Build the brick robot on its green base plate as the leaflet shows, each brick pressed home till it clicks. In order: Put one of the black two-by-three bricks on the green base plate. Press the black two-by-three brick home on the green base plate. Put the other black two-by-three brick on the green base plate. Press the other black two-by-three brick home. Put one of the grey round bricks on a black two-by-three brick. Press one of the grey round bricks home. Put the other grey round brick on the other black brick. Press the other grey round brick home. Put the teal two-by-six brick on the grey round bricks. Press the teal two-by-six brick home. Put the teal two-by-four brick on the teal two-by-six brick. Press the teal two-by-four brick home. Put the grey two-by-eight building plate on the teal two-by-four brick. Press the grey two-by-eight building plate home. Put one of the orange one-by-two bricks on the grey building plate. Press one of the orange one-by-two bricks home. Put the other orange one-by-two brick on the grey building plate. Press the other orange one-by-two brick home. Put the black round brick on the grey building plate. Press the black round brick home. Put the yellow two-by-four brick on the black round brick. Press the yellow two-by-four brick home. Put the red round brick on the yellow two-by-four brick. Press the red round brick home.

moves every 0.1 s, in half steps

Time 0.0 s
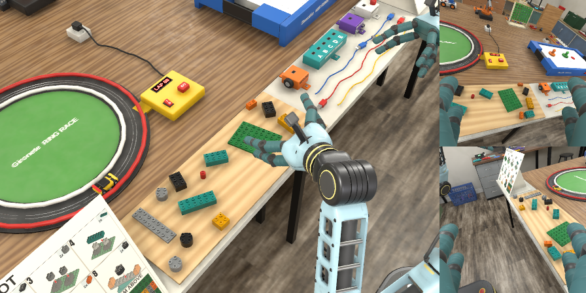C548 R602690485423536447448514584111t519434631i519566631m481566631r481434631e691726491 L524671413466536587582465546112t519566631i519434631m481434631r481566631e546714323

R502500498 L502498498
R498496496502502504500
R494490492502506508500
R480474482506512516500
R462454470508516522500
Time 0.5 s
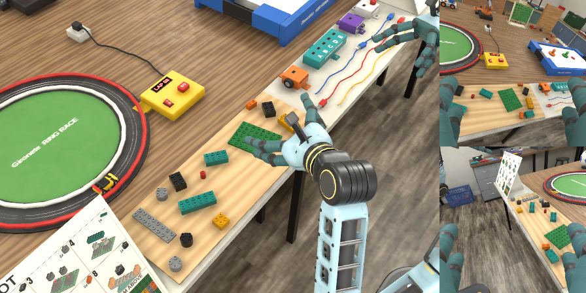C548 R600689484421533449450511586111t519434631i519566631m481566631r481434631e691726490 L524671413466536587582465546112t519566631i519434631m481434631r481566631e546714323

R444434458510520526500
R432420450508520528500
R426414446508520528500
R424412444508520530500e430474532
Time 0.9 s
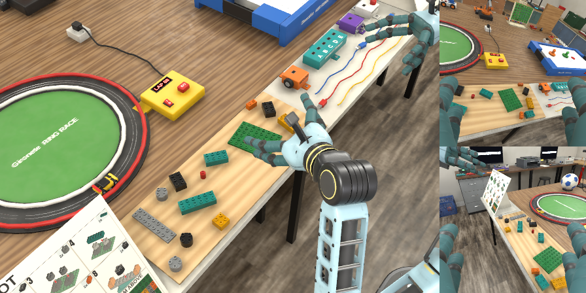C548 R589677477412524460459500591111t519434631i519566631m481566631r481434631e685724494 L524671413466536587581465546112t519566631i519434631m481434631r481566631e546714323

R428414444508520530500e422472528
R432418446508520530500e418474522
R444432456508518526500e428478514
R460450466506514522500
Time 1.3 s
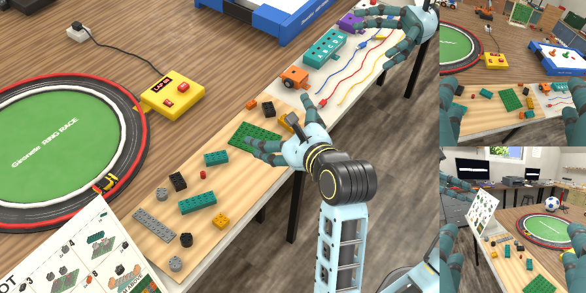C548 R577664468405512471470490595111t519434631i519566631m481566631r481434631e672719498 L524671413466536587581465546112t519566631i519434631m481434631r481566631e546714323

R478468478504510514500
hold
hold
R502498498500500502500
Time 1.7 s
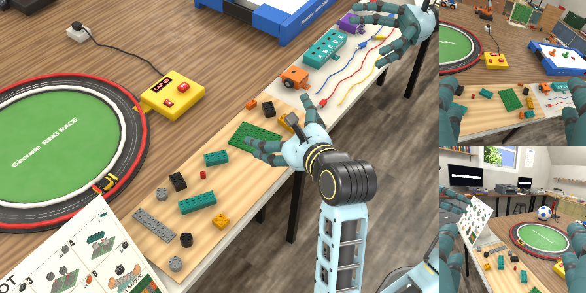C548 R574660466403507476475487596111t519434631i519566631m481566631r481434631e667718498 L524671413466536587582465546112t519566631i519434631m481434631r481566631e546714323

L502500500
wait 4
R504498500
hold
hold
hold
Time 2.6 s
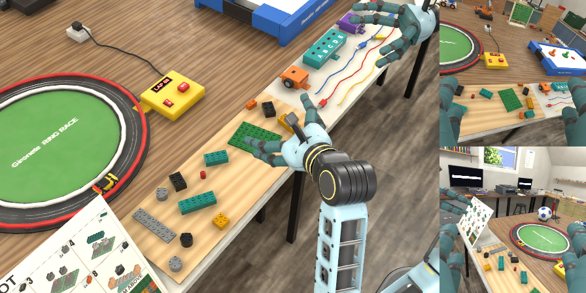C548 R574660466403506476475487596111t519434631i519566631m481566631r481434631e667718498 L524671413466536587582465546112t519566631i519434631m481434631r481566631e546714323

B500501500
B503506501
B508514504
B512523506
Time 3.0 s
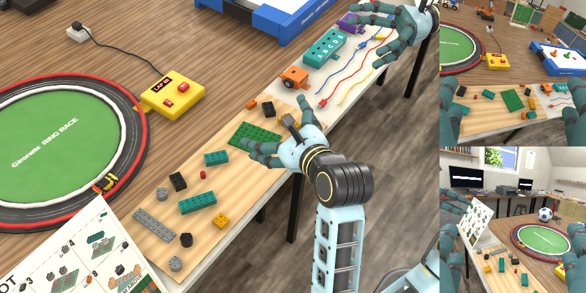C548 R570659464403506475474487596111t519434631i519566631m481566631r481434631e664718497 L521670411465536586581466547112t519566631i519434631m481434631r481566631e544714321

B517533508
B521541511
B524548513
B527553514
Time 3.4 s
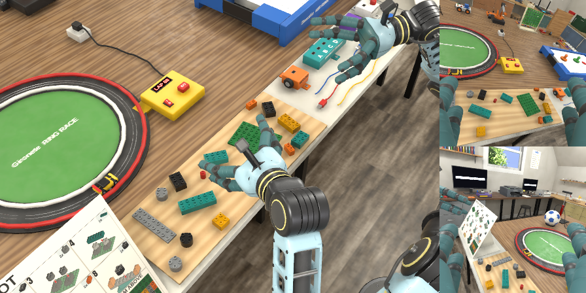C548 R548660453404506472471487595111t519434631i519566631m481566631r481434631e643718490 L500671398462536585580465550112t519566631i519434631m481434631r481566631e529714311

B529557514
B530559515
B531560515
B530560515
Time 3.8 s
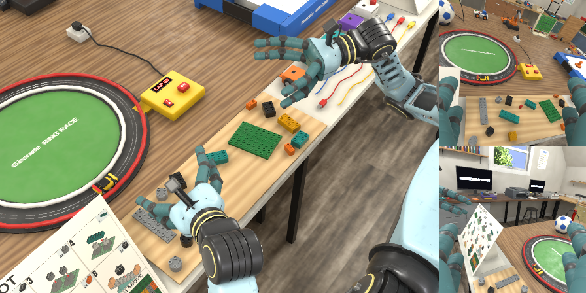C548 R518660437406506467467487593111t519434631i519566631m481566631r481434631e612718478 L473671379459536584577465553112t519566631i519434631m481434631r481566631e506714294

B529558515
B527553514
B524547512
B521541511
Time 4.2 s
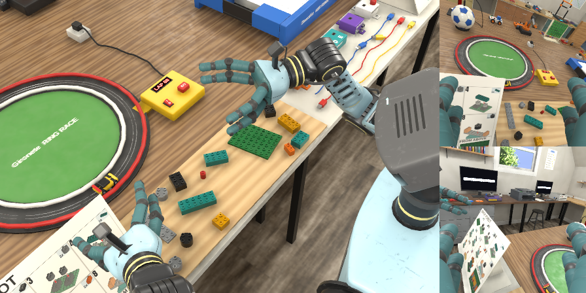C548 R495660422407507464463487592111t519434631i519566631m481566631r481434631e584718466 L452671364456536582575465556112t519566631i519434631m481434631r481566631e486714278

B517533509
B513524506
B508515503
hold
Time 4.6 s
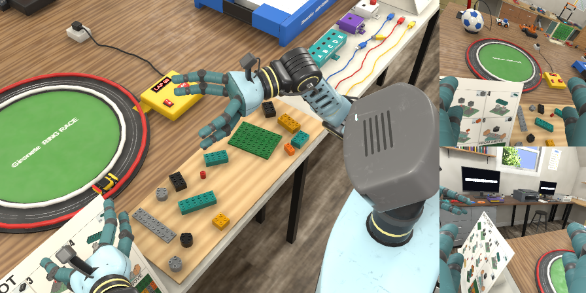C548 R483660414408507462462487591111t519434631i519566631m481566631r481434631e571718460 L441671355454536581574465557112t519566631i519434631m481434631r481566631e476714270

hold
R506502504t500501500i500499500m500499500r500501500 B500500500
R496516510500500496500t500512500i500488500m500488500r500512500
R486536518502500492500
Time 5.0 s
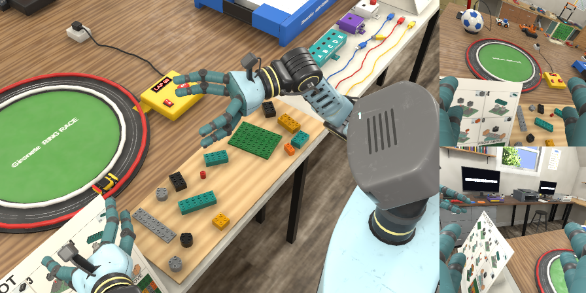C548 R483661416408507462461487591103t519441632i519560632m481560632r481440632e571719460 L441671355454536581574465557112t519566631i519434631m481434631r481566631e476714269

R482564532502500486500t500511500i500489500m500489500r500511500
R482590544504500482500t500511499i500490499m500490499r500510499
R480608552504500480500t500511500i500489500m500489500r500511500
R476620554504498478500t500511500i500489500m500489500r500511500e548524488
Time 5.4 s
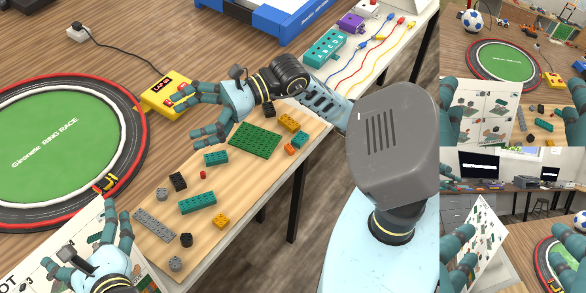C548 R479676423409517462460489591076t519455631i519547631m481547631r481453631e578722459 L441671355454536581574465557112t519566631i519434631m481434631r481566631e476714269

R476624554504498478500t500511500i500488500m500488500r500512500e542524486
R476626552504500478500t500505500i500491500r500509500
R476626552504500480500t500504500i500496500m500496500r500504500
R476626552504500480500t500503500i500496500m500496500r500504500
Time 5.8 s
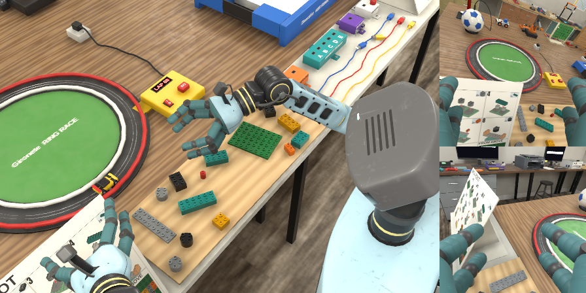C548 R474697431412528461458492590060t519462631i519538631m481538631r481462631e585725457 L441671355454536581574465557112t519566631i519434631m481434631r481566631e476714269

R476628554504500480500t500512499i500484498m500484498r500516498
R476628554504500480500t500505499i500493499m500493499r500507499
R476628552504500480500t500498500i500502500m500502500r500498500e496512488
R476626552504500480500e488512488
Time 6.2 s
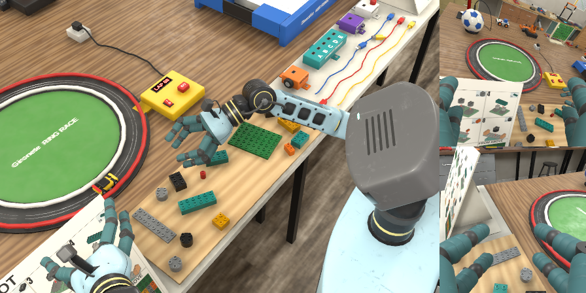C548 R470716439416537461456495590046t519468631i519531631m481531631r481469631e587727456 L441671355454536581574465557112t519566631i519434631m481434631r481566631e476714269

R476626552506500478500e480512488
R476626550506500478500
R478620548506500478500m500501500r500499500
R480614544506500476500
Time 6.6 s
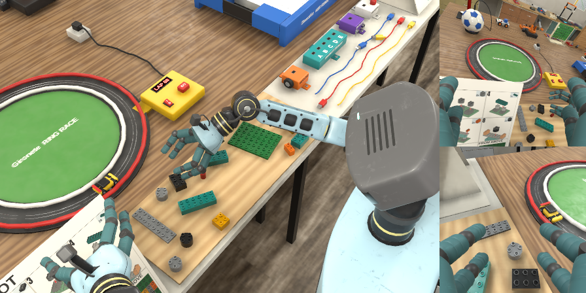C548 R466740449422549462455498589056t519464631i519536631m481536631r481464631e583729454 L441671355454536581574465557112t519566631i519434631m481434631r481566631e476714269

R484592536504502480500
R488568528504502484500
R494538516
R498518508
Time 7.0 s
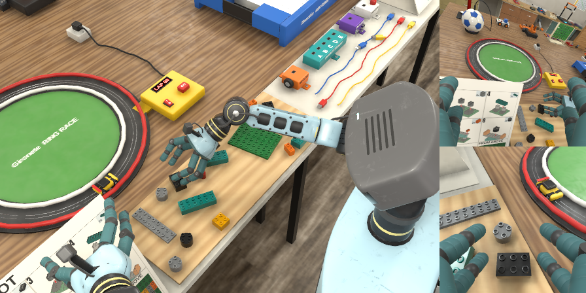C548 R463752453426556463455500589056t519464631i519536631m481536631r481464631e578729453 L441671355454536581574465557112t519566631i519434631m481434631r481566631e476714269

hold
hold
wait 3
R500510498500500498500
R500524498
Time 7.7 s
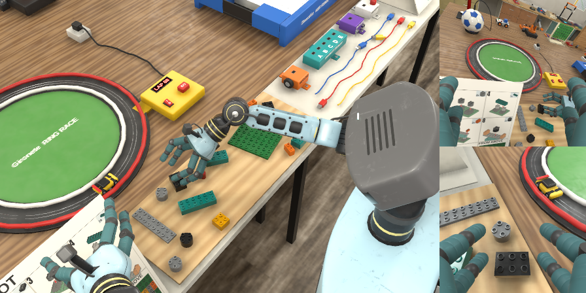C548 R463752453426557464456500590056t519464631i519536631m481536631r481464631e577729453 L441671355454536581574465557112t519566631i519434631m481434631r481566631e476714269

R500534498
R500536498
R502530498
R502522500
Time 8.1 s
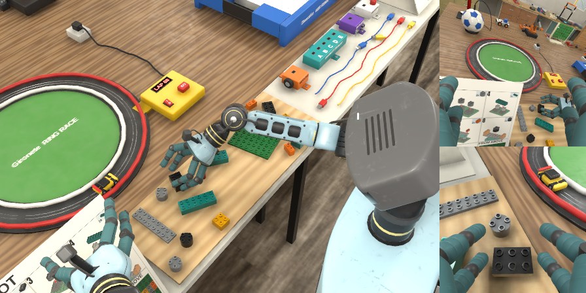C548 R463757453427557463456500590056t519464631i519536631m481536631r481464631e577730452 L441671355454536581574465557112t519566631i519434631m481434631r481566631e476714269

hold
R502506500
hold
Rt500505500i500495500m500495500r500505500
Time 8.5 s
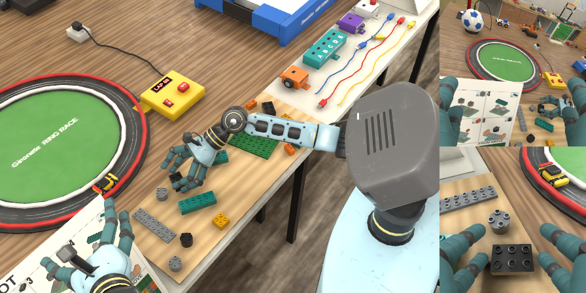C548 R463760453427557463456500590056t519464631i519536631m481536631r481464631e577730451 L441671355454536581574465557112t519566631i519434631m481434631r481566631e476714269

hold
Rt500505500i500495500m500495500r500505500
Rt500505500i500495500m500495500r500505500
Rt500501500i500498500m500498500r500502500
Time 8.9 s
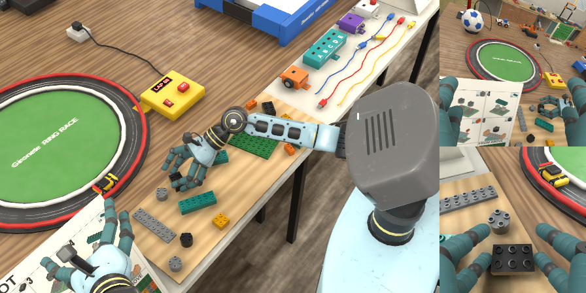C548 R463760453427557464456500590047t519469631i519532631m481532631r481468631e577730451 L441671355454536581574465557112t519566631i519434631m481434631r481566631e476714269

Rt500509498i500486497m500486497r500514497
Rt500518495i500472491m500472491r500528491
Rt500524491i500464484m500462484r500538484
Rt500495502i500508502m500498500r500502500
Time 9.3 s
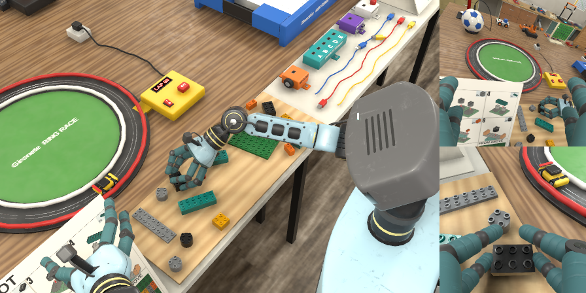C548 R463760453427557464456500590005t519486627i519508625m481529631r481471631e577730451 L441671355454536581574465557112t519566631i519434631m481434631r481566631e476714269

hold
Rt500484505
Rm500496500r500504500
Ri500504501
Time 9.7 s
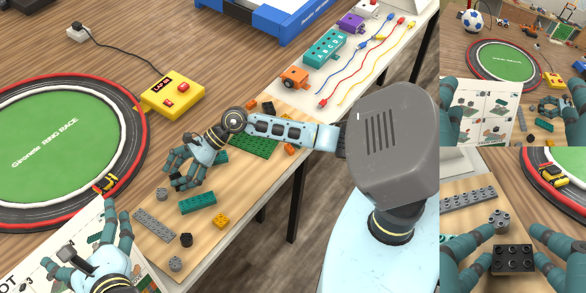C548 R463760453427557464456500590037t519473631i519526631m481530631r481470631e577730451 L441671355454536581574465557112t519566631i519434631m481434631r481566631e476714269

Rm500495500r500505500
Rr500506499
R504490502m500494499
R510472506r500507499
R524458518500510500500m500493499
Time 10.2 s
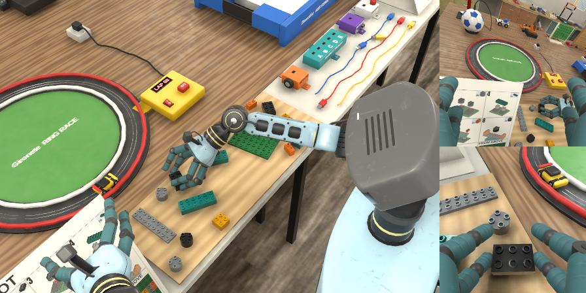C548 R463758454427557464456500590039t519472631i519527631m481530632r481470632e577730452 L441671355454536581574465557112t519566631i519434631m481434631r481566631e476714269

R540454530500524500500r500507499e550494512
R556460542500536500500m500492498r500508499e572496508
R568466552500542502500
R578474560500546502500m500491498r500509499
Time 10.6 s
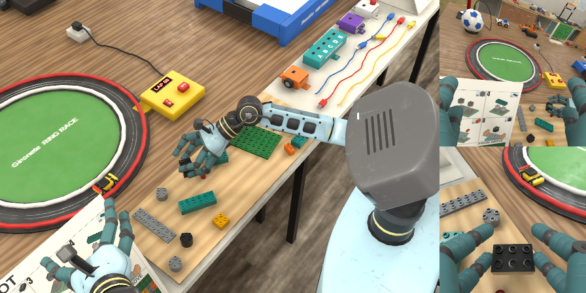C548 R471752460422558477472500596039t519472631i519527631m481530631r481470632e588729454 L441671355454536581574465557112t519566631i519434631m481434631r481566631e476714269

R582482564500546500500r500509498
R586490568500546500500m500491498r500510498
R586496568500548500500e584486488
R586502570500548500500m500490498r500510498e578492478
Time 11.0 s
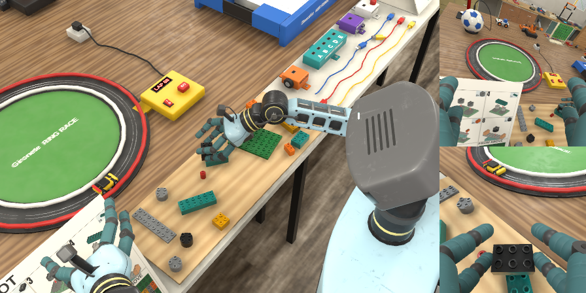C548 R485750472418558499498500600038t519472631i519527631m481530631r481470632e604725454 L441671355454536581574465557112t519566631i519434631m481434631r481566631e476714269

R586506568500548500500r500511498e570498470
R586510568500548500500m500489498e560504462
R582514566500548500500r500511497
R574518560500548500500r500512497
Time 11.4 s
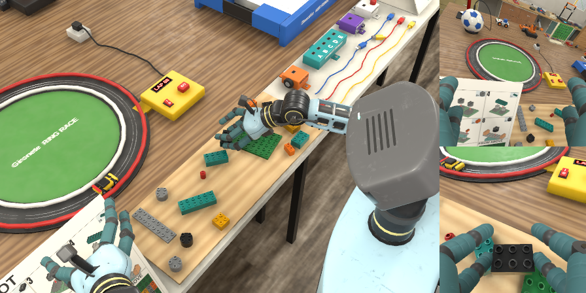C548 R499751484421557520525501597038t519472631i519527631m481530631r481470632e615725449 L441671355454536581574465557112t519566631i519434631m481434631r481566631e476714269

R566522552502548500500m500488498
R554524542502542498500r500512497
R540524530500532498500m500487497
R524520518500520498500r500513497
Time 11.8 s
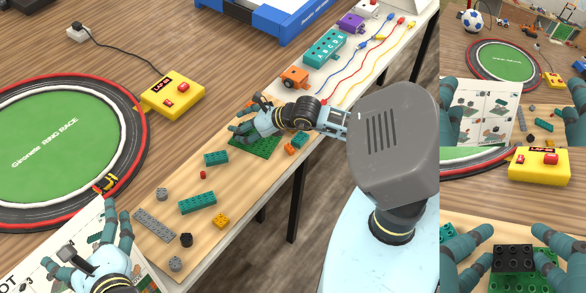C548 R508754492428557538547501588038t519472631i519527631m481530631r481471631e618730441 L441671355454536581574465557112t519566631i519434631m481434631r481566631e476714269

R512514508m500486497
hold
hold
Rm500485497r500514497
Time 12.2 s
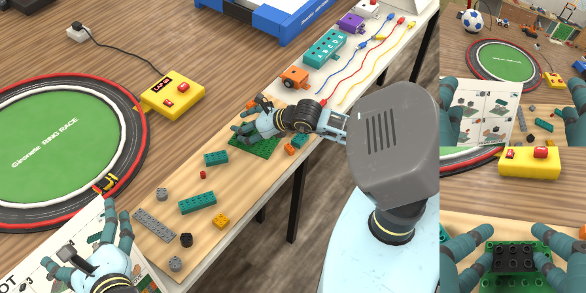C548 R509756493430558541551500586038t519472631i519527631m481530631r481471631e617731439 L441671355454536581574465557112t519566631i519434631m481434631r481566631e476714269

hold
Rm500484497
Rm500484496r500515497
hold
R500498500m500484496
Rm500483496r500516496
hold
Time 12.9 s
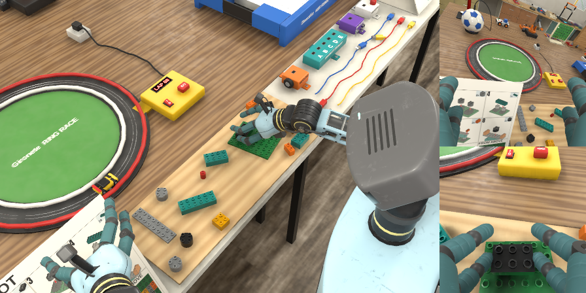C548 R509756493430558541551500586038t519472631i519527631m481529631r481471631e617732439 L441671355454536581574465557112t519566631i519434631m481434631r481566631e476714269

Rr500517496
Rm500483496
Rm500482496
Rr500518496
R502502498
R502504498m500482495
R500506498m500481495r500519495
R500506498
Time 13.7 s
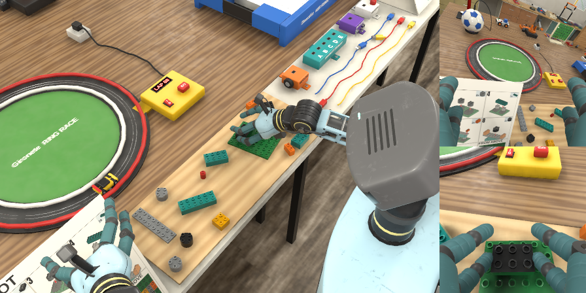C548 R509757493430558541551500586038t519472631i519527631m481529631r481471631e617732439 L441671355454536581574465557112t519566631i519434631m481434631r481566631e476714269

R500506498
R502506498r500520495
R502506500m500480495
R502506500
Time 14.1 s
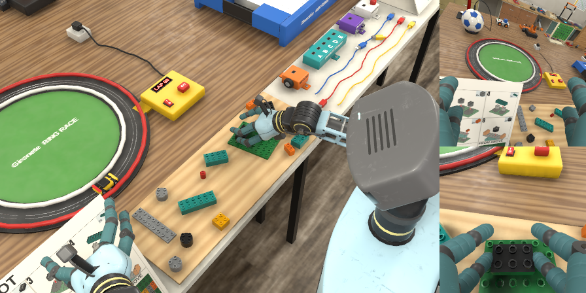C548 R509758493430558541551500586038t519472631i519527631m481529631r481471631e617732439 L441671355454536581574465557112t519566631i519434631m481434631r481566631e476714269

R502506500
Rm500480494r500521494
Rm500479494
hold
Rr500522494
hold
R502504500t500498500i500503500m500481495r500519495
R502500500
Rt500488500i500512500m500492497r500509497
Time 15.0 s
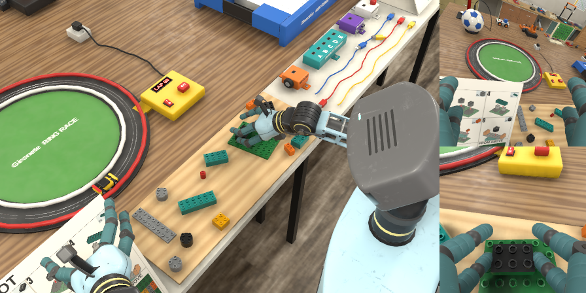C548 R509758493430558541551500586040t519472631i519528631m481529631r481471631e617732439 L441671355454536581574465557112t519566631i519434631m481434631r481566631e476714269

Rt500488500i500512500m500495498r500506498
R502500500m500497498r500504498
Rm500499499r500502499
Rm500501500r500500499
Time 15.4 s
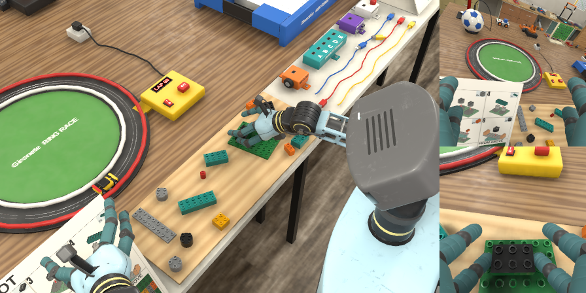C548 R509758493430558541551500586064t519459631i519540631m481531630r481469630e617732439 L441671355454536581574465557112t519566631i519434631m481434631r481566631e476714269

Rm500503500r500498500
Rm500504500r500496500
Rm500507501r500495501
Rm500508501r500493501
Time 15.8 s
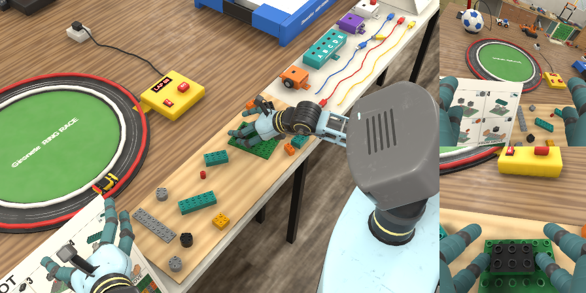C548 R509758493430558541551500586065t519459631i519540631m481535631r481465631e617732439 L441671355454536581574465557112t519566631i519434631m481434631r481566631e476714269

Rm500507501r500493501
hold
hold
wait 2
R502486498
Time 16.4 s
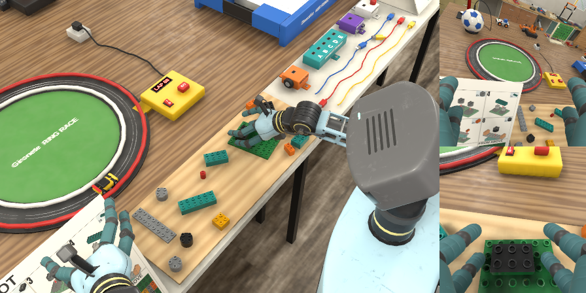C548 R509758493430558541551500586065t519459631i519540631m481541631r481460631e617732439 L441671355454536581574465557112t519566631i519434631m481434631r481566631e476714269

R502474500
R504468504
R506468508
R512476518
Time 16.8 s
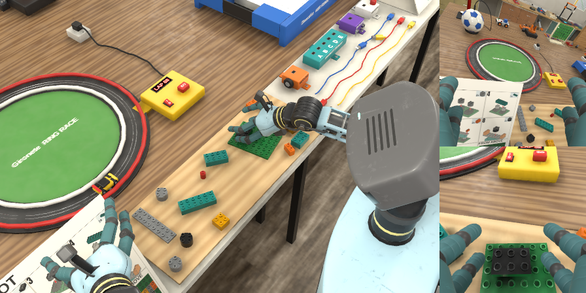C548 R509753494430558541551500586065t519459631i519540631m481541631r481460631e618731440 L441671355454536581574465557112t519566631i519434631m481434631r481566631e476714269

R516484526
R522492534
R524496538
R520500534
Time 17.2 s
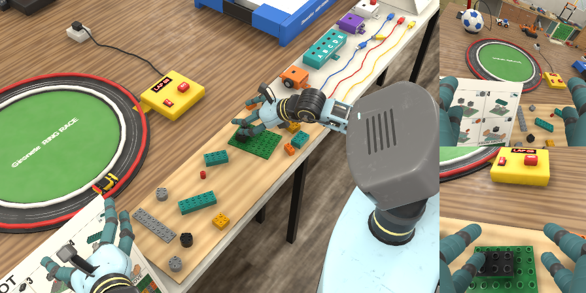C548 R512752499430558541551500586065t519459631i519540631m481541631r481460631e619728443 L441671355454536581574465557112t519566631i519434631m481434631r481566631e476714269

R516504526
R510506514
R506510506
R502514500
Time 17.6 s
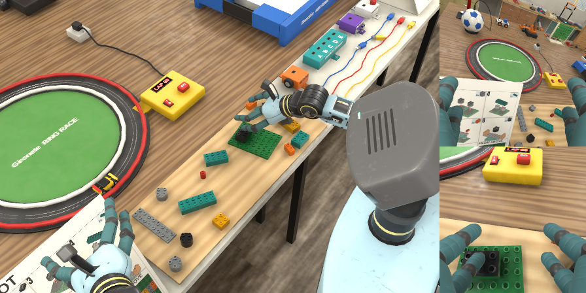C548 R514753502430558541551500586065t519459631i519540631m481541631r481460631e620726444 L441671355454536581574465557112t519566631i519434631m481434631r481566631e476714269

R500522498
R500526498
R500532500r500499500
hold
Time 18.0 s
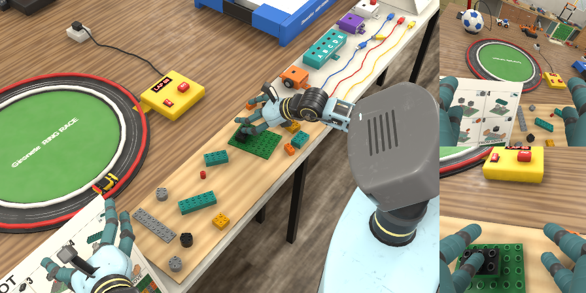C548 R514755502429557541551501586065t519459631i519540631m481541631r481458631e620727443 L441671355454536581574465557112t519566631i519434631m481434631r481566631e476714269

R502520502
R502500502
R502480500
R496462492r500501501
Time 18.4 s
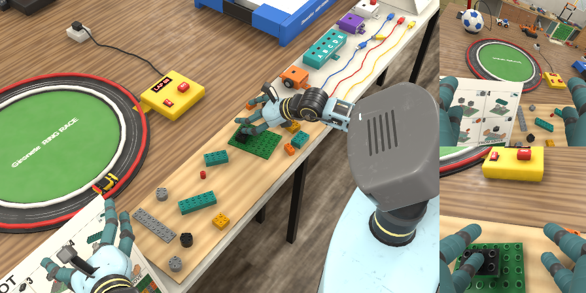C548 R514755502429558540551502586065t519459631i519540631m481541631r481459631e620727443 L441671355454536581574465557112t519566631i519434631m481434631r481566631e476714269

R492450484
R492458482
hold
hold
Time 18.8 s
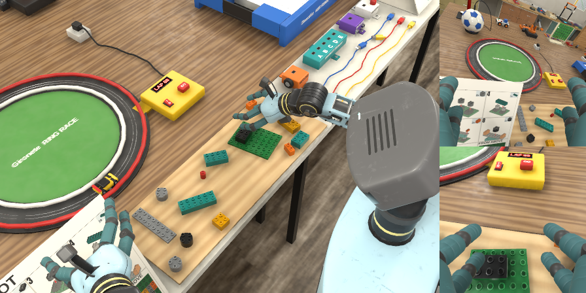C548 R513749500430558541551500586065t519459631i519540631m481541631r481459631e620726444 L441671355454536581574465557112t519566631i519434631m481434631r481566631e476714269

hold
hold
hold
R506492504500496500500
R510488510500490498500
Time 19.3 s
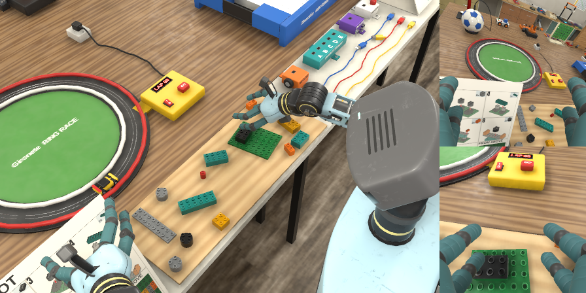C548 R513748500430558541550500586065t519459631i519540631m481541631r481459632e620726444 L441671355454536581574465557112t519566631i519434631m481434631r481566631e476714269

R516490520498478494500e514458532
R520494530498468490500t500504500i500496500m500496500r500504500
R526500538498460488500t500509500i500488499m500488499r500512499
R530504542498458486500t500504501i500496500m500496500r500504500
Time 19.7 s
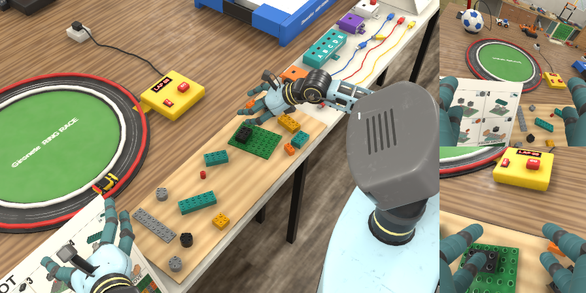C548 R515747504427562529536499593058t519463631i519537631m481537631r481463631e622718450 L441671355454536581574465557112t519566631i519434631m481434631r481566631e476714269

R532508546498456486500t500512498i500483497m500483497r500517497
R532508546498456488500t500498500i500503500m500503500r500497500
R532512544498454488500
R530512542498454488500
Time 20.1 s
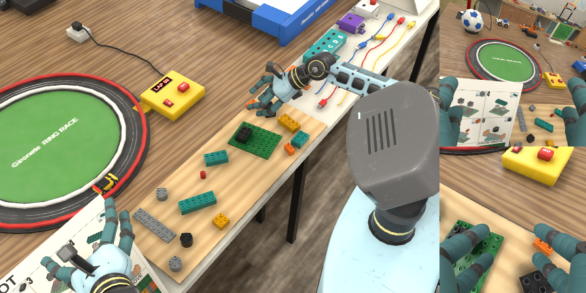C548 R520749510427567512515498599045t519468631i519530630m481530630r481470631e620711457 L441671355454536581574465557112t519566631i519434631m481434631r481566631e476714269

R528512538498456488500
R524510532498460488500
R518506522500468490500
R512504514500476492500
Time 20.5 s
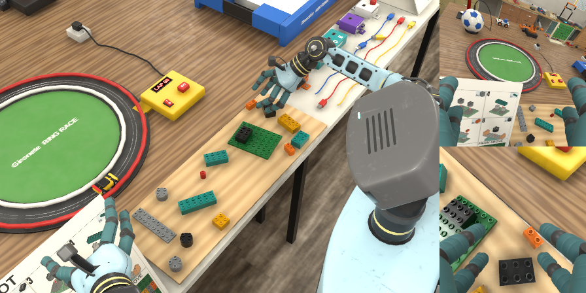C548 R525752517431572492488500599056t519464631i519536631m481536631r481464631e611709462 L441671355454536581574465557112t519566631i519434631m481434631r481566631e476714269

hold
R504500502500494498500
hold
hold
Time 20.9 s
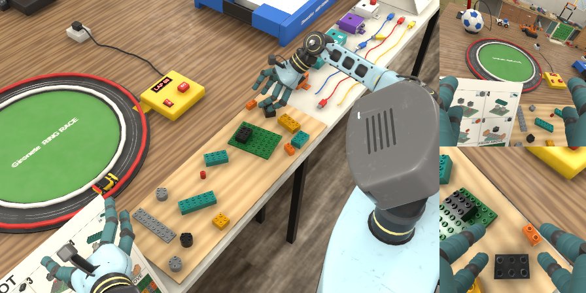C548 R525752518433574487482500598056t519464631i519536631m481536631r481464631e608709464 L441671355454536581574465557112t519566631i519434631m481434631r481566631e476714269

hold
R500512496
R500524496
R500534496
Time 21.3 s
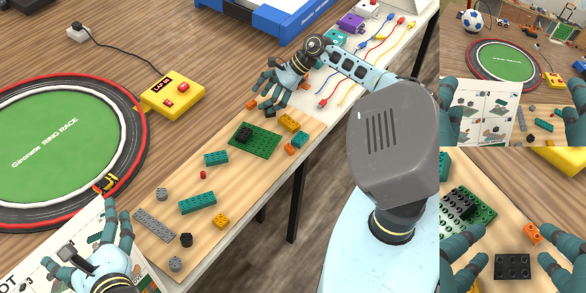C548 R525755518433574487482500598056t519464631i519536631m481536631r481464631e608710463 L441671355454536581574465557112t519566631i519434631m481434631r481566631e476714269

R500536498
R502530498
R502522498
hold
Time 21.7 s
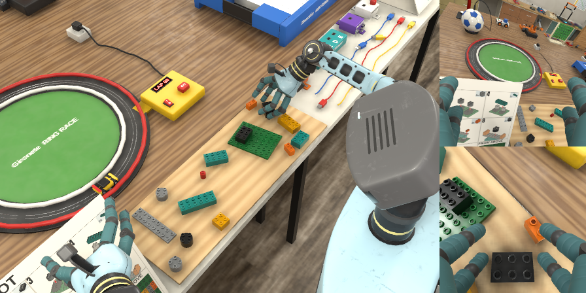C548 R525759518433573487482500598056t519464631i519536631m481536631r481464631e607712463 L441671355454536581574465557112t519566631i519434631m481434631r481566631e476714269

hold
hold
Rt500505500i500495500m500495500r500505500
hold
Rt500505500i500495500m500495500r500505500
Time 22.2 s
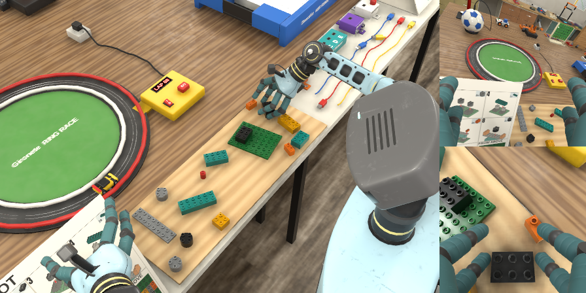C548 R525760518433574487482500598049t519468631i519533631m481533631r481467631e607712463 L441671355454536581574465557112t519566631i519434631m481434631r481566631e476714269

Rt500505500i500495500m500495500r500505500
Rt500501500i500499500m500499500r500501500
Rt500508498i500487497m500487497r500513497
Rt500518495i500473491m500472491r500528491
Rt500525491i500463484m500461483r500539483
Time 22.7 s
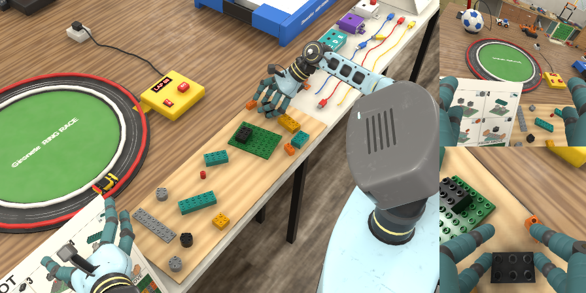C548 R525760518433574487482500598027t519477629i519521629m481529631r481471631e607712463 L441671355454536581574465557112t519566631i519434631m481434631r481566631e476714269

Rt500495501i500507502m500498500r500502500
Rm500498501
hold
Rt500494502r500504500
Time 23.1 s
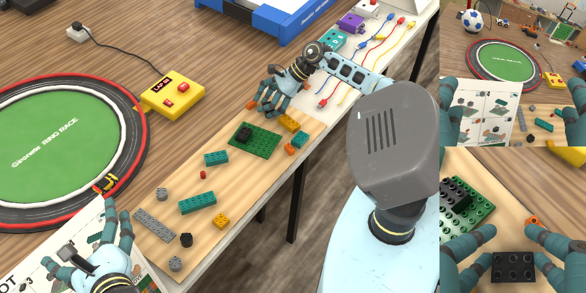C548 R525760518433574487482500598032t519474630i519523630m481530632r481470631e607712463 L441671355454536581574465557112t519566631i519434631m481434631r481566631e476714269

Rm500495500
Rr500505500
Rm500494499
R500492496500502500500r500506500
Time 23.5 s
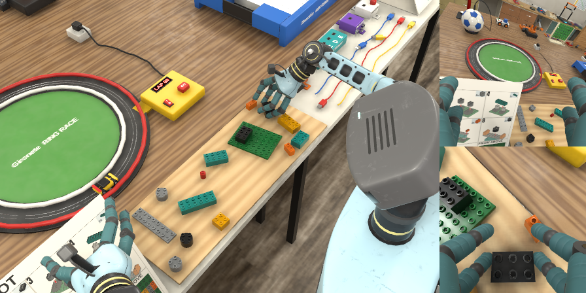C548 R525760518433574488482500598038t519473631i519527631m481530632r481470632e607712463 L441671355454536581574465557112t519566631i519434631m481434631r481566631e476714269

R498478488500504500500r500507499
R498466476500514500500m500493498
R494462460500526500500
R492466442500536500500r500508498
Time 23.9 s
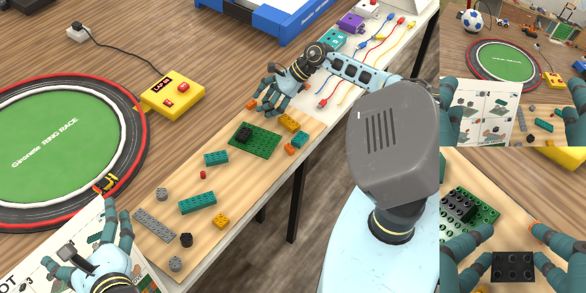C548 R525756515433574493489500599038t519473631i519527631m481530631r481470632e613709462 L441671355454536581574465557112t519566631i519434631m481434631r481566631e476714269

R486472428500540500500m500492498e572470474
R484480418500544502500r500509498
R484486416500544502500m500491498
R484494416498546502500r500509498
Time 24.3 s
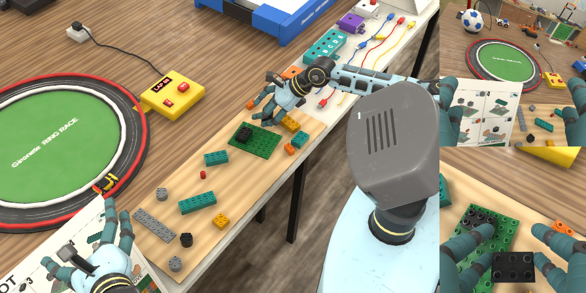C548 R523753502434574512517499599038t519473631i519527631m481530631r481470631e624705457 L441671355454536581574465557112t519566631i519434631m481434631r481566631e476714269

R486500418498546502500m500490498r500510498
R486504424498546502500
R488510432500544502500
R492514448500538502500m500489499r500511498
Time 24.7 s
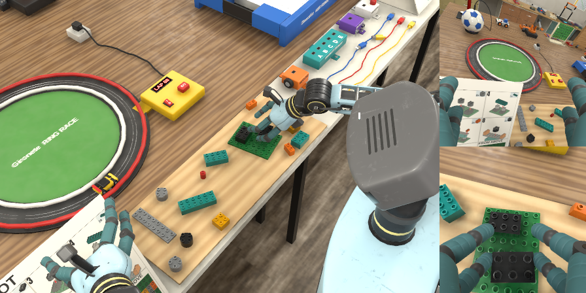C548 R521754490439574528542500591038t519473631i519527631m481530631r481470631e627708453 L441671355454536581574465557112t519566631i519434631m481434631r481566631e476714269

R494516464500528502500m500489498
R498514480500518502500m500488498r500512497
R498510490
hold
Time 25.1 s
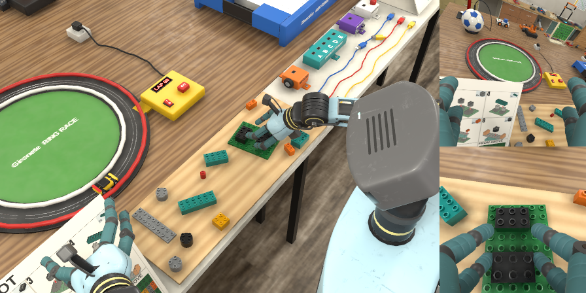C548 R520756487442574534551500586038t519473631i519527631m481530631r481471631e627713450 L441671355454536581574465557112t519566631i519434631m481434631r481566631e476714269

Rm500487498r500513497
hold
hold
R502500500m500486497
R502502500r500514497
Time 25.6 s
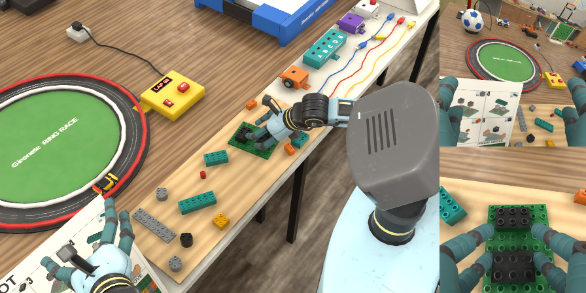C548 R520757486442574535551500586038t519473631i519527631m481530632r481471631e626714450 L441671355454536581574465557112t519566631i519434631m481434631r481566631e476714269

R502504498m500485497
R502506498
R502508498m500485496r500515497
R502508500m500484496
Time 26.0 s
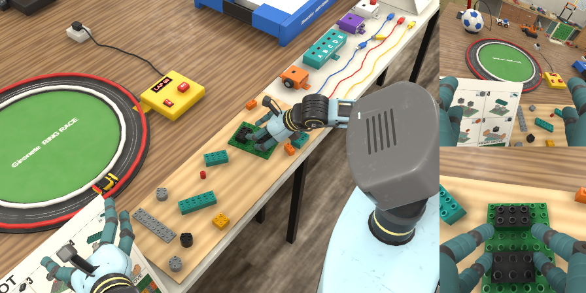C548 R520758486442574535551500586038t519473631i519527631m481529632r481471631e626714450 L441671355454536581574465557112t519566631i519434631m481434631r481566631e476714269

R502506500
R502506498m500484496
Rr500516496
Rr500517496
hold
Rm500483495
Rr500517496
Rm500482495
Rt500497500i500503500m500485496r500515496
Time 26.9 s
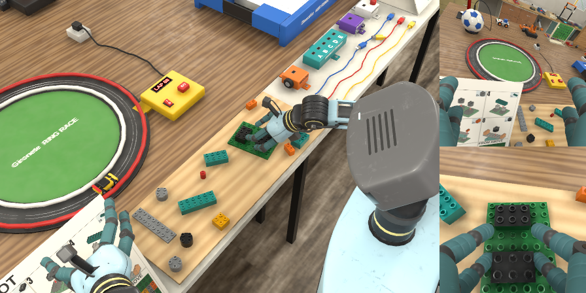C548 R520758486442574535551500586038t519473631i519527631m481529631r481471631e626714450 L441671355454536581574465557112t519566631i519434631m481434631r481566631e476714269

R502500500
Rt500488500i500512500m500495498r500504499
Rt500488500i500512500m500498499r500501499
Rm500501499r500499499
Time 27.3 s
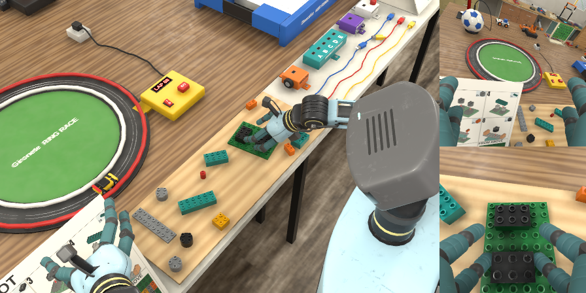C548 R520758486442574534551500586060t519461631i519538631m481530630r481469631e626714450 L441671355454536581574465557112t519566631i519434631m481434631r481566631e476714269

Rm500502500r500497500
R502498498m500504500r500496500
Rm500506500r500495500
Rm500508501r500493501
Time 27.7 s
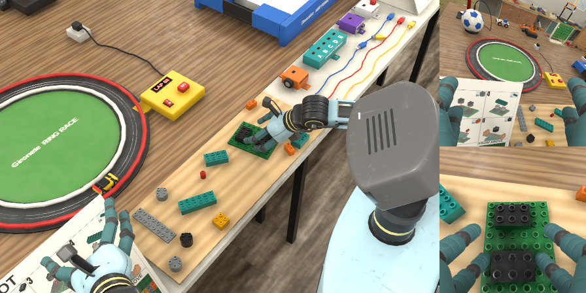C548 R520758486442574534551500586065t519459631i519540631m481535630r481465631e626714450 L441671355454536581574465557112t519566631i519434631m481434631r481566631e476714269

Rm500507501r500493501
Rr500495500
Rm500503500
hold
Rr500499500
hold
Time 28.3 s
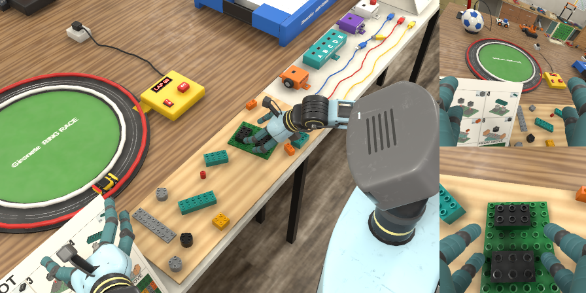C548 R520758486442574535551500586065t519459631i519541631m481541631r481459631e626714450 L441671355454536581574465557112t519566631i519434631m481434631r481566631e476714269

hold
R502486500
R502474500
R504468502
R508470506
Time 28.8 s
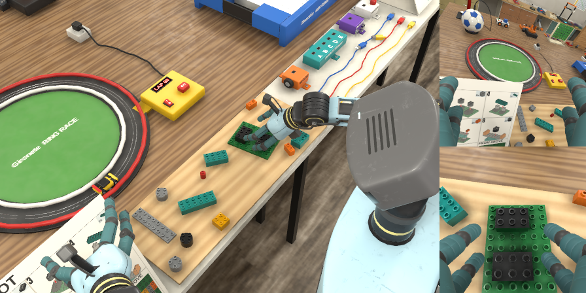C548 R520755487442574535551500586065t519459631i519541631m481541631r481459631e627713450 L441671355454536581574465557112t519566631i519434631m481434631r481566631e476714269

R516478516
R522486524
R528492530
R530496534
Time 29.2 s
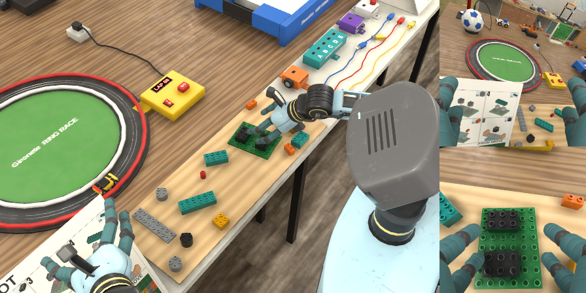C548 R523752490442574534551500586065t519459631i519541631m481541631r481459631e629711450 L441671355454536581574465557112t519566631i519434631m481434631r481566631e476714269

R528500528
R522502522
R514506512
R506508506
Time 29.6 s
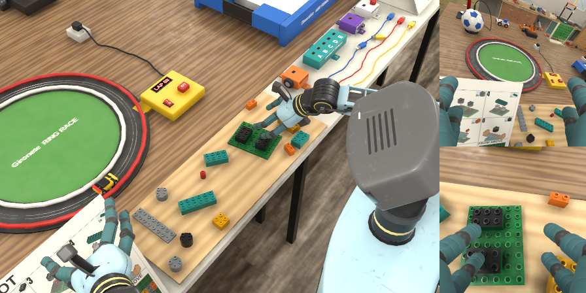C548 R527753494442574534551500586065t519459631i519541631m481541631r481459631e630711448 L441671355454536581574465557112t519566631i519434631m481434631r481566631e476714269

R502516500
R500522498
R500526498
R500528500
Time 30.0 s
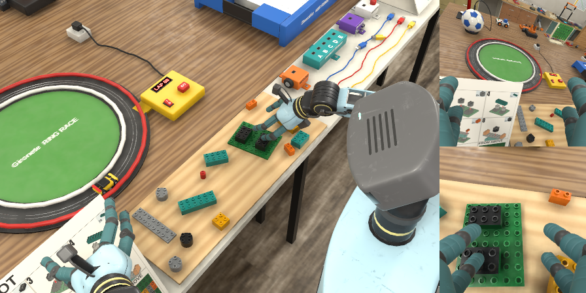C548 R527755494441573534551501586065t519459631i519541631m481541631r481459631e630711448 L441671355454536581574465557112t519566631i519434631m481434631r481566631e476714269

R502528500500500498500
R502520502
R502500502
R502480500r500499502
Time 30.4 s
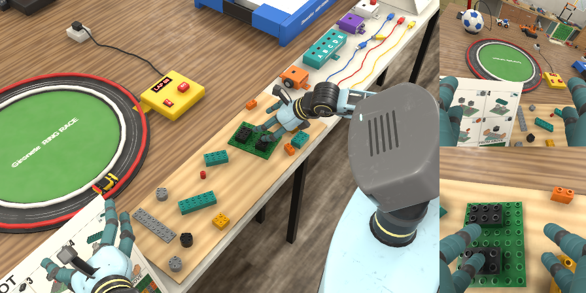C548 R527756494441574533551502586065t519459631i519541631m481541631r481459630e630711448 L441671355454536581574465557112t519566631i519434631m481434631r481566631e476714269

R498462492
R492450484
R494460482
R496478488r500500499
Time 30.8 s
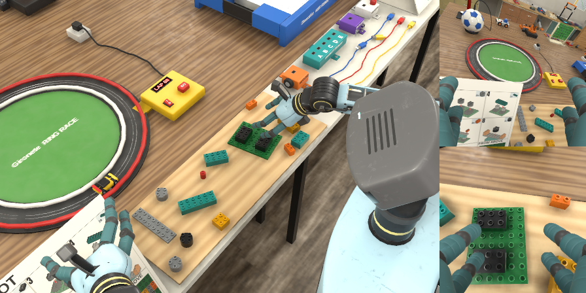C548 R526750493442574534551501586065t519459631i519541631m481541631r481459632e630711449 L441671355454536581574465557112t519566631i519434631m481434631r481566631e476714269

hold
hold
hold
hold
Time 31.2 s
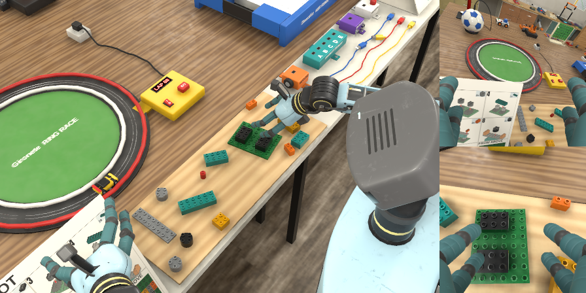C548 R525749492442574534551500586065t519459631i519541631m481541631r481459631e630710449 L441671355454536581574465557112t519566631i519434631m481434631r481566631e476714269

R492494484500498500500
R480488466500492500500
R464486442500480502500
R452490422500468504500t500506500i500494500m500494500r500506500
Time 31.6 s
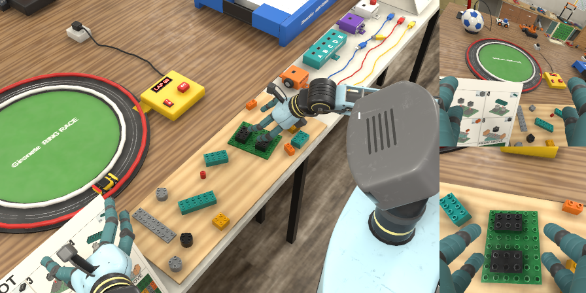C548 R522747486440574531546500589065t519459631i519541631m481541631r481459631e629710450 L441671355454536581574465557112t519566631i519434631m481434631r481566631e476714269

R440494404500460506500t500512500i500488500m500488500r500512500
R433498392498454506500t500508500i500492500m500492500r500508500
R429500384498454506500t500508498i500486498m500487498r500514498
R429502382498454504500t500504500i500496500m500496500r500504500
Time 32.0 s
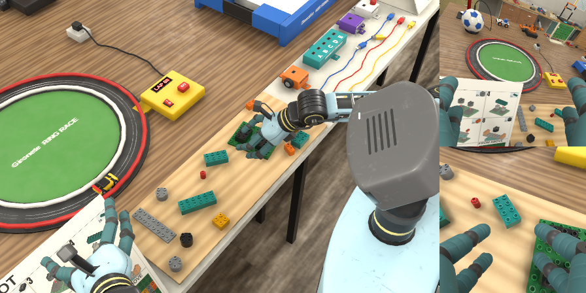C548 R510747468432572515523501597042t519470630i519528630m481529631r481471630e625707456 L441671355454536581574465558112t519566631i519434631m481434631r481566631e476714269

R429504382498456504500t500510498i500486497m500485497r500514497
R429504382498456506500t500521494i500472490m500471490r500528490
R429506382498456506500t500499501i500503501m500502501r500498501
R427504380498456506500
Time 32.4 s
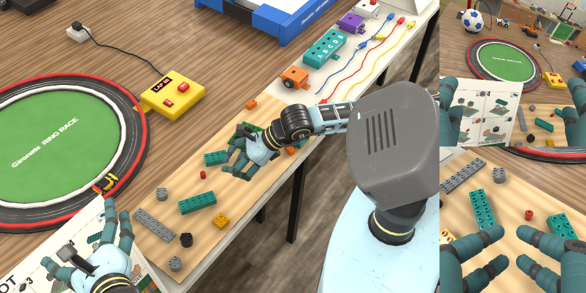C548 R498748449429571498499502600019t519480629i519515628m481515628r481484628e615711460 L441671355454536581574465558112t519566631i519434631m481434631r481566631e476714269

R425504378498456506500i500517505
R425504376498456506500
R425506378498456506500t500498500e402568473
R427506378500454506500e400560471
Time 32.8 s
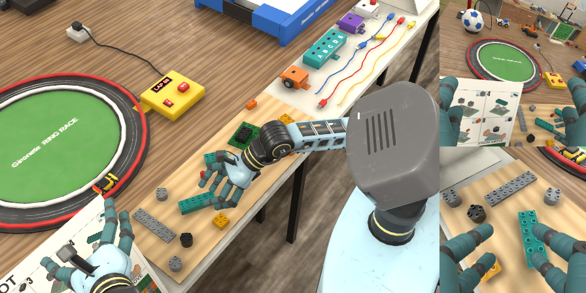C548 R486750428430569480474502597040t519472631i519528631m481528631r481472631e600724457 L441671355454536581574465558112t519566631i519434631m481434631r481566631e476714269

R427506378500454506500
R427506378500452506500
R429506382498452506500
R433506386498452506500
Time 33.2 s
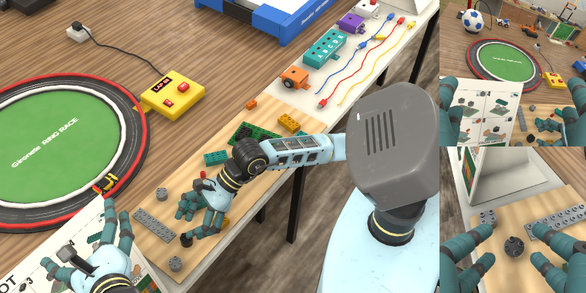C548 R473751408436567462450502586040t519471631i519528631m481528631r481472631e582731452 L441671355454536581574465558112t519566631i519434631m481434631r481566631e476714269

R441506398498452506500
R448504412498456506500
R460502434498464506500
R474502454498474504500
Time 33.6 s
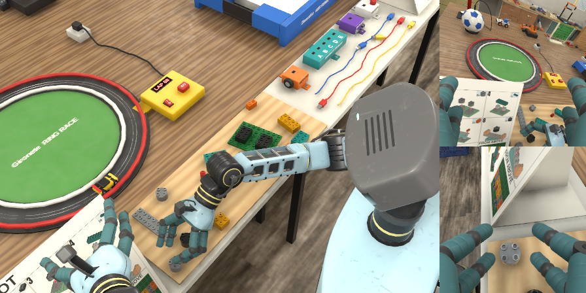C548 R465752394445565447431500572040t519471631i519528631m481528631r481472631e568731447 L441671355454536581574465558112t519566631i519434631m481434631r481566631e476714269

R486500474
hold
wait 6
R504500500
hold
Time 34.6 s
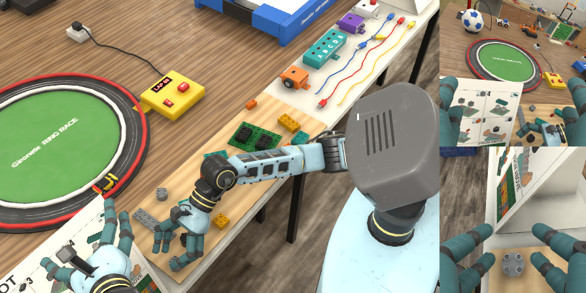C548 R464752392447564444428500569040t519471631i519528631m481528631r481472631e564731446 L441671355454536581574465557112t519566631i519434631m481434631r481566631e476714269

hold
hold
R502512502e502506492
R502524502e506510490
R502534502
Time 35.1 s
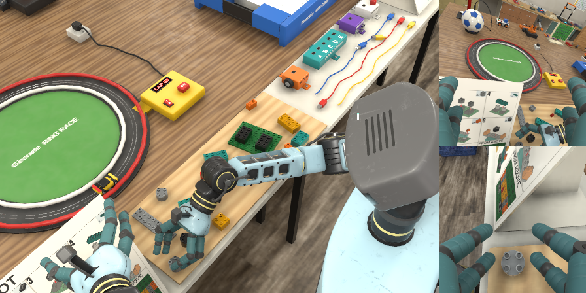C548 R464754392447564444428501569040t519471631i519528631m481528631r481472631e565732445 L441671355454536581574465557112t519566631i519434631m481434631r481566631e476714269

R502536500
R502530500
R502522500
hold
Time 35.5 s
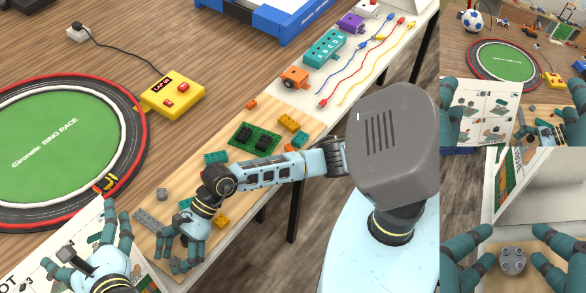C548 R464760392447564444428501569040t519471631i519528631m481528631r481472631e566733444 L441671355454536581574465557112t519566631i519434631m481434631r481566631e476714269

hold
R502500500
Rt500505500i500495500m500494500r500505500
hold
Rt500505500i500495500r500505500
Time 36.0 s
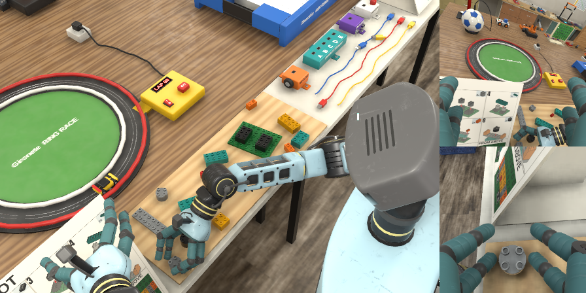C548 R464760392447564444428500569034t519475631i519525631m481525631r481475631e566733444 L441671355454536581574465557112t519566631i519434631m481434631r481566631e476714269

Rt500505500i500495500m500495500r500505500
Rt500503499i500496499m500495499r500504499
Rt500512496i500482494m500481493r500519494
Rt500520491i500470485m500467484r500532485
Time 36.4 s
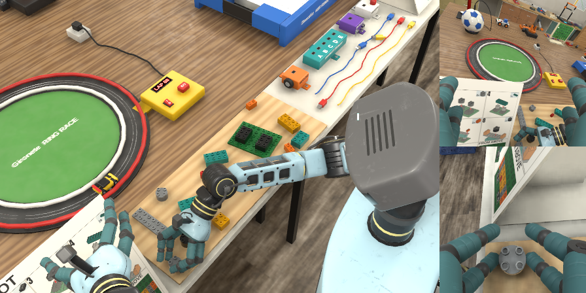C548 R464760392447564444428500569025t519479631i519521631m481522631r481477631e566733444 L441671355454536581574465557112t519566631i519434631m481434631r481566631e476714269

Rt500521490i500468482m500464479r500536480
Rt500492504i500511505m500499501r500502501
Rr500502501
Ri500517507r500503501
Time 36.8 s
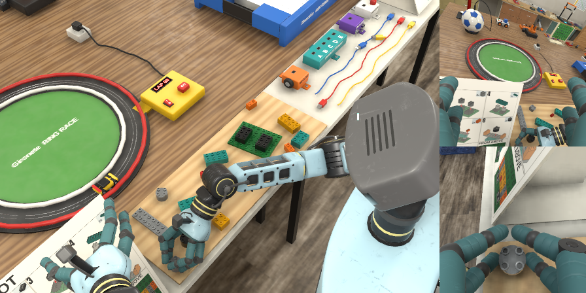C548 R464760392447564444428500569009t519485630i519511628m481522632r481477632e566733444 L441671355454536581574465557112t519566631i519434631m481434631r481566631e476714269

Ri500509503
Rt500499500m500496499r500505499
Rr500506499
Rm500495498r500506498
R504488504m500495498r500507498
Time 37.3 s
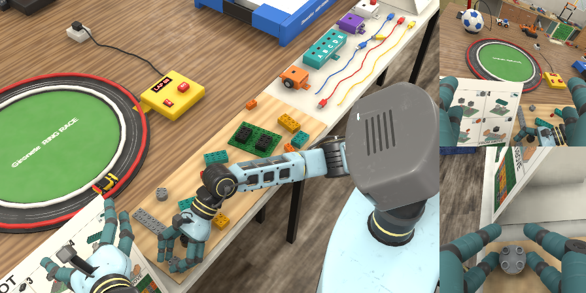C548 R464760392447564444428501569022t519481631i519519631m481522632r481478632e566733444 L441671355454536581574465557112t519566631i519434631m481434631r481566631e476714269

R508470510m500494498
R520452526500508500500r500507498
R536444548502520500500m500493498r500508497
R550444572500532500500m500492498
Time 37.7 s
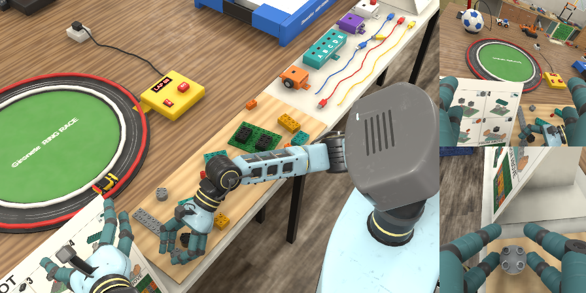C548 R466755394446564446429500571022t519481631i519519631m481522632r481478632e569732447 L441671355454536581574465557112t519566631i519434631m481434631r481566631e476714269

R562450592500540500500e588486538
R569462604500544500500m500491498r500508497e604482537
R575472612500546500500e612476535
R577480614500546500500m500490497r500509497
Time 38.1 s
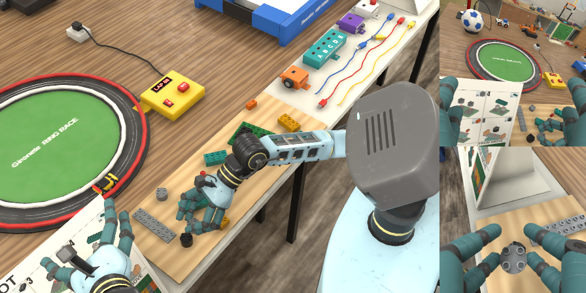C548 R477747412434564462450500587022t519481631i519519631m481522632r481479631e585729453 L441671355454536581574465557112t519566631i519434631m481434631r481566631e476714269

R577484616500544500500
R577490616500544500500m500489497
R577494616500544500500r500510498
R577498616500544500500m500489497
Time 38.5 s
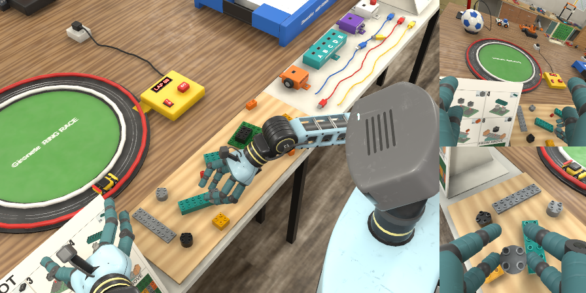C548 R487745430427564477471500596022t519481631i519519631m481522632r481479631e604720458 L441671355454536581574465557112t519566631i519434631m481434631r481566631e476714269

R577500616500542500500m500488497e598412511
R577504616500542500500r500511497e588406506
R575506614502544500500m500488496e578416496
R575508612502544500500m500487496r500512497e570452476
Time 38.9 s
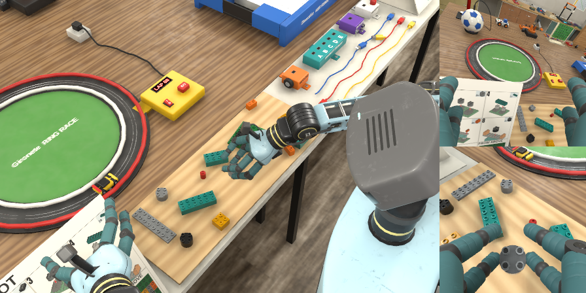C548 R501745452423564498498501600022t519481631i519519631m481521632r481478632e620705460 L441671355454536581574465557112t519566631i519434631m481434631r481566631e476714269

R575508612502546498500
R577512614502548498500r500513496
R577516614502550498500m500487496
R573520606502550498500m500486496r500514496
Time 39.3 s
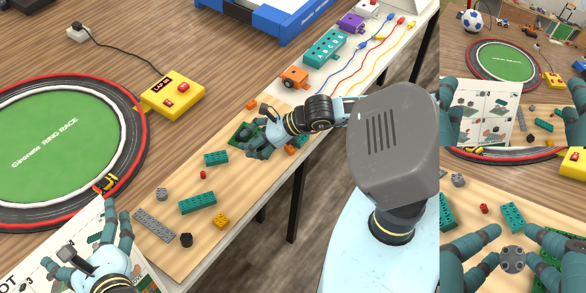C548 R513746471425564518524501597022t519481631i519519631m481521631r481478632e630706452 L441671355454536581574465557112t519566631i519434631m481434631r481566631e476714269

R566522594500550498500
R552522574500542500500r500515495
R538522552502532500500m500486495
R524518532502520500500m500485495
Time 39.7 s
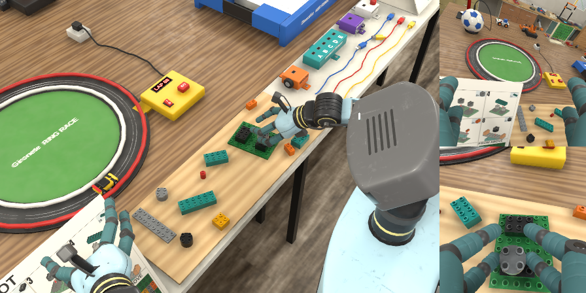C548 R522750485431564535546501589022t519481631i519519631m481521631r481478632e633712444 L441671355454536581574465557112t519566631i519434631m481434631r481566631e476714269

R514510516r500516495
hold
R504502502
Rm500484495r500517495
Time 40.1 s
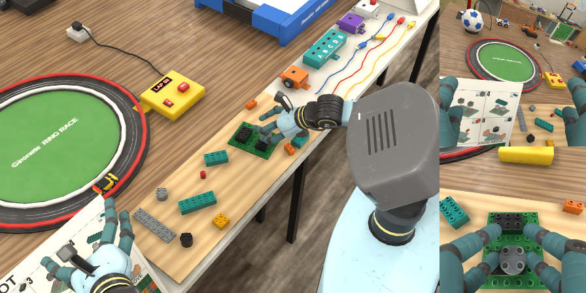C548 R523752487433564538550501587022t519481631i519519631m481521631r481478632e633714443 L441671355454536581574465557112t519566631i519434631m481434631r481566631e476714269

Rr500517494
Rm500484494
R500502500m500483494r500518494
R500504500500500498500
R500506500
R500506498r500519493
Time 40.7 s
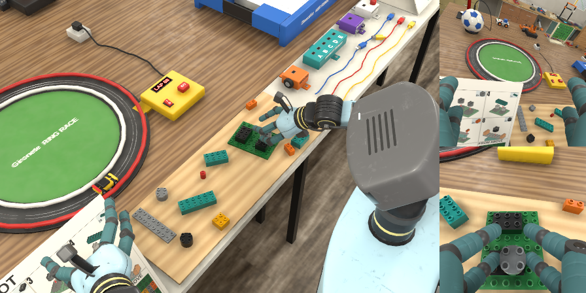C548 R523752487433564538550500587022t519481631i519519631m481521631r481479632e633714443 L441671355454536581574465557112t519566631i519434631m481434631r481566631e476714269

R500506498m500482494
R502506498
R502506500r500519493
R502508500m500482493
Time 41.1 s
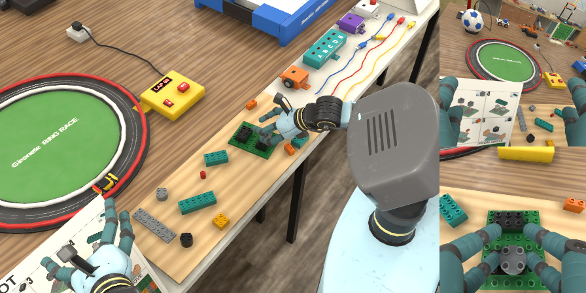C548 R523753487434564538550500587022t519481631i519519631m481521631r481479631e633714443 L441671355454536581574465557112t519566631i519434631m481434631r481566631e476714269

Rm500481493r500520493
hold
Rr500520492
hold
Rm500480493r500521492
hold
R502504500t500497500i500503500m500482493r500518493
R502502500m500483493
R502500500t500488500i500512500m500493495r500508495
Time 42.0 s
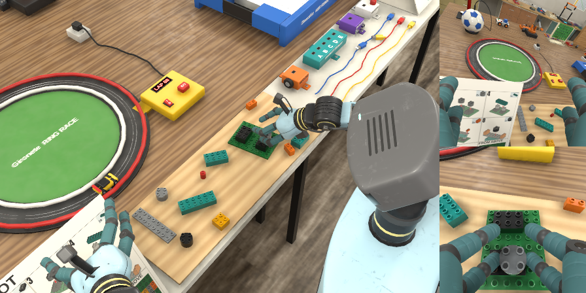C548 R523753487434564538550500587025t519479631i519520631m481521631r481479631e633714443 L441671355454536581574465557112t519566631i519434631m481434631r481566631e476714269

Rt500488500i500512500m500496496r500505496
Rm500498497r500503497
Rt500496500m500500498r500501498
Rm500502500r500499499
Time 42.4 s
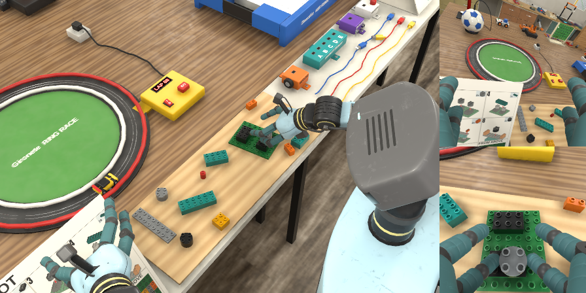C548 R523753487434565538550500587048t519467631i519532631m481523629r481478629e633714443 L441671355454536581574465557112t519566631i519434631m481434631r481566631e476714269

Rm500503500r500497500
Rm500504501r500495501
Rm500507502r500493502
Rm500507502r500492502
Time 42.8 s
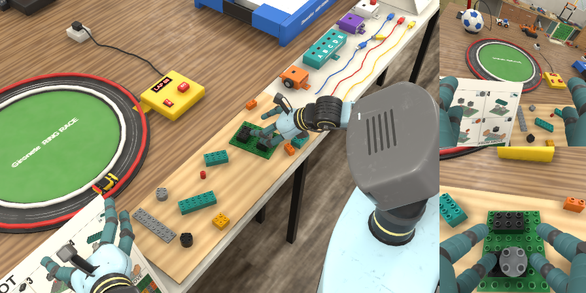C548 R523753487434565538550500587049t519467631i519533631m481528630r481472630e633714443 L441671355454536581574465557112t519566631i519434631m481434631r481566631e476714269

Rm500506502
Rr500496501
hold
Rm500501500
hold
hold
hold
R500498498
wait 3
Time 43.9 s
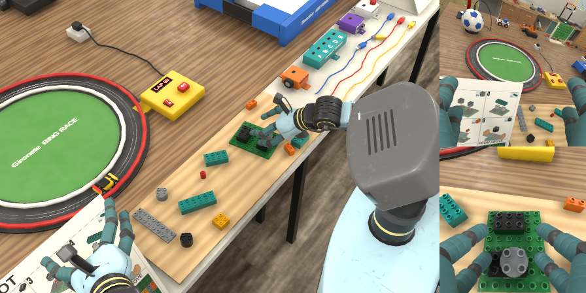C548 R523753487434565538550500587049t519467631i519533631m481533631r481467631e633714443 L441671355454536581574465557112t519566631i519434631m481434631r481566631e476714269

R502486498
R502474498
R504468502
R508470508
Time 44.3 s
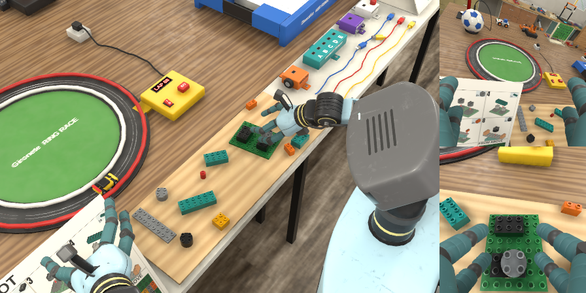C548 R523749487434565538550500587049t519467631i519533631m481533631r481467631e633713444 L441671355454536581574465557112t519566631i519434631m481434631r481566631e476714269

R516476522
R524484534e512478504
R526494538
R524502532
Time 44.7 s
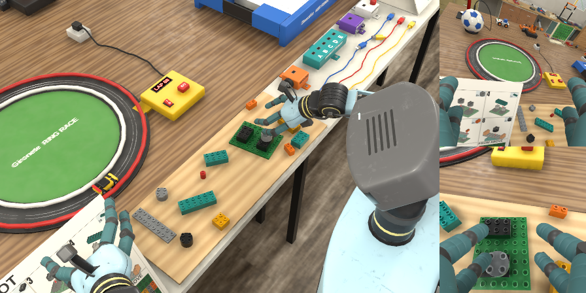C548 R527747492434565538550500587049t519467631i519533631m481533631r481467631e635710444 L441671355454536581574465557112t519566631i519434631m481434631r481566631e476714269

R516508520
R508514508
R502518502
R500522500
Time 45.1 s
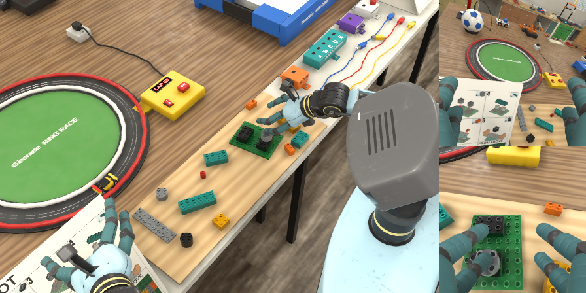C548 R528750494434564538550500587049t519467631i519533631m481533631r481468631e635710444 L441671355454536581574465557112t519566631i519434631m481434631r481566631e476714269

R502522500
R502524500
hold
R502516500
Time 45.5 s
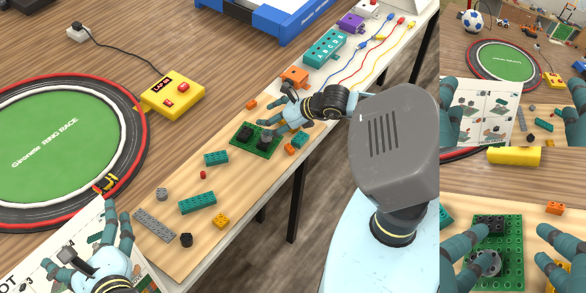C548 R528751494433564538550501587049t519467631i519533631m481533631r481469630e635710444 L441671355454536581574465557112t519566631i519434631m481434631r481566631e476714269

R504502502r500498501
R504486500
R498470492r500497502
R492456482r500498501
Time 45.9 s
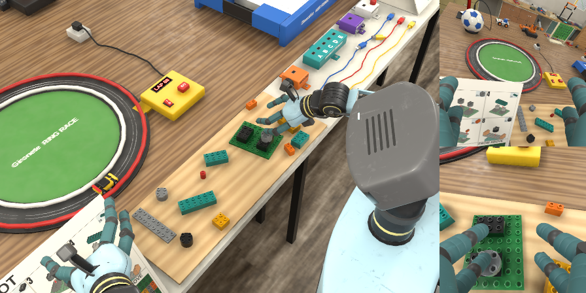C548 R528748494434565538550501587049t519467631i519533631m481533631r481466631e635710444 L441671356454536581574465557112t519566631i519434631m481434631r481566631e476714269

R492462482r500500501
R496478488r500501500
Rr500501499
hold
hold
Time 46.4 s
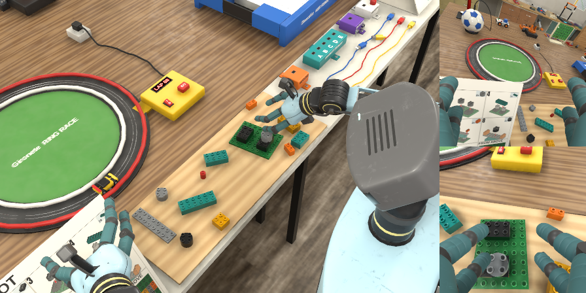C548 R527745492434565538550500587049t519467631i519533631m481533631r481467631e635710444 L441671355454536581574465557112t519566631i519434631m481434631r481566631e476714269

R502498498
R492494492500498502500
R476490484500496502500
R452490468500492502500t500503499i500495499m500495499r500505499
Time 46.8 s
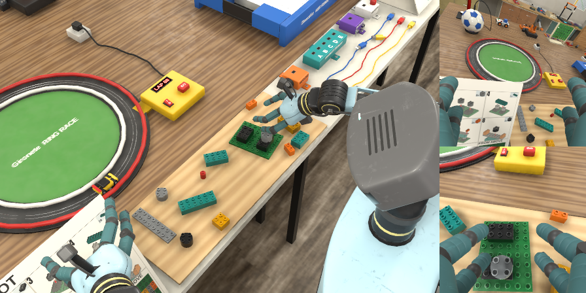C548 R524744491433564537549501587049t519467631i519533631m481533631r481467631e634710445 L441671355454536581574465557112t519566631i519434631m481434631r481566631e476714269

R426494452500486502500t500514497i500479495m500479495r500520496
R404500436500480504500t500505499i500492499m500492499r500507499
R392504427502478504500t500516496i500476493m500476493r500523493
R390508427502478504500t500496502i500508502m500508502r500493502
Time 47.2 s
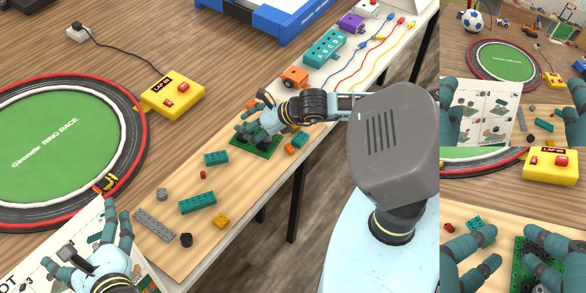C548 R508744480429563531540501592019t519480628i519515628m481515628r481484628e626708454 L441671355454536581574465558112t519566631i519434631m481434631r481566631e476714269

R390510427502480504500
R388512425500480504500
R384514421500478504500
R380514419500478506500
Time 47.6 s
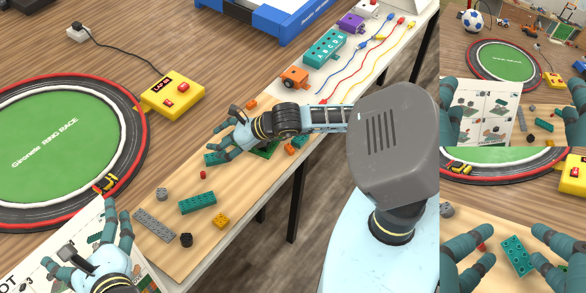C548 R490747469425562523530501595039t519472631i519528631m481528631r481472631e610717458 L441671355454536581574465558112t519566631i519434631m481434631r481566631e476714269

R380514419502476506500t500499500
R382514419502476506500
R382514419502476504500
R386514421500478504500
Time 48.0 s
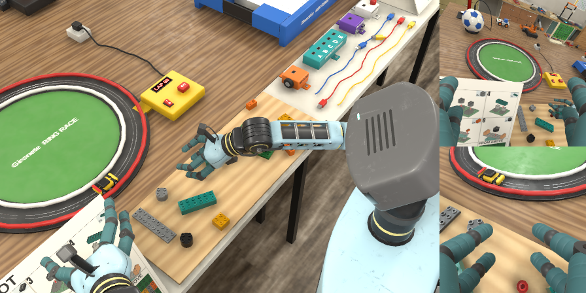C548 R470749456421560514518500598040t519471631i519528631m481528631r481472631e591728455 L441671355454536581574465558112t519566631i519434631m481434631r481566631e476714269

R390514425500476506500
R406512436500478506500e412518470
R426510448502480504500
R452506464
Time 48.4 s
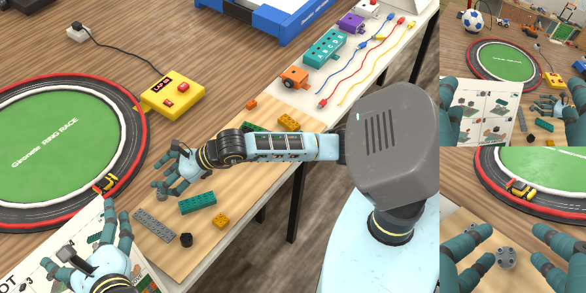C548 R455751445419558505506500600040t519471631i519528631m481528631r481472631e576731450 L441671355454536581574465558112t519566631i519434631m481434631r481566631e476714269

R476504480500492502500
hold
hold
hold
hold
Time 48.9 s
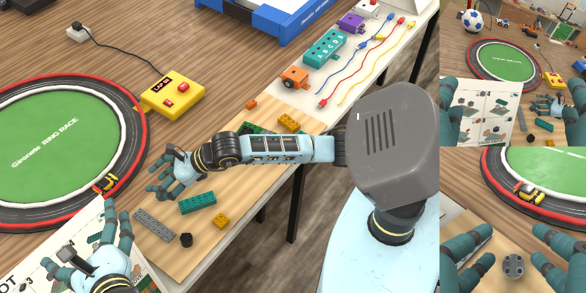C548 R452752444418558503503500600040t519471631i519528631m481528631r481472631e573731449 L441671355454536581574465557112t519566631i519434631m481434631r481566631e476714269

hold
hold
hold
R502498502
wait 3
R502512500
R502524500
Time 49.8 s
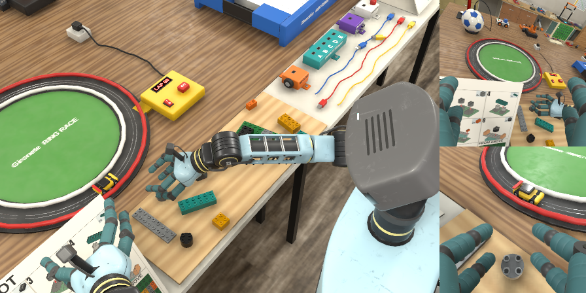C548 R452753444418558503503500600040t519471631i519528631m481528631r481472631e573731449 L441671355454536581574465557112t519566631i519434631m481434631r481566631e476714269

R504534500
R504536500
R502530500
R502522500
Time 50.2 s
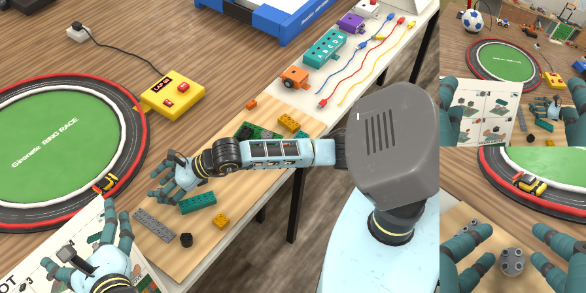C548 R452758444418557503503500600040t519471631i519528631m481528631r481472631e574733448 L441671355454536581574465557112t519566631i519434631m481434631r481566631e476714269

R502512500
hold
hold
Rt500505500i500495500m500495500r500505500
hold
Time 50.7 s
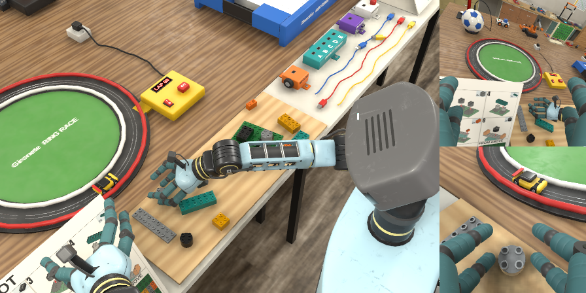C548 R453760444418558503503500600039t519472631i519528631m481528631r481472631e574733448 L441671355454536581574465557112t519566631i519434631m481434631r481566631e476714269

Rt500505500
Rt500505500i500496500m500495500r500505500
Rt500504500i500496500m500495500r500505500
Rt500507498i500489497m500489497r500511497
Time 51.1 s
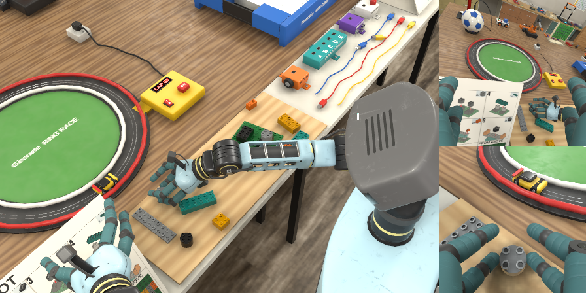C548 R453760444418558503503500600028t519478631i519523631m481523631r481477631e574733447 L441671355454536581574465557112t519566631i519434631m481434631r481566631e476714269

Rt500516493i500476490m500475489r500525489
Rt500521490i500468483m500465482r500535482
Rt500513494i500480490m500471486r500529486
Rt500488505i500516507m500498501r500501501
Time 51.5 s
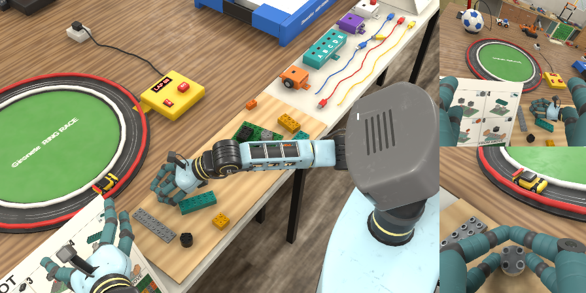C548 R453760444418558503503500600000t519492626i519503624m481521630r481479630e574733447 L441671355454536581574465557112t519566631i519434631m481434631r481566631e476714269

Rr500502501
hold
Rm500496500r500504500
Ri500503501
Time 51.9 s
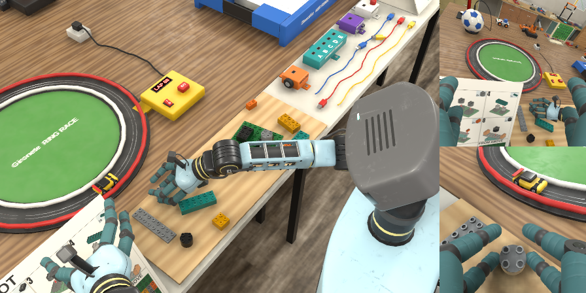C548 R453760444418558503503500600022t519480631i519519631m481522632r481478632e574733448 L441671355454536581574465557112t519566631i519434631m481434631r481566631e476714269

Rm500495499r500505499
R508492506500502500500r500506498
R518478514500504500500m500494498
R540466532500508500500r500507498
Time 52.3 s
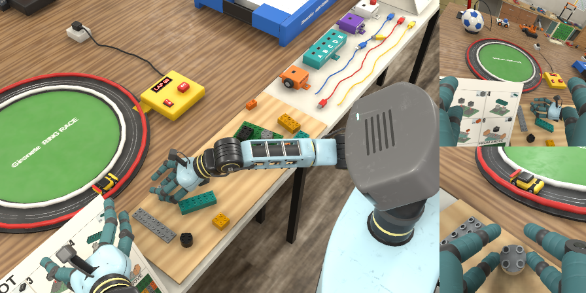C548 R454758445418558504505500600023t519480631i519519631m481522632r481478632e575733448 L441671355454536581574465557112t519566631i519434631m481434631r481566631e476714269

R566460554500516500500m500493498
R586462572500522500500r500507498
R600466585500524500500m500492498r500508498
R606472591500524500500
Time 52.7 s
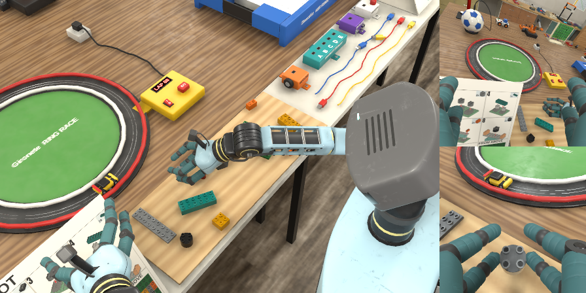C548 R466752455419558512515500599023t519480631i519519631m481522632r481478632e586730453 L441671355454536581574465557112t519566631i519434631m481434631r481566631e476714269

R610478593502524500500m500491497
R610482593502524500500r500509497e600456519
R610486593500524500500m500490497
R610490593500526500500r500510497
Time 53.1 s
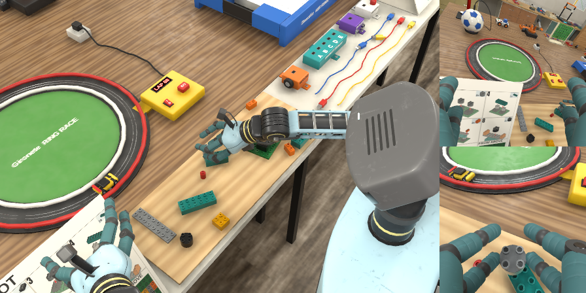C548 R486749473422557524530500595023t519480631i519519631m481522632r481478632e604723457 L441671355454536581574465557112t519566631i519434631m481434631r481566631e476714269

R610494593500526500500m500490497
R608496591502526500500
R604500587502528500500m500489497r500511497
R590506574502526498500
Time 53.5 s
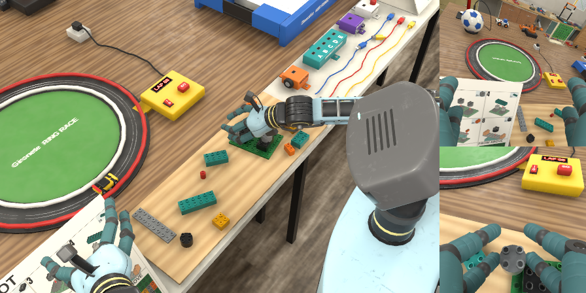C548 R502749487425557534542501591023t519480631i519519631m481522632r481478632e618711458 L441671355454536581574465557112t519566631i519434631m481434631r481566631e476714269

R570514558500522498500m500488496r500512496
R546516538500516498500
R526512522
Rm500487496r500513496
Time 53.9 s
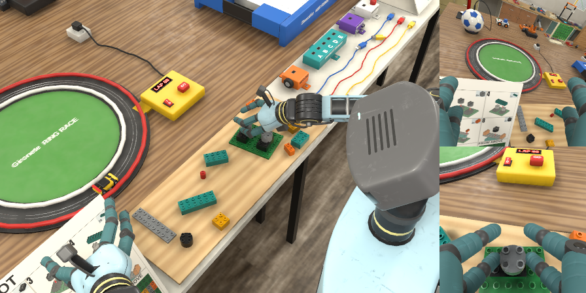C548 R511751495430558541551500586023t519480631i519519631m481521631r481479631e623709456 L441671355454536581574465557112t519566631i519434631m481434631r481566631e476714269

hold
hold
Rm500486496r500514496
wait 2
R500498498r500515495
R500498496m500485495
hold
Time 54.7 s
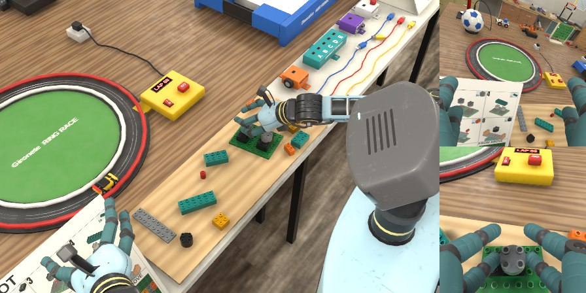C548 R511751495430558542551500586023t519480631i519519631m481521631r481479631e624709455 L441671355454536581574465557112t519566631i519434631m481434631r481566631e476714269

Rr500516495
Rm500484495
hold
Rr500517495
Rm500483494
R500500500r500517494
R500502500500502500500
R500504500m500482494r500518494
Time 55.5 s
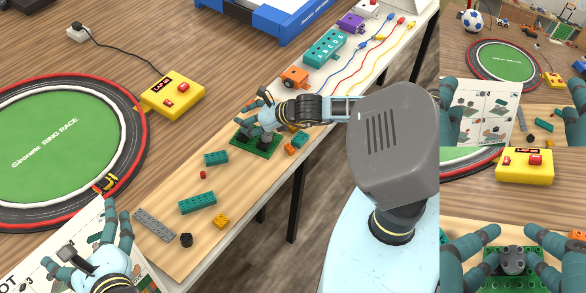C548 R511751495430558542551500586023t519480631i519519631m481521631r481479632e623710455 L441671355454536581574465557112t519566631i519434631m481434631r481566631e476714269

R500506498
R502506498
R502506498m500481493r500518493
R502506500
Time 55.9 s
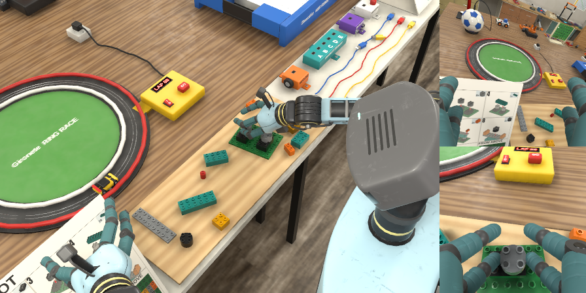C548 R511752495430558542552500585023t519480631i519519631m481521631r481479632e623711455 L441671355454536581574465557112t519566631i519434631m481434631r481566631e476714269

R502508500r500519493
Rm500480493
hold
Rr500519493
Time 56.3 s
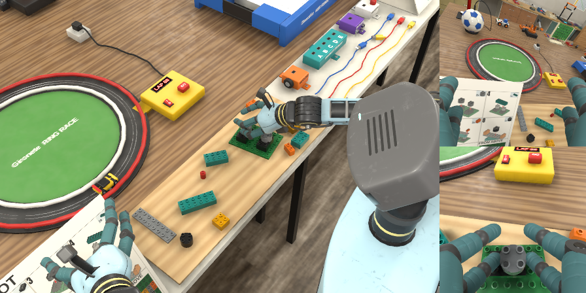C548 R511753495430558542552500585023t519480631i519519631m481521631r481479631e623711455 L441671355454536581574465557112t519566631i519434631m481434631r481566631e476714269

Rm500479493
Rr500520493
Rm500479492
R502504500t500498500i500503500m500481493r500517493
R502500500
Rt500488500i500512500m500492495r500507495
Rt500488500i500512500m500495496r500504496
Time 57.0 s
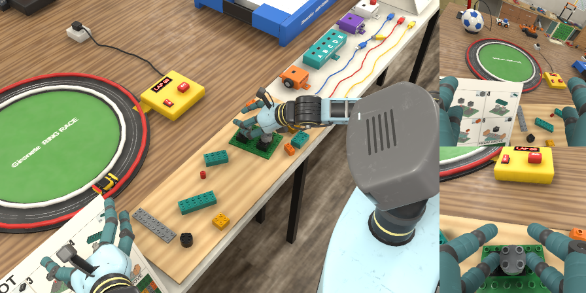C548 R511753495430558542552500585030t519477631i519523631m481521631r481478631e623711455 L441671355454536581574465557112t519566631i519434631m481434631r481566631e476714269

R502500498m500498496r500502497
Rm500500498r500500498
Rm500501499r500499499
Rm500503500r500497500
Rm500505501r500496501
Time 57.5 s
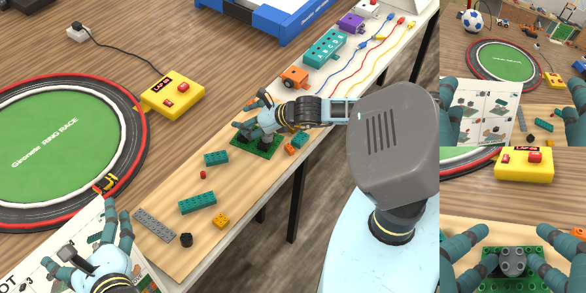C548 R511753495430558542552500585049t519467631i519533631m481523628r481476628e623711455 L441671355454536581574465557112t519566631i519434631m481434631r481566631e476714269

Rm500507502r500493502
Rm500508502r500493502
Rr500494502
Rm500504501
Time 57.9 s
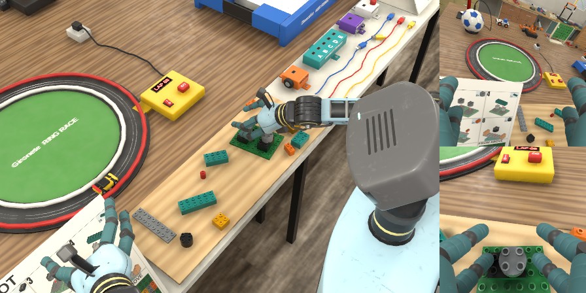C548 R511753495430558542552500585049t519467631i519533631m481530630r481470630e623711455 L441671355454536581574465557112t519566631i519434631m481434631r481566631e476714269

hold
hold
R500486500
R502474500
R504468502
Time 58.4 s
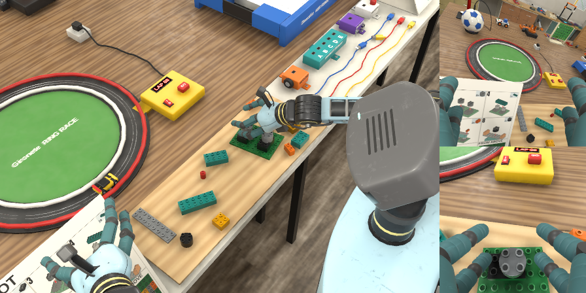C548 R511752495430558542552500585049t519467631i519533631m481533631r481468631e623710455 L441671355454536581574465557112t519566631i519434631m481434631r481566631e476714269

R508470508
R516478520
R524484532
R526494534
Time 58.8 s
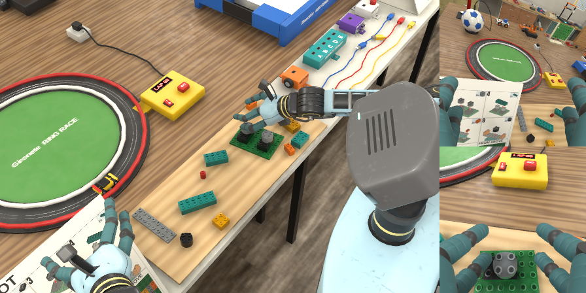C548 R513747498430558542552500585049t519467631i519533631m481533631r481467631e625706456 L441671355454536581574465557112t519566631i519434631m481434631r481566631e476714269

R522500528
R514508518
R508512508
R502518502
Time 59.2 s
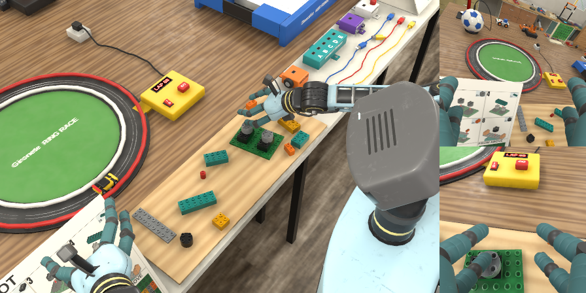C548 R515748502430558542552500585049t519467631i519533631m481533631r481467631e626704456 L441671355454536581574465557112t519566631i519434631m481434631r481566631e476714269

R500520500
R500522498
R502522500
R502520500
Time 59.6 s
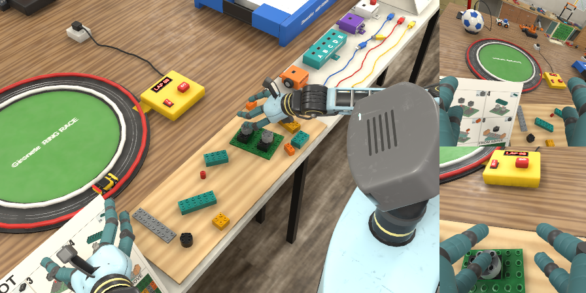C548 R515750502430557542552501585049t519467631i519533631m481533631r481467631e625706456 L441671355454536581574465557112t519566631i519434631m481434631r481566631e476714269

R504516500r500499500
R504502500
R504486500r500497501
R498468492
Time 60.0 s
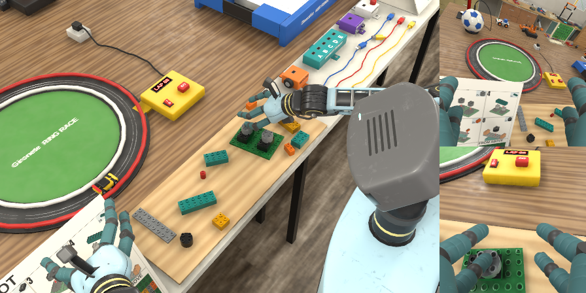C548 R515750502430558542552501585049t519467631i519533631m481533631r481468631e626705456 L441671355454536581574465557112t519566631i519434631m481434631r481566631e476714269

R492454482
R492460482
Rr500501500
Rr500501500
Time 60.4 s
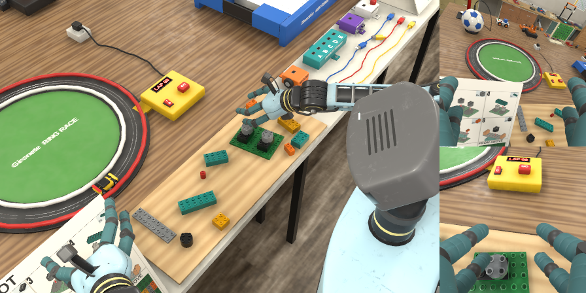C548 R514744500430558542552500585049t519467631i519533631m481533631r481466631e626704456 L441671355454536581574465557112t519566631i519434631m481434631r481566631e476714269

hold
hold
R502498498
R498496492500498500500
R490492480500494500500
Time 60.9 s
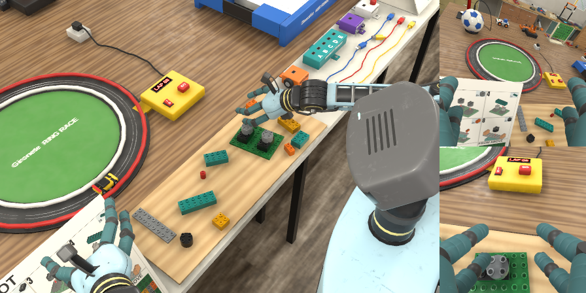C548 R514744499430558542552500585049t519467631i519533631m481533631r481467631e626704456 L441671355454536581574465557112t519566631i519434631m481434631r481566631e476714269

R478490462500486498500
R466492442500476498500e486466524
R452496422500466498500t500503500i500495499m500495499r500505499e476458532
R442504406500460498500t500513497i500479495m500479495r500521495
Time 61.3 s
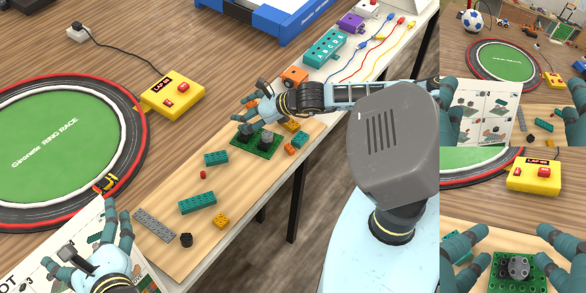C548 R509743491427559534542500591048t519467631i519532631m481532631r481468631e624700459 L441671355454536581574465557112t519566631i519434631m481434631r481566631e476714269

R441510398500458496500t500505500i500492499m500492499r500508499
R439512396500458496500t500516496i500476493m500476493r500524493
R439514394498458496500t500496502i500508502m500508502r500492502
R435516390498458496500
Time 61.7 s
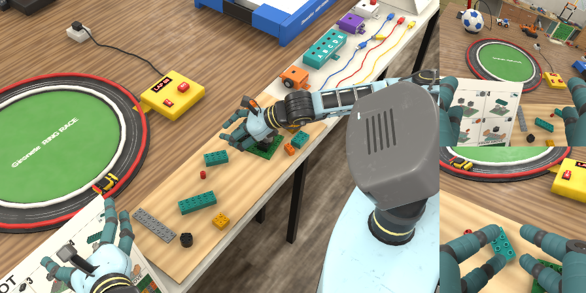C548 R498745474422561517520499598018t519480629i519514627m481514627r481486628e617701463 L441671355454536581574465558112t519566631i519434631m481434631r481566631e476714269

R433516388498458498500
R433516388500456498500
R433516388500456498500
R435516390500454496500
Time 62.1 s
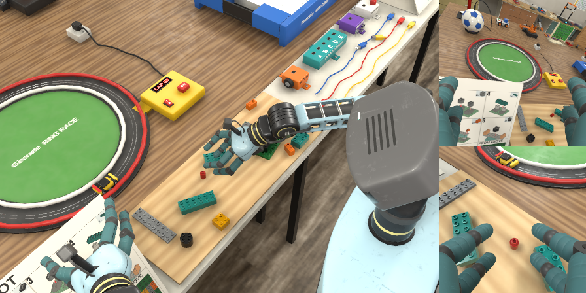C548 R487748456422562498497499600040t519472631i519528631m481528631r481472631e607713462 L441671355454536581574465558112t519566631i519434631m481434631r481566631e476714269

R439516398498454496500
R446514410498456496500
R458512428498462498500
R472508448500472498500
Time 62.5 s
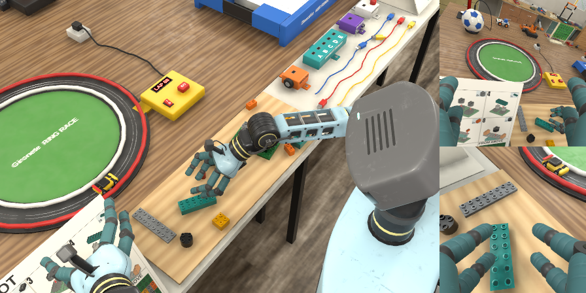C548 R479751441426564481475499597040t519472631i519528631m481528631r481472631e594720461 L441671355454536581574465558112t519566631i519434631m481434631r481566631e476714269

R482504466500482500500
hold
hold
hold
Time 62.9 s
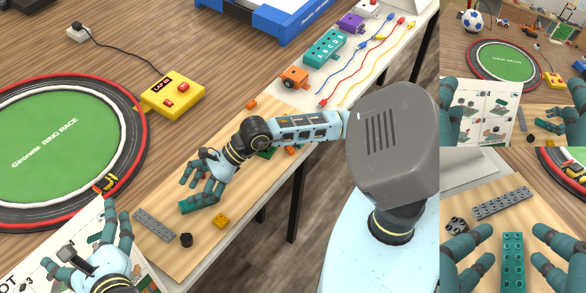C548 R475752435428564473465500594040t519472631i519528631m481528631r481472631e591721460 L441671355454536581574465557112t519566631i519434631m481434631r481566631e476714269

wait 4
R504500502
hold
hold
hold
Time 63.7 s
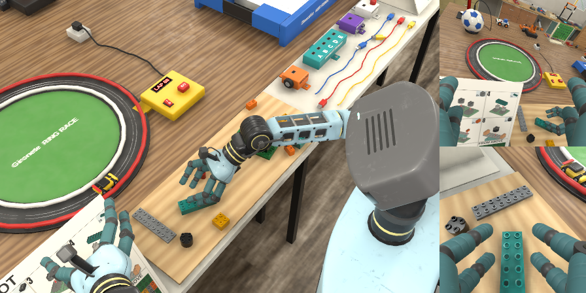C548 R476752436428564473465500594040t519472631i519528631m481528631r481472631e591721460 L441671355454536581574465557112t519566631i519434631m481434631r481566631e476714269

hold
R502512500
R502524500
R502534500
R502536500
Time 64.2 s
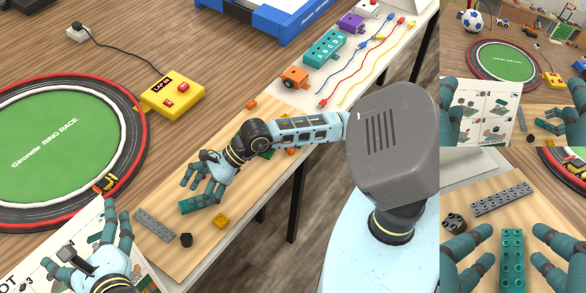C548 R476755436428564473465500594040t519472631i519528631m481528631r481472631e591722460 L441671355454536581574465557112t519566631i519434631m481434631r481566631e476714269

R502530500
R502522500
hold
R502506498
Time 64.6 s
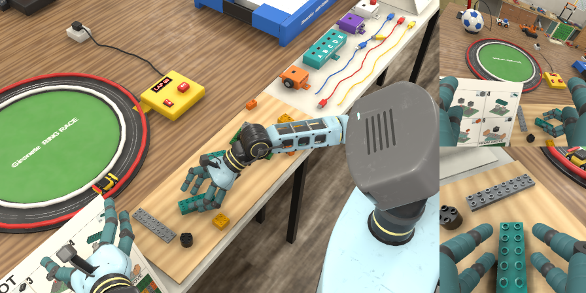C548 R476760436428564473465500594040t519472631i519528631m481528631r481472631e592723459 L441671355454536581574465557112t519566631i519434631m481434631r481566631e476714269

hold
Rt500506500i500495500m500496500r500505500
hold
Rt500506500m500496500
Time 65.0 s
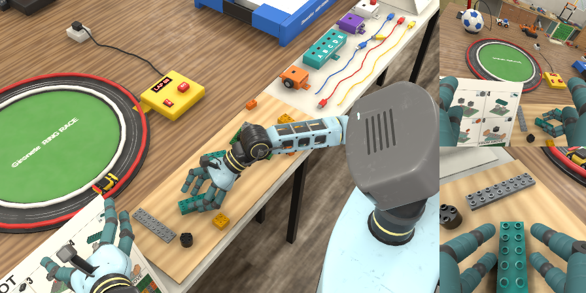C548 R476760436428564473465500594033t519476631i519525631m481526631r481474631e592723459 L441671355454536581574465557112t519566631i519434631m481434631r481566631e476714269

Rt500505500i500496500m500496500r500505500
Ri500496500m500496500r500505500
Ri500496500m500496500
Rt500503499i500497499m500497499r500504499
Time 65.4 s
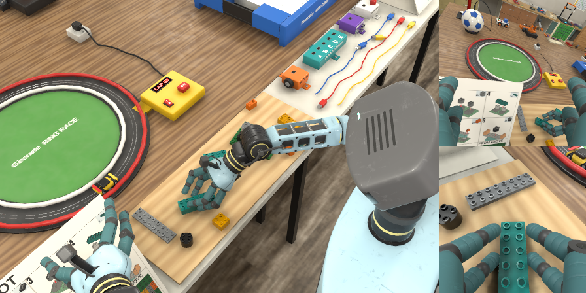C548 R476760436428564473465500594024t519480631i519521631m481523631r481478631e592723459 L441671355454536581574465557112t519566631i519434631m481434631r481566631e476714269

Rt500507497i500491497m500489497r500511496
Rt500499500i500499501m500496500r500503500
Ri500501501m500496500r500503500
Rm500495500
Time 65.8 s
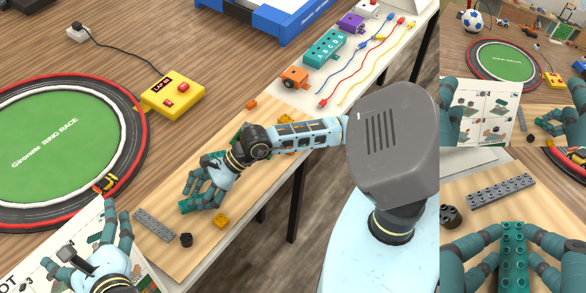C548 R476760436428564473465500594019t519482631i519518630m481523631r481478631e592723459 L441671355454536581574465557112t519566631i519434631m481434631r481566631e476714269

Rr500504500
Rm500494499r500505499
Rm500493499
Rr500506499
R504490504500502500500m500493499
R512476514500504500500m500492498r500507498
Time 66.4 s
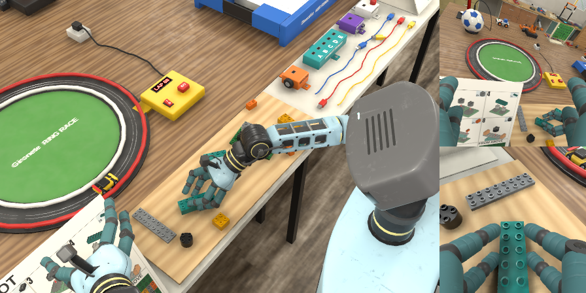C548 R476759436428564474466500594023t519480631i519519631m481522632r481478632e592723459 L441671355454536581574465557112t519566631i519434631m481434631r481566631e476714269

R526462532500514500500
R546456554500526500500m500492498r500508498
R562456574500538500500m500491498e572458514
R576458590500544500500r500509497
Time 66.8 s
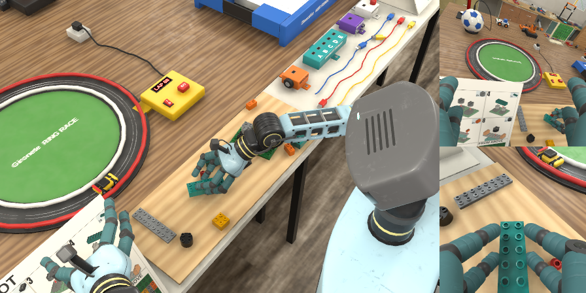C548 R482753444425564483477500597023t519480631i519519631m481522632r481478632e599718461 L441671355454536581574465557112t519566631i519434631m481434631r481566631e476714269

R581464600500548500500m500491497
R585468606500548500500m500490497r500510497
R587472608500550500500
R589474610502550500500r500510497
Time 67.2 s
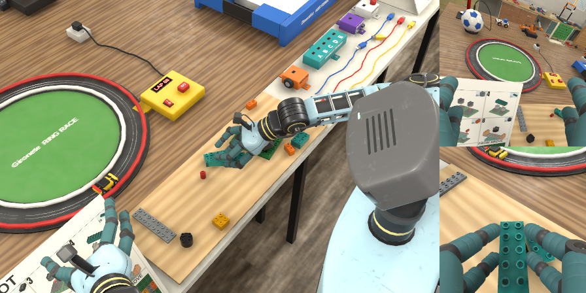C548 R498747465424564507509500600023t519480631i519519631m481521632r481478632e614703464 L441671355454536581574465557112t519566631i519434631m481434631r481566631e476714269

R583478604502548500500m500489496r500511497e528312524
R578484594500544500500e502312516
R572488584500544500500e490352504
R570494580500544500500m500489496r500512496e500410492
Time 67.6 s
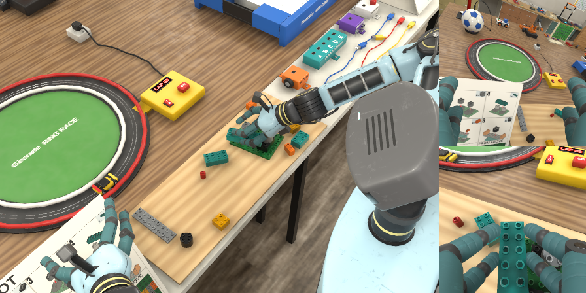C548 R510745481428564526534500594023t519480631i519519631m481521631r481478632e617675467 L441671355454536581574465557112t519566631i519434631m481434631r481566631e476714269

R562500572500542500500
R548508554500534500500m500488496r500513496
R530512534500524500500r500513496
R516510516m500487496
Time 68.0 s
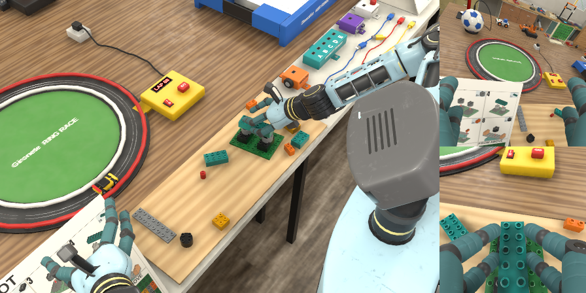C548 R517746490434564539551500586023t519480631i519519631m481521631r481479631e618669465 L441671355454536581574465557112t519566631i519434631m481434631r481566631e476714269

Rr500514496
hold
Rm500486495
Rr500515495
hold
R502500500m500485495
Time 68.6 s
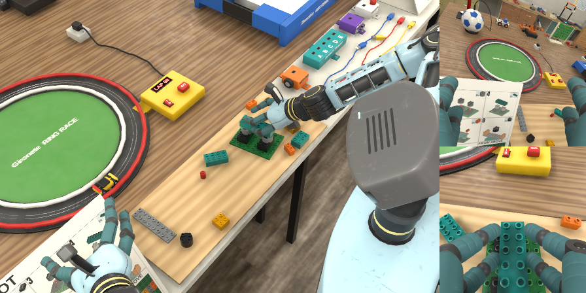C548 R518747491434564540552500585023t519480631i519519631m481521631r481479631e618670465 L441671355454536581574465557112t519566631i519434631m481434631r481566631e476714269

R502502500502500500500r500516495
R502504500
R502506498m500484495
R502506498r500517494
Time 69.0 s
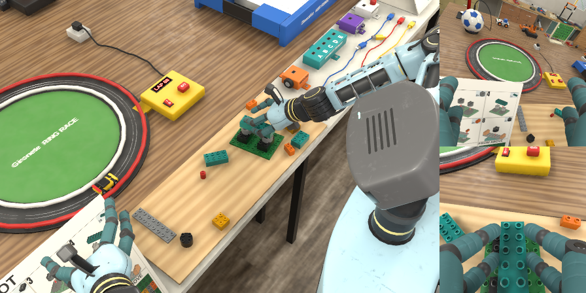C548 R518748491434564540552500585023t519480631i519519631m481521631r481479631e619671465 L441671355454536581574465557112t519566631i519434631m481434631r481566631e476714269

R502506498
R502506500
R502508500m500483495r500518494
hold
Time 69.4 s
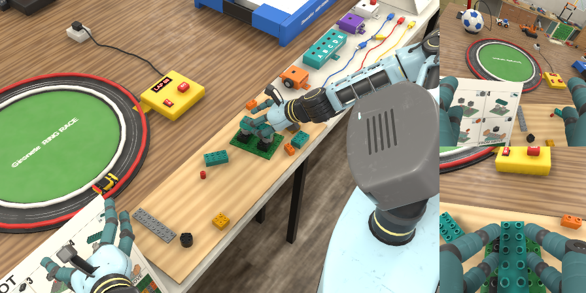C548 R518748491434564540552499585023t519480631i519519631m481521631r481479631e619673465 L441671355454536581574465557112t519566631i519434631m481434631r481566631e476714269

hold
Rm500482495
Rr500519494
hold
Rm500482494r500519493
Rt500498500i500503500m500484494r500517494
R502502500
R502500500t500491500i500510500m500492496r500509495
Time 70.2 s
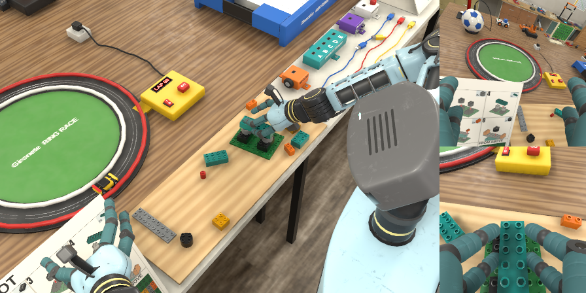C548 R518748491434564540552499585025t519479631i519520631m481521631r481479631e619673465 L441671355454536581574465557112t519566631i519434631m481434631r481566631e476714269

Rt500488500i500512500m500498497r500503496
Rm500500497r500502497
R502500498m500502498r500500498
Rm500504499r500498499
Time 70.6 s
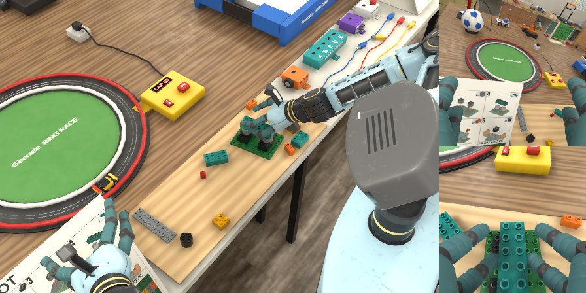C548 R518748491434564540552500585048t519467631i519532631m481523629r481477629e619673465 L441671355454536581574465557112t519566631i519434631m481434631r481566631e476714269

Rm500505500r500497500
Rm500507501r500495501
Rm500507502r500492502
Rm500506502r500492502
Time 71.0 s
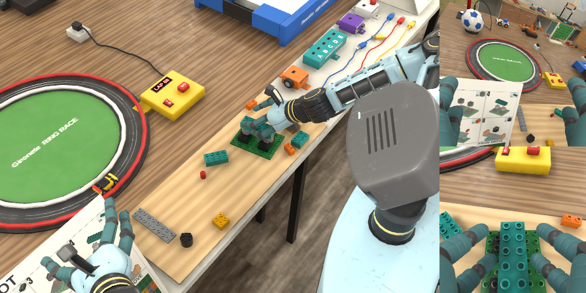C548 R518748491434564540552500585049t519467631i519533631m481529630r481473630e619673465 L441671355454536581574465557112t519566631i519434631m481434631r481566631e476714269

hold
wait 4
R502498498
hold
hold
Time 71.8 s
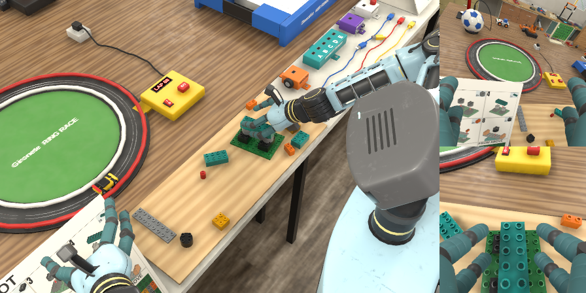C548 R518748491434564540552500585049t519467631i519533631m481533631r481467631e619673465 L441671355454536581574465557112t519566631i519434631m481434631r481566631e476714269

R500486498
R500474498
R498468494
R496470488
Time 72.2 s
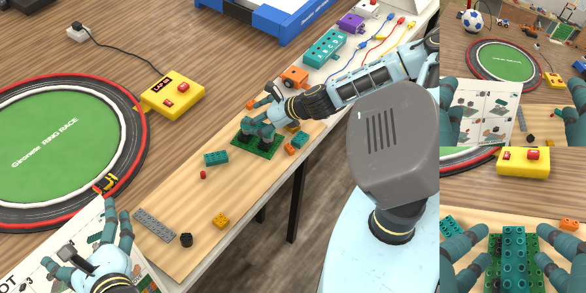C548 R518745490434564540552499585049t519467631i519533631m481533631r481467631e619671465 L441671355454536581574465557112t519566631i519434631m481434631r481566631e476714269

R488478476
R482484468
R482492466
R484500470
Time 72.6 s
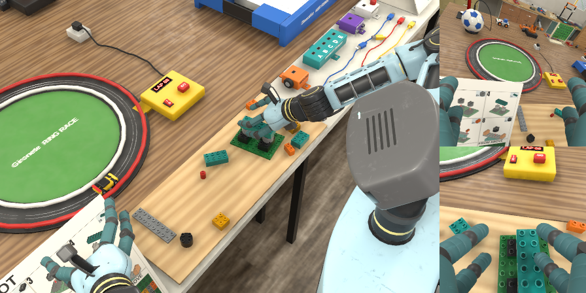C548 R515742486434564540552499585049t519467631i519533631m481533631r481467631e619672465 L441671355454536581574465557112t519566631i519434631m481434631r481566631e476714269

R490508480
R496514490
R500522496
R500528498
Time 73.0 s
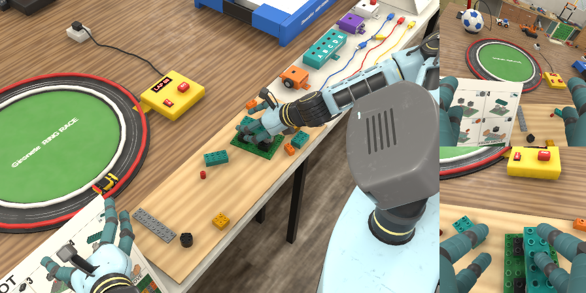C548 R514745484434564540552499585049t519467631i519533631m481533631r481467631e619676466 L441671355454536581574465557112t519566631i519434631m481434631r481566631e476714269

R500532500
R500538500
R500536502
R500530502
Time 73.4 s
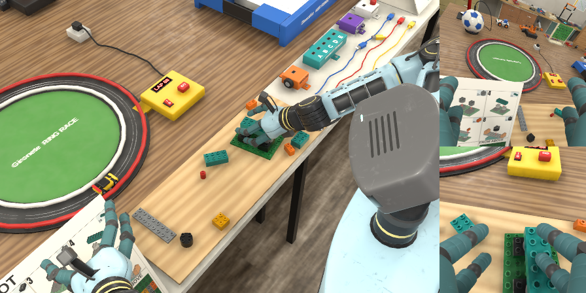C548 R513746484434563542551496586049t519467631i519533631m481534630r481467631e618679466 L441671354454536581574465557112t519566631i519434631m481434631r481566631e476714269

R502508502m500499502
R506486504
R510466510m500498502
R514454516m500499502
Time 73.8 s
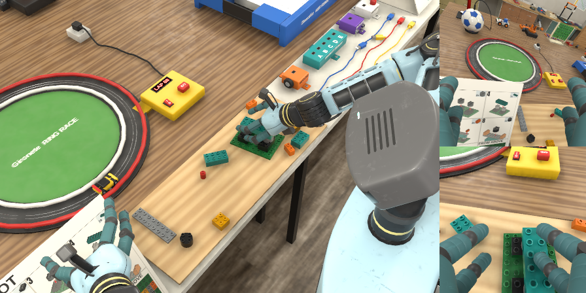C548 R514745484435564541552498586049t519467631i519533631m481532631r481467631e619676466 L441671356454536581574465557112t519566631i519434631m481434631r481566631e476714269

R512458514
Rm500501500
Rm500501499
hold
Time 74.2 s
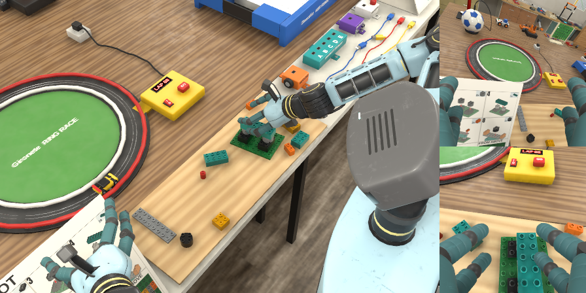C548 R515740486434564540552499585049t519467631i519533631m481533632r481467631e619669465 L441671355454536581574465557112t519566631i519434631m481434631r481566631e476714269

hold
hold
Re508514498
Re508522498
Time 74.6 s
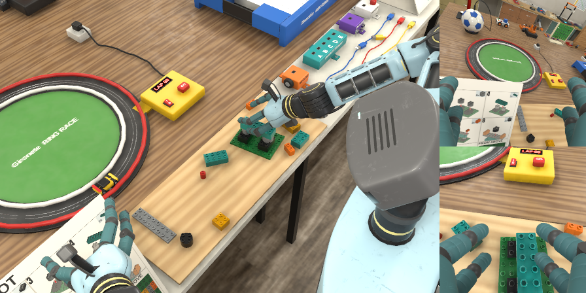C548 R515740486434564540552500585049t519467631i519533631m481533631r481467631e620670464 L441671355454536581574465557112t519566631i519434631m481434631r481566631e476714269

Re516534496
hold
Re508530498
Re508526498
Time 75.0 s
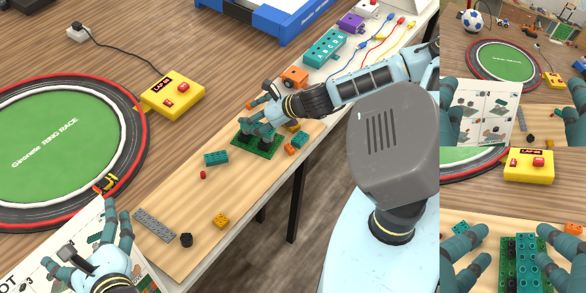C548 R515740486434564540552500585049t519467631i519533631m481533631r481467631e622674464 L441671355454536581574465557112t519566631i519434631m481434631r481566631e476714269

Re508524498
Re508522498
hold
Re506522496 Le500500500
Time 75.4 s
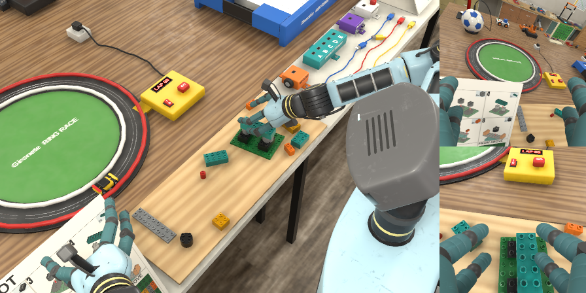C548 R515740486434564540552500585049t519467631i519533631m481533631r481467631e623678463 L441671355454536581574465557112t519566631i519434631m481434631r481566631e476714269

hold
Re506522496 Le502500502
hold
Re504522496 Le500498502
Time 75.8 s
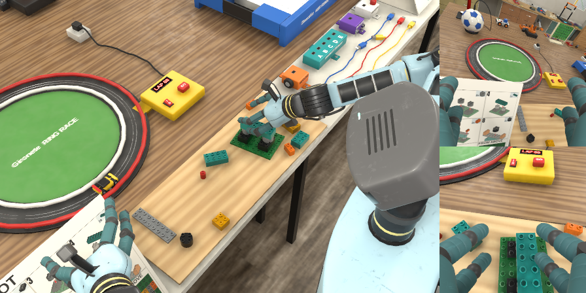C548 R515740486434564540552499585049t519467631i519533631m481533631r481467631e624681463 L441671355454536581574465557112t519566631i519434631m481434631r481566631e476714269

hold
Re506524496 Le500498500
Re506522494
Re506528492
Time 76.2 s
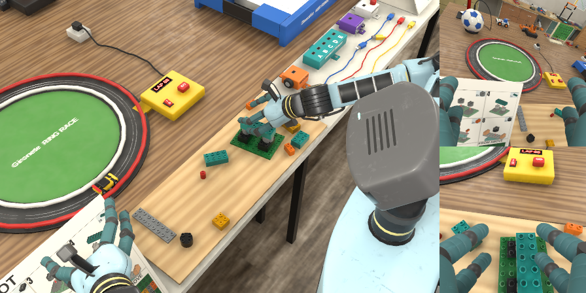C548 R515740486434564540552499585049t519467631i519533631m481533631r481467631e625684462 L441671355454536581574465557112t519566631i519434631m481434631r481566631e476714269

Re506530492
R502498500e506536490
Re502530492
R500498498
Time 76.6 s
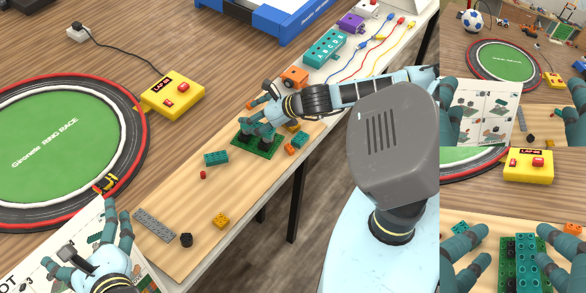C548 R515740486435564540552499585049t519467631i519533631m481533631r481467631e626689460 L441671355454536581574465557112t519566631i519434631m481434631r481566631e476714269

hold
hold
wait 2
R494494496500496500500
R486492492500488500500
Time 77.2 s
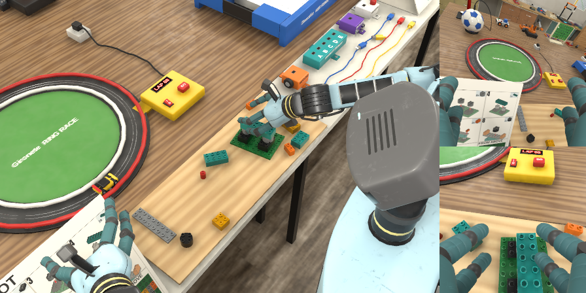C548 R515739486434564540551500586049t519467631i519533631m481533631r481467631e626690460 L441671355454536581574465557112t519566631i519434631m481434631r481566631e476714269

R472498486500476502500
R460506480500466502500t500505500i500496500m500495500r500504500
R450516476500458502500t500508499i500488498m500488498r500512498
R442524472500454502500t500504500i500496500m500496500r500504500
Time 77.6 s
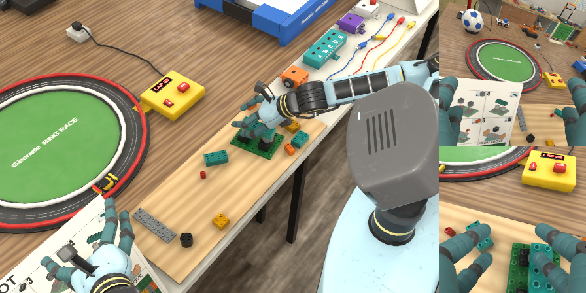C548 R510740484429564531539500592046t519469631i519531631m481531631r481469631e622686463 L441671355454536581574465557112t519566631i519434631m481434631r481566631e476714269

R438530470500450504500t500511497i500484496m500484496r500516496e434462536
R438534470500450504500t500499501i500503501m500503501r500497501e430474536 Le500500500
R438536470500450504500t500497501e426484530
R440536470500452504500e424494526
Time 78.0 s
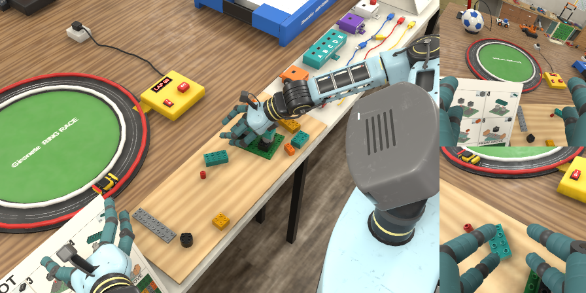C548 R499746478423563507509500600034t519474631i519525630m481525631r481475630e611681469 L441671355454536581574465557112t519566631i519434631m481434631r481566631e476714269

R444532474500454504500r500496501e428506522
R452526480502458504500
R464518484500466504500
R474510486500474504500
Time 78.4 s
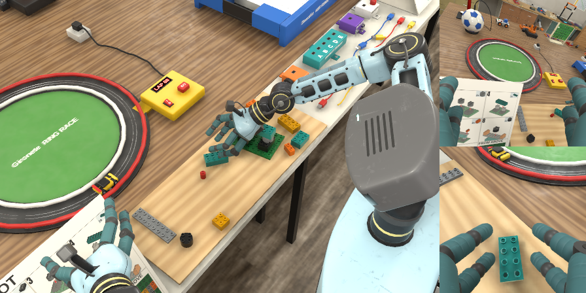C548 R490751474423562488484500599041t519471631i519528631m481528631r481472631e601683472 L441671355454536581574465557112t519566631i519434631m481434631r481566631e475714269

R486504490500484504500
hold
R500500498
hold
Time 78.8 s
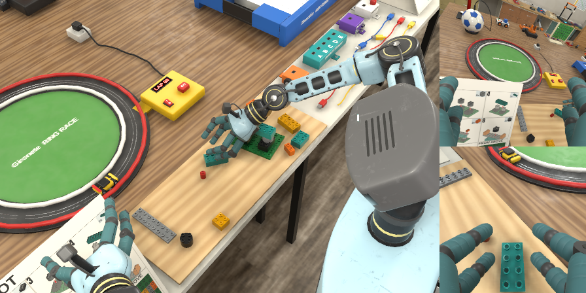C548 R488752473423561482477500597041t519471631i519528631m481528631r481472631e599685473 L441671355454536581574465557112t519566631i519434631m481434631r481566631e475714269

hold
hold
R502512498
R502524498500498500500
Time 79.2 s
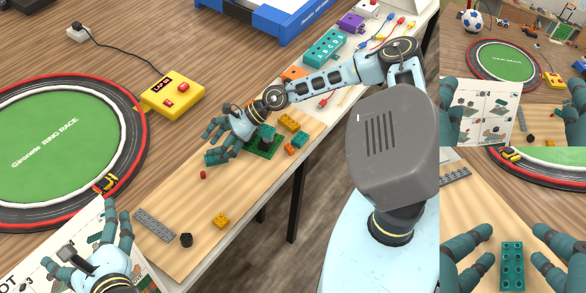C548 R488753473423561482477500597041t519471631i519528631m481528631r481472631e599685473 L441671355454536581574465557112t519566631i519434631m481434631r481566631e475714269

R502534498
R502536498
R502530500
R502522500
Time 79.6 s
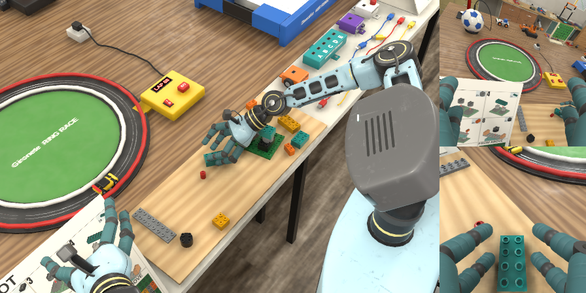C548 R488759473423561481476500597041t519471631i519528631m481528631r481472631e597688473 L441671355454536581574465557112t519566631i519434631m481434631r481566631e475714269

R502514498
hold
hold
Rt500506500i500495500m500494500r500505500
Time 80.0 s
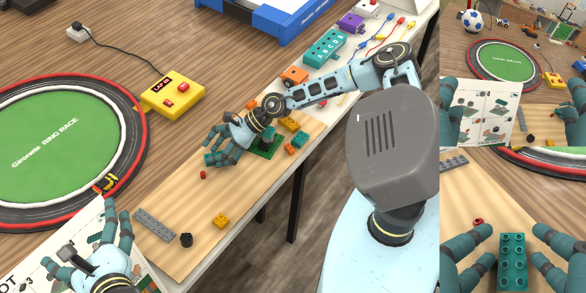C548 R488760473423561481476500597041t519471631i519528631m481528631r481472631e597689473 L441671355454536581574465557112t519566631i519434631m481434631r481566631e475714269

hold
Rt500506500i500495500r500505500
Rt500505500i500495500m500495500r500505500
Rt500502500i500499500m500498500r500501500
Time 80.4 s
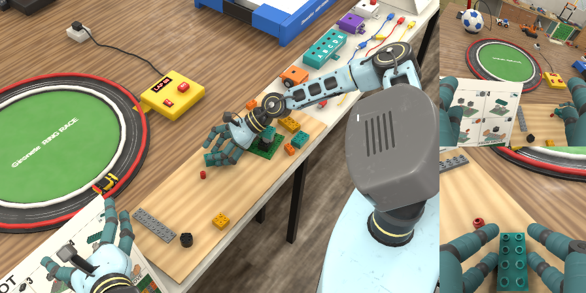C548 R488760472423561481476500597027t519479631i519522631m481523631r481477631e597689473 L441671355454536581574465557112t519566631i519434631m481434631r481566631e475714269

Rt500508498i500489497m500488497r500512497
Rt500514494i500479492m500477491r500523491
Rt500516493i500475489m500473488r500527488
Rt500495502i500505502m500498500r500503500
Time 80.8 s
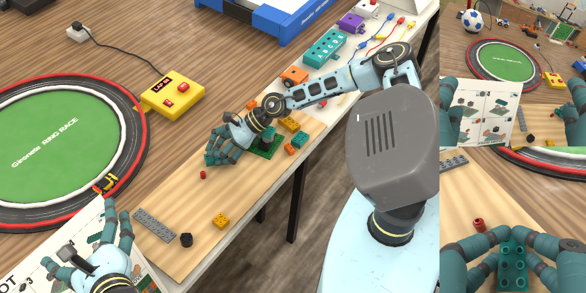C548 R488760473423561481476500597000t519491627i519506625m481521631r481479631e597689473 L441671355454536581574465557112t519566631i519434631m481434631r481566631e475714269

hold
hold
R506482502500502500500t500496501r500505500
R512466506500506500500m500496499
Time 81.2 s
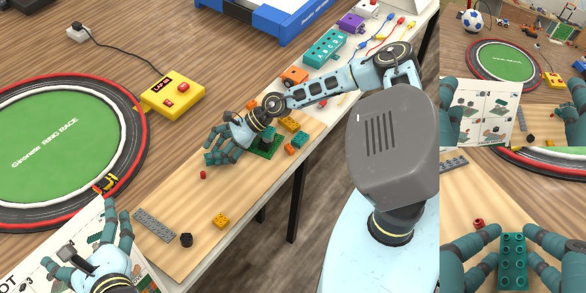C548 R489759473423561482477500597021t519481631i519519631m481522632r481478632e597689473 L441671355454536581574465557112t519566631i519434631m481434631r481566631e475714269

R524450512500516500500m500495499r500506499
R536444518500526500500
R548442522500536500500m500494498r500506498
R556442526500540500500m500493498r500507498
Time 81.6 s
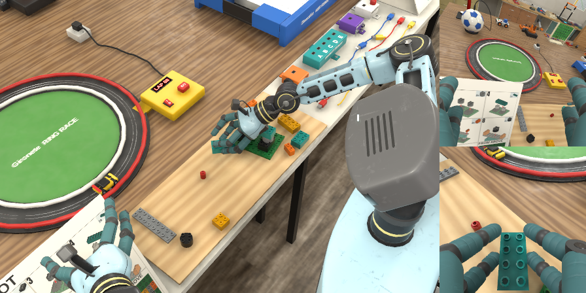C548 R495750477421561494492500600022t519481631i519519631m481522632r481478632e605683471 L441671355454536581574465557112t519566631i519434631m481434631r481566631e475714269

R560446530498544502500
R564450534500544502500m500492498r500507498e582508466
R564456536500546502500r500508497e572510466
R566460538500546500500e566506466
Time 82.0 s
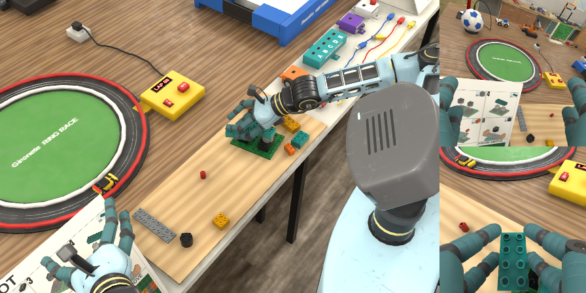C548 R505742483422561514517500598022t519481631i519519631m481522632r481479632e619683466 L441671355454536581574465557112t519566631i519434631m481434631r481566631e476714269

R564472536500546500500m500491497r500508497
R562480534500544500500r500509497
R554490530500542500500m500490497
R544500524500538500500m500490497
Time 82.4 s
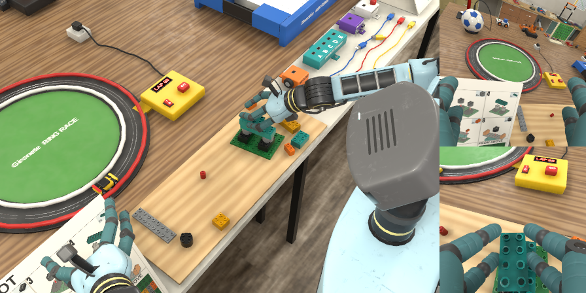C548 R515739489428561532541500591022t519481631i519519631m481522631r481478631e627685460 L441671355454536581574465557112t519566631i519434631m481434631r481566631e476714269

R532512516500530500500r500510497
R520518510502520500500m500489497
R512516504r500511497
Rm500488497
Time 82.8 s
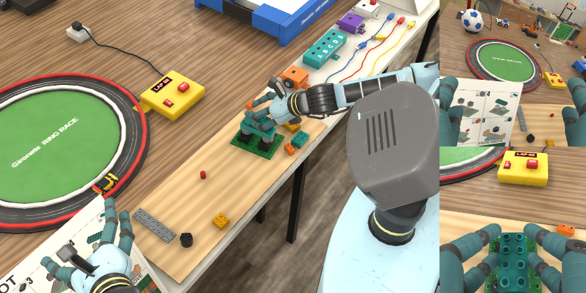C548 R518742491432561541551500586022t519481631i519519631m481522631r481479631e628686459 L441671355454536581574465557112t519566631i519434631m481434631r481566631e476714269

hold
Rr500512497
Rm500487496
hold
R500500498r500513496
R500504498m500486496
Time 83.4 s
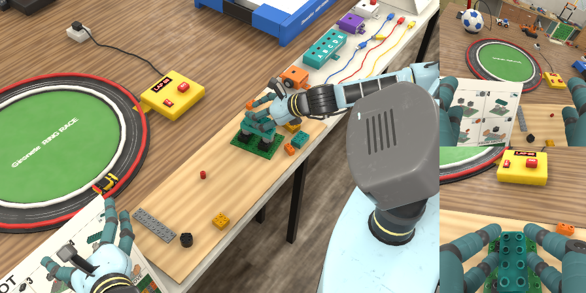C548 R518742491432561541551500586022t519481631i519519631m481521631r481478632e628686459 L441671355454536581574465557112t519566631i519434631m481434631r481566631e476714269

R500506496r500514496
R502508498
R502506498m500486495
R502506498m500485495r500515495
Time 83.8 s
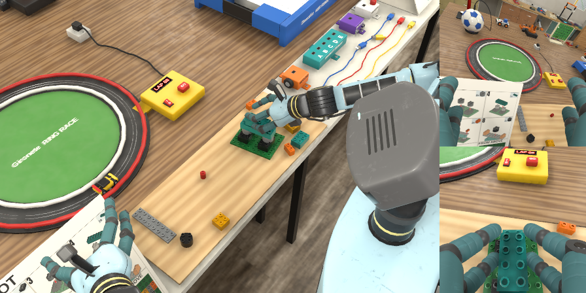C548 R518743491432561541551500586022t519481631i519519631m481521631r481478632e628686460 L441671355454536581574465557112t519566631i519434631m481434631r481566631e476714269

R502506498
R502508498
R502508498m500484495r500516495
hold
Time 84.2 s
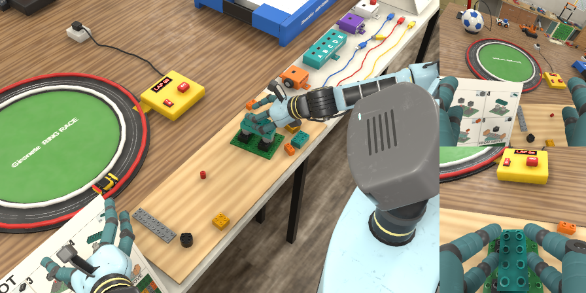C548 R518744491432560541551499586022t519481631i519519631m481521631r481479631e628686460 L441671355454536581574465557112t519566631i519434631m481434631r481566631e476714269

Rr500516495
hold
Rm500483494r500517495
hold
Rt500497500i500503500m500485494r500515495
R502504500r500514495
R502500500t500494500i500506500m500489495r500510495
Rt500488500i500512500m500498497r500501497
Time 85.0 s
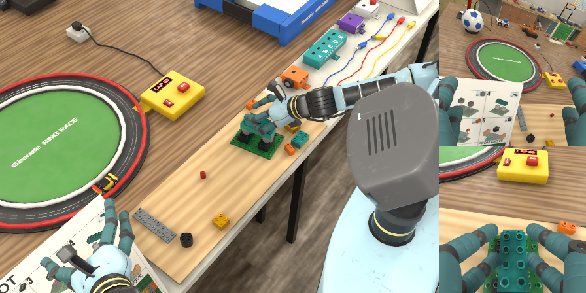C548 R518744491432561541551499586031t519476631i519523631m481522631r481479631e628686460 L441671355454536581574465557112t519566631i519434631m481434631r481566631e476714269

Rm500500498r500499498
Rt500493500m500502498r500498498
Rm500503499r500496499
Rm500505500r500495500
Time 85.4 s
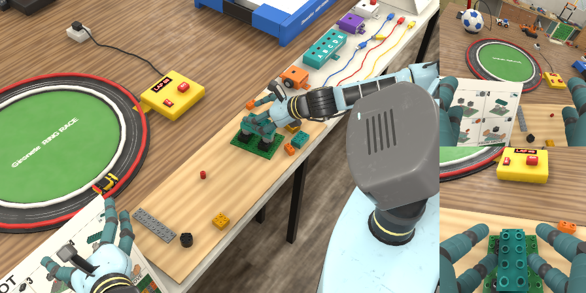C548 R518744491432561541551500586049t519467631i519532631m481524629r481475629e628686460 L441671355454536581574465557112t519566631i519434631m481434631r481566631e476714269

Rm500508502r500493501
Rm500508502r500493502
Rm500506502
hold
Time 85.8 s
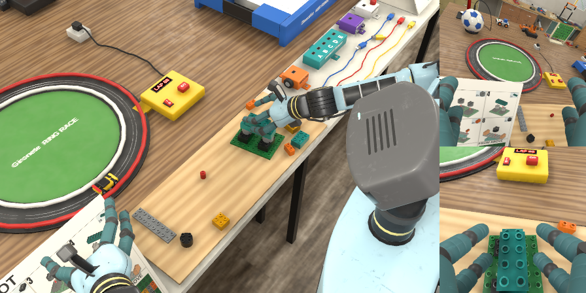C548 R518744491432561541551500586049t519467631i519533631m481532631r481468631e628686460 L441671355454536581574465557112t519566631i519434631m481434631r481566631e476714269

hold
R500486498
R502474498
R504466502
R508468510
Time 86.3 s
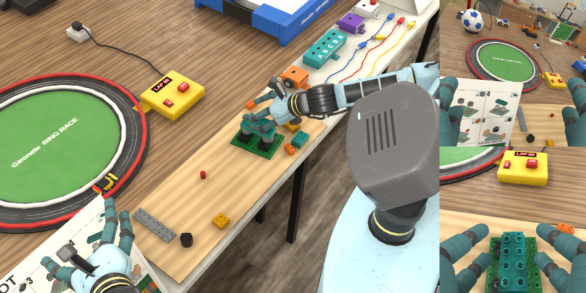C548 R519741491432561541551500586049t519467631i519533631m481533631r481468631e629685459 L441671355454536581574465557112t519566631i519434631m481434631r481566631e476714269

R514476524
R522484534
R522492538
R520500532
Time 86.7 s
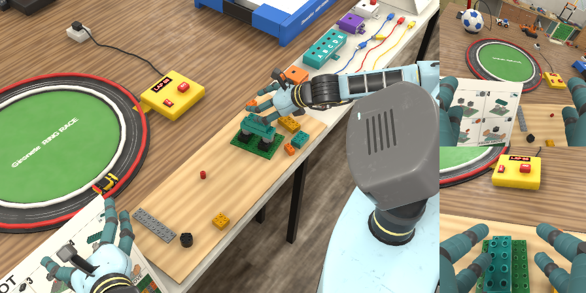C548 R521738496432561541551500586049t519467631i519533631m481533631r481468631e631685457 L441671355454536581574465557112t519566631i519434631m481434631r481566631e476714269

R514508520e502506496
R508512508
R502520502
R500526500
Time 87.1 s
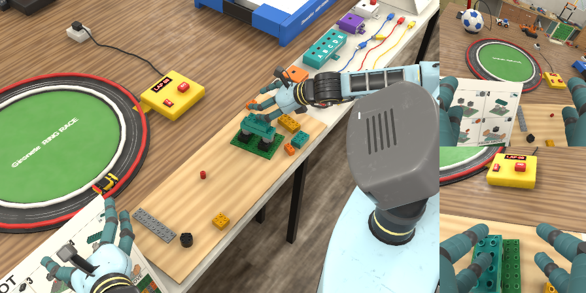C548 R523740498432561541551500586049t519467631i519533631m481533631r481468631e632686457 L441671355454536581574465557112t519566631i519434631m481434631r481566631e476714269

R498530500
R500536500r500499501
R500536502r500498501
R502528504
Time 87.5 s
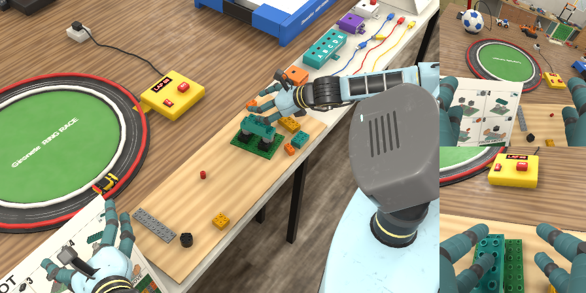C548 R522741497430559540551501586049t519467631i519533631m481533631r481471629e630686458 L441670354454536581574465557112t519566631i519434631m481434631r481566631e476714269

R506508506r500494503
R506486504r500492503
R502468494r500492503
R494454484r500493502
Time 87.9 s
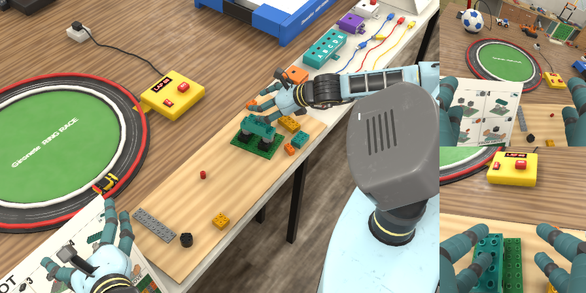C548 R522741498432561540552502586049t519467631i519533631m481533631r481468631e631686457 L441671355454536581574465557112t519566631i519434631m481434631r481566631e476714269

R492458482r500498500
R496474486r500501499
Rr500503499
hold
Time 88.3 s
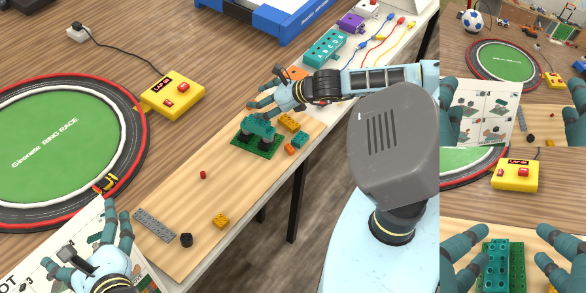C548 R521735496432561541551500586049t519467631i519533631m481533631r481466631e632685457 L441671355454536581574465557112t519566631i519434631m481434631r481566631e476714269

hold
hold
Rt500498501i500502501m500502501r500499501
Rt500490502i500510502m500510502r500491502
Rt500479502i500522502m500521502r500479502
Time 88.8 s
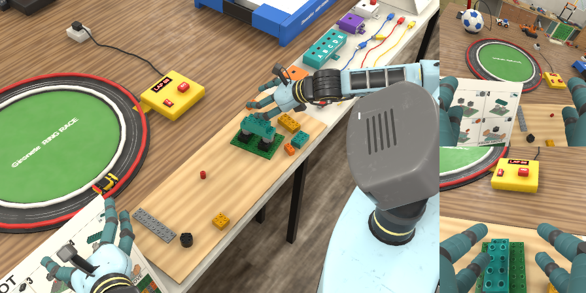C548 R521735496432561541551500586055t519464632i519535632m481535632r481465632e632685457 L441671355454536581574465557112t519566631i519434631m481434631r481566631e476714269

Rt500473500i500528500m500528500r500472500
Rt500477498i500525498m500525498r500475498
hold
hold
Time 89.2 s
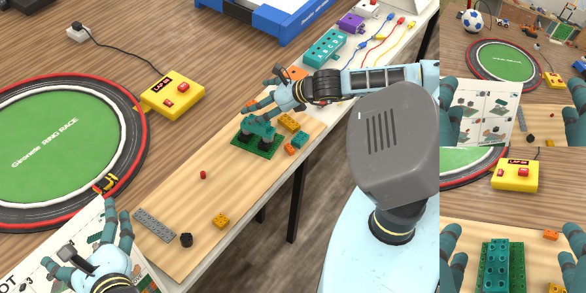C548 R521735496432561541551500586111t519436632i519563632m481563632r481437632e632685457 L441671355454536581574465557112t519566631i519434631m481434631r481566631e476714269

hold
hold
R490490488t500511500i500488500m500489500r500511500
R476484474498502496500
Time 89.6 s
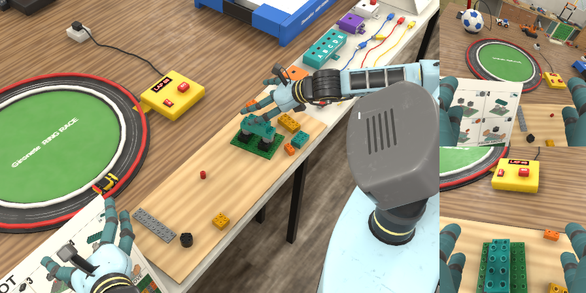C548 R521734495432561541551500586104t519440632i519561631m481561632r481439632e632685457 L441671355454536581574465557112t519566631i519434631m481434631r481566631e476714269

R452486452492504488500t500510500i500488500m500489500r500511500
R432496432484504480500t500510499i500489499m500490499r500510499
R416508416480504474500t500510499i500489498m500490499r500510499
R408518408480506472500t500510496i500488493m500489497r500510497
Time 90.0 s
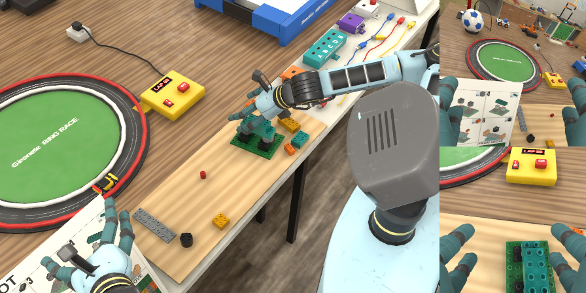C548 R509734484441571537554501584076t519453631i519546630m481548631r481452631e620682465 L441671355454536581574465558112t519566631i519434631m481434631r481566631e476714269

R406524404480506472500t500512487i500486486m500488489r500511489e344460557
R406526404480506474500t500517482i500484483m500484484r500516484
R408528404482504474500t500514485i500487486m500485484r500515484
R410530404482504476500t500509491i500494493m500489488r500512488
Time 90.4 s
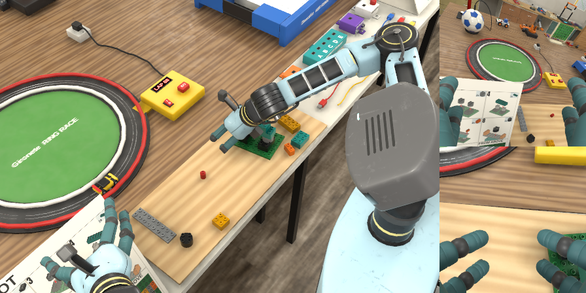C548 R494739468454583530557501582041t519471613i519529614m481531616r481469616e594676473 L441671355454536581574465558112t519566631i519434631m481434631r481566631e476714269

R410534404482504476500t500504499i500492497m500493497r500507497
R410536404482504476500t500501498i500498498m500498497r500502497
R410538404482504476500t500505497i500491496m500492497r500508497
R408538404482504476500t500512493i500483490m500482490r500518490
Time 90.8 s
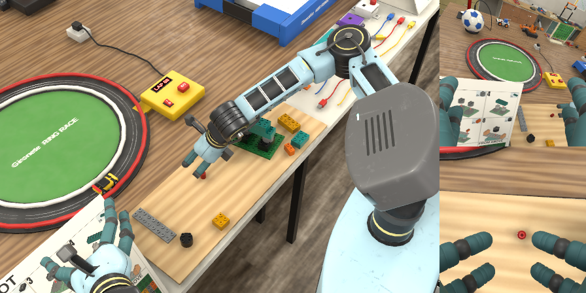C548 R479746452468592523559501580031t519476610i519523611m481524612r481476612e567675471 L441671355454536581574465558112t519566631i519434631m481434631r481566631e476714269

R408538406480504478500t500502499i500498498m500498498r500502498
R410538406480504476500t500496500i500506500m500505499r500495499e366526427
R410540406480504476500t500492503i500511504m500511503r500490503e374532415
R412542408480506476500m500507502e379540399
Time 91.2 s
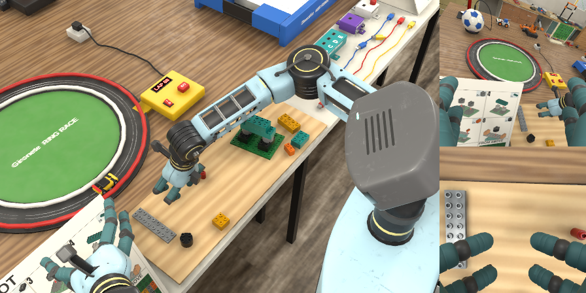C548 R464753436483598513562500579033t519475610i519524610m481524610r481476610e545678459 L441671355454536581574465558112t519566631i519434631m481434631r481566631e476714269

R416542414478506474500
R422538422478506476500
R440530438482504480500r500499500
R460522456488502486500
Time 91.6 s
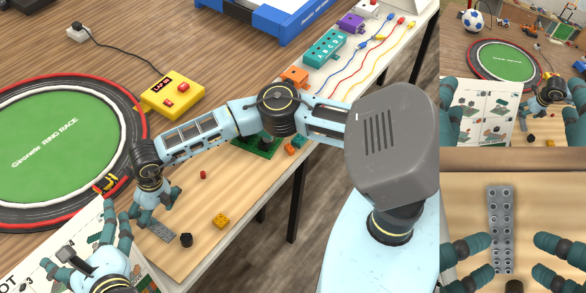C548 R453758424497600503564500576036t519474611i519526611m481526611r481474611e528686440 L441671355454536581574465558112t519566631i519434631m481434631r481566631e476714269

R480512478
hold
hold
R502500502500500502500
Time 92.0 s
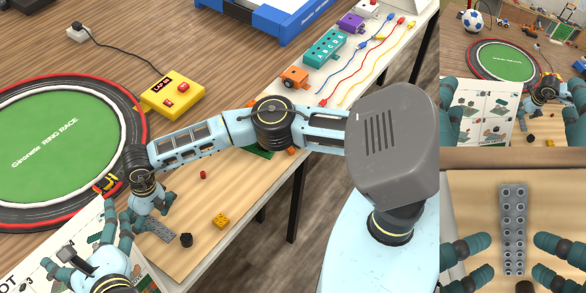C548 R450760421500600500565500576036t519474611i519526611m481526611r481474611e524689432 L441671355454536581574465557112t519566631i519434631m481434631r481566631e476714269

hold
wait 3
R504498502
hold
R504498502
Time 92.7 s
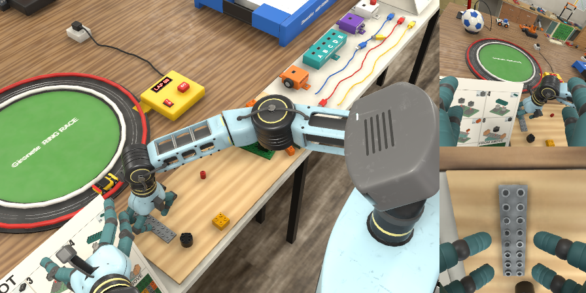C548 R450760421500600500565500576036t519474611i519526611m481526611r481474611e524689433 L441671355454536581574465557112t519566631i519434631m481434631r481566631e476714269

R504498502
hold
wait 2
R504512500
R506526502
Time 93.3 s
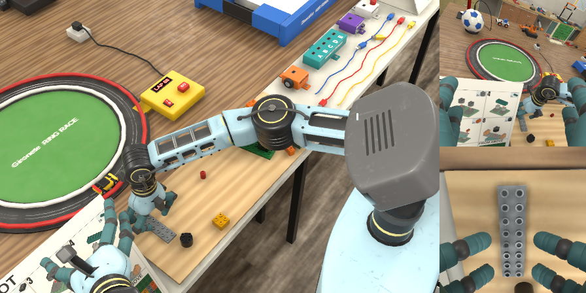C548 R450761422500600500565500576036t519474611i519526611m481526611r481474611e524689433 L441671355454536581574465557112t519566631i519434631m481434631r481566631e476714269

R506538502
R504538500
R504532500
R504524500
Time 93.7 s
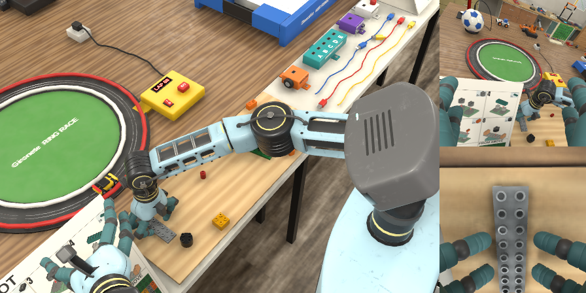C548 R450767422500600500565500576036t519474611i519526611m481526611r481474611e524692431 L441671355454536581574465557112t519566631i519434631m481434631r481566631e476714269

R504518500
R502512500
R502506500
hold
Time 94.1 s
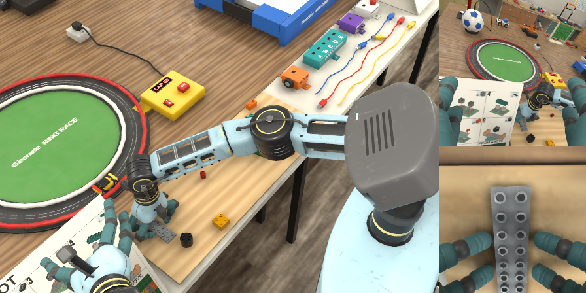C548 R450769422500600500565500576036t519474611i519526611m481526611r481474611e524694430 L441671355454536581574465557112t519566631i519434631m481434631r481566631e476714269

hold
Rt500503498i500497498m500497498r500503498
hold
Rt500504499i500497499m500496499r500504499
Rt500505500i500496500m500496500r500505500
Rt500505500i500495500m500495500r500505500
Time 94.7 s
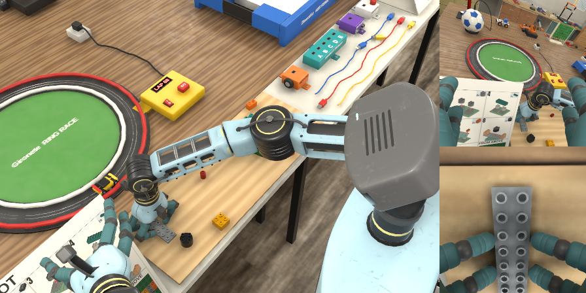C548 R450770422500600500565500576029t519478609i519523609m481523609r481477609e524694430 L441671355454536581574465557112t519566631i519434631m481434631r481566631e476714269

Rt500505500i500495500m500495500r500505500
Rt500501499i500499499m500498499r500501499
Rt500502498i500497497m500497497r500503497
Ri500496497m500496497r500504497
Rt500503499i500495498m500495498r500505498
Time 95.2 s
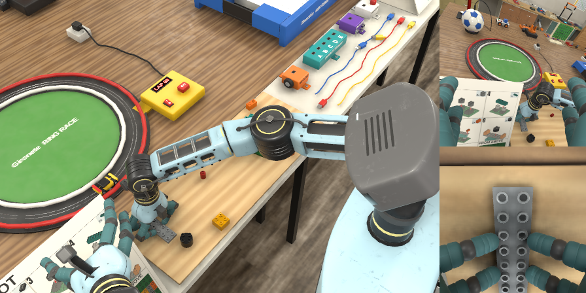C548 R450769422500600500565500576023t519481608i519520608m481520608r481481608e524694430 L441671355454536581574465557112t519566631i519434631m481434631r481566631e476714269

Rm500497499
Rm500497499
Rt500503499i500496498m500496498r500504498
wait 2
R504496500
R504488500
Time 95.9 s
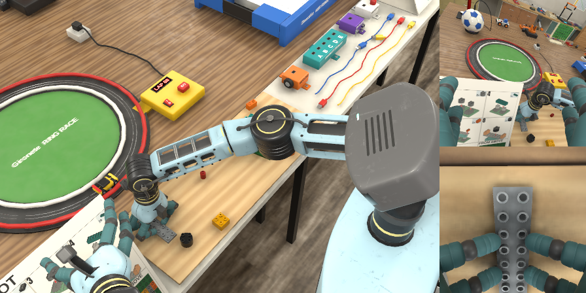C548 R450769422500600500565500576020t519482608i519518608m481518608r481482608e524694430 L441671355454536581574465557112t519566631i519434631m481434631r481566631e476714269

R504482500
R504474502
R514466510
R526460522
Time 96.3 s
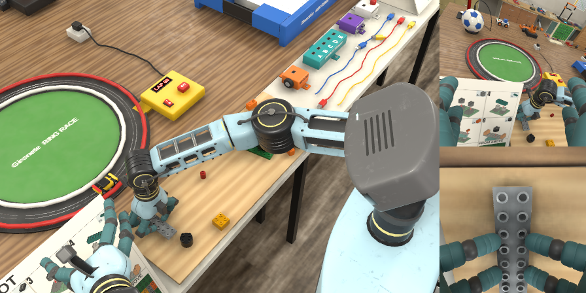C548 R451765423500600500565500576020t519482608i519518608m481518608r481482608e525692433 L441671355454536581574465557112t519566631i519434631m481434631r481566631e476714269

R550452546500498500500
R570448566498496500500
R588448582498494498500
R596452590498494498500
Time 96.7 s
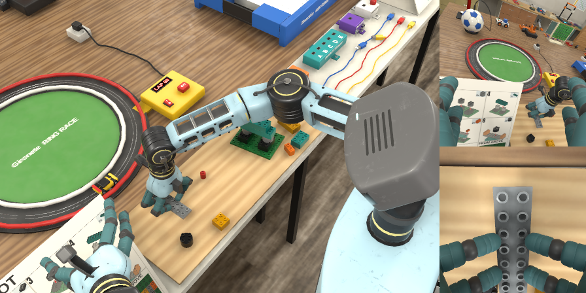C548 R462757433499600500563500578020t519482608i519518608m481518608r481482608e534685448 L441671355454536581574465557112t519566631i519434631m481434631r481566631e476714269

R600456595500494498500
R602460597500494498500
R603464599500492498500
R603466599
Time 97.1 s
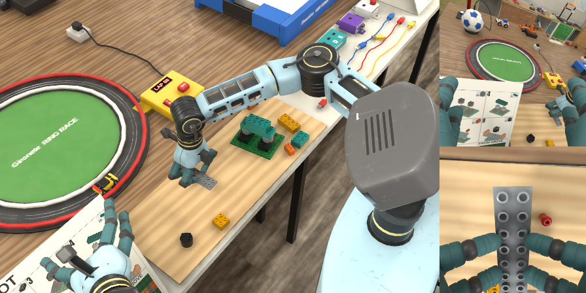C548 R478750449499600500560500580020t519482608i519518608m481518608r481482608e550681463 L441671355454536581574465557112t519566631i519434631m481434631r481566631e476714269

R603468599500494498500
R603472599500494498500e604484541
R603474599500492498500e606486533
R603476599e604490525
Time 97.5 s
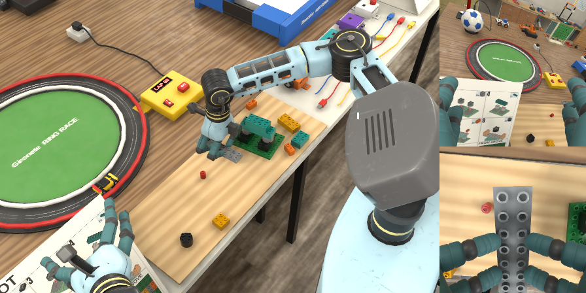C548 R495746466499600500557500582020t519482608i519518608m481518608r481482608e569678471 L441671355454536581574465557112t519566631i519434631m481434631r481566631e476714269

R603480599500494498500e600494517
R603484599500494498500
R602492597500492498500
R594500590500492498500
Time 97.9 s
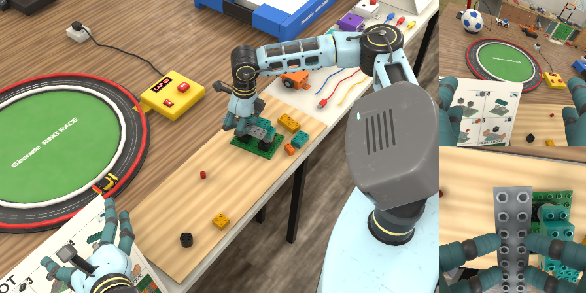C548 R511743482499600500554501584020t519482608i519518608m481518608r481482608e586677474 L441671355454536581574465557112t519566631i519434631m481434631r481566631e476714269

R576512570500494498500
R554520548500496498500
R530518526
R514510512502498498500
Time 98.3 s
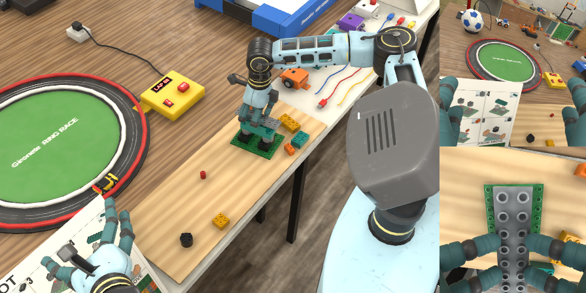C548 R520746490500600500552501586020t519482608i519518608m481518608r481482608e594679473 L441671355454536581574465557112t519566631i519434631m481434631r481566631e476714269

hold
hold
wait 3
R500498498
R498498496
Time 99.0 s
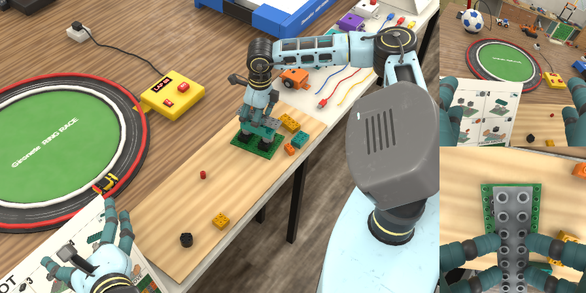C548 R520746490500600500551500586020t519482608i519518608m481518608r481482608e594679473 L441671355454536581574465557112t519566631i519434631m481434631r481566631e476714269

hold
hold
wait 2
R502500498
R502502498498500502500
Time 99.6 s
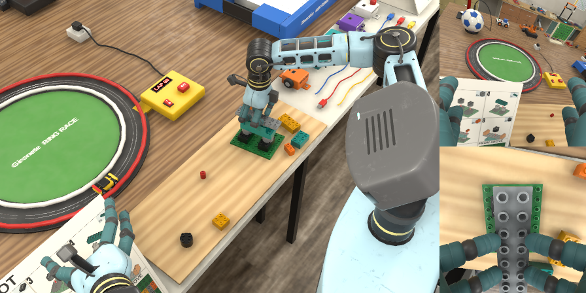C548 R519746490500600500551500586020t519482608i519518608m481518608r481482608e593679473 L441671355454536581574465557112t519566631i519434631m481434631r481566631e476714269

R502504498
R502506498
R502506498
R502506498
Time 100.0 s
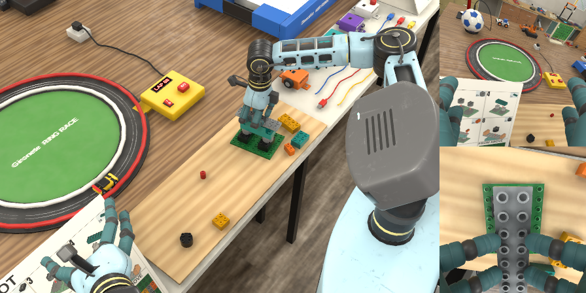C548 R520747490499600500551501586020t519482608i519519608m481518608r481482608e594679473 L441671355454536581574465557112t519566631i519434631m481434631r481566631e476714269

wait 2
Rt500502499i500497499m500497499r500503499
Rt500501500i500499500m500499500r500501500
Rt500499500i500501500m500501500r500499500
Rt500496500i500503500m500503500r500496500
Rt500494500i500505500m500505500r500495500
Rt500490504i500510505m500510505r500491504
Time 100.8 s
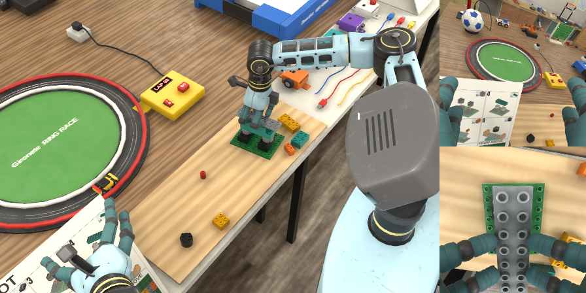C548 R520748490500600499551501586025t519479608i519521608m481520608r481479608e594679473 L441671355454536581574465557112t519566631i519434631m481434631r481566631e476714269

Rt500493503i500510505m500510505
Ri500505503m500505503
Rt500499501
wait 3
Rt500499502i500502502m500502502r500498502
Rt500490511i500510511m500510511r500490511
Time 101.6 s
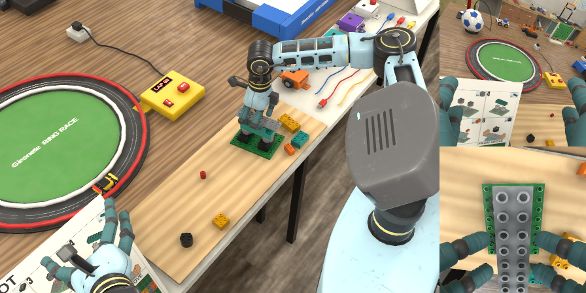C548 R520748490499600499551501586039t519472612i519528612m481528612r481472612e594679473 L441671355454536581574465557112t519566631i519434631m481434631r481566631e476714269

Rt500477517i500524518m500524518r500476518
Rt500469516i500532517m500532517r500468517
Rt500475509i500528510m500528510r500472510
Ri500518503r500482503
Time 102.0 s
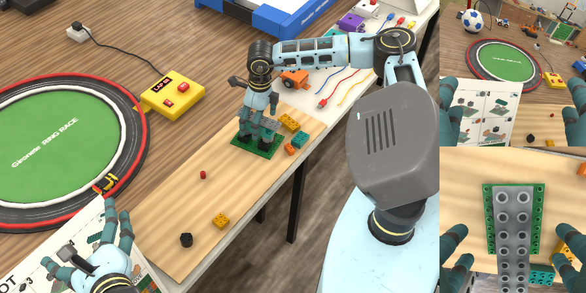C548 R520748490499600499551501586092t519445630i519553630m481553630r481447630e594679473 L441671355454536581574465557112t519566631i519434631m481434631r481566631e476714269

Rt500493500m500509500
hold
hold
R500486498502500504500t500512500i500488500m500488500r500512500
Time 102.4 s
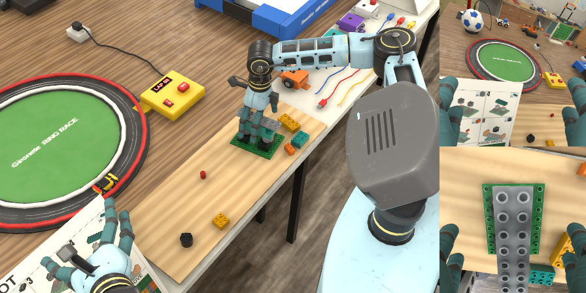C548 R520748490499600499551501586111t519435631i519566631m481566631r481434631e594679473 L441671355454536581574465557112t519566631i519434631m481434631r481566631e476714269

R498474496506500508500t500512500i500488500r500512500
R496466492512500518500t500511500i500489500m500488500r500511500
R494464488518500526500t500510499i500490499m500490499r500510499
R492466484520500534500t500510500i500490500m500489500r500511500
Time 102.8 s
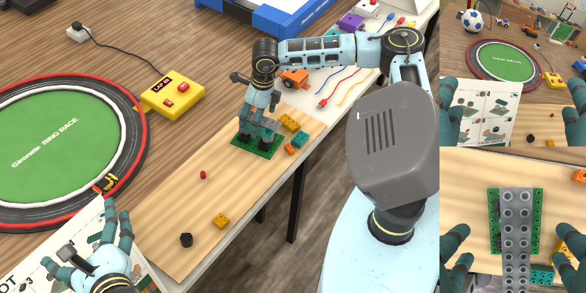C548 R519744489493600504551500586090t519447631i519554632m481554631r481446632e599679473 L441671355454536581574465557112t519566631i519434631m481434631r481566631e476714269

R490468482522500538500t500504501i500494501m500494501r500506501
R488474480524500540500t500515500i500476499m500476499r500524499
R488476480524500540500t500503500i500496500m500495500r500505500
R488480480524500540500t500516498i500478497m500477497r500523497
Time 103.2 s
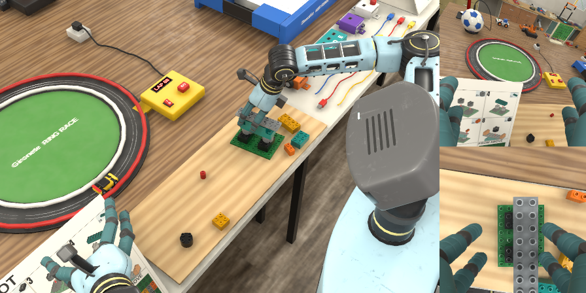C548 R517739487473595517551500586062t519460632i519539632m481538632r481462632e609680470 L441671355454536581574465557112t519566631i519434631m481434631r481566631e476714269

R490482480524500540500t500495499i500508499m500508499r500492499
R490486480524500542500
R492490480524498542500
R492494480522498540500t500496500m500507500r500493500
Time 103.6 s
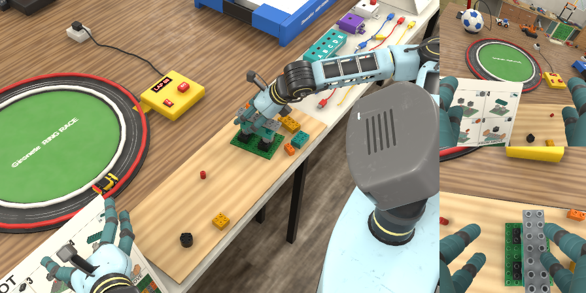C548 R514736484452582529552500586065t519458631i519540631m481539631r481461631e618682466 L441671355454536581574465557112t519566631i519434631m481434631r481566631e476714269

R496498482520498536500
R496502486516500528500
R498504488512500522500
R500510492
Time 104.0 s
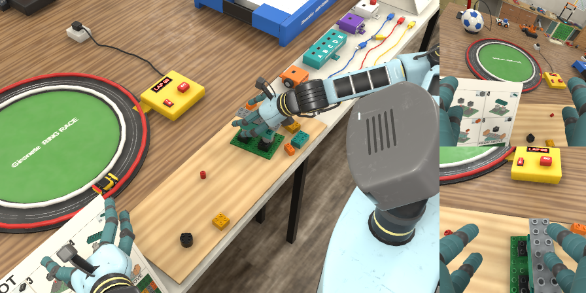C548 R513736482437568538551500586071t519456631i519544631m481544631r481456631e622682464 L441671355454536581574465557112t519566631i519434631m481434631r481566631e476714269

R500516496504498506500
R500522498
R500528500
R500530500
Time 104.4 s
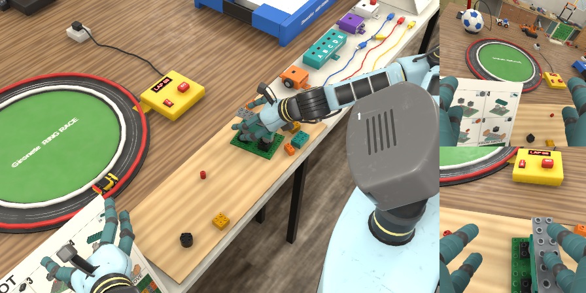C548 R512738481434564539551500586071t519456631i519544631m481544631r481456631e622683464 L441671355454536581574465557112t519566631i519434631m481434631r481566631e476714269

R500536502
R500534502
R502528504
R504506506m500498502
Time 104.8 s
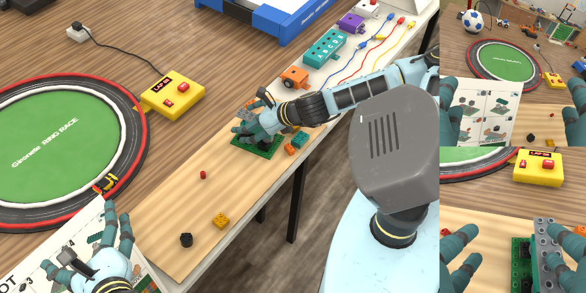C548 R512740481434563541550496586071t519456631i519544631m481546630r481456631e621683465 L441671354454536581574465557112t519566631i519434631m481434631r481566631e476714269

R508484506m500497502
R512466514
R514452518m500499502
R512458514
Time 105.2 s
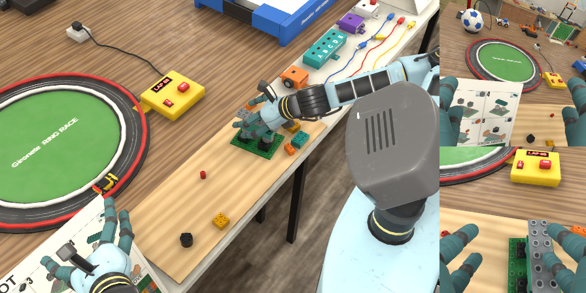C548 R513736483435565539551499586071t519456631i519544631m481543632r481456631e624682463 L441671356454536581574465557112t519566631i519434631m481434631r481566631e476714269

Rm500501500
Rm500501499
hold
hold
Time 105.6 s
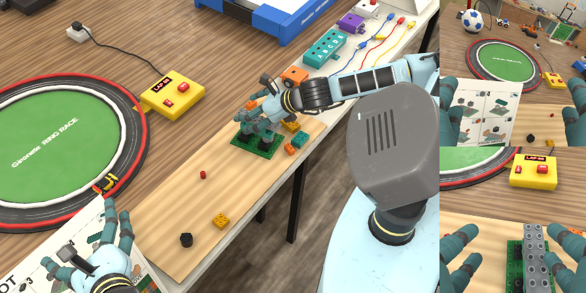C548 R514733484434565539551500586071t519456631i519544631m481544632r481456631e625682462 L441671355454536581574465557112t519566631i519434631m481434631r481566631e476714269

hold
R504488514500504500500
R504478536498510498500t500506500i500494500m500495500r500506500
R504476572498516498500t500512500i500488500m500489500r500512500
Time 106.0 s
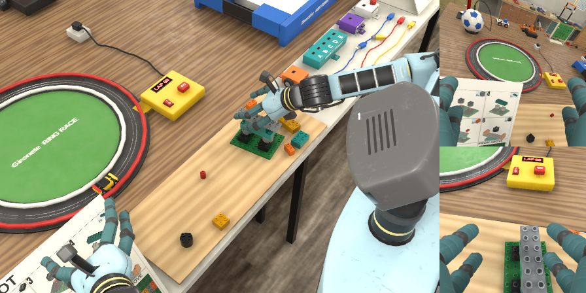C548 R514732486435565540552500585070t519457631i519543631m481543631r481457631e625682462 L441671355454536581574465557112t519566631i519434631m481434631r481566631e476714269

R503482600496522496500t500512500i500488500m500488500r500512500
R505498620496526496500t500507500i500489500m500488500r500511500
R505514630496528494500t500505500i500495500m500495500r500505500
R507536628496528494500t500501500i500499500m500499500r500501500
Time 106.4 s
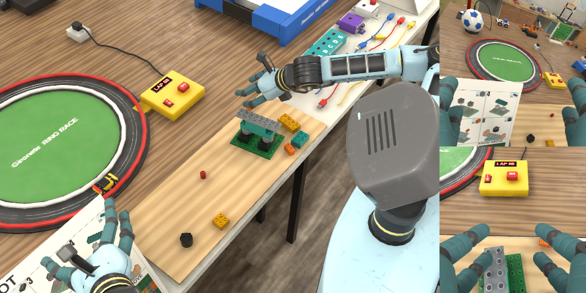C548 R515731505442568546563501578046t519469631i519531631m481531631r481469631e620682465 L441671355454536581574465557112t519566631i519434631m481434631r481566631e476714269

R507556620496528494500t500509498i500488497m500488497r500512497
R505578600498526496500t500501500i500499500m500498500r500502500
R506590576498522496500t500509498i500487497m500486497r500514497e442506526
R504588546t500498501i500503501m500503501r500496501e452506520
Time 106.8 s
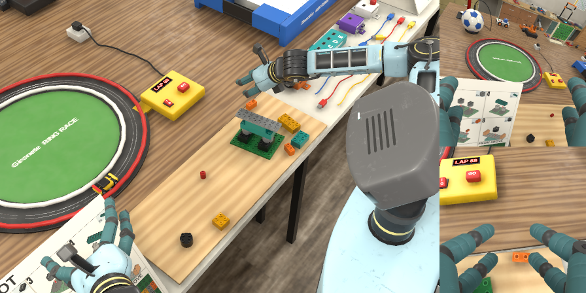C548 R515743523452571552574501567035t519474630i519525630m481525630r481476630e611683469 L441671355454536581574465557112t519566631i519434631m481434631r481566631e476714269

R504572524502508498500
R504544508
hold
R502506498t500499500
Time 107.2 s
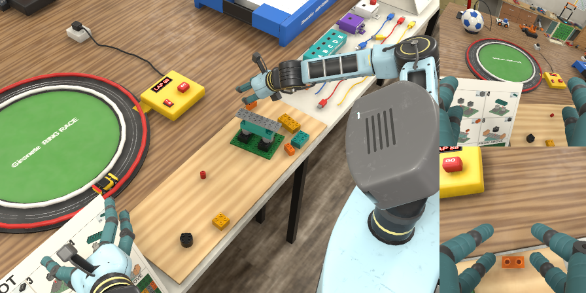C548 R516752526454571554576500565039t519472631i519527631m481528631r481472631e607683471 L441671355454536581574465557112t519566631i519434631m481434631r481566631e476714269

R502502498500500500500
hold
hold
hold
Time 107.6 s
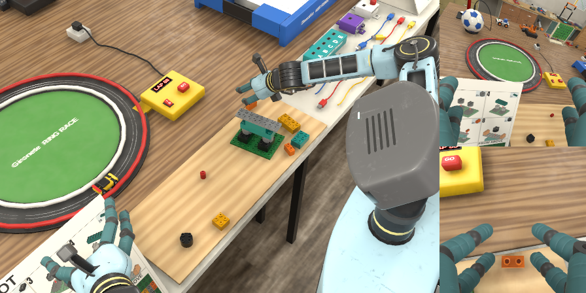C548 R516752526454571554576500565040t519472631i519528631m481528631r481472631e607684471 L441671355454536581574465557112t519566631i519434631m481434631r481566631e476714269

R500498498e500510498
Re502518496
Re504522496
Re506526494
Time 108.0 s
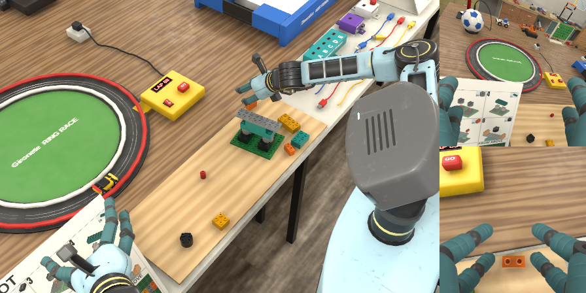C548 R515752526454571554576500565040t519472631i519528631m481528631r481471631e607686470 L441671355454536581574465557112t519566631i519434631m481434631r481566631e476714269

R502498500e508524494
Re506528494
Re506528494
Re504530494
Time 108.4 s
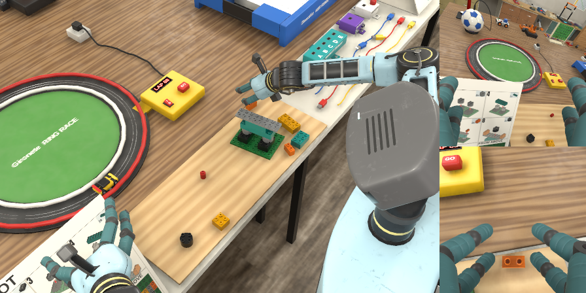C548 R515752526454571553576500565040t519472631i519528631m481528631r481471631e609690469 L441671355454536581574465557112t519566631i519434631m481434631r481566631e476714269

Re506532492
Re504540490
Re504546488
R502498500e504554484
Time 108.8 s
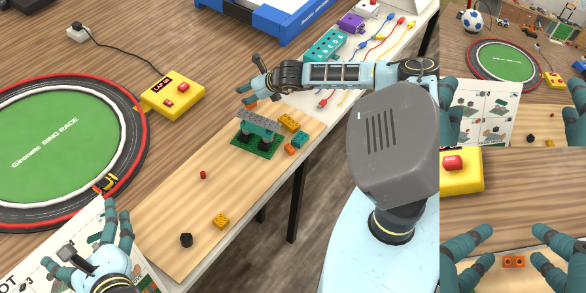C548 R515752526454571553576500565040t519472631i519528631m481528631r481471631e610696468 L441671355454536581574465557112t519566631i519434631m481434631r481566631e476714269

Re502566478
Re496580472
Re490594462
Re480604454
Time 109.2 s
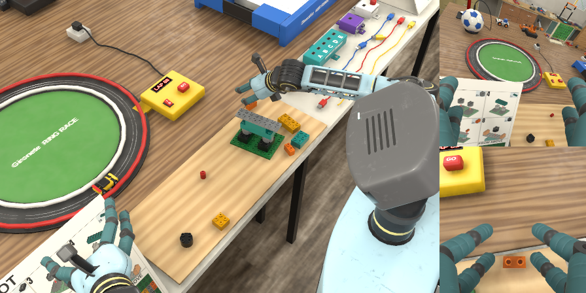C548 R515752526454571553576500566040t519472631i519528631m481528631r481471631e610708464 L441671355454536581574465557112t519566631i519434631m481434631r481566631e476714269

Re466612444
Re452612436
R504498500e444600438
R502500500e454566454
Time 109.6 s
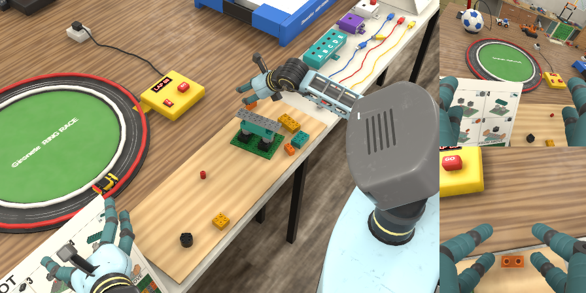C548 R516752526454571553576501565040t519472631i519528631m481528631r481471631e604725454 L441671355454536581574465557112t519566631i519434631m481434631r481566631e476714269

hold
R498498500502502500500
hold
R500496498
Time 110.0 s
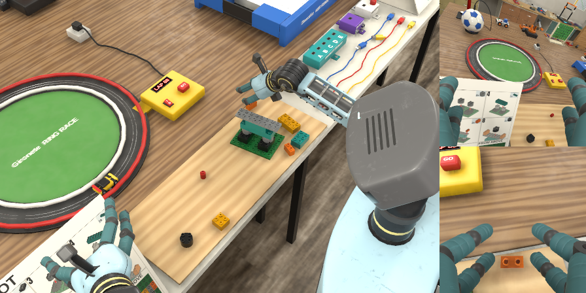C548 R516753526454571554576500565040t519472631i519528631m481528631r481471631e600729451 L441671355454536581574465557112t519566631i519434631m481434631r481566631e476714269

hold
R502500498
R502512498
R502524498
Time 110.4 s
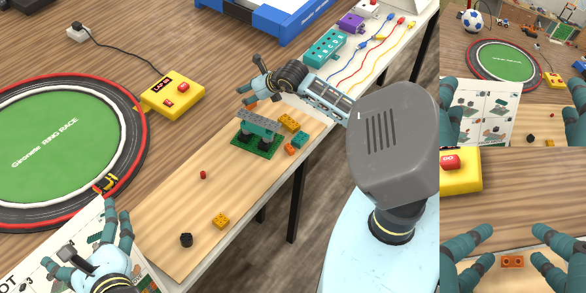C548 R516753526454571554576500565040t519472631i519528631m481528631r481471631e601730451 L441671355454536581574465557112t519566631i519434631m481434631r481566631e476714269

R500534498
R500534498
R500530498
R502520498
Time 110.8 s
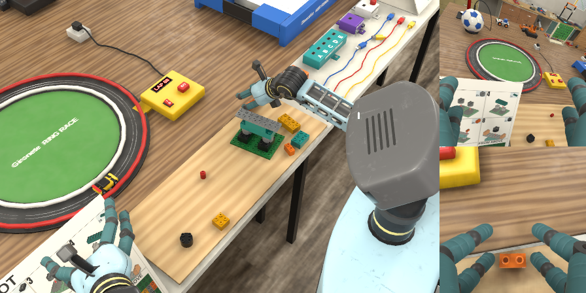C548 R515759526454571554576500565040t519472631i519528631m481528631r481471631e600731450 L441671355454536581574465557112t519566631i519434631m481434631r481566631e476714269

R502512498
R502504498
hold
Rt500505500i500495500m500495500r500505500
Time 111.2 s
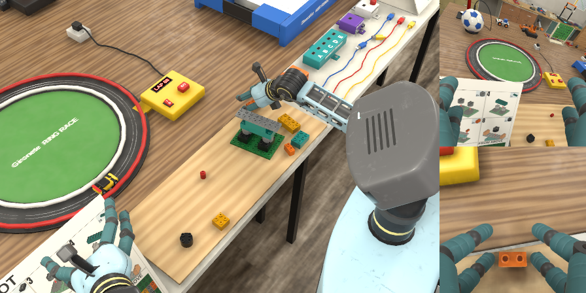C548 R516760526454571554576500565040t519472631i519528631m481528631r481471631e601731449 L441671355454536581574465557112t519566631i519434631m481434631r481566631e476714269

hold
Rt500505500m500495500r500505500
Rt500505500i500496500m500495500r500505500
Rt500501500i500499500m500499500r500501500
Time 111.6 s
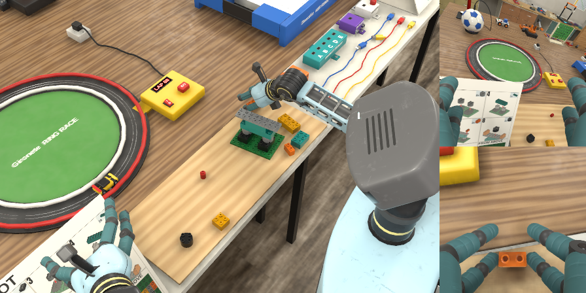C548 R516760526454571554576500565028t519478631i519522631m481523631r481477631e601731449 L441671355454536581574465557112t519566631i519434631m481434631r481566631e476714269

Rt500508498i500487497m500486496r500513496
Rt500517493i500473488m500472487r500528488
Rt500525488i500463479m500461478r500539478
Rt500516492i500476486m500466481r500535482
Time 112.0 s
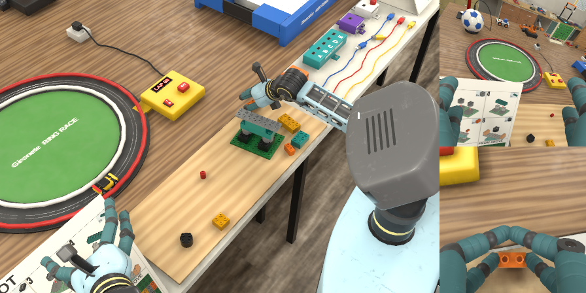C548 R516760526454571554576500565000t519492626i519502623m481520630r481479630e601731449 L441671355454536581574465557112t519566631i519434631m481434631r481566631e476714269

Rt500489506i500517508m500499501r500502501
Rt500488506i500518508r500502501
Rr500503501
Rr500505500
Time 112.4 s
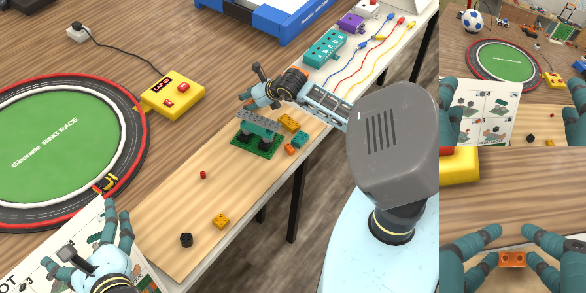C548 R516760526454571554576500565020t519481631i519518631m481522632r481477632e601731449 L441671355454536581574465557112t519566631i519434631m481434631r481566631e476714269

Rt500498500
Rm500496499r500506499
R502488498t500500499m500495499r500506498
R504470494t500501500m500494499r500507498
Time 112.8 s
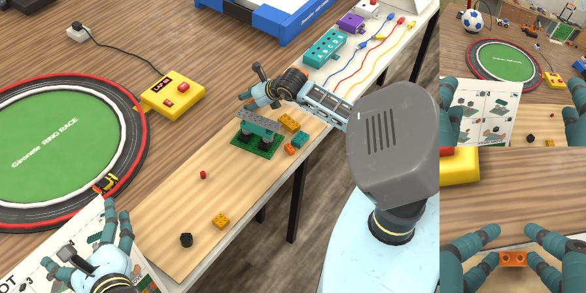C548 R516760526454571554576500565023t519480631i519520631m481522632r481478632e601731449 L441671355454536581574465557112t519566631i519434631m481434631r481566631e476714269

R508444480502498500500
R514422460500492500500m500493498r500507498e528490502
R520410438500486500500e540488498
R526406422500482500500m500492498e548488494
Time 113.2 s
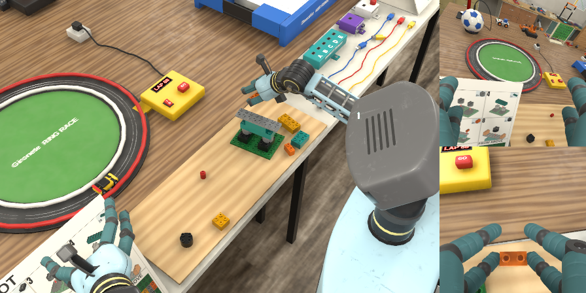C548 R517749521452570553574500567023t519481631i519520631m481522632r481479632e605729450 L441671355454536581574465557112t519566631i519434631m481434631r481566631e476714269

R530412410500480500500m500492497r500508497e552488488
R533418402500478500500m500491497e550490482
R537428394498478498500e548494474
R539438388498476498500m500490497r500509497e546500466
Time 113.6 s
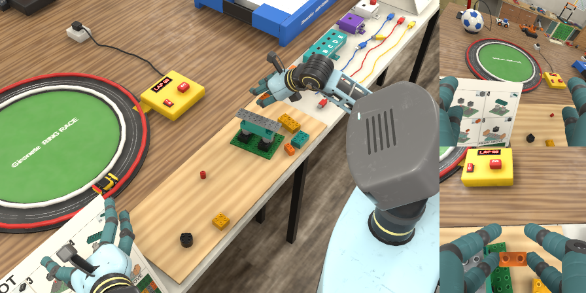C548 R523733503446570546565500576023t519481631i519520631m481522632r481478631e614728447 L441671355454536581574465557112t519566631i519434631m481434631r481566631e476714269

R539460388498474498500
R537488392498474500500m500490497r500510497
R530514414498478500500m500489497
R520532444498484500500
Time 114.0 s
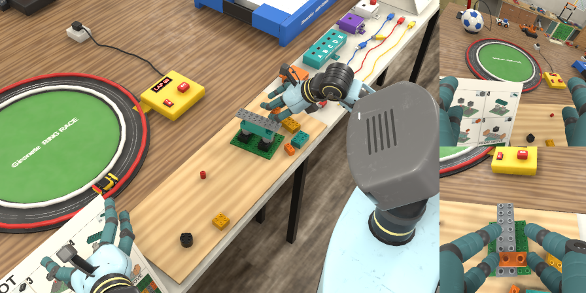C548 R529731486440570538554500584023t519481631i519520631m481522631r481479631e622730438 L441671355454536581574465557112t519566631i519434631m481434631r481566631e476714269

R510532470r500511497
R506522488m500488497
hold
Rm500487496r500512496
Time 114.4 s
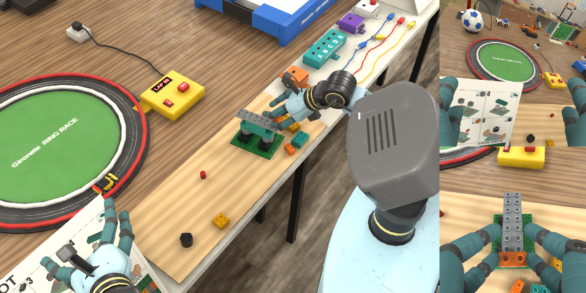C548 R530735484439571536552500586023t519481631i519520631m481521632r481478631e624731433 L441671355454536581574465557112t519566631i519434631m481434631r481566631e476714269

hold
Rr500513496
Rm500487496
R500502498m500486496
R500504498500502498500m500486495r500514496
R500506498
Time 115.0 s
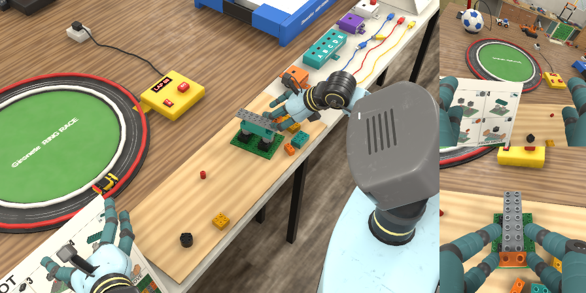C548 R530736484440571537552500585023t519481631i519520631m481521631r481479631e624731433 L441671355454536581574465557112t519566631i519434631m481434631r481566631e476714269

R502506498m500485495
R502506498r500515496
R502506500m500485495r500515495
R502506500r500516495
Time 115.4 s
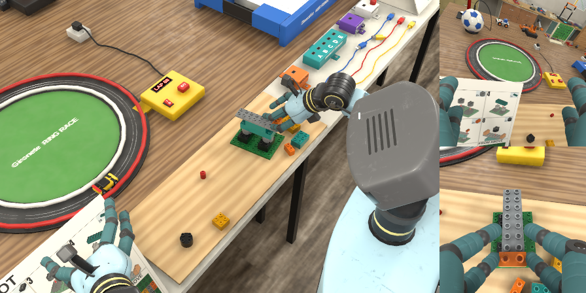C548 R530737484440571537552500585023t519481631i519520631m481521631r481478632e624731433 L441671355454536581574465557112t519566631i519434631m481434631r481566631e476714269

R502506500
Rm500484495
Rr500517495
hold
Rm500483494r500517494
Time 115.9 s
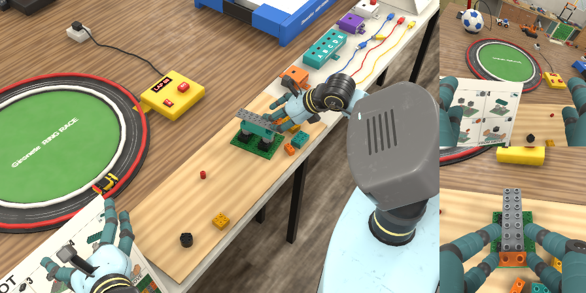C548 R530737484440571537552500585023t519481631i519520631m481521631r481479632e624731432 L441671355454536581574465557112t519566631i519434631m481434631r481566631e476714269

hold
Rt500499500i500501500m500484494
Rt500497500i500502500m500485495r500515494
R500500500t500499500i500501500m500484494r500516494
Rt500488500i500512500m500497497r500504497
Rt500488500i500512500m500499497r500501497
Rm500501498r500499498
R502498498m500503499r500498499
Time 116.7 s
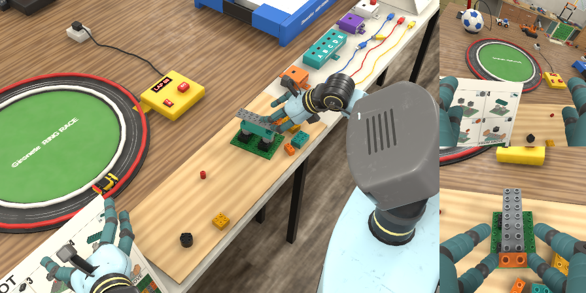C548 R529737484440571537552500585046t519468631i519531631m481523629r481477629e624731433 L441671355454536581574465557112t519566631i519434631m481434631r481566631e476714269

Rm500504500r500496500
Rm500506500r500494500
Rm500507501r500492501
Rm500507502r500493502
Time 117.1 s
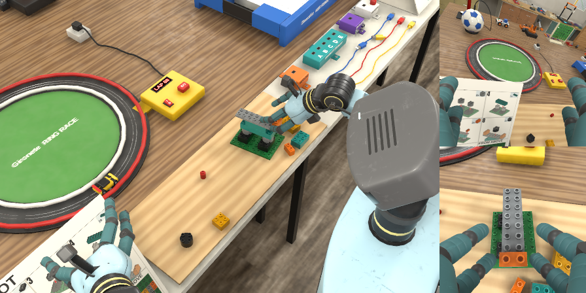C548 R530737484440571537552500585049t519467631i519533631m481527629r481473629e624731432 L441671355454536581574465557112t519566631i519434631m481434631r481566631e476714269

hold
hold
R502486500
R502476500
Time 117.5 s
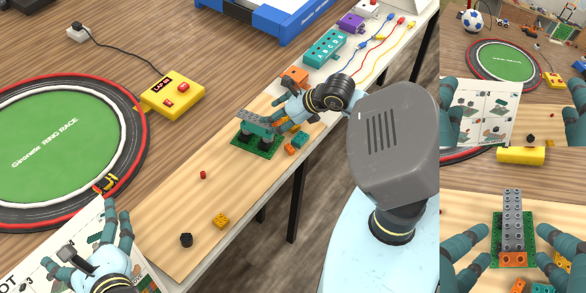C548 R530737484440571537552500585049t519467631i519533631m481533631r481467631e624731433 L441671355454536581574465557112t519566631i519434631m481434631r481566631e476714269

R504468504
R508470508
R516476522
R522486534
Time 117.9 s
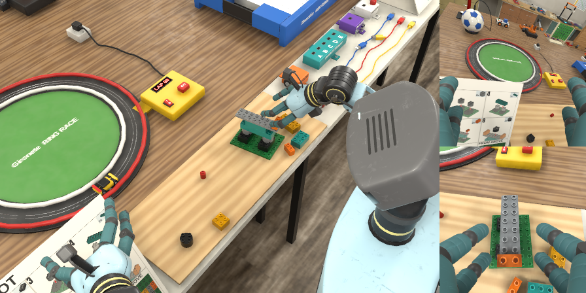C548 R531732485440571537552500585049t519467631i519533631m481533631r481467631e624730435 L441671355454536581574465557112t519566631i519434631m481434631r481566631e476714269

R524494536
R520500530
R514504518
R506508508
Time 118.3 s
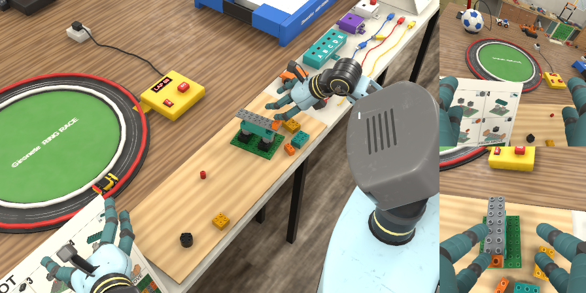C548 R534732490440571536552500585049t519467631i519533631m481533631r481467631e624729436 L441671355454536581574465557112t519566631i519434631m481434631r481566631e476714269

R502512502
R502516500
R502516500
R500514500
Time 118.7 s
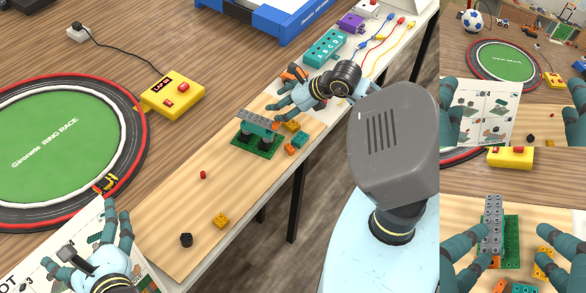C548 R534734491440571537552500585049t519467631i519533631m481533631r481467631e625729435 L441671355454536581574465557112t519566631i519434631m481434631r481566631e476714269

R500512500
R500506500r500499500
R502496498r500498500
R502484496e496502506
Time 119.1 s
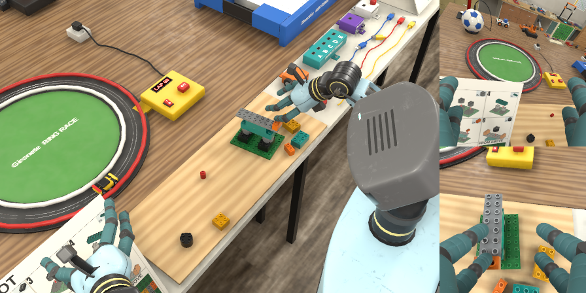C548 R534734491440571537553501585049t519467631i519533631m481533631r481468631e625729435 L441671355454536581574465557112t519566631i519434631m481434631r481566631e476714269

R498466488e492500512
R492456482e490496520
R492464484
R496480490
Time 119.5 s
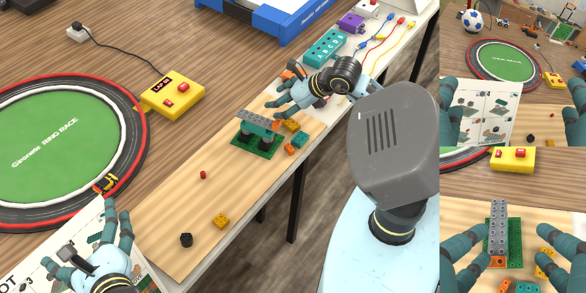C548 R533729489440571537552500585049t519467631i519533631m481533631r481467631e623729437 L441671355454536581574465557112t519566631i519434631m481434631r481566631e476714269

hold
hold
hold
R504500496500494502500t500504500i500496500m500496500r500505500
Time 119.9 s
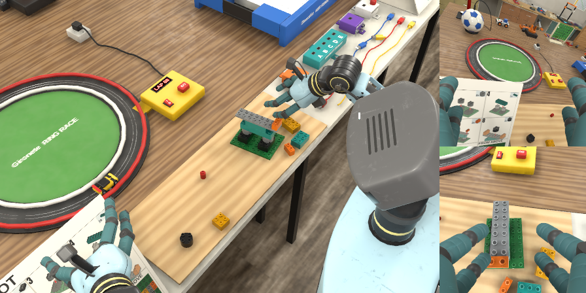C548 R533728489440571537552500585049t519467631i519533631m481533631r481467631e623729438 L441671355454536581574465557112t519566631i519434631m481434631r481566631e476714269

R508502496500486502500t500508498i500488498m500488498r500512498
R512508494500476504500t500504500i500496500m500496500r500504500
R516518494502466506500t500511497i500484496m500484496r500516496
R520526492502460506500t500499501i500503501m500503501r500498501
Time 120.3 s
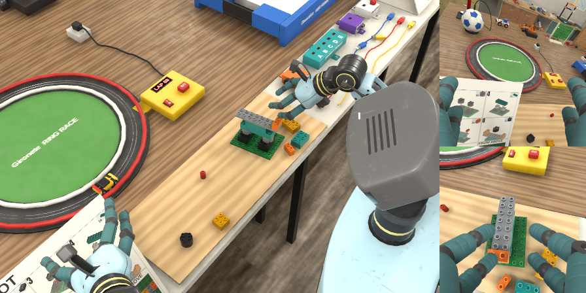C548 R534730487434570528539501592029t519476630i519522630m481522630r481478629e625729435 L441671355454536581574465557112t519566631i519434631m481434631r481566631e476714269

R520530492500456506500
R520532492500456506500
R520532492500456506500r500496501
R520532492500456506500t500499500
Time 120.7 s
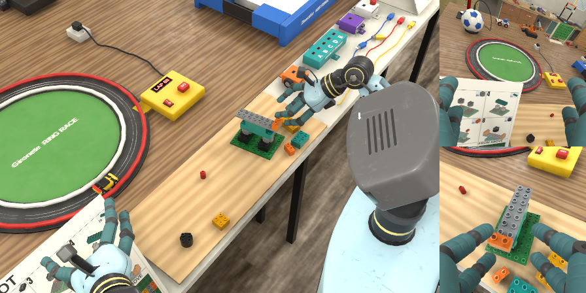C548 R537735486427567510515502599040t519472631i519528631m481528631r481472631e627729431 L441671355454536581574465557112t519566631i519434631m481434631r481566631e476714269

R520532492500454506500
R522534492500454508500
R524538492502454508500
R526542490502454508500
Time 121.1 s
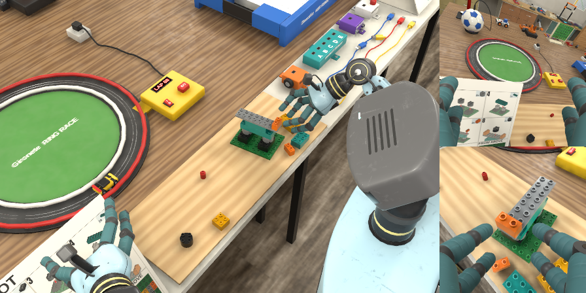C548 R541741484424564490488501599041t519472631i519529631m481529631r481472631e627729432 L441671355454536581574465557112t519566631i519434631m481434631r481566631e476714269

R530546488500456506500
R530550488500458506500
R528550486500460504500
R518538488500466504500
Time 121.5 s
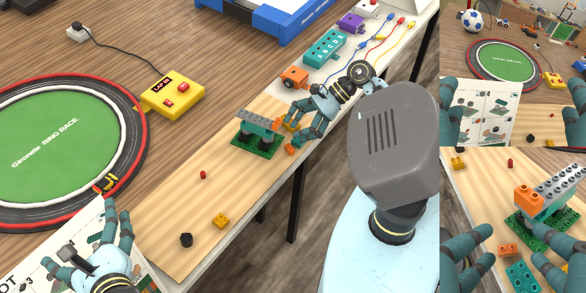C548 R545749482426561472464500593041t519472631i519529631m481529631r481472631e626729433 L441671355454536581574465557112t519566631i519434631m481434631r481566631e476714269

R510524492500474502500
R504512496
R502504498502492500500
hold
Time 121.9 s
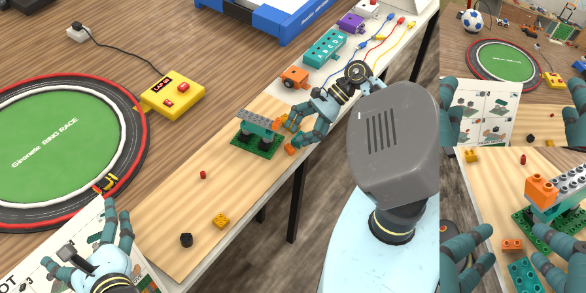C548 R546752481428561465456500590041t519472631i519529631m481529631r481472631e625728436 L441671355454536581574465557112t519566631i519434631m481434631r481566631e476714269

hold
hold
R490512492
R480524488500498500500
R472534484
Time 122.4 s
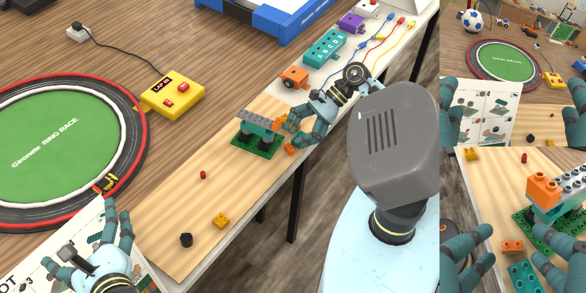C548 R545754481429561465456500590041t519472631i519529631m481529631r481472631e625728436 L441671355454536581574465557112t519566631i519434631m481434631r481566631e476714269

R472536484
R476530486
R484522490
hold
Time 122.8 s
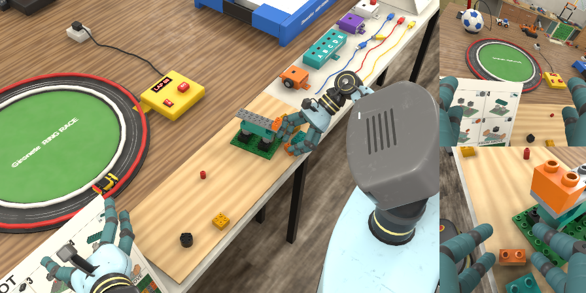C548 R540759478429561464455500589041t519472631i519529631m481529631r481472631e623730435 L441671355454536581574465557112t519566631i519434631m481434631r481566631e476714269

hold
R500502498
Rt500505500i500495500m500494500r500505500
hold
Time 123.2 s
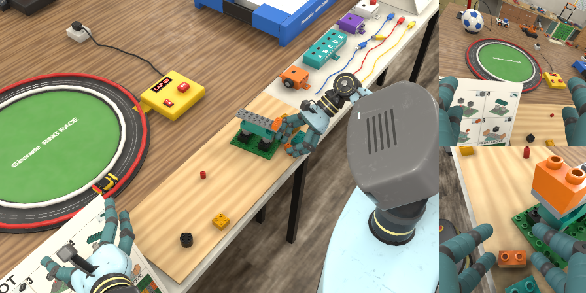C548 R540760478429561464455500589039t519472631i519528631m481528631r481473631e623730435 L441671355454536581574465557112t519566631i519434631m481434631r481566631e476714269

Rt500505500i500494500m500494500r500505500
Rt500505500i500494500m500494500r500505500
Rt500504499i500494498m500494498r500506498
Rt500512496i500481493m500480493r500520493
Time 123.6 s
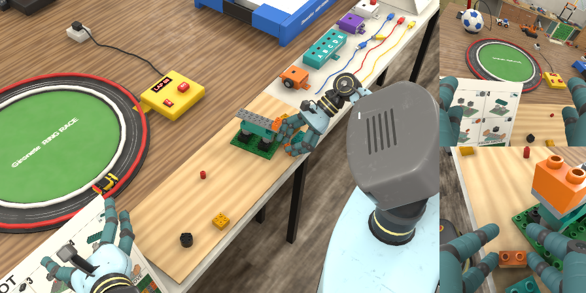C548 R540760478429561464455500589027t519478631i519522631m481522632r481477631e623730435 L441671355454536581574465557112t519566631i519434631m481434631r481566631e476714269

Rt500520491i500470485m500468484r500532485
Rt500518492i500473486m500467483r500533484
Rt500492503i500512505m500499500r500502500
Rt500489505
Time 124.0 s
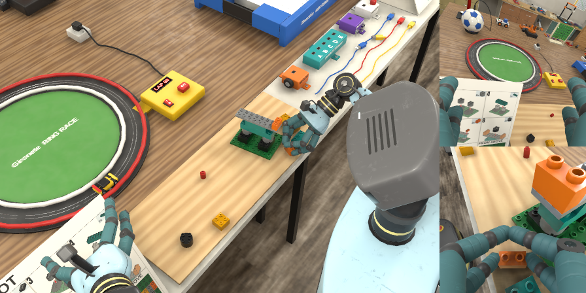C548 R540760478429561464455500589000t519491627i519503624m481521631r481479631e623730435 L441671355454536581574465557112t519566631i519434631m481434631r481566631e476714269

Rm500498501
Rr500504500
hold
R502496498m500495499r500505500
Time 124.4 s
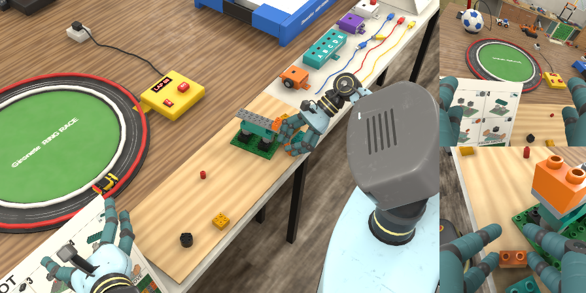C548 R540760478429561464455500589021t519481631i519519631m481522632r481478632e623730435 L441671355454536581574465557112t519566631i519434631m481434631r481566631e476714269

R510482500500504500500r500506499
R520462504500508500500m500494498e510500490
R534438510500518500500
R544420516500528500500m500493497r500507498
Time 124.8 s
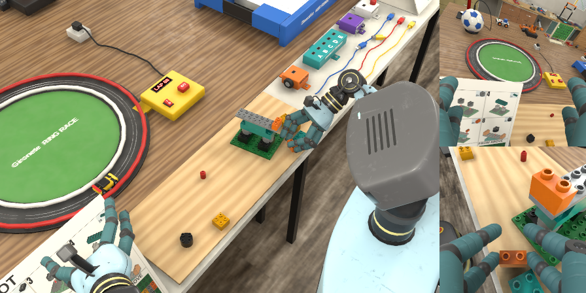C548 R542755479428561468459500591022t519481631i519519631m481522632r481478632e625730434 L441671355454536581574465557112t519566631i519434631m481434631r481566631e476714269

R544416524500538500500
R532418532500544500500m500492498r500508498
R510426540500546502500m500492498
R488432546500548502500m500491498
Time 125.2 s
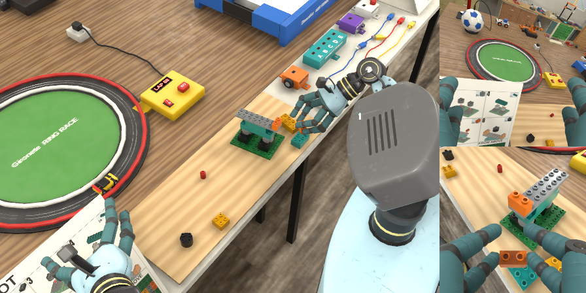C548 R548741484422561486481499598022t519481631i519519631m481522631r481478632e629729430 L441671355454536581574465557112t519566631i519434631m481434631r481566631e476714269

R462442548500548502500r500509497
R442450548500548502500
R420460544500548502500m500490497
R402468539500548502500r500510497
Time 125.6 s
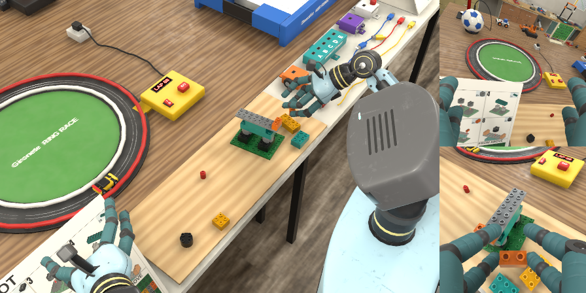C548 R539733493421561507509500600022t519481631i519519631m481522632r481479632e627728434 L441671355454536581574465557112t519566631i519434631m481434631r481566631e476714269

R388480531502548502500m500489497e458496554
R380490523502548502500e446500556
R380500511502548502500m500489497r500511496e436504552
R386510501502544502500m500488497e430510542
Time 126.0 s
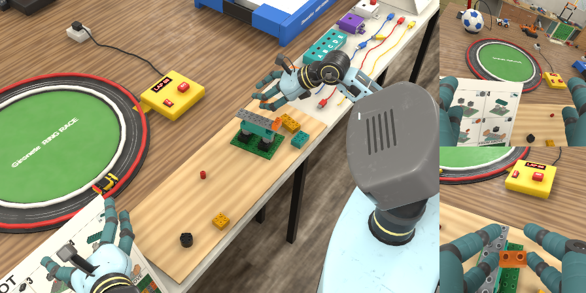C548 R520731498427562527535500594022t519481631i519519631m481522631r481479632e619727444 L441671355454536581574465558112t519566631i519434631m481434631r481566631e476714269

R408518494504536502500
R434524492504526502500m500487496r500512496
R462520492
hold
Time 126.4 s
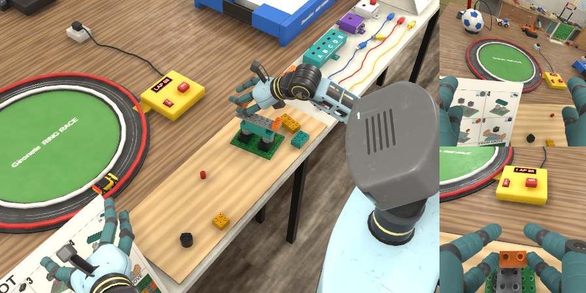C548 R507735498432561541551499586022t519481631i519519631m481522632r481479631e610730447 L441671355454536581574465558112t519566631i519434631m481434631r481566631e476714269

R494504496500502502500m500486496r500513496
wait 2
Rm500485495r500514496
R502500498
R502502498
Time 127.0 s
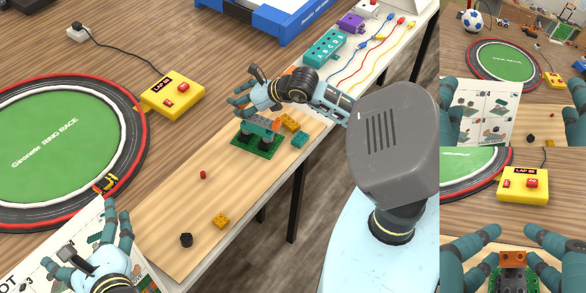C548 R506735498432561541552500586022t519481631i519519631m481521631r481479631e609730446 L441671355454536581574465557112t519566631i519434631m481434631r481566631e476714269

R502504498r500515495
R502506500500502500500m500484495
R502508500r500516495
R502508500
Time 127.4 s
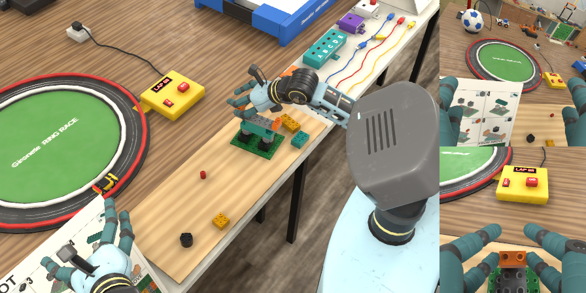C548 R506736498432561542552500585022t519481631i519519631m481521631r481479631e609731446 L441671355454536581574465557112t519566631i519434631m481434631r481566631e476714269

R500508498
R500506498m500483494r500517495
R500506498
hold
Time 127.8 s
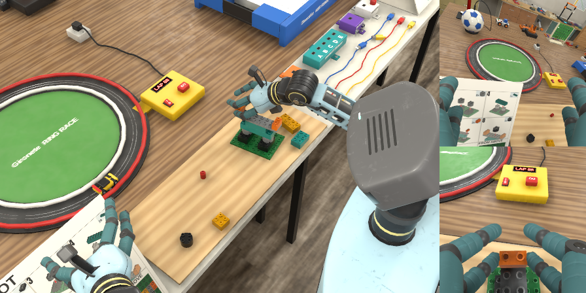C548 R506737498432560542552500585022t519481631i519519631m481521631r481479631e609731446 L441671355454536581574465557112t519566631i519434631m481434631r481566631e476714269

Rm500482494r500517495
hold
Rr500518494
Rm500481493
Rt500497500i500503500m500483494r500515495
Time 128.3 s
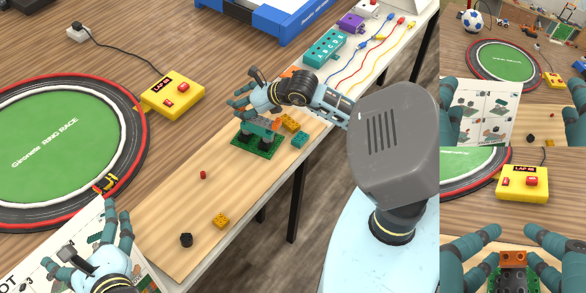C548 R506737498432560542552500585022t519481631i519519631m481521631r481479631e609731446 L441671355454536581574465557112t519566631i519434631m481434631r481566631e476714269

hold
R502500500t500495500i500505500m500486494r500512495
Rt500488500i500512500m500496496r500503497
Rm500498496r500500497
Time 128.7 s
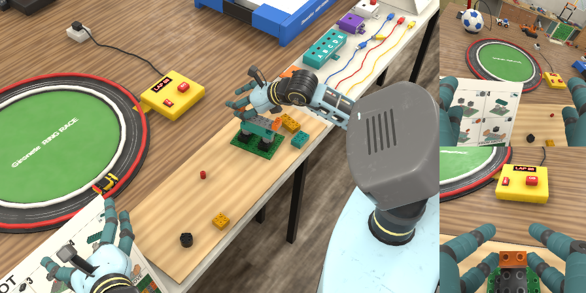C548 R506737498432561542552500585039t519472631i519527631m481522630r481478630e609731446 L441671355454536581574465557112t519566631i519434631m481434631r481566631e476714269

Rm500500498r500499498
R502498498m500502499r500497499
Rm500503500r500496500
Rm500505500r500494500
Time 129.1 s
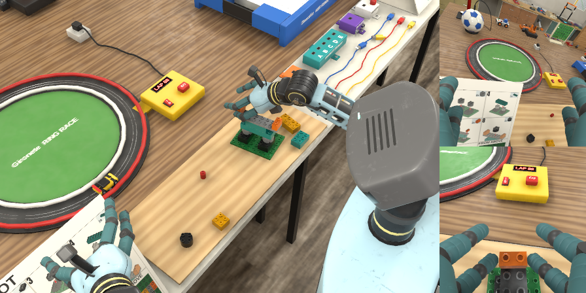C548 R506737498432561542552500585049t519467631i519532631m481525629r481475629e609731446 L441671355454536581574465557112t519566631i519434631m481434631r481566631e476714269

Rm500507501r500492501
Rm500507502r500493502
Rm500506502
hold
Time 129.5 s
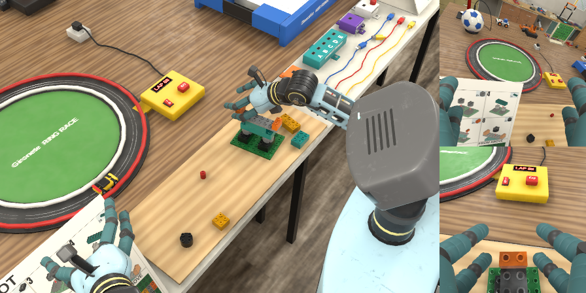C548 R506737498432561542552500585049t519467631i519533631m481531630r481468631e609731446 L441671355454536581574465557112t519566631i519434631m481434631r481566631e476714269

hold
R502486498
R502474498
R498466494
R494466490
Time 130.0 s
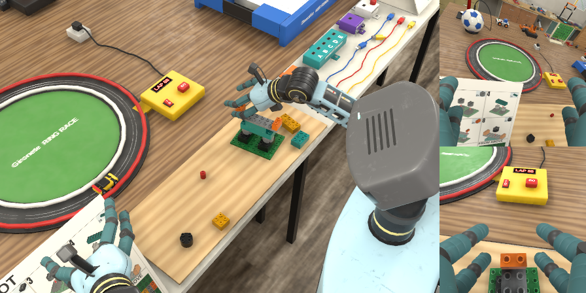C548 R506734497432561542553500585049t519467631i519533631m481533631r481467631e609730447 L441671355454536581574465557112t519566631i519434631m481434631r481566631e476714269

R488474478
R482484468
R480494466
R482500470
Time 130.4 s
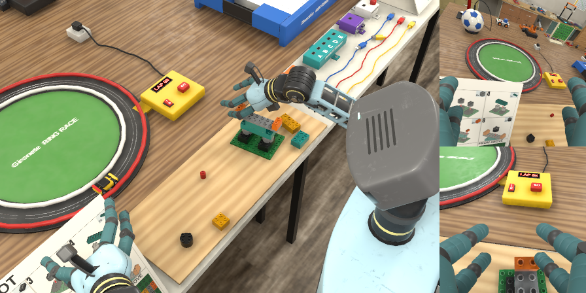C548 R503731493432561542553500585049t519467631i519533631m481533631r481467631e607730448 L441671355454536581574465557112t519566631i519434631m481434631r481566631e476714269

R490504480
R496508490
R500512496
R500516498
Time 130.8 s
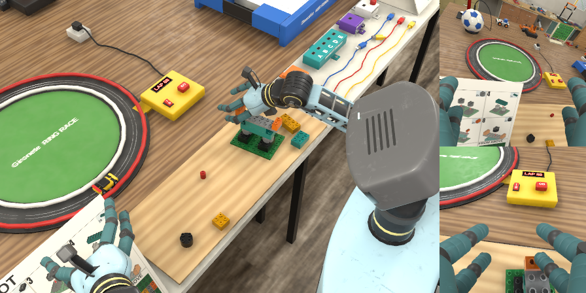C548 R502732491432561542553500585049t519467631i519533631m481533631r481467631e606731447 L441671355454536581574465557112t519566631i519434631m481434631r481566631e476714269

R500516500
R500514500
hold
R502508500
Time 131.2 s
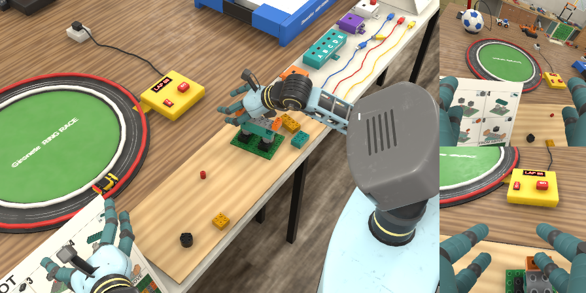C548 R502734491432560542552499585049t519467631i519533631m481532631r481467631e606731447 L441671355454536581574465557112t519566631i519434631m481434631r481566631e476714269

R504498500e496504498
R506484502e494502502
R510468508
R512456516
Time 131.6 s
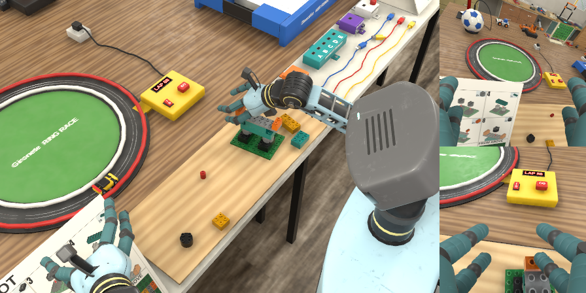C548 R502732491432561542552499585049t519467631i519533631m481533631r481467631e606731447 L441671355454536581574465557112t519566631i519434631m481434631r481566631e476714269

R512464514
hold
R504492502
R502496500
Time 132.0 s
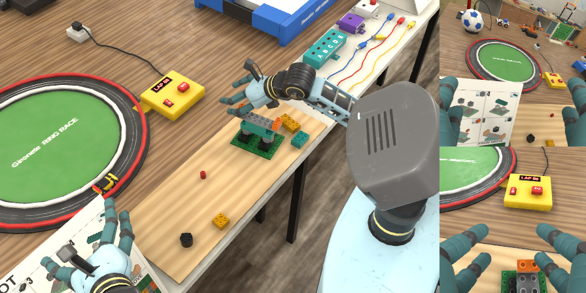C548 R503728493432561542552500585049t519467631i519533631m481533631r481467631e605730449 L441671355454536581574465557112t519566631i519434631m481434631r481566631e476714269

hold
hold
R494496484500496500500
R486498464500492500500t500504500i500496500m500496500r500505500
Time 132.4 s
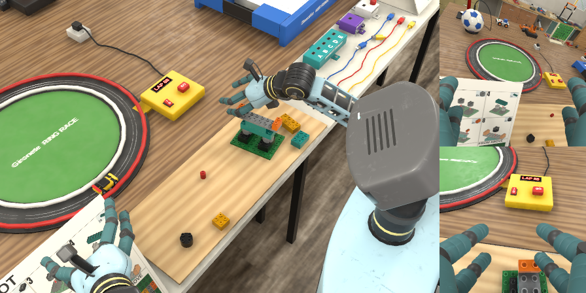C548 R503728492432561541552500586049t519467631i519533631m481533631r481467631e605729449 L441671355454536581574465557112t519566631i519434631m481434631r481566631e476714269

R474504434500482500500t500508499i500488498m500488498r500512498
R464512412500474500500t500504500i500496500m500496500r500504500
R459522396500470498500t500511498i500484496m500484496r500516496e490514490
R455528386500468498500t500499501i500503501m500503501r500497501e484518486
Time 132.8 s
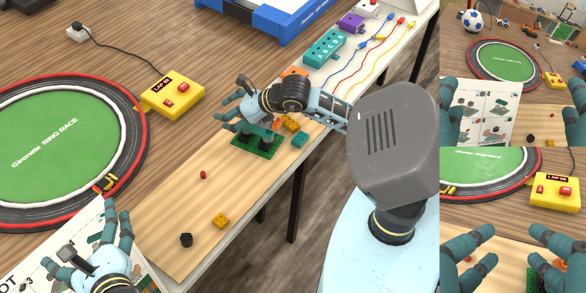C548 R497730478428561532540499592029t519476630i519522629m481522630r481478630e604730449 L441671355454536581574465557112t519566631i519434631m481434631r481566631e476714269

R455532382500468498500e480520486
R453534382498468498500e476520486
R455536382498468498500e472520484
R453536382498468498500
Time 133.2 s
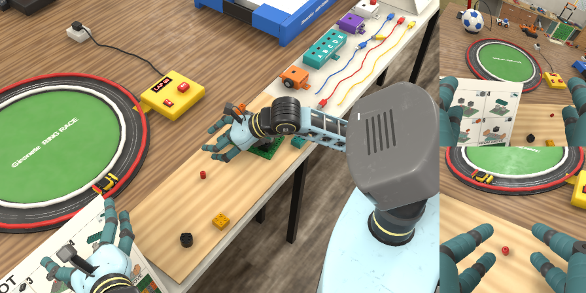C548 R490735460424562520525499597039t519472631i519528631m481528631r481472631e601734446 L441671355454536581574465557112t519566631i519434631m481434631r481566631e476714269

R453536380498468500500
R453536380498468500500
R455538382498468500500e458522476
R455540382498468498500e454524472
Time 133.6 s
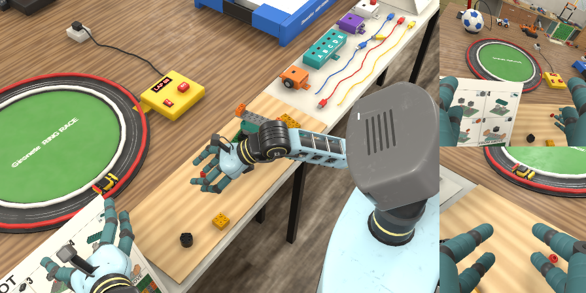C548 R482741440422563506507499600040t519472631i519528631m481528631r481472631e594737443 L441671355454536581574465558112t519566631i519434631m481434631r481566631e476714269

R455538382500468498500
R455538382500466498500
R457536388498466498500
R461536398498466498500
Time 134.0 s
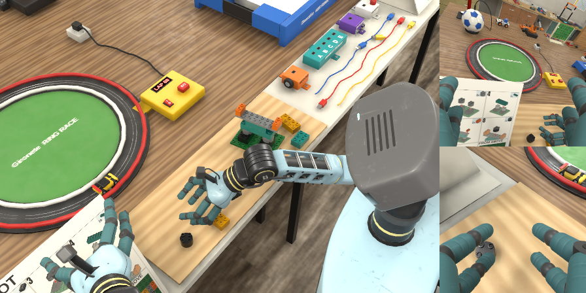C548 R474748420423564492489499599040t519472631i519528631m481528631r481472631e586740439 L441671355454536581574465558112t519566631i519434631m481434631r481566631e476714269

R470528420498470498500e462506484
R478520444498478500500
R490510468498486500500
hold
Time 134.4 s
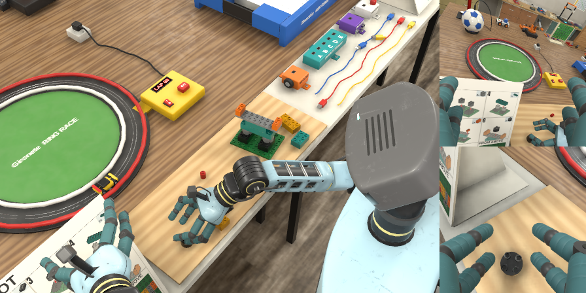C548 R469752409426564481475500597040t519472631i519528631m481528631r481472631e581741436 L441671355454536581574465557112t519566631i519434631m481434631r481566631e476714269

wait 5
R502500502
hold
hold
R502512502
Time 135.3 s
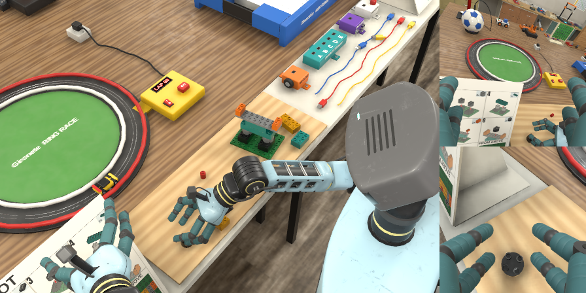C548 R469752409426564480474500597040t519472631i519528631m481528631r481472631e581741436 L441671355454536581574465557112t519566631i519434631m481434631r481566631e476714269

R504524500
R504534500
R504536500
R502532502
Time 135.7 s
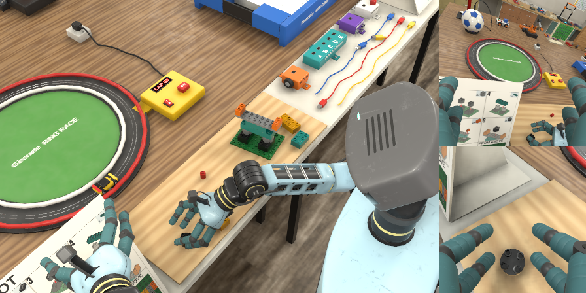C548 R469757409426564480474500597040t519472631i519528631m481528631r481472631e582742436 L441671355454536581574465557112t519566631i519434631m481434631r481566631e476714269

R502524500
hold
hold
hold
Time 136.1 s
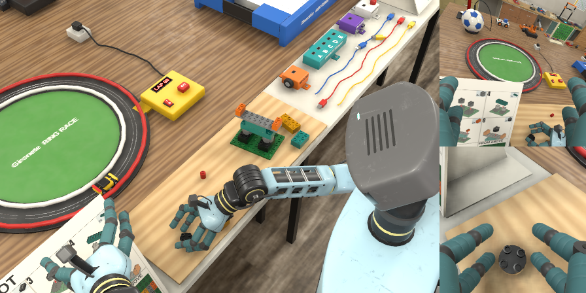C548 R469760409426564480474500597040t519472631i519528631m481528631r481472631e583742435 L441671355454536581574465557112t519566631i519434631m481434631r481566631e476714269

Rt500506500i500495500m500495500r500506500
hold
Ri500495500m500495500
Rt500504500i500495500m500495500r500505500
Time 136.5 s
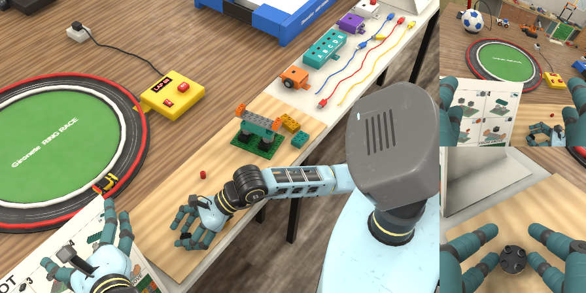C548 R469760409426564480474500597030t519477631i519524631m481524631r481476631e583742435 L441671355454536581574465557112t519566631i519434631m481434631r481566631e476714269

Rt500503499i500496499m500495499r500505499
Rt500512496i500483494m500482494r500518494
Rt500519492i500472487m500470486r500530486
Rt500518492i500473487m500469485r500532485
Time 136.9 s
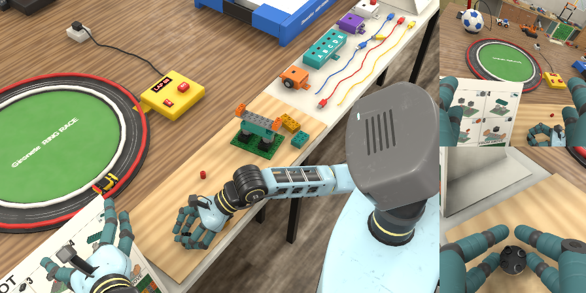C548 R469760409426564480474500597000t519492626i519505625m481521631r481479631e583742435 L441671355454536581574465557112t519566631i519434631m481434631r481566631e476714269

Rt500492503i500510504m500498500r500501500
Rt500488505i500516507m500498501r500501500
Rr500502500
Rm500496500
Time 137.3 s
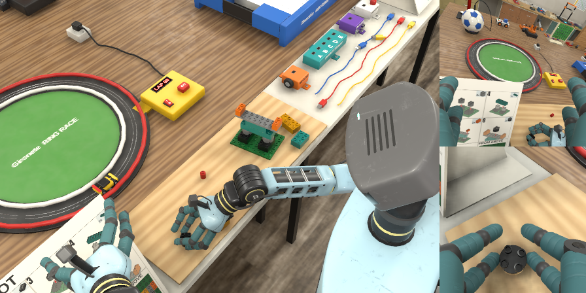C548 R469760409426564480474500597020t519481631i519518630m481523632r481478631e583742435 L441671355454536581574465557112t519566631i519434631m481434631r481566631e476714269

Rr500504499
R506492508m500495499r500505499
R512476518m500494499
R526460540500504500500r500506499
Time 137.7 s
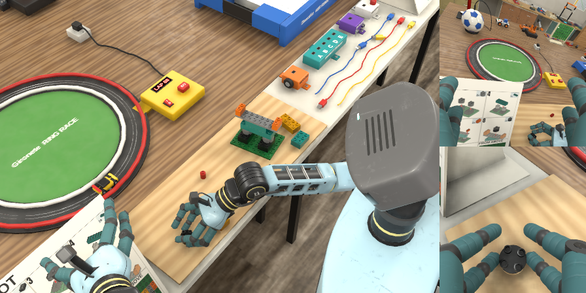C548 R470759410426564480474500597022t519481631i519519631m481522632r481478632e584741436 L441671355454536581574465557112t519566631i519434631m481434631r481566631e476714269

R540448562500512500500m500494498e534486528
R554446586500518500500m500493498r500507499e552480532
R563446600500522500500e562474536
R567448608500522500500m500493498r500508498e570466540
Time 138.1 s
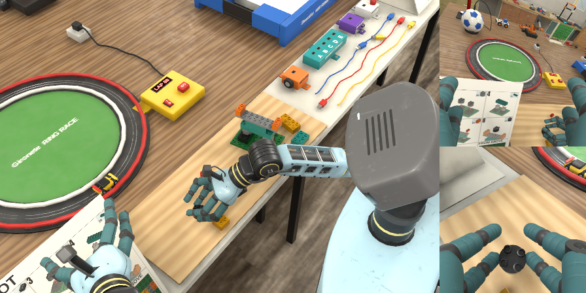C548 R479749425424564487484500599022t519481631i519519631m481521632r481478632e591738442 L441671355454536581574465557112t519566631i519434631m481434631r481566631e476714269

R569452610502522500500m500492498r500509498e572460540
R569454612502520500500e574454538
R571458614502520500500r500509497e576450532
R571460614500520500500m500491497r500510497e576448526
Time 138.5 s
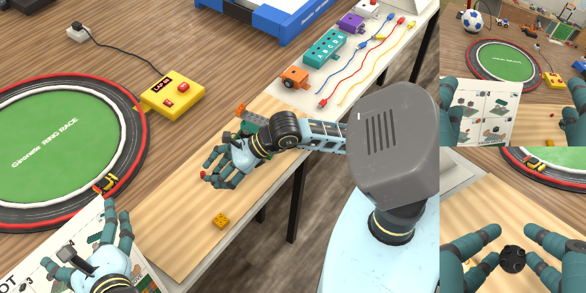C548 R490742444423564496495500600022t519481631i519519631m481522632r481478632e604731448 L441671355454536581574465557112t519566631i519434631m481434631r481566631e476714269

R571462614500522500500e572450518
R571464616500522500500r500510497e568454510
R571468616500522500500m500490497r500511497e562460502
R571470618502522500500e554470494
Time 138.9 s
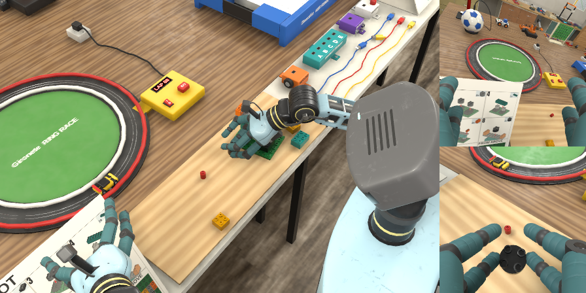C548 R502736463423564505507501600022t519481631i519519631m481522632r481478632e616723450 L441671355454536581574465557112t519566631i519434631m481434631r481566631e476714269

R573474618502524498500r500511496e544480486
R573480616500524498500m500489496r500512496
R571488612500526498500
R562500596500524500500m500488496r500512496
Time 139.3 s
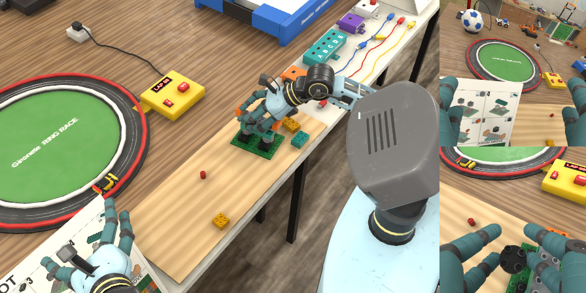C548 R513733482425564515520501598022t519481631i519519631m481522631r481479631e622720448 L441671355454536581574465557112t519566631i519434631m481434631r481566631e476714269

R546514572502520500500
R530518546502514500500m500487496r500513496
R518514524
hold
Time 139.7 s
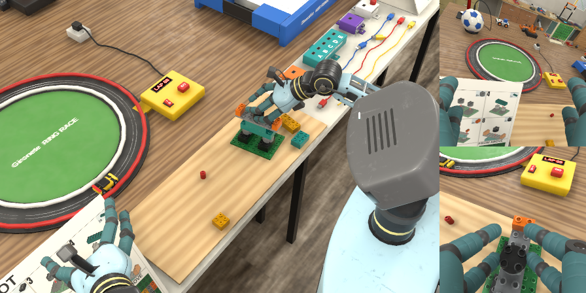C548 R518735490426564520527500596022t519481631i519519631m481522631r481479631e624721446 L441671355454536581574465557112t519566631i519434631m481434631r481566631e476714269

Rm500486496r500514495
R502500500
Rm500485496
Rr500514495
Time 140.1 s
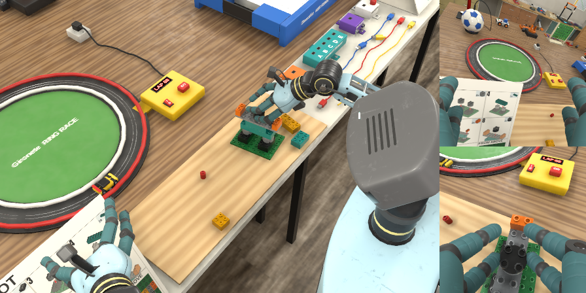C548 R518736490426564521528500596022t519481631i519519631m481522631r481479631e624721445 L441671355454536581574465557112t519566631i519434631m481434631r481566631e476714269

hold
R500498498m500484495r500515495
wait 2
Rm500483495
Rm500483494
Rm500482494r500516494
hold
R502500498
R502502498r500517494
R500504498500502500500m500481493
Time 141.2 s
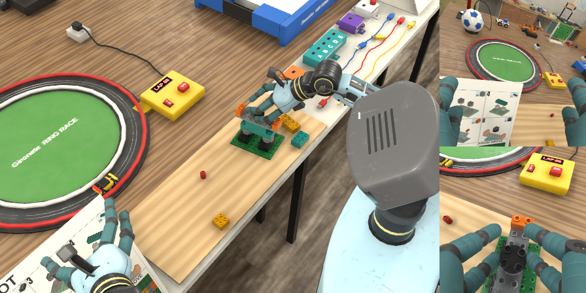C548 R518736490426564521528500596022t519481631i519519631m481521632r481479631e624721445 L441671355454536581574465557112t519566631i519434631m481434631r481566631e476714269

R500506498
R500506498
R502506498r500518494
R502506498m500480493
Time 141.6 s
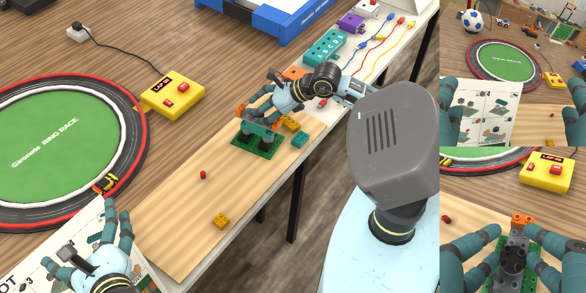C548 R518737490427564522528500596022t519481631i519519631m481521631r481479631e624722445 L441671355454536581574465557112t519566631i519434631m481434631r481566631e476714269

R502506498
R502506498r500519494
R502506500
Rm500479492
Rr500519493
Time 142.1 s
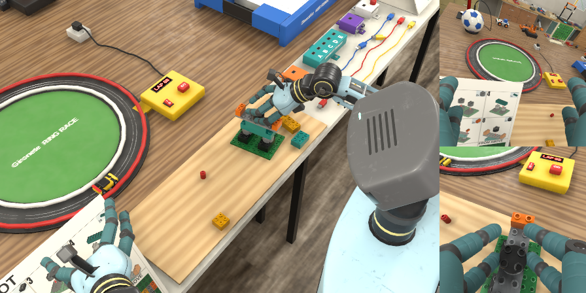C548 R518737490426564522528500596022t519481631i519519631m481521631r481479631e624722445 L441671355454536581574465557112t519566631i519434631m481434631r481566631e476714269

hold
Rm500478492r500520493
hold
Rt500497500i500503500m500481492r500518493
R500502498r500517493
R500500498t500488500i500512500m500491495r500507496
Rt500488500i500512500m500494496r500504497
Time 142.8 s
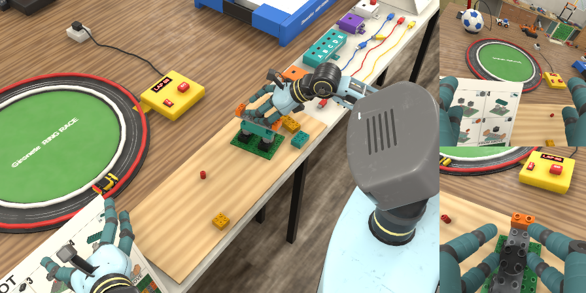C548 R518737490427564522528500596031t519476631i519523631m481521631r481479631e624722445 L441671355454536581574465557112t519566631i519434631m481434631r481566631e476714269

Rm500496496r500501497
Rm500498497r500500498
Rm500500499r500498499
Rm500502500r500497500
R502498500m500504501r500495501
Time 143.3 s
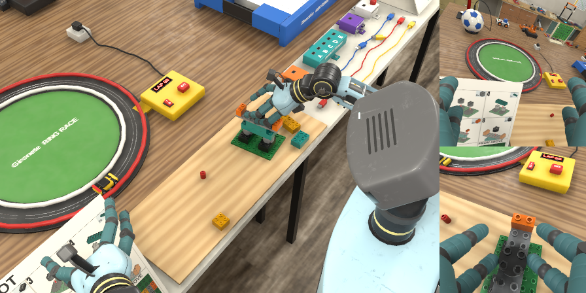C548 R518737490427564522528500596049t519467631i519533631m481523628r481476629e624722445 L441671355454536581574465557112t519566631i519434631m481434631r481566631e476714269

Rm500505501r500493502
Rm500507502r500493502
Rm500507502r500494501
hold
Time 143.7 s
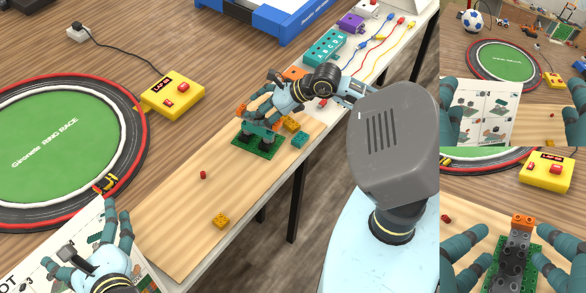C548 R518737490427564522528500596049t519467631i519533631m481530631r481468631e624722445 L441671355454536581574465557112t519566631i519434631m481434631r481566631e476714269

Rm500504501
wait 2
R502486498
R502474498
R500468494
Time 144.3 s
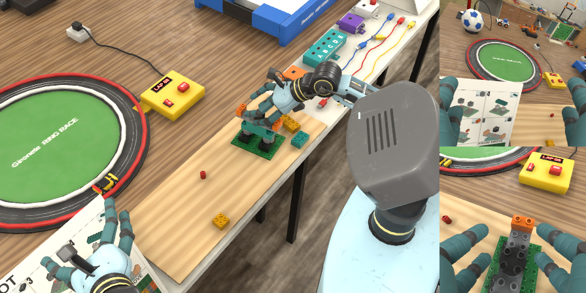C548 R518736490427564522529500596049t519467631i519533631m481533631r481467631e624721445 L441671355454536581574465557112t519566631i519434631m481434631r481566631e476714269

R498470488
R494476474
R492484462
R492492458
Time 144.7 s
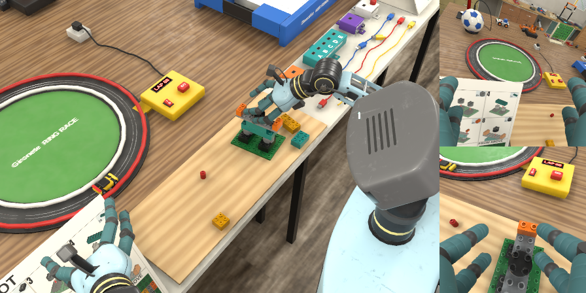C548 R517732487427564522529500596049t519467631i519533631m481533631r481467631e624721446 L441671355454536581574465557112t519566631i519434631m481434631r481566631e476714269

R492500464
R496508478
R498514488
R500518496
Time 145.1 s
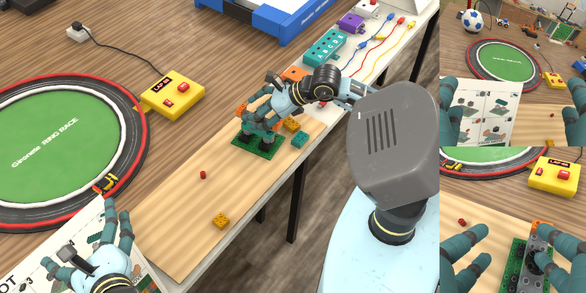C548 R516732482427564522529500596049t519467631i519533631m481533631r481467631e624721445 L441671355454536581574465557112t519566631i519434631m481434631r481566631e476714269

R500522498
R500522500
R502524500
R502520500
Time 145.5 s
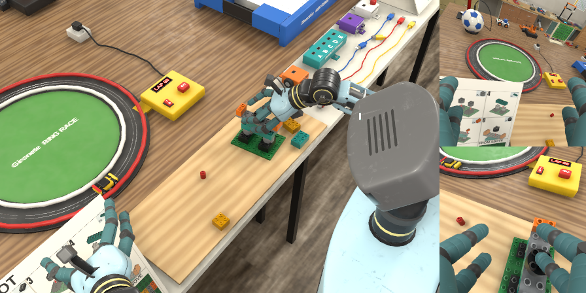C548 R516734482426564523528499596049t519467631i519533631m481533631r481467631e625722444 L441671355454536581574465557112t519566631i519434631m481434631r481566631e476714269

R502516500496500498500
R502502502
R504486504
R506468512m500499501
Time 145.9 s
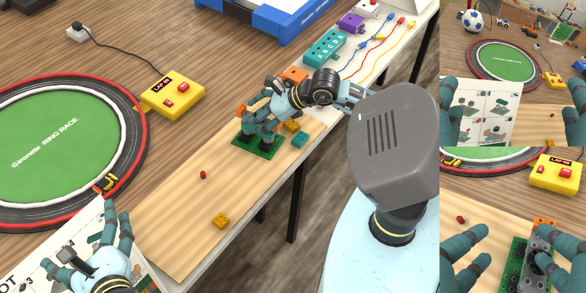C548 R516734482427565522528499596049t519467631i519533631m481533631r481467631e625721445 L441671355454536581574465557112t519566631i519434631m481434631r481566631e476714269

R508456518
R508462514
hold
hold
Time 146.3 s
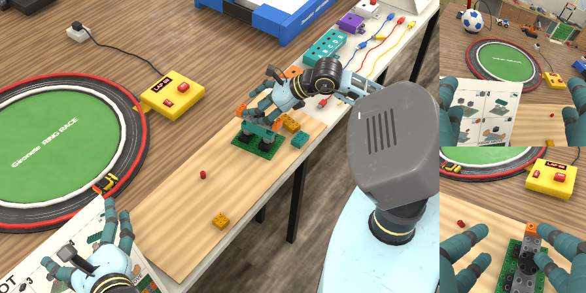C548 R517729485427565522528500596049t519467631i519533631m481533631r481467631e624720447 L441671355454536581574465557112t519566631i519434631m481434631r481566631e476714269

hold
hold
R508490506500504502500
R516484512500510502500
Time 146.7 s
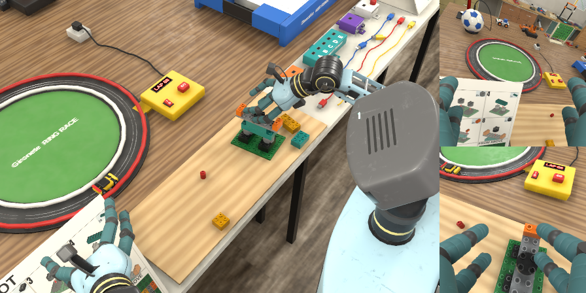C548 R517728485427565522529500596049t519467631i519533631m481533632r481467631e624720447 L441671355454536581574465557112t519566631i519434631m481434631r481566631e476714269

R532484522500520500500
R544490530500530500500t500505500i500496500m500496499r500504500
R556500538500536500500t500508499i500488498m500487497r500512498
R564512546500542500500t500504500i500496500m500496499r500504500
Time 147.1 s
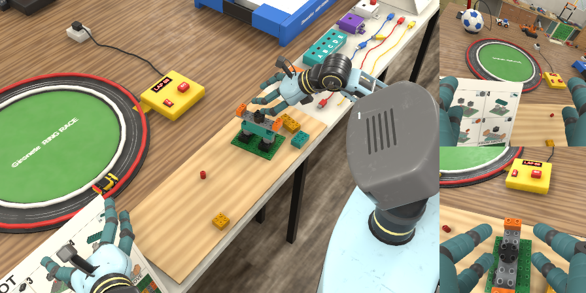C548 R524726491431564534544501590038t519472631i519527630m481526630r481473630e626721444 L441671355454536581574465557112t519566631i519434631m481434631r481566631e476714269

R570526550502544500500t500510498i500484497m500484497r500516497
R570540552502544498500t500499501i500503501m500503501r500497501
R568560550502544498500
R564576546500544498500t500495501
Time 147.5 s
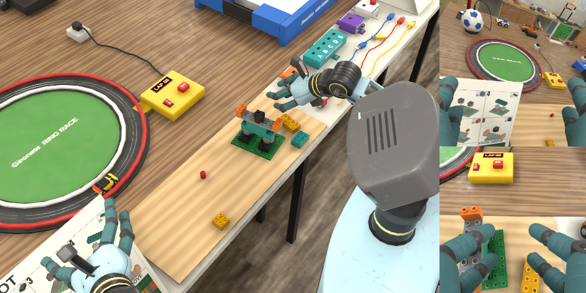C548 R536734500442564550565500576037t519473631i519526631m481525631r481474630e628725436 L441671355454536581574465557112t519566631i519434631m481434631r481566631e476714269

R552590536500540500500r500496501e496538442
R538594524502534500500
R524584514m500501500
R514566506
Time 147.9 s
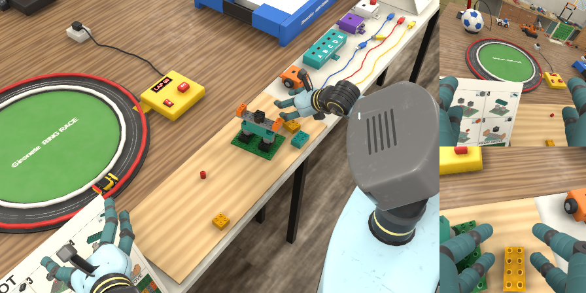C548 R542748505451564559577500564040t519472631i519528631m481528631r481471631e628731427 L441671355454536581574465557112t519566631i519434631m481434631r481566631e476714269

R508542500
R504520498500502500500
hold
hold
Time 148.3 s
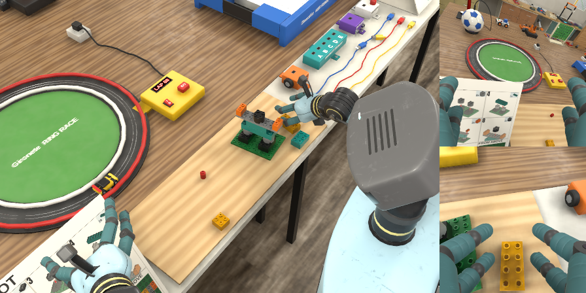C548 R542752505452564560578500563040t519472631i519528631m481528631r481471631e628732425 L441671355454536581574465557112t519566631i519434631m481434631r481566631e476714269

hold
R502512500
R502524498
R502534498
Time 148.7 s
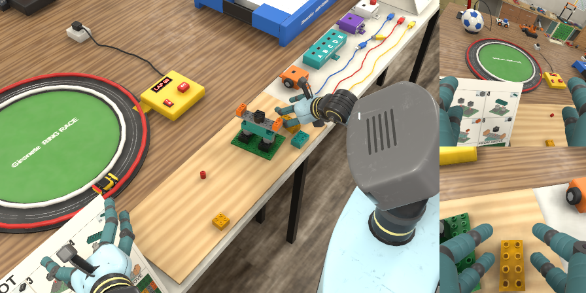C548 R542754505452564560578500563040t519472631i519528631m481528631r481471631e627732425 L441671355454536581574465557112t519566631i519434631m481434631r481566631e476714269

R500536498
R500532498
R500522498
R502514498
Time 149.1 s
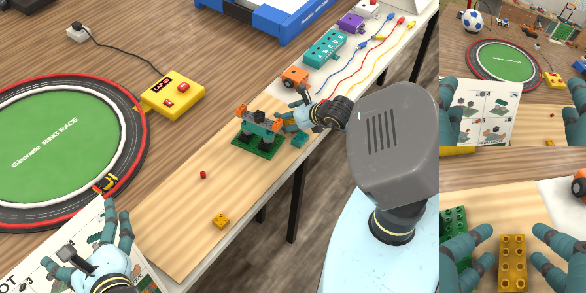C548 R542759505452564560578500563040t519472631i519528631m481528631r481471631e627733423 L441671355454536581574465557112t519566631i519434631m481434631r481566631e476714269

hold
hold
Rt500505500i500495500m500495500r500505500
hold
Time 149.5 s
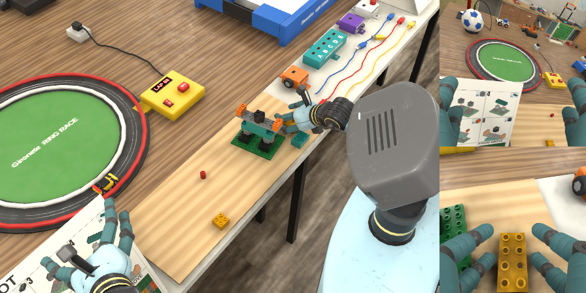C548 R542760505452564560578500563036t519474631i519527631m481526631r481473631e627733423 L441671355454536581574465557112t519566631i519434631m481434631r481566631e476714269

Rt500505500i500495500r500505500
R502498500t500505500i500495500m500496500r500505500
Rt500502500i500498500m500498500r500502500
Rt500507498i500488497m500488497r500512497
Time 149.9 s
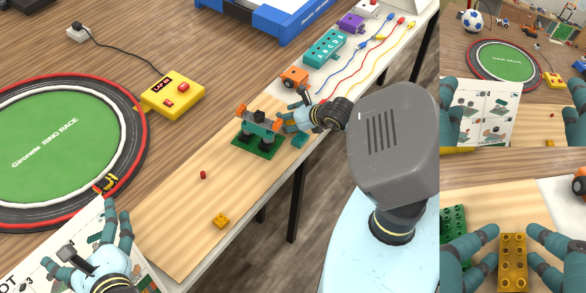C548 R542760505452564560578500563027t519479631i519522631m481523631r481477631e627733423 L441671355454536581574465557112t519566631i519434631m481434631r481566631e476714269

Rt500516493i500475489m500474489r500526489
Rt500524488i500465480m500463480r500537479
Rt500515493i500477487m500468484r500533483
Rt500489506i500516507m500499501r500502501
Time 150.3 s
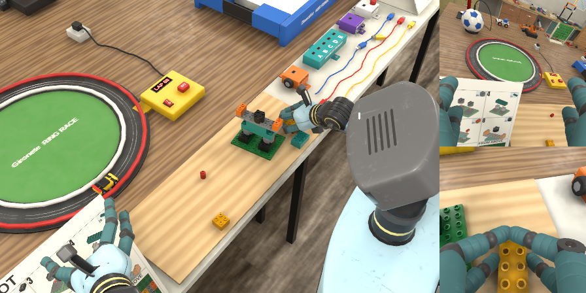C548 R542760505452564560578500563000t519492625i519503623m481521630r481479630e627733423 L441671355454536581574465557112t519566631i519434631m481434631r481566631e476714269

Rt500487506i500518508
Rm500498501
Rt500495501i500509503m500496500r500504500
Rm500495500
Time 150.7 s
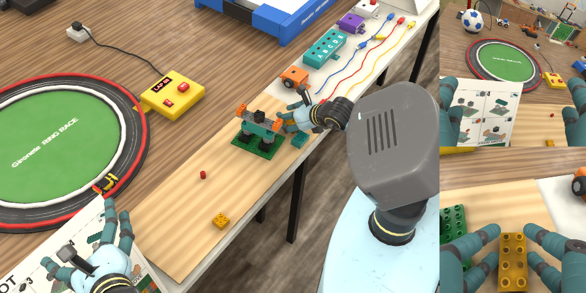C548 R542760505452564560578500563023t519480631i519519631m481522632r481478632e627733423 L441671355454536581574465557112t519566631i519434631m481434631r481566631e476714269

Rt500501500i500501500m500495499r500505499
R500488500m500494499
R500466498r500506498
R496434498m500493498
R492404494500498500500r500507498
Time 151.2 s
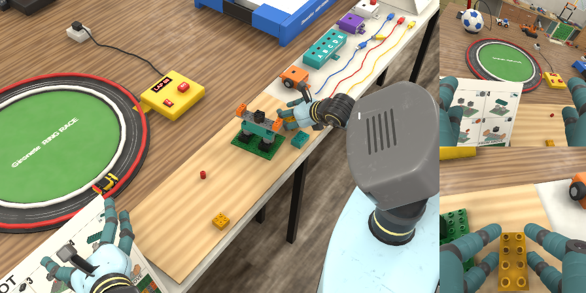C548 R542755505452564560578500563023t519481631i519520631m481522632r481478632e627732424 L441671355454536581574465557112t519566631i519434631m481434631r481566631e476714269

R484382490500494500500r500507498
R472374482500488500500m500492497
R454380472500482500500r500508497
R434392458500474500500m500492497r500509497
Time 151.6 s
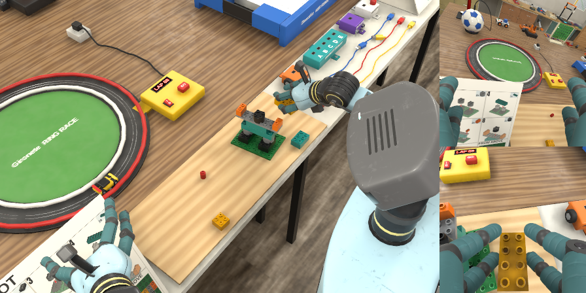C548 R538736502449564557574500567022t519481631i519520631m481521632r481478632e627728434 L441671355454536581574465557112t519566631i519434631m481434631r481566631e476714269

R418422448500468500500m500491497e470476572
R408462442500462500500r500509497
R418498448500464500500r500510497
R438522462500470502500m500490497
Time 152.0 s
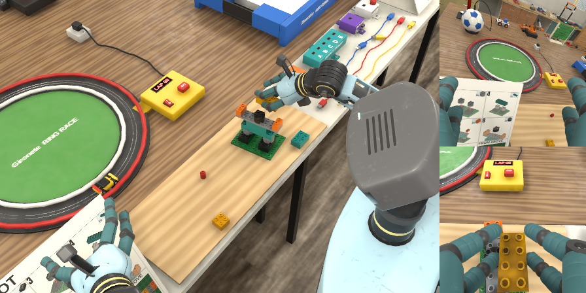C548 R525727494441564548563499578023t519481631i519520631m481522631r481478631e622725444 L441671355454536581574465557112t519566631i519434631m481434631r481566631e476714269

R464526476500480502500
Rm500489497r500511497
R494510494
hold
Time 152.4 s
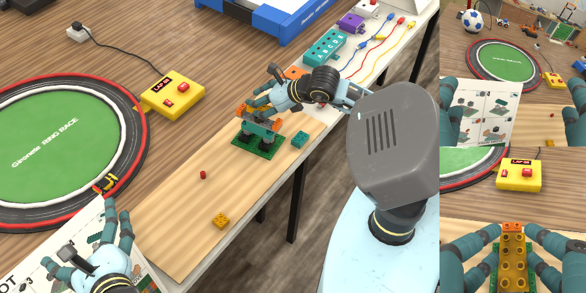C548 R519730490435564542554499584023t519481631i519520631m481522631r481478631e621725445 L441671355454536581574465557112t519566631i519434631m481434631r481566631e476714269

Rr500512496
Rm500488496
Rr500513496
R502500500m500487496
R502504498r500513496
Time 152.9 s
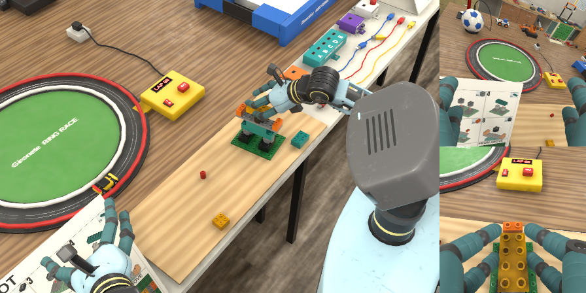C548 R518731490435564541554500584023t519481631i519520631m481521631r481479631e621725445 L441671355454536581574465557112t519566631i519434631m481434631r481566631e476714269

R502506498r500514496
R502508498m500486496
R502506500
R502506500r500515496
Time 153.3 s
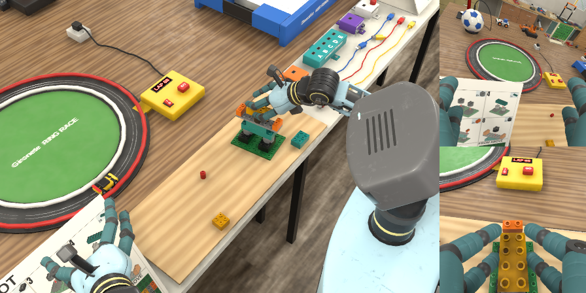C548 R519732490435564541554500584023t519481631i519520631m481521631r481479631e621725444 L441671355454536581574465557112t519566631i519434631m481434631r481566631e476714269

R502506498m500485496
R502508498
Rr500515495
Rm500484495r500515495
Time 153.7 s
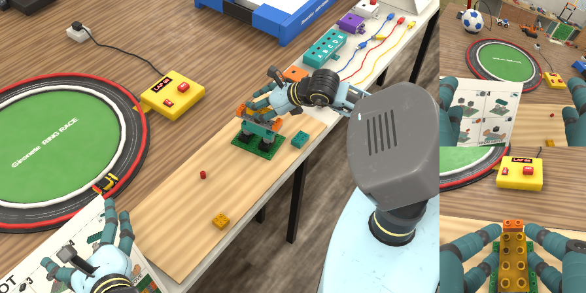C548 R519732490435564542554499584023t519481631i519520631m481522632r481479631e622725444 L441671355454536581574465557112t519566631i519434631m481434631r481566631e476714269

Rr500516495
Rm500483495
hold
Rm500482494
Rt500497500i500502500m500485495r500514495
R500502500r500513495
R500500500t500489500i500510500m500494496r500504496
Rt500488500i500512500m500498497r500500497
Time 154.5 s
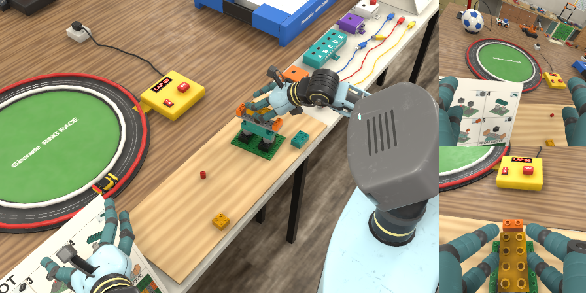C548 R519732490435564542554499584027t519478631i519521631m481522631r481479631e622725444 L441671355454536581574465557112t519566631i519434631m481434631r481566631e476714269

Rm500501498r500498498
Rm500502499r500497499
Rm500504500r500495500
Rm500505500r500493501
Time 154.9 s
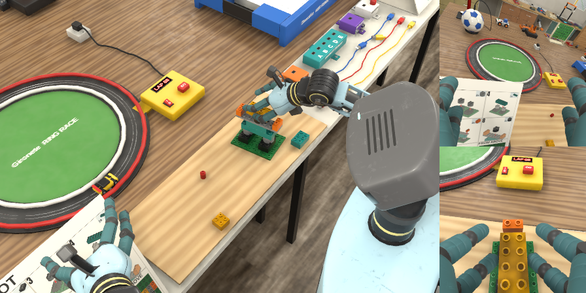C548 R518733490435564541554500584049t519467631i519532631m481524629r481475629e622725444 L441671355454536581574465557112t519566631i519434631m481434631r481566631e476714269

Rm500507501r500492502
Rm500507502
hold
hold
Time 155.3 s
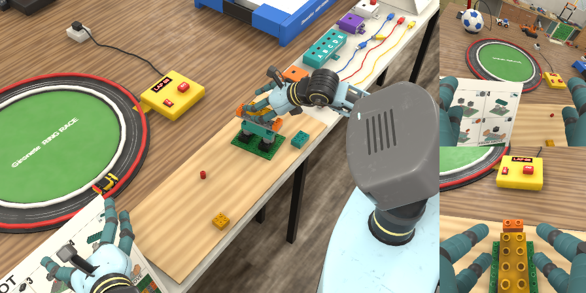C548 R518733490435564541554500584049t519467631i519533631m481531631r481468631e622725444 L441671355454536581574465557112t519566631i519434631m481434631r481566631e476714269

R502486500m500502500
R502474500
R504466504
R508466508
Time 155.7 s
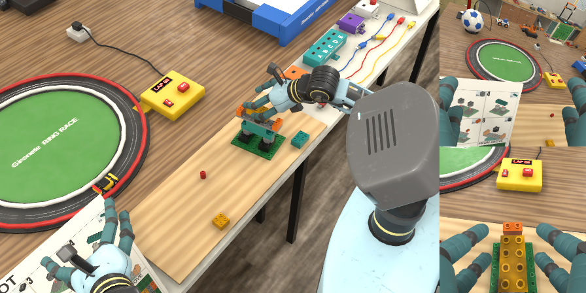C548 R519730491435564541554500584049t519467631i519533631m481533631r481468631e621724445 L441671355454536581574465557112t519566631i519434631m481434631r481566631e476714269

R516474522
R522484534500502500500
R524494536
R520502530
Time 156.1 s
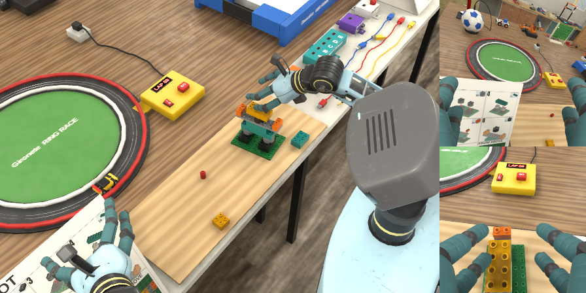C548 R521726495435564542554500584049t519467631i519533631m481533631r481468631e622723446 L441671355454536581574465557112t519566631i519434631m481434631r481566631e476714269

R514508518500500500500
R508514508
R504518502
R500520500
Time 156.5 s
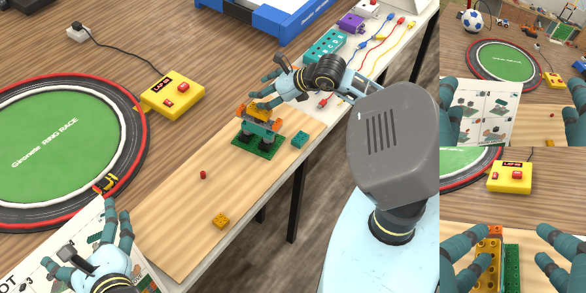C548 R523728498435564541554500584049t519467631i519533631m481533631r481468631e622723445 L441671355454536581574465557112t519566631i519434631m481434631r481566631e476714269

R500522500
R500524500r500499500
R500520500
R500516500r500498501
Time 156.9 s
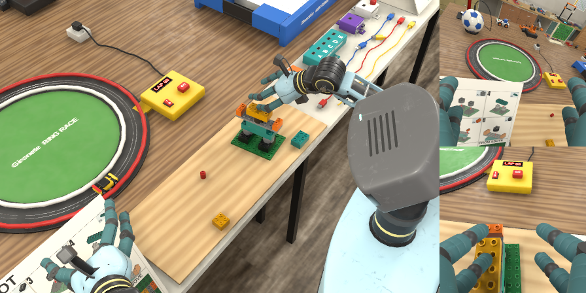C548 R523730497435563541554501584049t519467631i519533631m481533631r481469630e622724444 L441671355454536581574465557112t519566631i519434631m481434631r481566631e476714269

R502502500
R502486500r500496502
R498470492
R492456482
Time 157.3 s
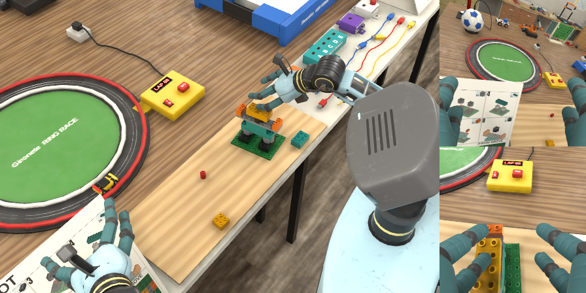C548 R523728497435564541554501584049t519467631i519533631m481533631r481467631e622723445 L441671356454536581574465557112t519566631i519434631m481434631r481566631e476714269

R492462482r500499500
R496478488r500501499
hold
hold
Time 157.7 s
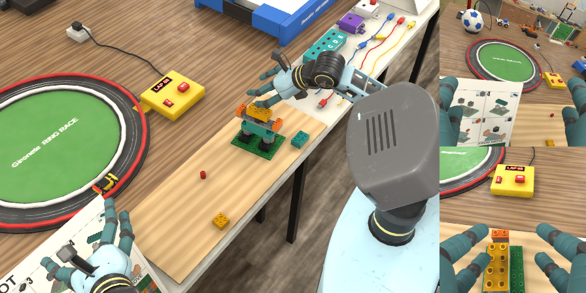C548 R521724495435564542554500584049t519467631i519533631m481533631r481466631e621722448 L441671355454536581574465557112t519566631i519434631m481434631r481566631e476714269

hold
R492482492500498500500e490498512
R480470480500496500500t500506500i500494500m500494500r500506500
R454480460500488500500t500512500i500488500m500488500r500512500
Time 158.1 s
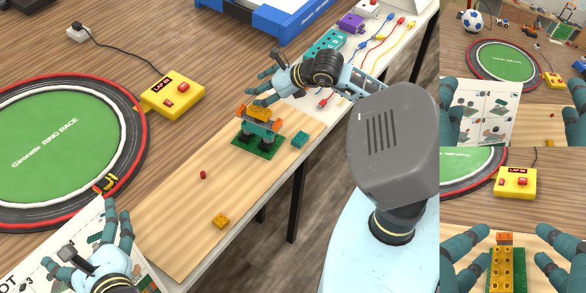C548 R519721494435564541553500585044t519470631i519530631m481531631r481469631e620721449 L441671355454536581574465557112t519566631i519434631m481434631r481566631e476714269

R430504440500482500500m500488500
R414534426500476500500t500507498i500488497m500488497r500512497
R408554420500476500500t500503500i500497500m500496500r500503500e458504520
R408568420500476502500t500509497i500488496m500487496r500512496e450522508
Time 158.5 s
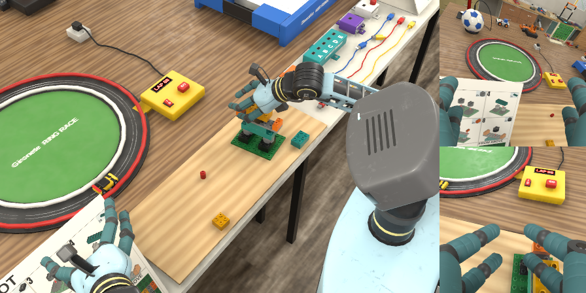C548 R505727482431565533542499591024t519479630i519519630m481519630r481480630e615719455 L441671355454536581574465558112t519566631i519434631m481434631r481566631e476714269

R408576422500476502500t500518494i500476490m500475490r500524490e444536498
R410582422498476502500t500503499i500494499m500494499r500506499e440544490
R412584422498476502500t500492503i500509504m500510504r500491504e438546484
R416582426500476502500m500515505e438546478
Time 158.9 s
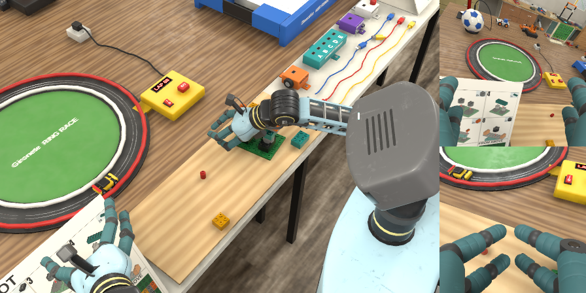C548 R492739471428565525532500595007t519486629i519509628m481510628r481489628e605725454 L441671355454536581574465558112t519566631i519434631m481434631r481566631e476714269

R422578430500476502500
R438566442500478502500i500505501
R454550456500482502500
R474530474
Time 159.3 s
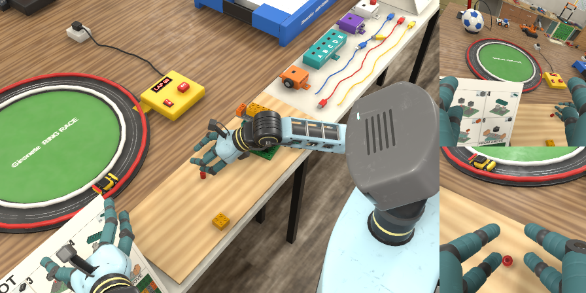C548 R480751460425564515519500598025t519479631i519520631m481520631r481480631e597731450 L441671355454536581574465558112t519566631i519434631m481434631r481566631e476714269

R488514486500494500500
hold
hold
hold
hold
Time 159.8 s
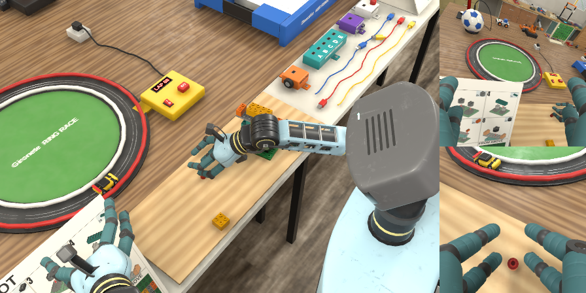C548 R479752459425564514518500598025t519479631i519520631m481521631r481480631e595732450 L441671355454536581574465557112t519566631i519434631m481434631r481566631e476714269

R502512500
R502526500
R502536500
R502536500
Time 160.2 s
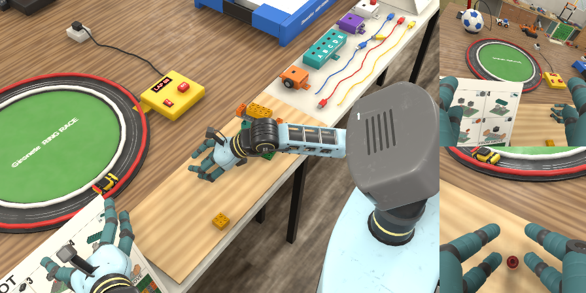C548 R479756459425565514518500598025t519479631i519520631m481521631r481480631e596732449 L441671355454536581574465557112t519566631i519434631m481434631r481566631e476714269

R502530500
R504522498
R502512498
hold
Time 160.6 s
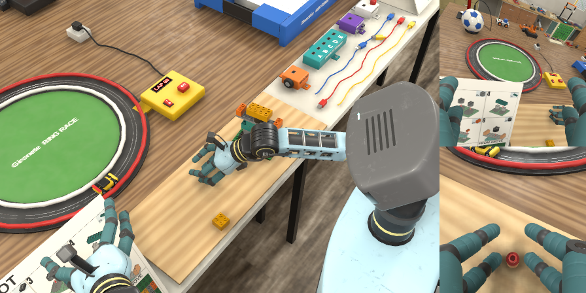C548 R479760459425564514518500598025t519479631i519520631m481521631r481480631e597733448 L441671355454536581574465557112t519566631i519434631m481434631r481566631e476714269

hold
Rt500505500i500495500m500496500r500505500
hold
Rt500505500i500495500m500496500r500505500
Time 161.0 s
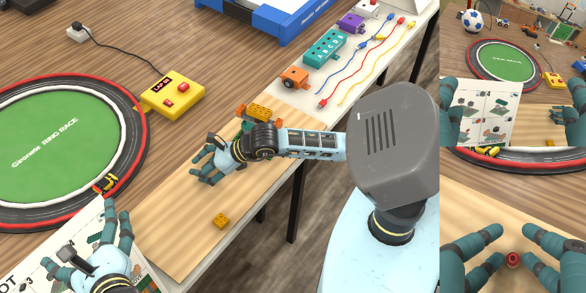C548 R479760459425564514518500598017t519483631i519517631m481518631r481483631e596733448 L441671355454536581574465557112t519566631i519434631m481434631r481566631e476714269

Rt500501500i500499500m500498500r500501500
Rt500507497i500489496m500490496r500511496
Rt500502500i500498500m500497500r500502500
Rt500506498i500490496m500491497r500511496
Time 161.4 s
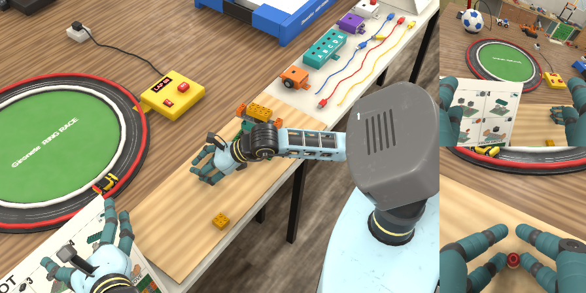C548 R479760459425564514518500598006t519488630i519511629m481515630r481486631e596733448 L441671355454536581574465557112t519566631i519434631m481434631r481566631e476714269

Rt500510496i500484493m500482492r500519491
Rt500498501i500503501m500499501r500499500
Rm500500501
Ri500509504r500498501
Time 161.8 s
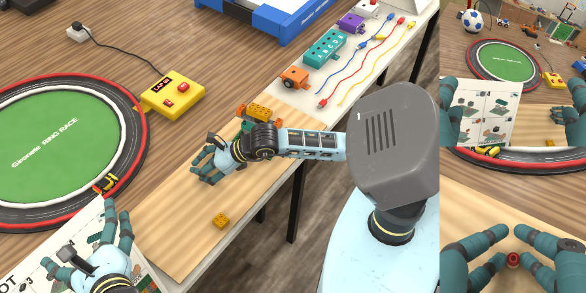C548 R479760459425564514518500598007t519487631i519511630m481515631r481485631e596733448 L441671355454536581574465557112t519566631i519434631m481434631r481566631e476714269

hold
hold
R508482504m500498500
R516462512r500501500
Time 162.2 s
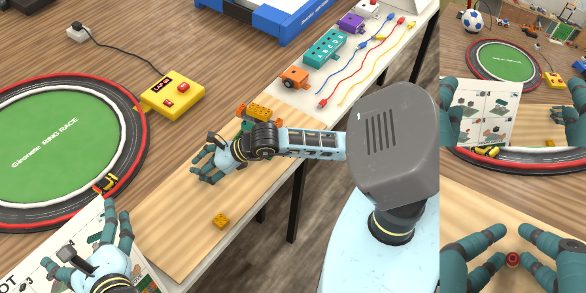C548 R479759459425565514518500598011t519486631i519513631m481515631r481484631e597733448 L441671355454536581574465557112t519566631i519434631m481434631r481566631e476714269

R532436524500502500500r500502500
R548420538500504500500e536464528
R564412550500506500500
R572410558500508500500
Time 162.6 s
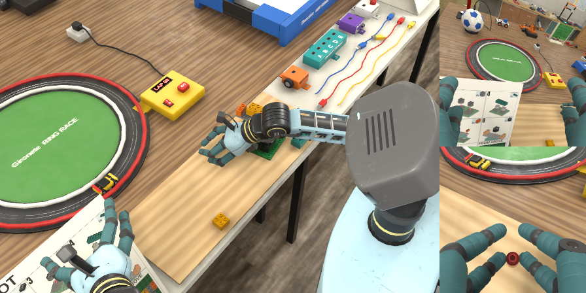C548 R486748465425565515520500598011t519486631i519514631m481515632r481485632e602727453 L441671355454536581574465557112t519566631i519434631m481434631r481566631e476714269

R578412562500508500500m500498499r500502499
R582416564500508500500e570432524
R584420566500508500500r500503499e570438512
R586424568500508500500e562454498
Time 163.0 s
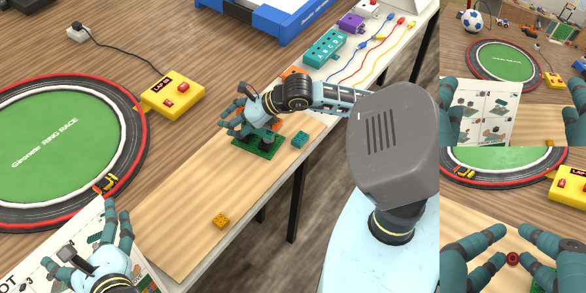C548 R501732477426564519525500597011t519486631i519514631m481514631r481485631e614717457 L441671355454536581574465557112t519566631i519434631m481434631r481566631e476714269

R586434568500508500500m500498499r500503499e554474484
R582448566500508498500e542494476
R568476554500508498500e530506474
R548498538
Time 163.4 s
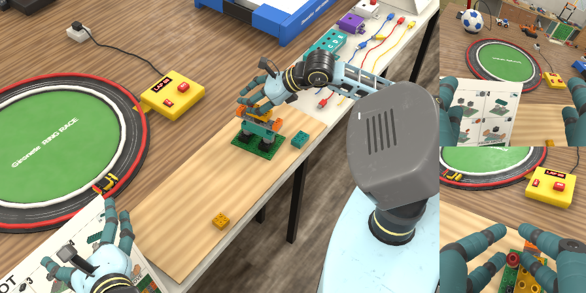C548 R513725487427564522529500596011t519486631i519514631m481515631r481485631e622714454 L441671355454536581574465557112t519566631i519434631m481434631r481566631e476714269

R528508522
R514506510
R506502502502502500500
Rr500503499
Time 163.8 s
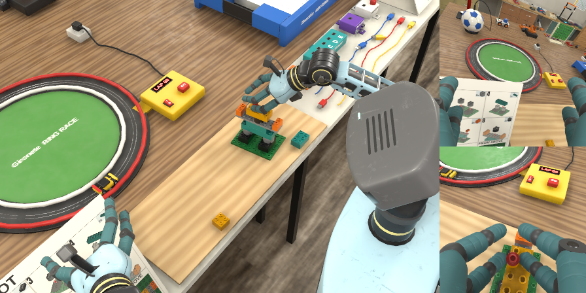C548 R515726489427565523530500595011t519486631i519514631m481515631r481485631e623715451 L441671355454536581574465557112t519566631i519434631m481434631r481566631e476714269

Rm500497499
hold
R502500500
R502502500r500503498
R502504500
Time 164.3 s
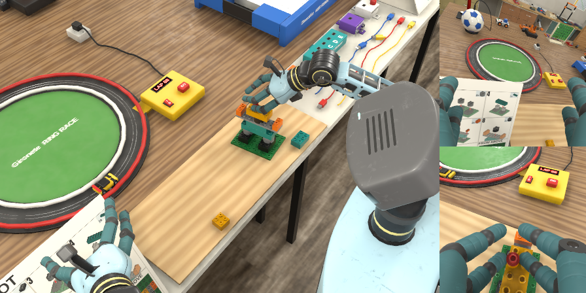C548 R515726489427564523530500595011t519486631i519514631m481515631r481486631e623716451 L441671355454536581574465557112t519566631i519434631m481434631r481566631e476714269

R502506498
R502508498r500503499
R502508498
R502506498
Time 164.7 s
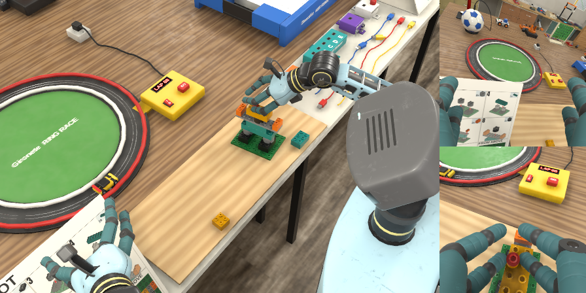C548 R516727489427564523530500595011t519486631i519514631m481515631r481486630e624716451 L441671355454536581574465557112t519566631i519434631m481434631r481566631e476714269

R502506498
hold
R500504500
Rm500496499r500503500
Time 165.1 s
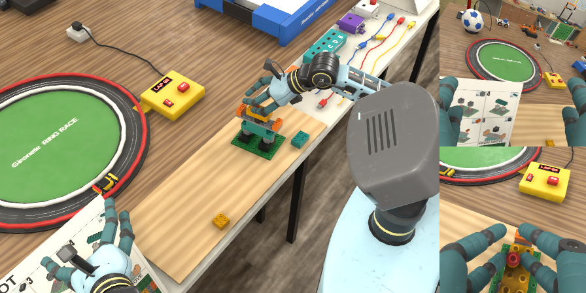C548 R516728489427564523530500595011t519486631i519514631m481514631r481486630e624716450 L441671355454536581574465557112t519566631i519434631m481434631r481566631e476714269

hold
hold
Rt500489500i500512500m500509499r500491500
Rm500511499r500489500
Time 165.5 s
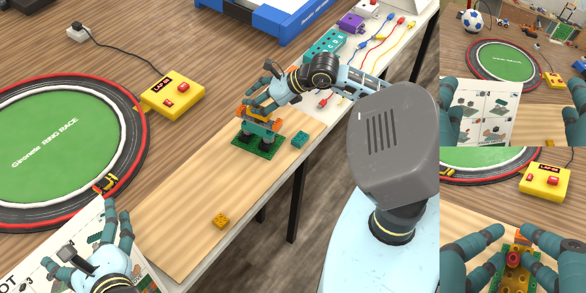C548 R516728489427565523530500595015t519484631i519515631m481515631r481485631e624716451 L441671355454536581574465557112t519566631i519434631m481434631r481566631e476714269

Ri500510500m500512499r500489500
Rm500506500r500494500
R502498498r500498500
Rm500500501
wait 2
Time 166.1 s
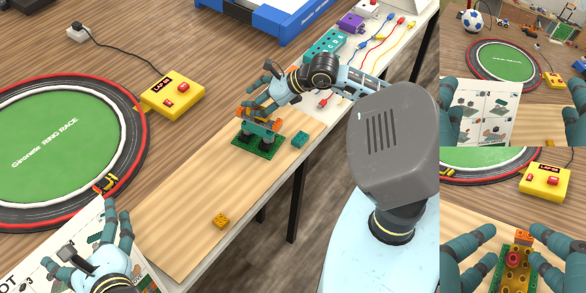C548 R515728489427564523530500595034t519475631i519525631m481525631r481475631e624716451 L441671355454536581574465557112t519566631i519434631m481434631r481566631e476714269

R502486498
R502472498
R500464494
R498464488
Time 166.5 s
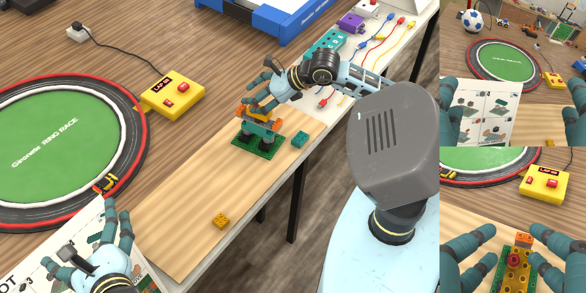C548 R515724489427564523530500595034t519475631i519525631m481525631r481475631e623715452 L441671355454536581574465557112t519566631i519434631m481434631r481566631e476714269

R494472480
R492484472
R492494472
R494500474
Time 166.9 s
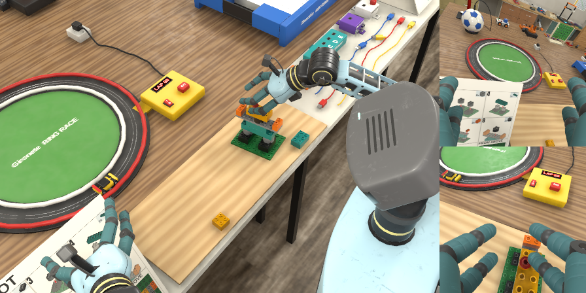C548 R514722485427564523530499595034t519475631i519525631m481525631r481475631e623714453 L441671355454536581574465557112t519566631i519434631m481434631r481566631e476714269

R498504484
R500508490
R500512496
R500516498
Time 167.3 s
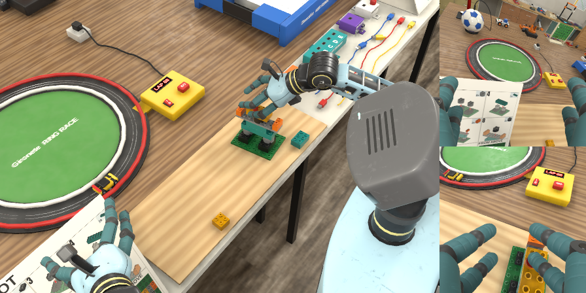C548 R514723483427564523530499595034t519475631i519525631m481525631r481475631e623715452 L441671355454536581574465557112t519566631i519434631m481434631r481566631e476714269

R500514500
R502514500
hold
R502506500
R502496500
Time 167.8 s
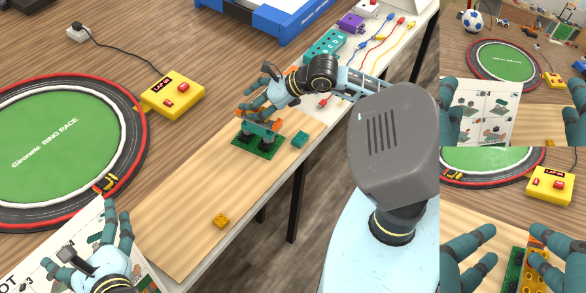C548 R514724483427564524530499595034t519475631i519525631m481525631r481475631e623715452 L441671355454536581574465557112t519566631i519434631m481434631r481566631e476714269

R504484502
R506468510
R508456516
R508464514
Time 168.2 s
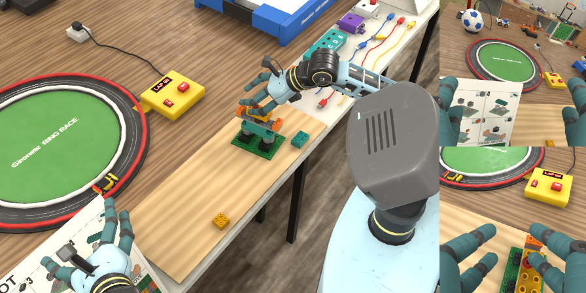C548 R514721485427565523530500595034t519475631i519525631m481525631r481475631e623714453 L441671355454536581574465557112t519566631i519434631m481434631r481566631e476714269

hold
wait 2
R500498500
hold
hold
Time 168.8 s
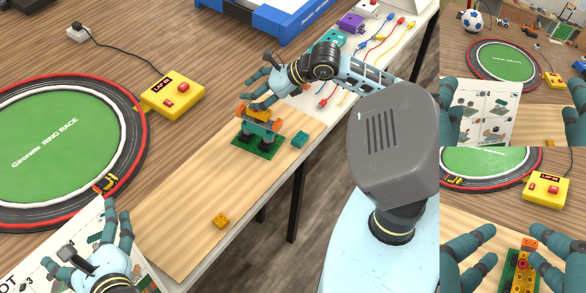C548 R514718486427564523530500595034t519475631i519525631m481525631r481475631e622713454 L441671355454536581574465557112t519566631i519434631m481434631r481566631e476714269

R510486504
R520474512500500502500t500494500i500506500m500506500r500494500
R540462524502500504500t500482500i500517500m500517500r500483500
R556456534502500506500i500517500m500517500r500483500
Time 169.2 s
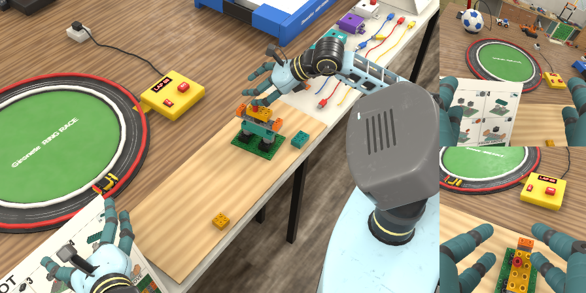C548 R517715488427564523530500595045t519469631i519530632m481530631r481470631e623713453 L441671355454536581574465557112t519566631i519434631m481434631r481566631e476714269

R572454546502500508500
R582454552502500508500
R582458552502500508500
R576464548502500506500
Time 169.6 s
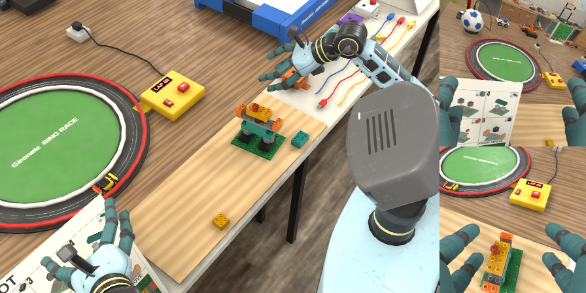C548 R528708495424561524530500595068t519457631i519542632m481542631r481458631e624717449 L441671355454536581574465557112t519566631i519434631m481434631r481566631e476714269

R562472540502500506500
R546478530
R528486518
hold
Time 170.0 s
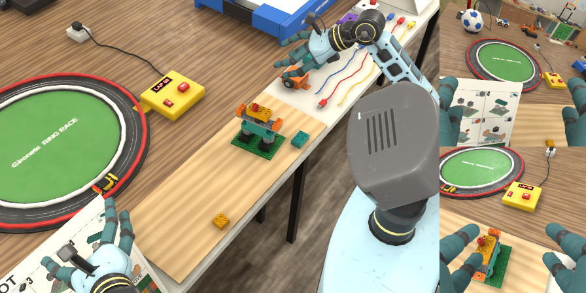C548 R538703502422558524529500596069t519457631i519543632m481543631r481457631e625719448 L441671355454536581574465557112t519566631i519434631m481434631r481566631e476714269

hold
hold
hold
hold
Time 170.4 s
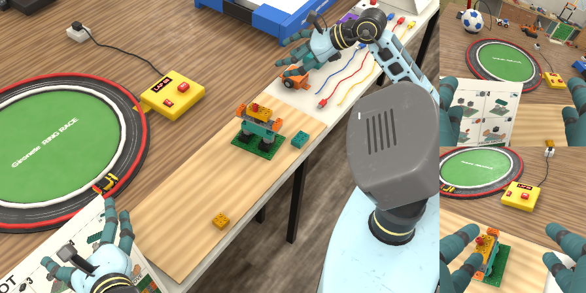C548 R538703502422558524529500596069t519457631i519543632m481543631r481457631e625718448 L441671355454536581574465557112t519566631i519434631m481434631r481566631e476714269

hold
hold
hold
hold
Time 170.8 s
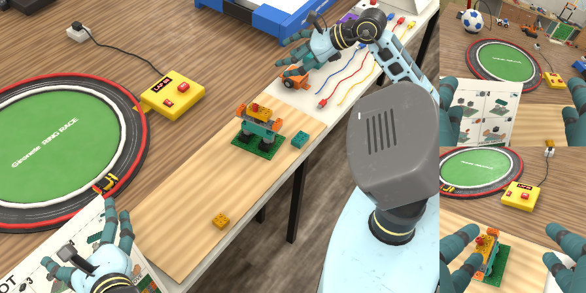C548 R538703502422558524530500596069t519457631i519543632m481543631r481457631e625718448 L441671355454536581574465557112t519566631i519434631m481434631r481566631e476714269

done
